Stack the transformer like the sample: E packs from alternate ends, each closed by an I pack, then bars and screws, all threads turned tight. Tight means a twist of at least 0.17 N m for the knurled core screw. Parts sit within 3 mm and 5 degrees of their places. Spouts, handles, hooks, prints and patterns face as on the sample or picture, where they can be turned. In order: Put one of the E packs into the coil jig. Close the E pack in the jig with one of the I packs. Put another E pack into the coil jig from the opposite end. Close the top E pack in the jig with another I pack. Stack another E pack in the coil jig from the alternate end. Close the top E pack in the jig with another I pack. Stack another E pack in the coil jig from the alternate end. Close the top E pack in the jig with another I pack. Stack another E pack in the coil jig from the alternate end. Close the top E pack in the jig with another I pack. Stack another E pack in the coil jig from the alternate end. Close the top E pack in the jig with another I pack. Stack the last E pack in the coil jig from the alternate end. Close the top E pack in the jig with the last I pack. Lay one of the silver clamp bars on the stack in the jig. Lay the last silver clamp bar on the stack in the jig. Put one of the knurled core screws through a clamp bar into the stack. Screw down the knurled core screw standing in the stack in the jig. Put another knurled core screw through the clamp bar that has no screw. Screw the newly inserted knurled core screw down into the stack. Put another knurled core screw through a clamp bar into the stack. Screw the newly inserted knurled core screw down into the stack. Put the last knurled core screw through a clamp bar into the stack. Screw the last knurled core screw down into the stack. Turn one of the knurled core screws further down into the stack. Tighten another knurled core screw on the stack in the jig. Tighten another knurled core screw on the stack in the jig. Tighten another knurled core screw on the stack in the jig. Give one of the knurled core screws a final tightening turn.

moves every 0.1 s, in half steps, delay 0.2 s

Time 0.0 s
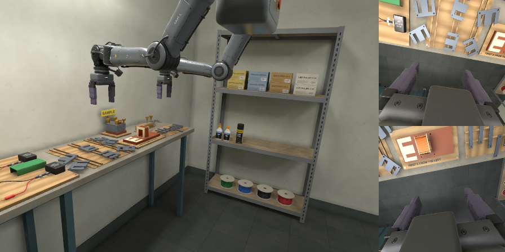C513 R463541594500600500546500589094e543497552 L403541507500600500545500589094e477488455

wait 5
Le492496499
L500500498
L506494485503500504500
L514488471505500507500
L520474450509500521500
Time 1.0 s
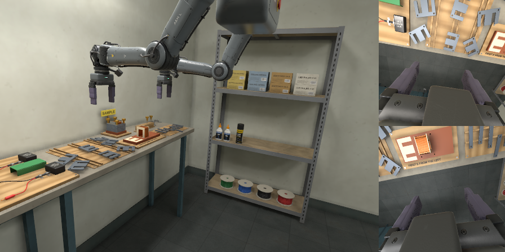C513 R463541594500600500546500589094e543497552 L403541507500600500545500589094e476488455

L524454433516500534500e587554439
L532438422521500543500e604550429
L531424418524500549500e613542421
L531416418524500549500e614528415
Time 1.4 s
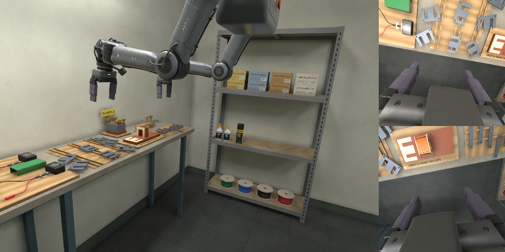C513 R463541594500600500546500589094e543497552 L407533495480598510545500589094e495499441

L531416418524500549500e613516411
L531420418524500549500e610502405
L532430420521500545500e600488389
L526448437515500532500e576482409
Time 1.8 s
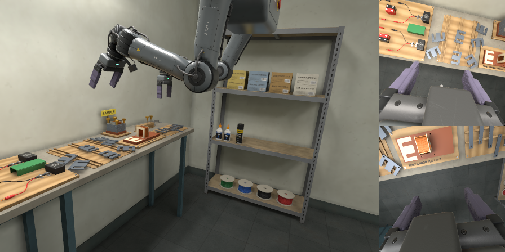C513 R463541594500600500546500589094e543497552 L414515476447580527545500589094e519503422

L519470456509500519500e551484449
L509488478506500509500
L502496489
hold
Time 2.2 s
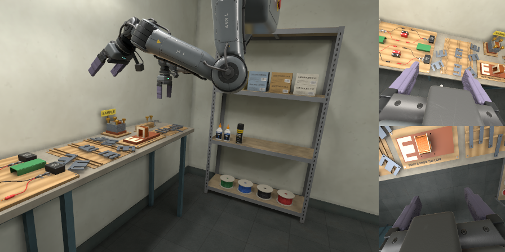C513 R463541594500600500546500589094e543497552 L420506464432565534545500589094e532500409

hold
hold
B500500504
B500500513
B501500524
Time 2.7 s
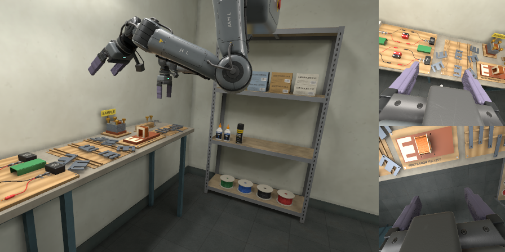C513 R463541594500600500546500589094e543497552 L420506464432564534545500589094e532500409

B502499535
B502499545
B502499554
B502499562
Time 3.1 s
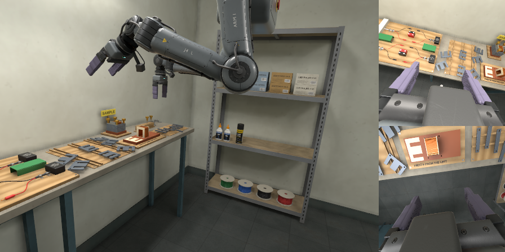C513 R455541588500600500540500592094e538497552 L421506455429564530539500592094e536500408

L500500500 B502499568
B503499572
B503499575
B503499578
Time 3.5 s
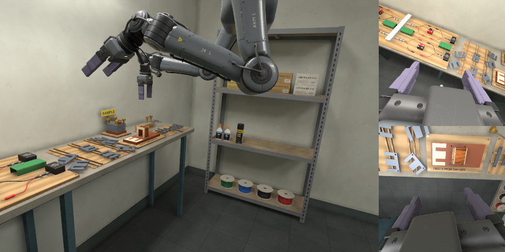C513 R433541566500600500519500598094e519497547 L428506428425564514518500598094e552500407

B503499578
B503499577
B503499573
B502499568
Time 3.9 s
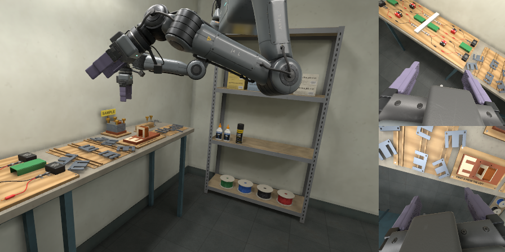C513 R415541536500600500495500600094e503497538 L442506401424564496495500600094e568500409

B502499563
B502499556
B502499547
B502500537
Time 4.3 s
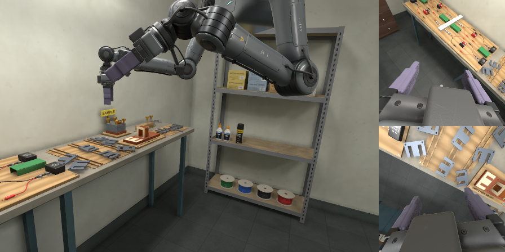C513 R405541507500600500475500597094e491497528 L459506381426564480474500597094e581500415

B501500528
B500500517
hold
hold
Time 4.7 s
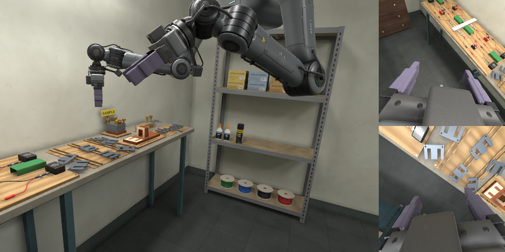C513 R402541493500600500466500594094e487497523 L469506372428564473465500594094e585500417

hold
hold
R500500502500502500484
R500504510500512500500
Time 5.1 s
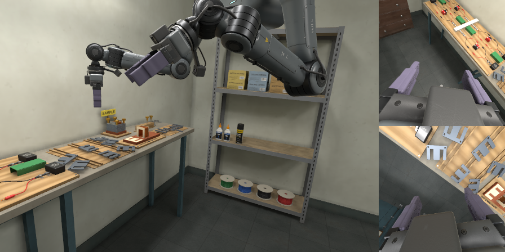C513 R402541491500600500465500594094e487497522 L470506371429564472464500593094e586500417

R502508522500526500500
R502514538500550500500
R502522548500572500500
R502528550500584500500
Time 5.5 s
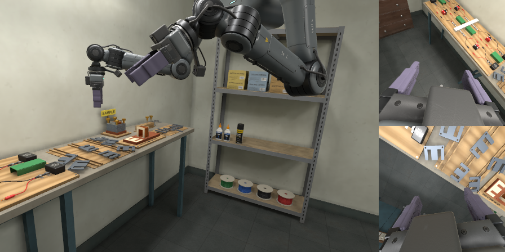C513 R402542494500600500474500597086e488497523 L470506371429564472464500593094e586500417

R503530544500590500500
R503532544502592500500
R503532544502592500500
R503534542500590500500
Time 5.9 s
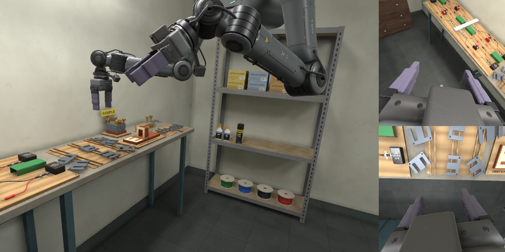C513 R403549505500600500543500590078e490499528 L470506371429564472464500593094e586500417

R500534540500590500500
R502534540500592500500
R500532540500592502500
R500534540502592500500
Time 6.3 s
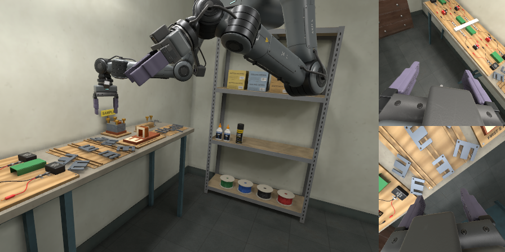C513 R404556515500600500591500541078e490499528 L470506371429564472464500593094e586500418

R500534540502590500500
R501532542500590502500
R503532542500590500500
R501532542502590500500
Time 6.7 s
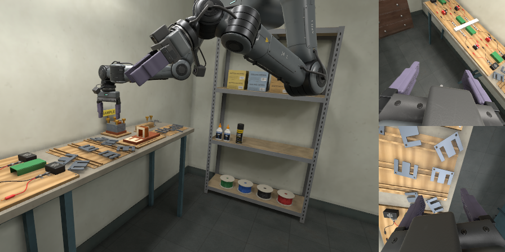C513 R404563523500600500598500481078e488498526 L470506371429564472464500593094e586500418

R501530544502590500500
R504528548500588500500
R502524550500580500500
R502516540502558500500e485492496
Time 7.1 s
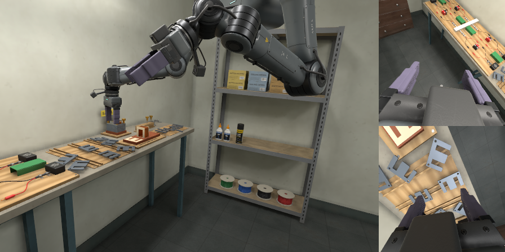C513 R405571534500600500556500417078e482494517 L470506371429564472464500593094e586500418

R501510528502534500500
R501504516502516502500
hold
R500500500500500500500
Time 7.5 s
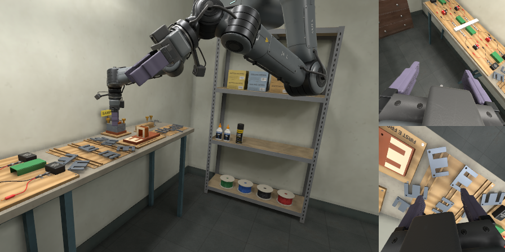C513 R406574541500600500522500402078e480493517 L470506371429564472464500593094e586500418

hold
hold
R500510500e500508500 L500508500e500508500
R502524500e500524500 L500524500e500524500
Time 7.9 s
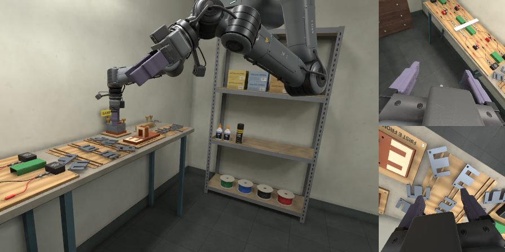C513 R405574542500600501519501402078e480493517 L470506371429564472464500593094e586500418

R502538500e500538500 L500538500e500538500
R500548500e500542500 L500548500e504540501
R500550500e498540500 L500550500e509538503
R500546500e498538498 L500548502e506538501
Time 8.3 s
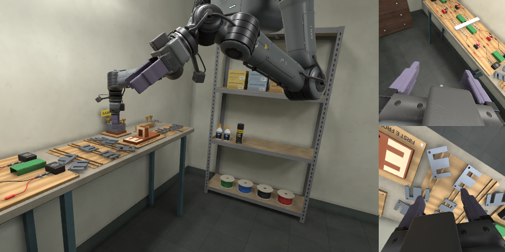C513 R405579542500600501519501402078e480497517 L470511371429564472464500593094e586505418

R500540498e500540500 L500540500e502540500
R500538500e500540500 L500538500e500540500
R500538502e500540500 L500538500e498540500
R500538500e500540500 L500540502e498540500
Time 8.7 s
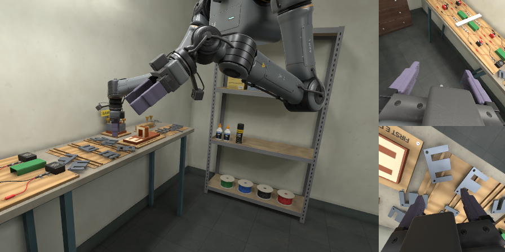C513 R405590542500600501519501402078e479508517 L470522371429564472464500593094e587515418

R500534500e500542502 L500534500e496542499
R500524500e503540504 L500524500e489540498
R500510500
hold
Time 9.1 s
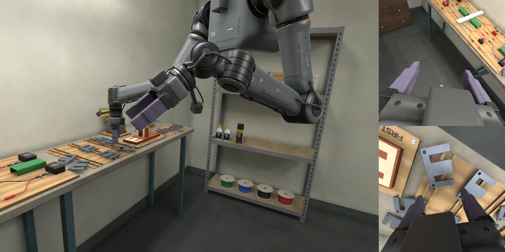C513 R405598542500600501520501402078e479515517 L470529371429564472464500593094e587522418

hold
hold
hold
R500514498
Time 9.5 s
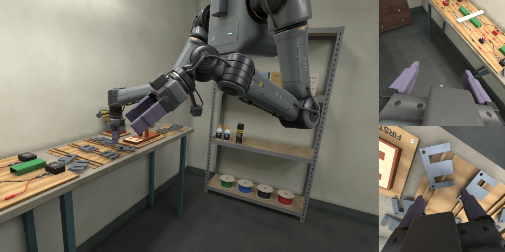C513 R405599542500600501519501402078e480518517 L470530371429564472464500593094e586525418

R502528498
R506538499
R506544499
R502536498498500500500
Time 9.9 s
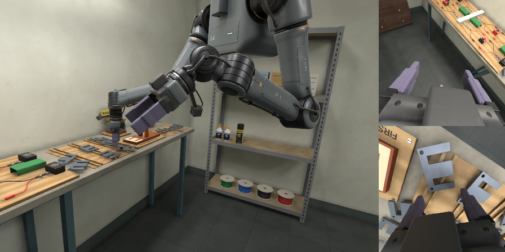C513 R406604542500600501519501402078e479517516 L470530371429564472464500593094e586525418

R499524496
hold
R500504500
hold
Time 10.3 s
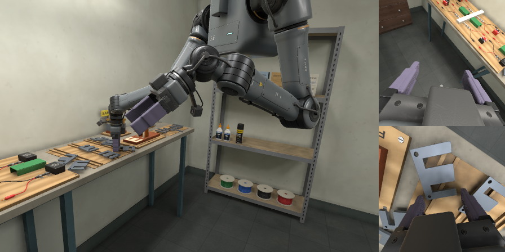C513 R406610541500600500519500402078e478516516 L470530371429564472464500593094e586525418

R500500502500500500474
hold
hold
hold
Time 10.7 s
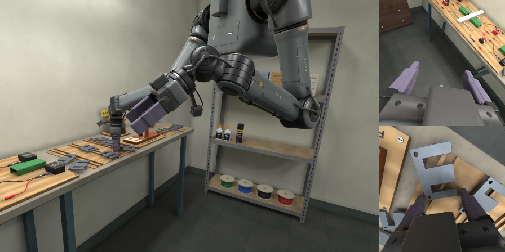C513 R406610541500600500519500402078e478516516 L470530371429564472464500593094e586525418

hold
hold
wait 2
R502486502500496500500
R505470505500488500500
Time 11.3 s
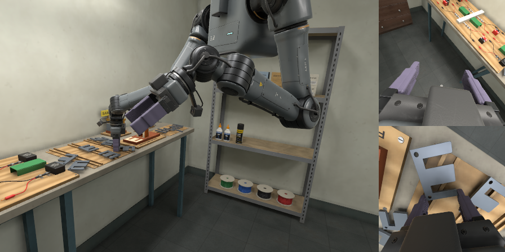C513 R406610541500600500519500402063e478516516 L470530371429564472464500593094e586525418

R513462516502464498500
R521462529502438498500
R528470538500422500500e559534549
R531478542498414498500
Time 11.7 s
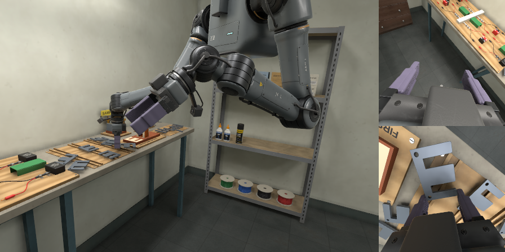C513 R408605543500600500532500405063e482519517 L470530371429564472464500593094e586525418

R535486541500410498500
R533492541500410500500
R535498543500410500500
R534502545500408500500
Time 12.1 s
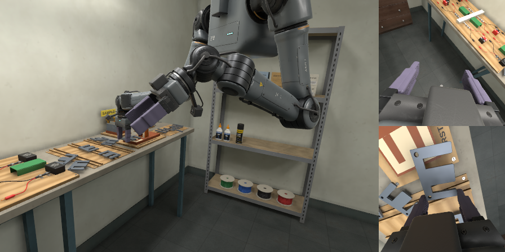C513 R414599551500600500583500444063e495525528 L470530371429564472464500593094e586525418

R532506546500410500500
R533508543500410500500
R533508541500410500500
R533510543500410500500
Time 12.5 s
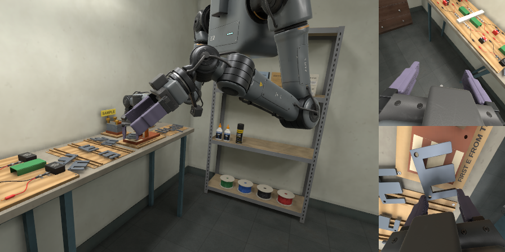C513 R422600561500600500599500510063e505527533 L470530371429564472464500593094e586525418

R533510543500414500500
R531508542500420500500
R526506534502442500500
R518502525502466502500
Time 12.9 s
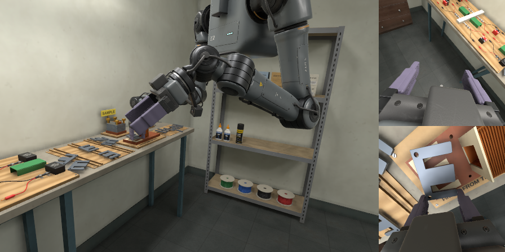C513 R429602570501600499570500571063e511528536 L470531371429564472464500593094e586525418

R508500513500486502500
R503500504
R500498500500500500500
R500498500
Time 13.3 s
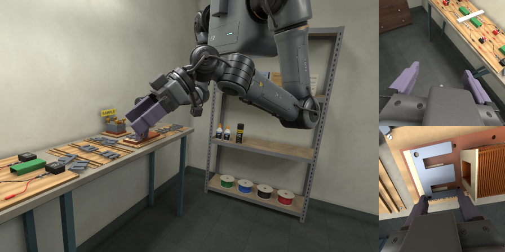C513 R434603576500600500546500589063e513528538 L470531371429564472464500593094e586525418

hold
R501506506
R502510514
R505508517
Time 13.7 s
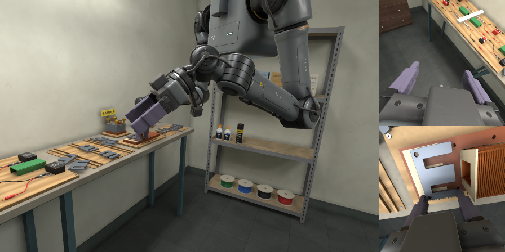C513 R434604576501600500546500589063e513528538 L470530371429564472464500593094e586525418

R507502519
R512498524
R515498532
R518498538
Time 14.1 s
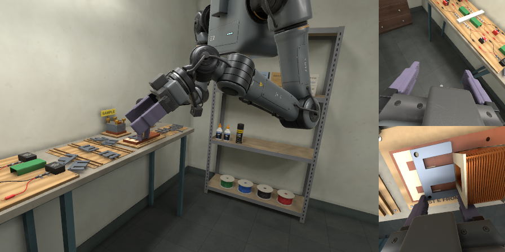C513 R435605580501600500546500589063e513528539 L470530371429564472464500593094e586525418

R519498540
R515500532500502500500
R512502522500502500510
R506502511500500500509
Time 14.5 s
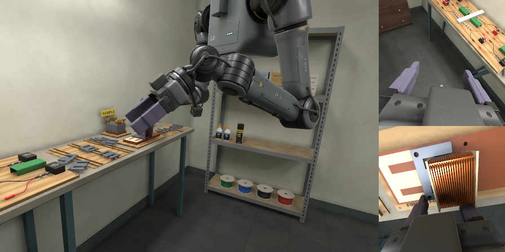C513 R440605588501600500546500589063e513528540 L470531371429564472464500593094e586525418

hold
hold
hold
R500500498
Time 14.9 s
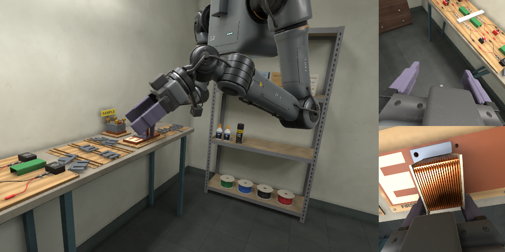C513 R441605590501600500546500589072e513528541 L470530371429564472464500593094e586525418

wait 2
R506488501
R515474506500500500460
R527470530500500500460
R538474561500500500460
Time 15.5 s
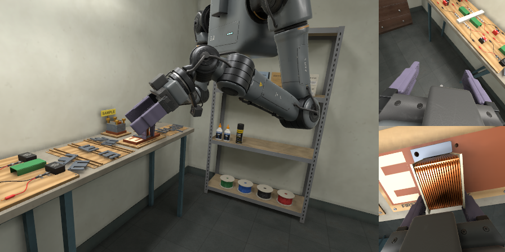C513 R441604590501600500546500589072e513528540 L470531371429564472464500593094e586525418

R547480590500500500460
R552486609
R551494617
R549500616
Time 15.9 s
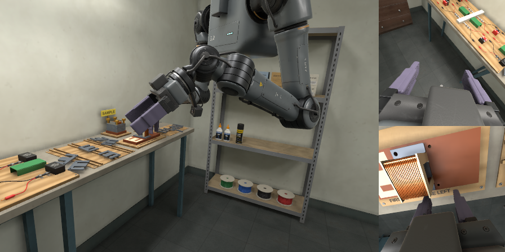C513 R451599605500600500546500589034e512528544 L470530371429564472464500593094e586525418

R546502610
R543504601
R530502572
R519500544
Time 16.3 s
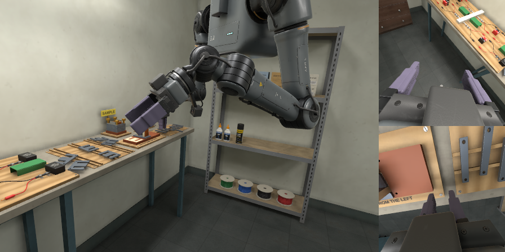C513 R461599629500600499546500589030e509524558 L470531371429564472464500593094e586525418

R509502519 L500500498
hold
hold
hold
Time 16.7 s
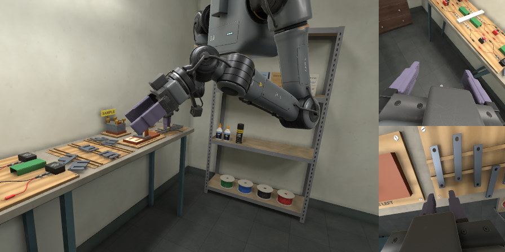C513 R465599638500600500546500589030e509523563 L470531371429564472464500593094e586525418

R500512500500500502500
R498526500
R500538500
R498542500
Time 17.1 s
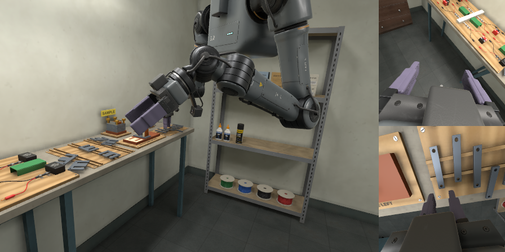C513 R465600638500600500546500589030e509523563 L470531371429564472464500593094e586525418

R498534500
R500522500
R500512500
hold
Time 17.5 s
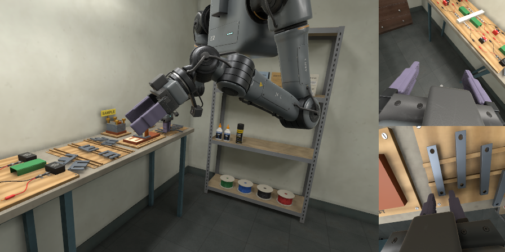C513 R465609638500600500546500589030e508521567 L470531371429564472464500593094e586525418

hold
R500498500502500500477
hold
R502500500500500500500
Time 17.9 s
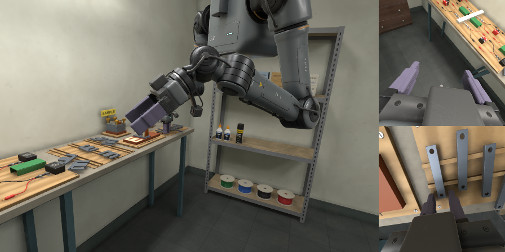C513 R465610638500600500546500589030e508521567 L470531371429564472464500593094e586525418

hold
hold
hold
hold
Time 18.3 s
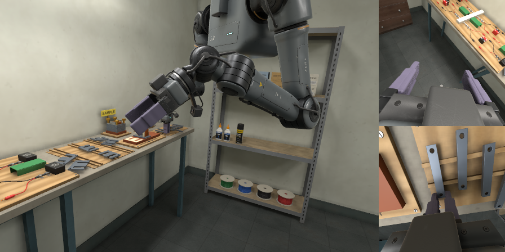C513 R465610638500600501546500589015e508521566 L470531371429564472464500593094e586525418

hold
R497488496
R494476487
R485476456
R474478425
R463476397
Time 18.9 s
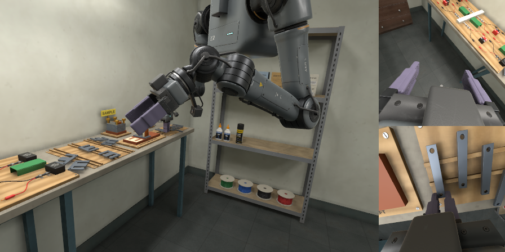C513 R464606636500600501546499589015e510523561 L470531371429564472464500593094e586525418

R459474383
R457484383
R458496393
R467506422
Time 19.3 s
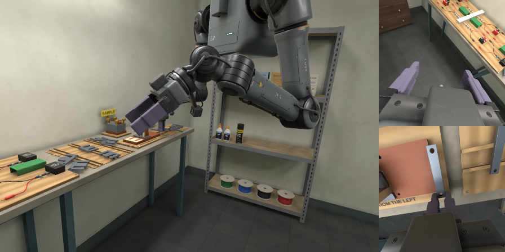C513 R456601613500600501546499589015e514528544 L470531371429564472464500593094e586525418

R478512453
R489510480
hold
hold
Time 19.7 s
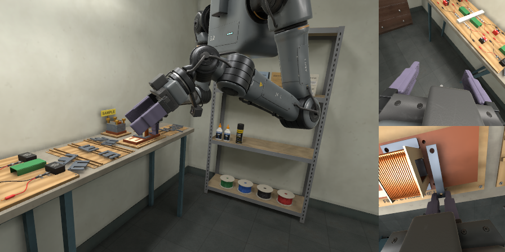C513 R450602598500600501546499589015e516528540 L470531371429564472464500593094e586525418

hold
R500506498500498500500
R497512496
R498512498
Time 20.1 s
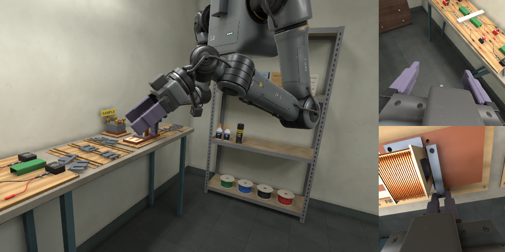C513 R449603597500600500546500589015e516528540 L470531371429564472464500593094e586525418

R498510498500500500510
R498506498500500500507
hold
hold
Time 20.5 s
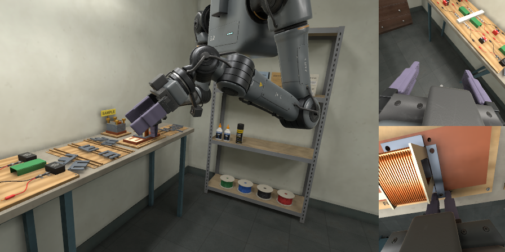C513 R449605597500600500545500589015e515528540 L470531371429564472464500593094e586525418

hold
hold
R502500500
R508500497
R513500494
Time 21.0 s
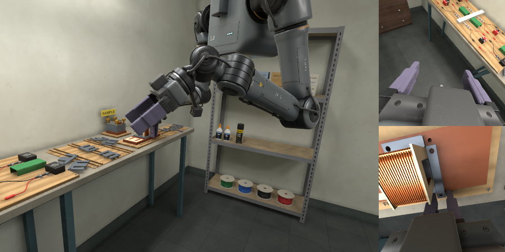C513 R448605597500600500545500589022e515528541 L470531371429564472464500593094e586525418

R517500491
R517500493
R510500496
hold
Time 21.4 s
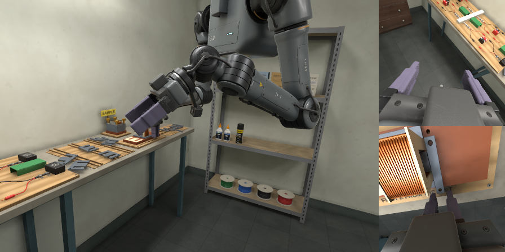C513 R452605595500600500545500589022e518528538 L470531371429564472464500593094e586525418

R500500500498500500500
R500500500498500500486
hold
hold
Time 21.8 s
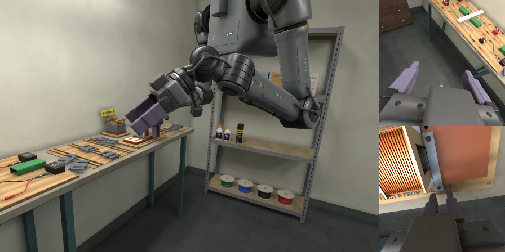C513 R452605595500600500545501589022e518528538 L470531371429564472464500593094e586525418

hold
hold
hold
R494500503
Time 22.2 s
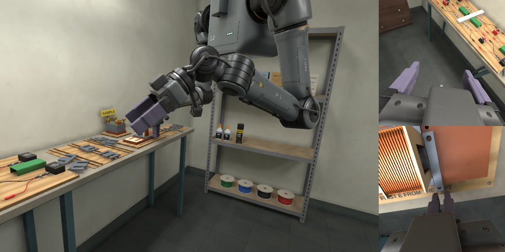C513 R452605595500600499545501589006e518528538 L470531371429564472464500593094e586525418

R485500508
R479500509
R479498509
hold
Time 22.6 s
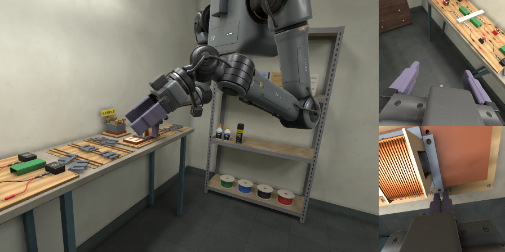C513 R450605596500600499545501589006e517528539 L470531371429564472464500593094e586525418

R498498500
R504498497
hold
hold
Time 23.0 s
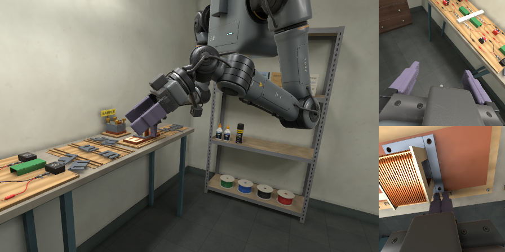C513 R448605597500600500545501589006e515528540 L470531371429564472464500593094e586525418

hold
R503488495
R502478486
R492478461500502500500
R479482434500502500540
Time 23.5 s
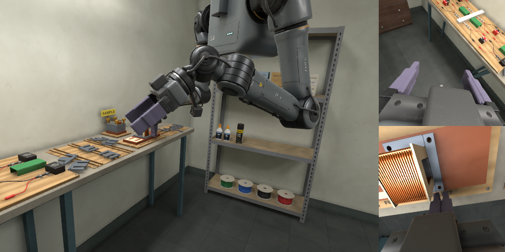C513 R449604597500600500545501589006e515528539 L470531371429564472464500593094e586525418

R469484408500502500540
R460486393500502500540
R456490388500502500540
R454494388500502500540
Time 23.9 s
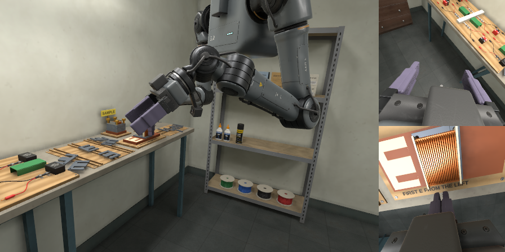C513 R443599580500600500547500588006e520528533 L470531371429564472464500593094e586525418

R454498388500502500540
R452500388500502500540
R450500389500504500532
R449502387
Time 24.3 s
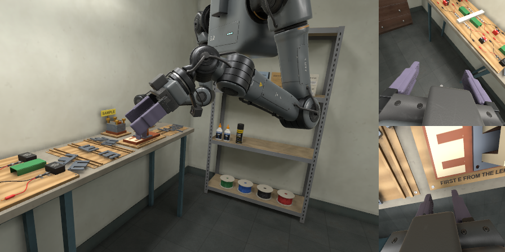C513 R434598558500600500548500588046e520528533 L470531371429564472464500593094e586525418

R450504389500502500500
R452504390
R456502402498502500500
R462500415498502500500
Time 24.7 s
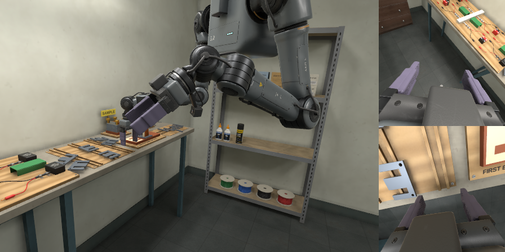C513 R423599534500600501550499587078e512528533 L470531371429564472464500593094e586525418

R472500438
R483500460500500500500
R493500483
hold
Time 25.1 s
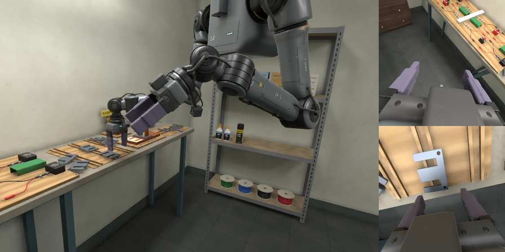C513 R414599515500600500551500586078e502527529 L470531371429564472464500593094e586525418

R500500500
hold
R500502500
R502512498
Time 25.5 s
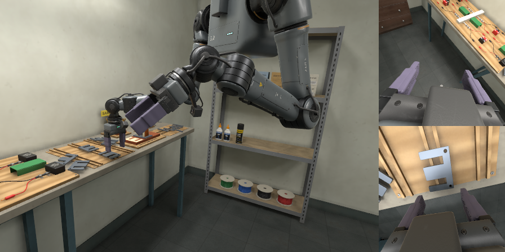C513 R414599513500600500551500586078e501527529 L470531371429564472464500593094e586525418

R502524498
R504538497
R502542498
R502536498e494498501
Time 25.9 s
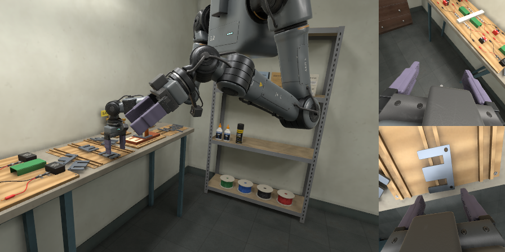C513 R414603513500600500551500586078e500527528 L470531371429564472464500593094e586525418

R500522500498500502500
R500510502
hold
hold
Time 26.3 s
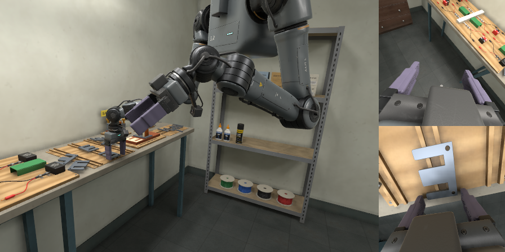C513 R414609512499600500551500586078e499526528 L470531371429564472464500593094e586525418

R500500500500500500474
R500500500
hold
hold
hold
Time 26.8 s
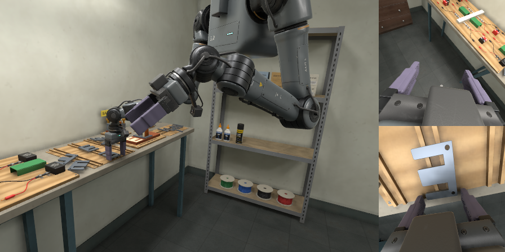C513 R414610512499600500551501586071e499526528 L470531371429564472464500593094e586525418

hold
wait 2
R501488504
R504476514
R515474540
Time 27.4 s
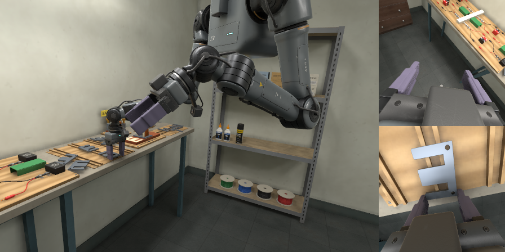C513 R414609512500600500551500586063e499526528 L470531371429564472464500593094e586525418

R526474571
R536468598
R542462611500498500500
R543458615
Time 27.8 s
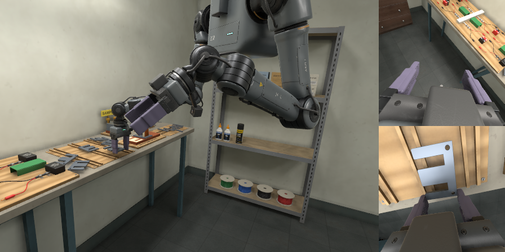C513 R420602526499600499551501586063e508528532 L470531371429564472464500593094e586525418

R543454617502498500500
R543452615502498500500
R543454615502498500500
R543456615
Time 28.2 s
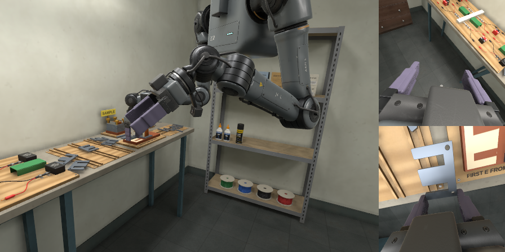C513 R429594549500600499549501587063e517529533 L470531371429564472464500593094e586525418

R543458617500498500500
R543460617
R541466617502498500500
R542476621502498500500
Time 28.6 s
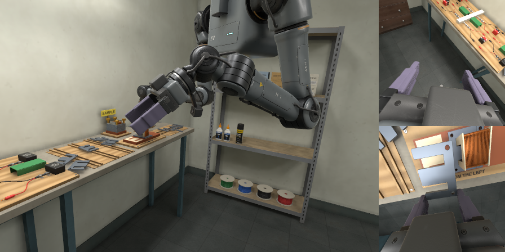C513 R440584577500600499548501588063e518528531 L470531371429564472464500593094e586525418

R541492619
R534520600500498502500
R524548575
R511572541502498500500
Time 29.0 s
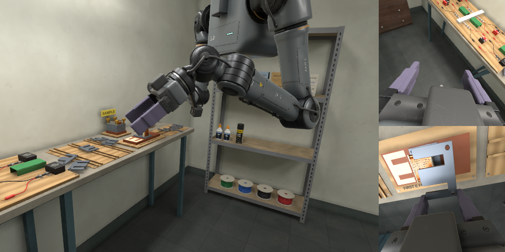C513 R449582600500600499547501588063e513528535 L470531371429564472464500593094e586525418

R498584514
R493570497
R494546491
R495522495
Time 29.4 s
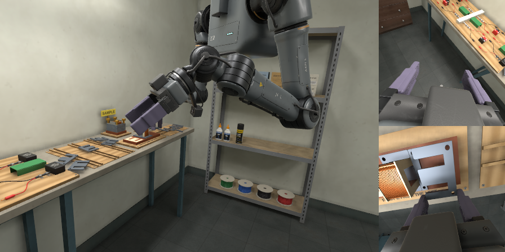C513 R451597607501600499546501589063e511528542 L470531371429564472464500593094e586525418

hold
hold
hold
R493506495500498502500
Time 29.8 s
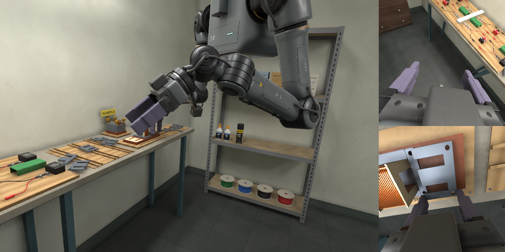C513 R450602607500600500546500589063e512528543 L470531371429564472464500593094e586525418

R486512490
R486508486502498502500
R487500484
R488500476
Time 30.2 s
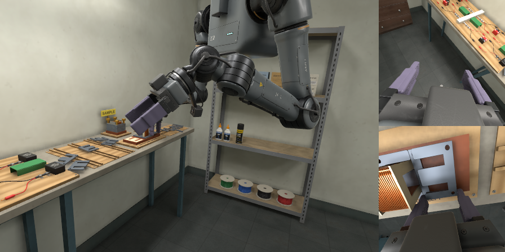C513 R448603605500600500545500589063e511528543 L470531371429564472464500593094e586525418

R485498470
R482498462
R479500461
R483500468
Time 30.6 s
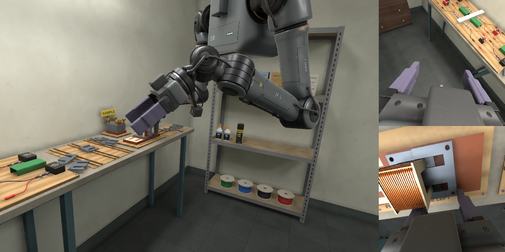C513 R446603599499600501545500589063e512528542 L470531371429564472464500593094e586525418

R489500480500500500510
R494500491500500500509
hold
hold
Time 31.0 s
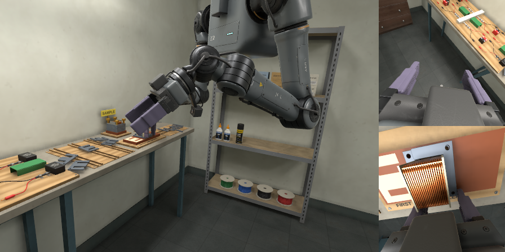C513 R442604593500600500545500589063e513528540 L470531371429564472464500593094e586525418

hold
hold
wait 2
R506488499
R512476502500500500460
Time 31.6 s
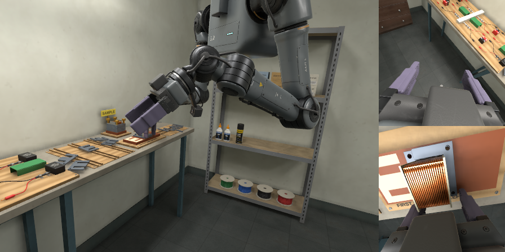C513 R442604593500600500545500589072e513528540 L470531371429564472464500593094e586525418

R526466524500500500460
R538462549500502500460
R547466578
R548478598500504500460
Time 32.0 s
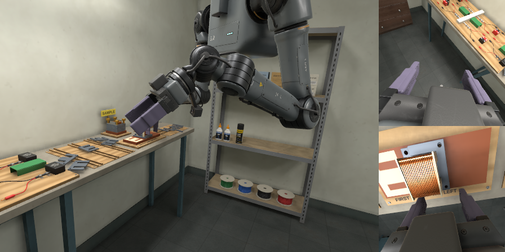C513 R448597598499600501545500589070e514528538 L470531371429564472464500593094e586525418

R546494608500504500500
R542506611500504498500
R538514611
R536516612500504500500
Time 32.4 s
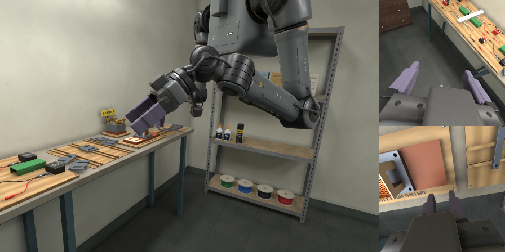C513 R457595618499600500547500588030e511528544 L470531371429564472464500593094e586525418

R535516602
R531514590
R523510565502502500500
R515504540
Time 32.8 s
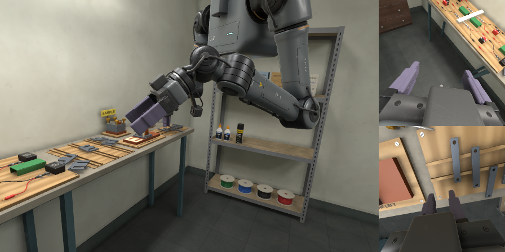C513 R466599643500600499549501587030e506521566 L470531371429564472464500593094e586525418

R509502517
hold
hold
hold
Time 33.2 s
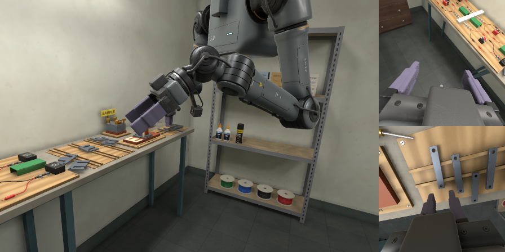C513 R468599649500600500550500587030e506519571 L470531371429564472464500593094e586525418

R498512500
R498526500
R496538501
R496542501
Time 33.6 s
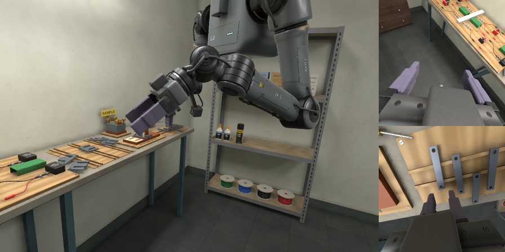C513 R468601649500600500550500587030e506519571 L470531371429564472464500593094e586525418

R498534500
R500522500
hold
R500502500
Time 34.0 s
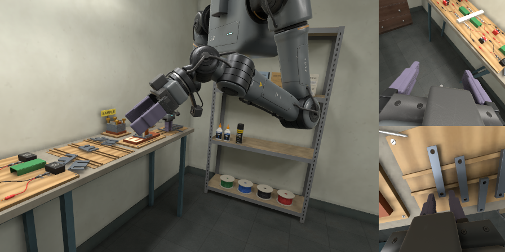C513 R467609649500600500550500587030e504516575 L470531371429564472464500593094e586525418

R500500500500500500477
R500500500
hold
hold
hold
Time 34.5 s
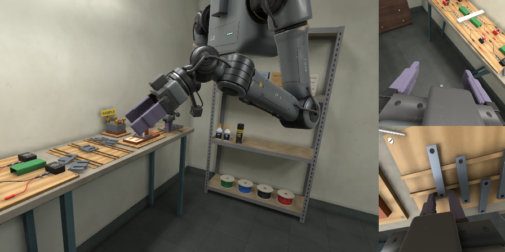C513 R467610649500600500550500587023e504516576 L470531371429564472464500593094e586525418

hold
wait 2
R498488498
R496476490
R488474465
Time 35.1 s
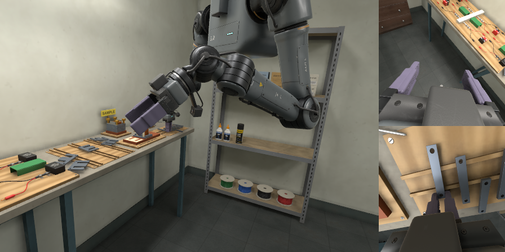C513 R467609649500600500550500587015e504516575 L470531371429564472464500593094e586525418

R480474436
R472466413
R468454400500498500500
R465448396
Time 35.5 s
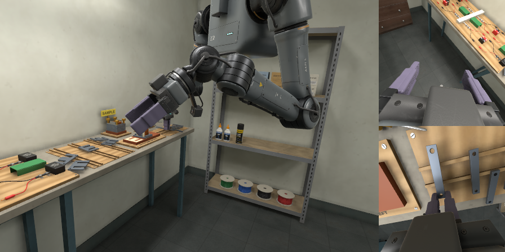C513 R463602636500600500550500587015e507523561 L470531371429564472464500593094e586525418

R465446394498498500500
R467446396
R467446394500498498500
R464450392
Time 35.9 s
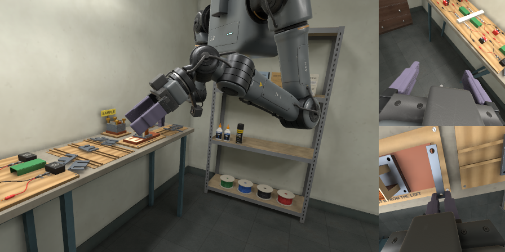C513 R455590613499600500549500587015e511528542 L470531371429564472464500593094e586525418

R462458393498498500500
R463474395
R462494403500498500500
R468526426500496500500
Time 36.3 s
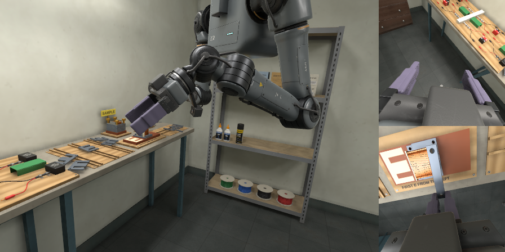C513 R448581593500600500548500588015e515529534 L470531371429564472464500593094e586525418

R474554454
R481574485
R489578508
R494562515
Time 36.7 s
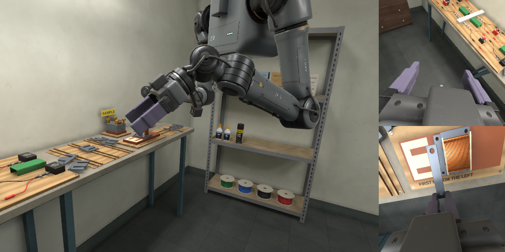C513 R441591579500600500546500589015e519529533 L470531371429564472464500593094e586525418

R498540512
R501518506
R501504504
hold
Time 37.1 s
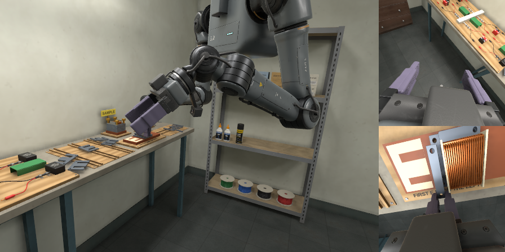C513 R440601581500600500546500589015e517529536 L470531371429564472464500593094e586525418

hold
R500506502500498500500
R503512506
R503512506500498500500
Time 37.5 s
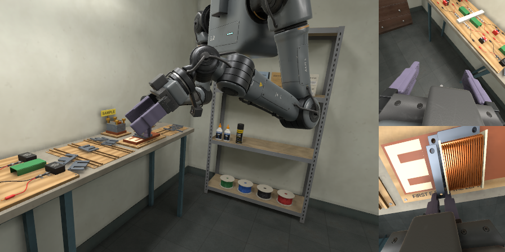C513 R441601581500600500546500589015e517529536 L470531371429564472464500593094e586525418

R501510504500498500510
R500506502500500500507
hold
hold
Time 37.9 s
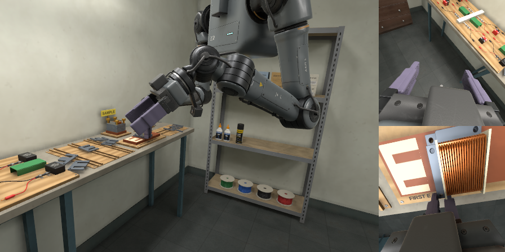C513 R441604582500600500545500589015e516528537 L470531371429564472464500593094e586525418

hold
R508498497
R515498492
R519500491
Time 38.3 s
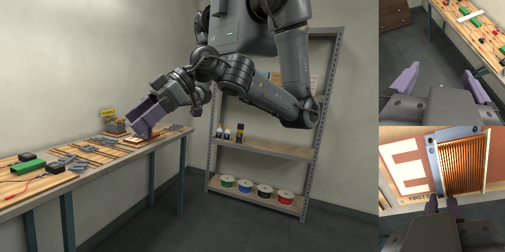C513 R441604582500600500545500589022e516528537 L470531371429564472464500593094e586525418

R515500494
R510498496
hold
R500500500
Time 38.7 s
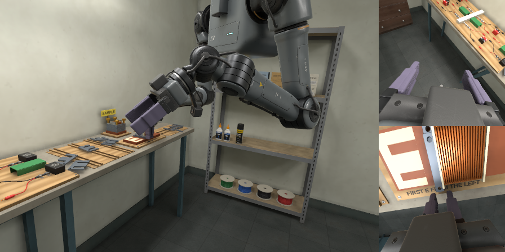C513 R445604581500600500545500589022e520529534 L470531371429564472464500593094e586525418

R498500500500502500486
hold
hold
hold
hold
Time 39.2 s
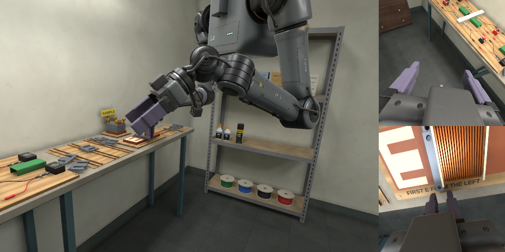C513 R445604581500600500546500589022e520529534 L470531371429564472464500593094e586525418

hold
R498500500
R489500506
R479500509
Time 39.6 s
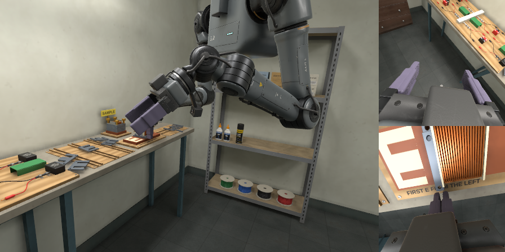C513 R445604581500600500546500589006e520529534 L470531371429564472464500593094e586525418

R477500510
R485500508
R496498503
R504496497
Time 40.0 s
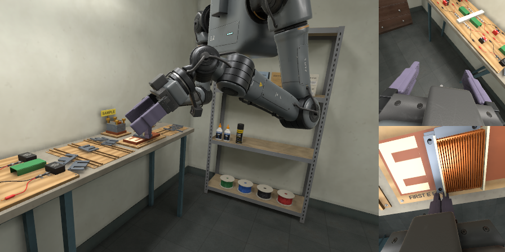C513 R441604582500600500546500589006e516528537 L470531371429564472464500593094e586525418

R506498497
hold
hold
hold
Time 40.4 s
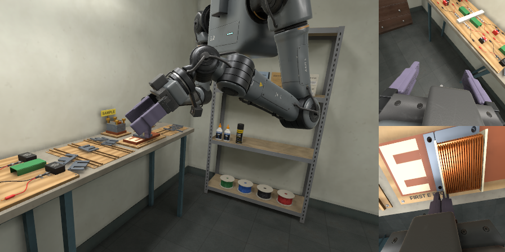C513 R441603582500600500546500589006e516528536 L470531371429564472464500593094e586525418

R499490496
R496482490
R476484478
R451490461
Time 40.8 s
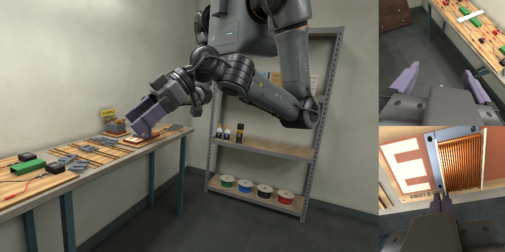C513 R441601581500600500546500589006e517529535 L470531371429564472464500593094e586525418

R426488445500502500500
R412484431500504500500
R407478428500506500500
R407476428500506500500
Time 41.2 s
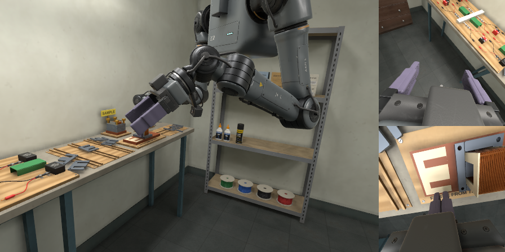C513 R426598570500600500547500588006e509528537 L470531371429564472464500593094e586525418

R407476428500504500500
R405478426500504500500
R405478426500504502500
R407478428500504502500
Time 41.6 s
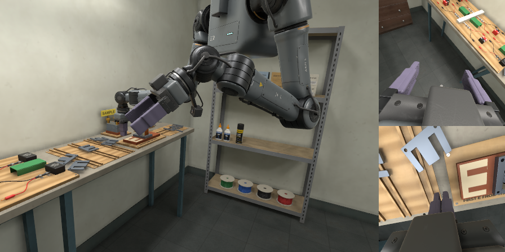C513 R408594556501600500550500587006e498526538 L470531371429564472464500593094e586525418

R417482434500504500500
R426486443498504500500
R447492458
R467496473
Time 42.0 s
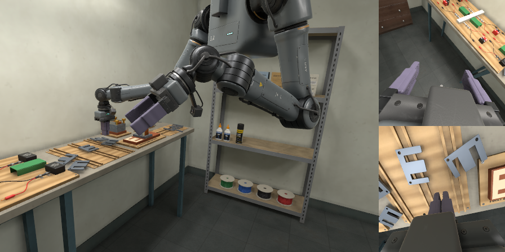C513 R388590541500600500553499585006e479519535 L470531371429564472464500593094e586525418

R486500488
R495500497
hold
hold
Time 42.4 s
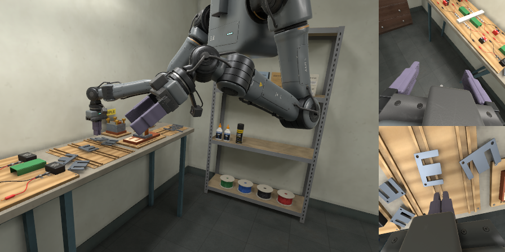C513 R382589536500600500553500585006e470514533 L470531371429564472464500593094e586525418

B503503500
B511509500
B518515500
B518515500
B511509500
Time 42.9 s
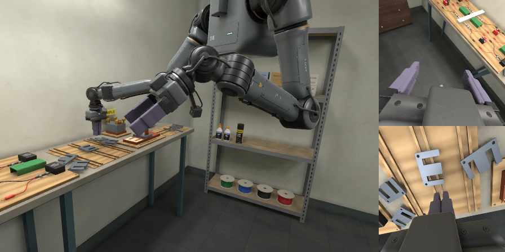C513 R381589535500600500553500585006e469514531 L469531370429565472464500593094e585525415

hold
hold
R500500502
hold
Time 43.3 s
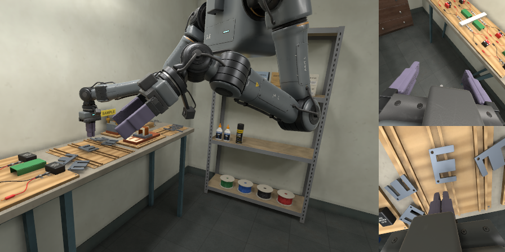C513 R377589528500600500553500585006e466514525 L465531363429564472464500593094e581525409

hold
hold
R504500510500502500540
R507500519500504500540
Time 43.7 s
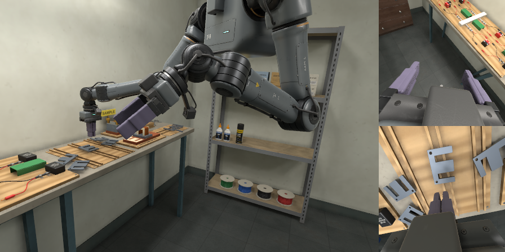C513 R378589529500600500553500585006e466514525 L466531363429564472464500593094e581525410

R506500515500502500540
R501500506500500500540
R498500498500500500540
R500500500500500500540
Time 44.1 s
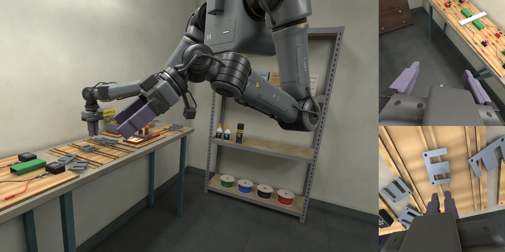C513 R379589531500600500555500584029e467515526 L466531363429564472464500593094e581525410

R500498500500500500535
hold
hold
hold
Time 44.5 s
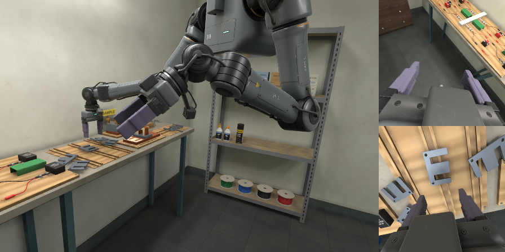C513 R379589531500600500555500584078e467515526 L466531363429564472464500593094e581525410

R500502500 L500502500
R500512500e500512500 L500510500e500510500
R500526500e502528500 L500526500e500528500
R502538500e502540500 L500540500e500540500
R500540500e500542500 L500540500e500542500
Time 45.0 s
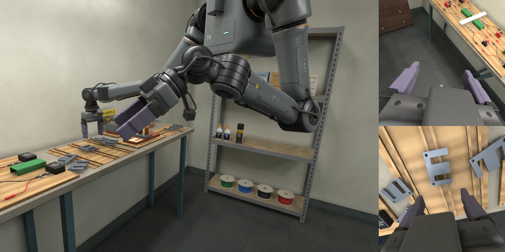C513 R379592531500600500555500584078e467517526 L466534363429564472464500593094e582528410

R500534500e500536500 L500532500e498536500
R500518500e500522500 L500518500e498522500
hold
hold
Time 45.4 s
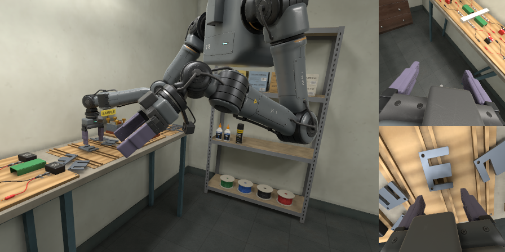C513 R379599531500600500555500584078e467525526 L466541363429564472464500593094e581535410

hold
hold
R500512500
R502526498
R503536495
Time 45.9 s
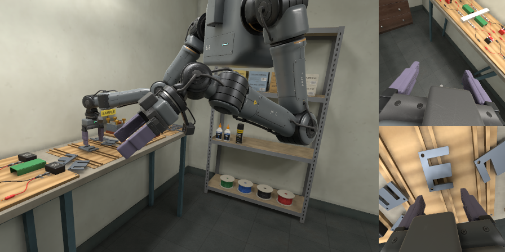C513 R379599531500600500555500584078e467525526 L466541363429564472464500593094e581535410

R501542496
R500536498
R500522500
R500510500500500502500
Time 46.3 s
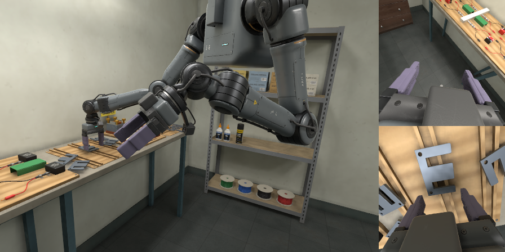C513 R379606530500600500555500584078e465523525 L466541363429564472464500593094e581535410

hold
hold
R500500500500500500474
hold
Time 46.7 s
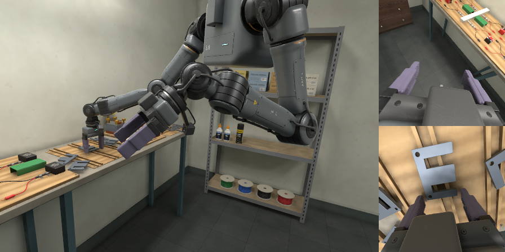C513 R379609530499600500555500584078e464523525 L466541363429564472464500593094e581535410

hold
hold
hold
hold
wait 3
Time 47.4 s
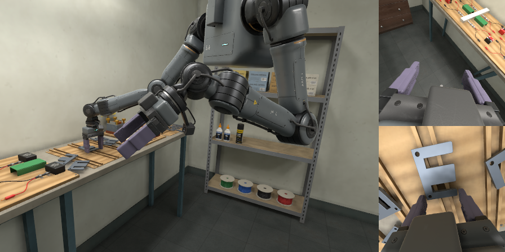C513 R379609530499600500555500584064e464523525 L466541363429564472464500593094e581535410

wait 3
R503488504
R510478511
R531478529
R559482549500498500500
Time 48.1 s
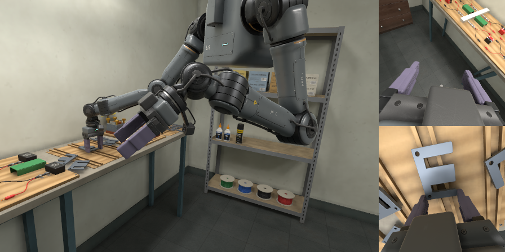C513 R380609530500600500555500584063e465523525 L466541363429564472464500593094e581535410

R583482566500496500500
R593476576500494500500
R599474583500494500500
R599474583500494500500
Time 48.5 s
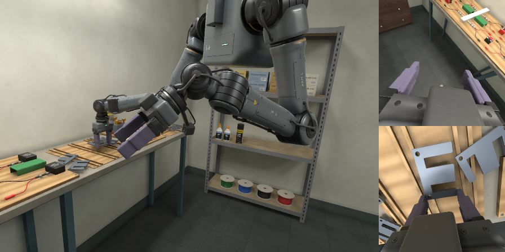C513 R391604540500600499553501585063e480532528 L466541363429564472464500593094e581535410

R599478583502494500500
R597484584502494500500
R590494581500494500500
R582504572500494500500
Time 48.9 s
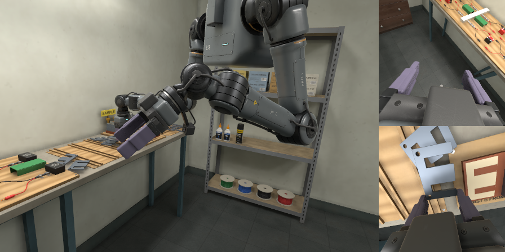C513 R414599558499600499549501587063e500537530 L466541363429564472464500593094e581535410

R559508553
R536508535
R515504516
hold
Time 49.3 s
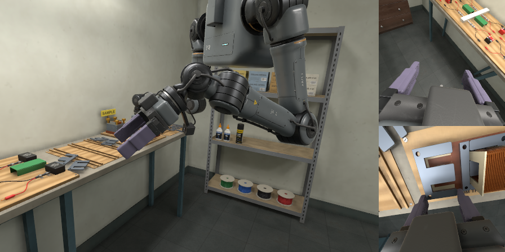C513 R432599573500600499546501589063e509538527 L466541363429564472464500593094e581535410

hold
hold
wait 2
R502506510503498506500
R505510517506498509500
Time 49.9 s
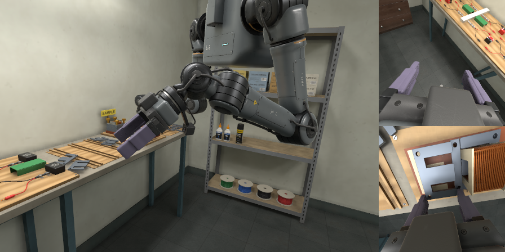C513 R434600575500600499546501589063e510538527 L466541363429564472464500593094e581535410

R507508519
R507502519
R508498525500500502500
R515498530
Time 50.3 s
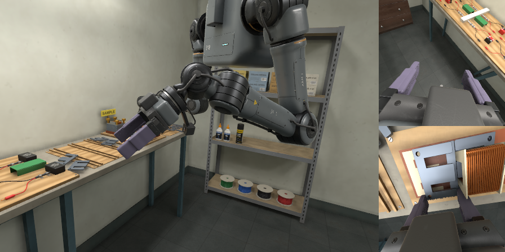C513 R435602578496600502545500589063e512539527 L466541363429564472464500593094e581535410

R518498536
R519500540
R516500534
R510502523500500500510
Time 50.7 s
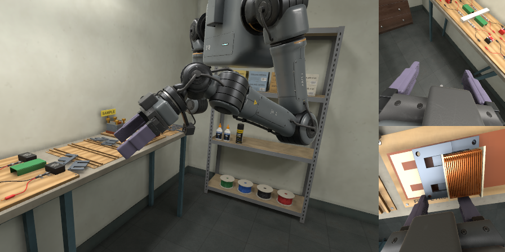C513 R438602585496600502545500589063e510538528 L466541363429564472464500593094e581535410

R504500512500500500509
R503500504
hold
hold
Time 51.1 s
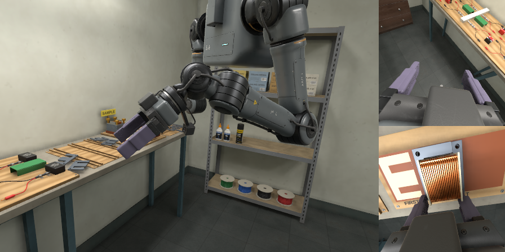C513 R440602590496600501545501589063e509538528 L466541363429564472464500593094e581535410

hold
hold
hold
R504488499
R513478504500500500460
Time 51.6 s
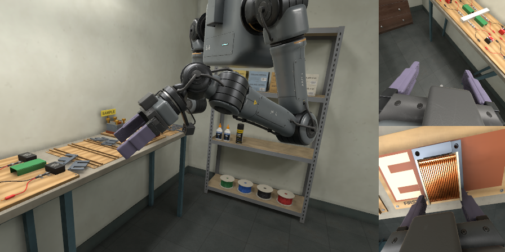C513 R441602590496600502545501589072e510538528 L466541363429564472464500593094e581535410

R526476526500500500460
R537480553500500500460
R547484579500498498500
R556490598499498496465
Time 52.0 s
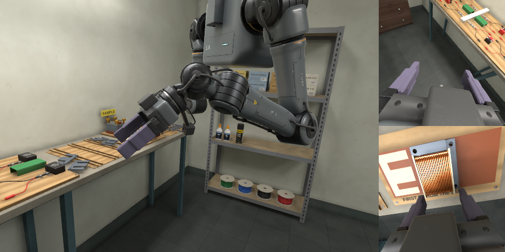C513 R445598593495600502545501589072e509538528 L466541363429564472464500593094e581535410

R558498606
R558504606500500498500
R556506607500500498500
R554508609500500498500
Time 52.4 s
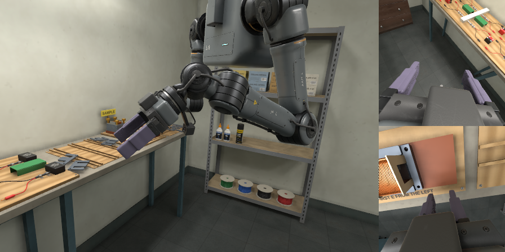C513 R455596612497600501544500590032e505538535 L466541363429564472464500593094e581535410

R554510609500500498500
R554510607
R550508599502500498500
R543506588
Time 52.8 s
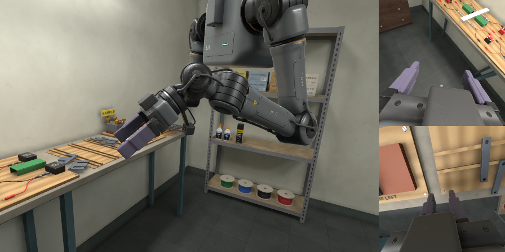C513 R468598635498600500544501590030e503533553 L466541363429564472464500593094e581535410

R531504564500500498500
R521502539
R509502517
hold
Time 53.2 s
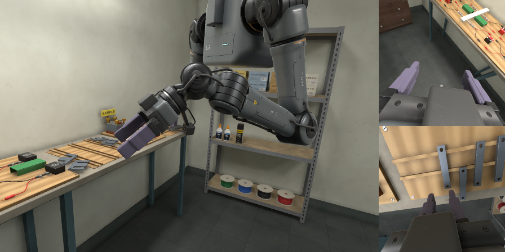C513 R477600654499600500544501590030e504525571 L466541364429564472464500593094e581535410

R500500498
hold
R500502500
R500512500
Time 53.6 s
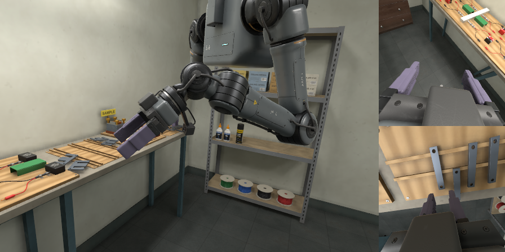C513 R478600656500600500544500590030e504524573 L466541363429564472464500593094e581535410

R500524500
R500536500
R498542500502500500500
R498534502
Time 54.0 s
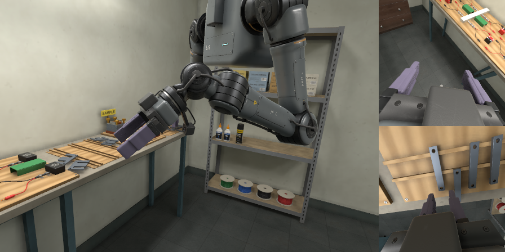C513 R478604656500600500544500590030e504522575 L466541363429564472464500593094e581535410

R500522500
hold
R500502500
R500500500500500500477
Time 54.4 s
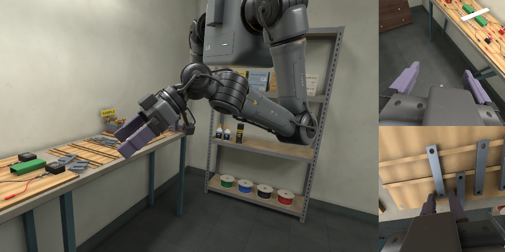C513 R478610656500600500544500590030e504521577 L466541363429564472464500593094e581535410

hold
R500500500
hold
hold
hold
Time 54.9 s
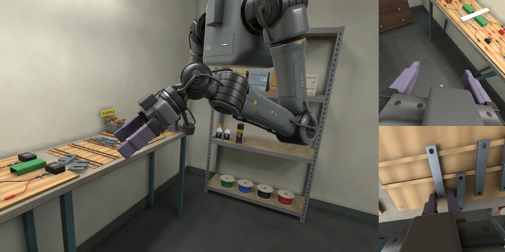C513 R478610656500600500544500590016e504521577 L466541363429564472464500593094e581535410

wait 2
R500488498
R494478491
R482480466
R472486438
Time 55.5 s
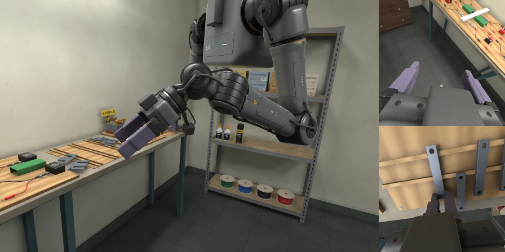C513 R478609656500600501544500590015e504522575 L466541363429564472464500593094e581535410

R459482409
R451476396
R446474391500502500500
R446474389
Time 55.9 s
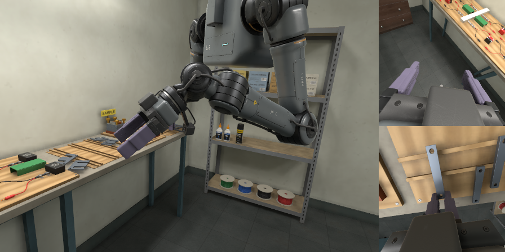C513 R472605644500600501544499590015e504530562 L466541363429564472464500593094e581535410

R446478389
R446484391498500500500
R449494399
R453504410
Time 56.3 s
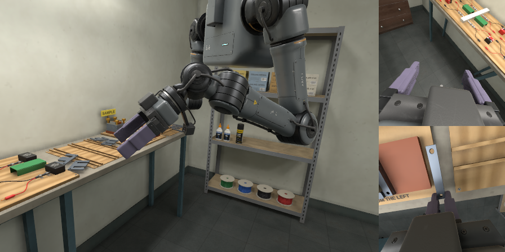C513 R460599620500600501545499589015e506537542 L466541363429564472464500593094e581535410

R465508435
R478508461
R489506484
R497502494
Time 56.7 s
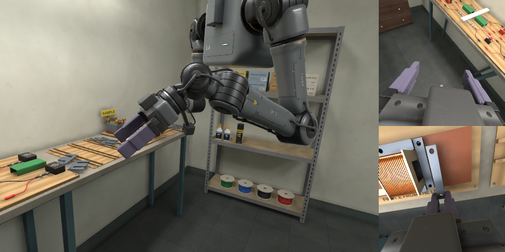C513 R450599600500600501545499589015e509538532 L466540363429564472464500593094e581535410

hold
hold
R500506498
R497512496
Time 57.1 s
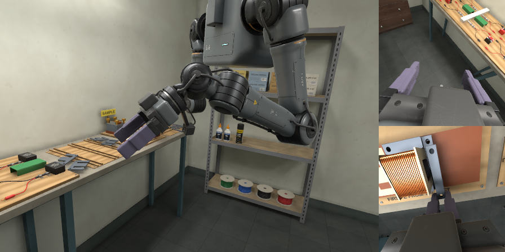C513 R449600598500600500545500589015e509538531 L466541363429564472464500593094e581535410

R499514496500502500500
R498510498500502500510
R498506498500500500507
hold
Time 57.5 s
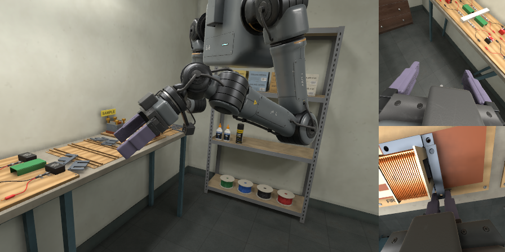C513 R449603597500600500546500589015e509538531 L466541363429564472464500593094e581535410

hold
hold
hold
R502500500
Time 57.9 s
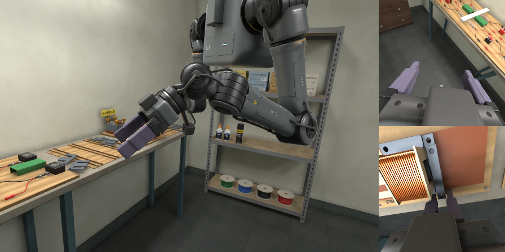C513 R448603597500600500545500589022e509538531 L466541363429564472464500593094e581535410

R508498497
R515496494
R519496491
R517496491
R509498494
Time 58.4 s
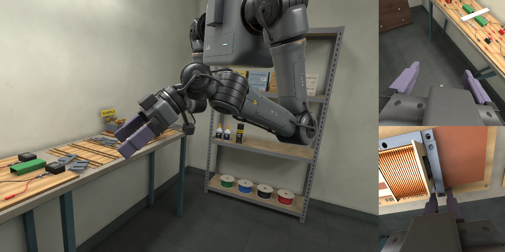C513 R450602596500600500546500589022e511538529 L466541363429564472464500593094e581535410

hold
hold
R500500500500502500486
hold
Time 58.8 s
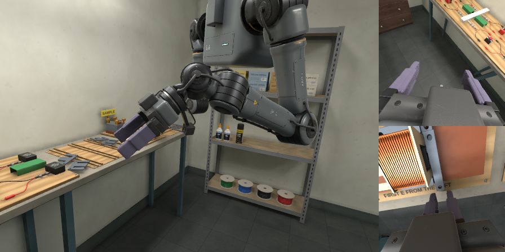C513 R452602595500600500546500589022e512538528 L466541363429564472464500593094e581535410

hold
hold
hold
hold
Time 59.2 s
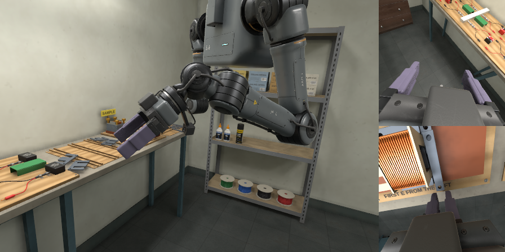C513 R452602595500600500546500589009e512538528 L466541363429564472464500593094e581535410

R494500503
R483500509
R478500512
R480498511
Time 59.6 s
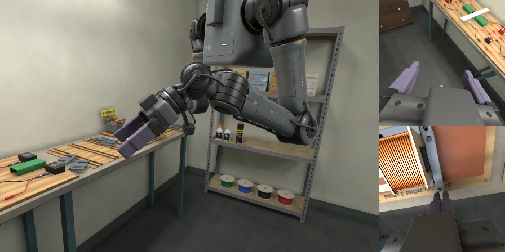C513 R451602596500600500546500589006e511538529 L466541363429564472464500593094e581535410

R489498506
R498496500
R504498497
hold
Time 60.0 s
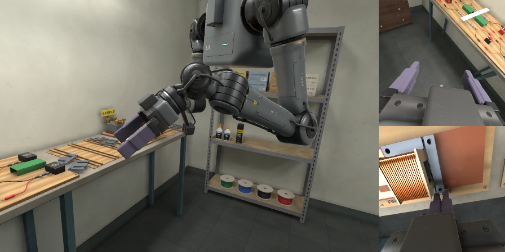C513 R448602597500600500546500589006e509538531 L466541363429564472464500593094e581535410

R502500500
R500498500
hold
R500494498
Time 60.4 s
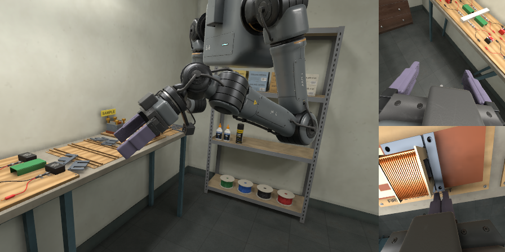C513 R448602597500600500546500589006e509538531 L466541363429564472464500593094e581535410

R501484492
R492480475500504500500
R473480448500508500500
R455482422500514500540
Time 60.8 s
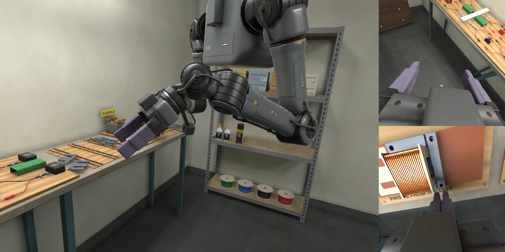C513 R448599596500600500547500588006e510538530 L466541363429564472464500593094e581535410

R442482404500524500540
R436482395498530500540
R432484393498530500540
R428486394500530500540
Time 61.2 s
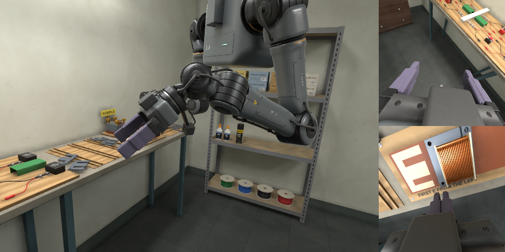C513 R436594575500600500561500579020e512539526 L466541363429564472464500593094e581535410

R429488396500530500540
R431490396500530500532
R428490394498532500500
R428492394498532500500
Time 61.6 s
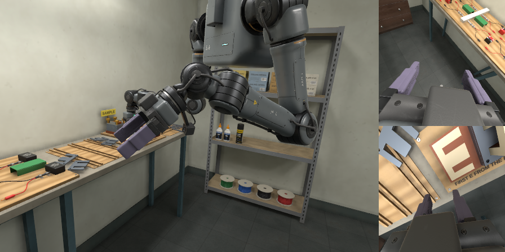C513 R420592552500600501578500563055e507538529 L466541363429564472464500593094e581535410

R428492394500530500500
R428494394500530500500
R426494394498530500500
R427494396498530500500
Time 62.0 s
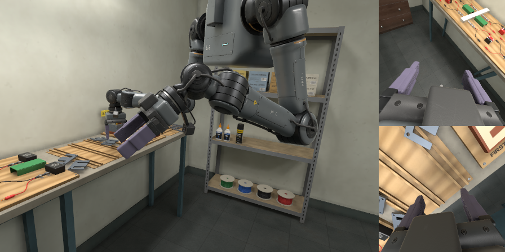C513 R406590531501600500589499545078e497537529 L466541363429564472464500593094e581535410

R429494396500530500500
R433496401500528500500
R442498414500522502500
R455498432500514502500
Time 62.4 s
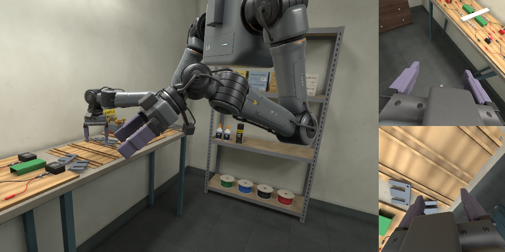C513 R388589506501600500598499521078e475529518 L466541363429564472464500593094e582535410

R470498452500508500500
R482500475
R494500489
R500500498
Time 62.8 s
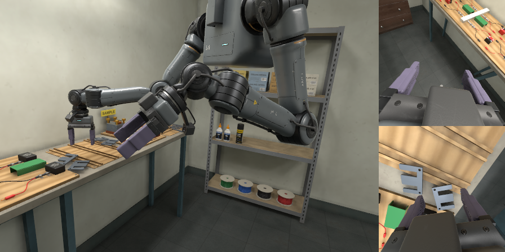C513 R380589495501600500599499514078e466523511 L466540363429564472464500593094e581535410

hold
hold
R500504500e505508503 L500504500
R500518500e505522503 L500518500e500518500
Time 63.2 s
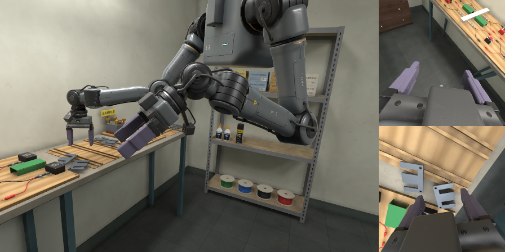C513 R380589495501600500599499514078e466523510 L466541363429564472464500593094e581535410

R500534502e502536502 L500534500e500534500
R500542500e502544500 L500542502e500542500
R500538500e502542500 L500538500e500540500
R500526500e502530500 L500526500e498528500
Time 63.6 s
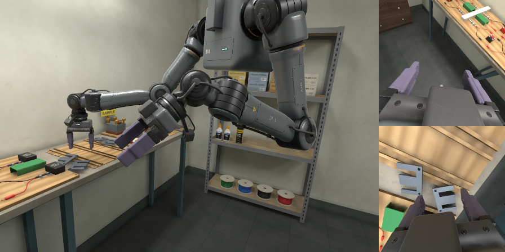C513 R380595495501600500599499514078e467527511 L466546363429564472464500593094e582539410

hold
hold
hold
L500502500
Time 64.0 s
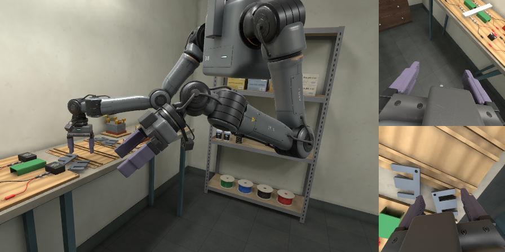C513 R380599495501600500599499514078e467533511 L466550363429564472464500593094e581545410

hold
R500504500
R502514498
R503526495500502502500
R505538495
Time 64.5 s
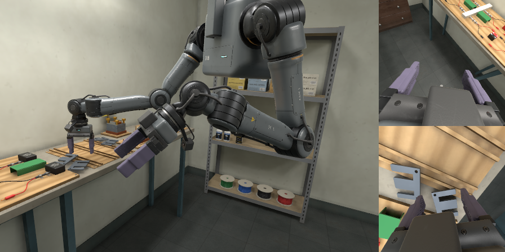C513 R380600495501600500599499514078e467533511 L466550363429564472464500593094e581545410

R506542497
R502532500
R500520500
R500510500
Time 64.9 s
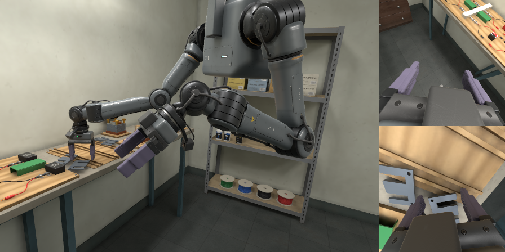C513 R381608494500600500599500513078e467533509 L466550363429564472464500593094e581545410

hold
hold
R500500500500500500474
hold
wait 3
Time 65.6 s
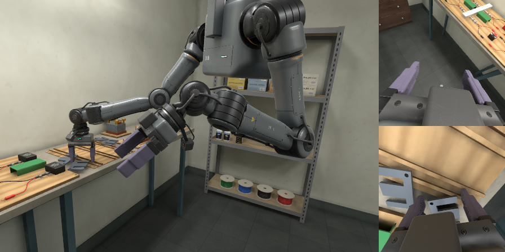C513 R381610494500600500599500513078e466532509 L466550363429564472464500593094e581545410

hold
hold
hold
R501488504
R506476511500502500500
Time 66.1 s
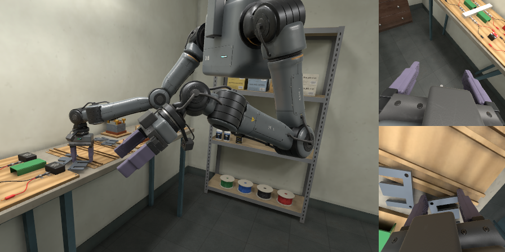C513 R381610494500600500599500513063e467532509 L466550363429564472464500593094e581545410

R520476535500510500500
R535480563500520500500
R551478589500534500500
R559470602500546500500
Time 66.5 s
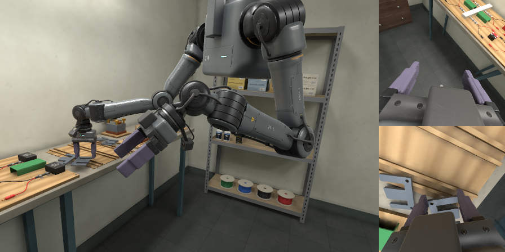C513 R385606499500600501600500508063e470535511 L465550363429564472464500593094e581545410

R562466608500552498500
R562462608500556498500
R560460608500558500500
R560460610500558500500
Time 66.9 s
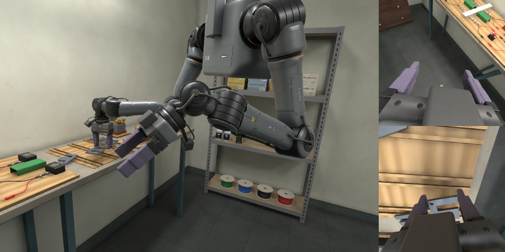C513 R398599521500600500596500473063e483543524 L466550363429564472464500593094e581545410

R560462610500558500500
R562462609500558498500
R562462609500558498500
R560462610500558500500
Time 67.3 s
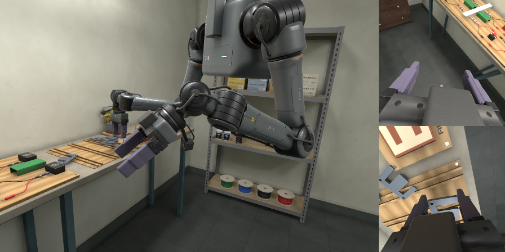C513 R414589548500600500572500431063e497545543 L466550363429564472464500593094e581545410

R560464610500558500500
R562466609500558500500e545492539
R563470611500558500500e544496521
R565476611500558500500e538500508
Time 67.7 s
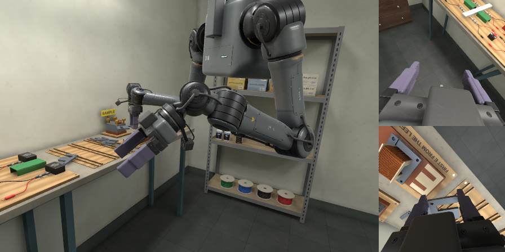C513 R426582568500600500541500409063e505543554 L466550363429564472464500593094e581545410

R565486613502558500500e529500501
R565498611502558500500e519498503
R559524602500558500500
R550552585500556500500
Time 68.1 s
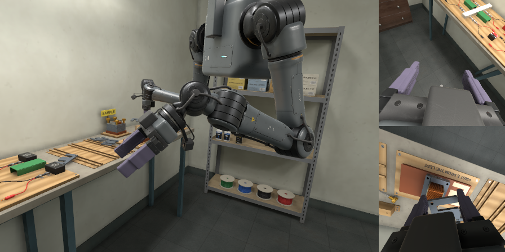C513 R440578593500600500498500400063e513543556 L466550363429564472464500593094e581545410

R530572550500544500500
R513580518502532500500
R502568500502522500500
R497548494502512500500
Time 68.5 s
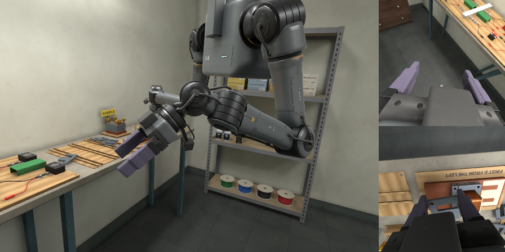C513 R450592608500600500459500409063e509544551 L466550363429564472464500593094e581545410

R497524496
R498506498
hold
hold
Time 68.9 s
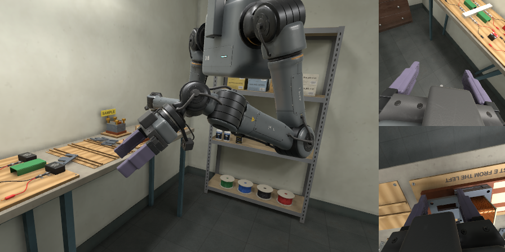C513 R449599607500600501454501411063e506545547 L466550363429564472464500593094e581545410

R493504493498500502500
R490510487
R489508484
R489502484
R486498478
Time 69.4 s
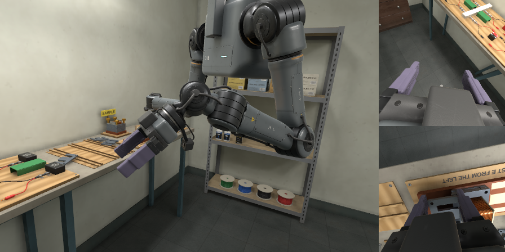C513 R448600604500600500454499411063e505546545 L466550363429564472464500593094e581545410

R485498470
R482498464
R480498463
R483500470
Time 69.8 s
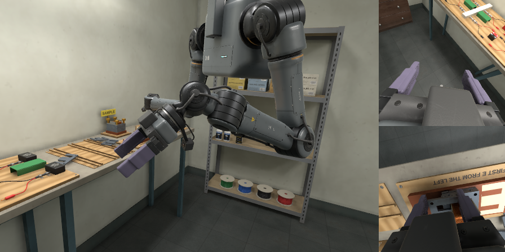C513 R445600598500600500454500411063e506546544 L466550363429564472464500593094e581545410

R489502480500500500510
R494500489500500500509
hold
hold
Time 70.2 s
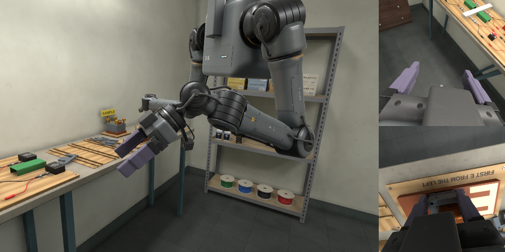C513 R442600594500600500454500411063e506546543 L466550363429564472464500593094e581545410

hold
hold
hold
hold
R506488501
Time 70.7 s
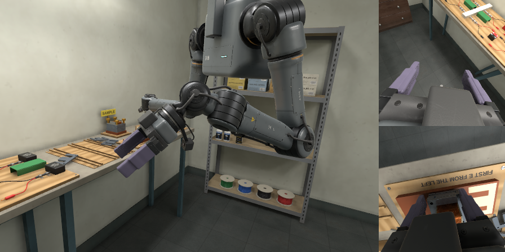C513 R442600593500600500454500411072e506546543 L466550363429564472464500593094e581545410

R517476505500500500460
R535476531500502502460
R554482558501502504460
R568490580503500504500
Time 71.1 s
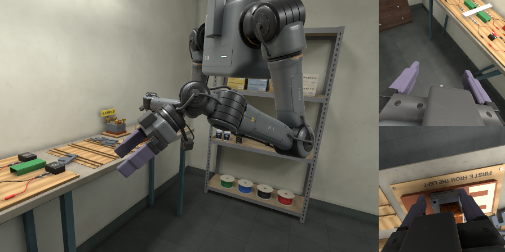C513 R446597596499600500454500411072e510546546 L466550363429564472464500593094e581545410

R576498597503500504500
R580504605503500504469
R576510605503500506500
R576514607505502505500
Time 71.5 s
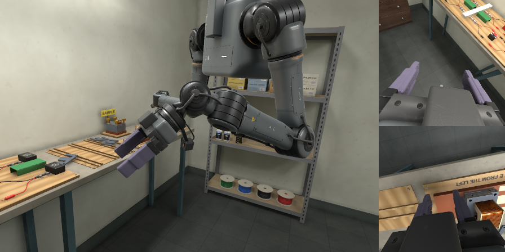C513 R460596613496600501454499411040e511546546 L466550363429564472464500593094e581545410

R576516607505502503500
R574518608505500503500
R572518606505500503500
R566514597505502503500
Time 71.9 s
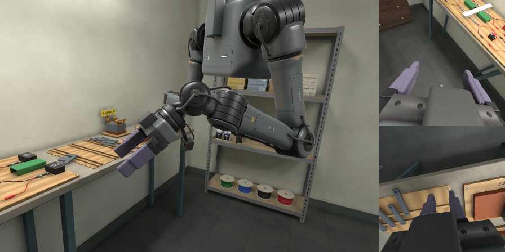C513 R479599639492600503453499412030e499542554 L466550363429564472464500593094e581545410

R560510585503502504500
R545506564502500502500
R527502542
R511500518502500500500
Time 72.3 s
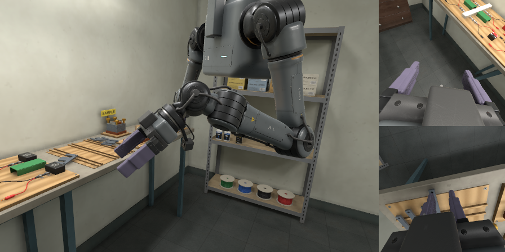C513 R492602656489599504452499412030e496536566 L466551363429564472464500593094e581545410

hold
R500500502
hold
hold
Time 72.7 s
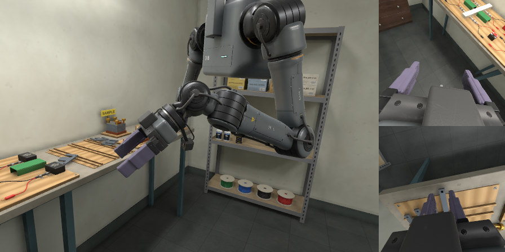C513 R494602659489599505453500412030e496533571 L466550363429564472464500593094e581545410

R498510502
R498524502
R498536502
R498542500
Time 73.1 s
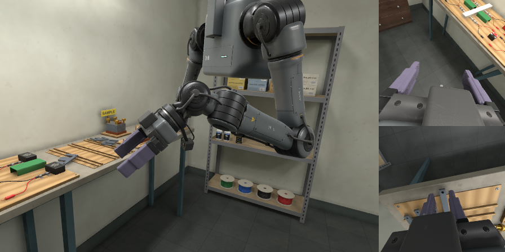C513 R494605660489599505453500412030e495533571 L466550363429564472464500593094e581545410

R498534500
R498522500
hold
hold
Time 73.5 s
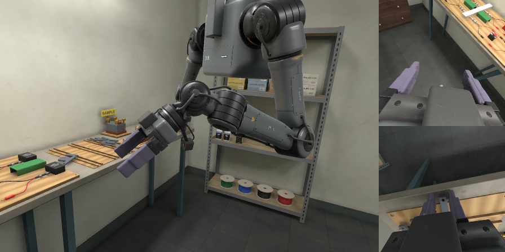C513 R494611660489599505453500412030e494531573 L466550363429564472464500593094e581545410

R500500500502500500477
hold
R500500500500500500500
hold
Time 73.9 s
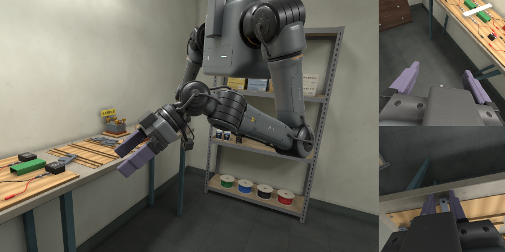C513 R493612660489599506452500412030e494531573 L466550363429564472464500593094e581545410

hold
hold
hold
hold
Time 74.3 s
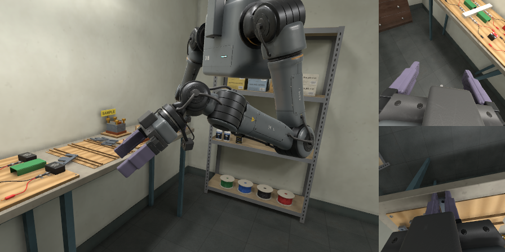C513 R493612660489599506452500412015e494531573 L466550363429564472464500593094e581545410

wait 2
R498488498e505508491
R491476495
R468470487
R440464477
R418448471
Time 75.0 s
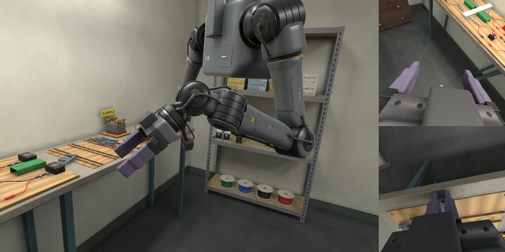C513 R492609659490599506452500412015e494533570 L466550363429564472464500593094e581545410

R407436466
R407434464
R413442465
R435462476
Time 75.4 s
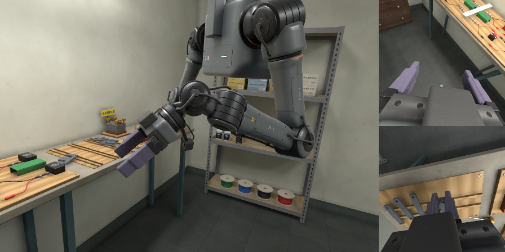C513 R476599654490599507453501412015e491535565 L466550363429564472464500593094e581545410

R459480486
R481492495
R494498499
R500500500
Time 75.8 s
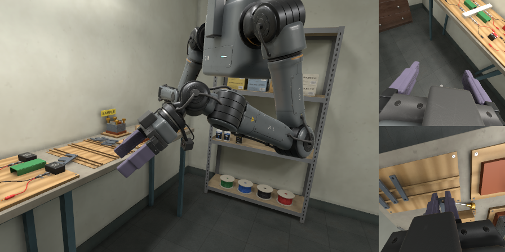C513 R462590648489599506452500412015e490536564 L466550363429564472464500593094e581545410

hold
B501501500
B506506500
B515514500
B526524501
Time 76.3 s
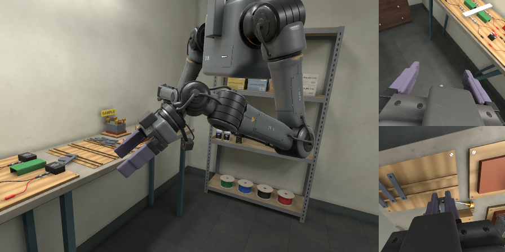C513 R461589647489599506452500412015e489536562 L465551363429564472464500593094e581545409

B535533501
B540538501
B541540501
B539538501
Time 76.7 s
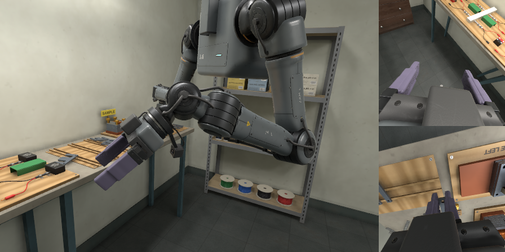C513 R453590632489599506453500412015e483536551 L458550348429564472464500593094e575545397

B535533501
B527525501
B517516500
hold
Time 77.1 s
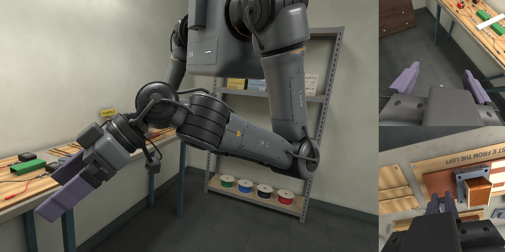C513 R443590610489599506453500412015e473536529 L449550326429564472463500593094e566545375

hold
hold
hold
hold
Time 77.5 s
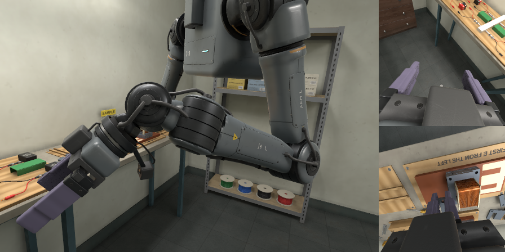C513 R442590608489599506453500412015e471536524 L448551324429564472463500593094e563545370

hold
hold
R492494499502488500500
R483488497502474498500
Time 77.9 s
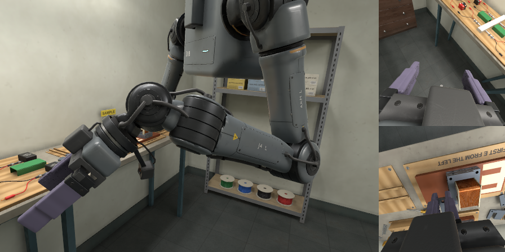C513 R441590608489599506453500412015e471536524 L448550323429564472463500593094e563545370

R475480494503452495500
R466476493505432495500
R464480488507420495500
R463482486507414495500
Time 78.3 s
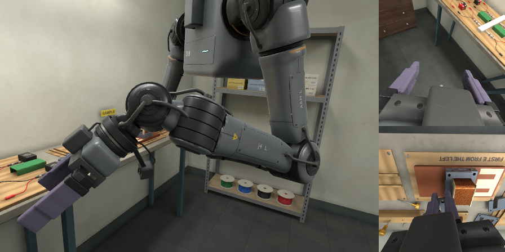C513 R437586607490599505479503402015e472536524 L447550323429564472463500593094e563545370

R463486484505414493500
R463488484505414493500
R463490484505414495500
R463494482503414495500
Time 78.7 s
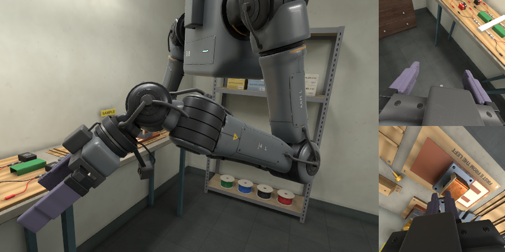C513 R429583604493600504543507410015e472536523 L448550323429564472463500593094e563545370

R461496482503414495500
R461498484503412495500
R463502484501412496500
R465508483501414496500
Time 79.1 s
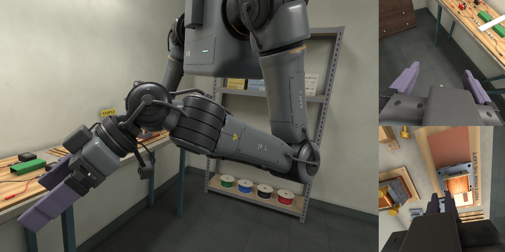C513 R419582600495600503593506464015e470536522 L447550323429564472463500593094e563545370

R465516485501414496500
R469524487501414496500
R479530493499414496500
R488536498499414496500
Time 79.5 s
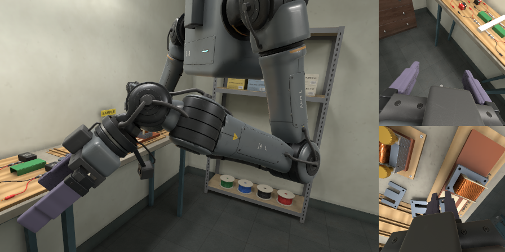C513 R412585596497600502595502530015e467535522 L447550323429564472463500593094e563545370

R496542503500416498500
R505542503500424498500
R507534505500444498500
R505524505498466498500
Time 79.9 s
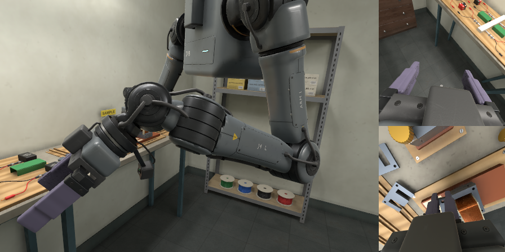C513 R410594596499600501559500580015e466533526 L447550323429564472463500593094e563545370

R503512504498484500500
R500502502500496500500
hold
hold
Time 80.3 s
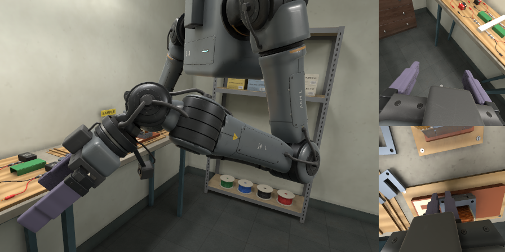C513 R411598597500600500545500589015e467532527 L447550323429564472463500593094e563545370

R504504499500502500500
R508510499
R508512499
R504510499502502498510
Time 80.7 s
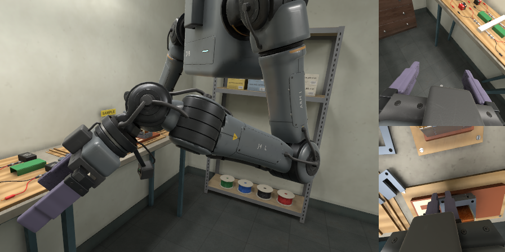C513 R412598597500600500546500589015e467532527 L447550323429564472463500593094e563545370

R500506500502502498507
R500502500500500500500
hold
hold
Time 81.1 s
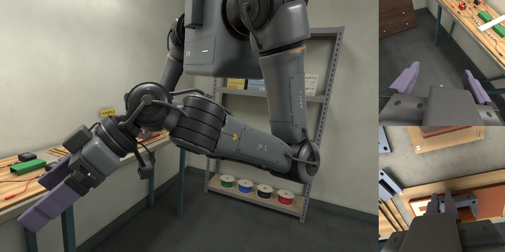C513 R412600597500600501547499588015e468533527 L447550323429564472463500593094e563545370

hold
R498500500
R492500503
R485498508
R482498511
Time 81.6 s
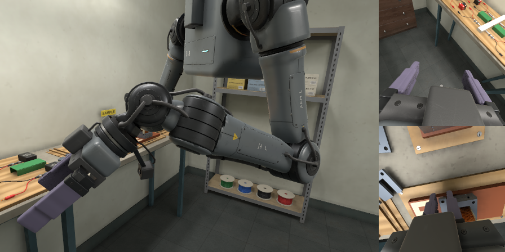C513 R412600597500600500547499588022e467532528 L448550323429564472463500593094e563545370

R483500509
R490500504
R496500501
hold
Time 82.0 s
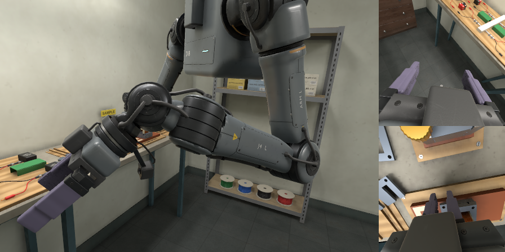C513 R409600599500600500547499588022e465530530 L447550323429564472463500593094e563545370

R500500500500500500486
hold
hold
hold
hold
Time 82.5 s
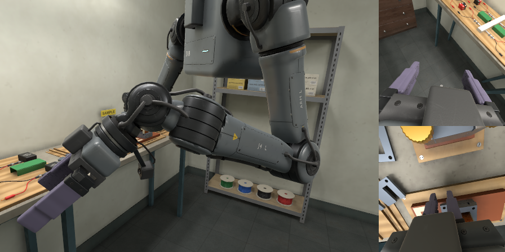C513 R408600599500600500547499588017e465529531 L447550323429564472463500593094e563545370

hold
R502500500
R509500494
R519500491
R522502488
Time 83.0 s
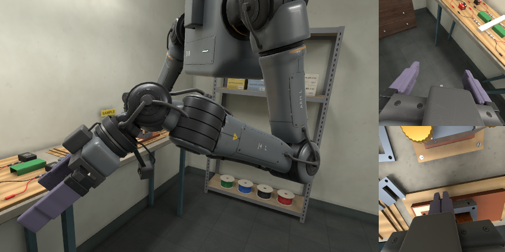C513 R409600599500600500547499588006e465529530 L447550323429564472463500593094e563545370

R521500491
R508498497
R498496500
hold
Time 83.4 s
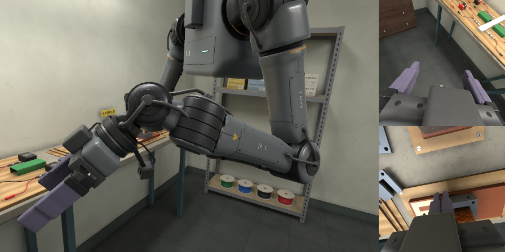C513 R413600597500600500547499588006e468533527 L447550323429564472463500593094e563545370

hold
hold
R493490497500498500500
R486482490500494500500
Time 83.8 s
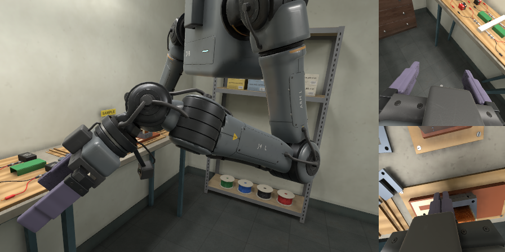C513 R412600597500600500547499588006e468533527 L447550323429564472463500593094e563545370

R472488464500484500500
R461498433502470500540
R447504407504448497540
R438504392503432495540
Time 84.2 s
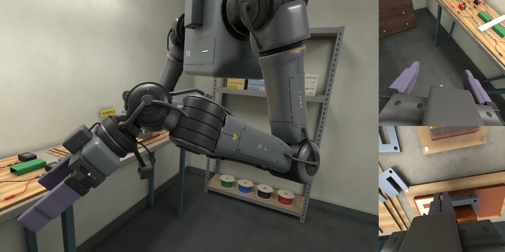C513 R408597591500600501538499592006e467535523 L447551324429564472463500593094e563545370

R431502388503426495540
R431502386501424496540
R433502385501424494540
R433502385501424494533
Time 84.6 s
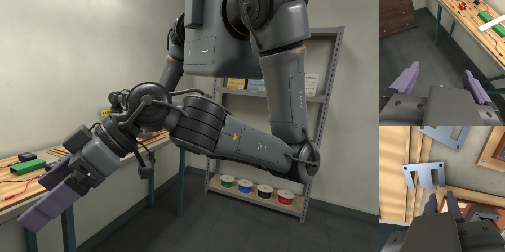C513 R394598568502600505488496599038e465538514 L447550323429564472463500593094e563545370

R433504385501424494500
R433504387501424492500
R431502388501424492500
R432500389501428492500e437468488
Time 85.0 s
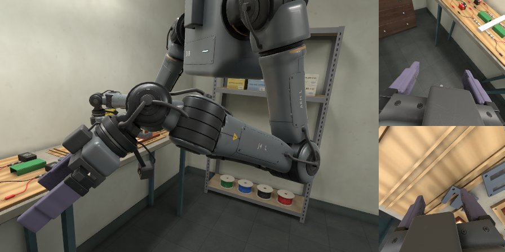C513 R379598542504600508435496576078e457536510 L448550323429564472463500593094e563545370

R439502396501438492500
R448500413499450492500
R463500435499466496500
R475500459500482498500
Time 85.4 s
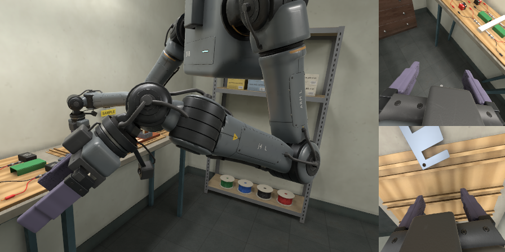C513 R366599522505599512408501538078e447531508 L447550323429564472463500593094e563545370

R489502482
R495500495
hold
R502500500
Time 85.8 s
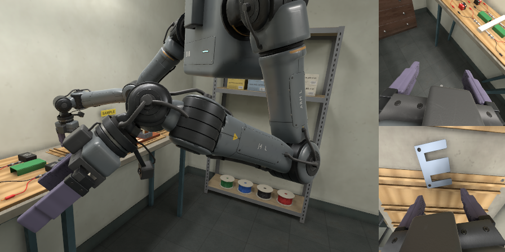C513 R360599511506599513402503522078e440526505 L447550323429564472463500593094e563545370

hold
R500502500
R502512498500498500500
R504524497
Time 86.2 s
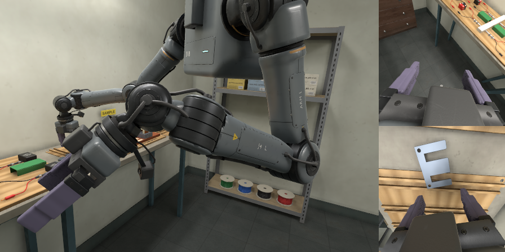C513 R360599511506599512403503522078e440526505 L447550323429564472463500593094e563545370

R508536497
R507542495498500502500
R504536497
R502524500500500500500
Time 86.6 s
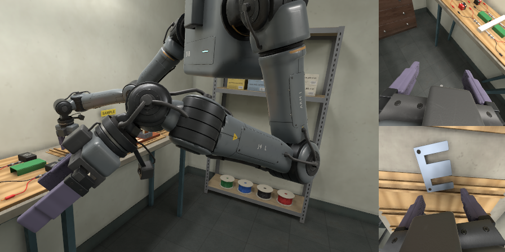C513 R360603511506599512402503521078e440526505 L447550323429564472463500593094e563545370

R498510500
hold
hold
R502500500500500500474
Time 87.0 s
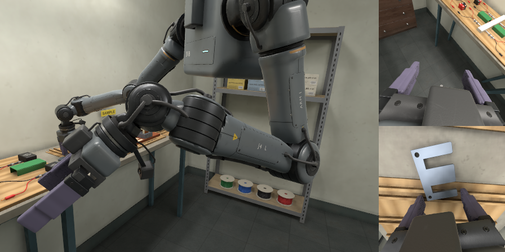C513 R361609510505599512402503521078e440526505 L447550323429564472463500593094e563545370

hold
R500500500
hold
hold
hold
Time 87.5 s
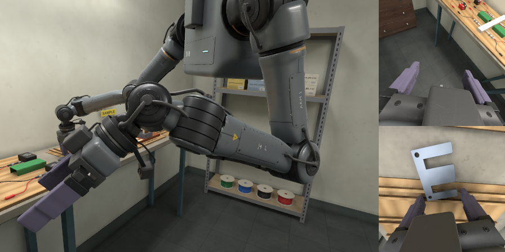C513 R361609510505599512402503521071e440526505 L447550323429564472463500593094e563545370

hold
hold
R502486502
R509474509500504500500
R529470528498518502500
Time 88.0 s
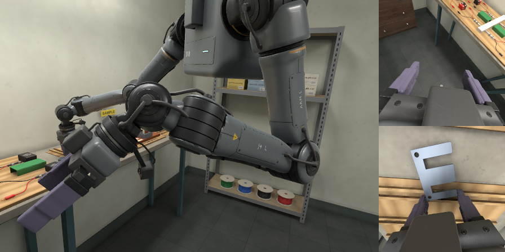C513 R361609510506599512402503521063e440526505 L447550323429564472463500593094e563545370

R552470548499532506500
R578472568499550508500
R590472581497566509500
R595472586497574509500
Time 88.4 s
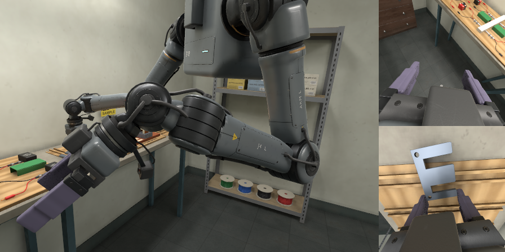C513 R372602520504599510410499544063e454535506 L447550323429564472463500593094e563545370

R595474588499578506500
R597478586497578507500
R597482586497576507500
R595486586497576505500
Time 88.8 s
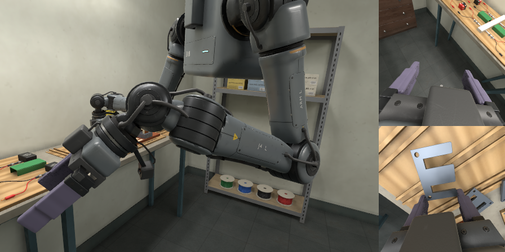C513 R391597537503600507443496582063e466542501 L448550323429564472463500593094e563545370

R593488586497576505500
R591492587497576507500
R591500587497576505500
R581506578497564505500
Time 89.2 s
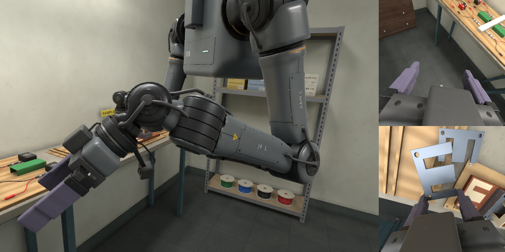C513 R413594556502600503498497600063e475546496 L447550323429564472463500593094e563545370

R565508566497548505500
R544510550498532502500
R527508532500518500500
R510504515500508502500
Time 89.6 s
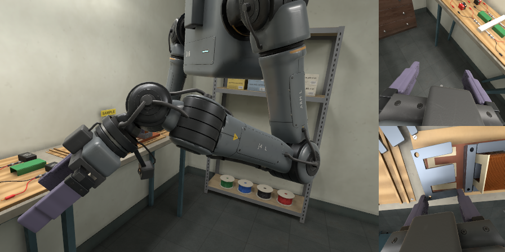C513 R432596573500600500543500590063e480546499 L448550323429564472463500593094e563545370

R501500504500502502500
hold
hold
hold
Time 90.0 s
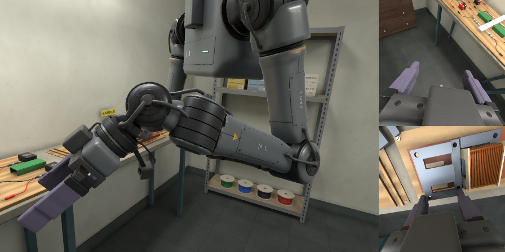C513 R434596575500600500546500589063e480546500 L447550323429564472463500593094e563545370

hold
R501504508500500502500
R503510518
R507508521
R507500521
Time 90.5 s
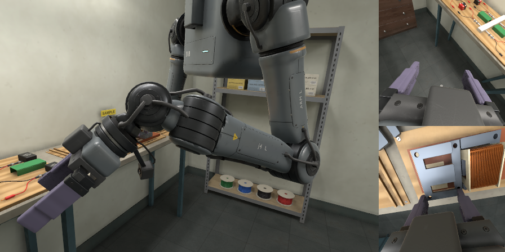C513 R434597575500600500546500589063e480546501 L447550323429564472463500593094e563545370

R510498525
R515498530
R518498538
R519498542
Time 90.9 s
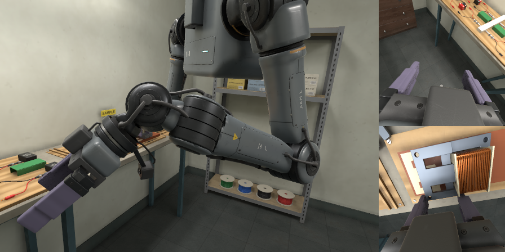C513 R436598581500600500546500589063e480545505 L447550323429564472463500593094e563545370

R516500534
R512502522500500500510
R506502509500500500509
hold
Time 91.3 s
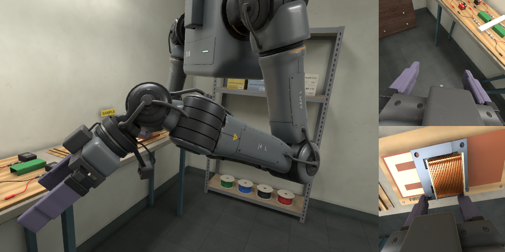C513 R440598588500600500546500589063e480544510 L448551323429564472463500593094e563545370

hold
hold
R500500500
hold
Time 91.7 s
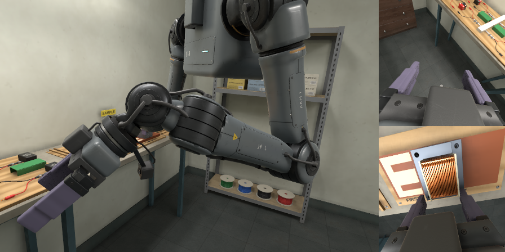C513 R440598590500600500546500589072e481544511 L447550323429564472463500593094e563545370

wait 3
R506488497500502500500
R514478496500510500500
R527478494500532500500
R538484494500556500500
R542490495500574500500
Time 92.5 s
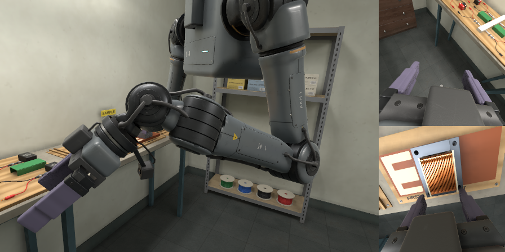C513 R442595589499600500552500586072e480544508 L447550323429564472463500593094e563545370

R542494499500584500500
R541496504500588500500
R538498510500588498500
R537504514498588498500
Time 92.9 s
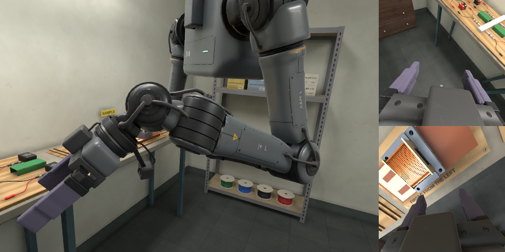C513 R452593588499600500590501543072e484546504 L447550323429564472463500593094e563545370

R534506521500588500500
R526508526500586500500
R521512531500586500500
R514512534500588500500
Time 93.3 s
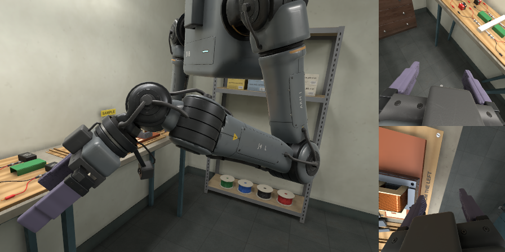C513 R459594591499600500599501485072e487546505 L447550323429564472463500593094e563545370

R508512537500588498500
R502512538500588498500
R498512539502588500500
R492510538502586500500
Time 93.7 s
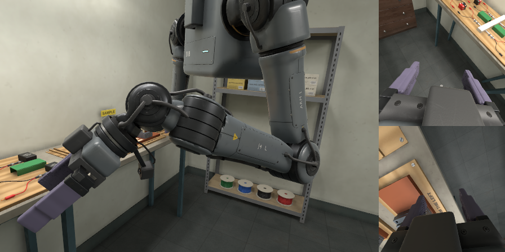C513 R462597599500600500562500421072e487543514 L447550323429564472463500593094e563545370

R486508537500586500500
R482506537500584500500
R481504535500578500500
R482502529500556498500
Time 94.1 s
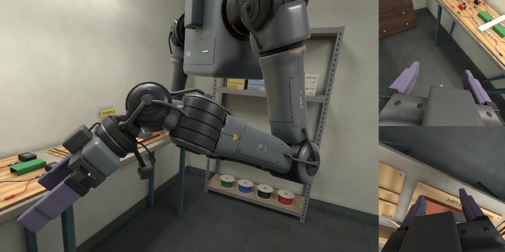C513 R460599608500600500500500400072e481538524 L447550323429564472463500593094e563545370

R485500521500534498500
R492500511502516500500
hold
hold
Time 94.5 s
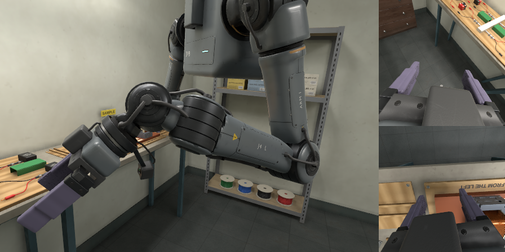C513 R457600614500600500462500407072e475534530 L447550323429564472463500593094e563545370

hold
R500500500 B499499500
B495495500
B488489500
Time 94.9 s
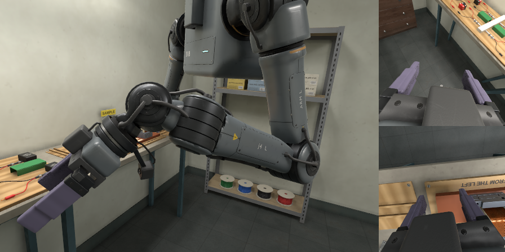C513 R457600614500600500462500407072e475534530 L447550323429564472463500593094e563545370

B480481500
B472473499
B465467499
B459462499
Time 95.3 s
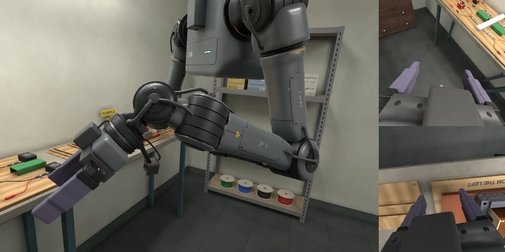C513 R460600619500600500462500407072e478534536 L450550329429564472463500593094e566545376

B455458499
B454456499
B453455500
B454457500
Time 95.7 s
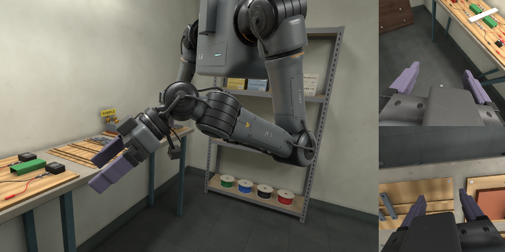C513 R471600641500600501462501408072e489534557 L460550351429564472464500593094e576545398

B457460499
B462464499
B467468499
B474475500
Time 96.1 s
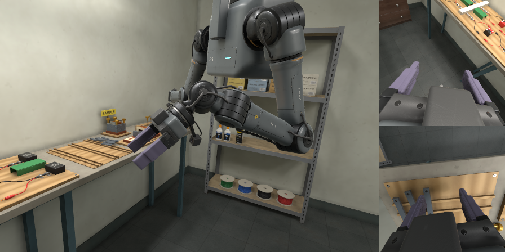C513 R484600670500600501462501408072e503534588 L473551379429564472464500593094e590545428

B481483500
B490491500
hold
hold
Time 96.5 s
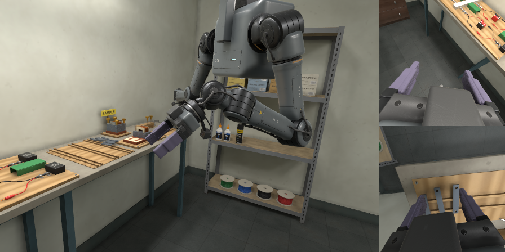C513 R490599682500600501462501408072e508534598 L479551392429564472464500593094e595545438

hold
hold
hold
hold
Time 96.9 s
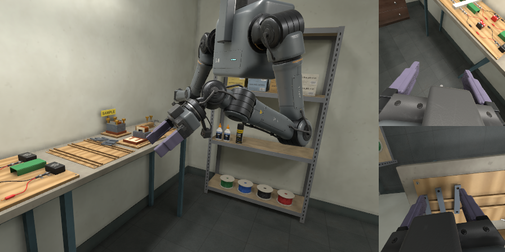C513 R490600682500600500462500408072e508534598 L479550392429564472464500593094e595545438

hold
R512500502500502500460
R523500504500502500460
R519500503500502500460
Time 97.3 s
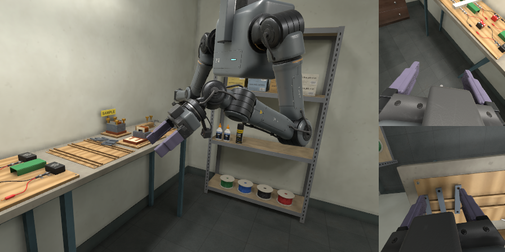C513 R491600683500600500462500408072e508534598 L479550392429564472464500593094e595545438

hold
R498500500500500500463
hold
R500500500
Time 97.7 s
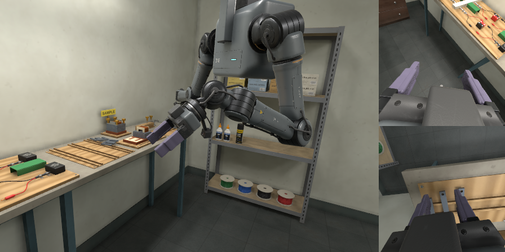C513 R494600683500600500460500408038e510534599 L479550392429564472464500593094e595545438

hold
hold
hold
R498512500
R496526503
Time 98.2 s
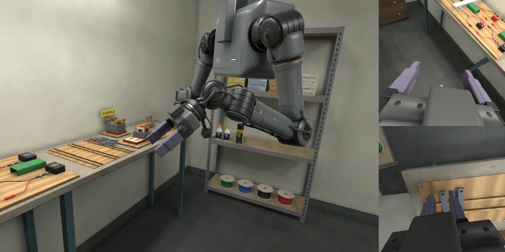C513 R494600683500600500461500408030e510534599 L479550392429564472464500593094e595545438

R496538503
R497542505
R498534502500500500500
R498522500
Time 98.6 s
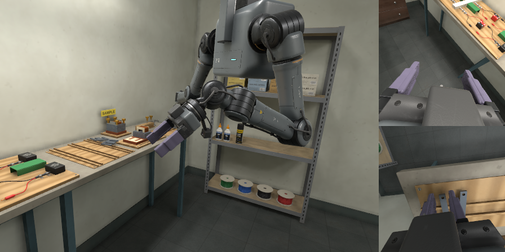C513 R493607684500600500461500408030e507532600 L479550392429564472464500593094e595545438

R500512500
hold
hold
R500498500500500500477
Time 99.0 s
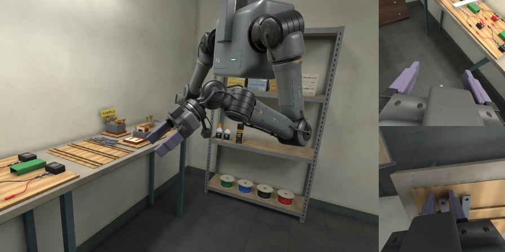C513 R493611684500600500461500408030e506532601 L479550392429564472464500593094e595545438

hold
R500500500
hold
hold
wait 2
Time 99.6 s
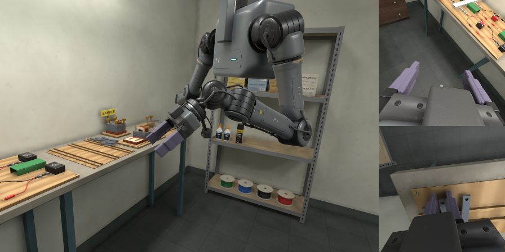C513 R493610684500600500461500408016e506532601 L479550392429564472464500593094e595545438

hold
R498488498
R494476489
R482472462
R469476434500502500500
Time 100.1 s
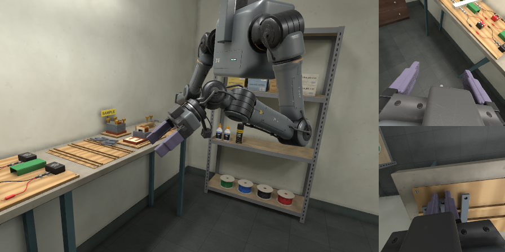C513 R492609683500600500460500408015e506532600 L479550392429564472464500593094e595545438

R454478406
R446478391498502500500
R441482386498504500500
R441484386
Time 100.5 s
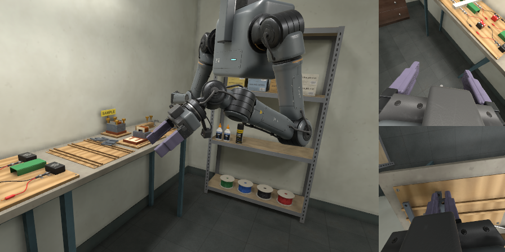C513 R484603667500600501460501409015e509539589 L479550392429564472464500593094e595545438

R443486384498502500500
R443488384498504500500
R443490384e541508477
R441492384498504500500
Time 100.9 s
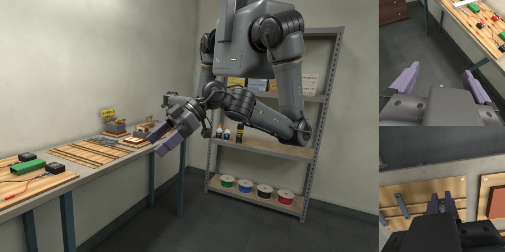C513 R471599642500600501458501409015e519545578 L479550392429564472464500593094e595545438

R443494384
R443494388500502500500e515502494
R449494397500502500500e505502493
R455496408e496502499
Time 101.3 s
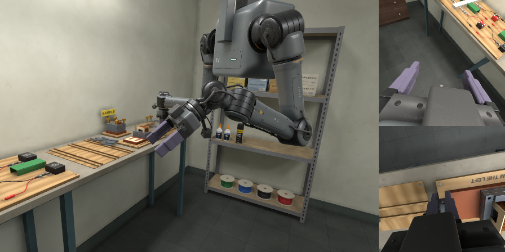C513 R457597614500600501456501410015e527546574 L479551392429564472464500593094e595545438

R465498435500502500500e490500502
R477498459
R489498482
R497500494
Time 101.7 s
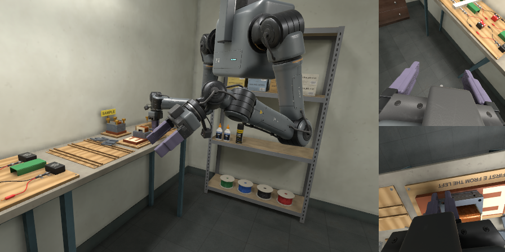C513 R449597599500600501455501411015e526546575 L479550392429564472464500593094e595545438

hold
hold
R500506498
R499510496498500500500
R499510496
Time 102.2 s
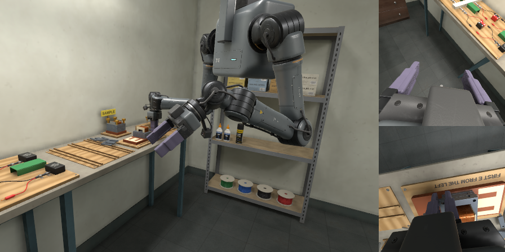C513 R449597598500600501454500411015e526546574 L479550392429564472464500593094e595545438

R498508498500500500510
R498506500500500502507
hold
hold
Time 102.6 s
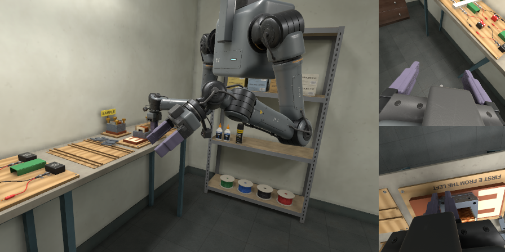C513 R448599597500600500454500411015e525547571 L479550392429564472464500593094e595545439

hold
hold
R502500498
R507498495
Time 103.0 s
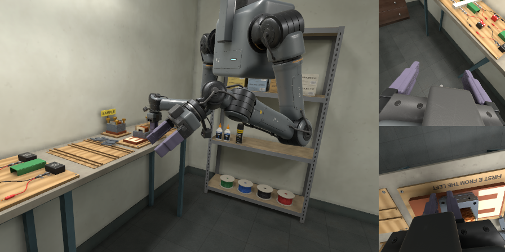C513 R448599597499600500454499411022e525547571 L479550392429564472464500593094e595545438

R515496494
R519496493500502498500
R517496491
hold
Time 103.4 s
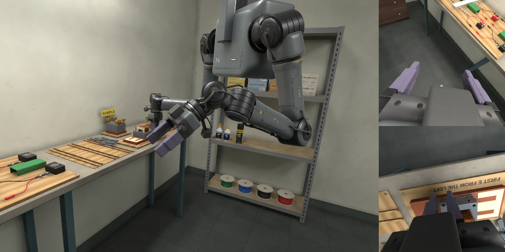C513 R451599596500600500454499411022e528547572 L479550392429564472464500593094e595545438

R502500498
R500500500500500500486
hold
hold
hold
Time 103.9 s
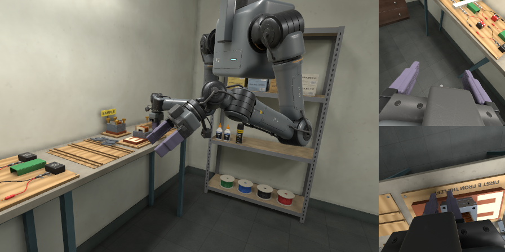C513 R452598595500600500454500411022e529547572 L479550392429564472464500593094e595545438

hold
hold
hold
R491500506
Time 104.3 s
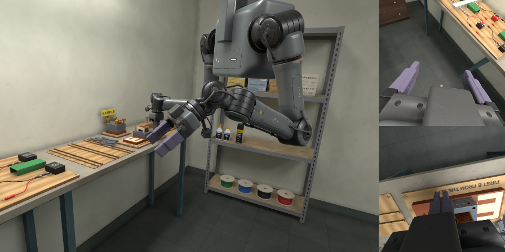C513 R452598595500600500454500411006e529547572 L479550392429564472464500593094e595545438

R481500509
R477500510
R483500509
R495498505
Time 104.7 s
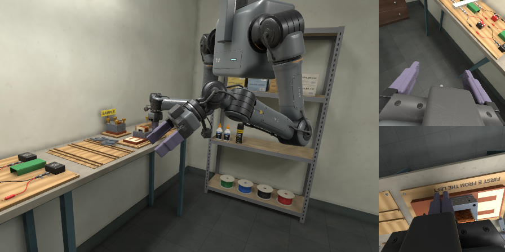C513 R450598597500600500454500411006e527547572 L479550392429564472464500593094e595545438

R502496500
hold
hold
hold
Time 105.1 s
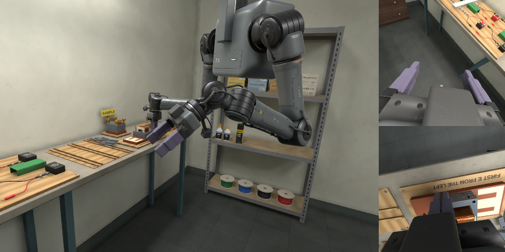C513 R448598597500600500454500411006e525546573 L479550392429564472464500593094e595545438

R504484497500496500500
R505466495500492500500
R499450494500476500500
R484440488500456500500
R452452479500436500500
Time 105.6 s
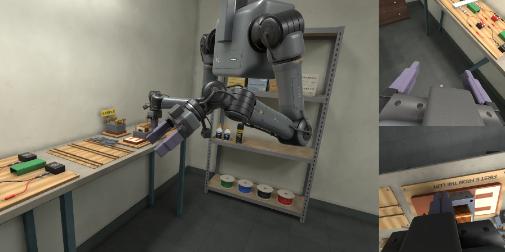C513 R449594597500600500456500410006e527546577 L479550392429564472464500593094e595545438

R421472472500422500500
R400494468500414500500
R392510469500410500500
R392522469498408500500
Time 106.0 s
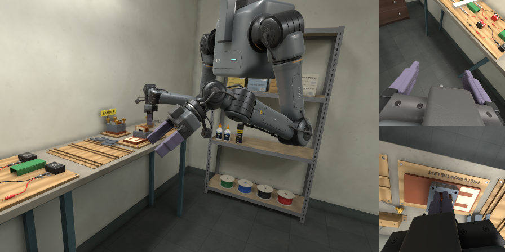C513 R436584592500600500509500400006e515544578 L479550392429564472464500593094e595545439

R394530470498408500540
R394534470500408502540
R396538470500410502540
R404538473498420502540
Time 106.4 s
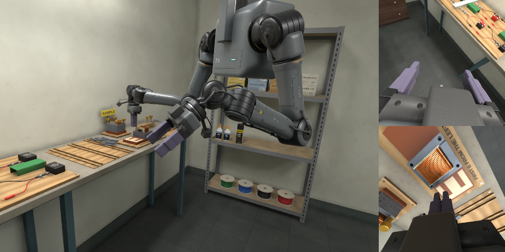C513 R416589586501600500564499424006e500543569 L479550392429564472464500593094e595545439

R415536475498432502540
R439528484500454502540
R462520490500476502540
R483512495500492500532
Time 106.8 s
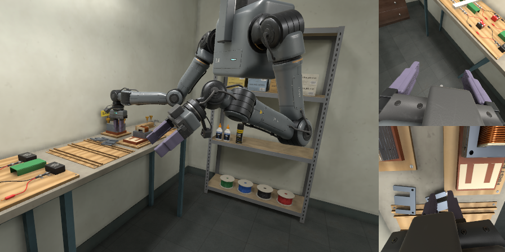C513 R395596581501600500597499475032e481535561 L479550392429564472464500593094e595545438

hold
hold
hold
hold
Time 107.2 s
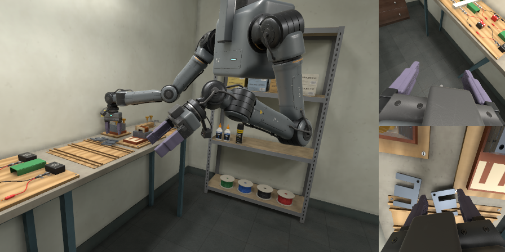C513 R389599579501600500599499486072e476531561 L479550392429564472464500593094e595545438

hold
R500512500
R502526498500500502500
R501538494
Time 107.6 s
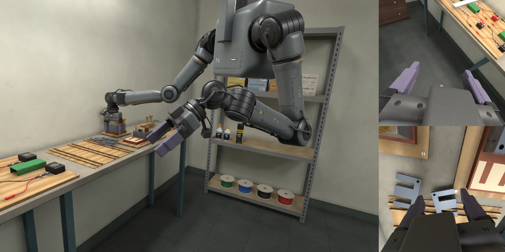C513 R389599579501600500599499485078e476531561 L479550392429564472464500593094e595545438

R501544494
R500534498
R498520500
R500510502
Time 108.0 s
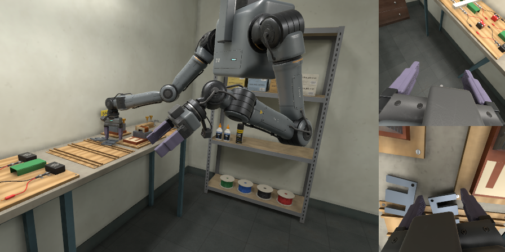C513 R390608578500600500599500485078e474530560 L479550392429564472464500593094e595545438

hold
hold
R500500500500500500474
hold
hold
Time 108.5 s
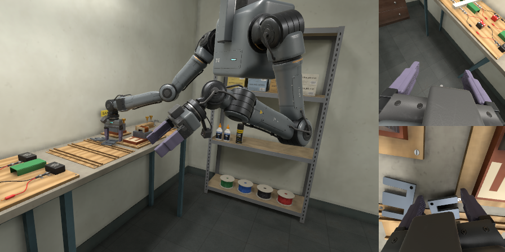C513 R390610578500600500599500485078e474530560 L479550392429564472464500593094e595545438

hold
hold
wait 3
R502486502
R509470505500504500500
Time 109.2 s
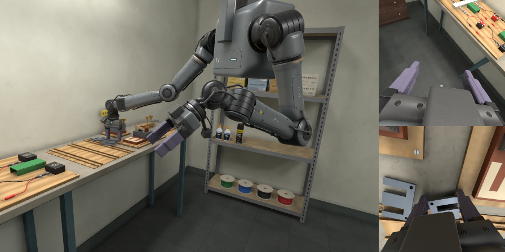C513 R390610578500600500599500485063e474530560 L479550392429564472464500593094e595545438

R527456516500518500500
R547446527500534500500
R569440539500556500500
R583436547500574500500
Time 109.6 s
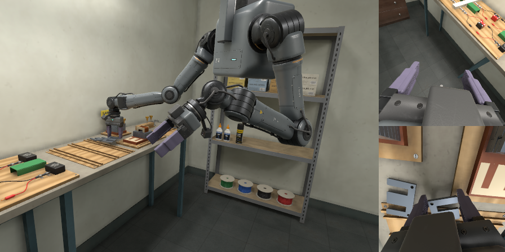C513 R394602581500600501597501476063e482535561 L479550392429564472464500593094e595545438

R590436554498580498500
R594440556498582498500e574522559
R597446559500584498500e577516565
R601452559500586498500e580506570
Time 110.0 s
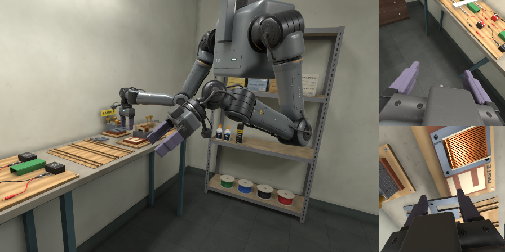C513 R410590590499600500576501435063e494541567 L479550392429564472464500593094e595545438

R603462558500584500500
R602476556500582500500
R592502546500576498500
R576526532500570498500
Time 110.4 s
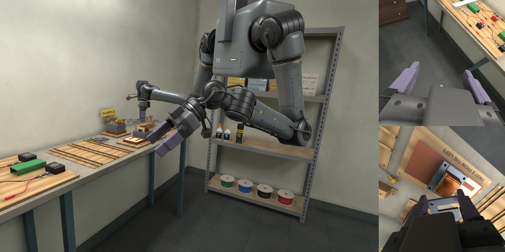C513 R432580602499600500523500403063e512543581 L479550392429564472464500593094e595545438

R551554512502560500500
R528570496502550500500
R508560489500534500500
R498538490500518500500
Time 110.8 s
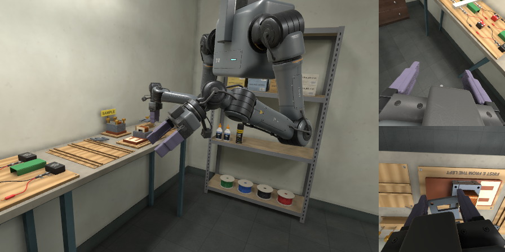C513 R448585608500600500470500404063e526543584 L479551392429564472464500593094e595545438

R497516496
R500504500502502502500
hold
hold
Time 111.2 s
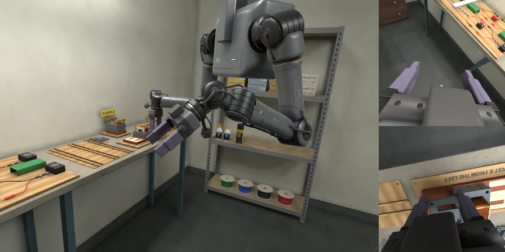C513 R450595606501600500454500411063e525545577 L479550392429564472464500593094e595545438

hold
hold
R498498500
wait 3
R493504497500500502500
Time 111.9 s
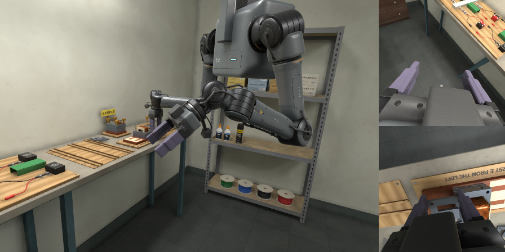C513 R449595606500600501454501411063e525546577 L479550392429564472464500593094e595545438

R489508492
R488506486
R489502484500500502500
R488498478
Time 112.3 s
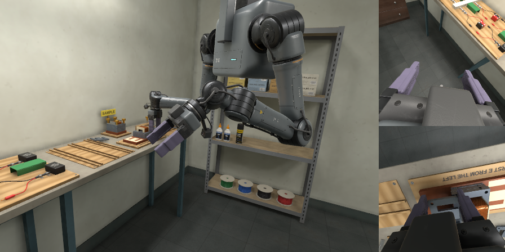C513 R448596604500600501454500411063e523546575 L479550392429564472464500593094e595545438

R485498470
R480498463
R480498463
R483500470
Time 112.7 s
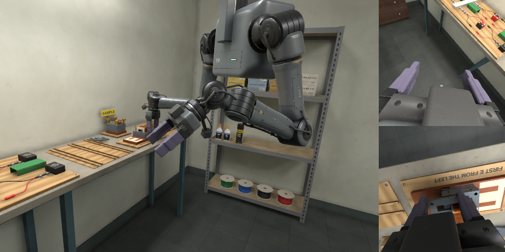C513 R444597598499600500454500411063e522546574 L479550392429564472464500593094e595545438

R489502482500500500510
R494500491500500500509
hold
hold
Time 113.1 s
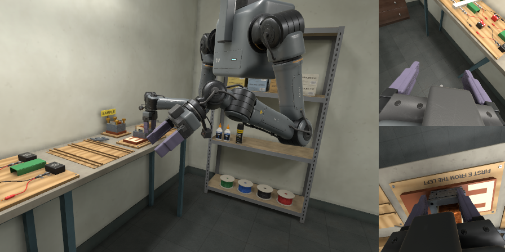C513 R442597594500600500454500411063e521546574 L479550392429564472464500593094e595545438

hold
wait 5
R500502498
hold
hold
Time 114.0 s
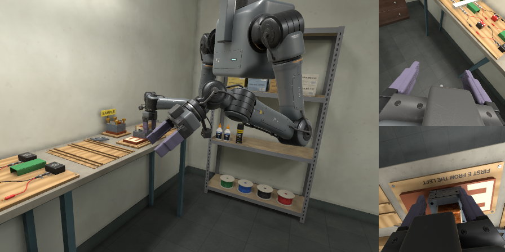C513 R442597594499600501454500411072e521546574 L479550392429564472464500593094e595545438

hold
R506488501
R515478504500500500460
R527478528500500500460
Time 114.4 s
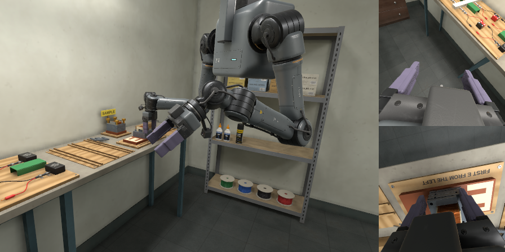C513 R442596593499600500454500411072e521546575 L479550392429564472464500593094e595545438

R539482554498500500460
R552488581
R560496598500502500500
R562504608502502498467
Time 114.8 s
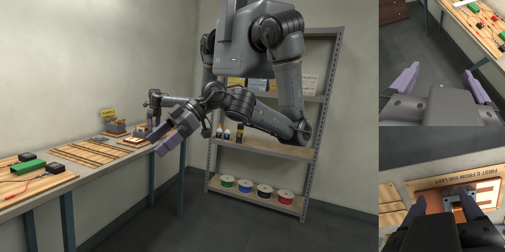C513 R451592604499600500454499411063e527545579 L479550392429564472464500593094e595545438

R560508608
R558512608500502500500
R558514608
R558518608
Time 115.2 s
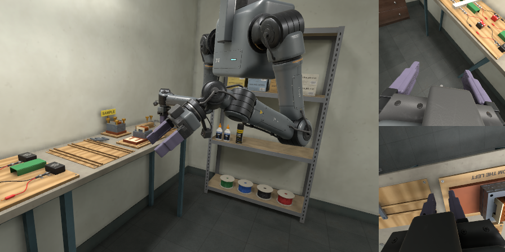C513 R463593625500600500453500412030e529545578 L479550392429564472464500593094e595545438

R556518608502502500500
R554518609
R554516609
R550512597
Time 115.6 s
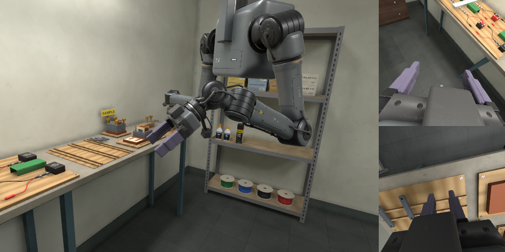C513 R476597648499600499452499412030e522545579 L479550392429564472464500593094e595545439

R542508584
R530506562
R519502540
R507500519502502498500
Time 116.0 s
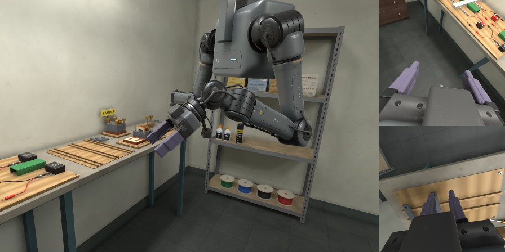C513 R487600668499600499452499412030e513541587 L479551392429564472464500593094e595545439

R501500506
hold
hold
R500512502
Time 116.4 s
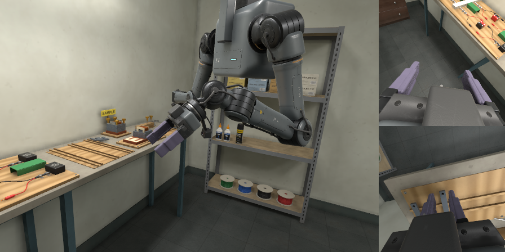C513 R488600672500600500451500413030e511539591 L479550392429564472464500593094e595545438

R498526502
R496536501
R496542501
R498536500500500502500
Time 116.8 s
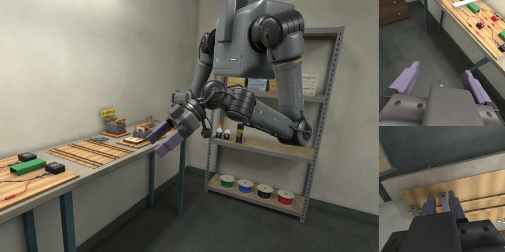C513 R488604672500600500451500413030e509538591 L479550392429564472464500593094e595545438

R498524500
hold
R500502500
hold
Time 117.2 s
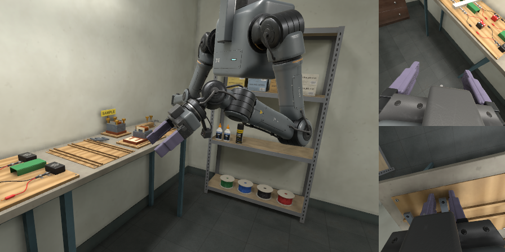C513 R488610672499600500451500413030e505537590 L479550392429564472464500593094e595545438

R500500500500500500477
R500500500
hold
hold
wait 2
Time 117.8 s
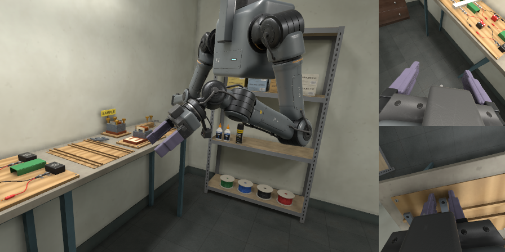C513 R488610672499600500451500413021e505537590 L479550392429564472464500593094e595545438

hold
hold
R498488498500498500500
R493474493500494500500
R478466477500480500500
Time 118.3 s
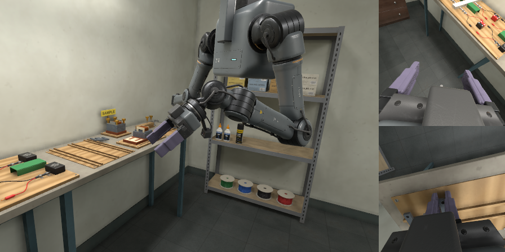C513 R488610672500600500451500413015e505537590 L479550392429564472464500593094e595545438

R459464458500464500500
R440462441500442500500
R430462430500424500500
R427462427498414500500
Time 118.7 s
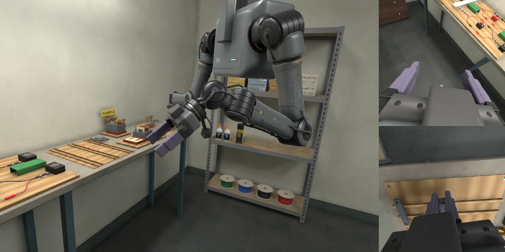C513 R479601664500600501477501403015e511541585 L479550392429564472464500593094e595545438

R428464429498410500500
R428468429498410500500
R425470427498410500500
R425472427500410500500
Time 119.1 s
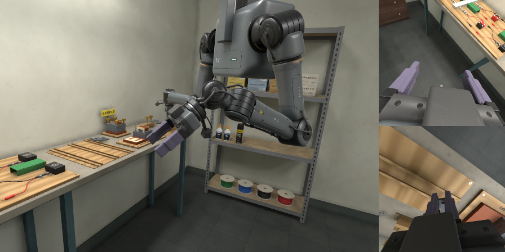C513 R463594648500600500542500409015e516544579 L479550392429564472464500593094e595545438

R424472429500410502500
R424476429498410500500
R423478427498410500500
R425480427498412500500
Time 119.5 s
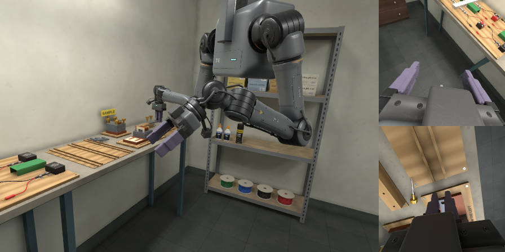C513 R446588632501600500591500458015e514545575 L479550392429564472464500593094e595545438

R425484425498412500500
R423488425498412500500
R423492425498412502500
R425500427498412502500
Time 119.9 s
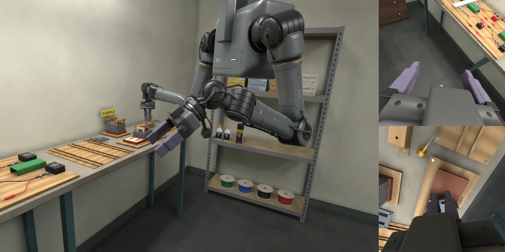C513 R432585618501600500599499516015e508544572 L479550392429564472464500593094e595545438

R430510430500414500500
R444530442500426500500
R461546458498440500500
R479546473498460500500
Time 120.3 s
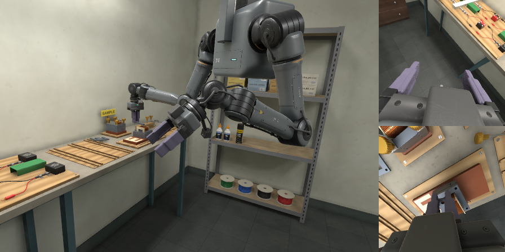C513 R415586602501600501568499573015e499543568 L479550392429564472464500593094e595545438

R490534485500476500500
R495522495
R500506500
hold
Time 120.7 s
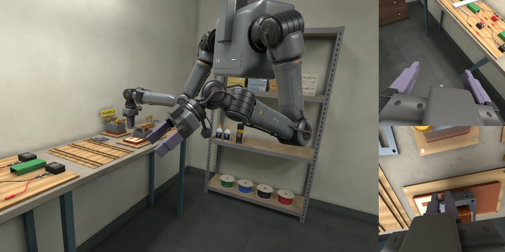C513 R411595597501600500545499589015e496542566 L479550392429564472464500593094e595545438

hold
R502506500503500508500
R504512501506500515500
R506514501505502515500
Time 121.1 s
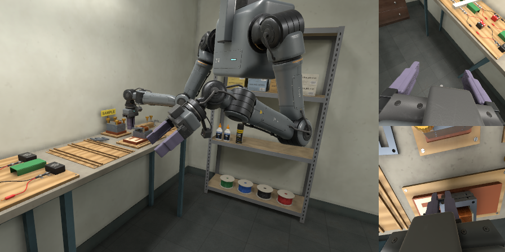C513 R411595597500600501546500589015e496542566 L479550392429564472464500593094e595545438

R504512501504502510510
R500506502503500504507
hold
hold
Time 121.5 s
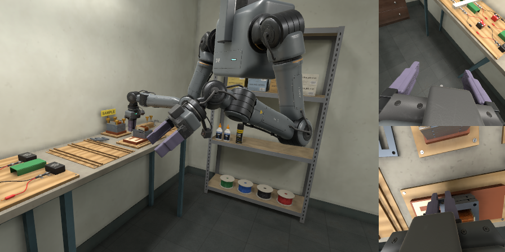C513 R412598597490599505546500589015e502544565 L479550392429564472464500593094e595545438

R498500500
R492498503497500494500
R487496506494500491500
R481494509494500489500
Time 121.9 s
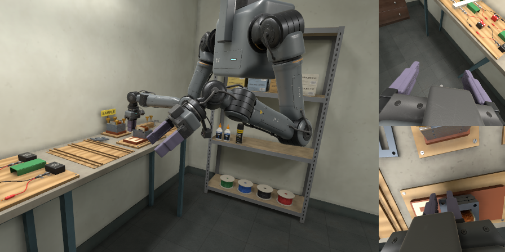C513 R412598597491600504546500589022e502544565 L479550392429564472464500593094e595545438

R485494508494498489500
R490496504497498492500
hold
hold
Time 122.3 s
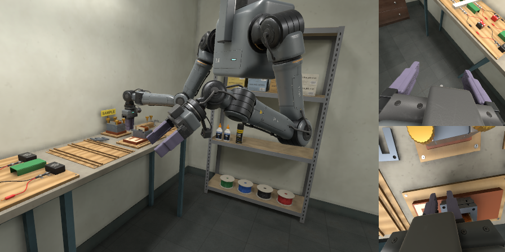C513 R408597599499600500545500589022e493540567 L479550392429564472464500593094e595545438

R500500500500500500486
hold
hold
hold
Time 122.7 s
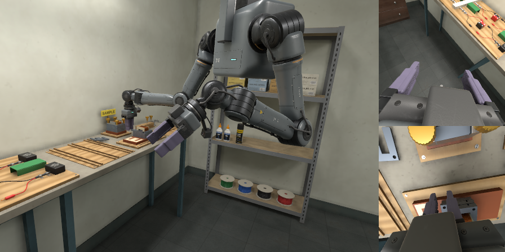C513 R408597599500600500545500589022e493540567 L479550392429564472464500593094e595545438

hold
hold
R502500500
R512500496
R521500491
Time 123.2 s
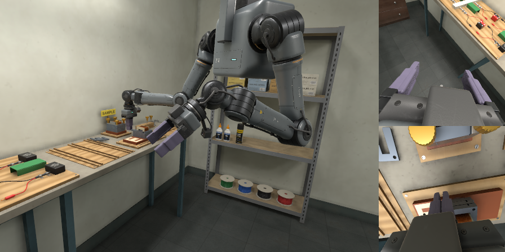C513 R408597599500600500546500589006e493540567 L479550392429564472464500593094e595545438

R524500488
R519500491
hold
R500498500
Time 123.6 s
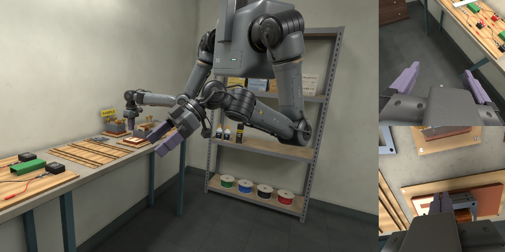C513 R412596597500600500545500589006e497542566 L479550392429564472464500593094e595545438

hold
R498498500
hold
hold
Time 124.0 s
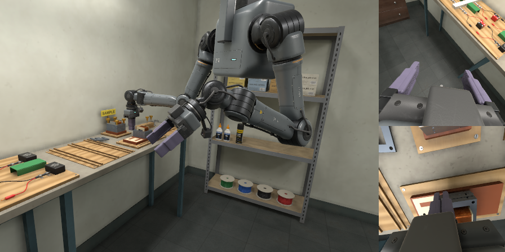C513 R412596597500600500546500589006e497542565 L479550392429564472464500593094e595545438

R494490501
R486478502500496500500
R467470499498478502500
R449466496496460503540
R436454494497440505540
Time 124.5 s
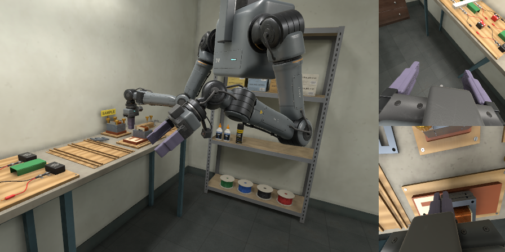C513 R411594597500600500544500590006e496542566 L479550392429564472464500593094e595545438

R432440495497426507540
R434434494495420507540
R434432492495418507540
R432432493498416511540
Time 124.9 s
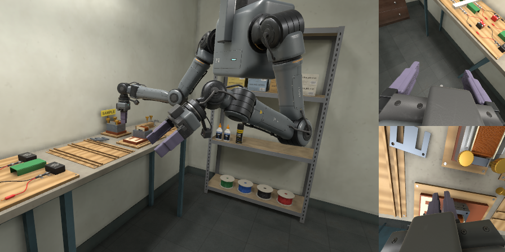C513 R396582596497600496495504600026e480533567 L479550392429564472464500593094e595545439

R434434494498418511530
R436442494498426511500e437432524
R441454495500440510500
R455470497499460506500
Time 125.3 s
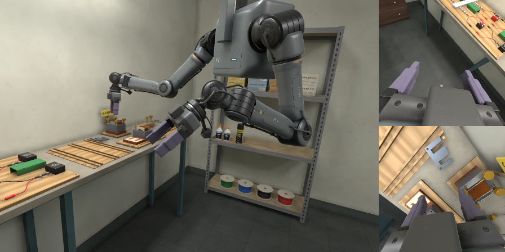C513 R383569595494599491443504582076e469524569 L479550392429564472464500593094e595545439

R471484497498478502500
R485494496500492502500
hold
hold
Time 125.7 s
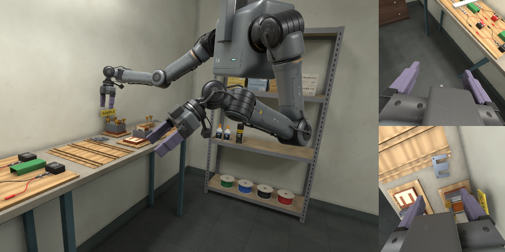C513 R373562594493599489419501559078e460511575 L479550392429564472464500593094e595545439

hold
hold
R500506500e498504502 L500506500e500508500
R500518500e498516502 L500518500e500518500
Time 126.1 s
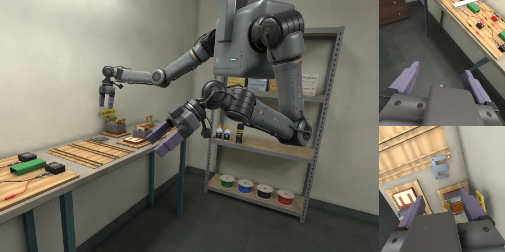C513 R373562594492599489419500558078e460511575 L479550392429564472464500593094e595545438

R500530502e500530500 L500532500e500532500
R500542500e500540500 L500542500e502538500
R500550500e500544502 L500550500e506540501
R500552500e502542502 L500552500e509540503
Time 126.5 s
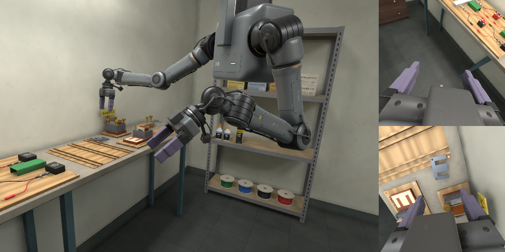C513 R372567594492599489419500558078e460515575 L479556392429564472464500593094e595549438

R500546500e500542502 L500546502e504540501
R500540500e500542500 L500540500e500542500
R500538500e500542500 L500540500e500542500
R500540500e500542500 L500540500e500542500
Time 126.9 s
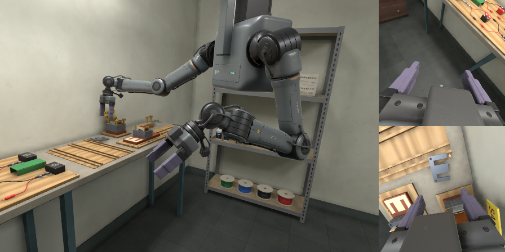C513 R373579594492599489419500558078e460527575 L479567392429564472464500593094e596560439

R500540500e500540500 L500540500e500542500
R500540500e500540500 L500540500e500540500
R498538500e500540500 L500540500e500540500
R500540500e500540500 L500540500e500540500
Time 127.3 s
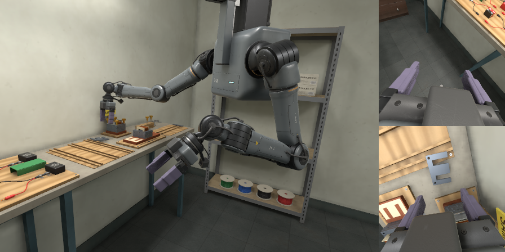C513 R373588594492599489419500558078e460536575 L479576392429564472464500593094e596569439

R500540500e500540500 L500540500e500540500
R500540500e500540500 L500538500e498540500
R500538500e500540500 L500538500e498540500
R500532500e500540498 L500534500e496542499
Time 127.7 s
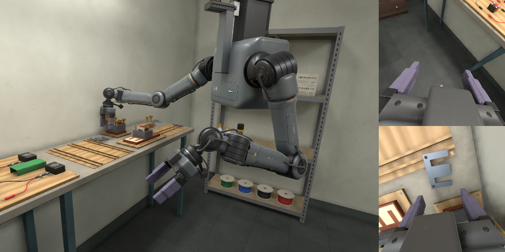C513 R372596594492599489419500558078e460542575 L479584392429564472464500593094e596576439

R500522500e497536496 L500524500e489540498
R500510500e498518498
Re500502500
L500500500
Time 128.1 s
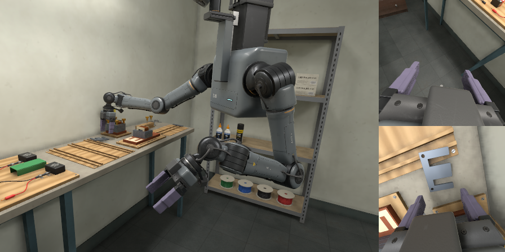C513 R373602594492599489419500559078e460551575 L479590392429564472464500593094e595586438

hold
hold
R500512500
R500526498498498498500
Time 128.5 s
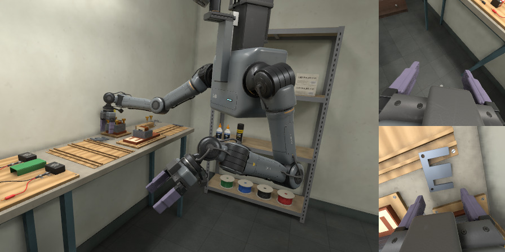C513 R373602594492599489419500558078e460551575 L479590392429564472464500593094e595585438

R500538498
R500542498500500498500
R502536498500500498500
R502524500
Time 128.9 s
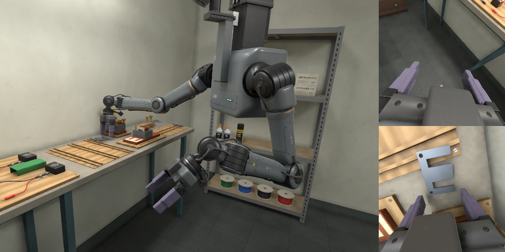C513 R373608594493599488418502558078e460551576 L479590392429564472464500593094e595585438

R500510500
hold
R498500500
R500500500500500500474
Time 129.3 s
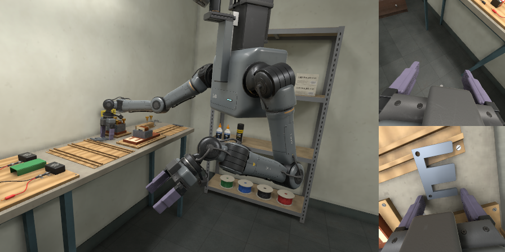C513 R373612593494599488418502558078e460550578 L479590392429564472464500593094e595585438

R500500500
hold
hold
hold
hold
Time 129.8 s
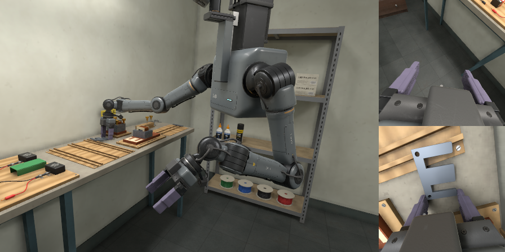C513 R373612593494599488418502558063e460550578 L479590392429564472464500593094e595585438

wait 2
R500498500 L500498500
R500490500e500492498 L500490500e500492500
R498478500e500480500 L500478500e500478500
R498466500e500466500 L498468500e500466500
R498456500e500460500 L498460500e498460500
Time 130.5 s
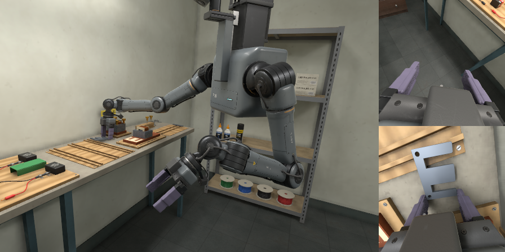C513 R373611593494599488418502558063e460550577 L479589392429564472464500593094e595585438

R498446502e500458498 L500452500e494460499
R500446500e500460498 L500448500e491462497
R500454500e500460498 L500454500e496462499
R500460500e500460500 L500460500e498460500
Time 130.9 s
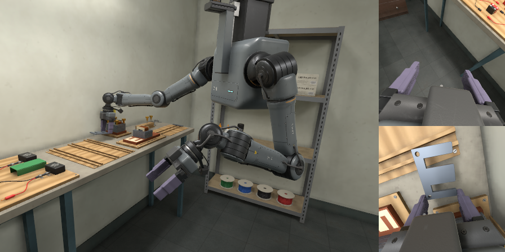C513 R373599593494599488418502558063e460539577 L479578392429564472464500593094e594574438

R500458500e500460500 L500462500e500460500
R498458500e500460500 L498462500e502460500
R498460500e500460500 L498460500e500460500
R500458500e500460500 L500458500e498460500
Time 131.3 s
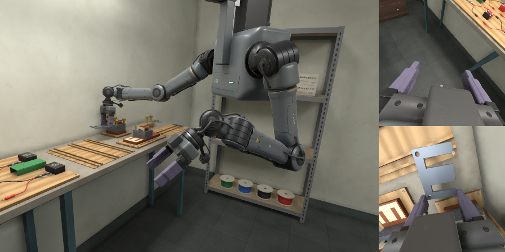C513 R373591593494599488418502558063e460533577 L479570392429564472464500593094e593568438

R500458500e500460500 L500460500e502458500
R498460500e500458500 L500462500e502458500
R498460500e500460500 L500460500e500460500
R498458500e500460500 L500460500e500460500
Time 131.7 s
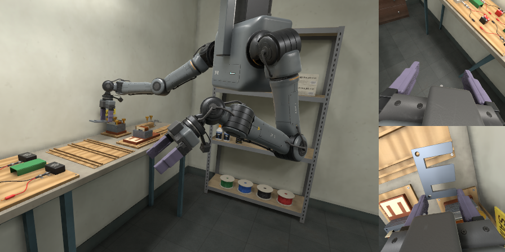C513 R373582593494599488418502558063e460524577 L479561392429564472464500593094e593559438

R500458500e500460500 L498460500e500460500
R500458500e500460500 L500460500e500460500
R500460500e500460500 L500462500e500460500
R498460500e500460500 L500462500e502460500
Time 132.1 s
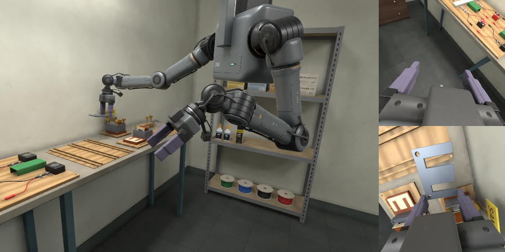C513 R373572593494599488418502558063e460513577 L479551392429564472464500593094e593548438

R498458500e500460500 L498460500e500460500
R500462500e500460500 L498464500e504458501
R500472500e500460502 L500474500e512456502
R500484500e500474502 L502486500e510472500
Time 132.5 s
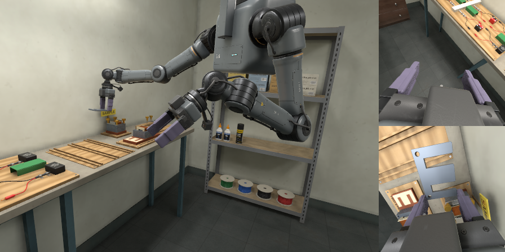C513 R373565593494599488418502558063e460506577 L479543392429564472464500593094e593541438

R500494500
hold
hold
hold
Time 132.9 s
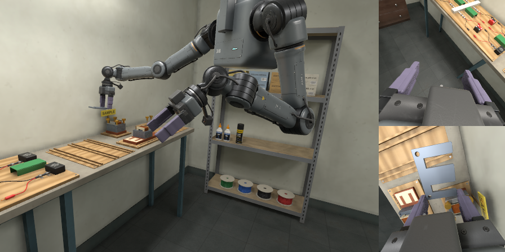C513 R373563593494599488418502558063e460500577 L479541392429564472464500593094e595535438

hold
R512500496498506500500
R529506489500514498500
R556520483501530496500
R577532477501546494500
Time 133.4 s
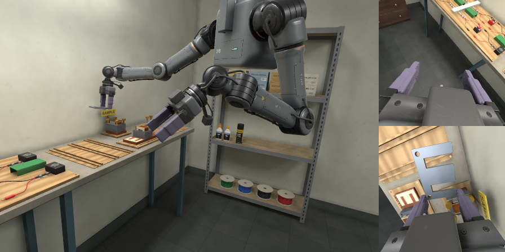C513 R374562593494599488420502561063e461502577 L479541392429564472464500593094e595535438

R597548472501562492500
R603558471502574489500
R605562471502580489500
R602562469503580491500
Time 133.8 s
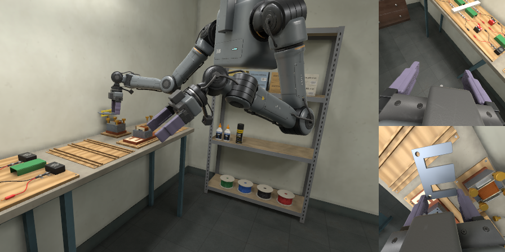C513 R392571587495600491450505587063e475520565 L479541392429564472464500593094e595535438

R602562469503578493500
R602558469505576495500
R597548472505568495500
R585538476504556497500
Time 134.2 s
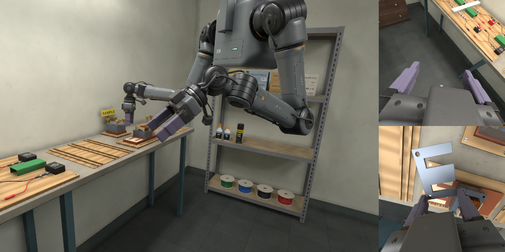C513 R416585581498600496509504600063e499534557 L479541392429564472464500593094e595535438

R560522482502536498500
R539510488500518500500
R515502494500508500500
hold
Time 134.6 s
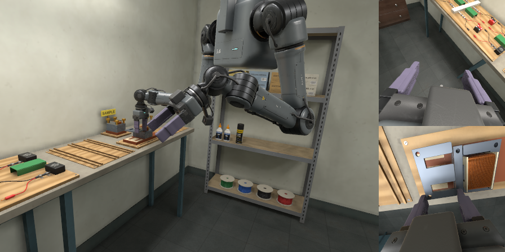C513 R432592576500600499544501590063e519538554 L480541392429564472464500593094e595535438

hold
hold
R502504510503498504500
R505510517
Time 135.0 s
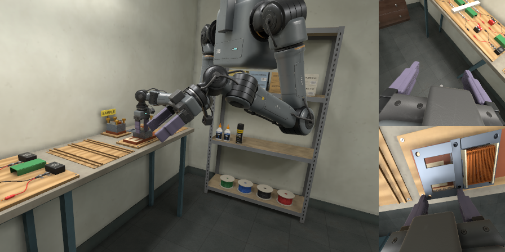C513 R433593575500600499546501589063e521538554 L479541392429564472464500593094e595535438

R509506521503500504500
R509502519
R512500524
R513498530
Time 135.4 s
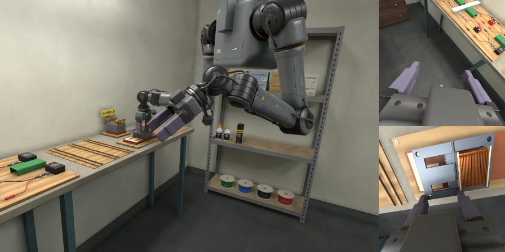C513 R435594578498600501546500589063e523539555 L479541392429564472464500593094e595535438

R518498538
R519498540
R516498534
R510500523500500500510
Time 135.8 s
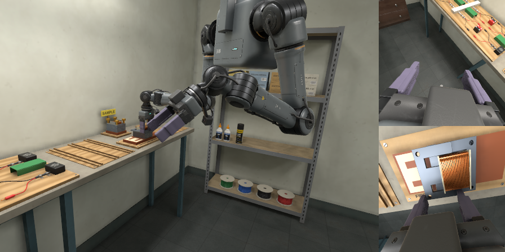C513 R438594585498600501546500589063e524539554 L479541392429564472464500593094e595535438

R504500510500500500509
R502500502
hold
hold
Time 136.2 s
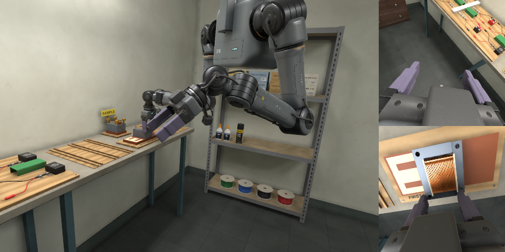C513 R440594589498600501545501589066e525539554 L479541392429564472464500593094e595535438

hold
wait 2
R506486499
R514470502500506500460
R527454514500522500460
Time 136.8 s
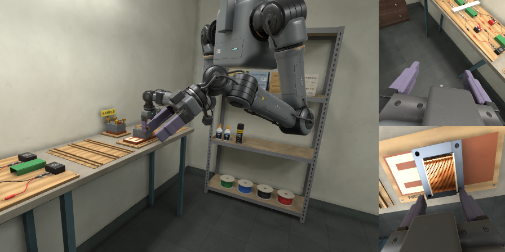C513 R440594590498600501546500589072e525539554 L479541392429564472464500593094e595535438

R540444532500540498460
R548450557500560498500
R551466579498576500472
R551482593498586500500
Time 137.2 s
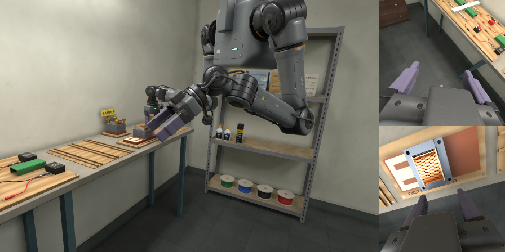C513 R447584594498600501564500577051e528539551 L479541392429564472464500593094e595535438

R550494597500590498500
R549500602500590498500
R547504604500590500500
R545508604500590500500
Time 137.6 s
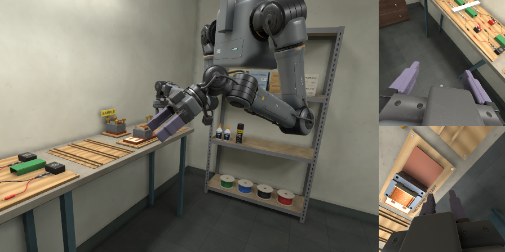C513 R458580612499600501596501529032e527539554 L479541392429564472464500593094e595535438

R545510604500588500500
R543512604500588500500
R543514604500590500500
R543514604500590498500
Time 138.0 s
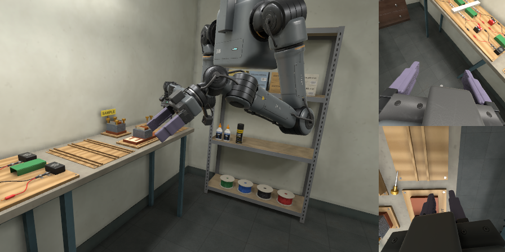C513 R468582635499600500592501462030e524538564 L479541392429564472464500593094e595535438

R543514604502588498500
R543514604502588498500
R543516604502590500500
R541514603502588500500
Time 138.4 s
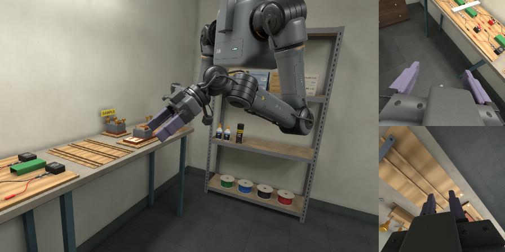C513 R478585658499600500547500412030e518535578 L479541392429564473464500593094e595535438

R540512599500582500500
R539510593500568498500
R533508582502550498500e479446572
R524504559502532500500
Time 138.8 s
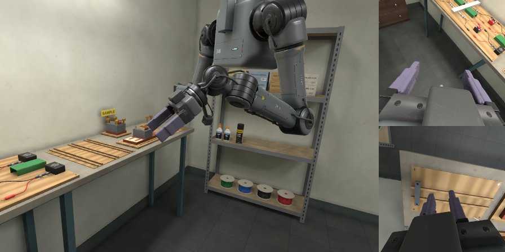C513 R489589682499600499475499403030e508522601 L479541392429564473464500593094e595535438

R518504536502518500500
R509502519502508500500
hold
hold
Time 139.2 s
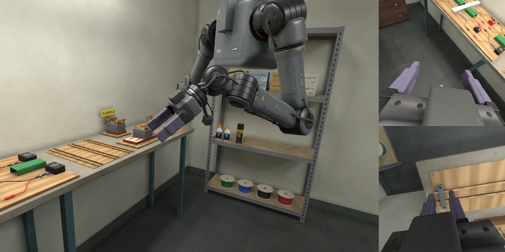C513 R494590694500600500454500411030e506515609 L479541392429564472464500593094e595535438

hold
R500504500 L500504500
R500518500e500518500 L500518500e500518500
R500534500e500536500 L500534500e498536500
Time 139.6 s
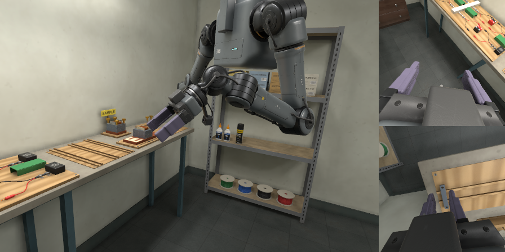C513 R494590694500600500454500411030e506515609 L479541392429564472464500593094e595535438

R500542498e500544500 L500540500e498544500
R500536500e500540500 L500536500e498540500
R500526502e500528500 L498526500e498530500
Re500512500
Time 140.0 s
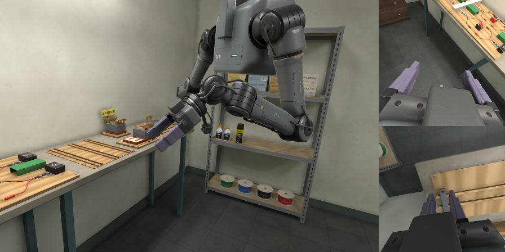C513 R494597694500600500454500411030e506521609 L479548392429564472464500593094e595541438

L500502500
hold
hold
hold
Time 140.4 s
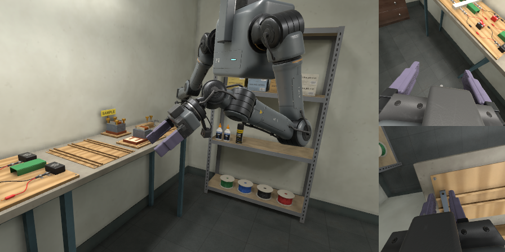C513 R494599694500600500454500411030e506525610 L479550392429564472464500593094e595545438

R496512501
R496526501
R496540501
R498546500
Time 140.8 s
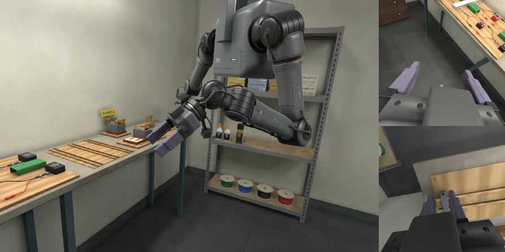C513 R494602694500600500454500411030e506524610 L479550392429564472464500593094e595545438

R498536500
R498524502
hold
R500502500
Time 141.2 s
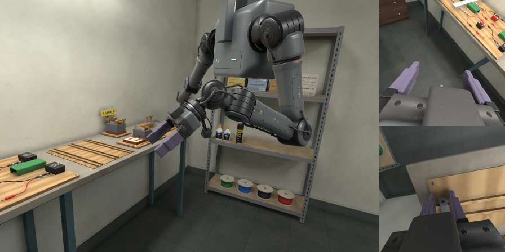C513 R493610694500600500454500411030e505521613 L479550392429564472464500593094e595545438

hold
R500502498500500500477
hold
hold
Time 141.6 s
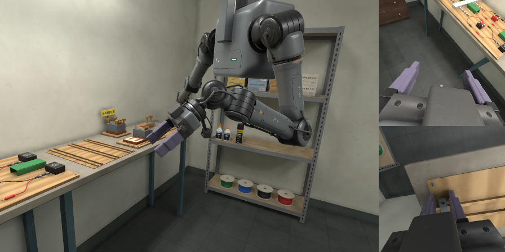C513 R493611694500600500454500411030e505520614 L479550392429564472464500593094e595545438

hold
hold
hold
hold
hold
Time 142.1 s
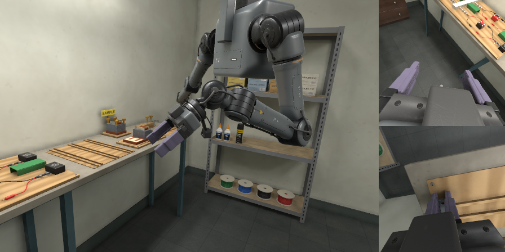C513 R493611694500600500454500411015e505520614 L479550392429564472464500593094e595545438

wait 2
R500488498
R496476490
R486474466500500498500
R474478437
R459478409
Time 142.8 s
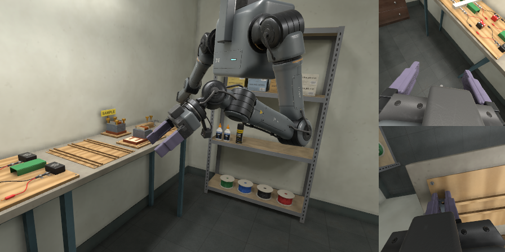C513 R493608694500600500454500411015e505523611 L479550392429564472464500593094e595545438

R451476395
R447478387
R449480385
R449482385e556536442
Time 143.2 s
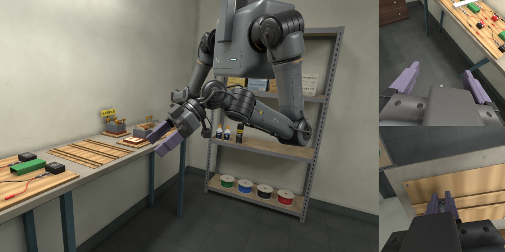C513 R485602676501600501454501411015e506536594 L479550392429564472464500593094e595545438

R449484387
R451486386
R449486387
R449486385
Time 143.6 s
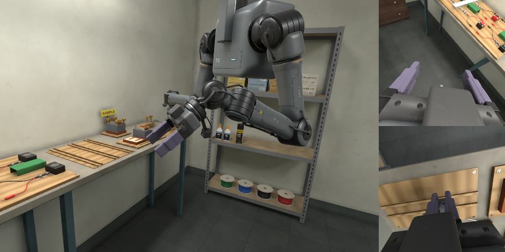C513 R472598648501600501454501411015e520544580 L479550392429564472464500593094e595545438

R451488386e534504486
R451490386e524504484
R450492389e514502496
R455494398e505500503
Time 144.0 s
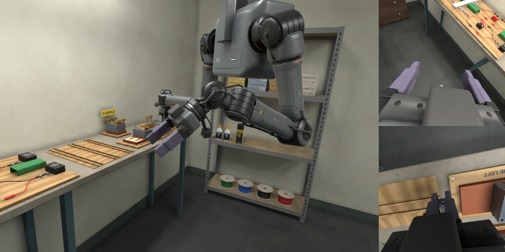C513 R460595623500600501454501411015e527545577 L479550392429564472464500593094e595545439

R462494415e497500505
R472496438e492498503
R481498460e492500501
R491500481e496500499
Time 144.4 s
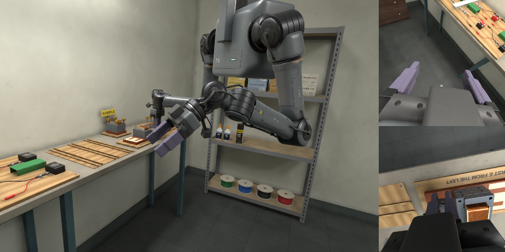C513 R451593604500600500454501411015e528545578 L479550392429564472464500593094e595545438

hold
hold
hold
R500504498500500502500
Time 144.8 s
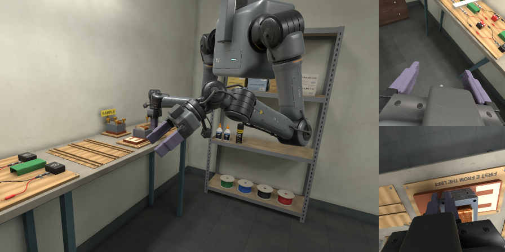C513 R449593598500600500454500411015e527545578 L479550392429564472464500593094e595545439

R499510494
R497512494
R498508498502498502510
R498504500500500502507
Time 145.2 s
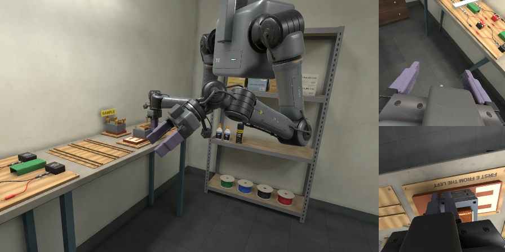C513 R449595597500600500454500411015e527546576 L479550392429564472464500593094e595545439

R500502500500500500500
hold
hold
hold
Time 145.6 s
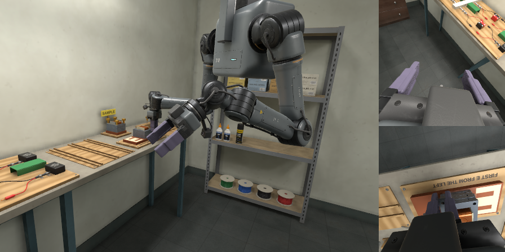C513 R448596597499600500455500411021e526546575 L479550392429564472464500593094e595545439

R502500498
R507498495
R515496494
R519496491
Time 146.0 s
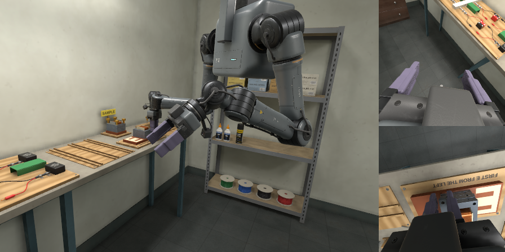C513 R448596597499600501455500411022e526546575 L479550392429564472464500593094e595545438

R519498491
R511498494
hold
hold
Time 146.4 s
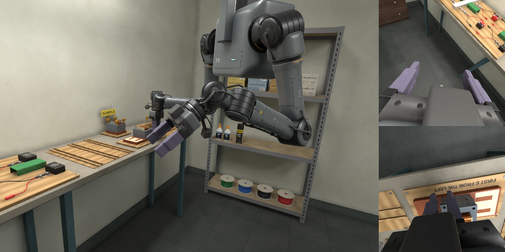C513 R452595595499600501455500411022e531546576 L479550392429564472464500593094e595545438

R500500500500500498486
hold
hold
hold
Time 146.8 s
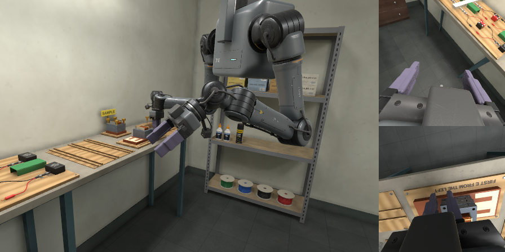C513 R452595595500600500455500411022e531546576 L479550392429564472464500593094e595545439

hold
hold
R496500501
R489500506
R480500511
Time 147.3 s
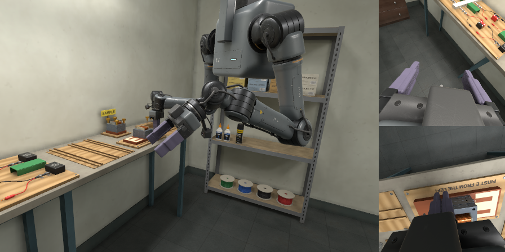C513 R452595595500600500455500411006e531545577 L479550392429564472464500593094e595545438

R478500512
R481498509
R492498503
R502496498
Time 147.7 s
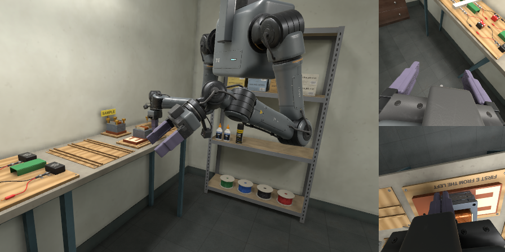C513 R448595597500600500455500411006e526546576 L479550392429564472464500593094e595545439

R506498497
hold
R500500500
hold
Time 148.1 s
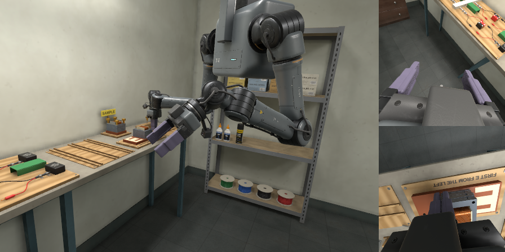C513 R449594597500600500455500411006e527545577 L479550392429564472464500593094e595545438

R500498500
R503490504
R504480512500500502500
R502478538503502506500
R497480567503502508522
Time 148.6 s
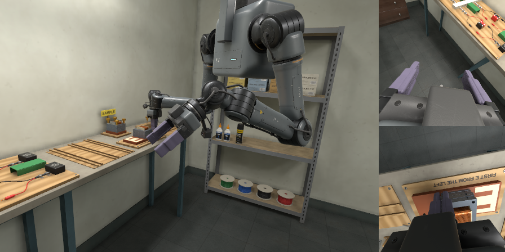C513 R449593598500600501455500411006e528545579 L479550392429564472464500593094e595545438

R491470595506500513500
R488460613511500516500
R489452619513502520500
R489446617514502522500
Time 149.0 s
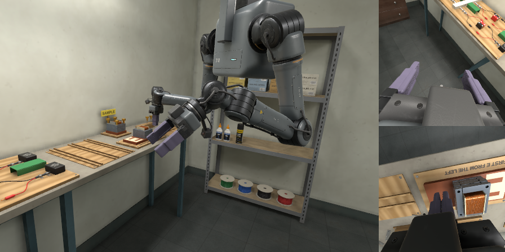C513 R448587614492600505454500411017e524545578 L479550392429564472464500593094e595545439

R488440615514502522500
R488436615514502522500
R488434615514502522500
R490434613513502520500
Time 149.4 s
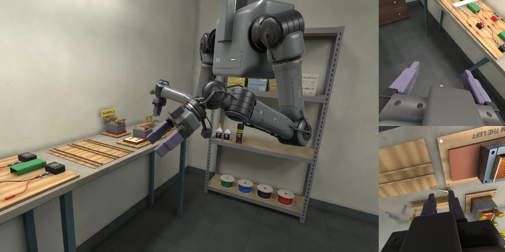C513 R446576637478597513453501412028e516545577 L479550392429564472464500593094e595545439

R490432611513502520500
R488430613514502522500
R488430613514502524500
R488430613514502522500
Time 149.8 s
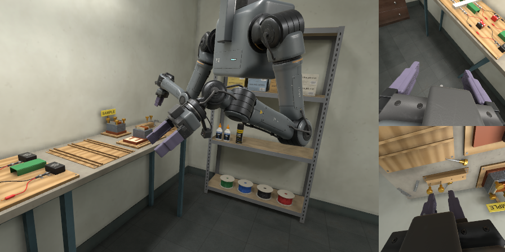C513 R444562662463590522452501413028e499540579 L479550392429564472464500593094e595545439

R490430613514502522500
R490430615514502522500
R490432615514502522500
R490434617514502522500
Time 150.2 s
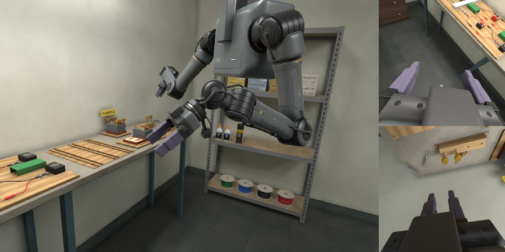C513 R442547686449580530450501413028e479525588 L479550392429564472464500593094e595545439

R492440615514502522500
R493446610511502520500
R494458600508502515500
R496470588508502511500
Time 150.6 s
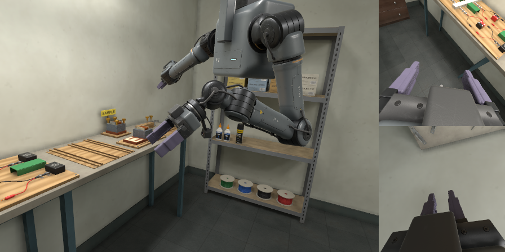C513 R440534711437568538450501414028e471504603 L479550392429564473464500593094e595545439

R497480567505502507500
R497486545503502506500
R500492522
R499496506
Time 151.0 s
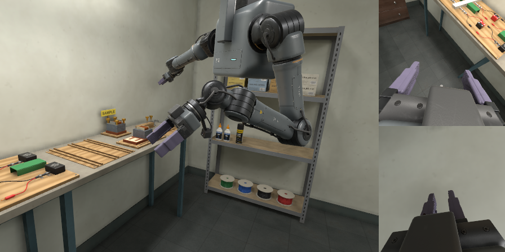C513 R439527731431559541449500414028e479488620 L479550392429564473464500593094e595545439

R500500500502500500500
hold
hold
hold
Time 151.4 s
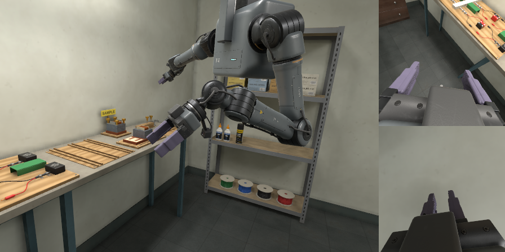C513 R439527733431559542449501414028e479487621 L479550392429564472464500593094e595545439

R498504500e502510500 L500504500
R498512500e502518498 L500512500e500512500
R500520500e500524500 L500520500e500522500
R502526500e500528500 L500528500e500530500
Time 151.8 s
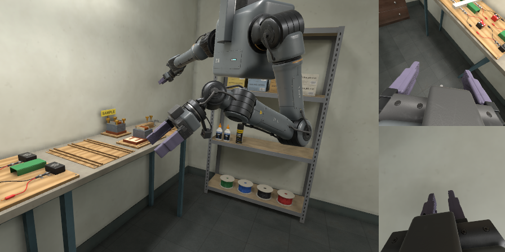C513 R439527733431559542449501414028e479488620 L479551392429564472464500593094e595545439

R500534500e500536500 L500536500e500536500
R500542500e500540500 L500542500e502540500
R500550500e502542500 L500548500e506540501
R500550500e502542502 L500550500e506538501
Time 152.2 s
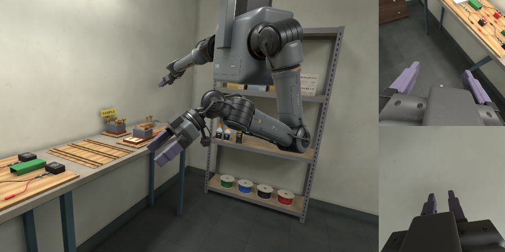C513 R439536733431559542449501414028e479497620 L479560392429564472464500593094e595554438

R500544500e500542500 L500544502e504540501
R500542500e500542500 L500542500e502540502
R500538500e500540500 L500540500e500540500
R500538500e500540500 L500540500e500540500
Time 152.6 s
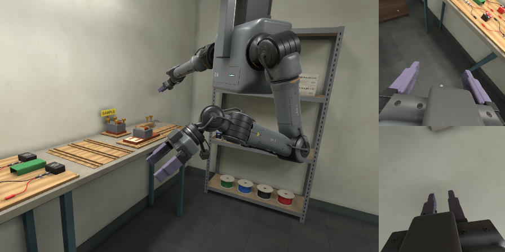C513 R439545733431558542449501414028e480504620 L479569392429564472464500593094e596560439

R500538500e500538500 L500536500e498540500
R500540500e500538500 L500540500e500540500
R500538500e500540500 L500540500e500540500
R500538500e500540500 L500538502e498540500
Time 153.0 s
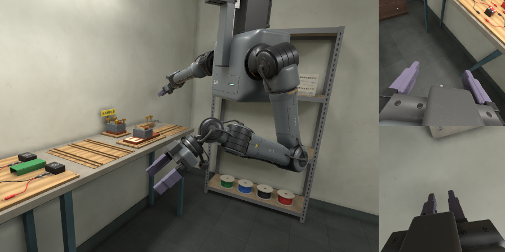C513 R439555733431558542449501414028e480515620 L479579392429564472464500593094e596571439

R500542500e500540500 L500540500e500540500
R500540500e500540500 L500540500e500540500
R500538500e500540500 L500538500e500540500
R500540500e500540500 L500540500e500540500
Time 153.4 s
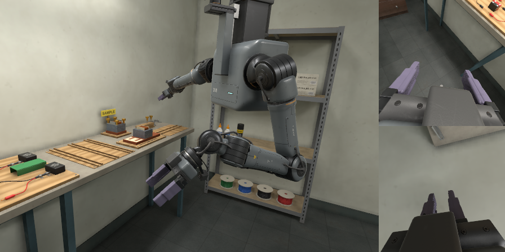C513 R439564733431558542449501414028e480524620 L479587392429564472464500593094e596580439

R500540500e500540500 L500540500e500540500
R500538500e500540500 L500538500e498540500
R500538500e500538500 L500538500e500540500
R500542500e500540500 L500542500e502540500
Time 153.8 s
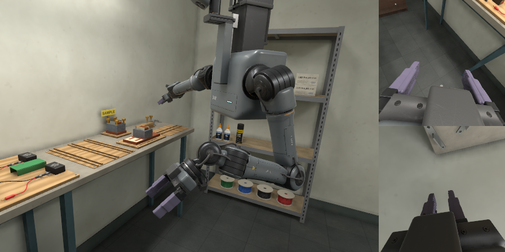C513 R439572733431558542449501414028e480533620 L479596392429564472464500593094e596589439

R500542500e500540500 L500542500e502540500
R500540500e500540500 L500542500e500540500
R500538500e500540500 L500540500e498540500
R500538500e500540500 L500540500e500540500
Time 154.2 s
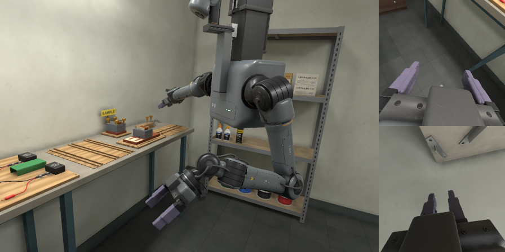C513 R439580733431558542449501414028e480539620 L479604392429564472464500593094e596595439

R500540500e500540500 L500538500e500540500
R500538500e500540500 L500538500e498540500
R500538500e500540500 L500538500e498540500
R500540500e500540500 L500538500e500540500
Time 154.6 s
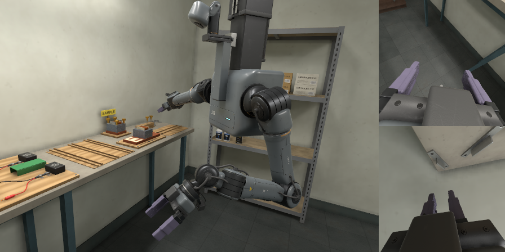C513 R439589733431558542449501414028e480548620 L479613392429564472464500593094e596604439

R500536500e500538500 L500536500e498540498
R500528500e498538500 L500528500e491542497
R500520500e498528500 L498520500e491534497
R500512500e500514500 L498510500e496516499
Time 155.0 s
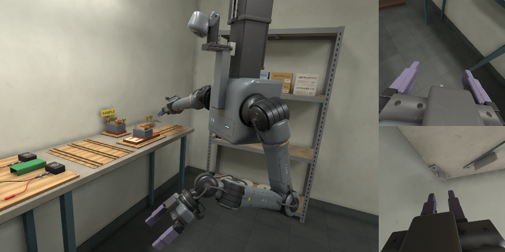C513 R439597733431558542449501414028e479559620 L479622392429564472464500593094e596616439

L500504500e500504500
hold
hold
hold
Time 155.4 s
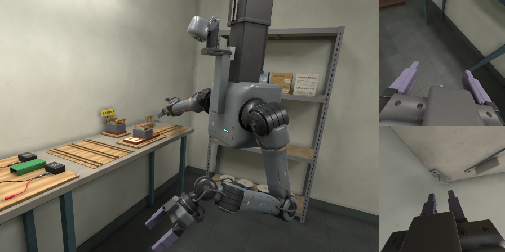C513 R439599733431558542449501414028e479561620 L479623392429564472464500593094e595618438

R492514501498498500500
R485528505498494498500
R483532507498492498500
R483530507500494498500
R487526506
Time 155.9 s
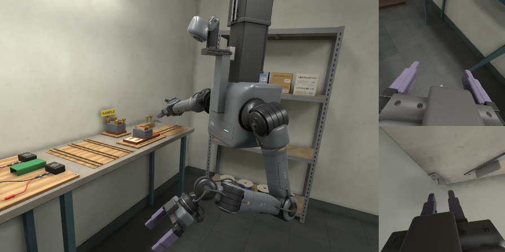C513 R437603733430559539451500413028e484559624 L479623392429564472464500593094e595618438

R490520504
hold
R498504500
hold
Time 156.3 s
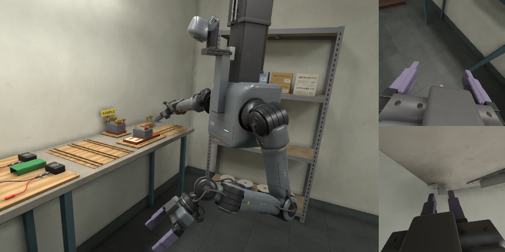C513 R435607734430560538453501412028e488558626 L479623392429564472464500593094e595618438

R500500500500500500472
hold
hold
hold
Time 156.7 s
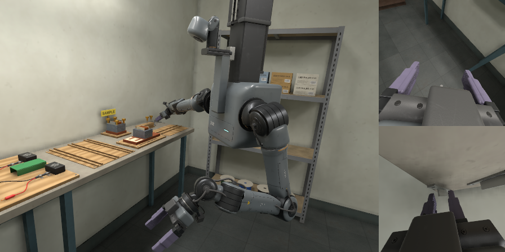C513 R434608735430560538453501412028e488558627 L479623392429564472464500593094e595618438

hold
hold
hold
hold
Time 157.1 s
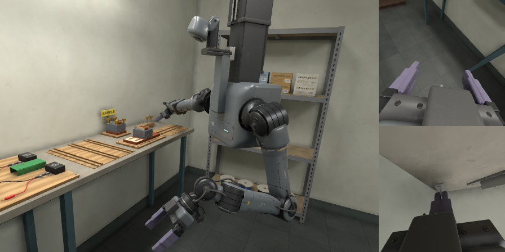C513 R434608735430560538453501412003e488558627 L479623392429564472464500593094e595618438

R503486495
R511472490
R526466474
R545468454498502502500
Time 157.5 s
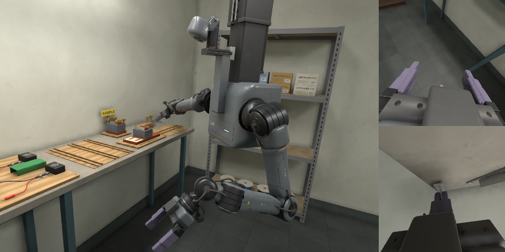C513 R435606734430560538453501412003e486559626 L479623392429564472464500593094e595618438

R566478431498504502500
R582486418
R588492419500504500500
R588498431500504502500
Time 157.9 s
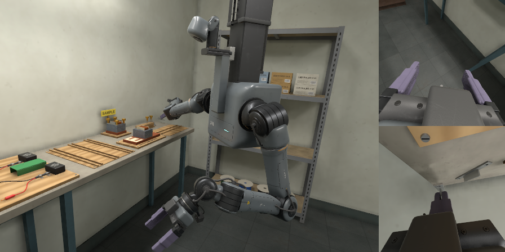C513 R449599720430559540451500413003e473570611 L479623392429564472464500593094e595618438

R585506440498504502500
R588510445
R588510445498502500500
R585510450500504500500
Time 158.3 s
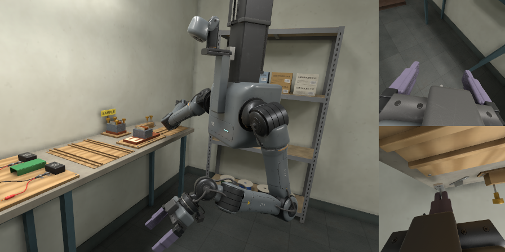C513 R467599705430558542448499415003e475583602 L479623392429564472464500593094e595618438

R567508461500504500500
R543506475
R523504490
hold
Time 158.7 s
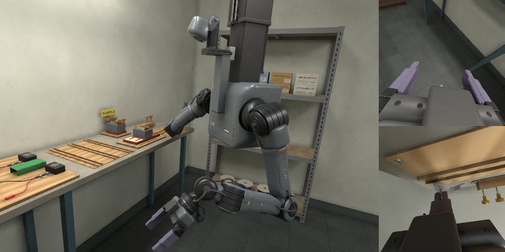C513 R481601697431558544446499416003e478590599 L479623392429564472464500593094e595618438

hold
hold
R500510500
R500520500
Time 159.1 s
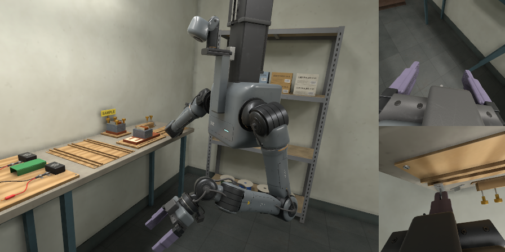C513 R482601696431558543446499416003e480591598 L479623392429564472464500593094e595618438

R498520500498500502500
R500514500498500500511
R500506500500500500500
hold
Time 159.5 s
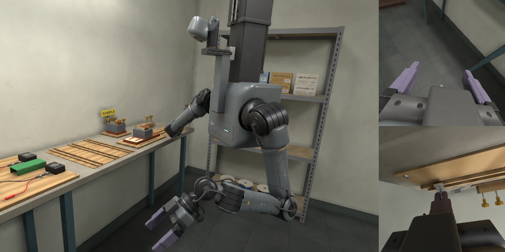C513 R482604696431558543446498416003e479591598 L479623392429564472464500593094e595618438

hold
hold
hold
hold
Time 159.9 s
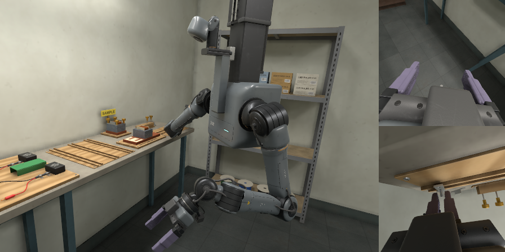C513 R482605696431558543446498416014e478591598 L479623392429564472464500593094e595618438

R500500500
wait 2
R498484500
R494470501498502498516
R472468504486506490500
R446474507475510482500
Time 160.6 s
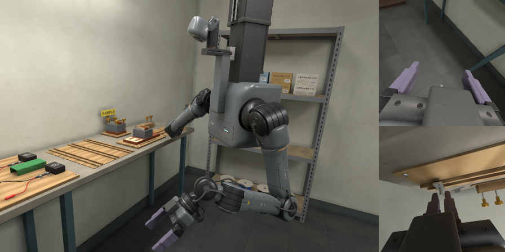C513 R482603696431558543446498416014e479591598 L479623392429564472464500593094e595618438

R428488508466514475500
R418498507461520470500
R416504505458524466500
R418508505460526464500
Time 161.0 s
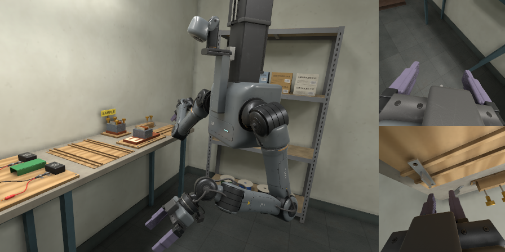C513 R469599697445576534438490423030e490596602 L479623392429564472464500593094e595618438

R418510505462528464500
R420510505466528463500
R434506505473524468500
R448502504480520475500
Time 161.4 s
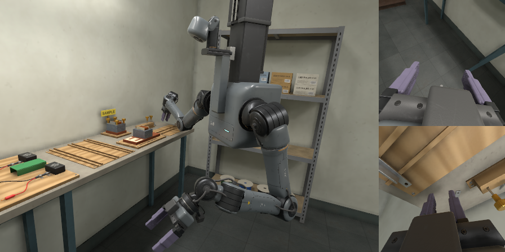C513 R449601699478597514418490443030e494579620 L479623392429564472464500593094e595618438

R454502503484516478500
R458502503487514482500
R460498504492510489500
R472498504495504495500
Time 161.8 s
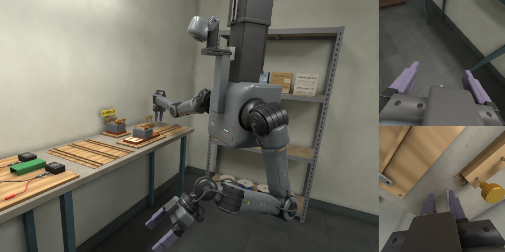C513 R439603700498600503410500456030e482559623 L479623392429564472464500593094e595618438

hold
R496498501
hold
hold
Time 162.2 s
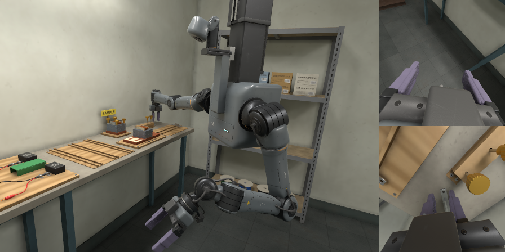C513 R436602700501600500409501458030e479551623 L479623392429564472464500593094e595618438

hold
hold
R498500500
hold
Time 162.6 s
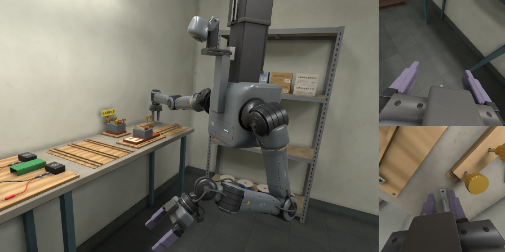C513 R435602700501600500409501458030e479551623 L479623392429564472464500593094e595618438

hold
hold
R500510500
R500524500
R500538498
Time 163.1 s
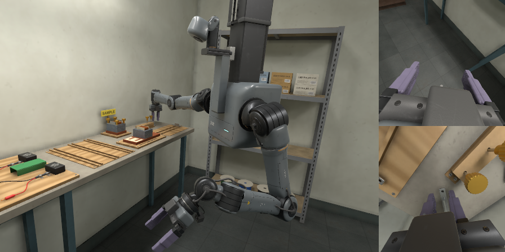C513 R435602700501600500409501458030e479551623 L479623392429564472464500593094e595618438

R500544500e498498498
R500536500e498496500
R500522500500500502500e498496500
hold
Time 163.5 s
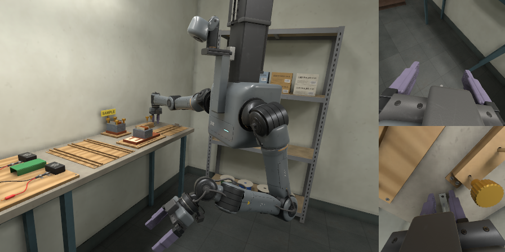C513 R435611700501600500410501457030e479551623 L479623392429564472464500593094e595618438

hold
hold
R500500500500500500477
hold
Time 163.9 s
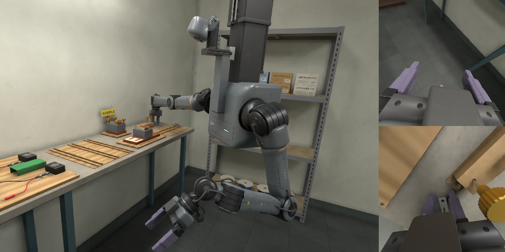C513 R435613700500600500409500457030e479551623 L479623392429564472464500593094e595618438

hold
hold
hold
hold
hold
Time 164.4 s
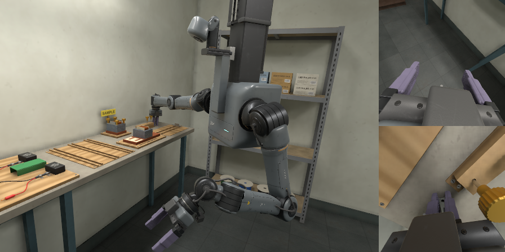C513 R435613700500600500410500457015e479551623 L479623392429564472464500593094e595618438

hold
R500498500 L500498500
R500492500e502494500 L500492500e500490500
R500484502e502486500 L500484500e502482502
R500476502e502476500 L500476500e502474500
R500468500e500468500 L500468500e500466500
R498458500e500460500 L500460500e500460500
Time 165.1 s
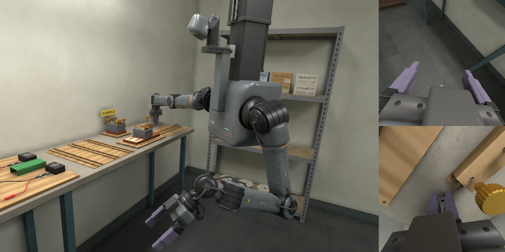C513 R435610700500600500409500458015e479549623 L479620392429564472464500593094e595616438

R498452500e500458500 L500454500e496460499
R500448500e500458500 L500448500e488462498
R500452500e500458500 L500452500e494460499
R500458500e500458500 L498458500e498460500
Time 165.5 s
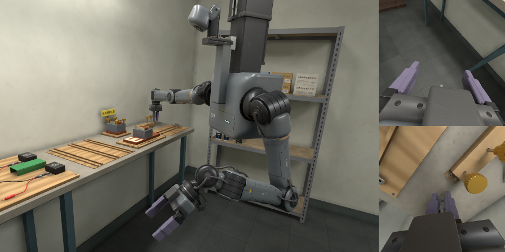C513 R435600700500600500410500457015e479541623 L479611392429564472464500593094e594608438

R500460500e500460500 L500460500e498460500
R500458500e500460500 L500458500e498460500
R500460500e500460500 L500460500e502458500
R500460500e500460500 L500460500e502458500
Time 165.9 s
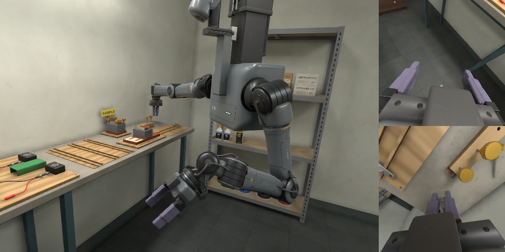C513 R435591700500600500410500457015e479532623 L479601392429564472464500593094e593599438

R500458500e500458500 L500458500e500460498
R500460502e500460500 L500460500e500460500
R500462502e500460500 L500462500e502460500
R500462500e500460500 L500464500e502460500
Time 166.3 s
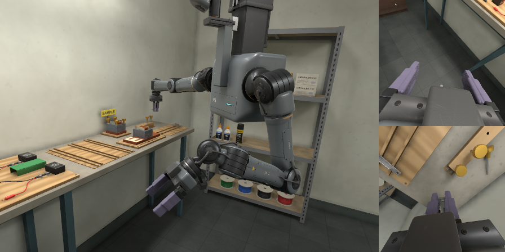C513 R435582700500600500409500457015e479523623 L479592392429564472464500593094e593590438

R500462500e500462500 L500462500e502460500
R500458500e500462500 L500458500e498460500
R500458500e500460500 L500460500e500460500
R498458500e500460500 L500458500e498460500
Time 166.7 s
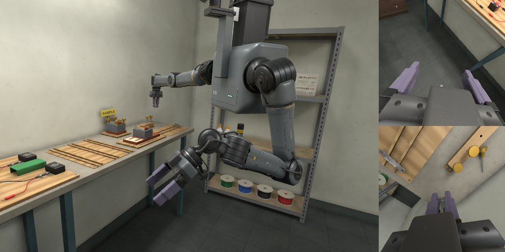C513 R435572700500600500409500457015e479512623 L479582392429564472464500593094e593579438

R500460500e500460500 L500460500e500460500
R500460500e500460500 L500460500e500460500
R500462500e500460500 L500464500e502460500
R500462500e500460500 L500462500e502460500
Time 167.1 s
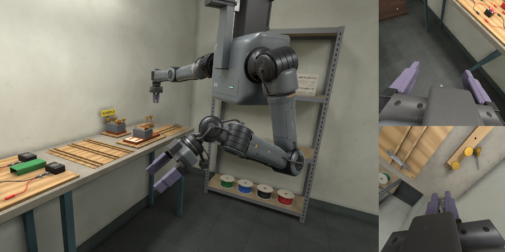C513 R435564700500600500409500458015e479506623 L479574392429564472464500593094e593573438

R500462502e500460500 L500462500e502460500
R500460502e500460500 L500458500e500460500
R500458500e500460500 L500460500e500460500
R498460500e500460500 L498460500e500460502
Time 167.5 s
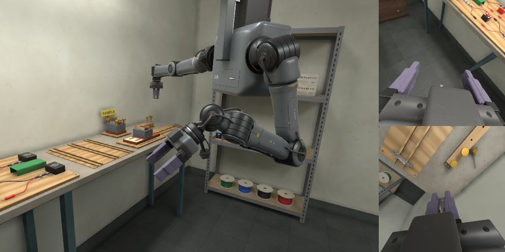C513 R435556700500600500410500457015e479497623 L479566392429564472464500593094e594564438

R498460500e500460500 L500460500e500460500
R500460500e500460500 L500460500e502460500
R500462500e500460500 L500464500e504458501
R500468500e500460500 L500470500e509456503
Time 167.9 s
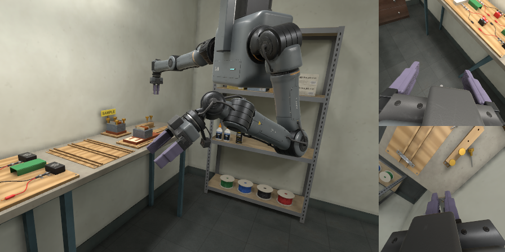C513 R435547700500600500410500457015e479488623 L479557392429564472464500593094e593555438

R500476500e500468500 L500476500e511464502
R500486500e500482500 L500484500e506480501
R500494500
hold
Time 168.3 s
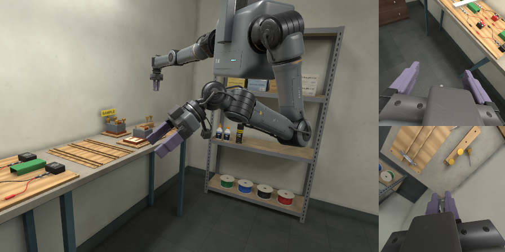C513 R435541700500600500409500458015e479479623 L479551392429564472464500593094e595546438

hold
hold
R498498490502490502500
R498500476507476505500
R495504458509460509500
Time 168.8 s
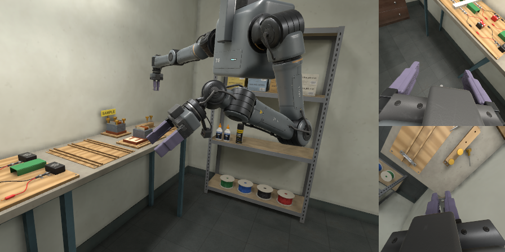C513 R435540700500600500410500457015e478481622 L479550392429564472464500593094e595545438

R495506446514448512500
R497508442516434512500
R496510440517422507500
R497508444521416505500
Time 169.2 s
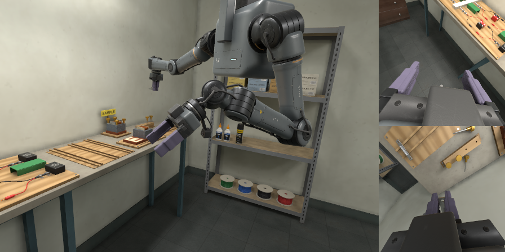C513 R434541690490599509429499430015e483503615 L479550392429564472464500593094e595545438

R497508446525414502500
R498510448526414500500
R496510448526414498500
R496510448528414496500
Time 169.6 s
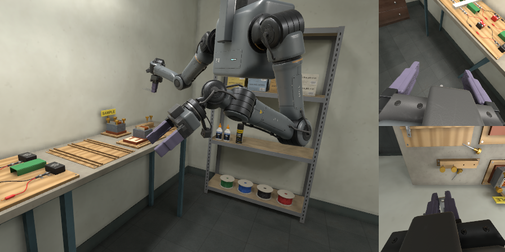C513 R433542680481597516477511403015e491517609 L479550392429564472464500593094e595545438

R496510448531416493500
R496512448533416491500
R496512448533416489500
R496512448533416489500
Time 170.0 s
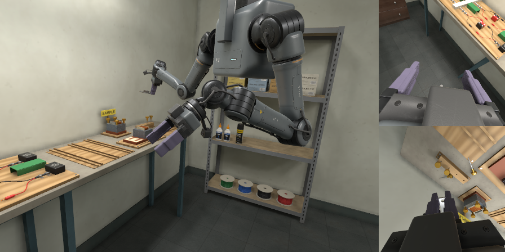C513 R432545667472593523547534418015e499533594 L479550392429564472464500593094e595545438

R498512448534418486500
R497514446536418484500
R497514446536418482500
R497514446535418480500
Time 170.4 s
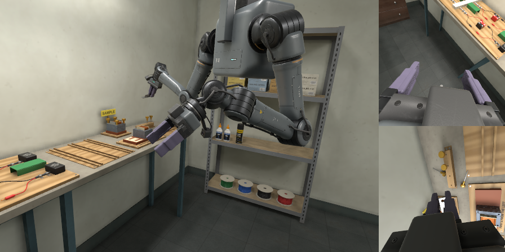C513 R432548655466590527587541473015e503540581 L479550392429564472464500593094e595545438

R498514448535418478500
R499516445535420478500
R499518445535420476500
R499518445534418474500
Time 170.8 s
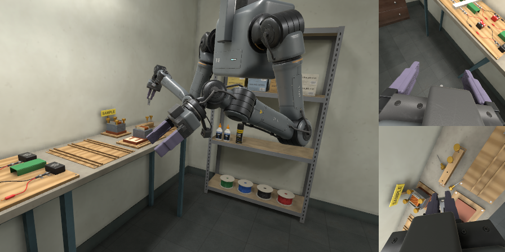C513 R431550645463588529591527532015e507544573 L479550392429564472464500593094e595545438

R498518448534418474500
R500518447532420473500
R501520445532420471500
R499520445530418471500
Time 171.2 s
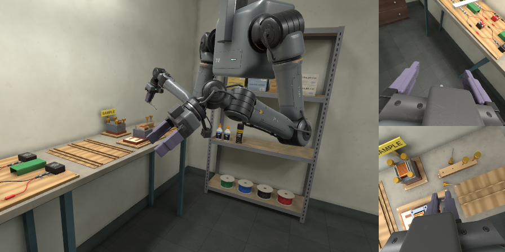C513 R431555631462588529549492587015e515547564 L479550392429564472464500593094e595545438

R502520447528418471500
R502520447528418471500 L500500500
R502522447525418470500
R502524449524418470500
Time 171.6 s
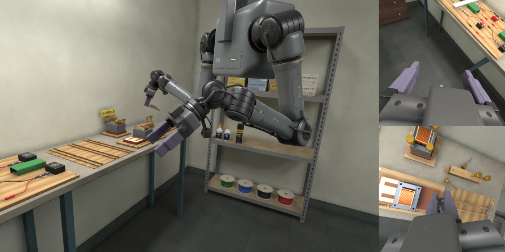C513 R431559619465590527485467593015e520548560 L479550392429564472464500593094e595545438

R502524449522418470500
R502526449520418471500
R502526449518418471500
R502528449514416471500
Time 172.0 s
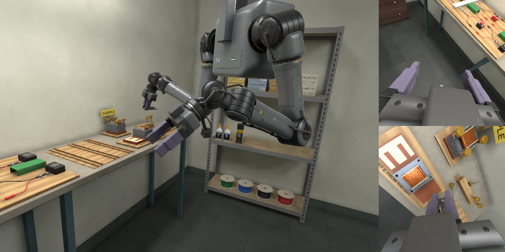C513 R431565608470593523427463557015e520548556 L479550392429564472464500593094e595545438

R504528451512416472500
R505530453510416474500
R507532454508414474500
R505536457506414475500
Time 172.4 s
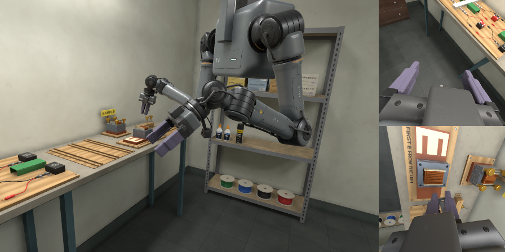C513 R432570598477596517403476505015e517548551 L479550392429564472464500593094e595545438

R505540459502416477500
R509548466498418478500
R512558472494424477500
R513554478493440481500
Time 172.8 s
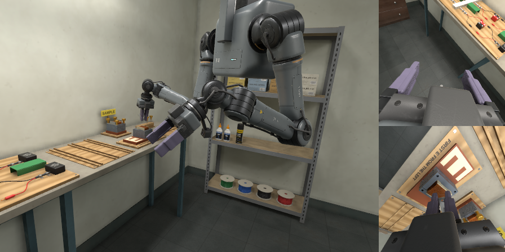C513 R433580587488599508422496437015e512546544 L479550392429564472464500593094e595545438

R508538487492460487500
R505520495495478493500
R500506500
hold
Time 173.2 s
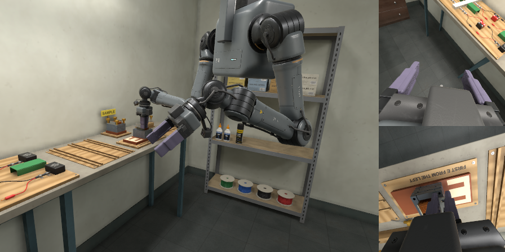C513 R435589583499600501451500413015e509546543 L479550392429564472464500593094e595545438

hold
R506510501
R511518504498500502500
R515524506
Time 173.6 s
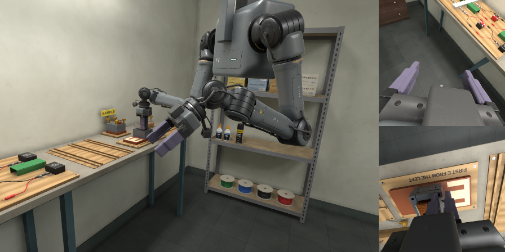C513 R435590583500600500454500411015e508545543 L479550392429564472464500593094e595545438

R515528508496502499510
R515528506495504497509
hold
hold
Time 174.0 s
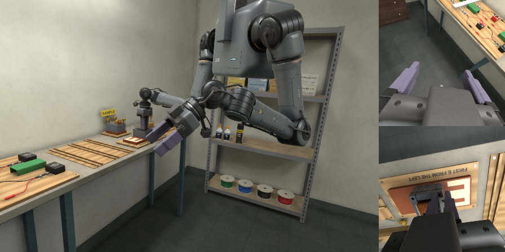C513 R435590584497600500455499411015e509545542 L479550392429564472464500593094e595545438

hold
R518530509497502496500
hold
hold
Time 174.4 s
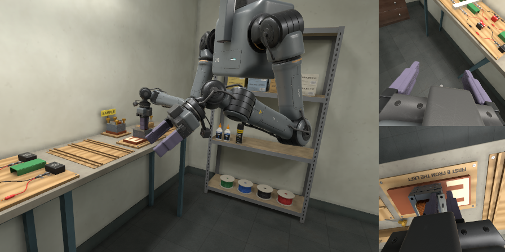C513 R435590583497600500455499411022e509545542 L479550392428564472464500593094e595545438

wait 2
R515512508
R513496506
R511484506
R502474502
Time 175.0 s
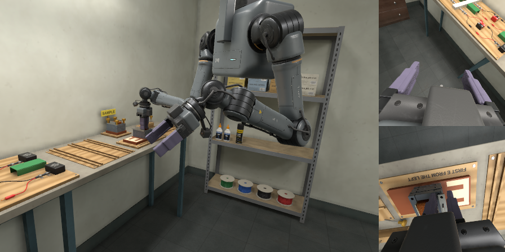C513 R436590583498600499455499411024e509545542 L479550392428564472464500593094e595545438

R496480499
R500494500
hold
R500500500500500500497
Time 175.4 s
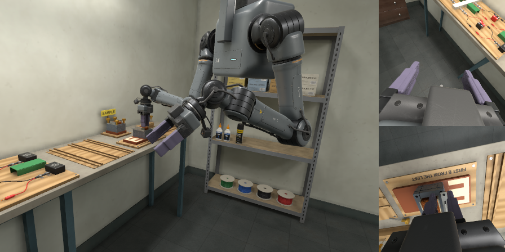C513 R436586584499600499454498411024e506544539 L479550392429564472464500593094e595545438

R500502500
R499508496502500498510
R501518494
R501526496502502498503
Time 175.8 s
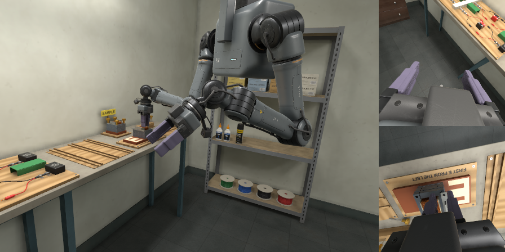C513 R437586584499600499454499411021e506544539 L479550392429564472464500593094e595545438

R502528498
R502524500
R500518500
R500510500
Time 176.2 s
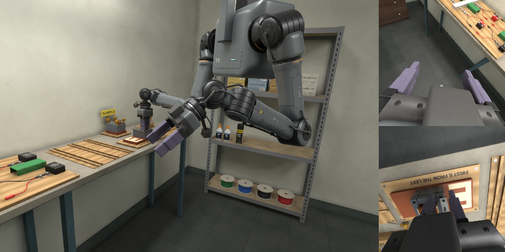C513 R437592583501600500454500411024e510546544 L479550392429564472464500593094e595545438

hold
hold
hold
hold
R500500500500500500483
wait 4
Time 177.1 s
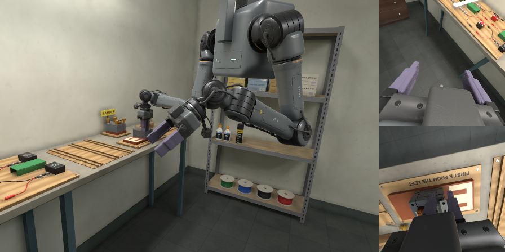C513 R437593583501600500454500411024e510546544 L479550392429564472464500593094e595545438

hold
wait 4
R504500501
R507500503
R509500503
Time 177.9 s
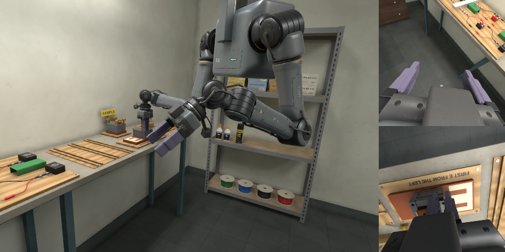C513 R437593583501600500454500411015e510546544 L479550392429564472464500593094e595545438

R508500501500500500510
R506500501500500500509
hold
hold
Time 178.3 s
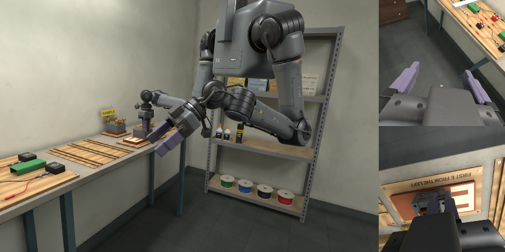C513 R438593583501600500454500411015e511546543 L479550392429564472464500593094e595545438

hold
hold
hold
hold
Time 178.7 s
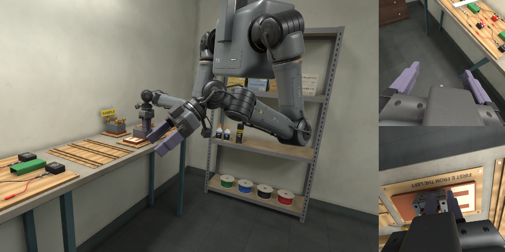C513 R439593583501600500454500411024e511546543 L479550392429564472464500593094e595545438

R500484500500502500500
R503470506500504500506
R516466526500516500500
R532470549500532500500
R547476576502556500500
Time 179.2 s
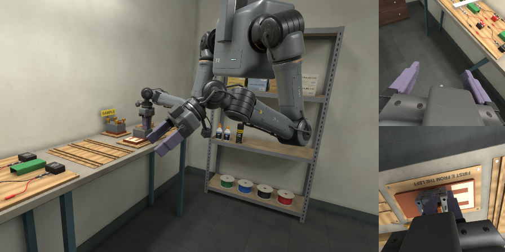C513 R439589585500600500451500413024e510545541 L479550392429564472464500593094e595545438

R553482591502578500500
R554492599500588500500e499504531
R553500601500592500500e500504540
R549506602502594500500e508506551
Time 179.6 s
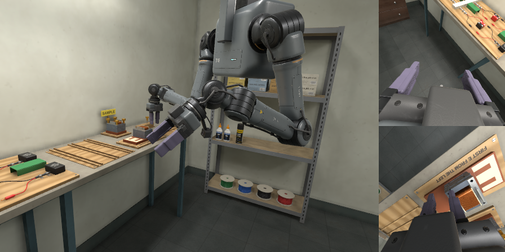C513 R451584604500600500412500453030e509546543 L479550392429564472464500593094e595545438

R548512600502592500500
R546516600502592500500
R546516600502592500500
R545518600502592500500
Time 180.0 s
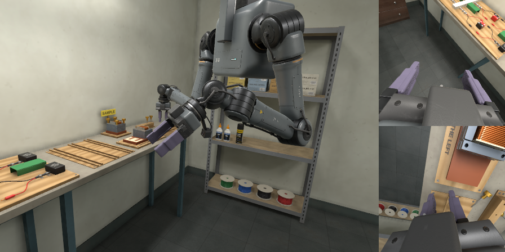C513 R462587627500600500402500522030e511547555 L479550392429564472464500593094e595545438

R545520600502592500500
R545522600502592500500
R545522600502592500500
R543522601502594500500
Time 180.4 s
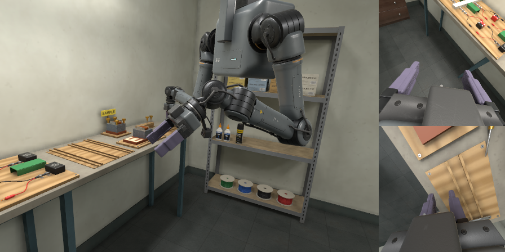C513 R473591649500600500441500580030e514546570 L479550392429564473464500593094e595545438

R543520601502594500500
R545520600502592500500
R544518598502588502500
R539514591502574500500
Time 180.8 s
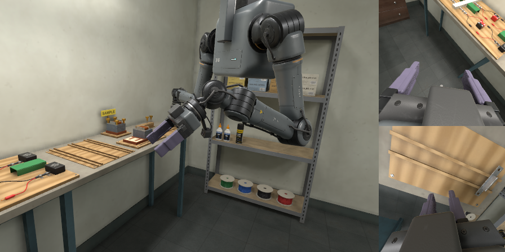C513 R483596671501600500508500600030e515541587 L479550392429564473464500593094e595545438

R535510579500556500500
R526506561500536500500
R516504538502520500500
R507504517502510500500
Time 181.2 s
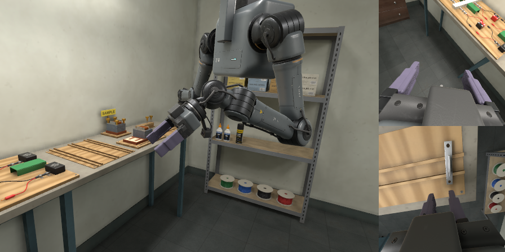C513 R491598688500600500551500586030e513533602 L479550392429564473464500593094e595545438

R503502504
hold
hold
hold
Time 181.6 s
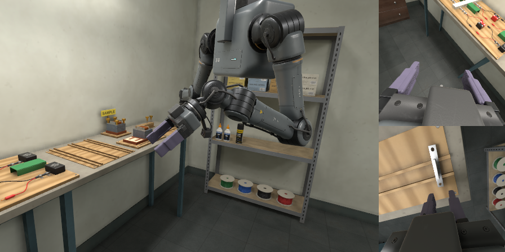C513 R492598691500600500555500584030e513531603 L479550392429564472464500593094e595545438

hold
hold
R502502500
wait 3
R496512501
R494526501
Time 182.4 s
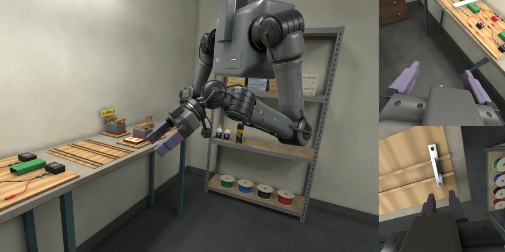C513 R492599690500600500555500584030e513531603 L479550392429564472464500593094e595545438

R492538501502500500500
R492542501
R494536501
R498524502
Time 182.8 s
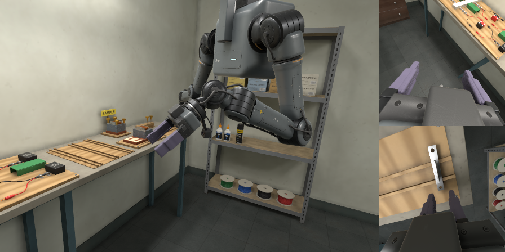C513 R491605691501600501555499584030e512530605 L479550392429564472464500593094e595545438

R500510502
hold
R500502498
R500502498500500500477
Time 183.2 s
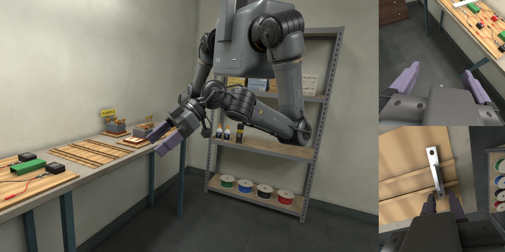C513 R490609691501600501555499584030e512529606 L479550392429564472464500593094e595545438

hold
hold
hold
hold
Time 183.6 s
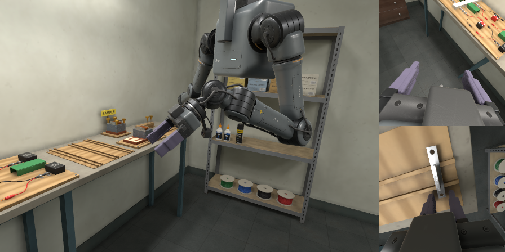C513 R490610691501600501555499584030e512529606 L479550392429564472464500593094e595545438

hold
hold
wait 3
R498488498
R493476493500494500500
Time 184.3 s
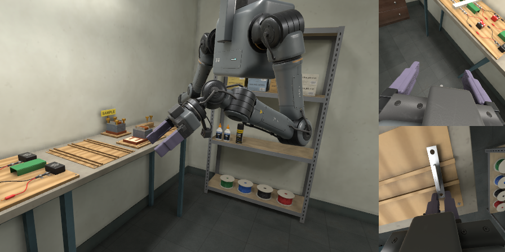C513 R490610691501600501555499584015e512529606 L479550392429564472464500593094e595545438

R478472475500480500500
R462476453500462500500
R449478435498440500500
R442478430498420498500
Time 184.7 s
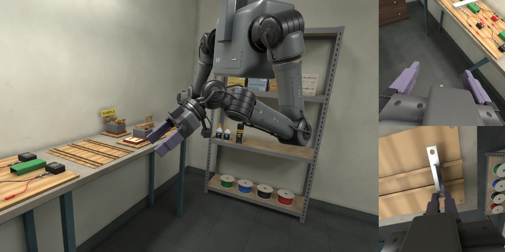C513 R485604685500600502541498591015e512534599 L479550392429564472464500593094e595545438

R440478431500412500500
R440478431498410500500
R440480429498408500500
R440480431498408500500
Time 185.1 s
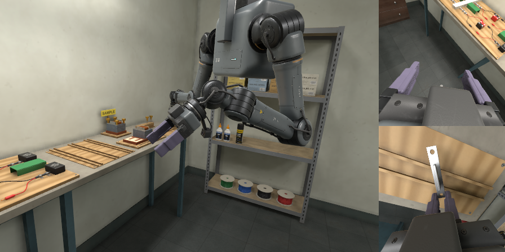C513 R472599670501600501478499598015e512540589 L479550392429564472464500593094e595545438

R440482429498410500500
R440482431498410500500
R440482431498410500500
R440482431500410500500
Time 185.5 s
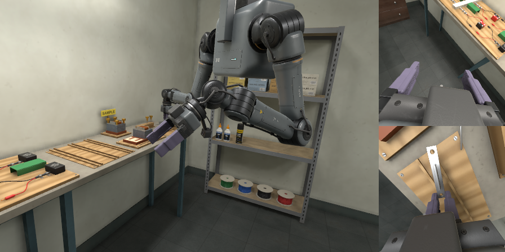C513 R461596656500600501426500568015e510542583 L479550392429564472464500593094e595545438

R440484429500410500500
R440486429498410498500
R440486429498410498500
R440486429498410500500
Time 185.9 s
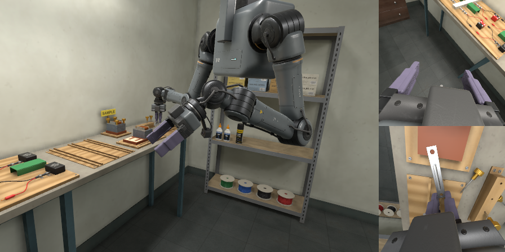C513 R447592641500600501400500505015e505542576 L479550392429564472464500593094e595545438

R440488429498410500500
R440490431498412500500e468492477
R442490432498422498500
R447494436500438500500
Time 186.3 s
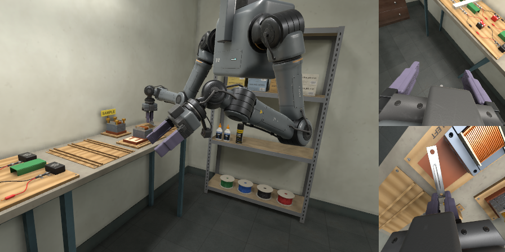C513 R432589623500600501426500433015e495541569 L479550392429564472464500593094e595545438

R458496452500458500500
R475498470498476500500
R488498486498490500500
hold
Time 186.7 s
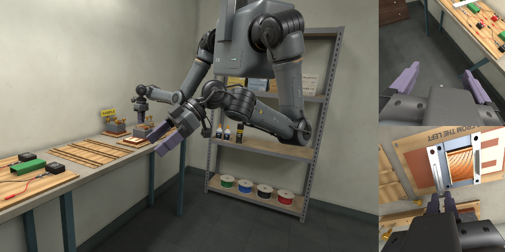C513 R423588612500600500453500412015e490539566 L479550392429564472464500593094e595545438

hold
hold
hold
R502506498
R503514495
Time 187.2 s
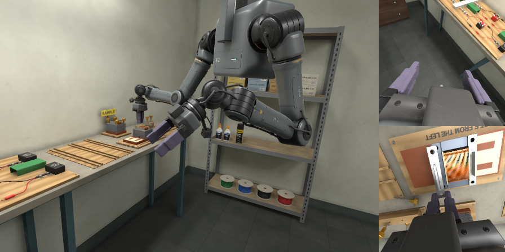C513 R422588612500600500454500411015e490539566 L479550392429564472464500593094e595545438

R503520493
R503520491500498502500
R501516494
R499512496500500500510
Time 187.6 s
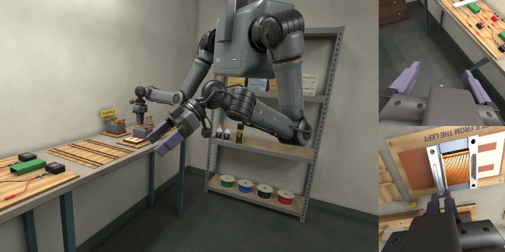C513 R423591611500600500454500411015e492539567 L479550392429564472464500593094e595545438

R498506498500500500509
hold
hold
hold
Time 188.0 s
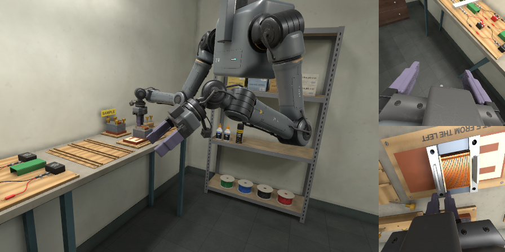C513 R423593610499600500455500411015e494540568 L479550392429564472464500593094e595545438

hold
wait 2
R500484500500502500500
R501470504500510502507
R496474513503534506500
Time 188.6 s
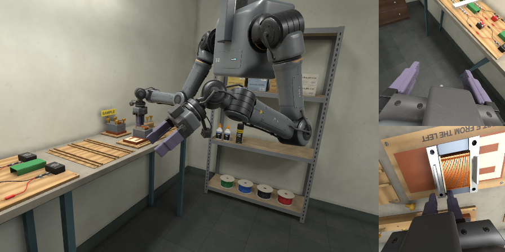C513 R423593610500600500455500411024e494540568 L479550392429564472464500593094e595545438

R496488523504560510500
R496494527504578510500
R496496525502588510500
R493496521500592512500
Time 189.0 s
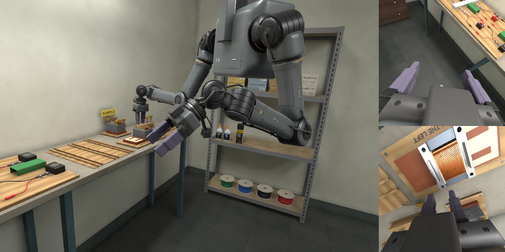C513 R422588614495600504423498437031e496541567 L479550392429564472464500593094e595545438

R495494521498594512500
R497494521496594511500
R497494521496594511500
R497494521496592511500
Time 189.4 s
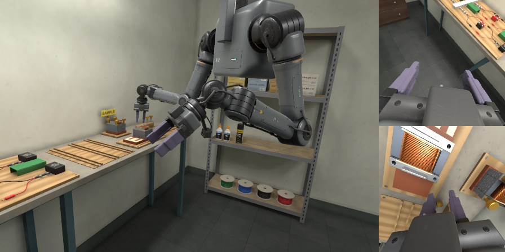C513 R421587618491599507401491494031e500542569 L479550392429564472464500593094e595545438

R497494521494592511500
R497494521491594509500
R497494521491594509500
R497494521491594508500
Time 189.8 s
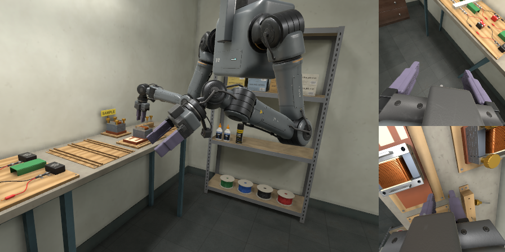C513 R421586623489599510428485568031e503543571 L479550392429564472464500593094e595545438

R497496521491594506500
R497494521491592506500
R499492518491592506500
R499494518490592504500
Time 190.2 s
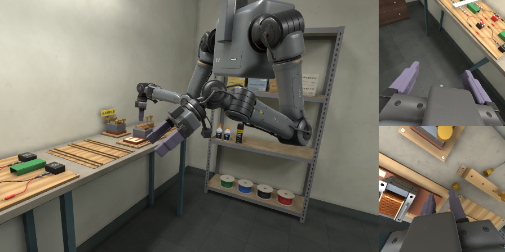C513 R420585627491599510483488598031e502542574 L479550392429564472464500593094e595545438

R499494520492594501500
R499494520494594499500
R501494518493592497500
R501494518493592497500
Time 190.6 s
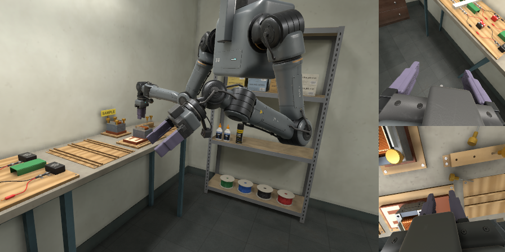C513 R420583632495599509551495586031e499540578 L479550392429564472464500593094e595545438

R499494518495592497500
R501494518497592492500
R501494518498592490500
R501494518500592490500
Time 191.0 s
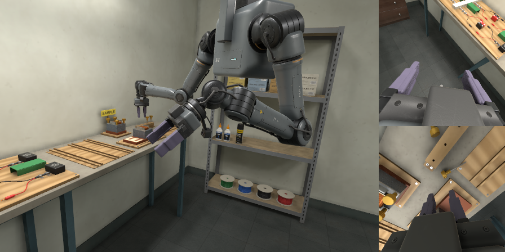C513 R420582636503600505595496532031e493535584 L479550392429564472464500593094e595545438

R501494518502590488500
R501496520504588485500
R500496522505582483500
R501496518504564485500
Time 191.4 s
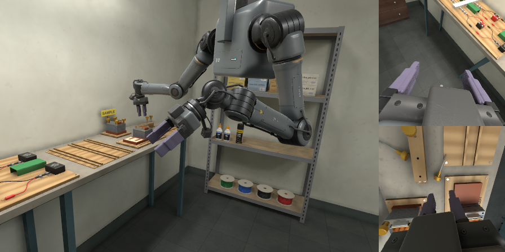C513 R421581640514599499592487464031e485527591 L479550392429564472464500593094e595545438

R500496514504544489500
R501498508503522493500
hold
hold
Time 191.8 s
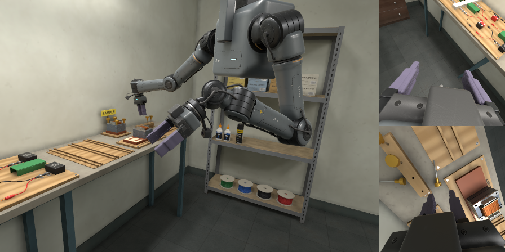C513 R421580644522597494566481427031e474517595 L479550392429564472464500593094e595545438

hold
R500506500 L500504500
R500518500e496512501 L500516500e500516500
R502532498e496530501 L500532500e500534500
R500544500e498540498 L500546500e504542501
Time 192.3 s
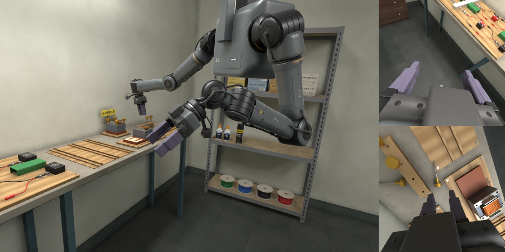C513 R421581644522597494566481427031e474517594 L479551392429564472464500593094e595545439

R500550500e496538499 L500550500e508538501
R500546500e498538498 L500548502e506538501
R500540500e500540500 L500540500e500540500
R498538500e500540502 L500538500e498542500
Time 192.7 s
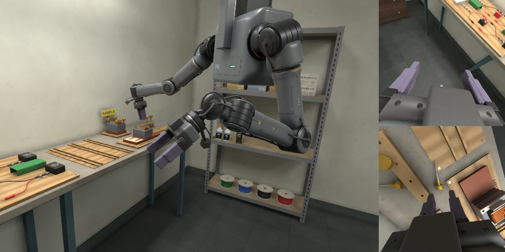C513 R421590643522597494566481428031e473524594 L479560392429564472464500593094e596553439

R500538500e502542502 L500536500e498542500
R500528500e505542505 L500530500e492542499
R500514500e505526505 Le491530497
Re500508502
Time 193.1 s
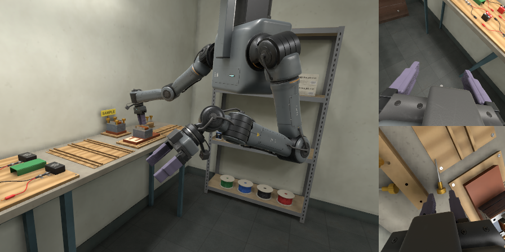C513 R421600643522597494566481428031e474535594 L479570392429564472464500593094e596564439

hold
L500502500
hold
R502500502500500500491
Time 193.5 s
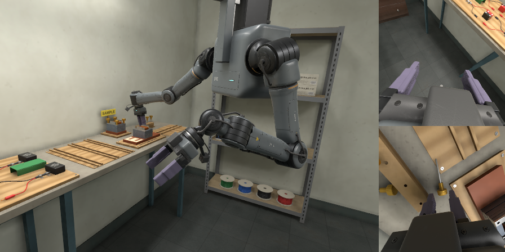C513 R421601644522597494566481428031e474536595 L479570392429564472464500593094e595565438

R511500506507502505500
R522500513516502514500
R533502515519502517500
R533502515517502516500
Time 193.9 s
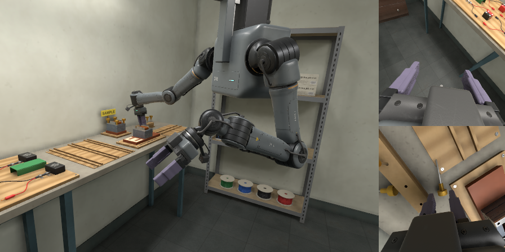C513 R422600644521598496566483427031e476538595 L479570392429564472464500593094e595565438

R518500511511500508500
hold
R498498500
R500498500500500500500
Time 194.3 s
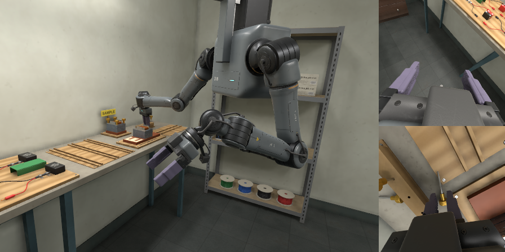C513 R428601647510599509566500425022e488547595 L479571392429564472464500593094e595565438

hold
hold
hold
R498512500
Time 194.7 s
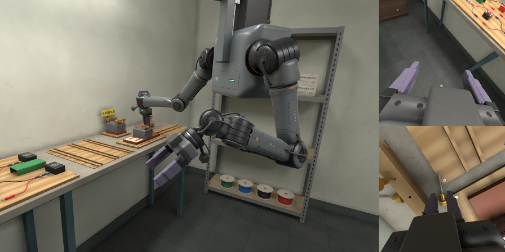C513 R428600647510599509566500425022e488547595 L479570392429564472464500593094e595565438

R498526500
R498538498498502502500
R498544500
R498536500
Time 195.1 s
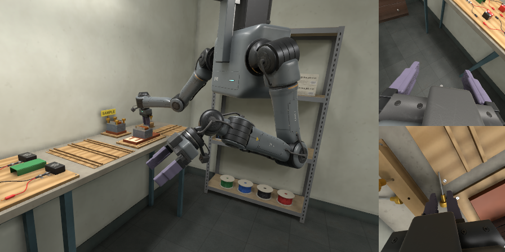C513 R428604647510599509566500425022e486548592 L479570392429564472464500593094e595565438

R500522498
R500510500
R500504500
hold
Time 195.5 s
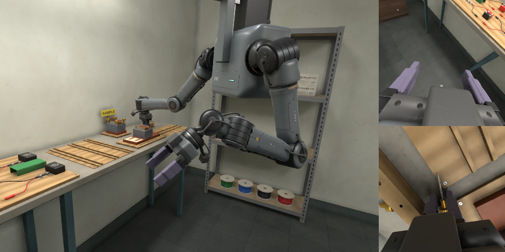C513 R427610647509599508566500424022e483548589 L479570392429564472464500593094e595565438

R500500500500500500478
hold
hold
hold
hold
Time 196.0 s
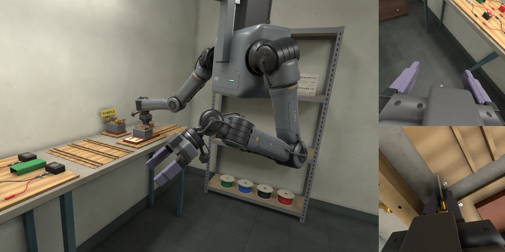C513 R427611647509599508566500425021e483548588 L479570392429564472464500593094e595565438

hold
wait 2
R501486496
R500472488
R500468460
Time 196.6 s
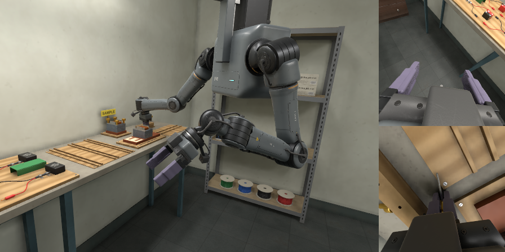C513 R427611647509599508566500424011e483548588 L479570392429564472464500593094e595565438

R494468426e547520517
R482468400e547518515
R469466385500498498500e528510508
R453464386498488498500e505506491
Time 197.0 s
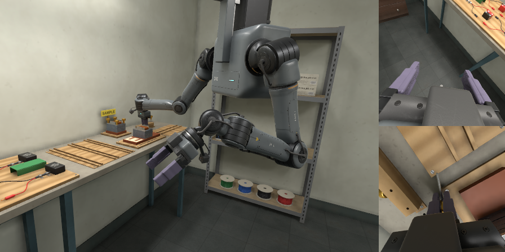C513 R426604635509599509566501425011e490551591 L479571392429564472464500593094e595565438

R444468393496474499500e484504474
R445478412492446501500e476506463
R448486431490420502500e479510457
R450492443492410501500e478510453
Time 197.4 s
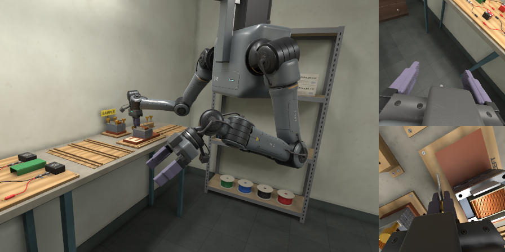C513 R414596610508599508581498442011e491553588 L479570392429564472464500593094e595565438

R447496448492408501500
R444502452494406501500
R442510457496408503500
R442520465497408505500
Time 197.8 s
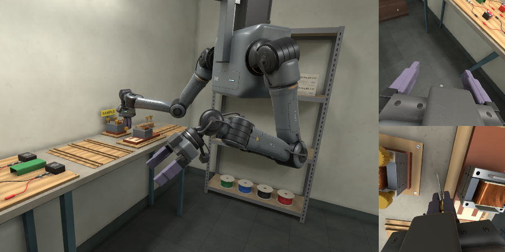C513 R403596598503600506600497508011e485554577 L479570392429564472464500593094e595565438

R441528475497408505500
R444538489499412504500
R449544500501420504500
R464538506503442504500
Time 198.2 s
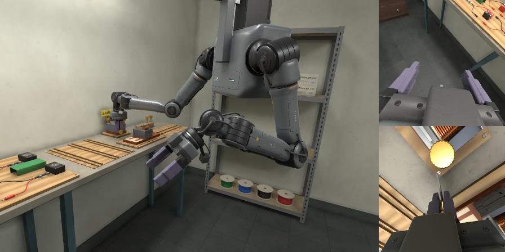C513 R391600592497600504577499564011e480553570 L479570392429564472464500593094e595565438

R479526507500464502500
R491514506500482502500
hold
R500500502
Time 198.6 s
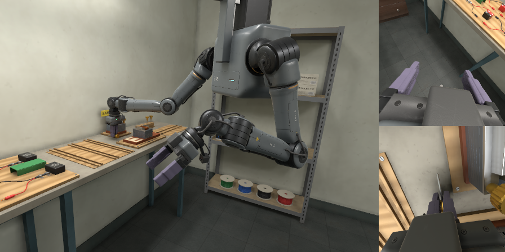C513 R384608593494600503546500589011e475549567 L479570392429564472464500593094e595565438

hold
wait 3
R500498502
hold
R500500502
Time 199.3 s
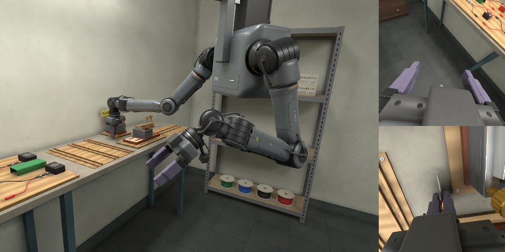C513 R384608593493600504546500589011e475549567 L479570392429564472464500593094e595565438

hold
hold
R502508498
R503514495
R503516495
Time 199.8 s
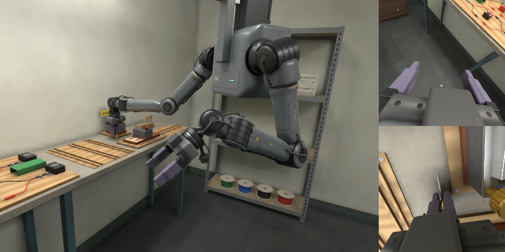C513 R384608594493600504546500589011e475549568 L479570392429564472464500593094e595565438

R502512498500500500510
R500506500
R500502500
hold
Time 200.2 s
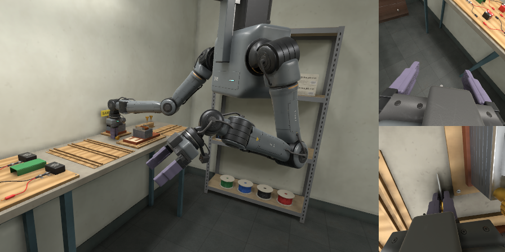C513 R385611593493600504546500589011e475550567 L479570392429564472464500593094e595565438

hold
hold
hold
hold
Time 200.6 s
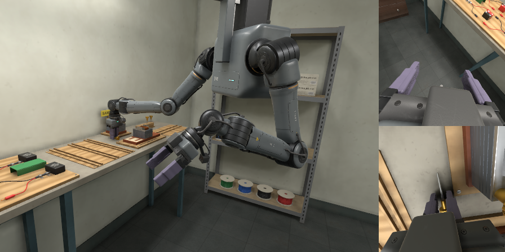C513 R385611593493600504546500589021e475550567 L479570392429564472464500593094e595565438

hold
hold
R500500498
hold
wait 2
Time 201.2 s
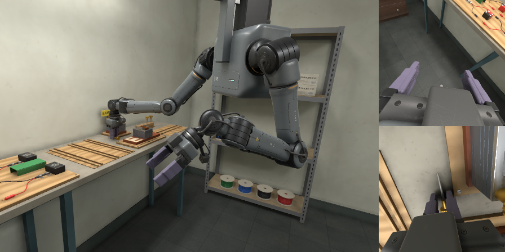C513 R385611593493600504546500589021e475550567 L479570392429564472464500593094e595565438

R500486500
R504472497502500502516
R515464494506500513500
R528464487512500524500
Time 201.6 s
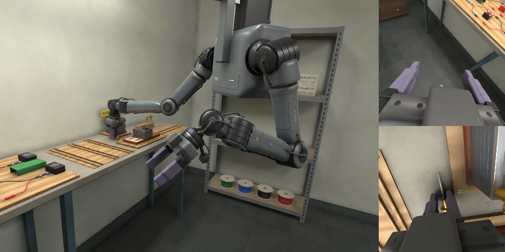C513 R385610593493600504546500589021e475550567 L479570392429564472464500593094e595565438

R534470484512500524500
R524476486509500519500
R509484494
R502494498503500504500
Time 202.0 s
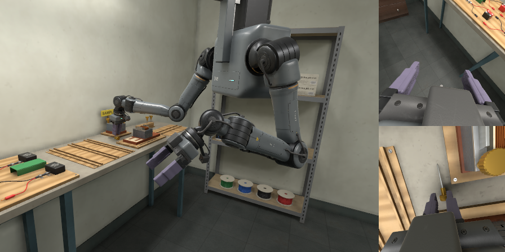C513 R390602590480597511546500589028e488558566 L479571392429564472464500593094e595565438

R500500500
hold
hold
hold
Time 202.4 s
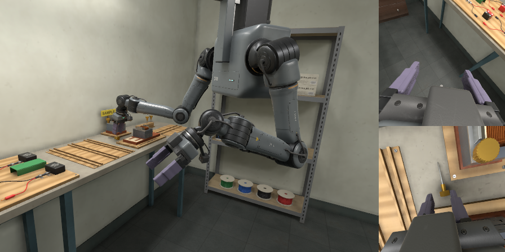C513 R391600589475596513546500589037e493560566 L479570392429564472464500593094e595565438

R500510502498496500500
R503524504498492500500
R503536504500490500500
R503542504500490500500
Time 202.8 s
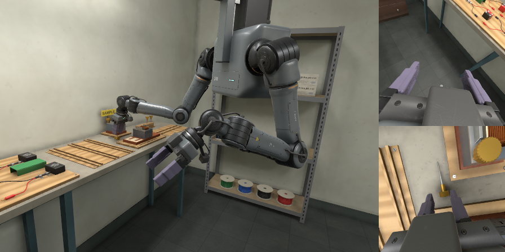C513 R391602590475596512544500590037e493560566 L479570392429564472464500593094e595565438

R500536502
R500524502
R500510500
hold
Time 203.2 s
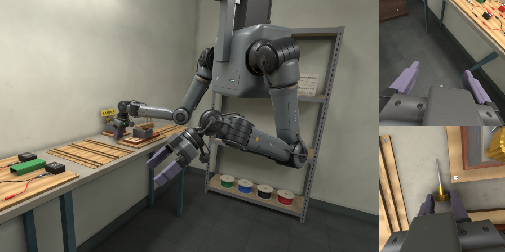C513 R392610591474596511539500592037e494561563 L479570392429564472464500593094e595565438

R500500500
R500500500500500500476
hold
hold
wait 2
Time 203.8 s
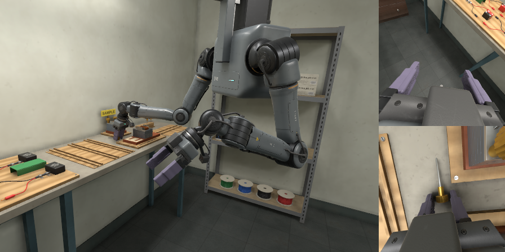C513 R392611591474596511539500592024e494561563 L479570392429564472464500593094e595565438

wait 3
R500498500 L500496500
R500488500e498488500 L500488500e500488500
R500476500e498474500 L500476500e502474502
R498464500e498462500 L500466500e502462502
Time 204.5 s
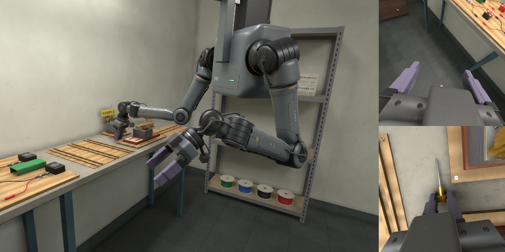C513 R392611591474596511539500592023e494561563 L479570392429564472464500593094e595565438

R500454500e498458502 L500456500e496460501
R500444500e498458502 L500446500e488460498
R500450500e498458502 L500450500e491462497
R500460500e498460502 L500458500e498460498
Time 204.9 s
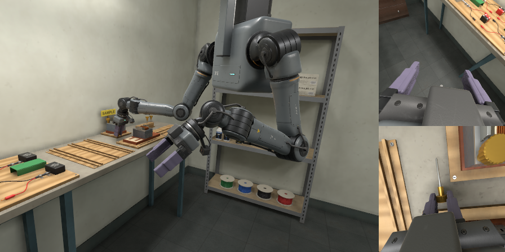C513 R392601591474596511539500592023e494552563 L479561392429564472464500593094e594556438

R500462500e500460500 L500462500e500460500
R500460500e500460500 L500460498e500460500
R500458500e500460500 L500458500e500460500
R500458500e500460500 L500458500e500460500
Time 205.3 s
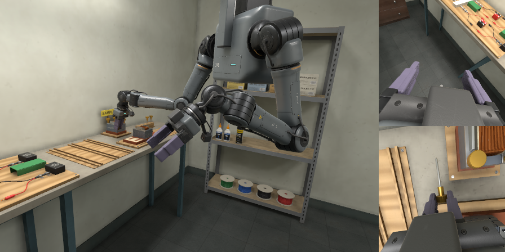C513 R392593591474596511539500592023e494545563 L479552392429564472464500593094e593549438

R500460500e498460500 L500462500e500460500
R500462500e498460500 L500462500e502460500
R500462500e500460500 L500462500e502460500
R500462500e500460500 L500462500e502460500
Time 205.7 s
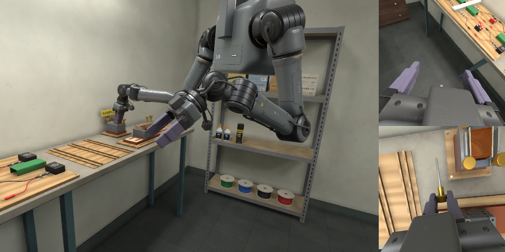C513 R392584591474596511539500592023e494536563 L479543392429564472464500593094e593541438

R500462500e500460500 L500462500e500460500
R500462500e500460500 L500462500e502460500
R500468500e500460500 L500468500e509458503
R500482500e500468498 L500482500e511466502
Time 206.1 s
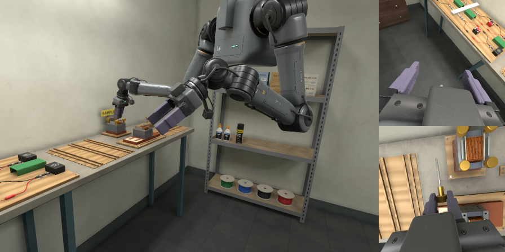C513 R392575591474596511539500592023e494527563 L479535392429564472464500593094e593532438

L500494500
hold
hold
R500496500
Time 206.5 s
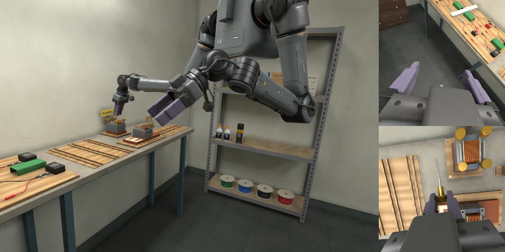C513 R392571591474596511539500592023e494521563 L479531392429564472464500593094e595525438

hold
R500500500502496500500
R502504498506482497500
R502510498510464496500
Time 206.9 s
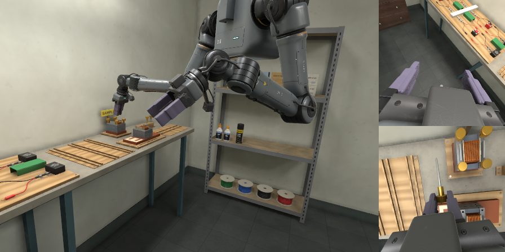C513 R392571591474596511539500592023e494521563 L479530392429564472464500593094e595525438

R502516498518440497500
R502518498526422496500
R502518498527414494500
R502518498527414492500
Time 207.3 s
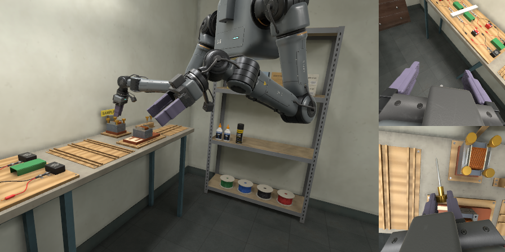C513 R392573590473596512513492599023e495522565 L479530392429564472464500593094e595525438

R502518498529414493500
R502518498529414493500
R502518500531414491500
R500516500531414491500
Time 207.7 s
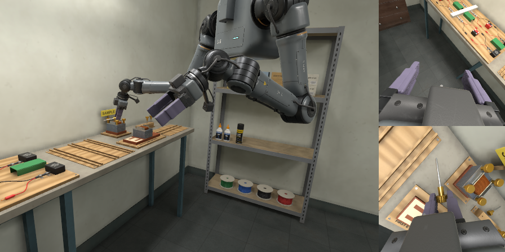C513 R392577589470594514449472582023e498521572 L479530392429564472464500593094e595525438

R500516498531416491500
R502518498533416489500
R502518498533416489500
R500518500533416489500
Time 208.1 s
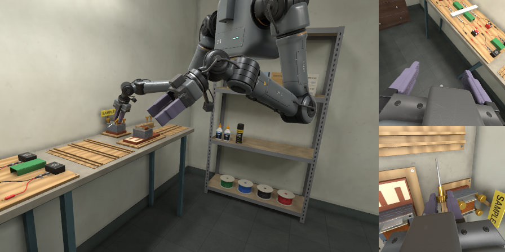C513 R392581589467593516410464525023e498518584 L479530392429564472464500593094e595525438

R502518500533418489500
R502516498535418488500e482468539
R502518498536418486500
R501518496533426489500
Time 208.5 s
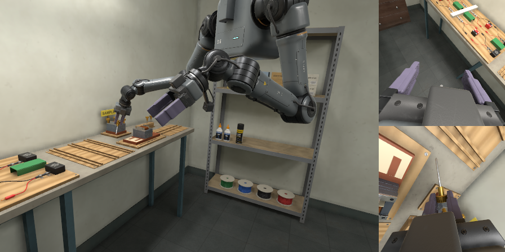C513 R393586589464591519417477450023e494509597 L479530392429564472464500593094e595525438

R502514498523444492500
R504510497515464494500
R500504498508484497500
hold
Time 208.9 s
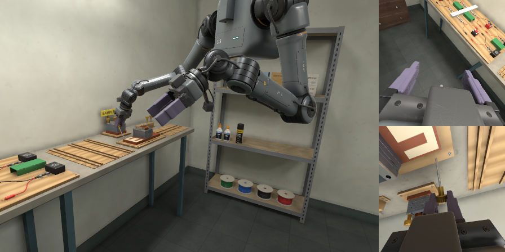C513 R393590588461590520451498413023e490504602 L479530392429564472464500593094e595525438

R500500500
hold
hold
R502510498
R505520493500500498500
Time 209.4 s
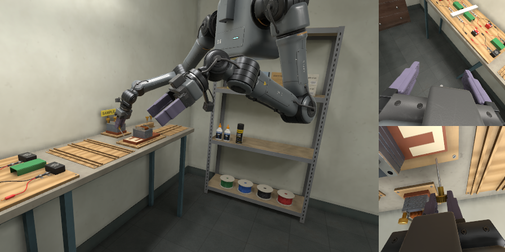C513 R393590588461590520454500411023e490503602 L479530392429564472464500593094e595525438

R513514490497500494500
R516498489494500487500
R526488488488500476500
R538484482482500466500
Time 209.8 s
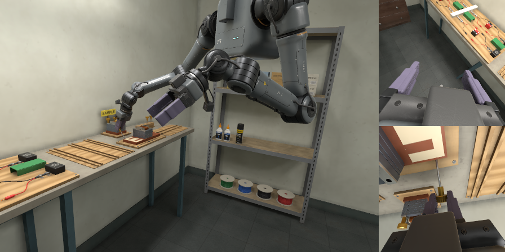C513 R394593586463591519454500411023e490504601 L479530392429564472464500593094e595525438

R543484479482500462500
R541486479481500460500
R535490480485500468500
R526494486488500478500
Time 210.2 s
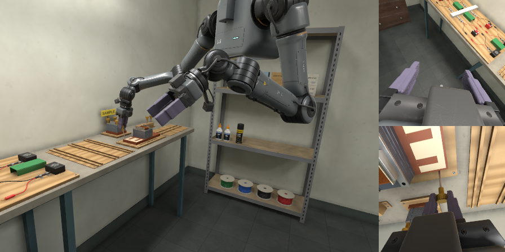C513 R401590583483598509454500411024e485505597 L479530392429564472464500593094e595525438

R513496494494500487500
R500496500
hold
hold
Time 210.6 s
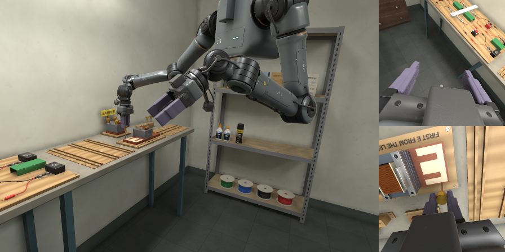C513 R407588580500600500454500411023e479503591 L479530392429564472464500593094e595525438

hold
R497486505500500502500
R495470509501500506500
R501460518505500517500e548514537
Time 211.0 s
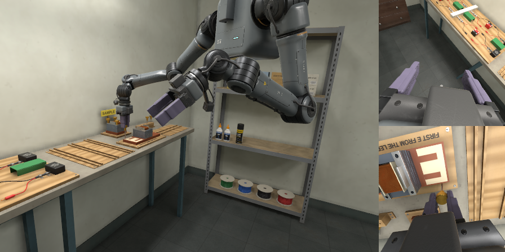C513 R406588580500600500454500411023e478502592 L479530392429564472464500593094e595525438

R510456527509500531500e585520559
R528440534508500527500
R535420541505500515500e552472573
R533438539497500496500e510454559
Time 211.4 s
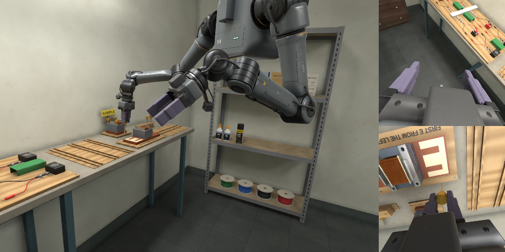C513 R407580584487599504454498411023e488504599 L479530392429564472464500593094e595525438

R533474531492500477500e467432548
R530504522491502471500e452432530
R521516519494502475500e455450511
R514516510495500483500e472474501
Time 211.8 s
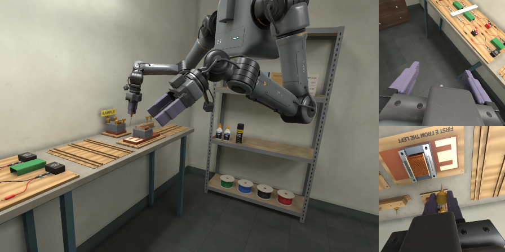C513 R415568591488599503455497411023e492495612 L479531392429564472464500593094e595525438

hold
hold
hold
hold
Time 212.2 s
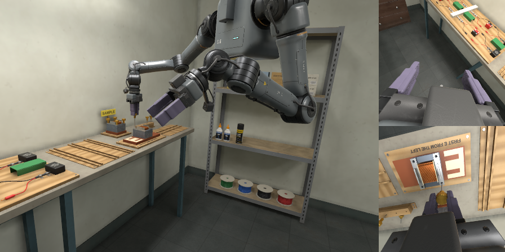C513 R418571593500600500454500411023e485488613 L479530392429564472464500593094e595525438

R500502502
R499506504502502498500
R497510505501502496500
R496510501e489494496
R498510500e494490503
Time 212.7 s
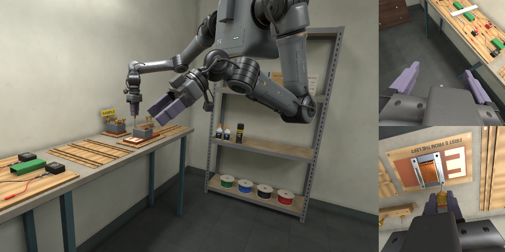C513 R417572594502600500453501412023e485489613 L479530392429564472464500593094e595525438

R500510502e496494503
R500510500e498496502
R500510500e496494501
R500512500e496494501
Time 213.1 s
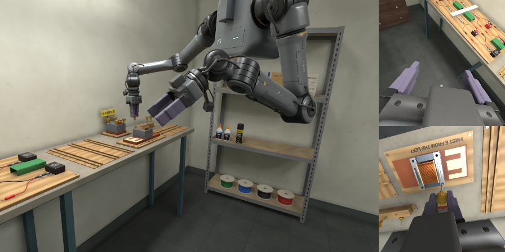C513 R417574594502600500453501412023e483487612 L479530392429564472464500593094e595525438

R502512500e496496501
R500510500e496496501
R500510500e494496499
R500510500e496496501
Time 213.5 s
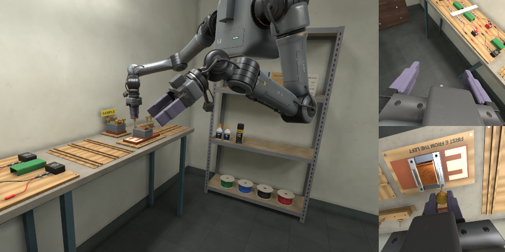C513 R417577594502600500453501412023e483486613 L479530392429564472464500593094e595525438

R500510500e496496501
R500510500e496498499
R500512500e497500496
R500512500
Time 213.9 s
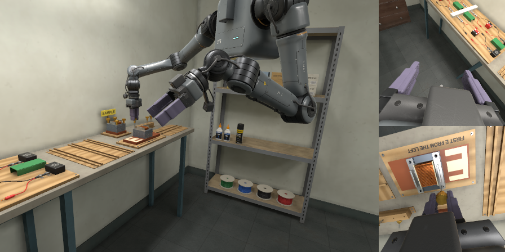C513 R417579594502600500453501412023e482485613 L479530392429564472464500593094e595525438

R500512500
R500510500
R500510502
R500510502
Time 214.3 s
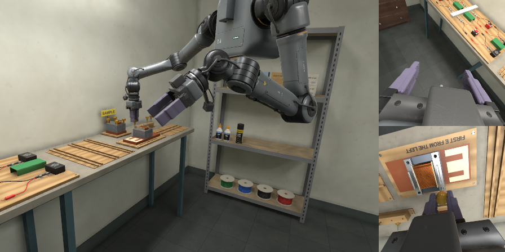C513 R417582594502600500453501412023e481486612 L479530392429564472464500593094e595525438

R500512500
R500512500
R500510500
R500510500
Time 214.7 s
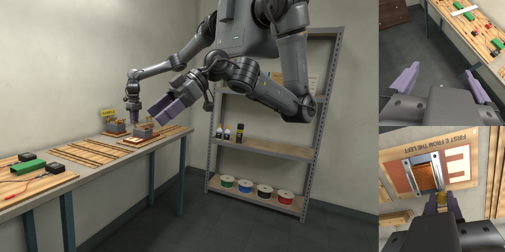C513 R417585594502600500453501412023e481487611 L479530392429564472464500593094e595525438

R500510500
R500510500
R500512500
R500510500
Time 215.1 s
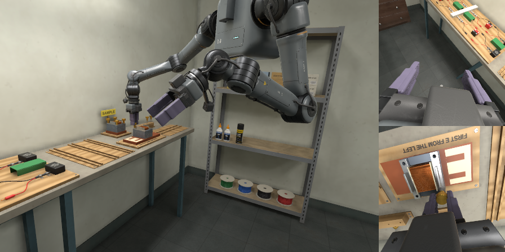C513 R417587594502600500453501412023e481488610 L479530392429564472464500593094e595525438

R500500500
hold
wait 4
R498500500500546500500
R500500500502592500500
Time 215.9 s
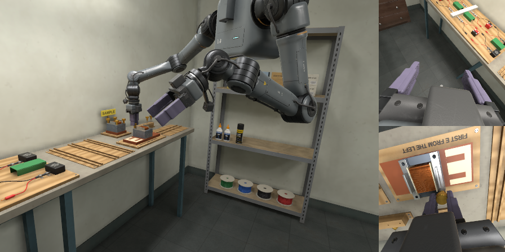C513 R417587594502600500453501412023e481488610 L479530392429564472464500593094e595525438

R500500500502608502500
R500500500502608500500
R500500500500608500500
R500500500500610500500
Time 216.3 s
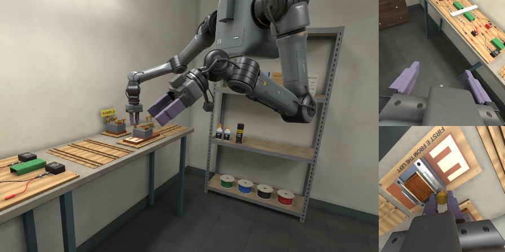C513 R417587594502600499414501449023e482491609 L479530392429564472464500593094e595525438

R500500500502610500500
R500500500502608500500e516526487
R498500500500608502500
R498500500500610502500
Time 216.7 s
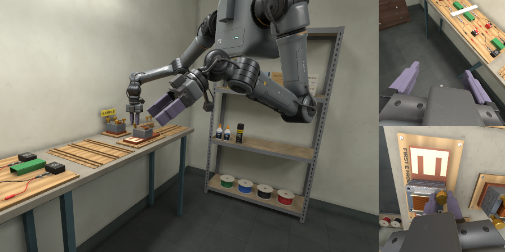C513 R418587594501600498404501529023e485495608 L479530392429564472464500593094e595525438

R498500500500610502500
R498500498500610500500
R498500498500608500500
R498500498502608502500e516530473
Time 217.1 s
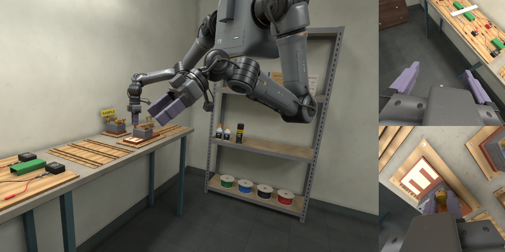C513 R418587594499600498466501594023e490501604 L479530392429564472464500593094e595525438

R498500498502610502500
R498500498500610502500
R498500498500608502500
R498500498500608502500
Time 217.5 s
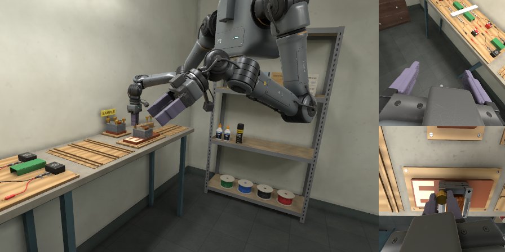C513 R418587594498600500547501588023e492507598 L479530392429564472464500593094e595525439

R496500499500610502500
R496500499500602502510e510532448
R498500500500562502500
R498500500500520502500
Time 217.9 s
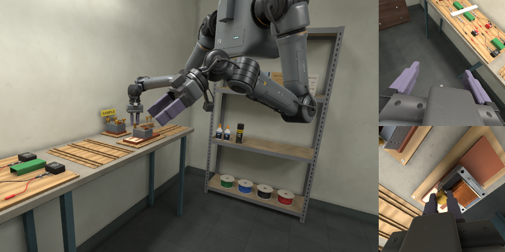C513 R418587594499600501594501535023e493511592 L479530392429564472464500593094e595525439

hold
R500502498500500500500
hold
hold
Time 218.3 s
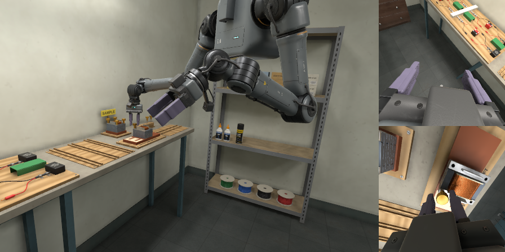C513 R417587594499600502600501508033e494514587 L479530392429564472464500593094e595525439

hold
R500498500500452500500e500500502
R500498502500406498500
R498498502500390498500
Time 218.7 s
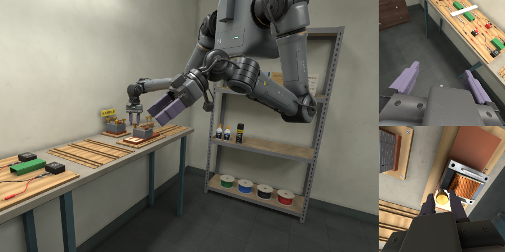C513 R417587594499600502599501513033e494514587 L479530392429564472464500593094e595525438

R499498504500388498500
R502500502499388496500
R502500500499388496500
R500498500498388498500
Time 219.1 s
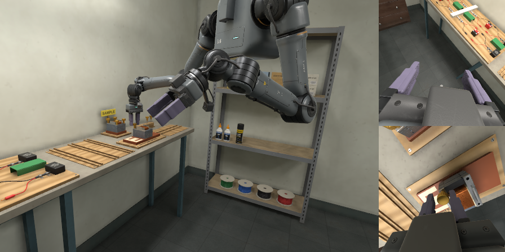C513 R417587594499600501557499582033e492509596 L479530392429564472464500593094e595525439

R500498502498390498500
R500500502500390498500
R498500500500388498500
R500498500498388498500
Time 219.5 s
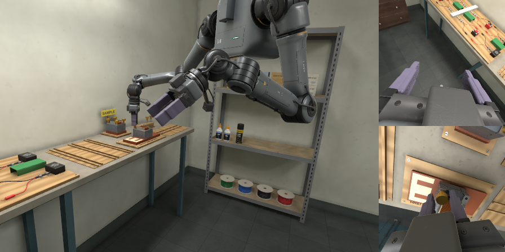C513 R418587594500600500486500599033e490504600 L479530392429564472464500593094e595525438

R500498500498388498500
R500500500498388500500
R500500500498388500500
R500500500500390500500
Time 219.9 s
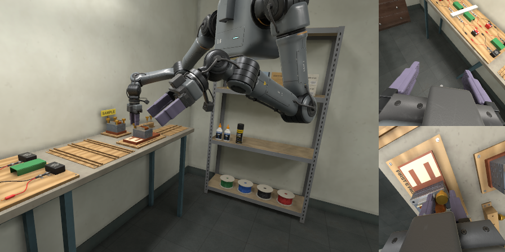C513 R417587594501600500416500555033e487498605 L479530392429564472464500593094e595525438

R500498500500390500500
R500500500500388500500
R500500500500388500500
R500500500498388498500
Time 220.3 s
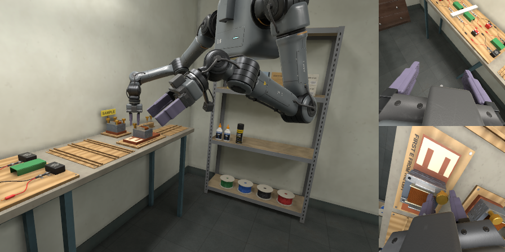C513 R417587594500600500404500474033e485493609 L479530392429564472464500593094e595525438

R500500500498388498500e491484506
R498500500500388500500
R500500500500390500500
R500498500500390500500
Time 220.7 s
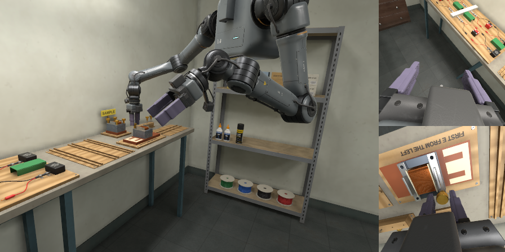C513 R417587594500600500467500406033e482488611 L479530392429564472464500593094e595525438

R500498500498388500500
R500500502498388498500
R498500500500388498500
R498500500500388500500
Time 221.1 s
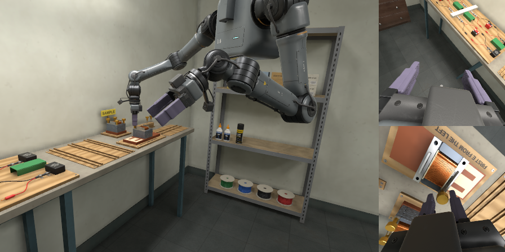C513 R418587594500600500539500408033e480484613 L479530392429564472464500593094e595525438

R502500500500396500479
R502500500500434500500
hold
hold
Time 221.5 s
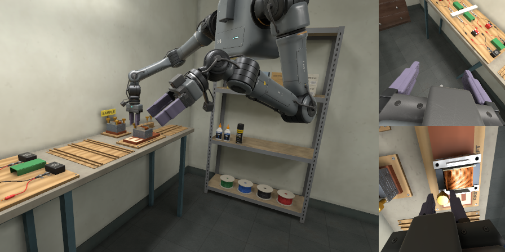C513 R418587594500600500596500472033e478480613 L479530392429564472464500593094e595525438

hold
hold
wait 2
R498500500500548500500
R498500500500596500500e509520494
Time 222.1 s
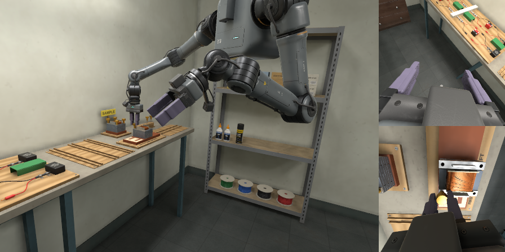C513 R418587594500600500597500476024e478480613 L479530392429564472464500593094e595525438

R498500500500614500500
R498500500500616500500
R498500500500616502500
R498500500502616502500
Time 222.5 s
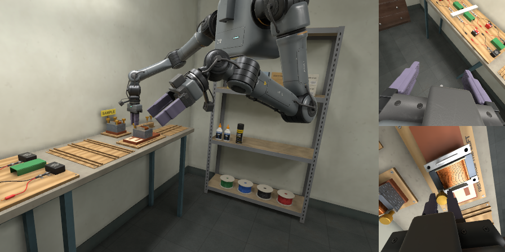C513 R418587594500600500569500427024e480483612 L479530392429564472464500593094e595525438

R498500500502616502500
R498500502502616502500
R498502502502616502500
R498502502502614502500e512528488
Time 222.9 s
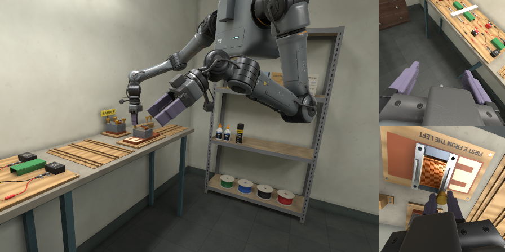C513 R418587594500600500488500401024e482487612 L479530392429564472464500593094e595525438

R498502502502614500500
R498502502502616500500
R498502502502616500500
R498502502502614500500
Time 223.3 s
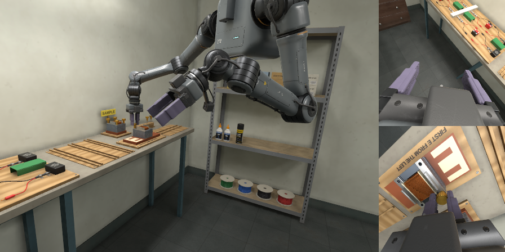C513 R418587594500600499416500445024e484492609 L479530392429564472464500593094e595525438

R498502502502614500500
R498502502502616500500
R500502502502616500500e513530480
R500502502502616500500
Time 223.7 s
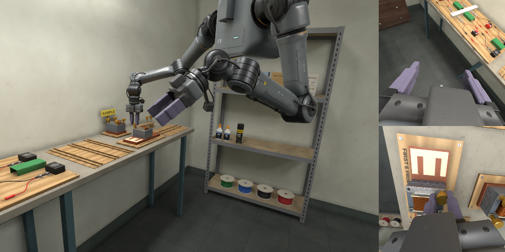C513 R417587594500600499408500540024e487498606 L479530392429564472464500593094e595525439

R500502502502614500500
R500502502502614502500
R500502502502614502500
R500502500502614500500
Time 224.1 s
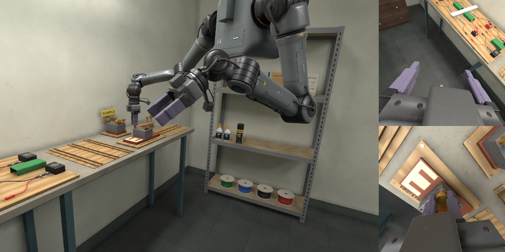C513 R417587594500600500472500596024e489503601 L479530392429564472464500593094e595525438

R500502500502616500500e511528466
R500502500502616500500
R500502500500616502500
R500502500500614502500
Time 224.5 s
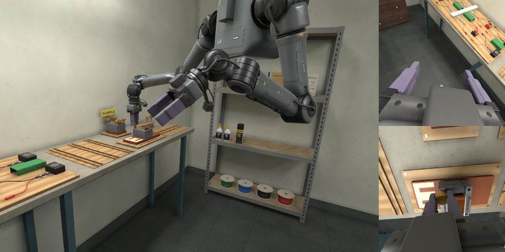C513 R417587594500600500546500589024e490507597 L479530392429564472464500593094e595525438

R498502498500614502500e513534443
R498502498500606502510e520544420
R498502498500568500500
hold
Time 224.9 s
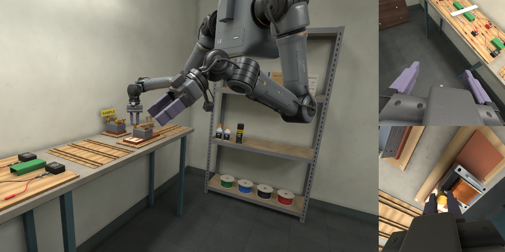C513 R418587594500600500598500522024e493514587 L479530392429564472464500593094e595525438

hold
hold
hold
hold
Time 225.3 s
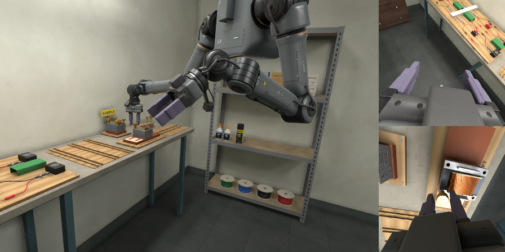C513 R417587594500600500600500492034e494517580 L479530392429564472464500593094e595525438

hold
R500500500500452500500e500500502
R500500498500406500500e492486528
R500500500500390500500
R501498504500388500500
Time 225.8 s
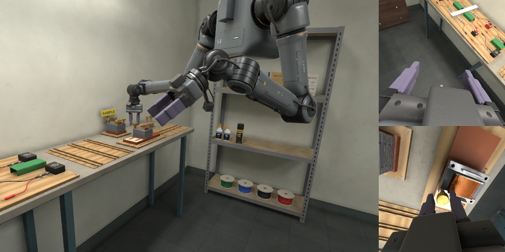C513 R417587594500600500599500517034e494517580 L479530392429564472464500593094e595525438

R502500502500388498500
R502500500500390498500
R500498500498388500500
R500498500498388498500
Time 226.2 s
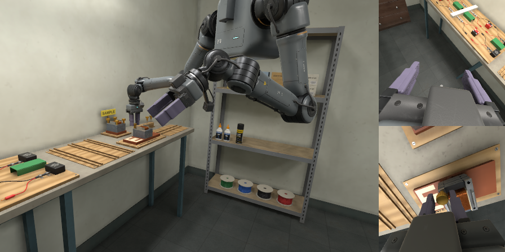C513 R417587594500600501543499590034e492510593 L479530392429564472464500593094e595525438

R500500500500390498500
R498500498498388500500
R500500500498388500500
R500498500500388500500
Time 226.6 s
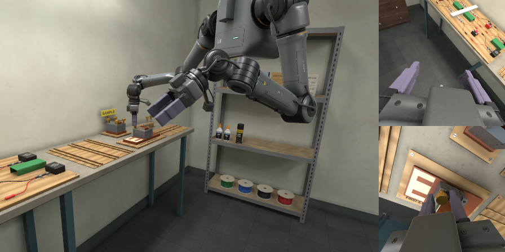C513 R417587594500600500470500596034e490506598 L479530392429564472464500593094e595525438

R500498500500388500500
R500500500498388498500e490480516
R500500500500388498500
R500500500500390500500
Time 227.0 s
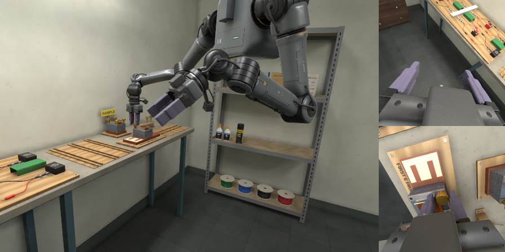C513 R417587594500600500408500540034e488500604 L479530392429564472464500593094e595525438

R500500500498388500500
R500500500498388500500
R498498500500388500500
R500500500500388500500
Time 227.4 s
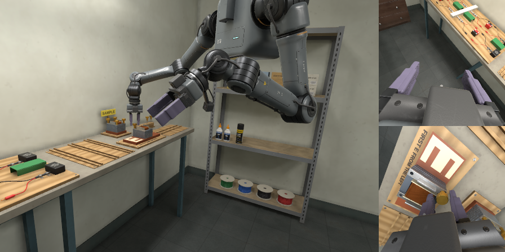C513 R417587594500600500414500448034e485494608 L479530392429564472464500593094e595525438

R500500500500388498500
R500500502500388498500e491484506
R500498500498388500500
R502500500498388500500
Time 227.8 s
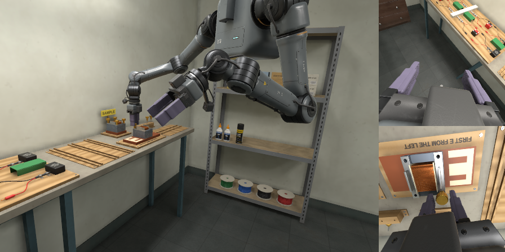C513 R417587594500600500473501404034e483490610 L479530392429564472464500593094e595525438

R498500500500388500500
R498500500500388500500
R500500500500388498500
R502500502500396498478
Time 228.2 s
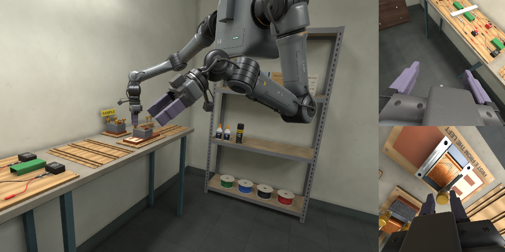C513 R417587594500600500555500416034e481486612 L479530392429564472464500593094e595525438

R500500500498436500500
R500500500500478500500
hold
hold
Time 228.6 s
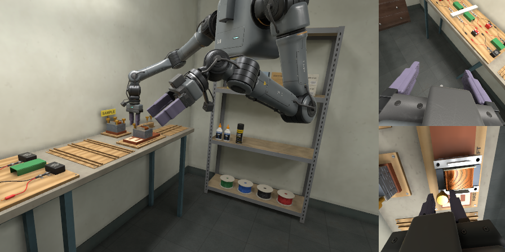C513 R418587594500600500593500463024e479483613 L479530392429564472464500593094e595525438

hold
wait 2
R500500498500548500500
R500500498500596500500e511520494
R498500498500614502500
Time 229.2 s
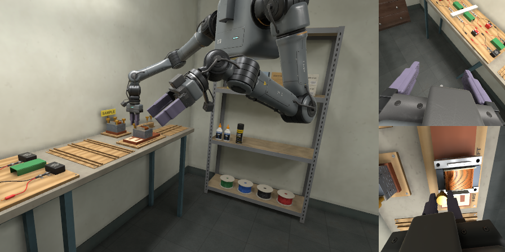C513 R418587594500600500586500450023e479483612 L479530392429564472464500593094e595525438

R498500498500616502500
R498500498500616502500
R498500498502616502500
R498500500502616502500
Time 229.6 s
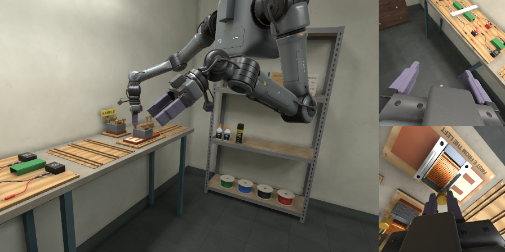C513 R418587594501600500529500404023e481487611 L479530392429564472464500593094e595525438

R498500500502616502500e515526490
R498500500502614502500
R498500500502614502500
R498500500500614500500
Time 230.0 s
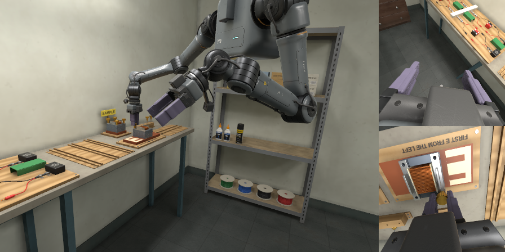C513 R418587594500600500436500423023e485493609 L479530392429564472464500593094e595525438

R498500500500614500500
R498500502500614500500
R498500502502614502500e513528480
R498500502502616502500
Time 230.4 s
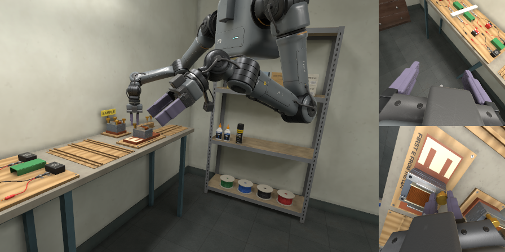C513 R417587594500600500401500488023e486496607 L479530392429564472464500593094e595525438

R500500502500614500500
R500500502500614500500
R500502500500614500500
R500502500500614500500
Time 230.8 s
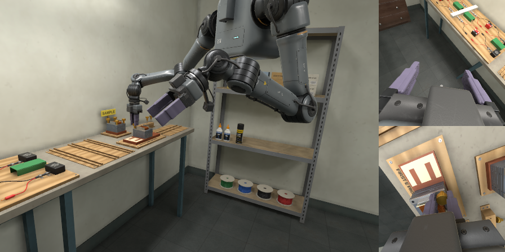C513 R417587594500600500435500576023e489503602 L479530392429564472464500593094e595525438

R500502500500614500500e511528470
R502502500500614500500
R502502498502614500500
R502502498502614500500
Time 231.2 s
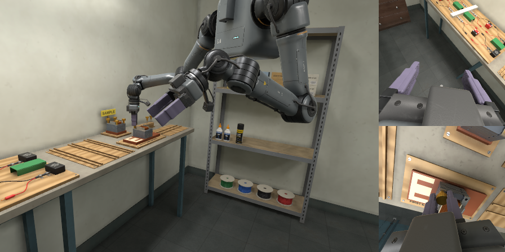C513 R417587594500600500505500600023e490507597 L479530392429564472464500593094e595525438

R500502498502614500500
R499500496500614502500e513532445
R497500496500614502500e522544422
R499502496500612500500
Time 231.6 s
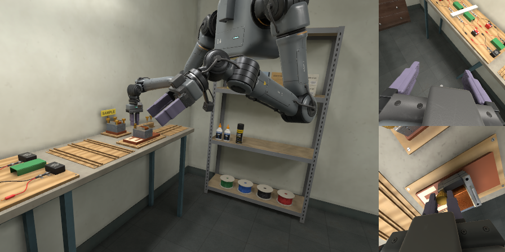C513 R417587594500600500580500561023e492512590 L479530392429564472464500593094e595525438

R499502496500606500510
R499502496498566500500
R499502496498524500500
hold
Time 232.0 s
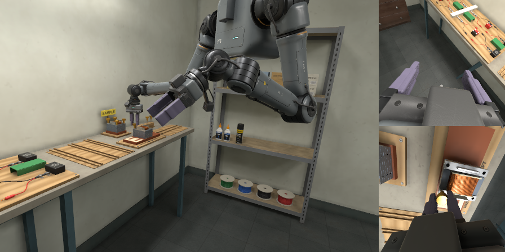C513 R418587594500600501599500485023e497520576 L479530392429564472464500593094e595525438

hold
hold
hold
R498498500
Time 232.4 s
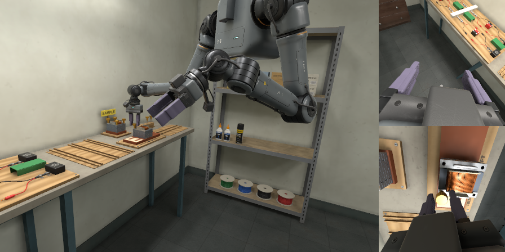C513 R418588594500600500598500481033e497520574 L479530392429564472464500593094e595525438

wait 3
R500500500500452500500
R498500500500404500500
R498498502500386500500
R500500500498386500500
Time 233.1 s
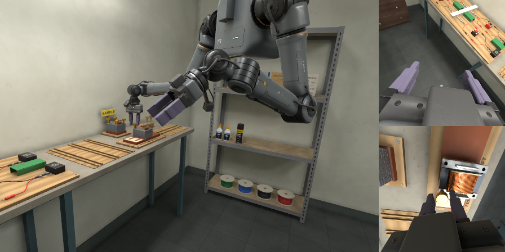C513 R418588594500600500600500506033e496519578 L479530392429564472464500593094e595525438

R502502500498388498500
R500500500500388498500
R500498500500386500500
R500500500498386500500
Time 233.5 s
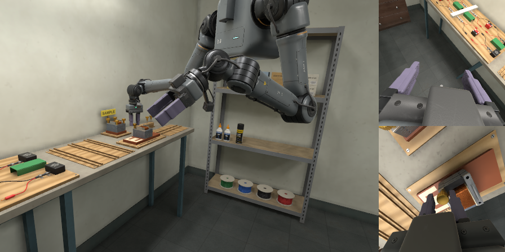C513 R417588594500600500568500573033e493515586 L479530392429564472464500593094e595525438

R500500502498388498500
R498500500500388498500
R500500500500388500500
R500500500498386500500
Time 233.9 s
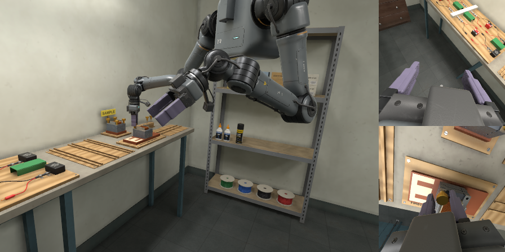C513 R417588594500600500488500599033e491509595 L479530392429564472464500593094e595525438

R500500500498386498500e491478522
R498498500500388500500
R500500500500386500500
R502500502500386500500
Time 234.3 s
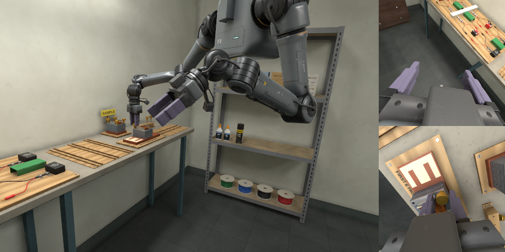C513 R417588594500600500411500546033e489502602 L479530392429564472464500593094e595525438

R500498500498388500500
R500500500498386498500
R500500500500386498500e489480510
R498498500500388500500
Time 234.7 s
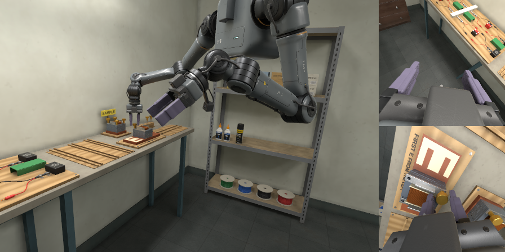C513 R417588594500600500404500473033e487498606 L479530392429564472464500593094e595525438

R500500500500388500500
R500500500498386500500
R500500498498386500500
R500500500500386500500
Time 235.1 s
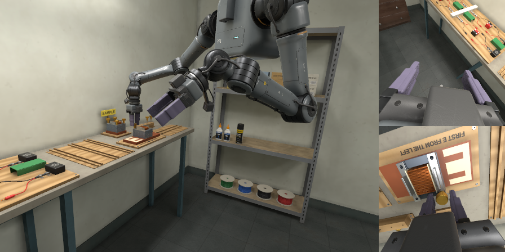C513 R417588594500600501458501409033e485493609 L479530392429564472464500593094e595525438

R498500500500386500500e489484506
R500500500500386498500
R500498502500386498500
R500498502498396500479
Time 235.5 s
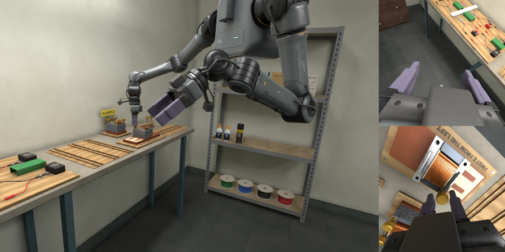C513 R417588594500600500542500409033e482488611 L479530392429564472464500593094e595525438

R500500500498436500500
R500500500500478500500
hold
R498500500500500500500
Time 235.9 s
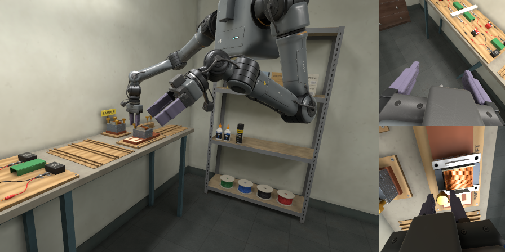C513 R417587594500600500591500460028e480484612 L479530392429564472464500593094e595525438

hold
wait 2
R498500500500548500500
R498500500500594500500
R498500500502610500500e513524490
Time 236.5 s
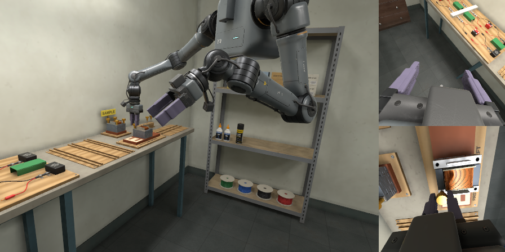C513 R417587594500600500592500460024e480484612 L479530392429564472464500593094e595525438

R498500500502612500500
R498500500500614502500
R498500500502612502500
R498500500502612502500
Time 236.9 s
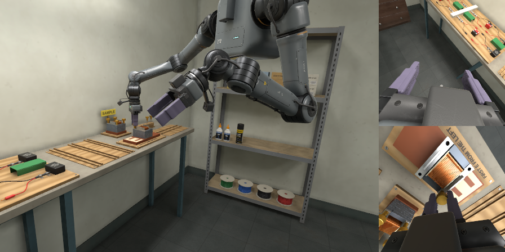C513 R418587594501600500539500408024e482489610 L479530392429564472464500593094e595525438

R498500500502612502500
R498500500502610502500e512526486
R498500500502610500500
R498502500502610500500
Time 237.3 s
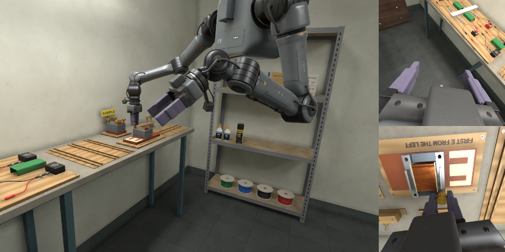C513 R418587594500600500447500415024e485494608 L479530392429564472464500593094e595525438

R498502500502612500500
R498502500502612502500
R498502500502610502500e513528480
R498502500500612500500
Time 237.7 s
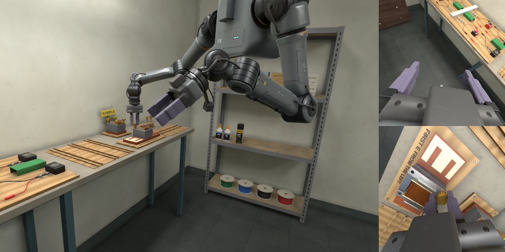C513 R417587594500600500404500473024e487498606 L479530392429564472464500593094e595525438

R498502500500612500500
R498502500500610502500
R498502500502610502500e512528472
R498502500502612500500
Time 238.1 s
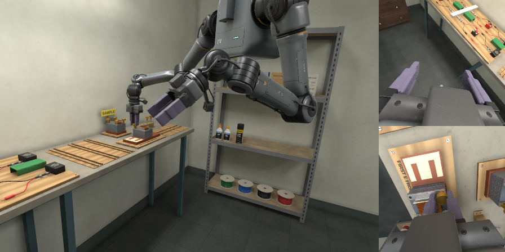C513 R417588594500600500422500563024e489504600 L479530392429564472464500593094e595525438

R498502498500612502500
R498502498500610502500
R498502498500610502500
R498502498502610500500
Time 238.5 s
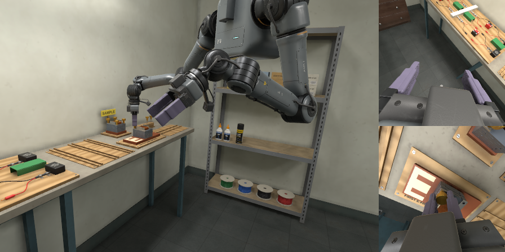C513 R417588594500600500495500600024e491510594 L479530392429564472464500593094e595525438

R498502498500610500500
R498502498500612502500e516530449
R498502498502612502500
R498502498502610502500
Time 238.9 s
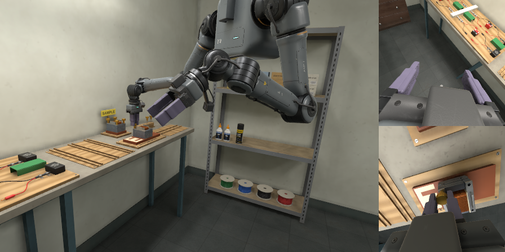C513 R418588594501600500571500570024e493515584 L479530392429564472464500593094e595525438

R497502496500610502500
R497502496500612502500
R497502496500604502510
R497502496498564502500
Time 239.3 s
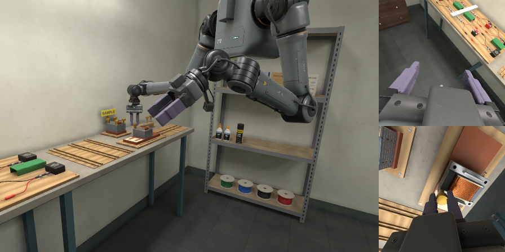C513 R418588594500600501600500493024e498520574 L479530392429564472464500593094e595525438

R497502496498522500500
hold
hold
hold
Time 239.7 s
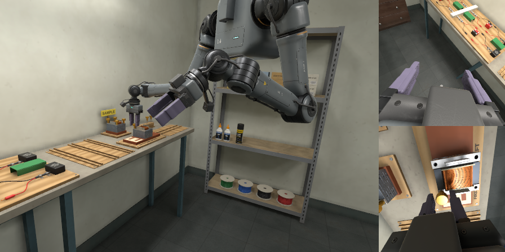C513 R418588594501600500589499455034e499522571 L479530392429564472464500593094e595525438

hold
R501486504500498502500
R501474506
R498482502
R498494500e508506487
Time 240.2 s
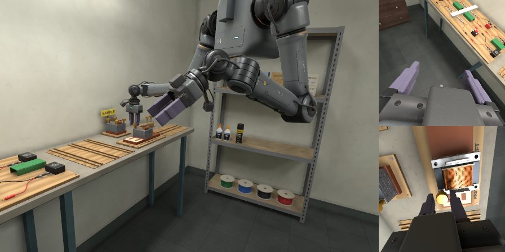C513 R418586594500600500590500456034e499522569 L479530392429564472464500593094e595525438

Re516508483
Re514508486
hold
Re511506490
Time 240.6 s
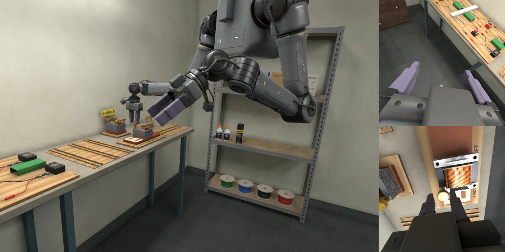C513 R417584595500600500590500456034e500523567 L479530392429564472464500593094e595525439

hold
Re509504491
hold
R500500498
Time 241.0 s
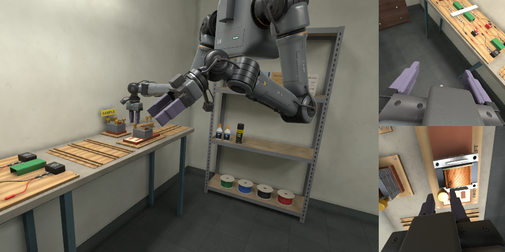C513 R418584595500600500590500456034e502524564 L479530392429564472464500593094e595525438

hold
Re497498494
hold
Re489498494
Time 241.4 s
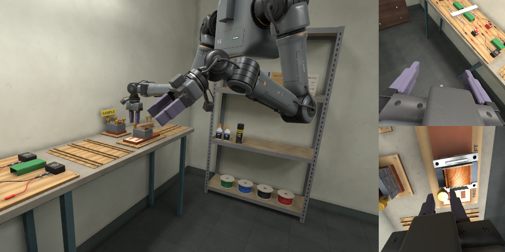C513 R417584595500600500590500456034e502524564 L479530392429564472464500593094e595525438

hold
R500494510502494502504e490496502
R503486542507480507500
R504472572512464512500
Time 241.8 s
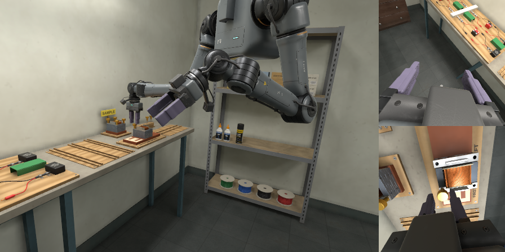C513 R417584595500600500590500456034e501524563 L479530392429564472464500593094e595525438

R509454596514442514500
R509438604518426511500
R507430606522418509500
R507424606523414504500
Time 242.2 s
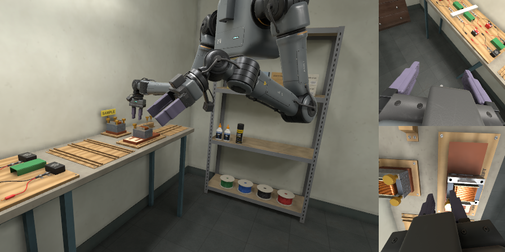C513 R419576612489599507599511490034e505524567 L479530392429564472464500593094e595525438

R511420604522414498500
R510420602519416495500
R510420602517414491500
R512422601514414486500
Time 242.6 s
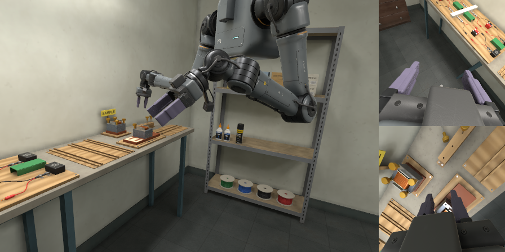C513 R421559635481597514584509554038e501522574 L479530392429564472464500593094e595525438

R514422601509414482500
R517426603507416481500
R517434603503416479500
R518446600499422480500
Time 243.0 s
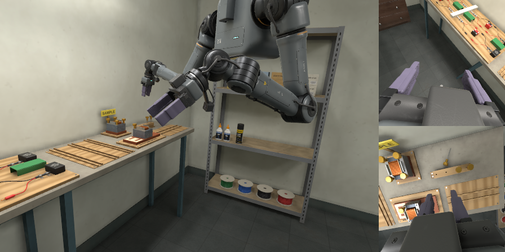C513 R424544654482598511541497591038e491514584 L479530392429564472464500593094e595525438

R515462595495436483500
R513480579494454485500
R509490555494470489500
R507498533497484494500
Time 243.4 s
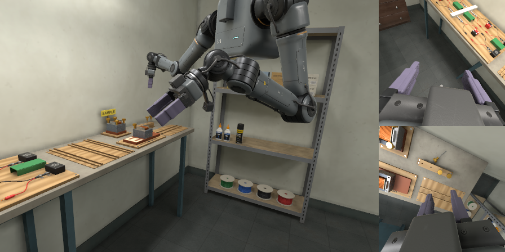C513 R428532678494600501480497598038e484490611 L479530392429564473464500593094e595525438

R504502514
R502502502500500498500
hold
R498500500
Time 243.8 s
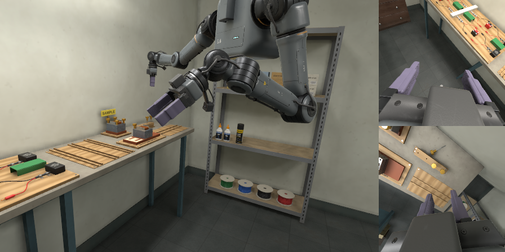C513 R429531685498600499470501595038e484483616 L479530392429564472464500593094e595525438

hold
hold
R500502500 L500502500
R500510500e500510500 L500508500e500508500
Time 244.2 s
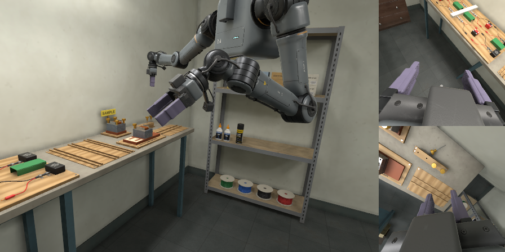C513 R429531685499600499470501595038e484483616 L479530392429564472464500593094e595525438

R500520500e500520500 L500518500e498520500
R500530500e500530500 L500528500e498532500
R500536500e500538500 L500538500e500538500
R500546500e502542500 L500548500e504540501
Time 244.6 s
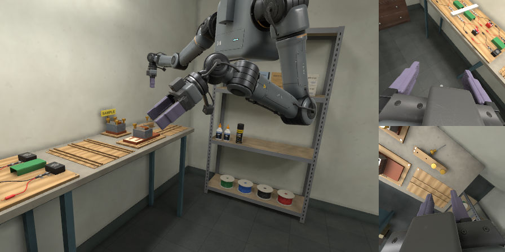C513 R429534685499600499470501595038e484485616 L479533392429564472464500593094e595527439

R500552500e502542502 L500552500e508538501
R500546500e502540502 L500546500e506538501
R500540500e500540500 L500542500e502540500
R500540500e500542500 L500540502e500542500
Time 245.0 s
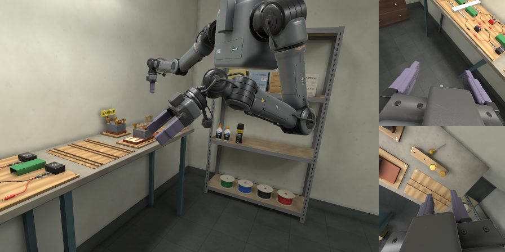C513 R429545685499600499470501595038e484494616 L479544392429564472464500593094e596535439

R500540500e500542500 L500540502e500542500
R500542500e500542500 L500542500e500542500
R500542500e500542500 L500544500e500542500
R500542500e500544500 L500542500e500542500
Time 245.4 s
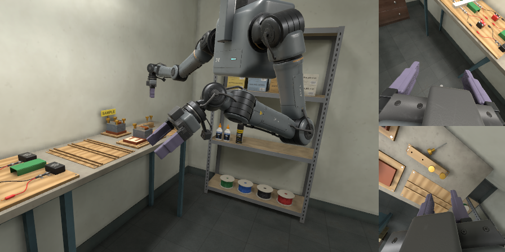C513 R429555685499600499470501595038e484505616 L479554392429564472464500593094e597546439

R500538500e500542500 L500538500e498542500
R500538500e500540500 L500538500e498542500
R500542500e500542500 L500542500e500542500
R500542500e500542500 L500542500e500542500
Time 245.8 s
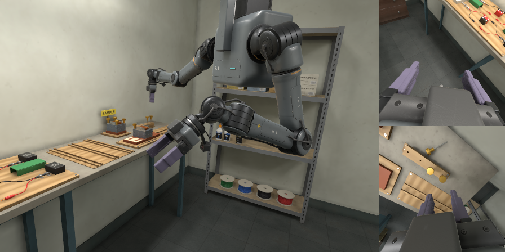C513 R429564685499600499470501595038e484514616 L479563392429564472464500593094e596556439

R500540500e500542500 L500540500e500542500
R500540500e500542500 L500542500e500542500
R500542500e500542500 L500542500e500542500
R500542500e500542500 L500542500e500542500
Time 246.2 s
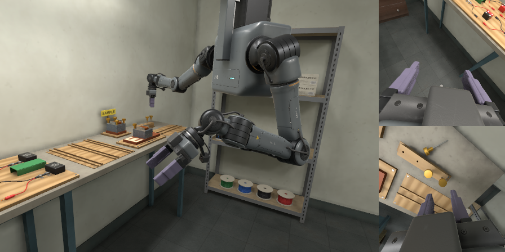C513 R429572685499600499470501595038e484521616 L479571392429564472464500593094e596563439

R500536500e500540500 L500534500e496542499
R500524500e498536500 L500524500e489540498
R500512500e498522500 L500514500e492526499
Re500506500 Le498508500
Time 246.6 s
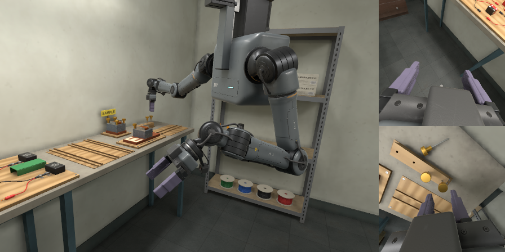C513 R429581685499600499470501595038e484531616 L479580392429564472464500593094e596572439

L500500500
hold
hold
hold
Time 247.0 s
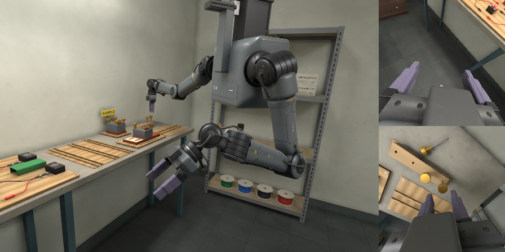C513 R429581685498600499470501595038e484533616 L479580392429564472464500593094e595575439

R498514500
R496526501
R498536500498500500500
R498542502
R498534502
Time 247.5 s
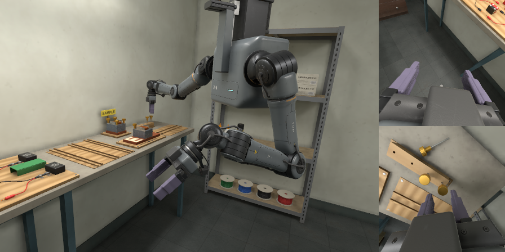C513 R429584685499600498470501595038e484533616 L479581392429564472464500593094e595575438

R498522500
R500512500
R500504500
hold
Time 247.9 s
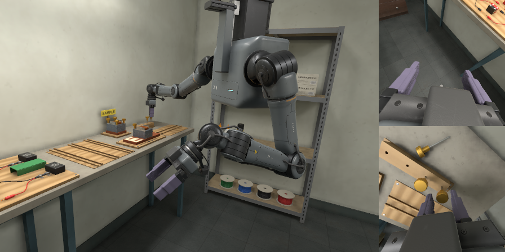C513 R429591685498600498470502595038e485532617 L479581392429564472464500593094e595575438

R500500500500498500475
R500500500
hold
hold
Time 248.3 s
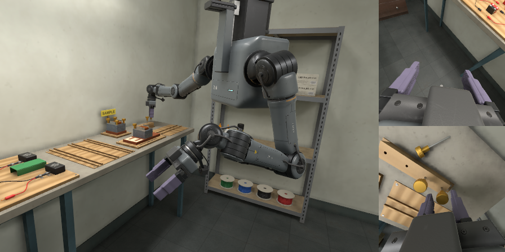C513 R429592685498600498469502595038e485532617 L479581392429564472464500593094e595575438

hold
hold
hold
hold
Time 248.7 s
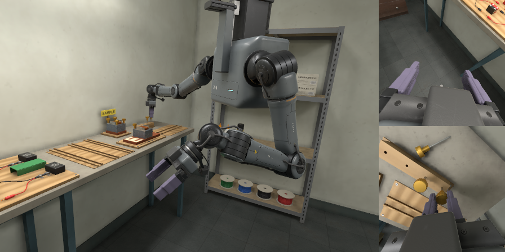C513 R429592685498600498469502595023e485532617 L479581392429564472464500593094e595575438

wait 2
R500498500 L500498500
R500490500e500488500 L500490500e500490500
R500478500e500474500 L500478500e500476500
R500468500e500464500 L500468500e502466500
R500460500e500460500 L500462500e500462500
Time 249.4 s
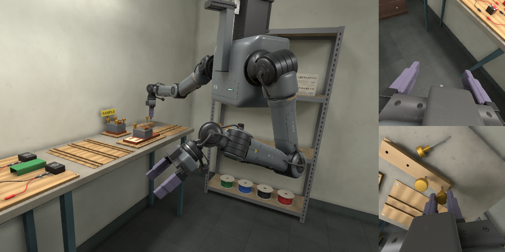C513 R429589685498600498469502595023e485530618 L479578392429564472464500593094e595573438

R500450500e498460498 L500452500e492462499
R500448500e498460498 L500448500e489462498
R498456500e498458500 L498456500e496460499
R500460500e498458500 L500460500e500460500
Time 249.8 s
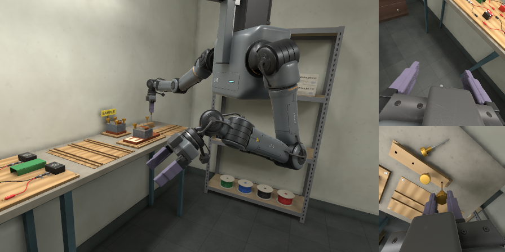C513 R429580685498600498469502595023e485523618 L479569392429564472464500593094e594567438

R500460500e500460500 L500460500e500460500
R500462500e500460500 L500462500e502458500
R500462500e500460500 L500462500e502458500
R500458500e500460500 L500458500e500460500
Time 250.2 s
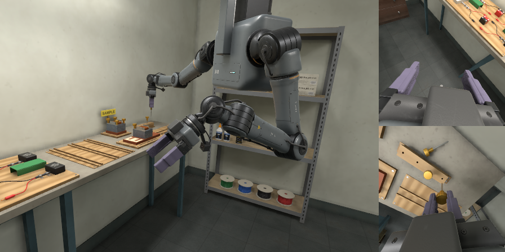C513 R429571685498600498469502595023e485514617 L479560392429564472464500593094e594558438

R500460500e500458500 L500460500e500460500
R500460500e500460500 L500460500e500460500
R500460500e500460500 L500460500e500460500
R500458500e500458500 L500460500e500460500
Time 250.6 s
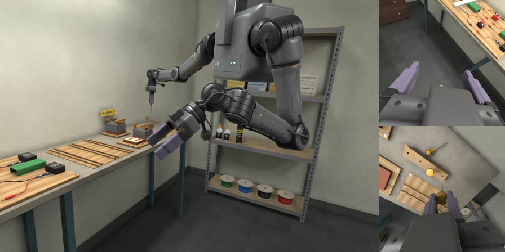C513 R429561685498600498469502595023e485503617 L479550392429564472464500593094e594547438

R500460500e500460500 L500462500e500460500
R500460500e500460500 L500460500e500460500
R500462500e500460500 L500460500e500458500
R500460500e500458500 L500460500e502458500
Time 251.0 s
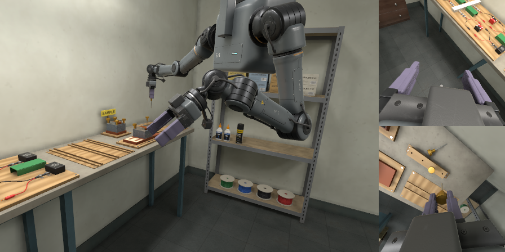C513 R429552685498600498469502595023e485494617 L479541392429564472464500593094e594538438

R500460500e500458500 L500462500e502458500
R500464500e500458500 L500464500e504458501
R500472500e500460500 L500472500e511458502
R500484500e500474500 L500484500e508472501
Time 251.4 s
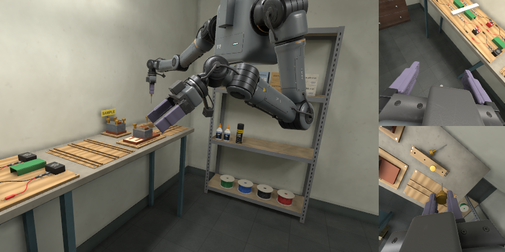C513 R428544685498600498469502595023e485485618 L479532392429564472464500593094e594529438

R500494500e500492500
Re500504498
hold
hold
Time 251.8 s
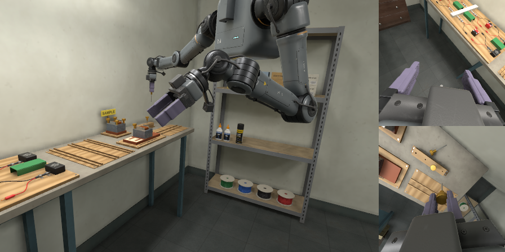C513 R429542685498600498469502595023e485482618 L479531392429564472464500593094e595525438

hold
R502496488500494500500
R505496469500486500500
R509498440500468500500
R513502417500450500500
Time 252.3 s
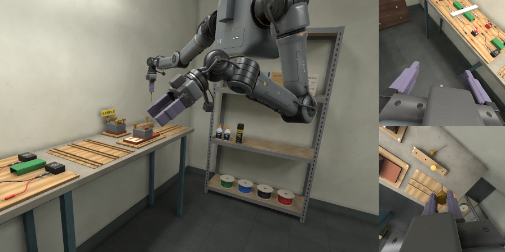C513 R429541684498600498467502594023e485484617 L479531392429564472464500593094e595525438

R518514400500432500500
R521524389502418500500
R520534385502412500500e484562389
R518542388500410498500e502560388
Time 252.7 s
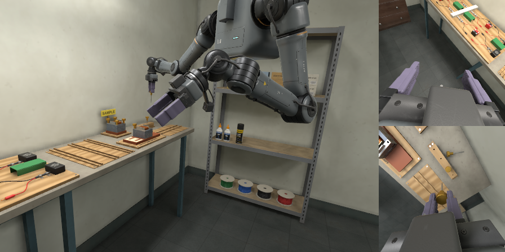C513 R432543664499600498430500572023e483503595 L479531392429564472464500593094e595525438

R517546390500408498500e519558394
R517548390500408500500e530552398
R517550390500410500500e540542407
R517552392500412498500e547536413
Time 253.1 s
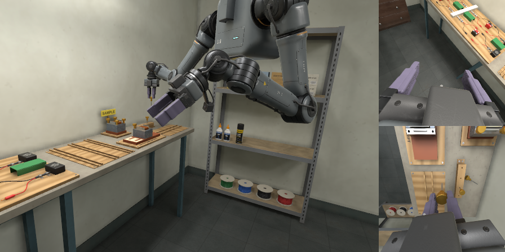C513 R435551643500600499402500520023e484513577 L479531392429564472464500593094e595525438

R518552396498412498500e542528420
R516550398498416500500e543522428
R514542409500428500500e547518440
R514536421500446500500e541512455
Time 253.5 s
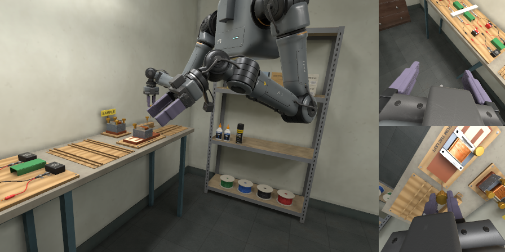C513 R440564616500600499415500447023e496522554 L479531392429564472464500593094e595525438

R509526444500466500500
R504516463498480500500
R503508483
R501502496500498500500
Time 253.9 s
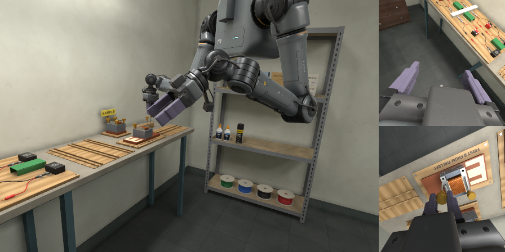C513 R442571600500600500440500420023e503524547 L479530392429564472464500593094e595525438

hold
hold
hold
hold
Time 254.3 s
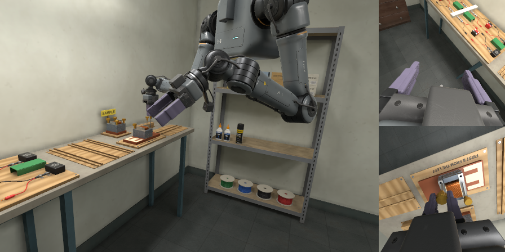C513 R442571599500600500442500419023e503524546 L479531392429564472464500593094e595525438

R500502502
R500506502502500500500
R502508502
R502510502
R500512500
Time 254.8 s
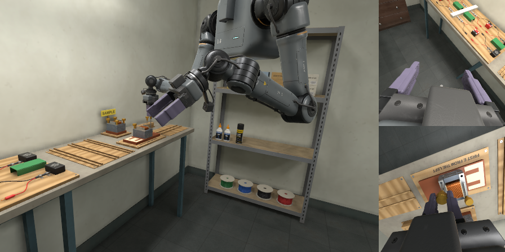C513 R442572599501600501442501419023e504525547 L479531392429564472464500593094e595525438

R500512500
R500510500
R500510500500500502500
R500510500
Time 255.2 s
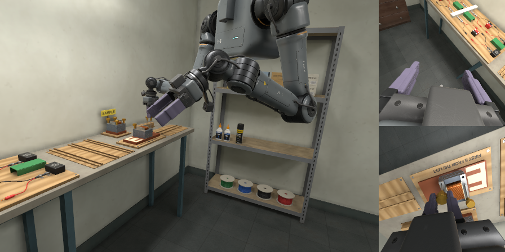C513 R442575600501600501442501419023e506525549 L479531392429564472464500593094e595525438

R500512500
R498510500
R500510500
R500510500
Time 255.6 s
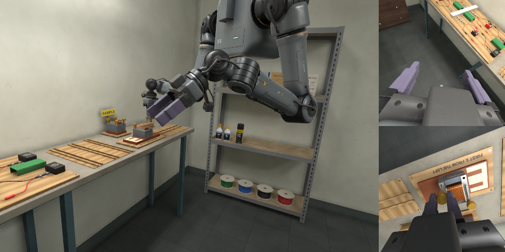C513 R442577600500600501442501419023e508526551 L479531392429564472464500593094e595525438

R500512500
R498512500
R500510500
R500510500
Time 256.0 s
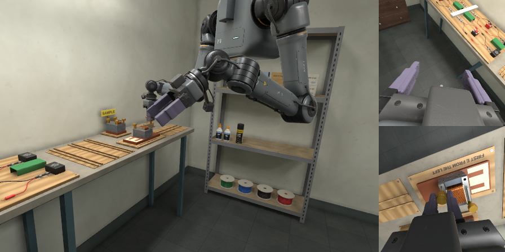C513 R443580600500600501442501419023e510526554 L479531392429564472464500593094e595525438

R500510500
R500510500
R500512500
R500512500
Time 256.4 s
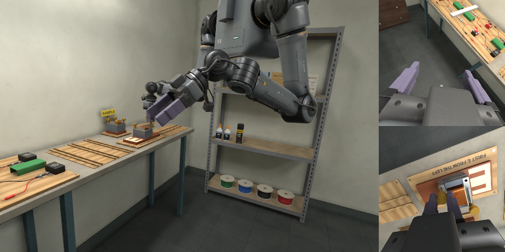C513 R443582600500600501442501419023e511527556 L479531392429564472464500593094e595525438

R500510500
R498510500
R500512500
R500510500
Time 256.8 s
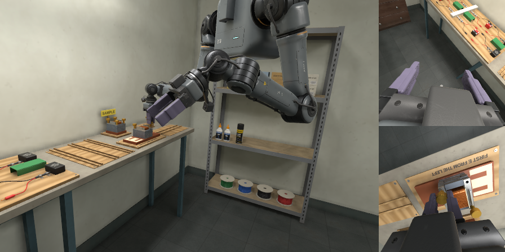C513 R443585600500600501442501419023e513527558 L479531392429564472464500593094e595525438

R500510500
R500510500
R500512500
R500500500
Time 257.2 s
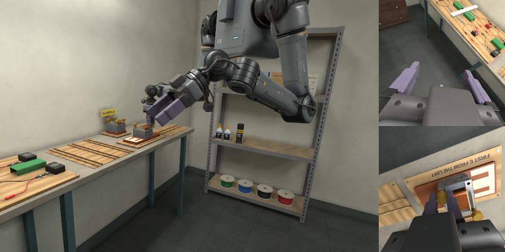C513 R443587600500600501442501419023e515527561 L479530392429564472464500593094e595525438

hold
hold
hold
hold
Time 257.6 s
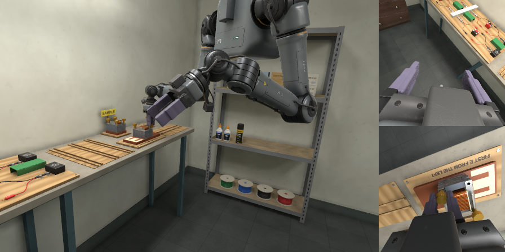C513 R443587600500600501442501419023e515527561 L479531392429564472464500593094e595525438

hold
R498500500500546500500
R498500500500592500500
R498500500500610500500
R500500500500612500500
R498500500500612500500
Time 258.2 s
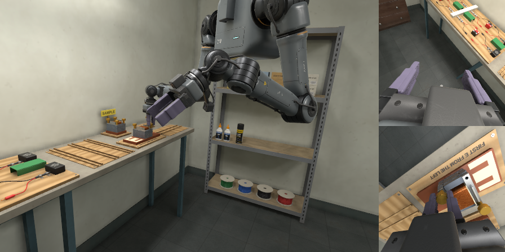C513 R443587600501600501412501452023e517528559 L479530392429564472464500593094e595525438

R498500498500610500500
R498500498500610500500
R498500498500610500500
R498500498500612500500
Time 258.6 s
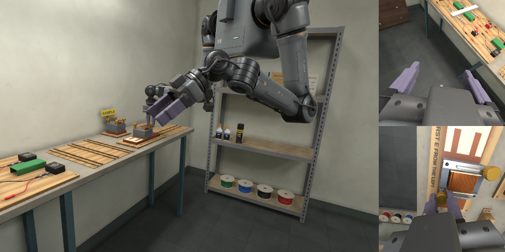C513 R443587600501600500403501524023e519528558 L479531392429564472464500593094e595525438

R498500498500612500500
R496500499500610500500
R496500499500610500500
R496500499500610500500
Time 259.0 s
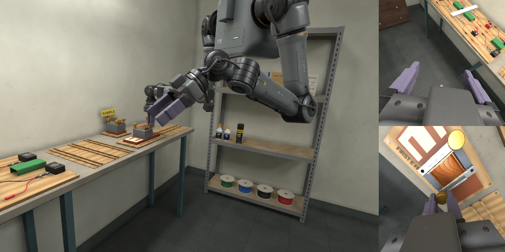C513 R443587600501600499454501589023e522528557 L479531392429564472464500593094e595525438

R496500499500610500500
R496500499500610500500
R496500499500612500500
R496500499500612500500
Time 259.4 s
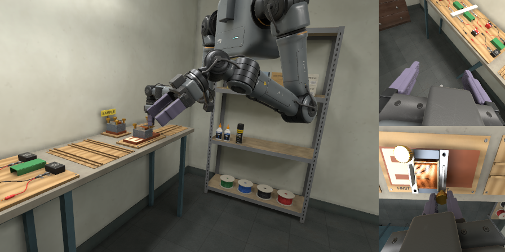C513 R443587600500600499535501594023e522528557 L479531392429564472464500593094e595525438

R496500501500610500500
R494500501500610500500
R494500501500610500500
R496500501500610500500
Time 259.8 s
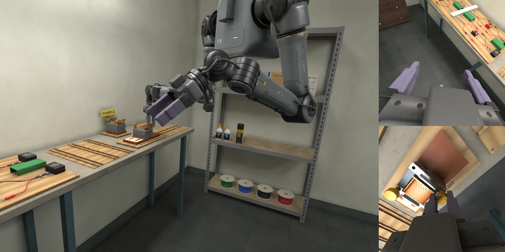C513 R443587599499600499593501536023e521528558 L479530392429564472464500593094e595525438

R496500501500610500500
R496500501500610500500
R496500501500612500500
R496500501500612500500e479496505
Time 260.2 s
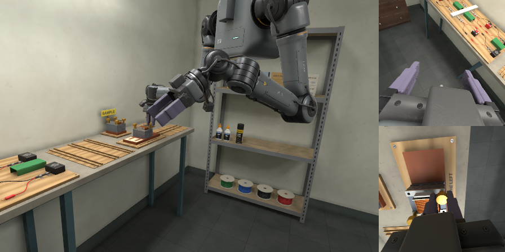C513 R443587599499600500589501454023e517528560 L479531392429564472464500593094e595525438

R496500501500610500500e490498504
R496500501500610500500e496500503
R496502501500602500510e498500502
R498502500500564500500
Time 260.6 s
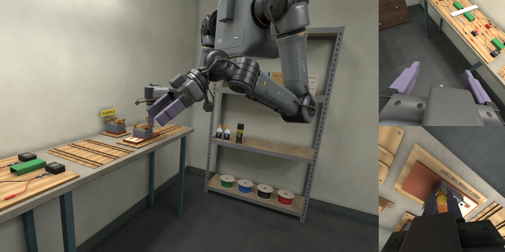C513 R443587600499600501514501401023e513527562 L479531392429564472464500593094e595525438

R498500500500522500500
hold
hold
hold
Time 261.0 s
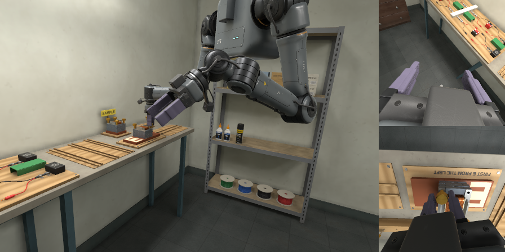C513 R442587600500600501475501403033e513527563 L479530392429564472464500593094e595525438

R500500500500452500500
R500500500500404498500
R502502500500386498500
R500500500500384500500
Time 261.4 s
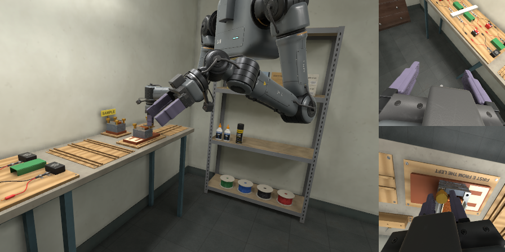C513 R442587600500600501510501401033e516527562 L479530392429564472464500593094e595525438

R500498498498386500500
R502500500498386500500
R500500500500386500500
R500500500500386500500
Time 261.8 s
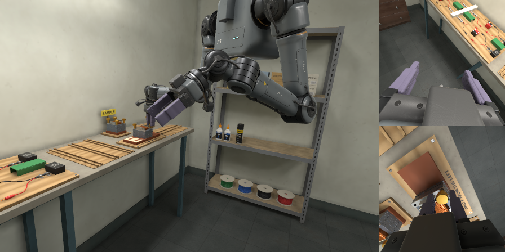C513 R443587599500600500577500436033e519528561 L479530392429564472464500593094e595525438

R500500500498386500500
R500500500498386500500
R500500500500386500500
R500500500500386500500
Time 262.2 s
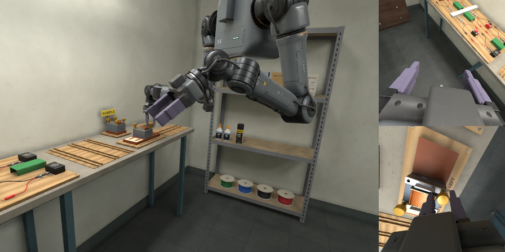C513 R442587600500600500596500528033e522528558 L479530392429564472464500593094e595525438

R500500500498386500500
R500500500498386500500
R500500500500386500500
R500500500500386500500
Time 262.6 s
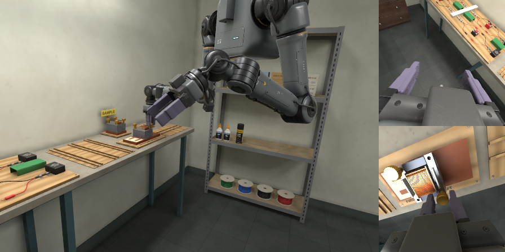C513 R443587600500600500540500592033e522528557 L479530392429564472464500593094e595525438

R500498500500388500500
R500500500500386500500
R500500500498386500500
R500500500498386500500
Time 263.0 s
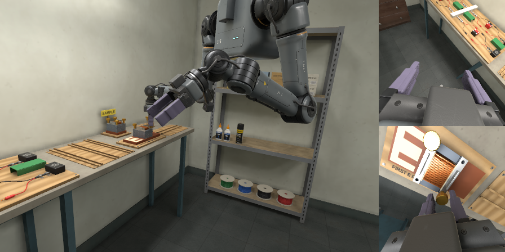C513 R443587599500600501456499590033e521528557 L479530392429564472464500593094e595525438

R498500500500386500500e476496514
R500500502500386500500
R500500502500386500500
R500500498500386500500
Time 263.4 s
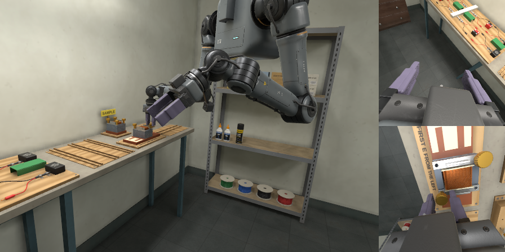C513 R443587600500600500403500523033e516527560 L479530392429564472464500593094e595525438

R502500498500386498500e487496506
R500500500500388498500e498498498
R500502498498386500500e500500498
R500500500498386500500e500500500
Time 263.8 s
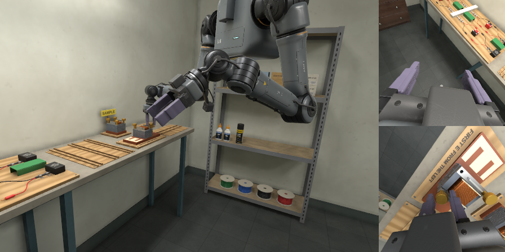C513 R443587600500600500413500450033e513527562 L479530392429564472464500593094e595525438

R500498502500386500500e498500502
R500500500500392500479
R500500500500434500500e495500505
R498500500500478500500
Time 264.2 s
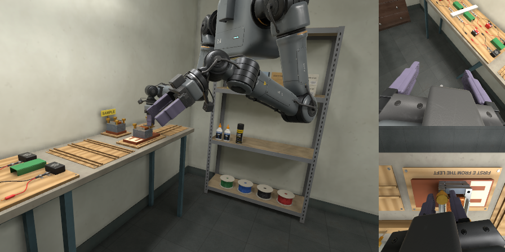C513 R443587600500600500482500402033e513527562 L479531392429564472464500593094e595525438

hold
hold
hold
hold
hold
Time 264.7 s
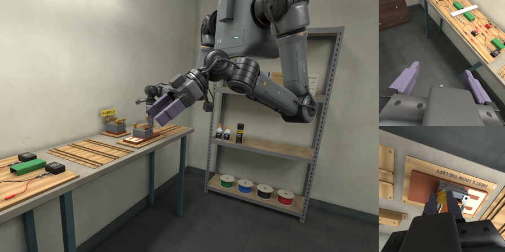C513 R442587599500600500501500400024e512527562 L479530392429564472464500593094e595525438

R500500500500546500500
R500500500500594500500
R500500500500610500500
R500500500500612500500
R500500498500612500500
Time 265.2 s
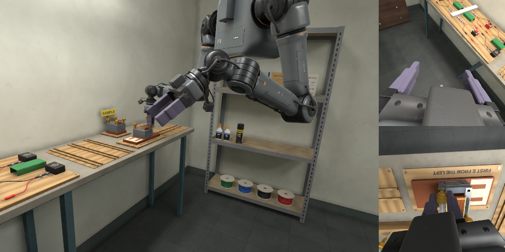C513 R442587600500600500458500409024e514527561 L479531392429564472464500593094e595525438

R500500498500612500500
R500500498500612500500
R499500496500612500500
R499500496500612500500
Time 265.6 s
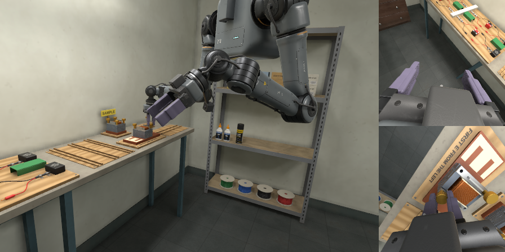C513 R443587600500600500404500472024e518528558 L479531392429564472464500593094e595525438

R497500496500612500500
R497500496500612500500
R497500496500612500500
R495500497500612500500
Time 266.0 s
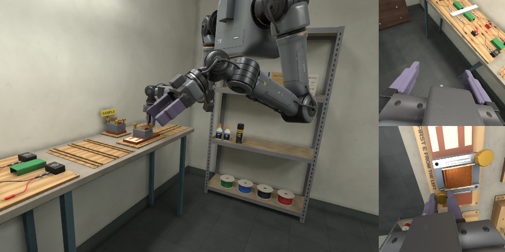C513 R443587600500600500415500553024e521528557 L479531392429564472464500593094e595525438

R495500497500612500500
R495502497500612500500
R496502499500612500500
R494502499500612500500
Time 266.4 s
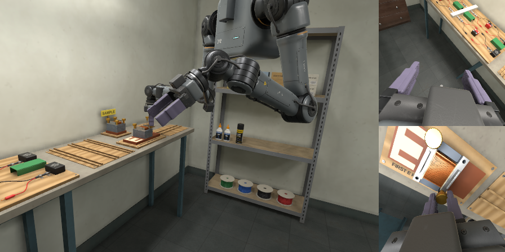C513 R443587600500600500484500599024e523528557 L479531392429564472464500593094e595525438

R494502499500612502500
R494502499502612502500
R494502501502612500500
R494502501500612500500
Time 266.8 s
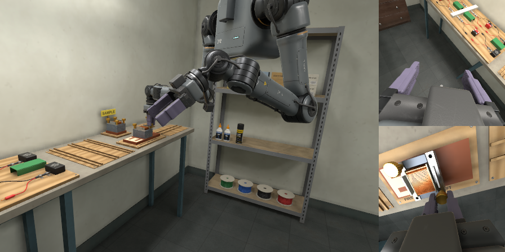C513 R443587599500600500563500577024e522528558 L479531392429564472464500593094e595525438

R496502501500612502500
R496502501500612502500
R496502501500612500500e467496509
R496502501502612500500
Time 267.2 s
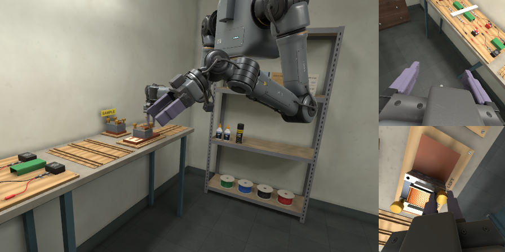C513 R443587599500600500600500493024e518527561 L479531392429564472464500593094e595525438

R496502501502612500500e478496502
R498502500500614500500e491498495
R498502500500614500500e495500495
R498502500500612500500e499502496
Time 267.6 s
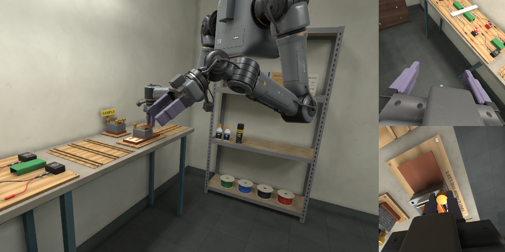C513 R443587599500600500561500421024e514527562 L479530392429564472464500593094e595525438

R498502500500612500500e497500496
R500502500500612500500e497500496
R500502500500612500500e497500496
R500502498500612500500e498500498
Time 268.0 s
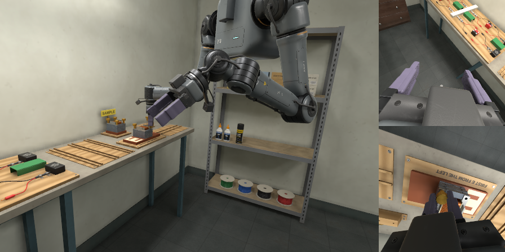C513 R443587600500600500491500400024e513527562 L479531392429564472464500593094e595525438

R500502498500604500510e496500499
R498502498500564500500
hold
hold
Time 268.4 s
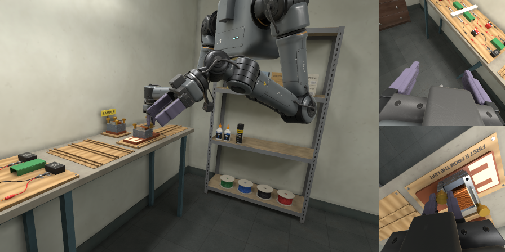C513 R443587600500600500423500436024e513527562 L479531392429564472464500593094e595525438

R500500498
hold
hold
hold
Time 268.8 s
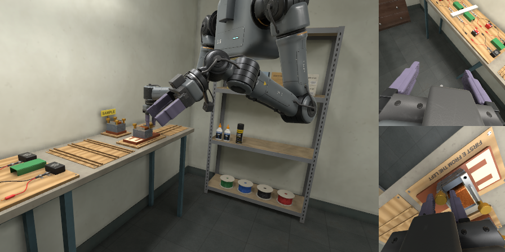C513 R443588599500600500421500438034e512527562 L479530392429564472464500593094e595525438

R500500502500452500500
R500500502500402500500
R502500500500386500500
R500498500500386500500
R500500500500384500500
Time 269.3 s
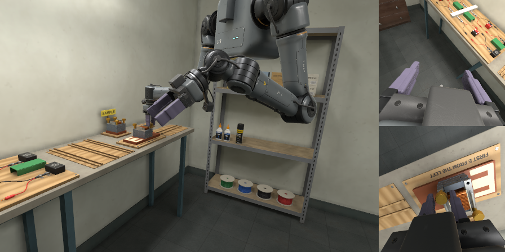C513 R443588600500600500449500414034e515527562 L479530392429564472464500593094e595525438

R500500500500384502500
R502500500500386502500
R500500500500386500500
R500500500500386500500
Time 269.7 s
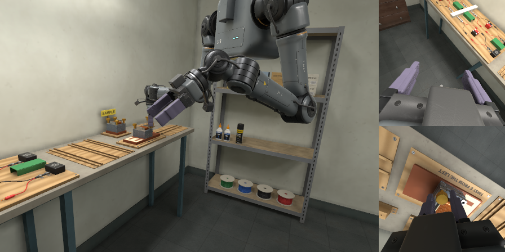C513 R443588600500600500534500406034e520528560 L479530392429564472464500593094e595525438

R500498500498384500500
R500500500498384500500
R500500500500386500500
R500500500500386500500
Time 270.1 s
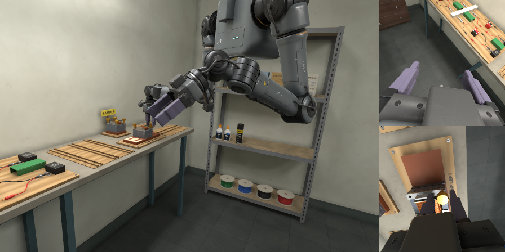C513 R443587600500600500594500466034e522528558 L479530392429564472464500593094e595525438

R500500502500384500500
R500500500498384500500
R500500500498386500500
R498500500500386500500
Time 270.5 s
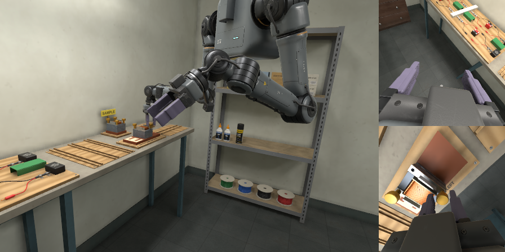C513 R443587600500600500580500560034e522528557 L479530392429564472464500593094e595525438

R498500500500384500500e483496507
R500500500500384500500
R500500500500386500500
R500500500498386500500
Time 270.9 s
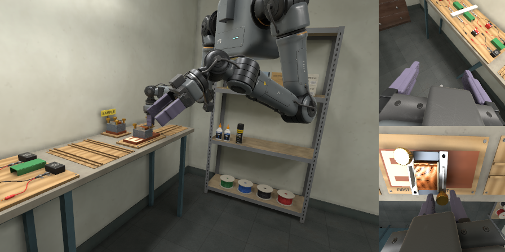C513 R442587600500600500516500599034e520528558 L479530392429564472464500593094e595525438

R500500500498384500500
R500500500500384500500
R500500500500386498500
R500500500500386498500e483498509
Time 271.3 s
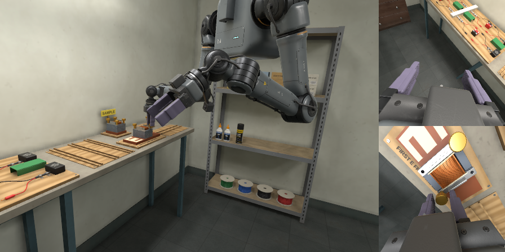C513 R443587600499600500426500567034e515527561 L479531392429564472464500593094e595525438

R500498502500384500500e496500503
R502500500500384500500e500500500
R500500498500386500500e500500500
R500500500500384500500e500500500
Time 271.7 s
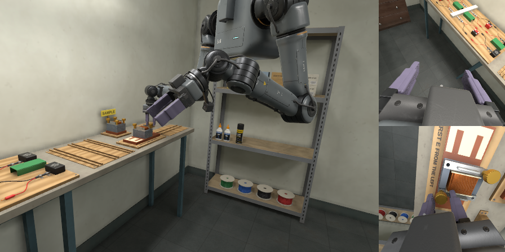C513 R443587600500600500400500496034e513527562 L479530392429564472464500593094e595525438

R500500500500384500500e500500498
R500500500500384500500e500500498
R500500498500392500478e498498500
R500500500500434500500
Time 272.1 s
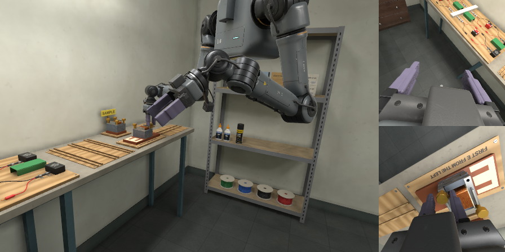C513 R443587600500600500439500421034e513527562 L479531392429564472464500593094e595525438

R500500500500478500500
R500500500
hold
R500500502500500500500
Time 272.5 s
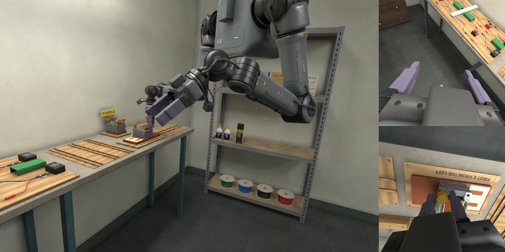C513 R443587600500600500486500401025e513527562 L479530392429564472464500593094e595525438

hold
hold
R500500500500548500500
R500500500500596500500
R500500500500614500500
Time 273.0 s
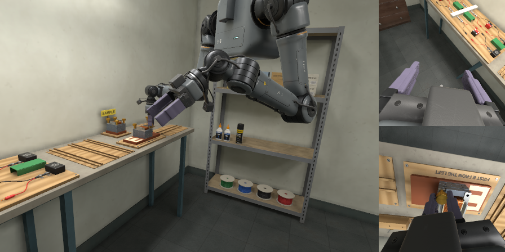C513 R443587600500600500472500404023e514527562 L479530392429564472464500593094e595525438

R500500500500616500500
R500500500500616500500
R500500500500616500500
R498500498500616500500
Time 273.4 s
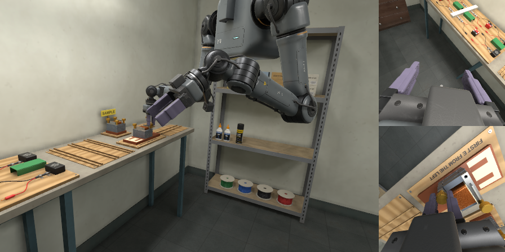C513 R443587600500600500409500459023e518528559 L479531392429564472464500593094e595525438

R498500498500614500500
R498500498500614500500
R498502498500614500500
R498502498500614500500
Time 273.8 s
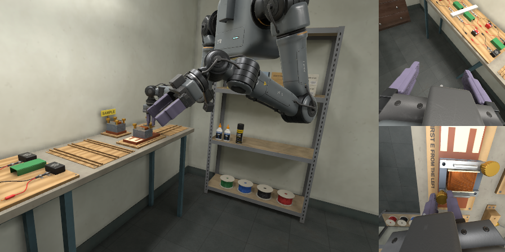C513 R443587600500600500410500544023e521528557 L479531392429564472464500593094e595525438

R496502499500614500500
R496502499500614500500
R496502499500614500500
R496502499500614500500
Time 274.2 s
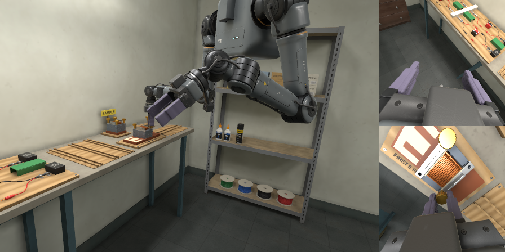C513 R443587600500600500476500597023e523528557 L479531392429564472464500593094e595525438

R496502501500614500500
R496502501502614500500
R496502501502614500500
R496502501500614502500
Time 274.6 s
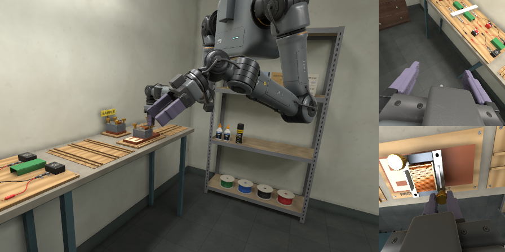C513 R443587600500600500550500587023e522528558 L479531392429564472464500593094e595525438

R496502501500614502500
R496502501502614500500e471496511
R496502501502614500500
R496502503500614500500
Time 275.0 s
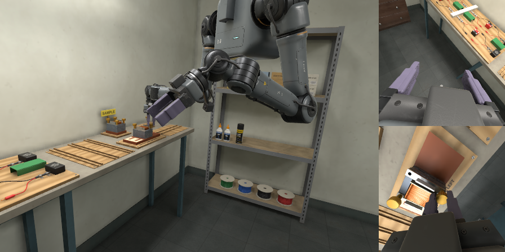C513 R443587599500600500600500506023e518528560 L479530392429564472464500593094e595525438

R496502503500614500500
R496502503500614500500e482498501
R496502501500614500500e493500497
R498502500500614500500e495500497
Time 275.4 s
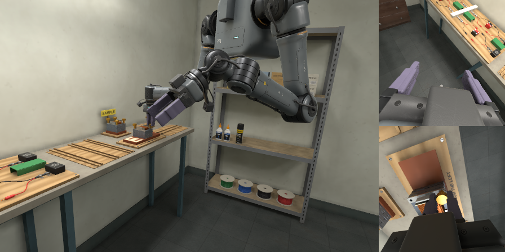C513 R443587599500600500576500435023e514527562 L479531392429564472464500593094e595525438

R498502500500614500500e495500497
R498502500500614500500e497500496
R498502500500614500500e500500498
R498502500500614500500e500500498
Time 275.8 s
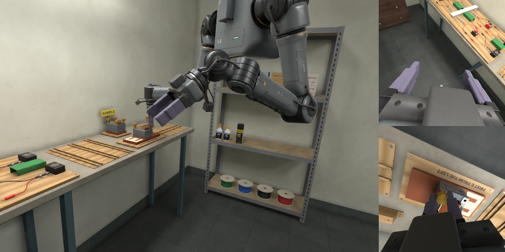C513 R443588600500600500489500401023e513527562 L479531392429564472464500593094e595525438

R498502500500606500510e496498499
R498502500500566500500
hold
hold
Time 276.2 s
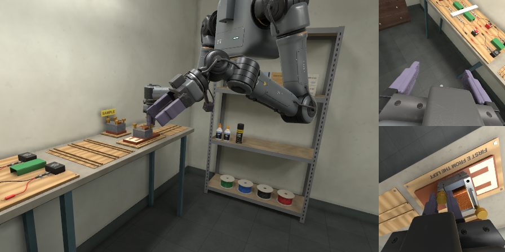C513 R443588600499600500428500431023e513527562 L479530392429564472464500593094e595525438

hold
hold
R500500500
hold
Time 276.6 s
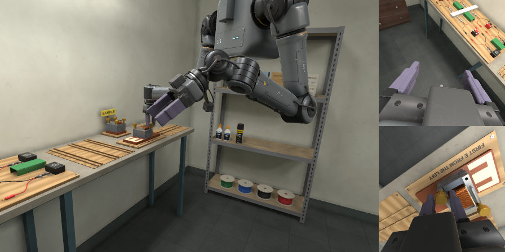C513 R443588600499600500426500433033e512527562 L479530392429564472464500593094e595525438

hold
R500500500500454500500
R500500500500408500500
R502500500500394500500
R500498500500392500500
R500500500500392500500
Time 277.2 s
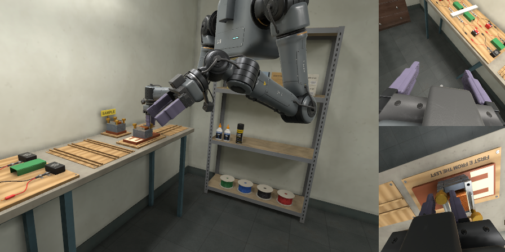C513 R443588600500600500452500412033e515527561 L479530392429564472464500593094e595525438

R500500498500392500500
R502500500500392500500
R500500500500392502500
R500500500498392502500
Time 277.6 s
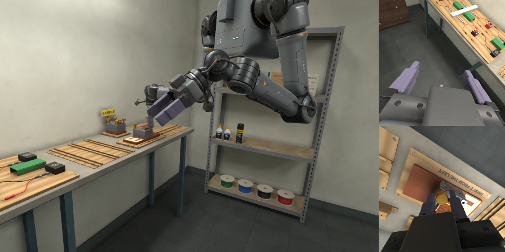C513 R443588599501600500542500409033e520528560 L479530392429564472464500593094e595525438

R500500500498394500500
R500500500500394500500
R500500500500392500500
R500500500500392500500
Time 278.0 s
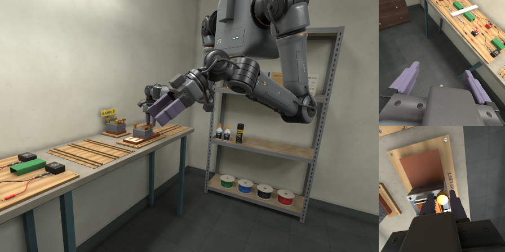C513 R442588600500600500595500469033e522528558 L479530392429564472464500593094e595525438

R500500500500392500500
R500500500500392500500
R500500500498400500479
R500500500498438500500
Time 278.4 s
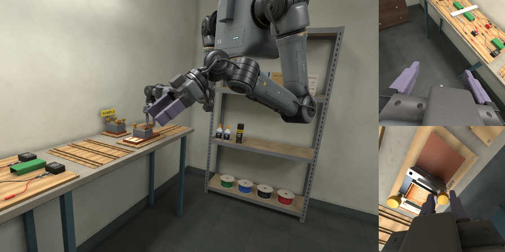C513 R443588599500600500587500549033e523528557 L479530392429564472464500593094e595525438

R498500500500478500500
hold
hold
hold
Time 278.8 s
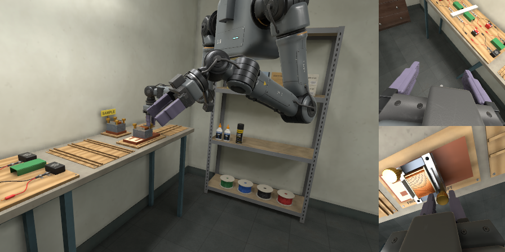C513 R443588600500600500562500578025e522528557 L479530392429564472464500593094e595525438

hold
hold
R498500498500546500500
R498500498500592500500
R498500498500608500500
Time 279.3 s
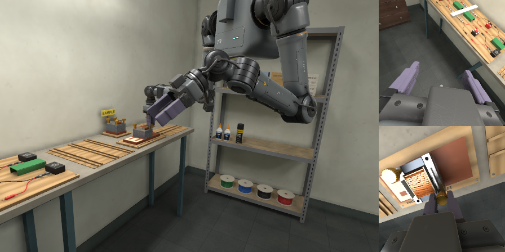C513 R443588600500600500572500569024e522528557 L479531392429564472464500593094e595525438

R498500498500610500500
R498500498500610500500
R498500498500610500500
R498500498502610500500
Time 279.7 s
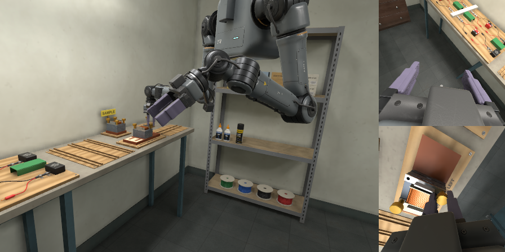C513 R443588600500600500600500505024e522528557 L479531392429564472464500593094e595525438

R498500498502610500500
R496500499500610500500e492498501
R496500499500612500500
R496500499500612500500
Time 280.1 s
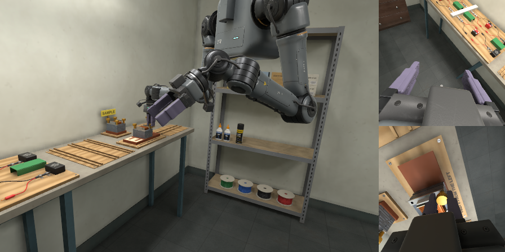C513 R443588600500600500565500424024e521528559 L479530392429564472464500593094e595525438

R496500499500610502500
R496500499500610502500
R496500499500610500500
R496500499500610500500
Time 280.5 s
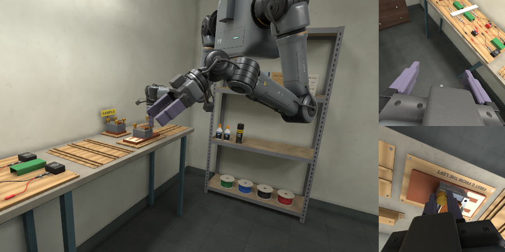C513 R443588600500600500498500400024e519528560 L479531392429564472464500593094e595525438

R496500499500602502510
R496500499500566502500
hold
hold
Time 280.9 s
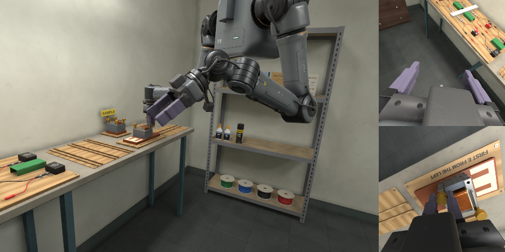C513 R443588600500600500428500431024e513527562 L479531392429564472464500593094e595525438

hold
hold
hold
R500500502
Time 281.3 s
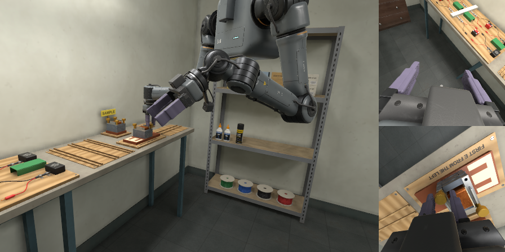C513 R442588599500600500427500432034e512527561 L479530392429564472464500593094e595525438

hold
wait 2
R500486502
R497474509500496500504e520500535
R493474532500486500500e507498533
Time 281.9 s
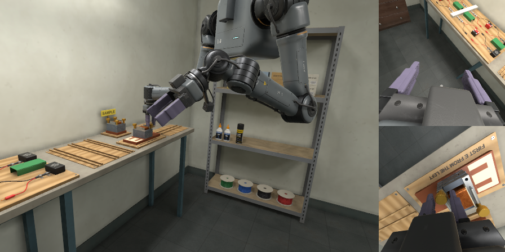C513 R443588599500600500427499432034e513527563 L479530392429564472464500593094e595525438

R487474555500472500500e488494528
R476462579500452500500e475488534
R475450593500434500500
R473440599500422500500
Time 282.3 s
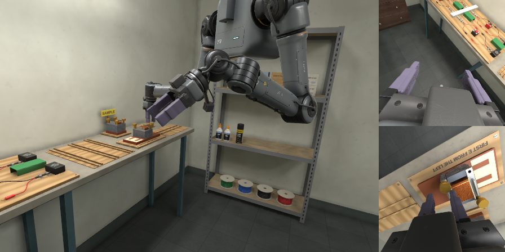C513 R440581608500600500438500421038e512525571 L479530392429564472464500593094e595525438

R473434599498418500500
R473430599498416502500
R475430599500416502500
R475430597500418502500
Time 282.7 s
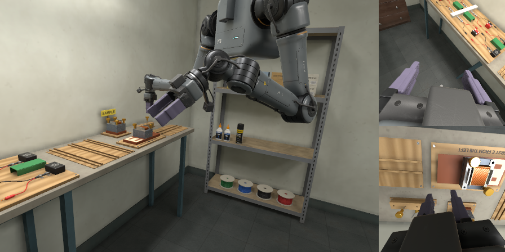C513 R435570627500600499485499401038e505522579 L479531392429564472464500593094e595525438

R473430598500418502500
R473432598500416502500
R473438598500420502500
R476450591500434502500
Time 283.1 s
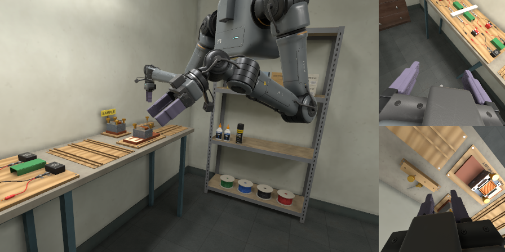C513 R430554649500600499547499412038e494513590 L479530392429564472464500593094e595525438

R480464580500448502500
R485478557500466502500
R490488536502482502500
R495496517
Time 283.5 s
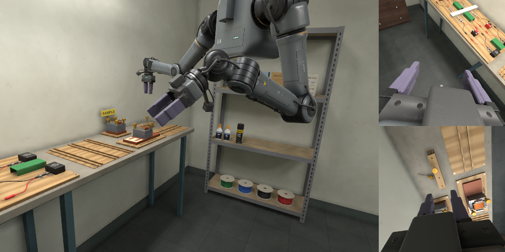C513 R424543671499600498586500449038e483496604 L479531392429564472464500593094e595525438

R499500504500498500500
R500500500500500500500
hold
hold
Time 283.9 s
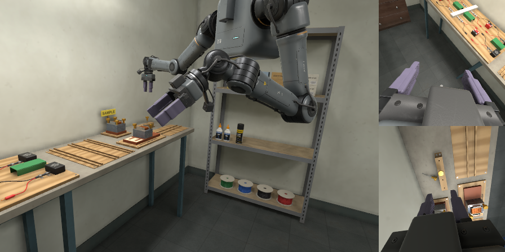C513 R423542674499600498589500454038e482494606 L479531392429564472464500593094e595525438

R500506500e502508500 L500506500e500506500
R500518500e502520500 L500518500e500518500
R502532500e500532500 L500532500e500532500
R500542500e500540500 L500540500e502538500
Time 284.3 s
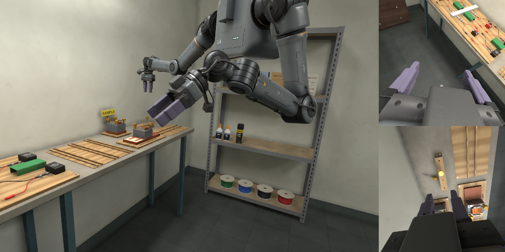C513 R423543674499600499589500454038e482495606 L479532392429564472464500593094e595525438

R500548500e500542500 L500550500e506540501
R500550500e500542498 L500552500e507540503
R500546500e500542500 L500546500e504540501
R500540500e500540500 L500540502e502540500
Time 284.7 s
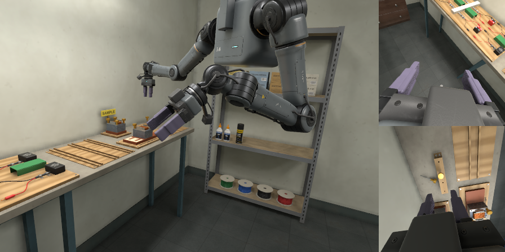C513 R424554674499600499589500454038e482505606 L479543392429564472464500593094e596535439

R500538500e500540500 L500540502e500540500
R498538500e500540500 L500538500e498542500
R500542500e500540500 L500542500e500542500
R500542500e500540500 L500542500e500540500
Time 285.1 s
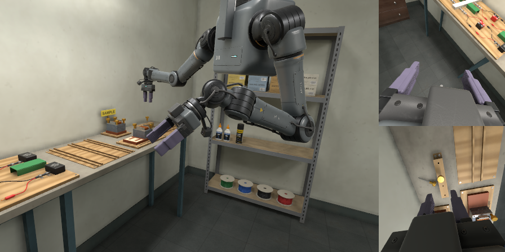C513 R423563674499600499589500454038e482514606 L479552392429564472464500593094e597544439

R500540500e500540500 L500540500e500540500
R500536500e500540500 L500536500e498540500
R500536500e500540500 L500536500e498540500
R500538500e500540500 L500538500e498540500
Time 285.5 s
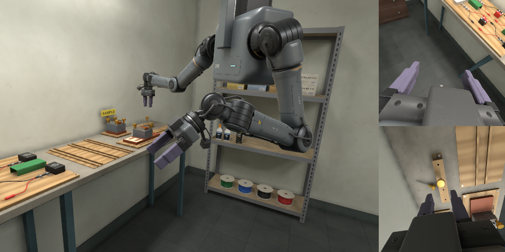C513 R424572674499600499589500454038e482523606 L479561392429564472464500593094e597553439

R500540500e500540500 L500540500e500540500
R500536500e500540500 L500536500e498542498
R500524500e500538502 L500526500e491542497
R500512500 L500512500e492524499
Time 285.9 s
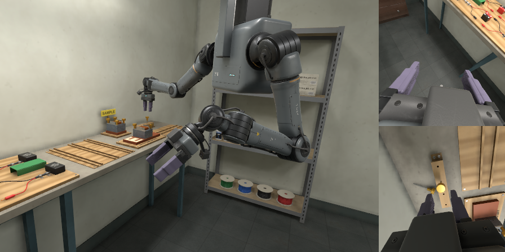C513 R424579674499600499589500454038e482529606 L479568392429564472464500593094e596560439

hold
hold
R500502500
hold
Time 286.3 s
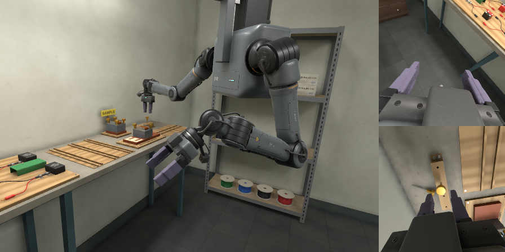C513 R423582674499600499589500454038e482535606 L479570392429564472464500593094e595565439

hold
R498508500
R498520500
R498532498
R496542499
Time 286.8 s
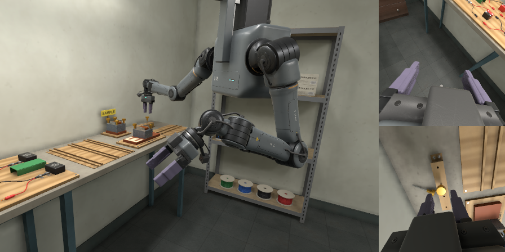C513 R423582674499600499589500454038e482534606 L479571392429564472464500593094e595565439

R498538498
R500526500
R500514500
hold
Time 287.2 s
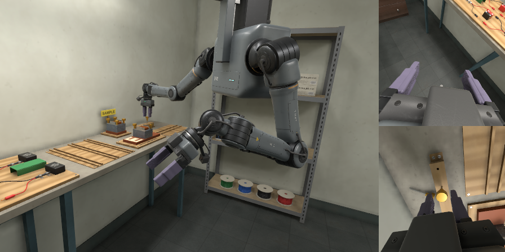C513 R423590674499600499589500454038e482534606 L479571392429564472464500593094e595565439

hold
R500500502500500498475
hold
hold
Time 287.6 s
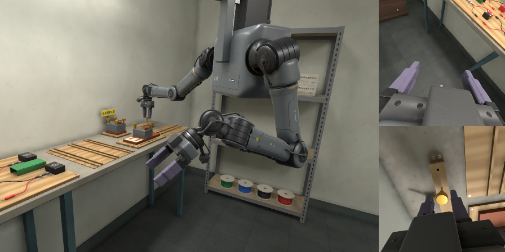C513 R423592674500600498589500454038e482534606 L479571392429564472464500593094e595565439

hold
R500502498
hold
hold
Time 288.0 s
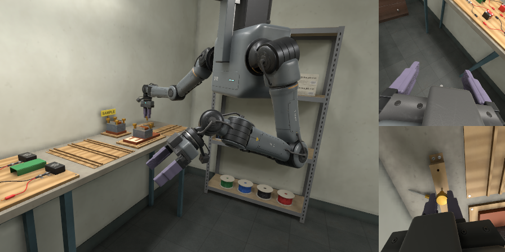C513 R423592674500600499589499454024e482533606 L479571392429564472464500593094e595565439

hold
R500500498 L500498498
R500494498e500494498 L500492498e500492498
R500480500e500480498 L500480500e502478500
R500466502e500466500 L500468502e502466500
R500456502e500460500 L500458500e496462501
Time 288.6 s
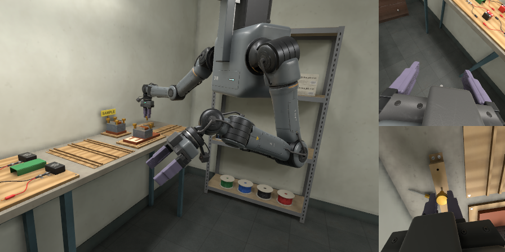C513 R423591674500600499589500454024e482533606 L479569392429564472464500593094e595565438

R500446500e500460500 L500448500e488462498
R500450498e500460500 L500452500e492462499
R500460500e500460500 L500460500e498460500
R500462500e500460500 L500462500e500460500
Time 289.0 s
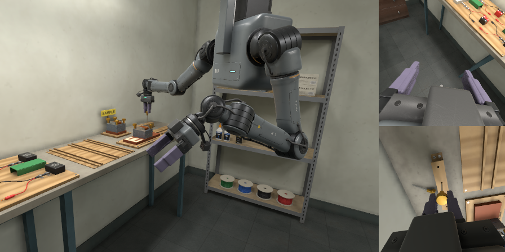C513 R423580674500600499589500454024e482525606 L479559392429564472464500593094e594557438

R500458500e500460500 L500460500e500460498
R500462500e500460500 L500462500e502460500
R500464500e500460500 L500462500e502460500
R500460500e500460500 L500462500e500460500
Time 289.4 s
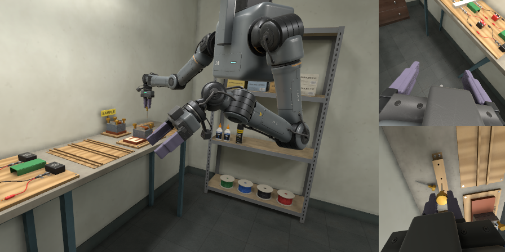C513 R423571674500600499589499454024e482516606 L479550392429564472464500593094e594548438

R500458500e500460500 L500460500e500460500
R500460500e500460500 L500460500e500460500
R500462500e500460500 L500460500e500460500
R500460502e500460500 L500460500e500460500
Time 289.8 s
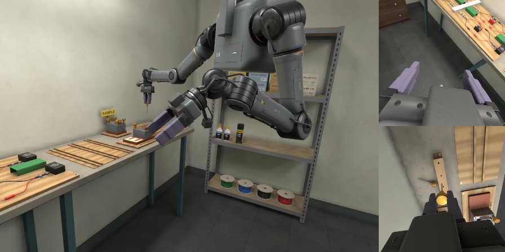C513 R423562674500600498589499454024e482505606 L479541392429564472464500593094e594537438

R500462500e500460500 L500462500e502460500
R500466500e500460500 L500466500e506458501
R500476500e500462500 L500476500e512458502
R500486500e500478500 L500488500e509476503
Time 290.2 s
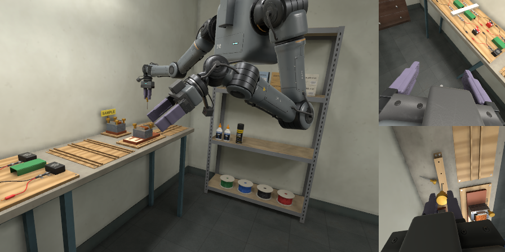C513 R423554674500600498589499454024e482496606 L479532392429564472464500593094e594528438

R500496500
hold
hold
hold
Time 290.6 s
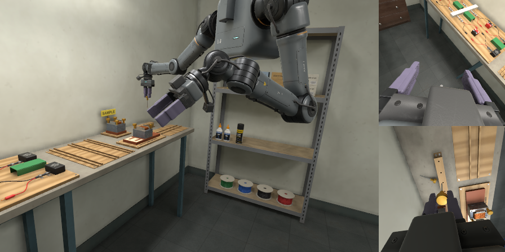C513 R423552674500600498589499454024e482494606 L479531392429564472464500593094e595525439

R500500488503488504500
R502500473503474508500 L500500500
R505504453508452509500
R507502442512430510500
R508504438513418508500
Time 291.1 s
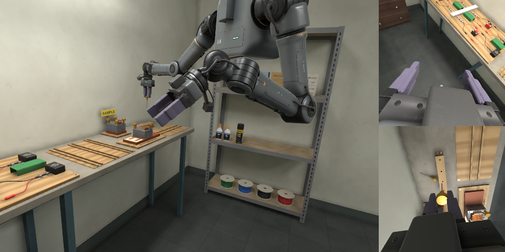C513 R423552671497600500593503463024e484499602 L479531392429564472464500593094e595525439

R507502442515412506500
R504502447515408504500
R506504446516408501500
R505506444518410499500
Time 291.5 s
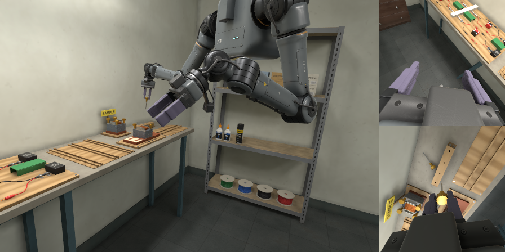C513 R424553657488599507595509531024e492514586 L479531392429564472464500593094e595525439

R507506444518410499500
R505506444520408497500
R505506444519410495500
R507508444519410493500
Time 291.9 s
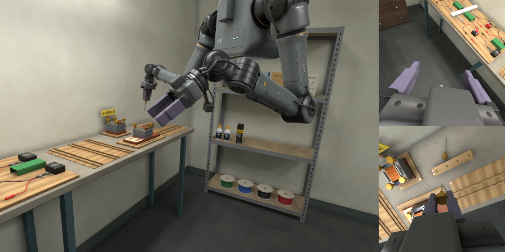C513 R426554644482598511552500585024e496520576 L479531392429564472464500593094e595525439

R507508444519410491500
R507508444520410489500e499506466
R507508444518408489500
R509512444516408487500
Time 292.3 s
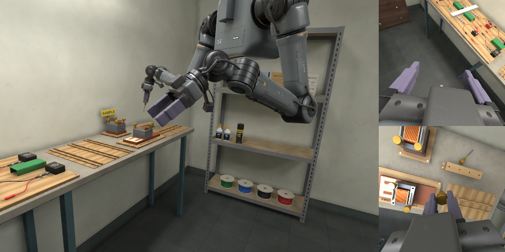C513 R427556632480597513485484598024e498522567 L479531392429564472464500593094e595525439

R509512442516410485500e502504461
R509512444516410485500e512506464
R509514444516408483500e515506465
R509516444514408484500e513506466
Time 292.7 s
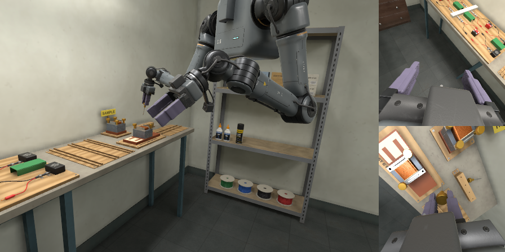C513 R429558621480597512431477569024e498523561 L479531392429564472464500593094e595525439

R509516444510408484500e513504466
R509516444507410483500e509502466
R509518444507410483500e505502469
R509520444506408485500e507502470
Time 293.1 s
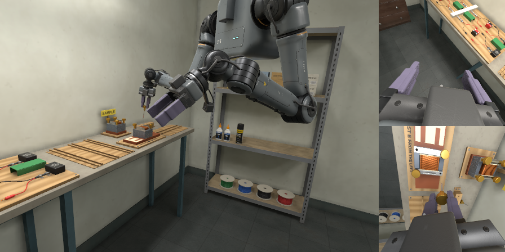C513 R431561607485599509401486496024e501524551 L479531392429564472464500593094e595525439

R509522446501408484500e508500474
R513528443497414484500e506498475
R511530442495422485500e509500478
R508524452496442488500e508500487
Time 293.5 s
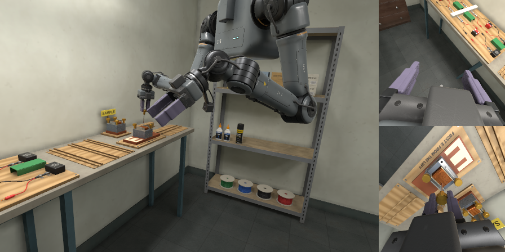C513 R433566596492600505420497440024e502525547 L479531392429564472464500593094e595525439

R507518468497466492500e502500489
R502508486497484496500
R499502496
hold
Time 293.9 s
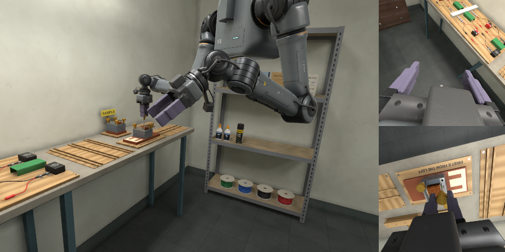C513 R435571586500600501453500412024e504524543 L479531392429564472464500593094e595525439

hold
hold
hold
R502500502498500498500
R505504503495500497500
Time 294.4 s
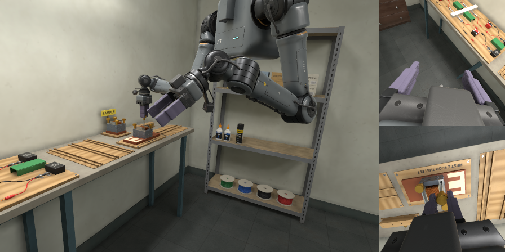C513 R435571585500600500456500410024e503524543 L479531392429564472464500593094e595525439

R504508501495498495500
R502510500
R500510500500500500500
R502510500
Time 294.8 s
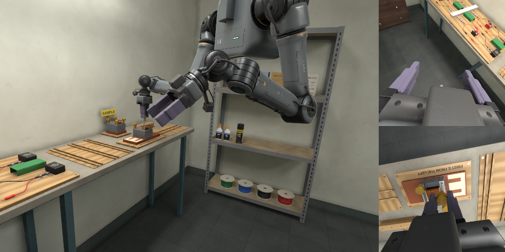C513 R436572585503600497456499410024e502524543 L479531392429564472464500593094e595525439

R502500500500500500500
hold
hold
hold
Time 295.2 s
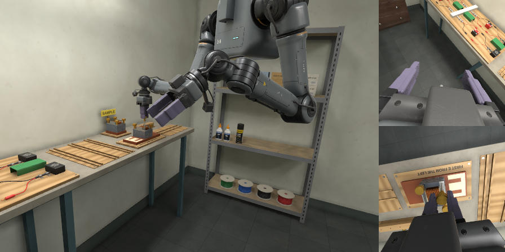C513 R436573585503600497456498410024e502524543 L479531392429564472464500593094e595525439

hold
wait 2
R500504500
R500508500
R502514500
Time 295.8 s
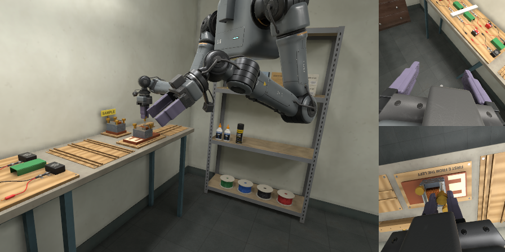C513 R436573585503600497456499410024e502524543 L479531392429564472464500593094e595525439

R504518499
R502500498
R506500497
hold
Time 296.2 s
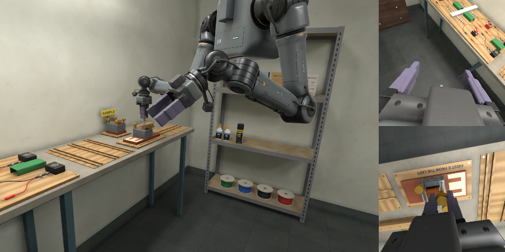C513 R435573586503600497456498410024e502524543 L479531392429564472464500593094e595525439

hold
R500500500
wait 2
R502494498
R502488498
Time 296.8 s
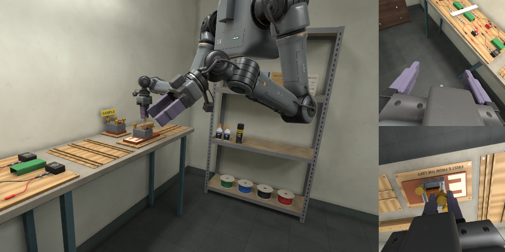C513 R435573586503600497456499410024e502524543 L479531392429564472464500593094e595525439

R500488500
hold
hold
hold
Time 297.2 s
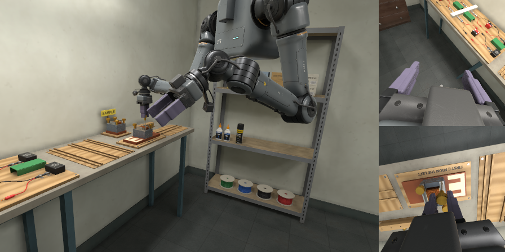C513 R436571585503600497456498410024e501524542 L479531392429564472464500593094e595525439

R498502500508500509500
R498504500513500518500
R502504498508500513500e546514519
hold
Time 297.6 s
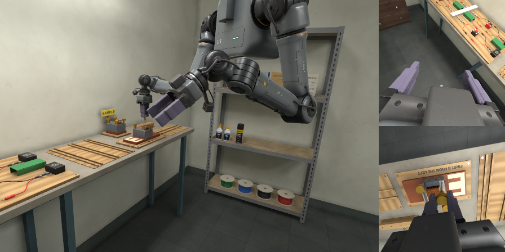C513 R435571585500600499456500410024e503524542 L479531392429564472464500593094e595525439

hold
hold
hold
hold
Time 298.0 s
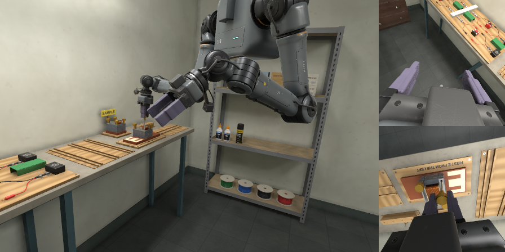C513 R435572585494600503456500410024e509526545 L479531392429564472464500593094e595525439

hold
R502502502
R502506502
R502510502
R500510500
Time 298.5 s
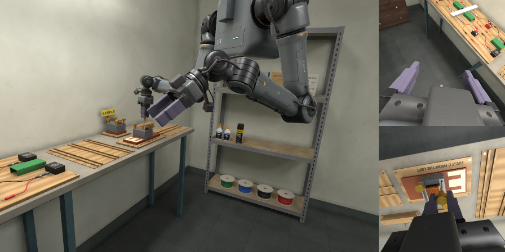C513 R436572585495600503456500410024e510526545 L479531392429564472464500593094e595525439

R500510500
R500510500
R500512500
R500512500
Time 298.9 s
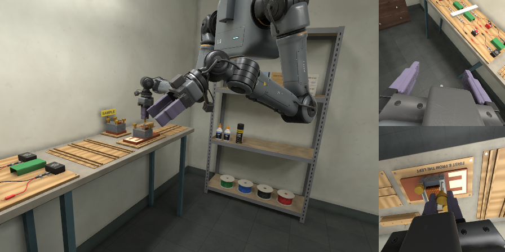C513 R436574585494600503456500410024e511526547 L479531392429564472464500593094e595525439

R500510500
R500510500
R500512500
R502512500
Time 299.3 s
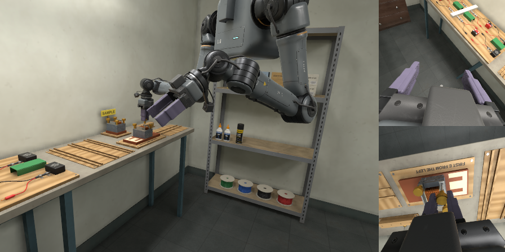C513 R436577585495600503456500410024e513527550 L479531392429564472464500593094e595525439

R502510500
R500510500
R500512500
R500500500500500500500
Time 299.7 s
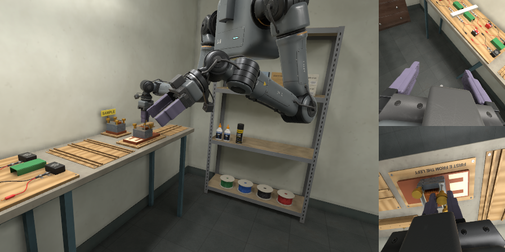C513 R436579585494600503456500410024e514527553 L479531392429564472464500593094e595525439

hold
hold
hold
hold
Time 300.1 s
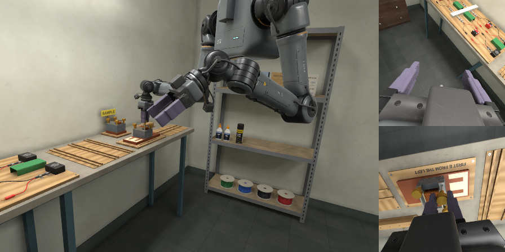C513 R435579585494600503456500410024e514527553 L479531392429564472464500593094e595525439

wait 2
R502504500500500498500
R502508500
R502512500
R504518499
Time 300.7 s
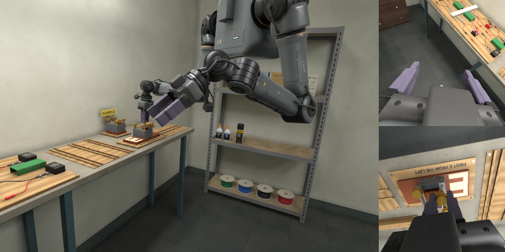C513 R435579585494600503456500410024e514527553 L479531392429564472464500593094e595525439

R506522497
R506500497
hold
hold
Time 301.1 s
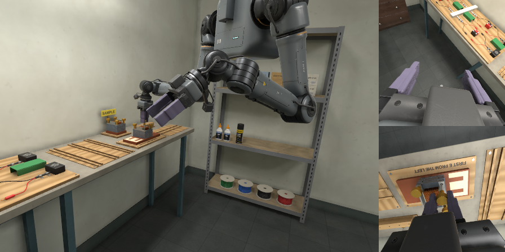C513 R434580586494600503456500410024e514527554 L479531393429564472464500593094e595525439

hold
hold
hold
R500498500
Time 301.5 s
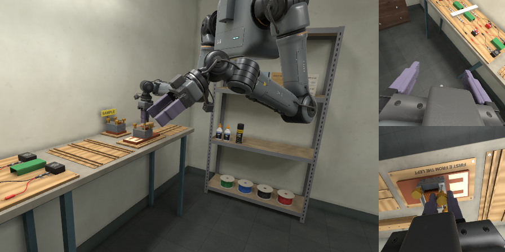C513 R435580585495600503456500410024e513527553 L479531392429564472464500593094e595525439

R500496498
hold
R500502498
R500506500
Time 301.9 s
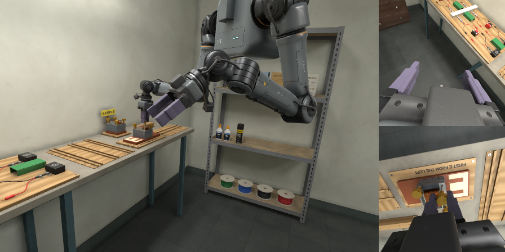C513 R435579585495600503456501410024e513527552 L479531392429564472464500593094e595525439

R500508500
R500508500
R500508500
R500508500
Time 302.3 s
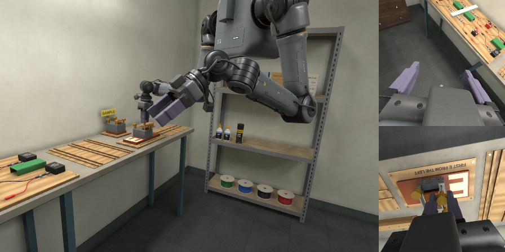C513 R435580585495600503456500410024e514527553 L479531392429564472464500593094e595525439

R500510500
R500510500
R500510502
R500510502
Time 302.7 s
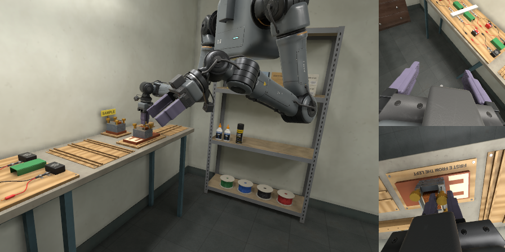C513 R435582585495600503456500410024e515528557 L479531392429564472464500593094e595525439

R502510502
R502508500
R500510500
R500510502
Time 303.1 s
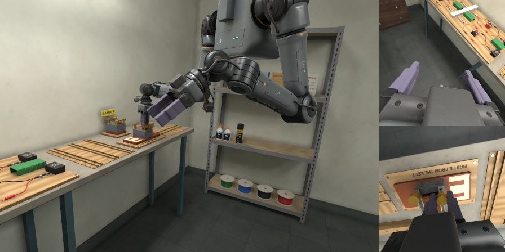C513 R435585585495600503456500410024e517528559 L479531392429564472464500593094e595525439

R500510502
R500510502
R500510502
R500506500
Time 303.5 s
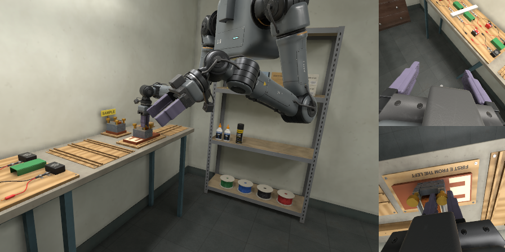C513 R435587585495600503456500410024e517528562 L479531392429564472464500593094e595525439

hold
hold
R500506500500548500500
R498508500500598500500
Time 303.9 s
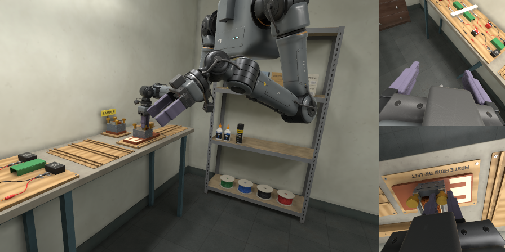C513 R436587585495600503456500410024e518527562 L479531392429564472464500593094e595525439

R498508500500614500500
R498506500500616500500
R498506500500616502500
R498506500500616502500
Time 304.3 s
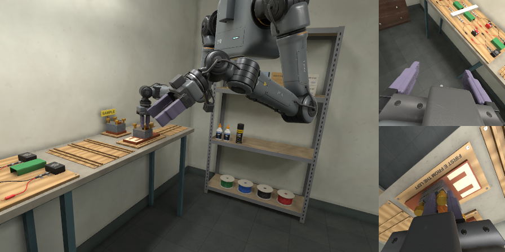C513 R436587585498600505410501457024e520528561 L479531392429564472464500593094e595525439

R498506500500616500500
R496506501500616500500
R496506501502616500500
R496506503502616500500
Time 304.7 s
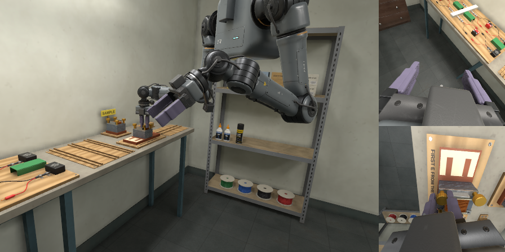C513 R436587585503600505409501542024e520528560 L479531392429564472464500593094e595525439

R496506503500616502500
R496506503500616502500
R496506503500616502500
R496506503502616502500
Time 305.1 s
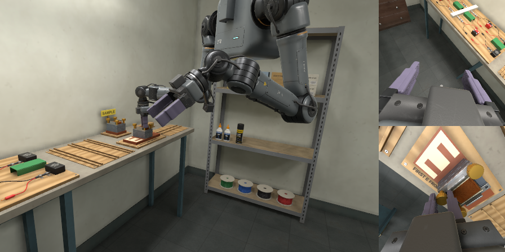C513 R436587585506600501474501596024e519528559 L479531392429564472464500593094e595525439

R496506503502616502500
R498506502502616502500
R498506502502616502500
R498506502500616500500
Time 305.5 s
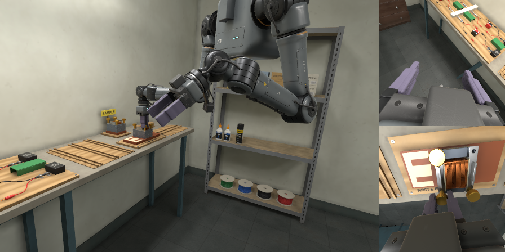C513 R436587585506600497548500588024e517528559 L479531392429564472464500593094e595525439

R498506502500616500500
R498506502502616500500
R498506502502616500500e475496484
R498506502502616500500
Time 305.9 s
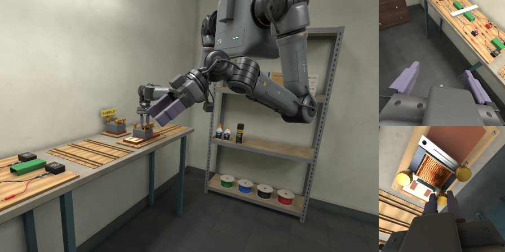C513 R436587585501600493598500521024e515528557 L479531392429564472464500593094e595525439

R498506500502616500500
R498506500502616500500e485498472
R498506500500616500500e499500472
R498506500500616502500e504502477
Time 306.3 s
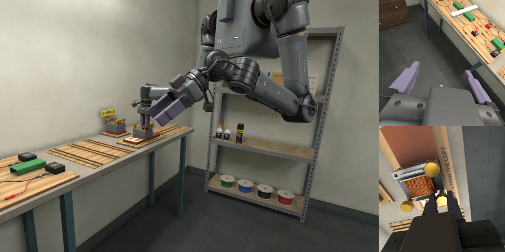C513 R436588585496600496572500430024e510526554 L479531392429564472464500593094e596525439

R498506500502616500500e502504486
R498506500502616500500e500500490
R498506498500616500500e501500496
R498506498500616500500e501502506
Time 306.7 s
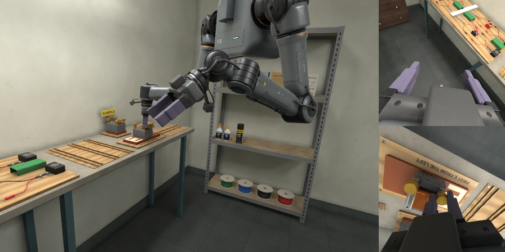C513 R436588585494600501493500400024e511527553 L479531392429564472464500593094e595525439

R496506499500616500500e491500506
R496508499500608500510e478496500
R496508499500568500500
hold
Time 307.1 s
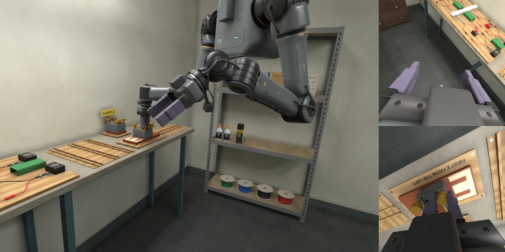C513 R436588585496600504426500433024e511527555 L479531392429564472464500593094e595525439

R496506499500504502500
R496506499
hold
hold
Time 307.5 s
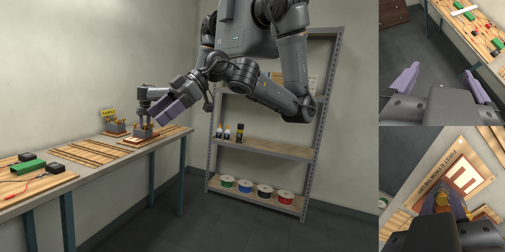C513 R435589585498600506409500458034e508526554 L479531392429564472464500593094e595525439

hold
hold
R502500500499454496500
R502498500501406494500
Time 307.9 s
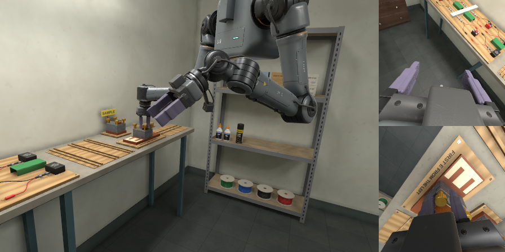C513 R435588585497600506409500458034e508526554 L479531392429564472464500593094e595525439

R503498504501390494500
R500498500499390494500
R500496498497390494500
R500496500497390496500
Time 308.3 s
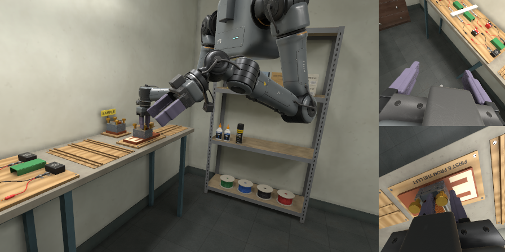C513 R436588585499600505455504411034e515527559 L479531392429564472464500593094e595525439

R502498502498390498500
R502498500498388498500
R500498500498388498500
R498498500498390498500
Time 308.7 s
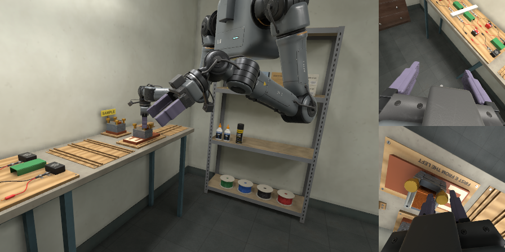C513 R436588585499600502527503404034e518528559 L479531392429564472464500593094e595525439

R500498500498390498500
R500498500498390498500
R500500500500390500500
R500500500500390500500
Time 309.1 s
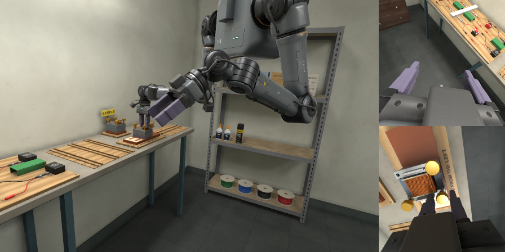C513 R436587585500600500590500457034e521528558 L479531392429564472464500593094e595525439

R502500500500390500500
R500500500500390500500
R498500500500390500500
R498500500498388500500
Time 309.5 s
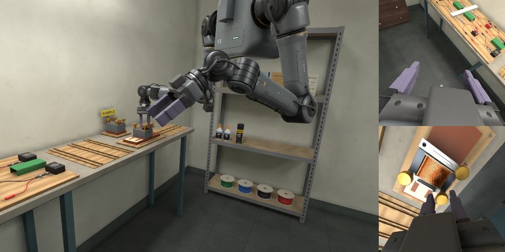C513 R436587585500600500592500539034e522528557 L479531392429564472464500593094e595525439

R500500500498388500500
R500500500500390500500e482498503
R500500500502390500500
R500500502500390500500
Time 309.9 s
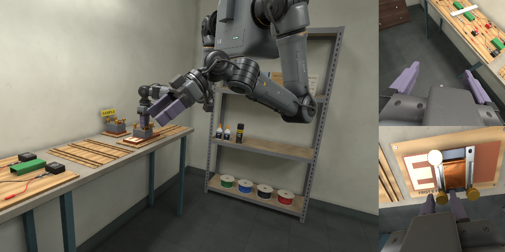C513 R435587585499600500532500595034e520528556 L479531392429564472464500593094e595525439

R500500500500390498500
R500500498500390498500
R500500500500390500500
R500500502500390500500
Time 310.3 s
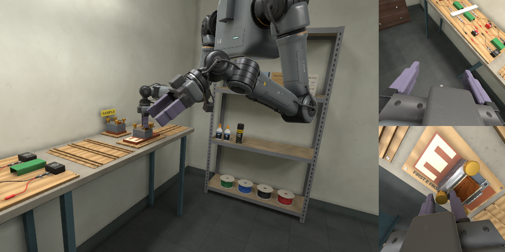C513 R436587585500600500450500587034e516528557 L479531392429564472464500593094e595525439

R500500502500390498500e481496507
R498500500500390498500e490498500
R500500498500388500500e496500499
R502500500500388500500e500500498
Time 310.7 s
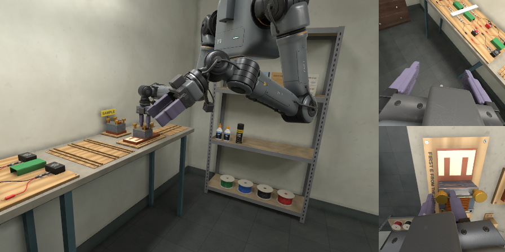C513 R435587586500600500400500510034e511527560 L479531392429564472464500593094e595525439

R500500500500390500500e502500500
R500500500500390500500e502498500
R500500500500388500500e502500500
R500500500500396498478e500500500
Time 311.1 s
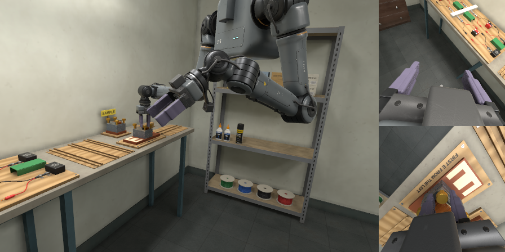C513 R435587585500600500420500440034e511527559 L479531392429564472464500593094e595525439

R502500500500436498500
R500500500500478500500
hold
hold
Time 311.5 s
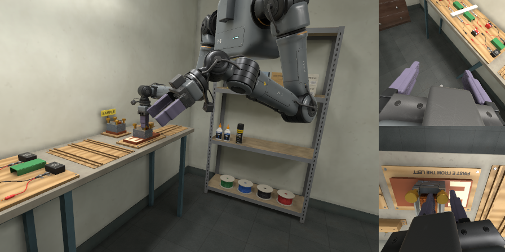C513 R436587585500600500478500402025e511527559 L479531392429564472464500593094e595525439

hold
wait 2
R500500502500548500500
R500500502500596500500
R500502500500612500500
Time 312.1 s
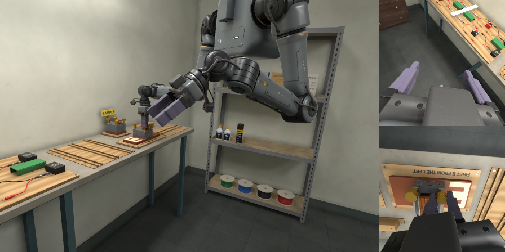C513 R436587585500600500474500403023e512527559 L479531392429564472464500593094e595525439

R500502500500614500500
R500502500502614500500
R500502500502614500500
R500502500500614500500
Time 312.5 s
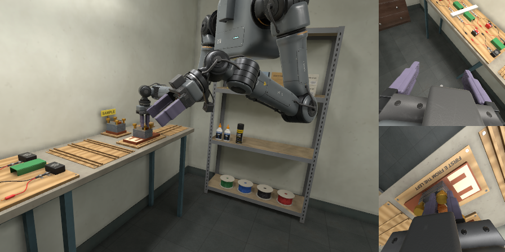C513 R436587585500600500410500456023e517528557 L479531392429564472464500593094e595525439

R500502500500614500500
R500502500500614500500
R498502500500612500500
R498502500502612500500
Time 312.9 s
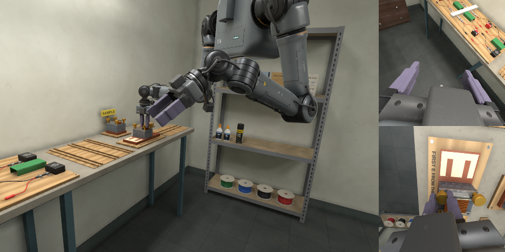C513 R436587585500600500409500540023e520528556 L479531392429564472464500593094e595525439

R498502500502614500500
R498502500500614502500
R498502500500614502500
R498502500500614500500
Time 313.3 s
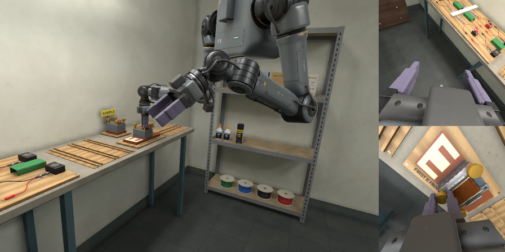C513 R436587585501600500461500592023e521528557 L479531392429564472464500593094e595525439

R498502500500612500500
R498502500500612500500
R498502500500614500500
R498502500502614500500
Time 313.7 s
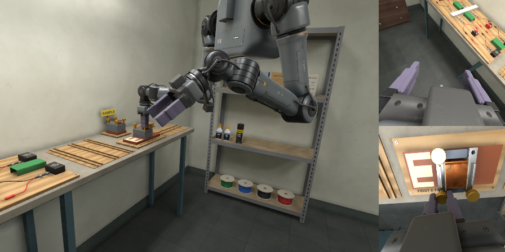C513 R436587585500600500545500589023e521528557 L479531392429564472464500593094e595525439

R498502500502614500500
R498502500500614500500
R498502502500614500500
R498502502500614500500e464496504
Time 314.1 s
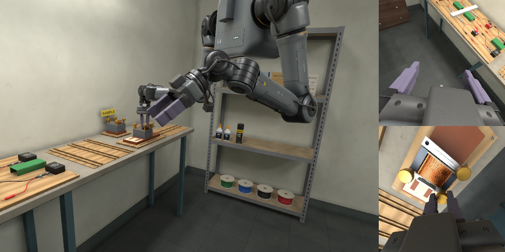C513 R436587585500600500597500523023e518528559 L479531392429564472464500593094e595525439

R498502502500614500500
R498502500500612500500e482498499
R498502500500612500500e495500495
R498502500500614500500e499500496
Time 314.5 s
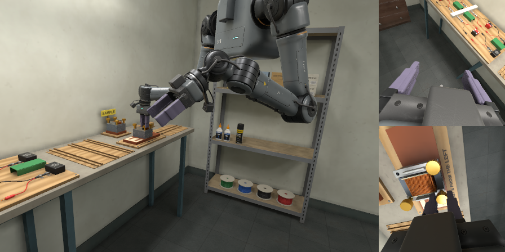C513 R436587585500600500574500432023e511527560 L479531392429564472464500593094e595525439

R498502500500614500500e499500496
R500502500500614500500e499500496
R500502500500614500500e497500496
R500502500500614500500e497498496
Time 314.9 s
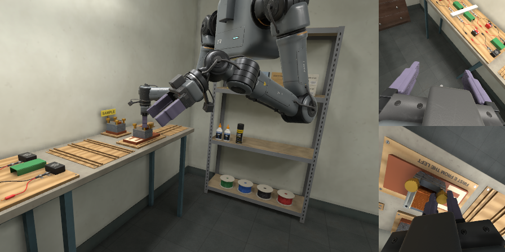C513 R436587585500600500496500400023e511527560 L479531392429564472464500593094e595525439

R498502500500606500510e495498497
R498502500500564500500
R498502500500522500500
hold
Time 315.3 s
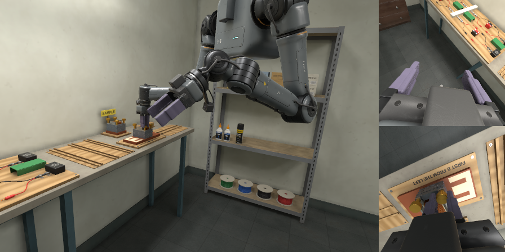C513 R436587585500600500430500429023e511527560 L479531392429564472464500593094e595525439

hold
hold
hold
hold
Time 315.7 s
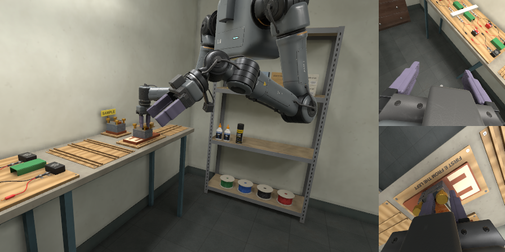C513 R435587585500600500423500436033e510527560 L479531392429564472464500593094e595525439

R500500500500452500500
R500500500500406500500
R502500500500390500500
R502500500500388500500
R500500500500390500500
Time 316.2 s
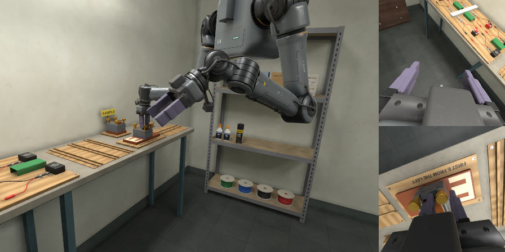C513 R435587585500600500450500413033e513527560 L479531392429564472464500593094e595525439

R500500500500390500500
R500498498500390500500
R500500500498390500500
R500500500498390500500
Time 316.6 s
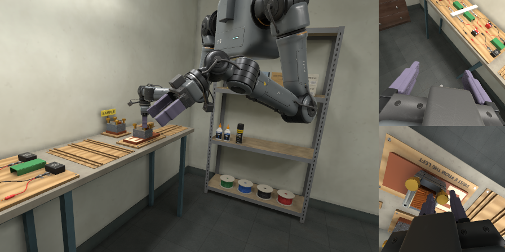C513 R435587585500600500542500409033e519528559 L479531392429564472464500593094e595525439

R500500500498390502500
R500500500500390502500
R500500500500390500500
R500500500500388500500
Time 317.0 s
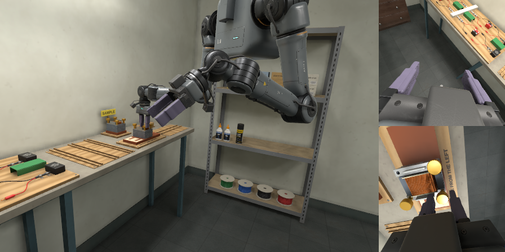C513 R435587585500600500592500461033e520528557 L479531392429564472464500593094e595525439

R500500500500390500500
R502500500500390500500
R500500500500388500500
R498500500500390500500
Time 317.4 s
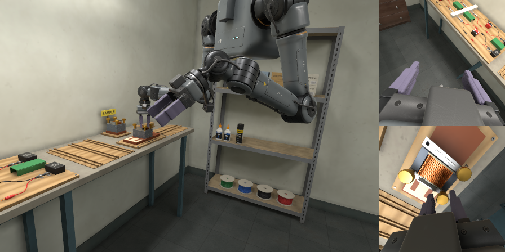C513 R436587585500600500590500543033e522528557 L479531392429564472464500593094e595525439

R498500500500390498500
R500500502500390498500
R500500502498390500500e478498502
R500500500498390500500
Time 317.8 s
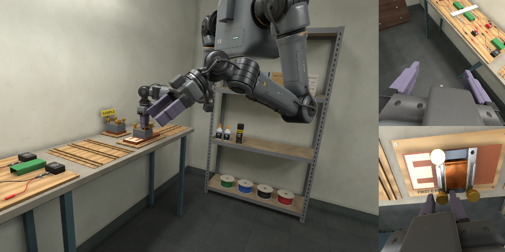C513 R435587585500600501516499599033e520528557 L479531392429564472464500593094e595525439

R500498500500390500500
R502500500500390500500
R500500500500388498500
R498500500500390498500
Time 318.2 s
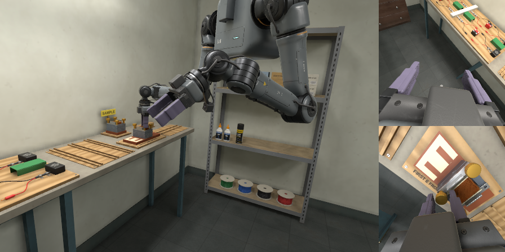C513 R435587585500600500446500584033e516528558 L479531392429564472464500593094e595525439

R500500500500390500500e485496508
R502500500500390500500e496500503
R502502500500390498500e500500498
R500500500500388500500e500500498
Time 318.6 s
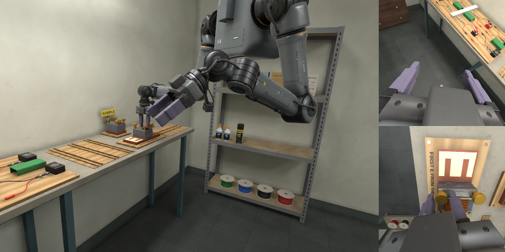C513 R435587585500600500400500504033e512527560 L479531392429564472464500593094e595525439

R500500500500388500500e500500500
R500500500500390500500e500500500
R500500500500390500500e500498500
R500500500500388500500e500498500
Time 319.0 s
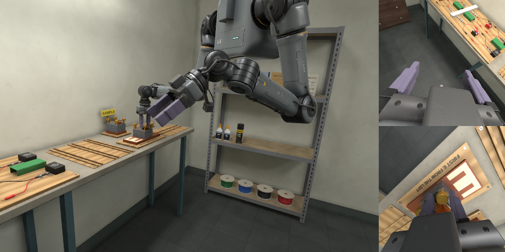C513 R436587585500600500423500436033e511527560 L479531392429564472464500593094e595525439

R500500500500396500479e498498502
R500500500500436500500
R500500500500478500500
R500500500
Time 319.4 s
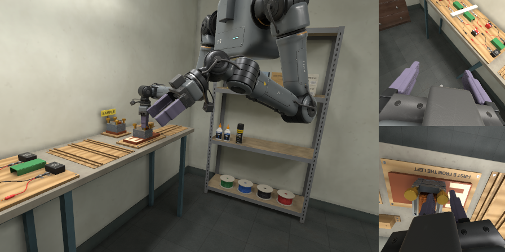C513 R436587585500600500495500400033e511527560 L479531392429564472464500593094e595525439

hold
hold
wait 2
R500500502500548500500
R500500502500598500500
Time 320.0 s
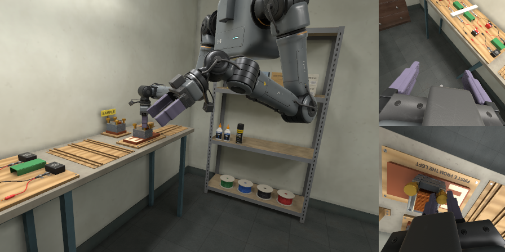C513 R435587585500600500505500400023e511527560 L479531392429564472464500593094e595525439

R500500502500614500500
R500500500500616500500
R500500500500616500500
R500500500500614500500
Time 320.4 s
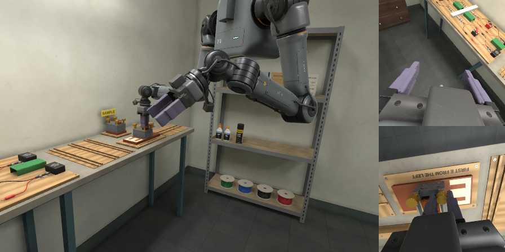C513 R435587585500600500449500414023e514527558 L479531392429564472464500593094e595525439

R500500500500614500500
R500500500500614500500
R500500500500614500500
R500500500500616500500
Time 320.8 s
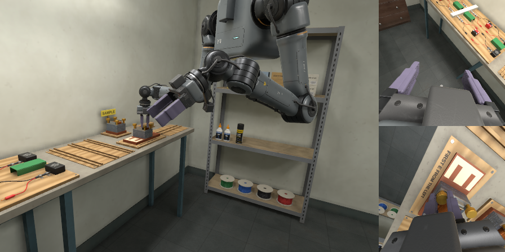C513 R436587585500600500401500485023e519528557 L479531392429564472464500593094e595525439

R498500500500616500500
R498500500500614500500
R498500500500614500500
R498500500500616500500
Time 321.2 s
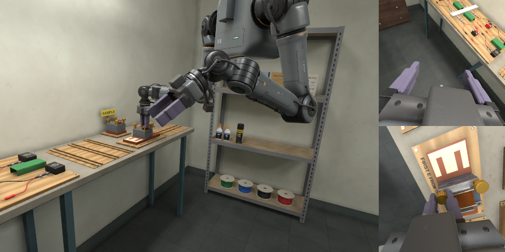C513 R436587585500600500433500574023e521528556 L479531392429564472464500593094e595525439

R498500500500616500500
R498500500500614500500
R498500500500614500500
R498500500500616500500
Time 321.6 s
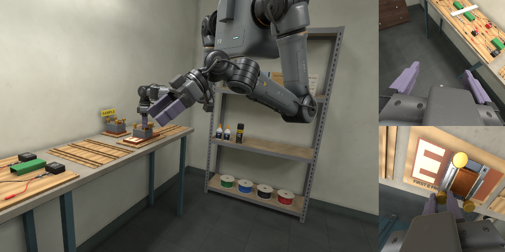C513 R436587585500600500514500599023e521528557 L479531392429564472464500593094e595525439

R498500500500616500500
R498500500500614500500
R498500500500614500500e471496509
R498500500500614500500
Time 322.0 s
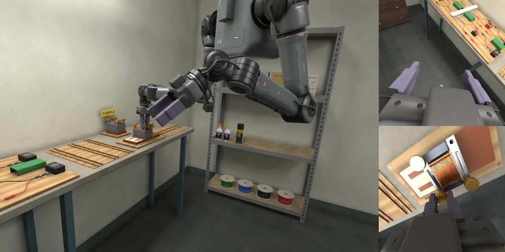C513 R436587585500600500579500561023e519528558 L479531392429564472464500593094e595525439

R498502500500616500500
R498502500500616500500
R498502500500614500500e484496501
R498502500500614500500e496498499
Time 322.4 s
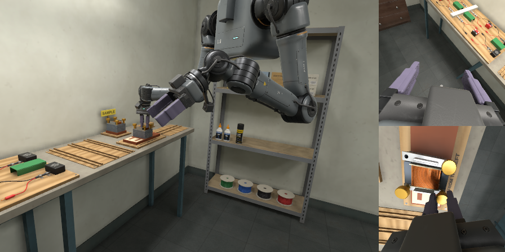C513 R436587585500600500594500467023e512527560 L479531392429564472464500593094e595525439

R498502500500616500500e500500498
R498502500500616500500e500500498
R498502500500614500500e497500496
R498502500500614500500e499500496
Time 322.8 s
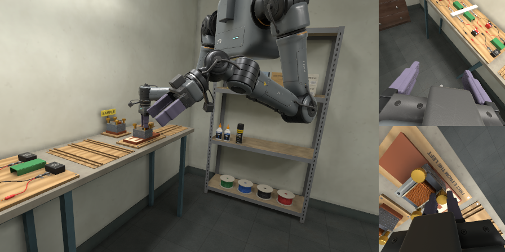C513 R436587585500600500545500411023e511527560 L479531392429564472464500593094e595525439

R498502500500616500500e499500496
R498502500500608500510
R498502500500566500500
R498502500500522500500e499500496
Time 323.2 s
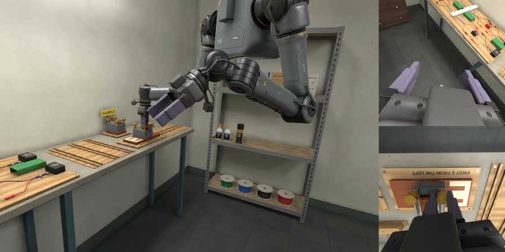C513 R436587585500600500451500413023e510527560 L479531392429564472464500593094e595525439

hold
hold
hold
hold
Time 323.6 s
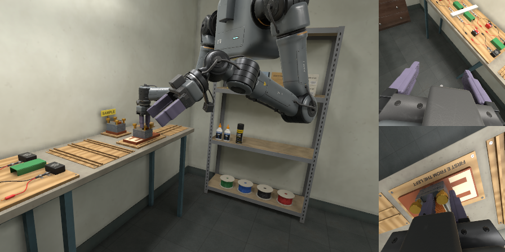C513 R436588585500600500435500424033e510527559 L479531392429564472464500593094e595525439

hold
R498486502
R497472509500494500489e514500536
R489468534502478502500
R483472557507462503500
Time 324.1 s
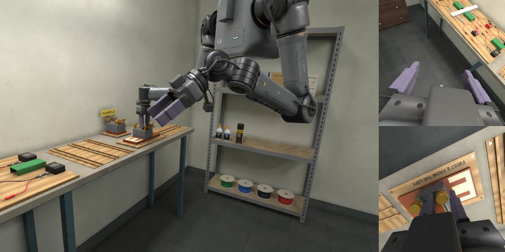C513 R435586586500600500436500423033e512526564 L479531392429564472464500593094e595525439

R474472575511440504500
R469470586513422504500
R470470590516414501500
R470470588518414501500
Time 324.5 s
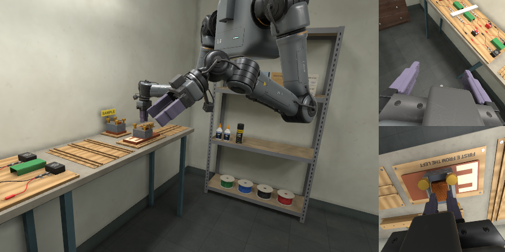C513 R431579599497600506467504406022e510525568 L479531392429564472464500593094e595525439

R470472588520414499500
R470474588520414497500
R470472590521414495500
R470472588523414492500
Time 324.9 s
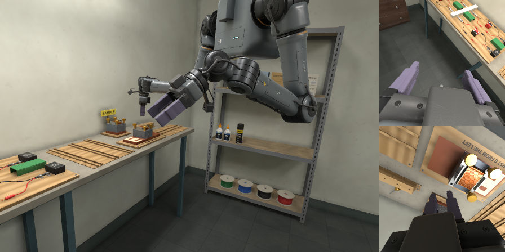C513 R425574616492599514524516404022e508524571 L479531392429564472464500593094e595525439

R470474588525414490500
R470476588526416488500
R470476588528416487500
R470476590528416485500
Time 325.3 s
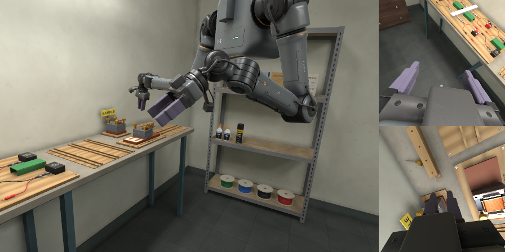C513 R418567639485596525583526450022e502521580 L479531392429564472464500593094e595525439

R470478590529418481500e486468565
R468478590531422481500
R472482588527430481500
R474488579524442484500
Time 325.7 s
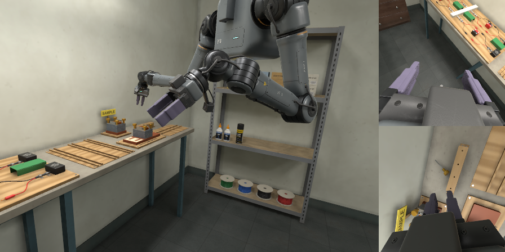C513 R411562659479592534597517514022e499514593 L479531392429564472464500593094e595525439

R479492560516460489500
R486496539511478492500
R493498517506490497500
hold
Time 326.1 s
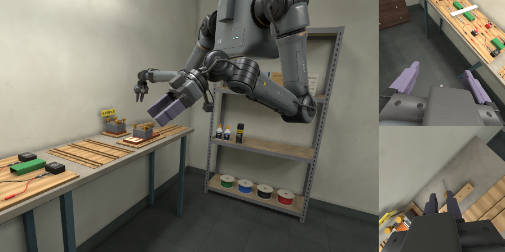C513 R406560674475588539586501551022e495505603 L479531392429564472464500593094e595525439

hold
hold
hold
R500506500e500504502 L500506500e500506500
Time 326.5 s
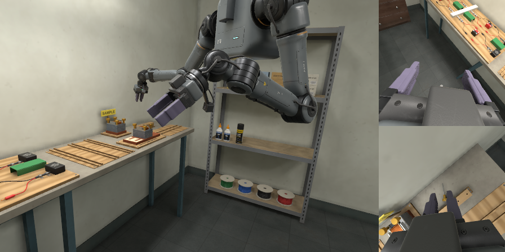C513 R406559675474588540584500554022e495505604 L479531392429564472464500593094e595525439

R500518500e500516502 L500518500e500518500
R500530502e500530502 L500530500e500532500
R500540500e500538500 L500540500e502538500
R500550500e500540500 L500550500e506538501
R500550500e500540498 L500550500e507538503
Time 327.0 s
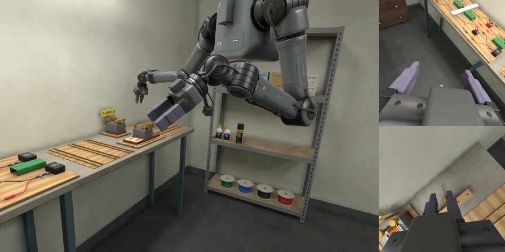C513 R406564676475588540584500554022e495510604 L479536392429564472464500593094e596531439

R500542500e500540500 L500542500e502540502
R500538500e500540500 L500538502e500540500
R500540500e500540500 L500540500e500540500
R500542500e500540500 L500542500e502540500
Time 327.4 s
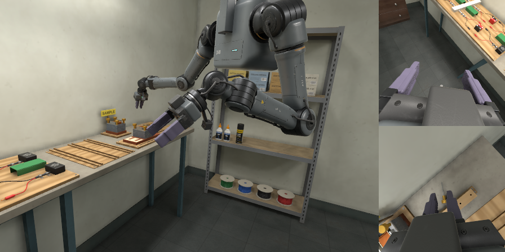C513 R405575675474588540584500554022e494519604 L479546392429564472464500593094e596539439

R500540500e500540500 L500542500e500540500
R500538500e500540500 L500540500e500540500
R500538500e500540500 L500538500e500540500
R500538500e500540500 L500536500e498540500
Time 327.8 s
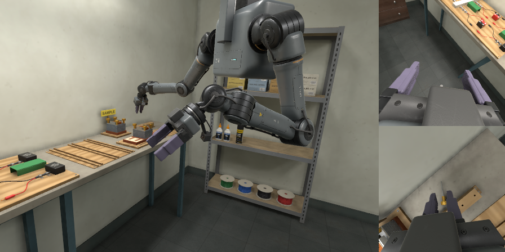C513 R406584675474588540584500554022e494528604 L479555392429564472464500593094e597548439

R500538500e500540500 L500538500e498540500
R500540500e500540500 L500540500e500540500
R500540500e500540500 L500540500e500540500
R502536500e500540500 L500536500e498540498
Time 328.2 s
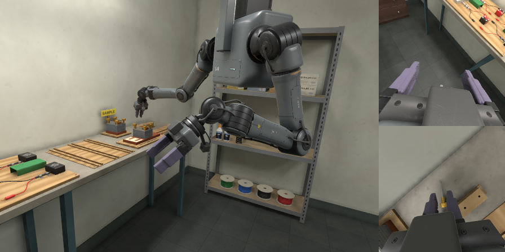C513 R406592675474588540584500554022e494537604 L479564392429564472464500593094e596557439

R500526500e502540500 L500526500e491542497
R500514500e500526500 L500514500e492528499
hold
hold
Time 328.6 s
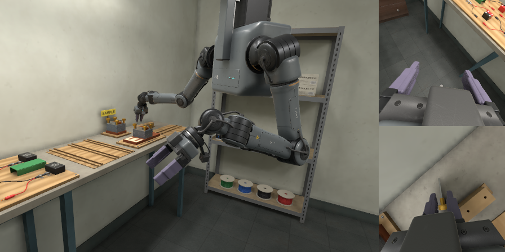C513 R406599675475588540584500554022e495545604 L479571392429564472464500593094e595565439

hold
hold
hold
R499488496498500498515
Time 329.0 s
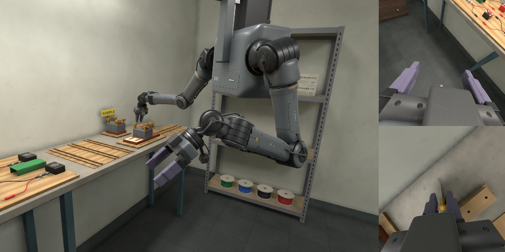C513 R406599675475588540584500554022e495544604 L479571392429564472464500593094e595565439

R499470494497500494500
R499446492492500485500
R502422488486502476500
R502400486481502469500
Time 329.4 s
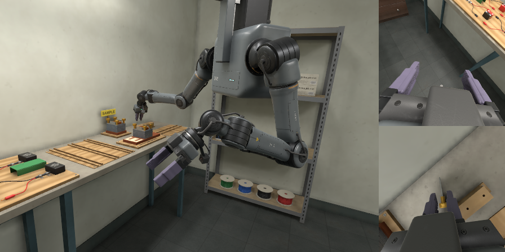C513 R406595674478590538584498554022e494544604 L479571392429564472464500593094e595565439

R504390485478502465500
R504394485480502467500
R504408485483502470500
R504436489489502480500
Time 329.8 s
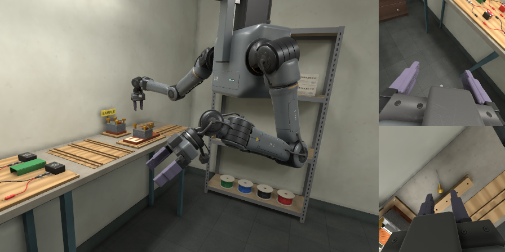C513 R406573671499597525583487554037e481533606 L479571392429564472464500593094e595565439

R501460494494500489500
R501482494497500494500
hold
hold
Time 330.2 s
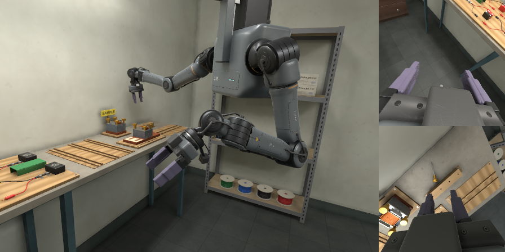C513 R406561669512598518582480554037e473520608 L479571392429564472464500593094e595565439

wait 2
R500502500
R500508500e500504500 L500506500e500506500
R500518500e500516500 L500518500e500518500
R500530500e500530500 L500530500e500532500
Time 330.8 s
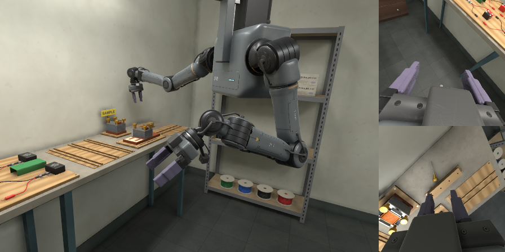C513 R406561669512598518582480554037e472520608 L479571392429564472464500593094e595565439

R500540500e500538500 L500540500e502538500
R500550500e502542500 L500550500e508538501
R500550500e502542500 L500550502e508538501
R500544500e500542500 L502544502e502540502
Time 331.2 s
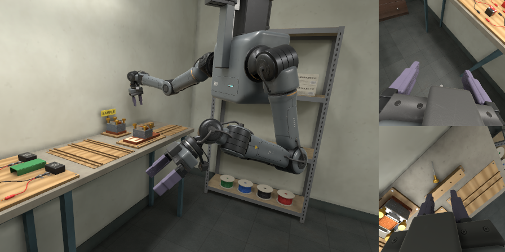C513 R406570669512598518582480554037e472528608 L479580392429564472464500593094e596573439

R500538500e500540500 L500540500e500542500
R500538500e500540500 L500540500e498542500
R500540502e500542500 L500540500e498542500
R500540500e500542500 L500540500e498542500
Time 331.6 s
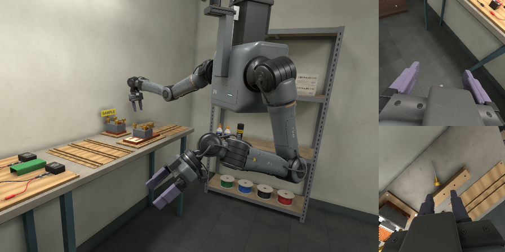C513 R406578669512598518582480554037e472535608 L479589392429564472464500593094e597580439

R500542500e500542500 L500542500e502540500
R500542500e500540500 L500542500e502540500
R500542500e500540500 L500542500e500540500
R500540500e500540500 L500540500e500540500
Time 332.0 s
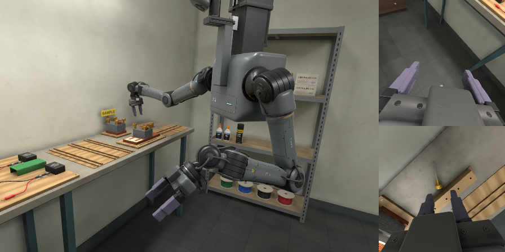C513 R406589669512598518582480554037e472546608 L479599392429564472464500593094e597591439

R500536500e500540500 L500536500e498540500
R500536500e500540500 L500538500e498540500
R500534500e498538500 L500534500e496542499
R500526500e498534500 L500526500e491540497
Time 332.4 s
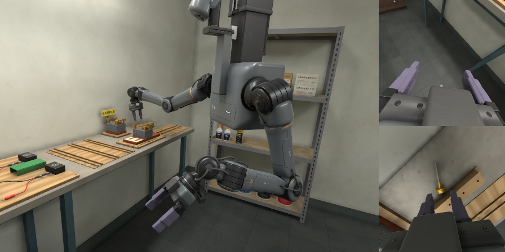C513 R407596669512598518582480554037e472553608 L479606392429564472464500593094e597598439

R500512500e498520500 L500512500e494524499
hold
hold
hold
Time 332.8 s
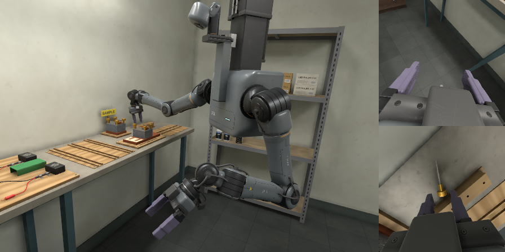C513 R406600669512598518582480554037e472560608 L479611392429564472464500593094e595605439

hold
R502514500
R502526502
R505538503498500500500
R507542503
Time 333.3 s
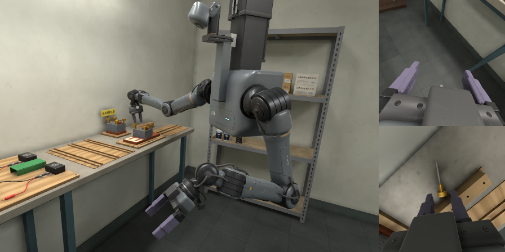C513 R407602669512598518582480554037e472560608 L479611392429564472464500593094e595605439

R505536503
R502524502
R500510502
hold
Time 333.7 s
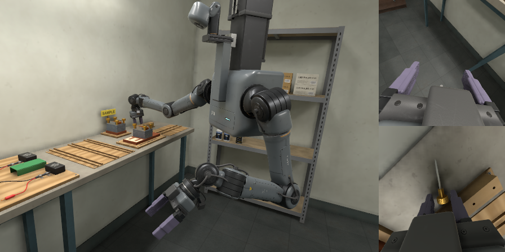C513 R408610669512598517582481554037e474562609 L479611392429564472464500593094e595605439

hold
R500500500500500500476
hold
hold
hold
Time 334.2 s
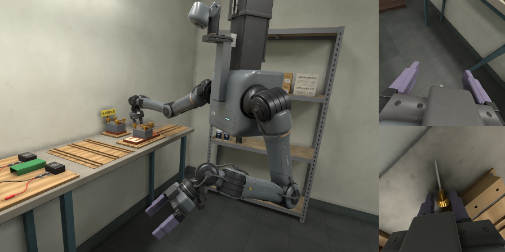C513 R408611670512598517582481554037e474562609 L479611392429564472464500593094e595605439

hold
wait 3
R500498500 L500498500
R500492500e500494500 L500494500e500494500
R500486500e500486500 L500486500e500484500
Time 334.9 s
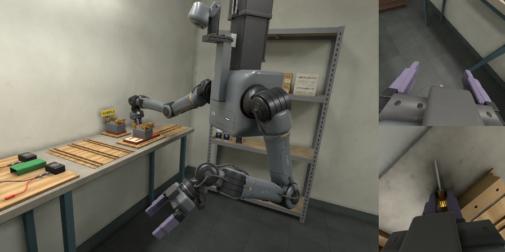C513 R408611670512598517582481554023e474562609 L479611392429564472464500593094e595605439

R500480500e500478500 L500480500e502476500
R500474500e500472500 L500474500e500472500
R500466500e500466500 L500466500e500466500
R500458500e500462500 L500460500e498462500
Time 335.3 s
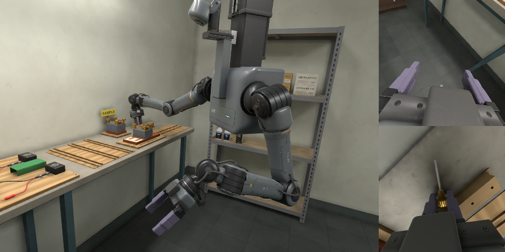C513 R408608670512598517582481554023e474559609 L479607392429564472464500593094e595602439

R500452500e500460500 L500454500e494462499
R500450500e500460500 L500450500e491462497
R500454500e500458500 L500454498e494460499
R500458500e500458500 L500458500e498460500
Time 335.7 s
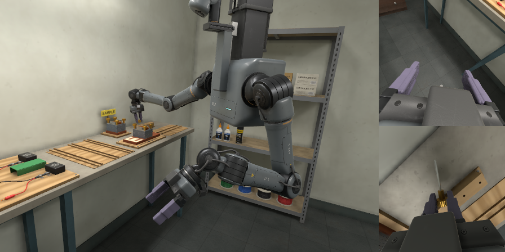C513 R408596670512598517582481554023e474549609 L479596392429564472464500593094e594592438

R500460500e500460500 L500460500e500460500
R500460500e500460500 L500460500e500460500
R500460500e500460500 L498460500e500460500
R500462500e500460500 L498462500e502460500
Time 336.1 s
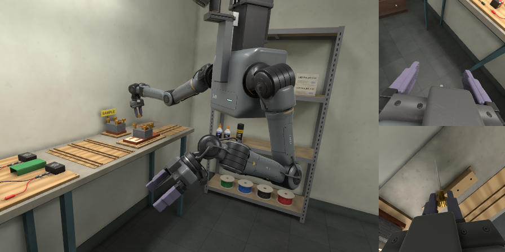C513 R408588670512598517582481554023e474542609 L479588392429564472464500593094e594586438

R500460500e500460500 L500460500e502460500
R500460500e500460500 L502462500e502458500
R500458500e500458500 L500458500e500460500
R500460500e500458500 L500460500e500460500
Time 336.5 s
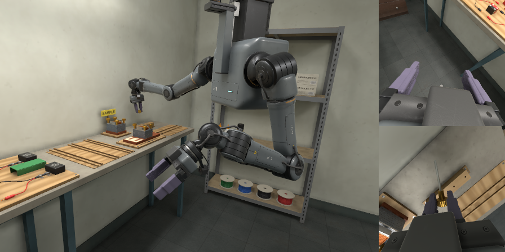C513 R408579670512598517582481554023e474533609 L479579392429564472464500593094e594577438

R498460502e500460500 L500462500e502460500
R500462500e500460498 L500462500e502460500
R500458500e500460500 L500458500e500460500
R500458500e500460500 L500458500e500460500
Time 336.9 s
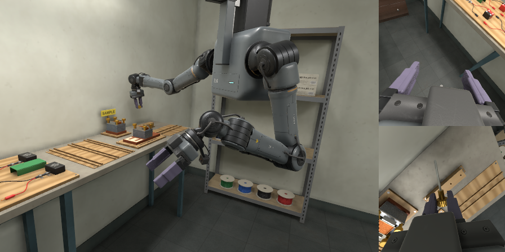C513 R408571670512598517582481554023e474524609 L479570392429564472464500593094e594568438

R500460500e500460500 L500460500e500460500
R500462500e500460500 L500462500e502460502
R500458500e500460500 L500460500e500460500
R500458500e500460500 L500460500e500460500
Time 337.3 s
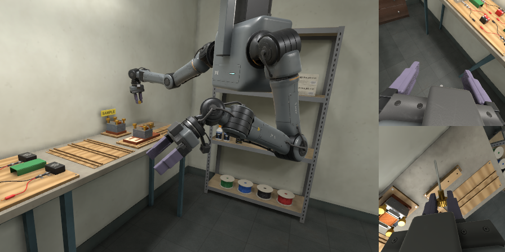C513 R408562670512598517582481554023e474515609 L479561392429564472464500593094e594559438

R498460500e500460500 L500460500e500460500
R500464500e500460500 L500462500e502460502
R500460500e500460500 L500460500e500460500
R500458500e500460500 L500460500e500460500
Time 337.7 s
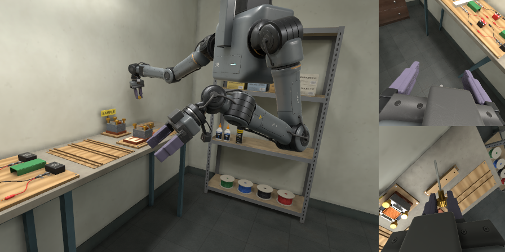C513 R408552670512598517582481554023e474504609 L479551392429564472464500593094e594548438

R500458500e500460500 L500458500e500460500
R500458500e500458500 L500458500e500460500
R500460500e500460500 L500460500e500460500
R500462500e500460500 L500462500e502460500
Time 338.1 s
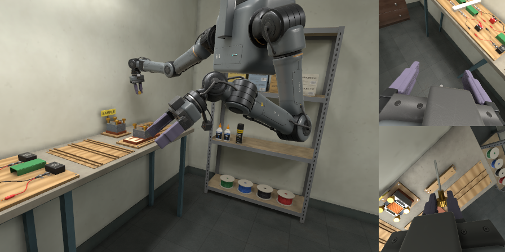C513 R408544670512598517582481554023e474497609 L479543392429564472464500593094e594541438

R500462500e500460500 L500462500e502460500
R500460500e500460500 L500462500e502460500
R500458500e500460500 L498460500e500460500
R500458500e500460500 L500458500e500460500
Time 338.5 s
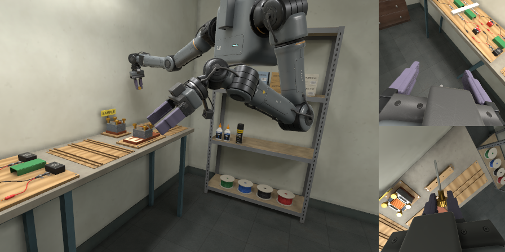C513 R408534670512598517582481554023e474486609 L479534392429564472464500593094e594530438

R500460500e500460500 L500458500e500460500
R500462500e500460500 L500462500e502460502
R500468500e500460500 L500470500e507458503
R500474500e500464500 L500476500e511460502
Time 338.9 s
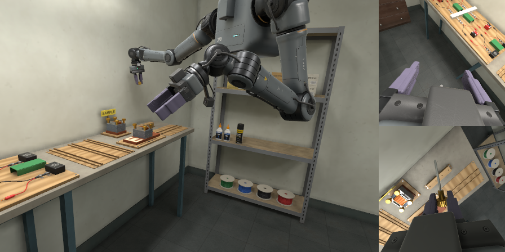C513 R408526670512598517582481554023e474480609 L479526392429564472464500593094e594523438

R500482502e500476500 L500482500e506474501
R500490500e500490500 L500488500e502488500
hold
L500498500
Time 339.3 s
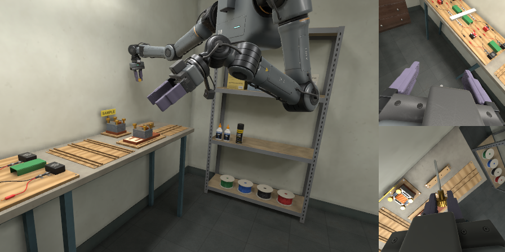C513 R408521670512598517582481554023e474472609 L479521392429564472464500593094e595515439

hold
hold
R498502488500492500500
R495510470498482500500
R492528449498462500500
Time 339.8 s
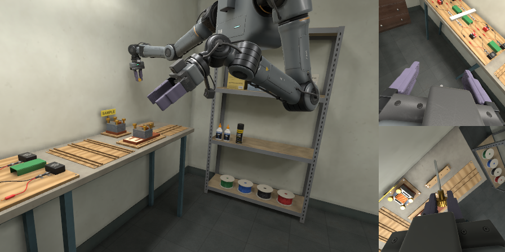C513 R408521669511598517580481556023e474473608 L479521392429564472464500593094e595515438

R489538433498442500500
R491548431498426500500
R490552435500418500500
R488556439502414500500
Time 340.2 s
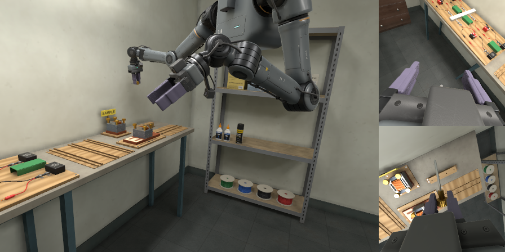C513 R406528657505598519558482580023e477482602 L479521392429564472464500593094e595515438

R488558439504414499500
R488560441508414499500
R489560443512414498500
R489560445514414498500
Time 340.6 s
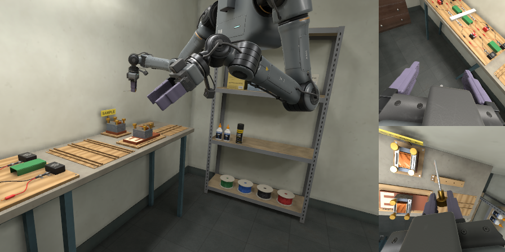C513 R403542642491597522489477597023e485495595 L479521392429564472464500593094e595515438

R489560445516414497500
R489560445518416497500
R489562443520418497500
R489562445524418496500
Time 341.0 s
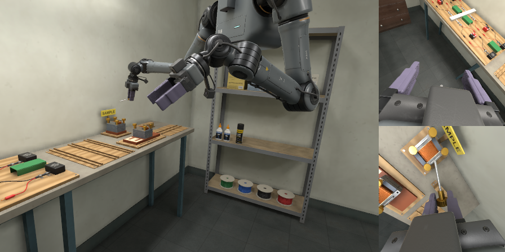C513 R401554631480595524438469572023e492497599 L479521392429564472464500593094e595515438

R489560445528418496500
R487558445530418497500
R487558443532420497500
R489558443536422496500
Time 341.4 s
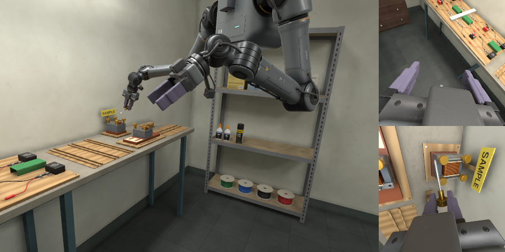C513 R398568618468591525408464515023e498494607 L479521392429564472464500593094e595515438

R487554443538422496500
R487552443542422495500
R486550439544426495500
R487544433540434496500
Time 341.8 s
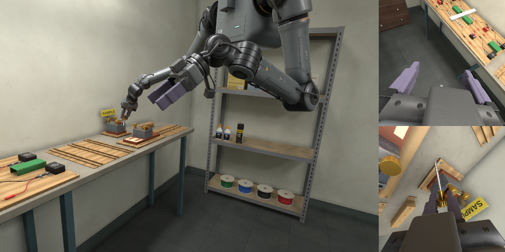C513 R396581605456586527417473451023e496489610 L479521392429564472464500593094e595515438

R487536431536446496500
R491526447526464498500
R494514462514478498500
R497506484506490499500
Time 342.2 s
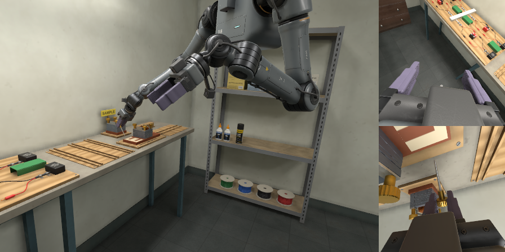C513 R393591590446579528450497413023e488491603 L479521392429564472464500593094e595515438

hold
R500500500
hold
R500500500
R504508497500500498500
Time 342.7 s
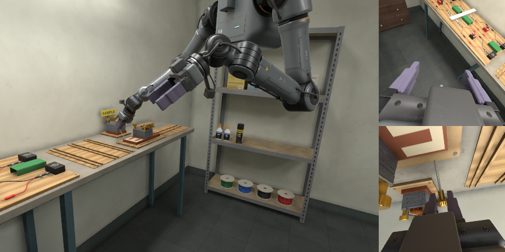C513 R393592587445579528454500411023e487492602 L479521392429564472464500593094e595515438

R507516495497500496500
R511514492497500492500
R515506492494500487500
R520494489488500478500
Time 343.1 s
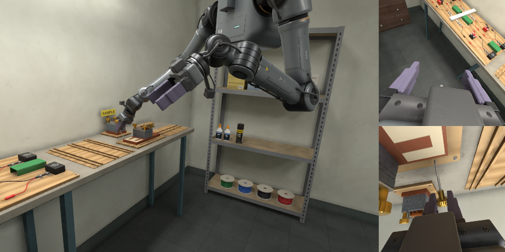C513 R394594587447580527454500411023e487492601 L479521392429564472464500593094e595515438

R528486487485500468500
R534482484481500460500
R536482482479500455500
R538486482479500455500
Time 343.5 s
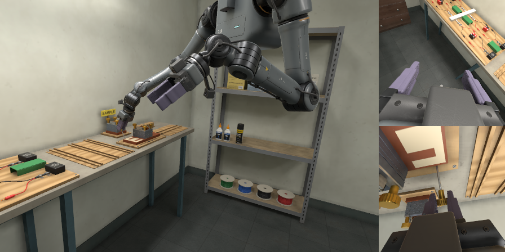C513 R398592584462590519454500411024e486491602 L479521392429564472464500593094e595515438

R538490482479500457500
R534494482482500464500
R524496486488500474500
R511496494494500485500
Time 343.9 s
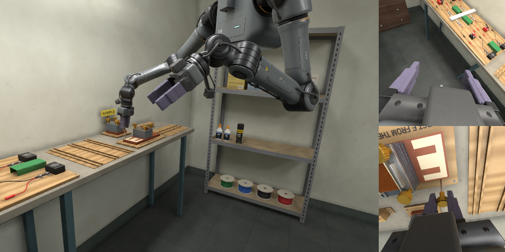C513 R406589581492600504454500411024e479490596 L479521392429564472464500593094e595515439

R500496500
hold
hold
R498498502500500502500
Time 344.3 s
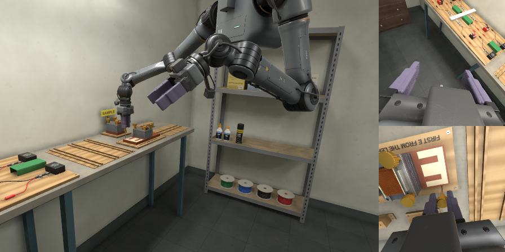C513 R407588580501600500454500411023e474488591 L479521392429564472464500593094e595515438

hold
R500500502
R500498500
R496486503500500502500
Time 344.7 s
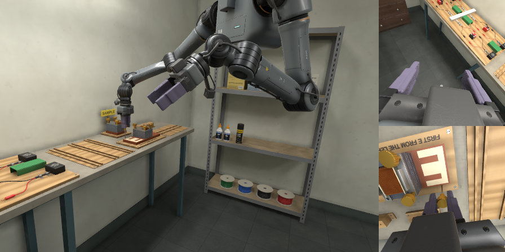C513 R407588580500600500454500411023e474488592 L479521392429564472464500593094e595515438

R496474513503502506500e518502523
R507470531507504517500
R522470549508506527500
R541456566506508527500
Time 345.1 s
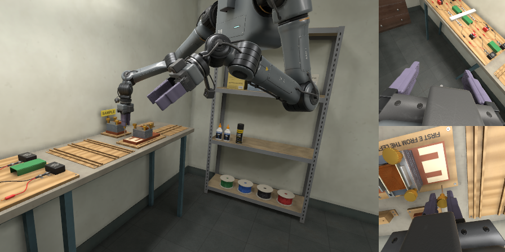C513 R407584583494600503453499412023e480489599 L479521392429564472464500593094e595515438

R551438579503512522500
R557442580498512500500
R560462569490510475500
R547484551487508470500
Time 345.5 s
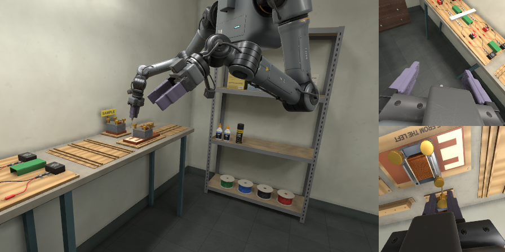C513 R417574597480598507447495415023e494482616 L479521392429564473464500593094e595515438

R532502535490506475500
R519510515495504485500
R507504503
R502502500500500498500
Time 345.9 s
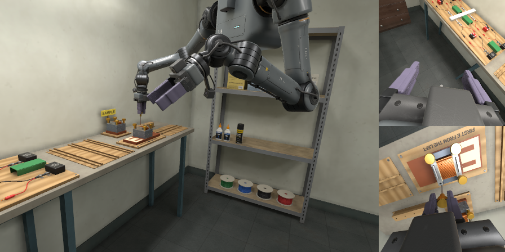C513 R426571607498600500442499419023e494475621 L479521392429564472464500593094e595515438

hold
hold
hold
R500502500
R500508500500498502500
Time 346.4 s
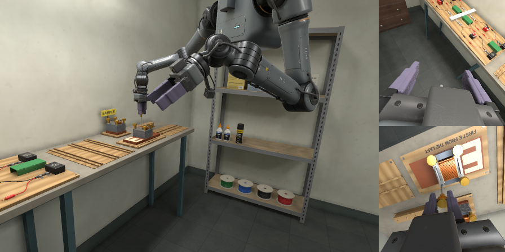C513 R426572607500600500442500419023e493476620 L479521392429564472464500593094e595515438

R500510500
R500510502498500502500
R498510502
R500512502
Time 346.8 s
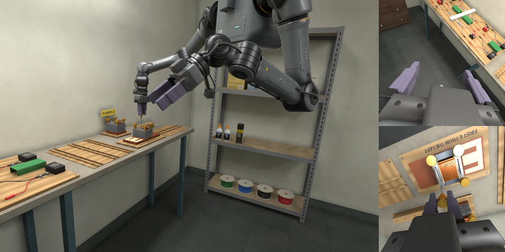C513 R426573607499600500443499418023e493476620 L479521392429564472464500593094e595515438

R500512500
R500510500
R500510500
R500512500
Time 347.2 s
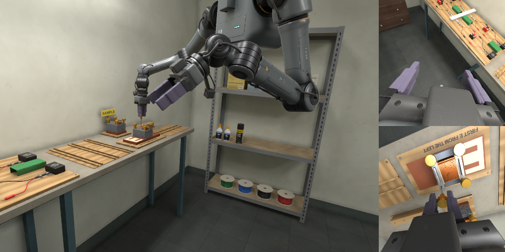C513 R426576607498600499442498418023e494477619 L479521392429564472464500593094e595515438

R500512500
R500510498
R500510500
R500510500
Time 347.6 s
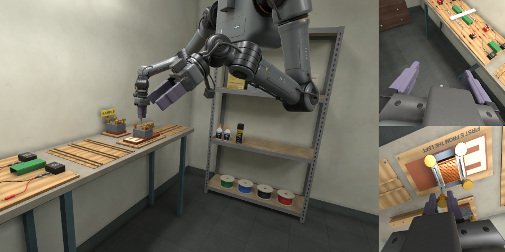C513 R426579607498600499442498418023e493479618 L479521392429564472464500593094e595515438

R500510500
R500510500
R500510500
R500510500
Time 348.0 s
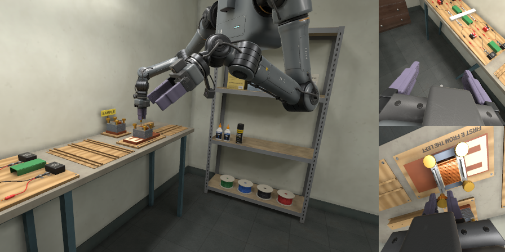C513 R426581607498600499442498418023e493480617 L479521392429564472464500593094e595515438

R500512500
R500512500
R500510500
R500510500
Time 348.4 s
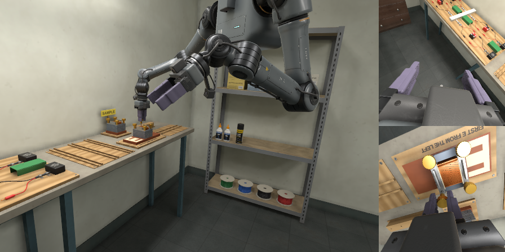C513 R426583607498600499442499418023e493481616 L479521392429564472464500593094e595515438

R500510498
R500510498
R500512500
R500512500
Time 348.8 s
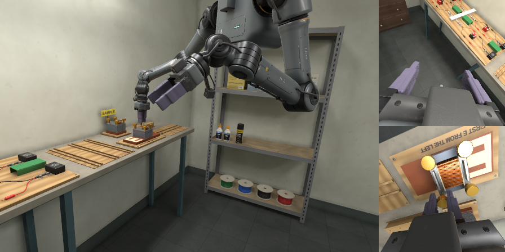C513 R426585607498600500442499418023e492482615 L479521392429564472464500593094e595515438

R500510500
R500510500
R498510502
R500500500
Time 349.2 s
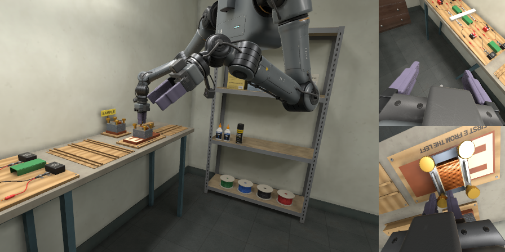C513 R426587607498600499442499418023e492483614 L479521392429564472464500593094e595515438

hold
hold
hold
hold
hold
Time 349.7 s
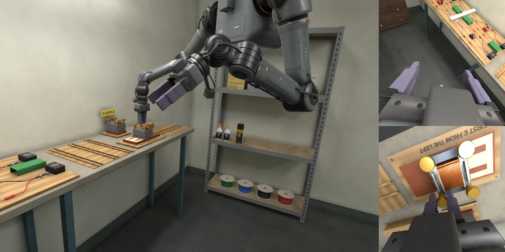C513 R426587607498600499442499418023e492483614 L479521392429564472464500593094e595515438

R496500501500548500500
R493500497500596500500
R491500497500614500500
R492500499500614500500
R492500501502614500500e508532472
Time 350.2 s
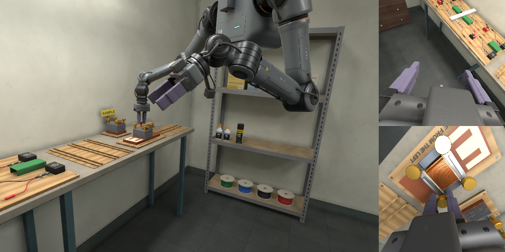C513 R425587607499600500412499452023e493485613 L479521392429564472464500593094e595515438

R490500502502616500500
R490500504500616502500
R491500506500614502500
R493500507500614502500
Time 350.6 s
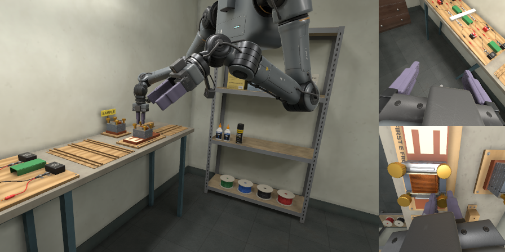C513 R424587607500600501407499536023e494491607 L479521392429564472464500593094e595515438

R493500507502614502500
R495500509502614500500
R497500509502614500500e509528466
R497500509502614502500e512530464
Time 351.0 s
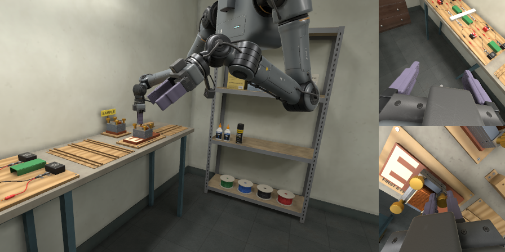C513 R423587608501600501468499595023e495496602 L479521392429564472464500593094e595515438

R499500508502614502500e512528464
R501500508502614502500
R501500506502612502500
R503500506502612500500
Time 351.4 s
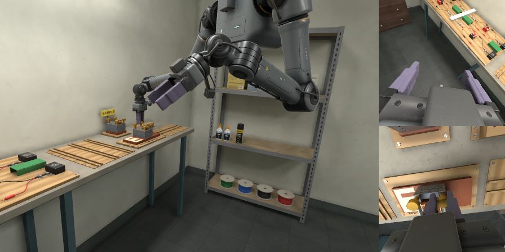C513 R423587609502600500560499580023e497504592 L479521392429564472464500593094e595515438

R505500503502614500500
R504500501502614500500
R504500499500614500500
R504500497500614500500
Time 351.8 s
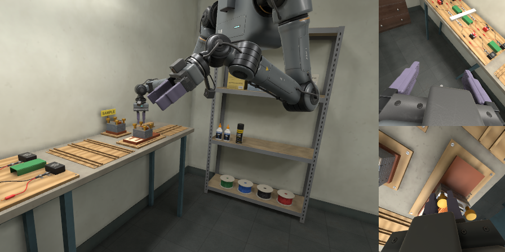C513 R425587610501600499600499506023e501510582 L479521392429564472464500593094e595515438

R504500497500612500500
R503500495500612500500
R501500494500606500510
R499500496500566500500
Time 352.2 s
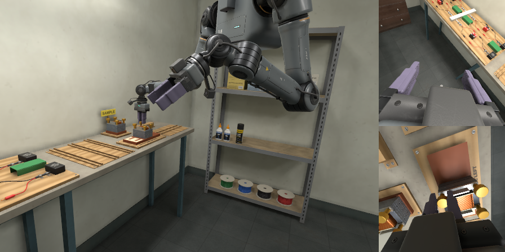C513 R426587610500600499569499428023e504514572 L479521392429564472464500593094e595515438

R498500498500522500500
hold
hold
hold
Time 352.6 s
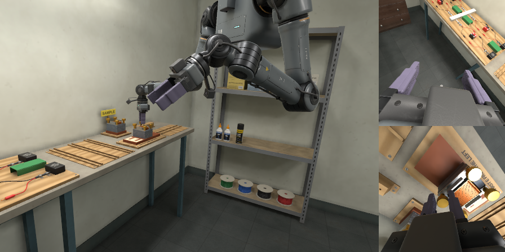C513 R426588609500600499545499411033e505514569 L479521392429564472464500593094e595515438

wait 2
R500500498500452502500e501496516
R498500498500406502500
R498498502500390502500
R498498498500388500500
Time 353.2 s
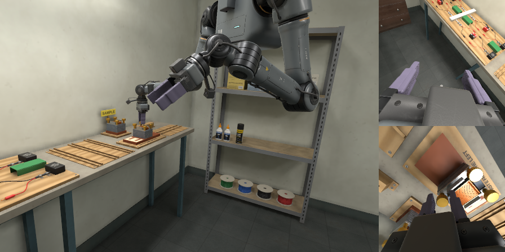C513 R426588609500600499566499425033e505513572 L479521392429564472464500593094e595515438

R498500498500388500500
R496500499500390502500e489484546
R498498500500390500500
R500498500500390500500
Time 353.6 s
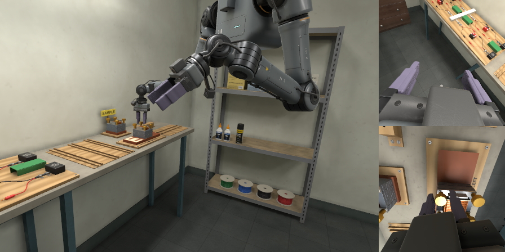C513 R425587609500600500600500500033e503511581 L479521392429564472464500593094e595515438

R498498498500390500500
R498500498500390500500
R496498501498390498500
R498498500498390498500
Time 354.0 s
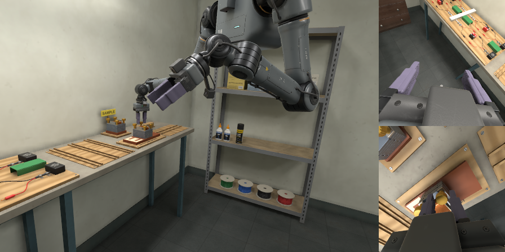C513 R425587608500600501566500575033e501506591 L479521392429564472464500593094e595515438

R500498500500390500500
R502502500500390500500
R500502500498390500500
R498498500498390500500
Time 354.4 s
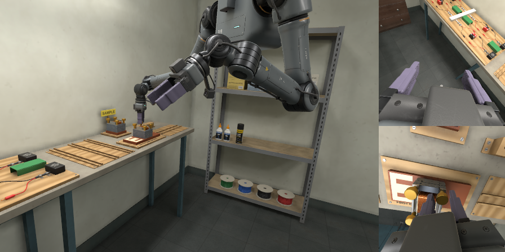C513 R425587608500600500488499599033e498499600 L479521392429564472464500593094e595515438

R500498500500390500500
R500500500500390500500
R500500500500390500500
R498498500500390500500
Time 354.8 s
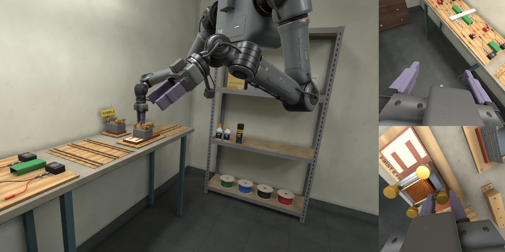C513 R425587608500600500418500557033e495493607 L479521392429564472464500593094e595515438

R500500500500390498500
R500500500500390498500
R500500500498390500500e490480512
R500500502498388500500
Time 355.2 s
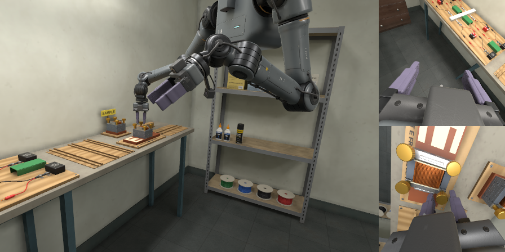C513 R425587608500600500401500487033e492488610 L479521392429564472464500593094e595515438

R500500500500388500500
R498498500500390500500
R500500500500390500500
R500500500498388500500
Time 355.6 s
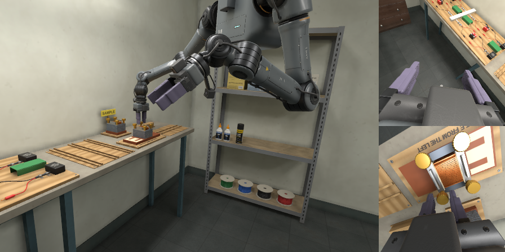C513 R424587608500600500444500417033e490483613 L479521392429564472464500593094e595515438

R500500500500388498500
R498498500500390500500e488486504
R500498500498390500500
R504500501500388498500
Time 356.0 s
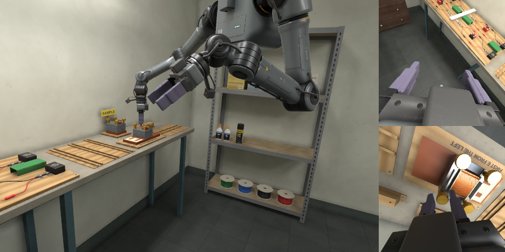C513 R425587608500600500525500403033e486478614 L479521392429564472464500593094e595515438

R498500500500388500500
R498500498498398500479
R500500500500436500500
R500500502500478500500
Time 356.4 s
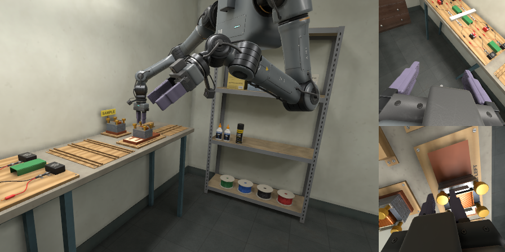C513 R424587608500600500593500464033e483473616 L479521392429564472464500593094e595515438

hold
R500500500
hold
hold
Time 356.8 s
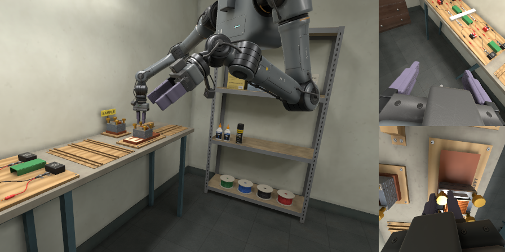C513 R425587608500600500598500482024e483473616 L479521392429564472464500593094e595515438

hold
R500500500500546500500
R500500500500594500500
R498500500500610500500
R498500500502610500500e513524494
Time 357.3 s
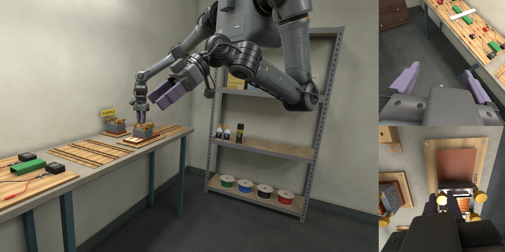C513 R425587608500600500586500449023e484474616 L479521392429564472464500593094e595515438

R498500500502612500500
R498500500500612502500
R498500500500612502500
R496500501502612502500
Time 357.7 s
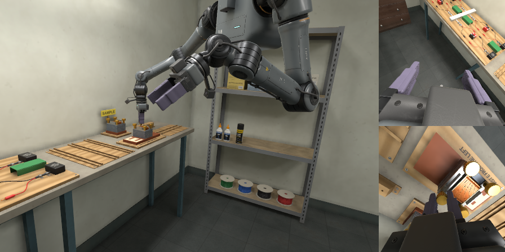C513 R425587608500600500520500402023e487478615 L479521392429564472464500593094e595515438

R496500501502612500500
R496500501502610500500e514526486
R498500502502610502500
R498500502502612502500
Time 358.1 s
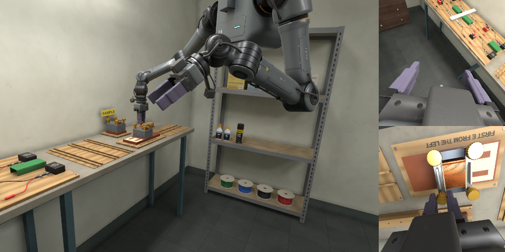C513 R425587608500600499448500415023e489482613 L479521392429564472464500593094e595515438

R498500502502612500500
R498500502500612500500
R498500502500612500500e515530479
R498500502502610500500
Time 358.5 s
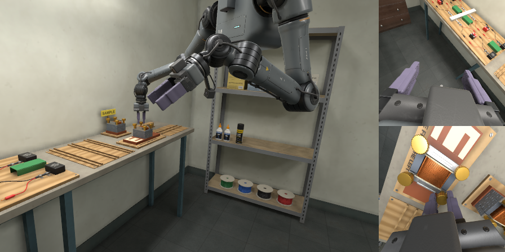C513 R425587608500600500400500493023e493488610 L479521392429564472464500593094e595515438

R498500502502610500500
R500500502500612500500
R500500502500612502500
R500500502502610500500
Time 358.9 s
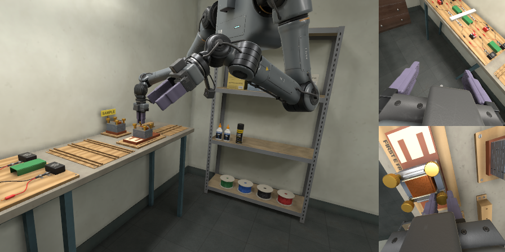C513 R424587608500600500422500562023e495493606 L479521392429564472464500593094e595515438

R500500500502610500500e513530466
R500502500502610500500
R500502500500612500500
R500502500500612500500
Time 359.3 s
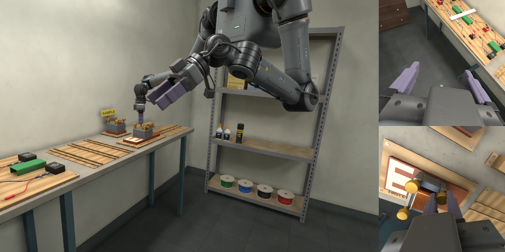C513 R424587608500600500505500600023e498500598 L479521392429564472464500593094e595515438

R500502498500610500500
R500502498502610500500
R500502498502610500500
R499502496500612500500
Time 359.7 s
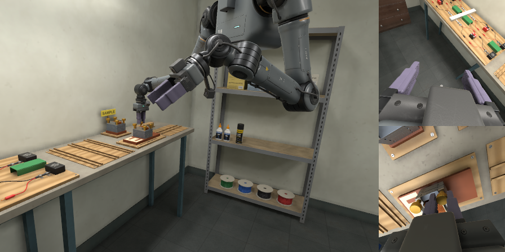C513 R425587609500600500578500562023e500506589 L479521392429564472464500593094e595515438

R499502496500612500500
R497502496500610500500
R497502496500610500500
R497502496500610502500
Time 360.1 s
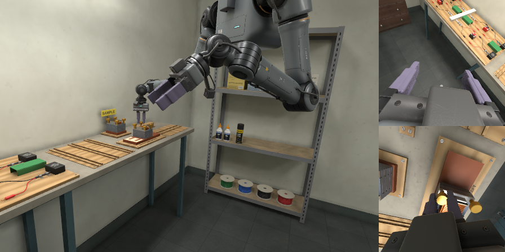C513 R425587609500600500598500482023e503511578 L479521392429564472464500593094e595515438

R495502497500612502500
R495502497500604502510
R495502497498564502500
hold
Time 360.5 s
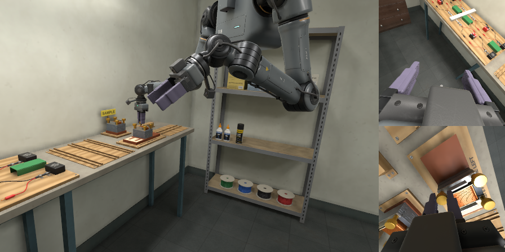C513 R425587609501600501554500416023e504514571 L479521392429564472464500593094e595515438

hold
R495502497500498500500
hold
hold
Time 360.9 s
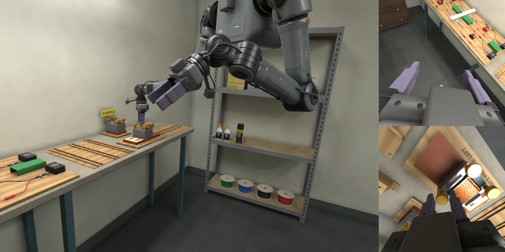C513 R425588608500600500545500411033e504514570 L479521392429564472464500593094e595515438

hold
R498498500500454500500
R498498500500406500500e499494529
R500500502500390500500
R500500502498390500500
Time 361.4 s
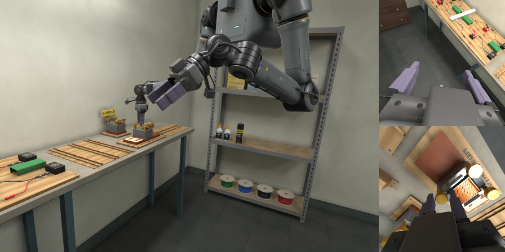C513 R425587608500600500557500418033e504514571 L479521392429564472464500593094e595515438

R500500498498390500500
R498498500498390500500e489482544
R500500502498390500500
R500498502500392500500
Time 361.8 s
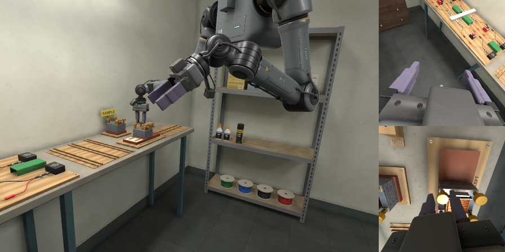C513 R424587608500600500599500488033e503512578 L479521392429564472464500593094e595515438

R502500500500392500500
R500500500498390498500
R500500502498390498500
R498498500500392500500
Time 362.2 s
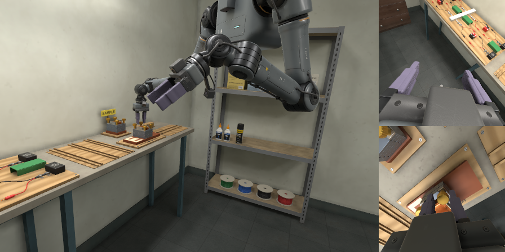C513 R425587608500600500568500573033e500505591 L479521392429564472464500593094e595515438

R502500500500392500500
R502500500498390498500
R500500502498392498500
R498498500500392500500
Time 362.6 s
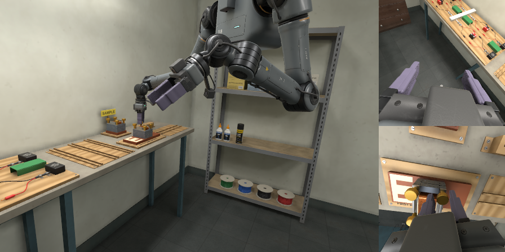C513 R425587608500600500491500600033e497499600 L479521392429564472464500593094e595515438

R500500500500390500500
R500500500498390500500
R498500502498390500500
R500500500500390500500
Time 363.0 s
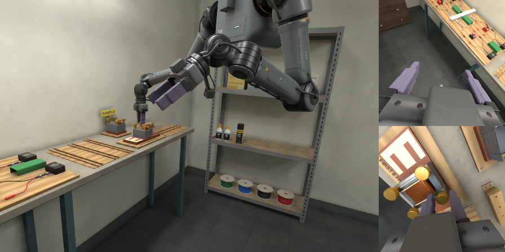C513 R425587608500600500420500560033e495492606 L479521392429564472464500593094e595515438

R500500500500390500500
R500498500500390500500
R498498500500392500500
R500500500500392498500e487482508
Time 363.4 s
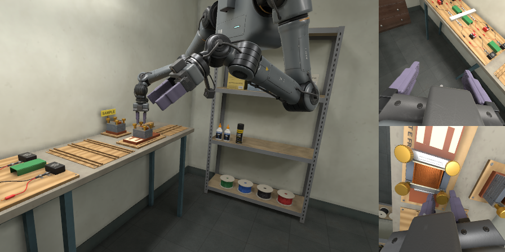C513 R425587608500600500402500480033e492486611 L479521392429564472464500593094e595515438

R500500500498390498500
R500500500498390500500
R500500502500390500500
R500500500500390500500
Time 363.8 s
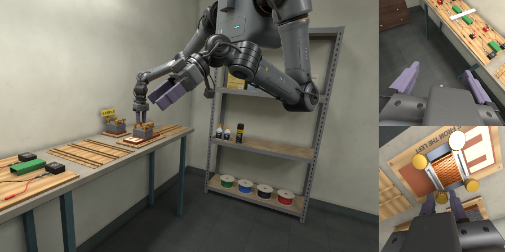C513 R424587608500600500449500414033e489482613 L479521392429564472464500593094e595515438

R498498500498390500500
R500498500498390500500
R500500500500390500500
R500502500500398498479
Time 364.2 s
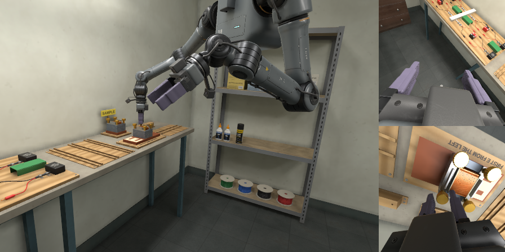C513 R424587609500600500530500405033e486477615 L479521392429564472464500593094e595515438

R500500500500436500500
R500498500500478500500
R502500500
hold
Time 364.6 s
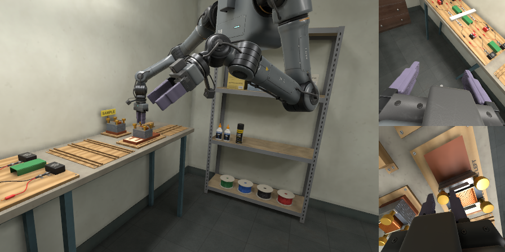C513 R424587608500600500578500437033e484474615 L479521392429564472464500593094e595515438

hold
hold
hold
hold
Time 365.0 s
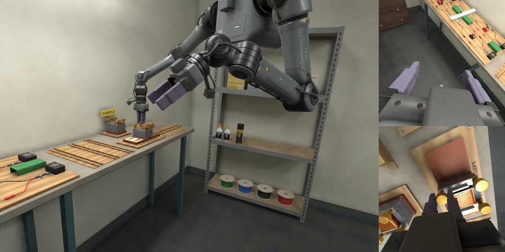C513 R425587608500600500578500438024e484474615 L479521392429564472464500593094e595515438

hold
R498500502500546500500e510514496
R498500502500594502500
R498500500500610502500
R498500500502612500500
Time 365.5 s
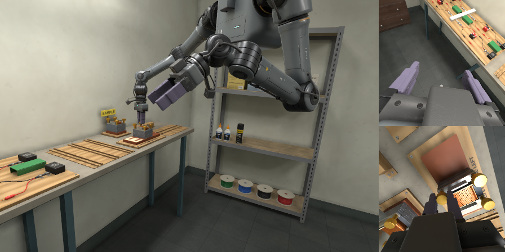C513 R425587608500600500562500421024e485475615 L479521392429564472464500593094e595515438

R498500500502612500500
R498500502502610502500
R498500502502610502500
R498500502502610502500e516528487
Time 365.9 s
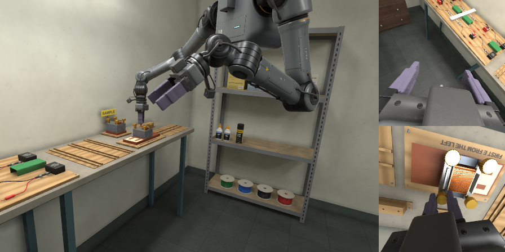C513 R425587608500600499482500402024e487480614 L479521392429564472464500593094e595515438

R498500502502612500500
R498500502502612500500
R498500502502610500500
R498500502502610500500
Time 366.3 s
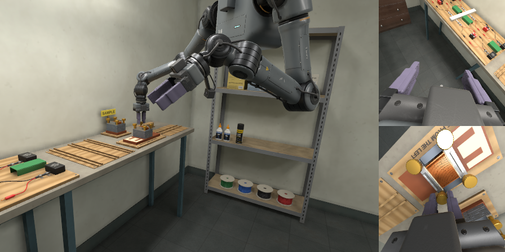C513 R425587608500600500409500458024e491486611 L479521392429564472464500593094e595515438

R498500502502610500500
R498500502502610500500e515530479
R498500502502610500500
R498500500500612500500
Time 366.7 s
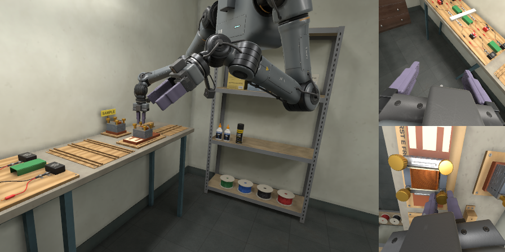C513 R425587608500600500408500539024e494492607 L479521392429564472464500593094e595515438

R498502500500612502500
R498502500502610502500
R498502500502610500500
R498502500500610500500e514530461
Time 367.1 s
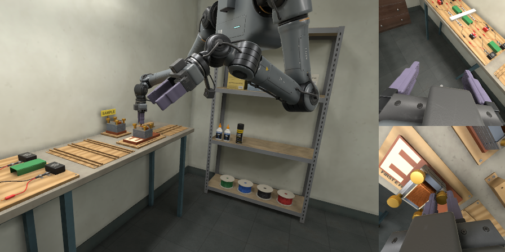C513 R425587608500600500468500595024e497497602 L479521392429564472464500593094e595515438

R498502500500610502500
R498502500502610502500
R498502498502610502500
R498502498500612502500
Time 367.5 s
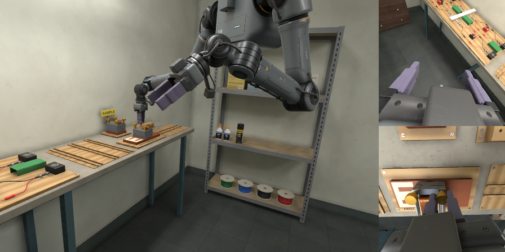C513 R425587608500600500549500587024e499504593 L479521392429564472464500593094e595515438

R498502498500612500500
R498502498500610500500
R498502498500610502500
R496502499500610502500
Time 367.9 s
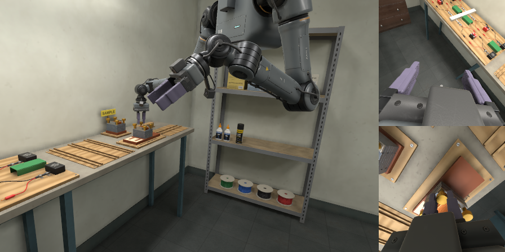C513 R425587609500600500598500521024e502510583 L479521392429564472464500593094e595515438

R496502499500610500500
R496502499500612502500
R495502497500612502500
R495502497500602502510
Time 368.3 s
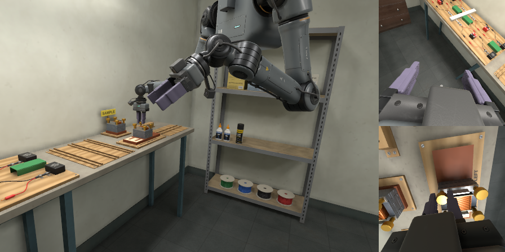C513 R425587609501600500580500440024e504513574 L479521392429564472464500593094e595515438

R496502499500562502500
R496502499500522502500
hold
hold
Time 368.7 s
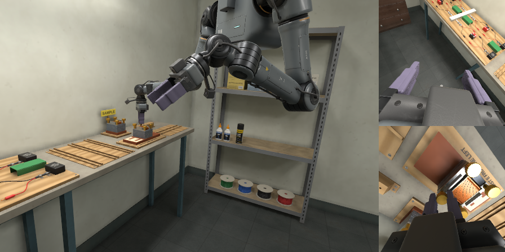C513 R425587609501600500542500409024e504514570 L479521392429564472464500593094e595515438

R496500499
hold
hold
hold
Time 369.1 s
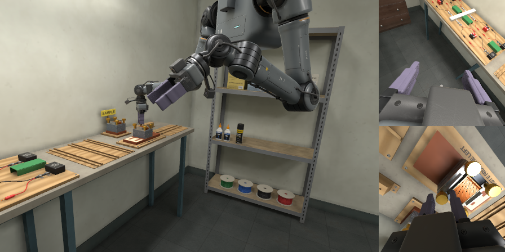C513 R425588608500600500542500409034e504514570 L479521392429564472464500593094e595515438

R500500500500452500500e501498520
R500500500500404500500
R501500504500388500500
R500500500498386500500
R500500498498386500500e490484540
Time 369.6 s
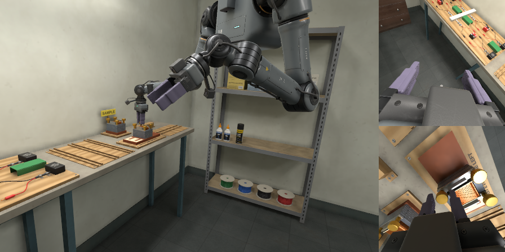C513 R424587609500600501578500437034e504513575 L479521392429564472464500593094e595515438

R500500500500388500500
R500500502500388500500
R500500500498388498500
R500500500498388498500
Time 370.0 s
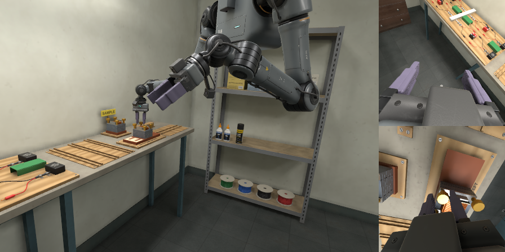C513 R424587608500600501600500508034e503510581 L479521392429564472464500593094e595515438

R500498500500390500500
R502500502500390500500
R500500500498388498500
R500500502498388498500
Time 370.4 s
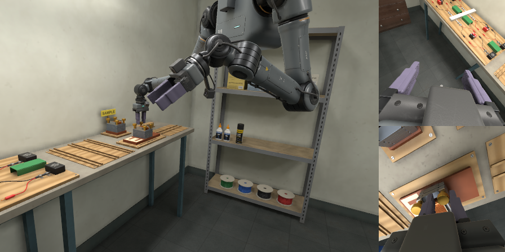C513 R424587608500600501559500581034e500505592 L479521392429564472464500593094e595515438

R500500500498388500500
R502500500500388500500
R500498500500388500500
R498498500498388500500
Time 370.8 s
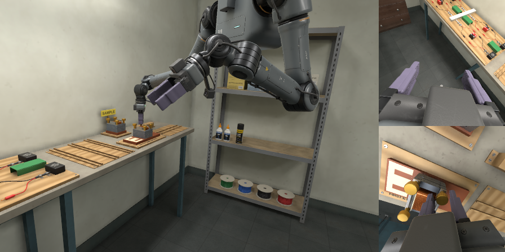C513 R425588608500600500467500594034e497497602 L479521392429564472464500593094e595515438

R498500500498388500500
R500500500500388500500
R500500500500388500500
R500500500500388500500
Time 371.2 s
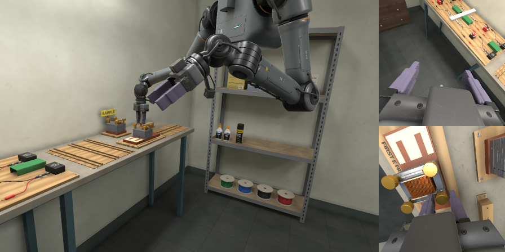C513 R424587608500600500411500546034e494492607 L479521392429564472464500593094e595515438

R498498500500388500500
R500498500500388498500e487480510
R500500502500388498500
R500502500498388500500
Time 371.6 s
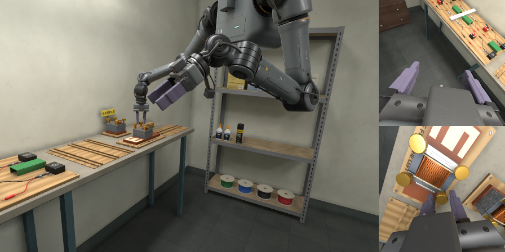C513 R424587608500600500411500454034e491485611 L479521392429564472464500593094e595515438

R498500500498388500500
R500498500500388500500
R500498500500386500500
R500500500500386498500
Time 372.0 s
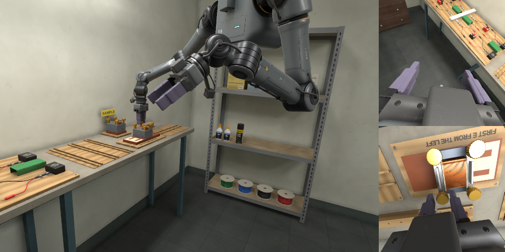C513 R424588608500600500467500406034e488481613 L479521392429564472464500593094e595515438

R500500500500388498500
R500500500498388500500
R500500502498396500478
R500500500500434500500
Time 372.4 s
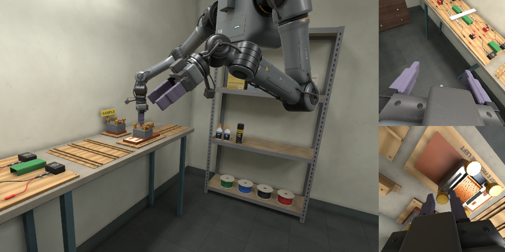C513 R424587608500600500550500413034e485476615 L479521392429564472464500593094e595515438

hold
hold
hold
hold
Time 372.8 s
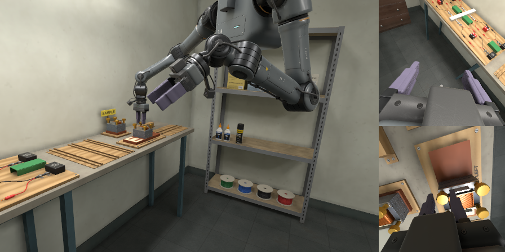C513 R425587608500600500586500449024e483474615 L479521392429564472464500593094e595515438

R498500502500500500500
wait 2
R498500502500550500500e510514496
R498500502500598500500
R498500502500616500500
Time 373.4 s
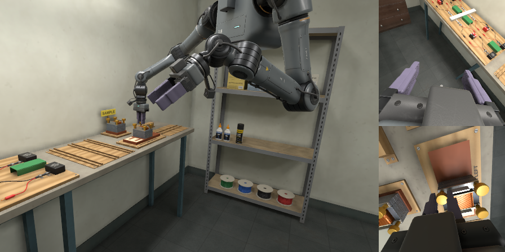C513 R425587608500600500586500449023e483474615 L479521392429564472464500593094e595515438

R498500502500616500500
R498500502502616500500
R498500500502618502500
R498500500502618502500e519526493
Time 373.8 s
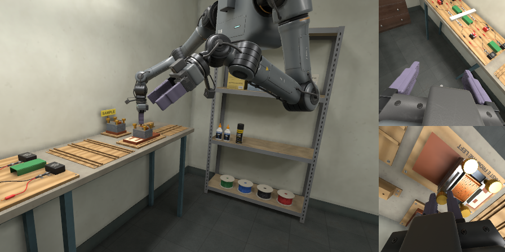C513 R425588608500600500512500401023e487479614 L479521392429564472464500593094e595515438

R500500500500616500500
R500500500500614500500
R500500500500614500500
R498500500502616500500
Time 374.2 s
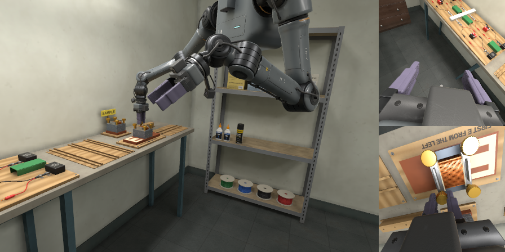C513 R425588608500600500439500421023e489483613 L479521392429564472464500593094e595515438

R498500500502616500500e517530479
R498500500500616500500
R498500500500616502500
R498500500500616502500
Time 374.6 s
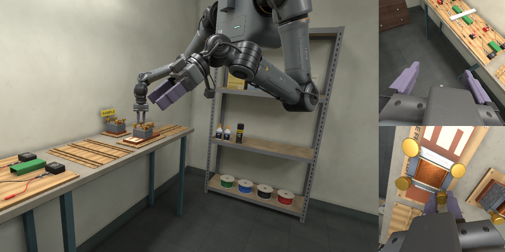C513 R425588608500600500400500508023e493490608 L479521392429564472464500593094e595515438

R498500498500616500500
R498500498500616500500
R498500498500616500500
R498500498502616502500e515532465
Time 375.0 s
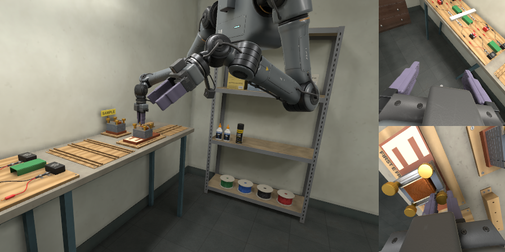C513 R425588608500600500434500575023e495494605 L479521392429564472464500593094e595515438

R498500498502614502500
R498502498500614502500
R498502498500616502500
R496502499500616502500
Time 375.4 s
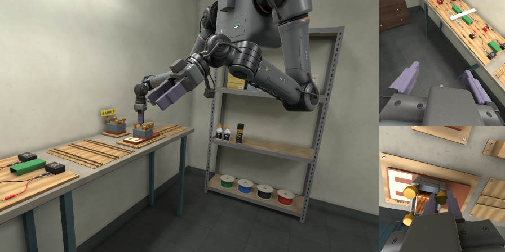C513 R425588608500600500516500599023e498501598 L479521392429564472464500593094e595515438

R498502498500610500500
R498502498500584500500
R498502498500554500500
R498502498500542500500
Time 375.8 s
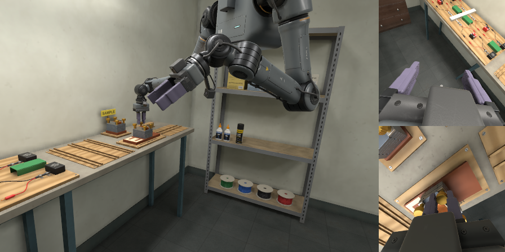C513 R425588608500600500589500546023e501508586 L479521392429564472464500593094e595515438

R498502498500540500500
R498502498500538500500
R498502498500538500500
R498502498500538500500
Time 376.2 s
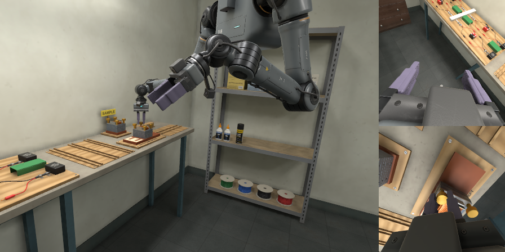C513 R425588608500600500599500515023e502510582 L479521392429564472464500593094e595515438

R498502498500538500500
R498502498500538500500
R498502498500538500500
R500500500500488500500
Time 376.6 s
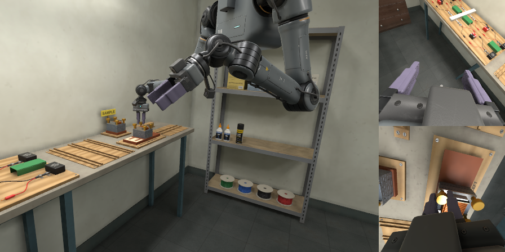C513 R425588608500600500599500486023e503511579 L479521392429564472464500593094e595515438

hold
hold
hold
hold
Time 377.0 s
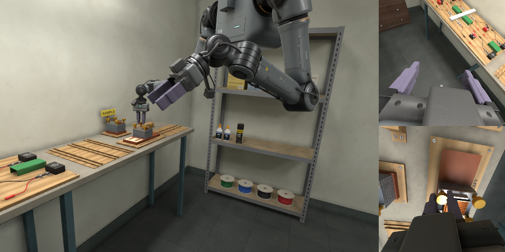C513 R425588608500600500599500486023e503511579 L479521392429564472464500593094e595515438

R500500500500538500500
R500500500500576500500
R500500500500592500500
R500500500500594500500
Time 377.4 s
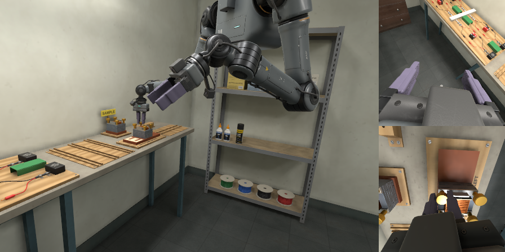C513 R425588608500600500592500461023e504512576 L479521392429564472464500593094e595515438

R500500500500594500500
R500500498500588500510
R500500498500556500500
hold
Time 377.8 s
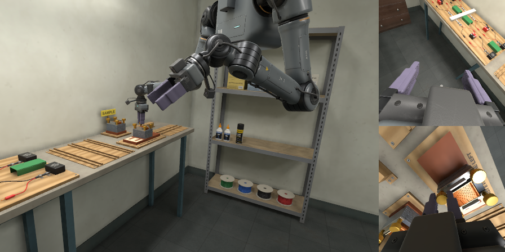C513 R425588609500600500553500415023e504513571 L479521392429564472464500593094e595515438

hold
hold
hold
hold
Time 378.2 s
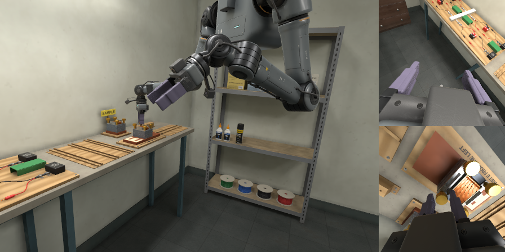C513 R425588608500600500539500408033e504514569 L479521392429564472464500593094e595515438

hold
R498500500500456500500e501496518
R498500500500412500500
R499498504500396500500
R500500500500402500479
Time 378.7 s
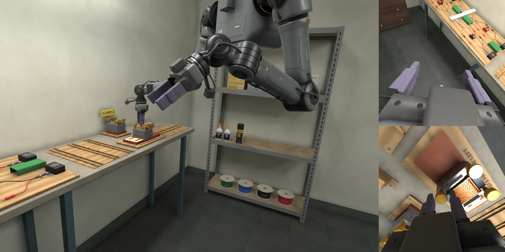C513 R424588608500600500566500425033e504513572 L479521392429564472464500593094e595515438

R500500500500440500500
R500500500500480500500
hold
hold
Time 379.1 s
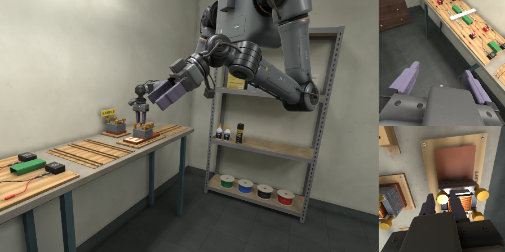C513 R425588608501600500593500464025e504512576 L479521392429564472464500593094e595515438

hold
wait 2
R498500500500526500500
R498500500500552500500
R498500498500564502500
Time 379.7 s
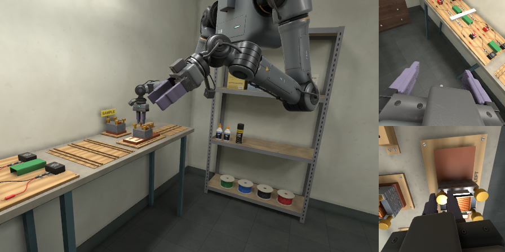C513 R425588608501600500590499457024e504512575 L479521392429564472464500593094e595515438

R498500498500562502510
R498500500500540500500
hold
hold
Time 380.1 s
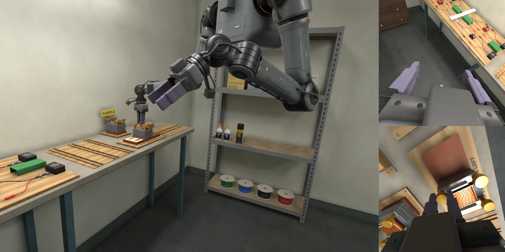C513 R425588608500600500569500428023e504513572 L479521392429564472464500593094e595515438

hold
hold
hold
R500486500500498502500
R502474498500490502503e508502499
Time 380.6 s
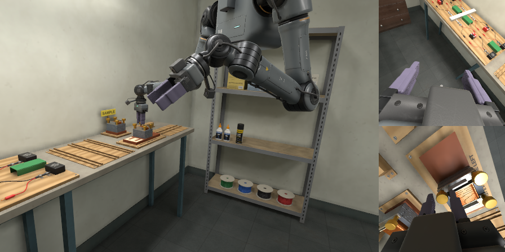C513 R424588608500600500566500425034e504513572 L479521392429564472464500593094e595515438

R501474494503464508500
R501482492508438511500
R504490489510422511500
R504492489511412508500
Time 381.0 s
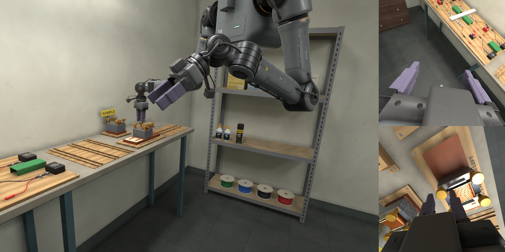C513 R424583608497600501575503434034e506514572 L479521392429564472464500593094e595515438

R503492491513410506500e524496535
R502494489513412504500e521492543
R502496489515412504500e520490549
R504498489514410502500e521486553
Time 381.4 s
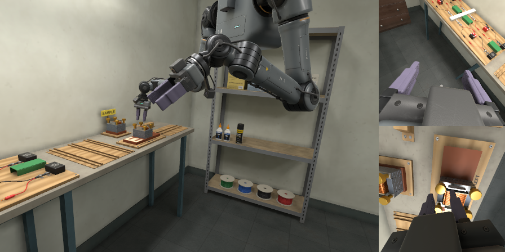C513 R425581605487599506599512502037e514514579 L479521392429564472464500593094e595515438

R504496489516410499500e517480558
R504496487518412499500e514474563
R506500487518412499500
R506500489518412497500
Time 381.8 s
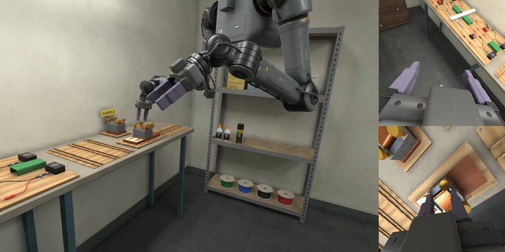C513 R426580602482598509575508566037e518509592 L479521392429564472464500593094e595515438

R504500489519412495500
R504500487519410495500
R506500487519410493500
R506500487521412493500
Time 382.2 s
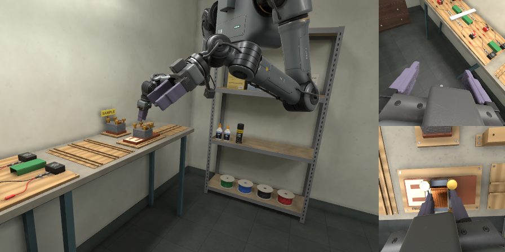C513 R427580600478597510517494598037e519502605 L479521392429564472464500593094e595515438

R504500487521412491500
R508502487518412489500
R506502487516410489500
R508504489516410489500
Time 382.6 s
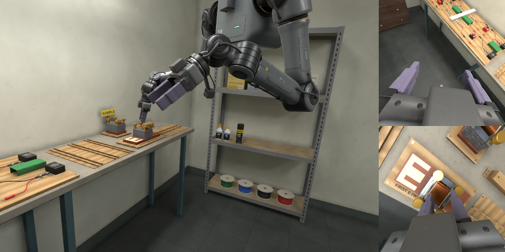C513 R428580597478597510458481589037e515495612 L479521392429564472464500593094e595515438

R506502489516412487500
R506502487516412487500
R506502485514410488500
R510502486512410486500
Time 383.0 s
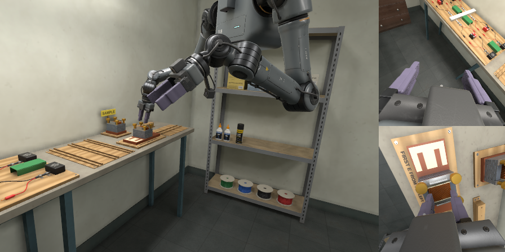C513 R430581594481598508407479531037e506484620 L479521392429564472464500593094e595515438

R508502487510412486500
R508504487510412486500
R508504487508410485500
R508502487506410485500
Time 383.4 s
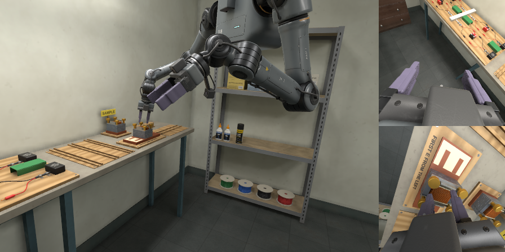C513 R432582591486599506408489463037e499479621 L479521392429564472464500593094e595515438

R510502484502410486500
R512504484499414484500
R510508484498432486500
R506514487498454490500
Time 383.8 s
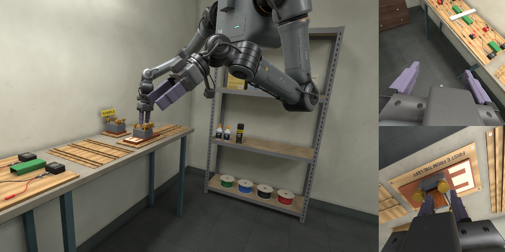C513 R434582588493600503444498417037e494477620 L479521392429564472464500593094e595515438

R507522493499476494500
R504524497500492498475
R500514500
hold
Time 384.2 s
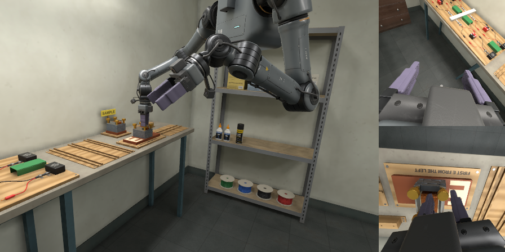C513 R435586585500600500479500402037e491478617 L479521392429564472464500593094e595515438

hold
hold
hold
hold
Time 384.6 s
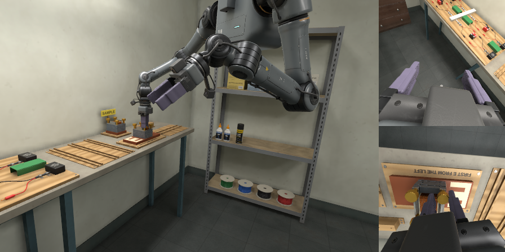C513 R435587585500600500479500402024e491479616 L479521392429564472464500593094e595515438

hold
R501502504500550500500
R501502504500598500500e521524493
R501502504500616500500
R501502504502618502500
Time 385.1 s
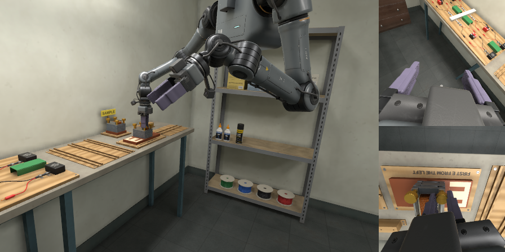C513 R435587585500600500456500410023e493482615 L479521392429564472464500593094e595515438

R500502502502618502500
R500502502502618500500
R500502502500618500500
R500502502500618500500e525536478
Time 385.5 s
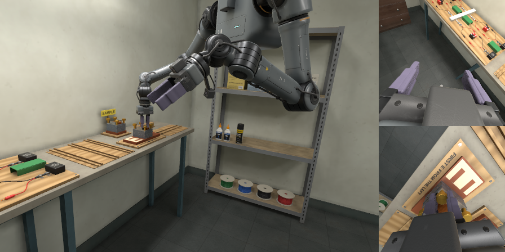C513 R435587585500600500403500477023e497487613 L479521392429564472464500593094e595515438

R500502502502618500500
R500502502502618500500
R500502502502618502500
R500502502502614502500
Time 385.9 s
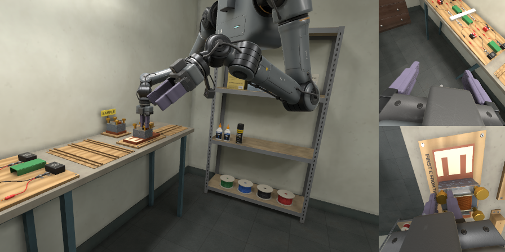C513 R435587585501600500420500560023e502495608 L479521392429564472464500593094e595515438

R500502502500586500500
R500502502500556500500
R500502502500544500500
R500502502500542500500
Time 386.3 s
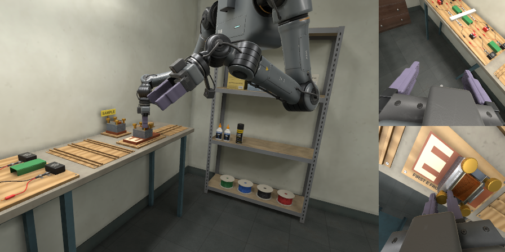C513 R435587585501600500478500598023e505500603 L479521392429564472464500593094e595515438

R500502502502542500500e511516482
R500502502502540500500
R500502502502540500500
R500502502500542500500
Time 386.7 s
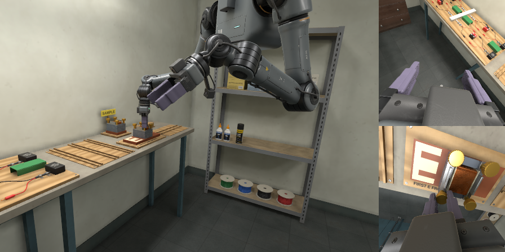C513 R435587585501600500505500600023e506502601 L479521392429564472464500593094e595515438

R500502502502542500500
R500502502502540500500
R498502502502540502500
R500500500500500500500
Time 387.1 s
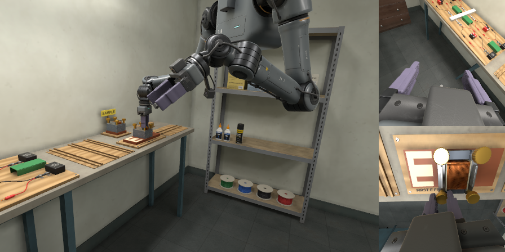C513 R435587585501600500533500594023e507504597 L479521392429564472464500593094e595515438

hold
hold
hold
hold
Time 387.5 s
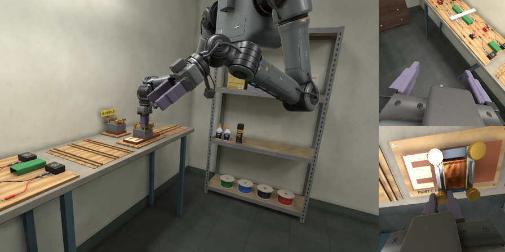C513 R436587585501600499540500592023e508505597 L479521392429564472464500593094e595515438

R500500500500506500500
R500500500500542500500
R500500500500584500500
R500500500500602500500
R498500500500604500500
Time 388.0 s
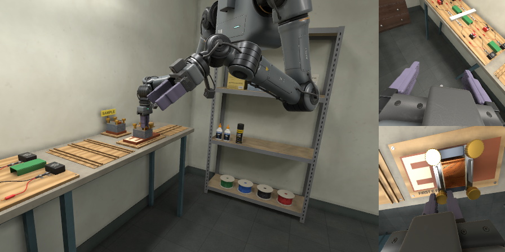C513 R436587585501600499559500581023e509507593 L479521392429564472464500593094e595515438

R498500500500604502500e518530438
R498500500502596502510e522532425
R500500500500560500500
R500500500500524500500
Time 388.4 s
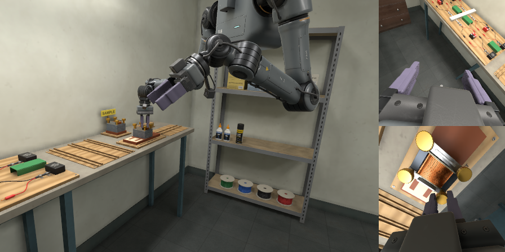C513 R435587585500600499598500518023e513513580 L479521392429564472464500593094e595515438

R500500500
hold
hold
hold
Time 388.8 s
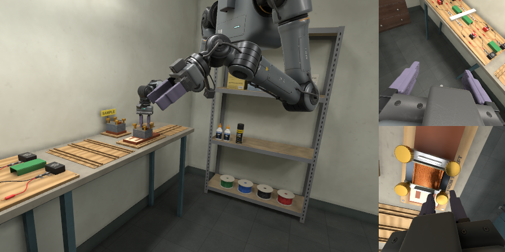C513 R436587585500600499600500499033e513514578 L479521392429564472464500593094e595515438

hold
R498500500500462500500
R498502502502426500500
R499500504502414500500
R500500502500412500500
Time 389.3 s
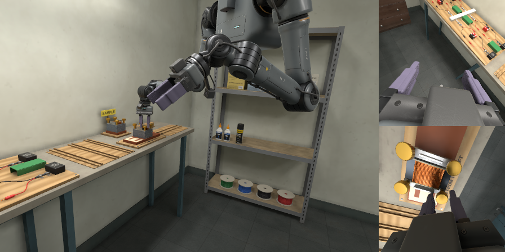C513 R435588585500600500598500518033e512512582 L479521392429564472464500593094e595515438

R500500500498412498500
R500500500500420498479
R500500500500450500500
hold
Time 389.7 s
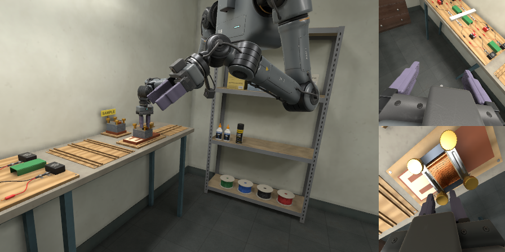C513 R435588585500600500572500570033e510509590 L479521392429564472464500593094e595515438

hold
hold
hold
hold
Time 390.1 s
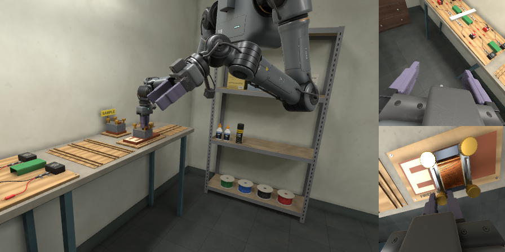C513 R435588585500600501554500584024e509507593 L479521392429564472464500593094e595515438

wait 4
R502500502
hold
hold
R502500502500538500500
R502500502500578500500
R500500502500594500500
R498500502500592500500
R500500502500594500500
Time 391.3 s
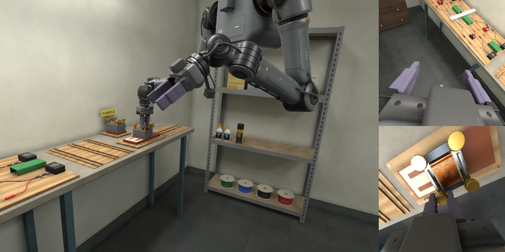C513 R435588585500600500581500559024e511511587 L479521392429564472464500593094e595515438

R500500500502588500510
R500500500502556500500
hold
hold
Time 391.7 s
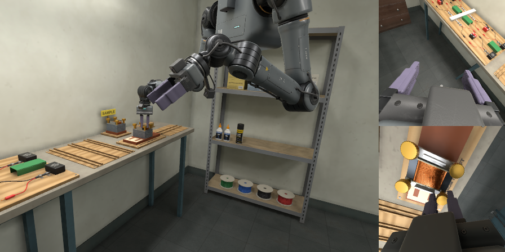C513 R436588585501600500600499498024e513514577 L479521392429564472464500593094e595515438

hold
hold
hold
hold
R500486500500496502500
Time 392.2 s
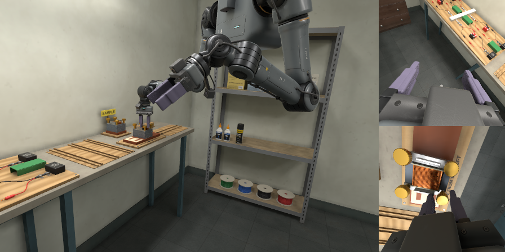C513 R435588586501600500600499495034e513514577 L479521392429564472464500593094e595515438

R500474500500488502503e498506472
R501476504500462500500e494506464
R503482506500436498500e493504471
R506486509500420498500e497504478
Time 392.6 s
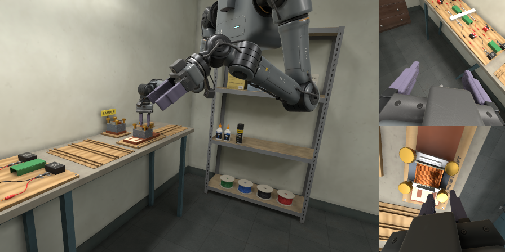C513 R435584586500600500600500509037e513515572 L479521392429564472464500593094e595515438

R506490511500410500500e499504482
R506494511500408500500e502504486
R506494511500408500500e502502486
R504494512500408500500e502502489
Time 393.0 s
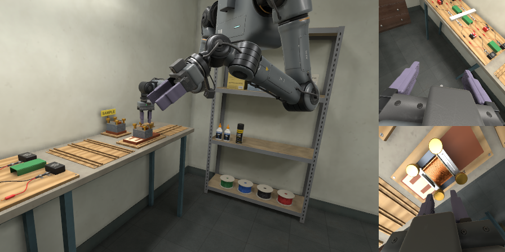C513 R437581588500600500580500560037e512516569 L479521392429564472464500593094e595515438

R504498512500408500500e503502493
R506500513500408500500e505502495
R506500513500408500500e508502497
R506502513502408500500e508500499
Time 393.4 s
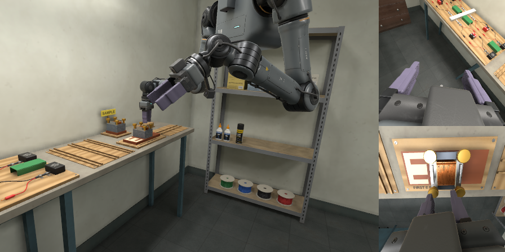C513 R438581590500600500522500598037e513516566 L479521392429564472464500593094e595515438

R506502511502408500500e507500503
R506502511500406500500e505500503
R506502513500408500500e505498505
R508504513500408500500e505500507
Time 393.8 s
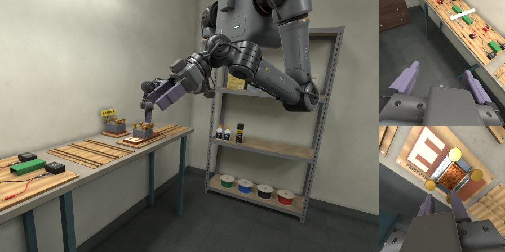C513 R439581593500600500454500589037e514517566 L479521392429564472464500593094e595515438

R508504513500408500500e504500510
R506504513500408500500e504500510
R504504512500408500500e504498512
R506506511500408500500e506498511
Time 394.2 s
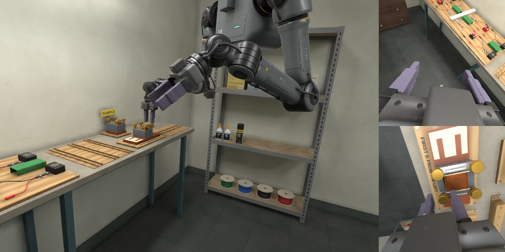C513 R441582596500600500408500538037e515517567 L479521392429564472464500593094e595515438

R506506511500412500500e506498511
R508510513500430500500e506496523
R506516511500452500500e510494537
R503520508500476500500
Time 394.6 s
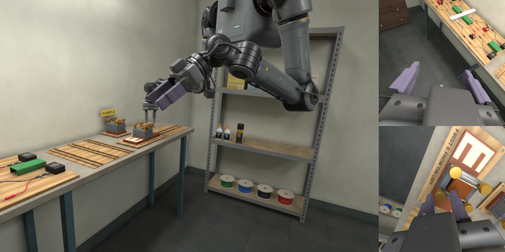C513 R442583598500600500404500473037e516516570 L479521392429564472464500593094e595515438

R500522502500492500476
R500516498
hold
hold
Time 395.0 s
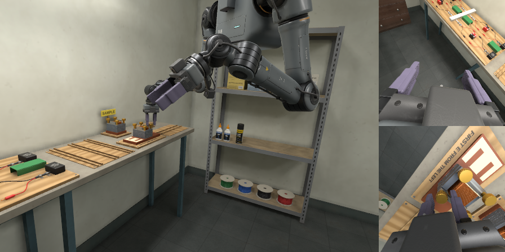C513 R443588599500600500410500457037e518515577 L479521392429564472464500593094e595515438

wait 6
R498498498
hold
hold
R496498499500546500500
R496498499500594502500
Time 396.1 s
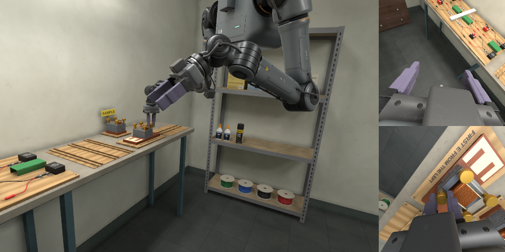C513 R443588599500600500409500458024e518515577 L479521392429564472464500593094e595515438

R496498499500610502500
R496498499500610500500
R496498499500610502500
R495498497500612502500
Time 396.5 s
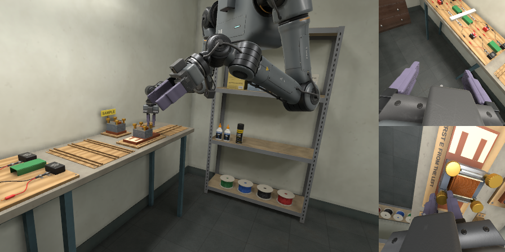C513 R443588600500600501402500521024e520517568 L479521392429564472464500593094e595515438

R495498497500612502500
R495498497500612502500
R495498497500612502500
R495498497500612502500
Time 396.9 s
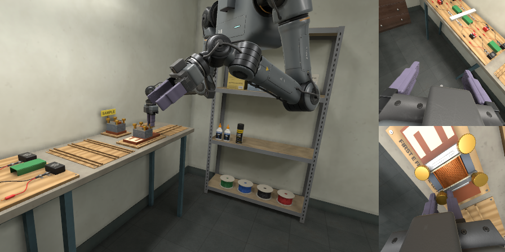C513 R443588600501600501441500581024e522518563 L479521392429564472464500593094e595515438

R495498497500610502500
R495498497500610502500
R495498497500612502500
R495498497500608502500
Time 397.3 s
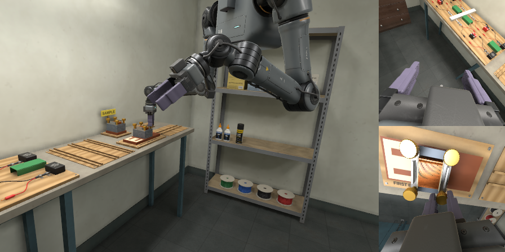C513 R443588600501600500521499598024e522518559 L479521392429564472464500593094e595515438

R495498497500582502500
R498500500500500500500
hold
hold
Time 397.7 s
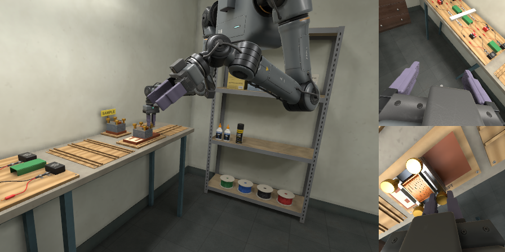C513 R443588600501600500581499559024e521518557 L479521392429564472464500593094e595515438

hold
hold
R500500498500508500500
R500500498500548500500
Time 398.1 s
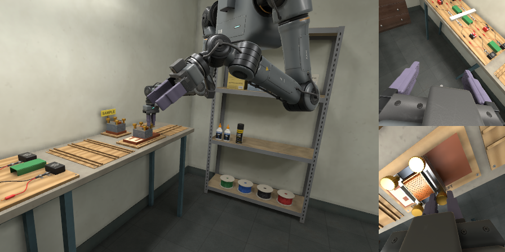C513 R443588600501600500573499568023e521518557 L479521392429564472464500593094e595515438

R500500498500592500500
R498500498500612500500
R498500498500618500500
R498500498500618500500
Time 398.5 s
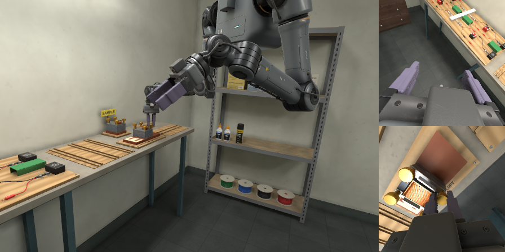C513 R443588600501600500598499520023e519518556 L479521392429564472464500593094e595515438

R498500498500610500510
R498500498500570500500
R498500498500528500500
R498500500
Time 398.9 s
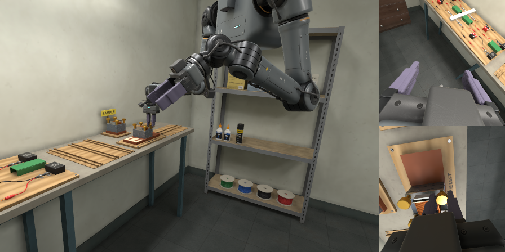C513 R443588599501600499588499453024e515517554 L479521392429564472464500593094e595515438

hold
hold
hold
hold
hold
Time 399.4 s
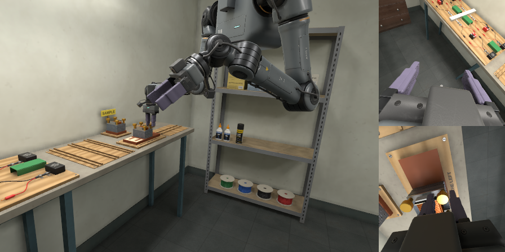C513 R443588599501600499585499448033e513517554 L479521392429564472464500593094e595515438

hold
R502500502
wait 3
R498486498500496500500
R496472499500488500503
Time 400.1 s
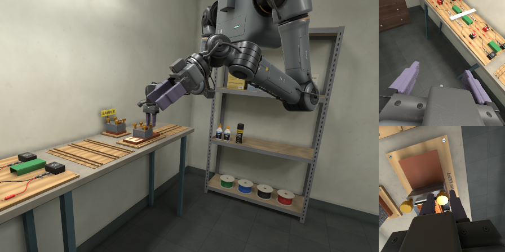C513 R443588600501600499585499448033e514517554 L479521392429564472464500593094e595515438

R490472500500464502500
R483480497500436502500
R479486493500418500500
R477490496500410500500
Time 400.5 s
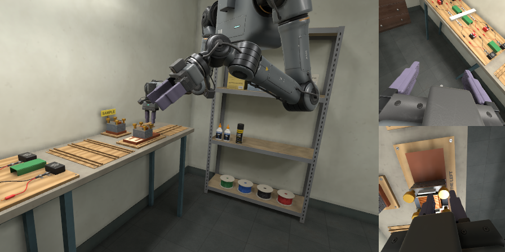C513 R441583599500600500596500473036e516518557 L479521392429564472464500593094e595515438

R477492496498408500500
R479496493498408500500
R477498496500408502500
R477498496500408502500
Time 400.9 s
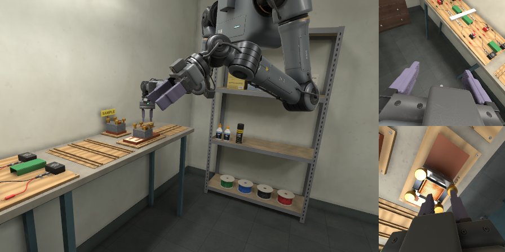C513 R436581598500600499594500533036e516518559 L479521392429564472464500593094e595515438

R477500494500410500500
R475502494500410500500
R475502496500408500500
R479502495498408500500
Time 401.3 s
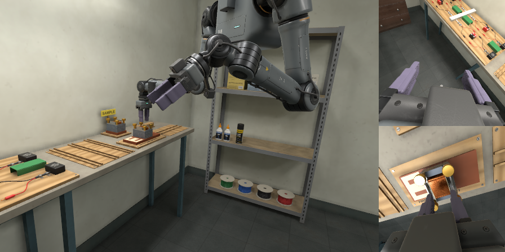C513 R430581597500600500543500590036e513517561 L479521392429564472464500593094e595515438

R479504495498408500500
R477504494500408502500
R475504496500410502500
R477504496500410500500
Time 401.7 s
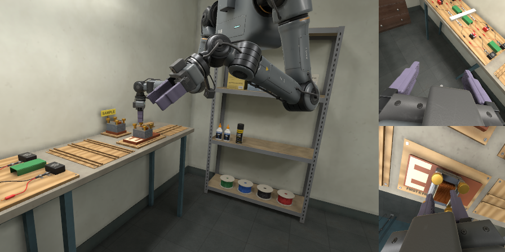C513 R426582596500600500482500598036e510516563 L479521392429564472464500593094e595515438

R477504496500410500500
R475504494500412500500
R479510495500432500500
R483516497498454500500
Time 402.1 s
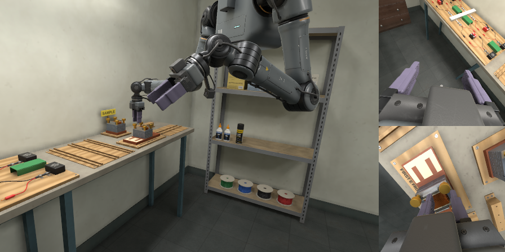C513 R421583595500600500423499564036e505514568 L479521392429564472464500593094e595515438

R489522498498478500500
R496522499500494500476
R500516500
hold
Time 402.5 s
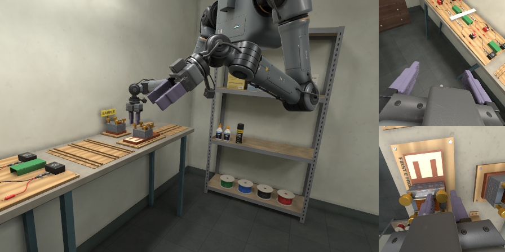C513 R417586594500600500408500538036e500512573 L479521392429564472464500593094e595515438

hold
hold
hold
hold
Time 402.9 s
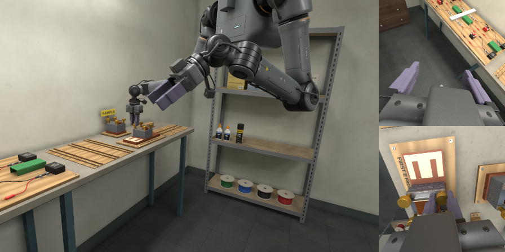C513 R418588594500600500408500539024e500512574 L479521392429564472464500593094e595515438

hold
R498500500500546502500
R498500498500592502500
R498500498500608502500
R498500498500610502500
R498500498500610502500
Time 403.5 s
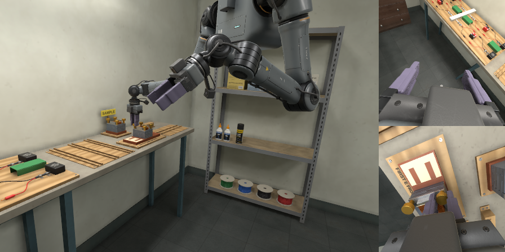C513 R418588594500600500425500567024e501513571 L479521392429564472464500593094e595515438

R498500498500610502500
R498500498500610502500
R496500499500610502500
R496500499500610502500
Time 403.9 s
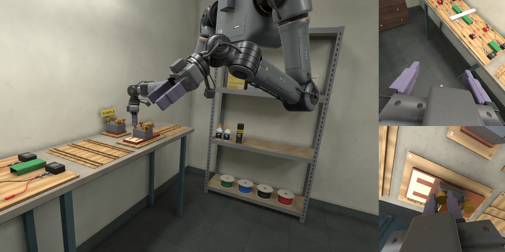C513 R418588594500600500498500600024e501514565 L479521392429564472464500593094e595515438

R496500499500610502500
R496500499500610502500
R496500499500610500500
R496500499500610500500
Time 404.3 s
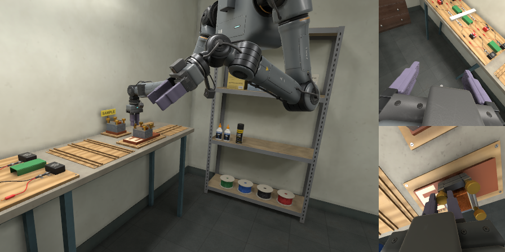C513 R418588594500600500572500570024e499513561 L479521392429564472464500593094e595515438

R496500499500606502500
R497500496500582502500
R497500496500554502500
R498500500500490500500
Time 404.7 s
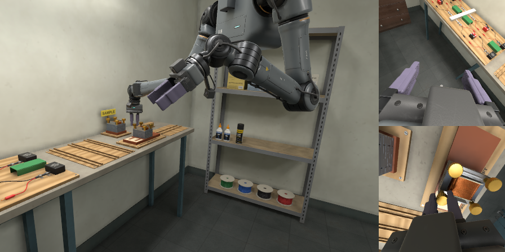C513 R418588595501600501600499497023e493511557 L479521392429564472464500593094e595515438

hold
hold
hold
hold
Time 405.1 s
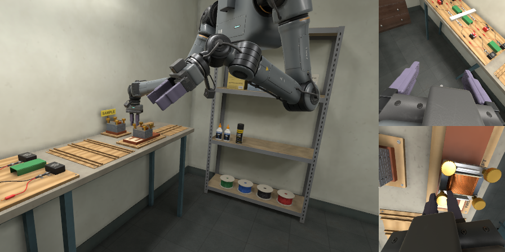C513 R418588595500600501599500488023e493511557 L479521392429564472464500593094e595515438

R498500500500548500500
R498500500500596500500
R498500500500614500500
R496500501500618500500
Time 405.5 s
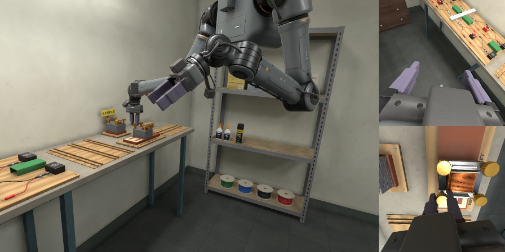C513 R418588595501600501590499456023e489509555 L479521392429564472464500593094e595515438

R496500501500618500500
R496500501500612502510
R496498501500570500500
R498498502502526500500
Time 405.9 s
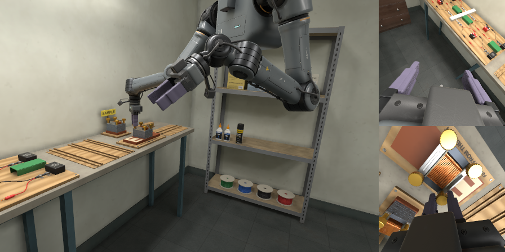C513 R418588594501600499536499407024e481505551 L479521392429564472464500593094e595515438

hold
hold
hold
hold
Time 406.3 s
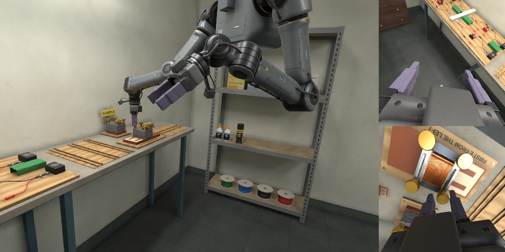C513 R418588595501600500516500401033e478502549 L479521392429564472464500593094e595515438

hold
R500488500
R500476502498496500503
R506476513498478500500e515512516
R512482526500456500500e527520528
R520482535500434500500
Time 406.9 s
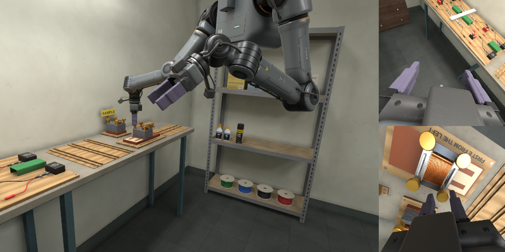C513 R418584595500600499519499402033e479503550 L479521392429564472464500593094e595515438

R520482537500418500500
R519490542500412500500
R519502540498416500500
R515518530498436502500
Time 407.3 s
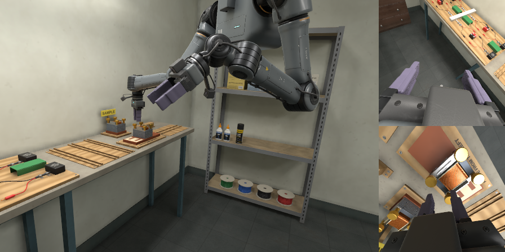C513 R421581602501600500560500420036e486507557 L479521392429564472464500593094e595515438

R511530516500460502500
R505532505500480500500
R500526502500494500476
R498514502
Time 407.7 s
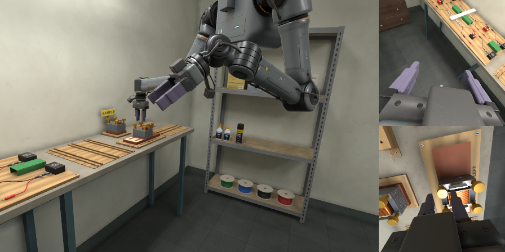C513 R425585608500600500591500459036e491510560 L479521392429564472464500593094e595515438

hold
R500500500
hold
hold
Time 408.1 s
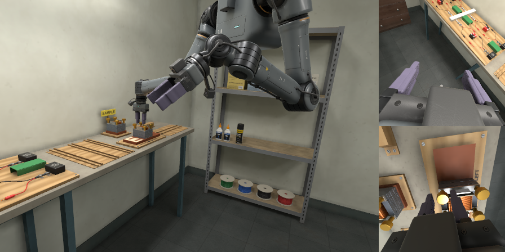C513 R425588608500600500592500460036e490510560 L479521392429564472464500593094e595515438

hold
hold
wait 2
R496498501500542500500
R496498501500584500500
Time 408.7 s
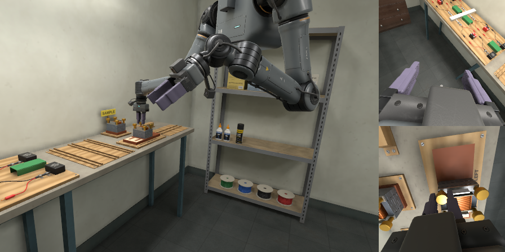C513 R425588608500600500592499460024e490510560 L479521392429564472464500593094e595515438

R496498501500598500500
R496498501500600500500
R496498501500600502500
R496498501500602502500
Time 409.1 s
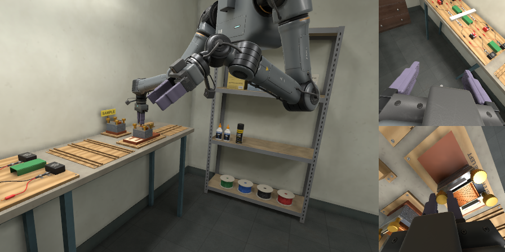C513 R425588608501600499547499412024e482505556 L479521392429564472464500593094e595515438

R498498500500602500500e466476487
R498498500500594500510
R500498500500560500500
R500498498500522500500
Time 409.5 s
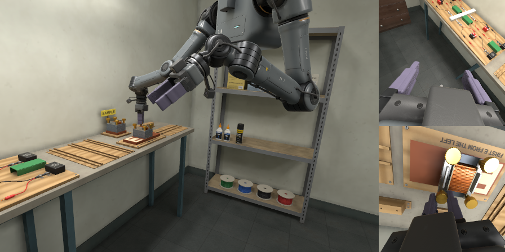C513 R425588609500600500476500403024e474500554 L479521392429564472464500593094e595515438

hold
hold
hold
hold
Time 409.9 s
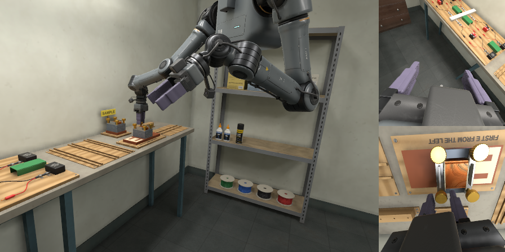C513 R425588608500600500467500406034e473499553 L479521392429564472464500593094e595515438

hold
R500488500
R501476496500494500503
R507478483500472500500
R516488471500450500500
R519490465500432500500
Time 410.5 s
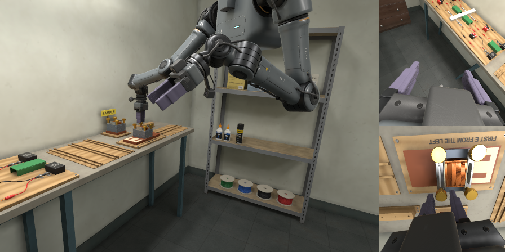C513 R425585608499600500468500405034e473499552 L479521392429564472464500593094e595515438

R516488463500420500500e549530490
R518488463500414500500
R520490462500414498500
R518492461500414500500e555532511
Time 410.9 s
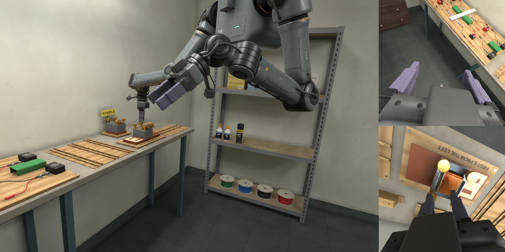C513 R428582600500600500524500403037e485507548 L479521392429564472464500593094e595515439

R516494461500414500500e576538532
R520504460500414500500e592536540
R523512464500418498500e587528524
R515522469498438500500e556516495
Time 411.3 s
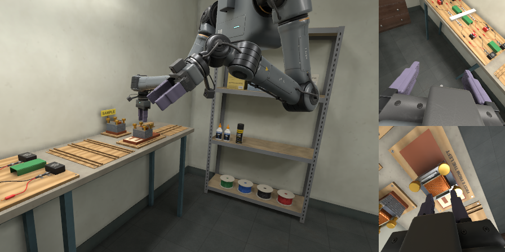C513 R432580591500600501579501438037e501514553 L479521392429564472464500593094e595515438

R507530481498462500500e524506472
R502530489498482500500e503498469
R502524498500494500475e494496475
Re496498486
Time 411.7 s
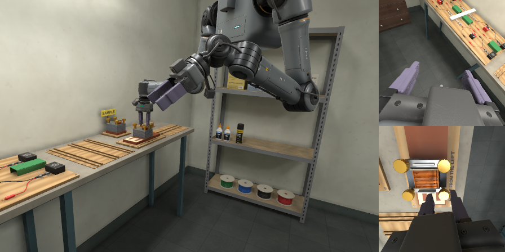C513 R435584586500600500596499473037e508516552 L479521392429564472464500593094e595515438

R500504500
hold
R496500503500502502500
hold
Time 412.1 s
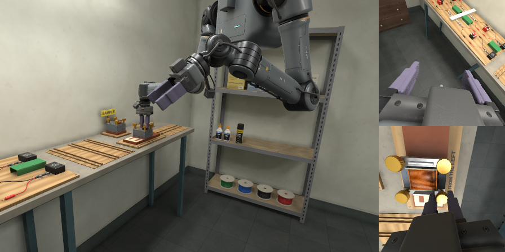C513 R436588585501600499597499476024e508516549 L479521392429564472464500593094e595515438

hold
hold
R494500503500542500500
R494500503500584500500
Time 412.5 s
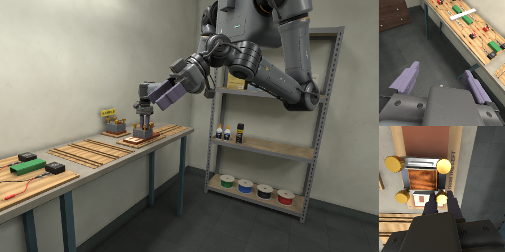C513 R436588585500600499597499476024e508516548 L479521392429564472464500593094e595515438

R494500503502600502500
R494500501502602502500
R494498501500602500500
R494498503500602500500e458478468
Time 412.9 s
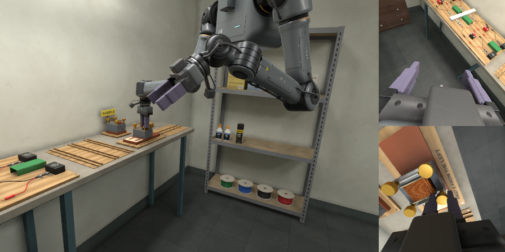C513 R436588585500600500568500427024e501513544 L479521392429564472464500593094e595515438

R494498503500602502500
R496498501500596502510
R498498500500562500500
R500498500500524498500
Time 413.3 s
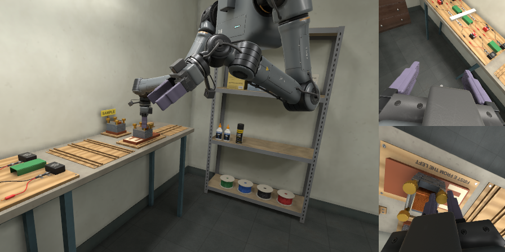C513 R435588585499600500501500400024e493509536 L479521392429564472464500593094e595515439

hold
hold
hold
hold
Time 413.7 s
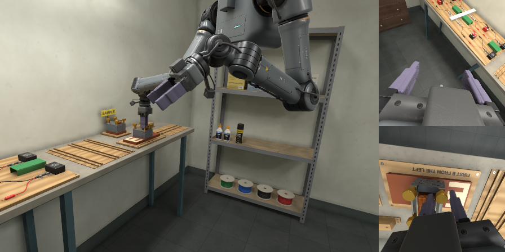C513 R435588585500600500483500402033e489506534 L479521392429564472464500593094e595515438

hold
R500486500
R500476500500500502500e507506505
R498482502e523516519
Re536526535
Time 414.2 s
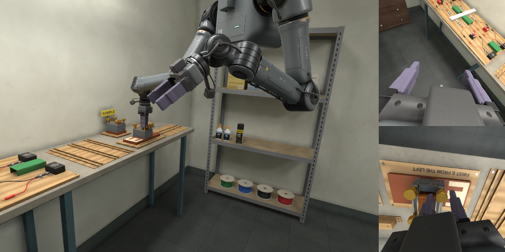C513 R435586585500600500482500402033e489506534 L479521392429564472464500593094e595515438

Re541528540
R502502498e543524542
R502500498e543520540
Re540518536
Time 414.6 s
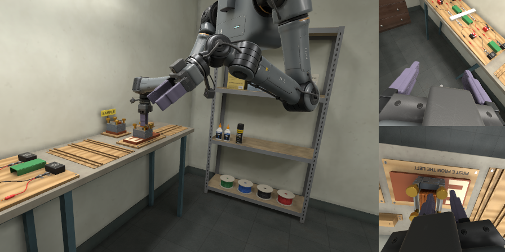C513 R435584585499600500482500402033e498512542 L479521392429564472464500593094e595515438

Re540514532
R500500500500500500500e537512528
Re534508523
Re533506517
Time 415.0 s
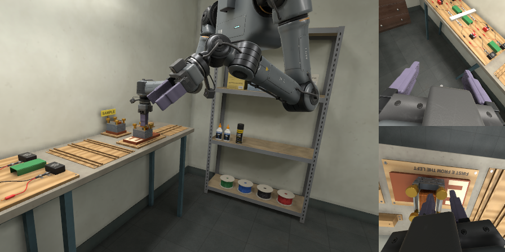C513 R435584585499600500482500402033e505515548 L479521392429564472464500593094e595515438

Re530506511
Re528504510
Re526504508
R506486499501496506540
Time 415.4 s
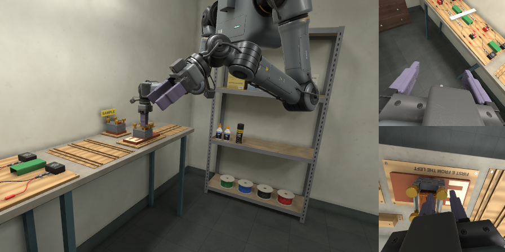C513 R435584585500600500483500402033e514517553 L479521392429564472464500593094e595515438

R514462496505488517540
R515442494510482527540
R517432493513478532540
R515436495513480528540e571494452
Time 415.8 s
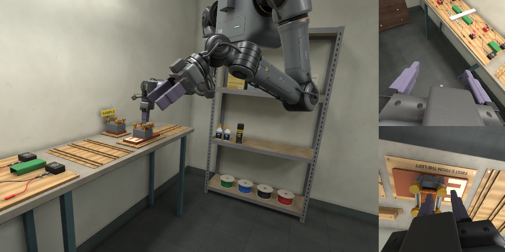C513 R437579585491600503488502401045e520518552 L479521392429564472464500593094e595515438

R514456496509488519528e551494465
R508476499506494511500
R502490500
hold
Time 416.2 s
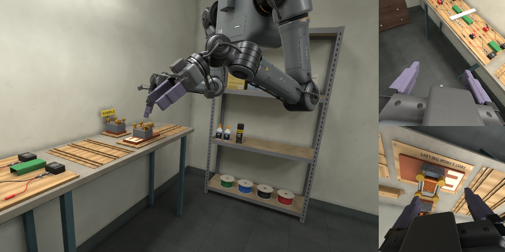C513 R440567584472596509500509400094e536517543 L479521392429564472464500593094e595515438

hold
hold
hold
hold
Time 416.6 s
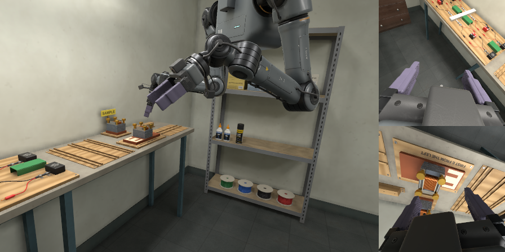C513 R440566584472595509500510400094e536517542 L479521392429564472464500593094e595515438

hold
hold
hold
hold
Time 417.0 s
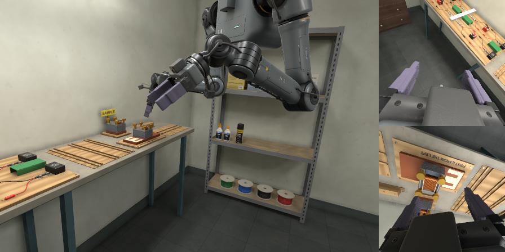C513 R440566584472595509500510400094e536517542 L479521392429564472464500593094e595515438

hold
hold
hold
hold
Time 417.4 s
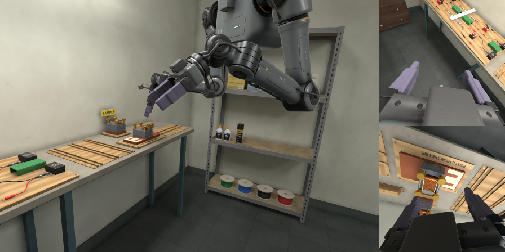C513 R440566584472595509500510400094e536517542 L479521392429564472464500593094e595515438

done
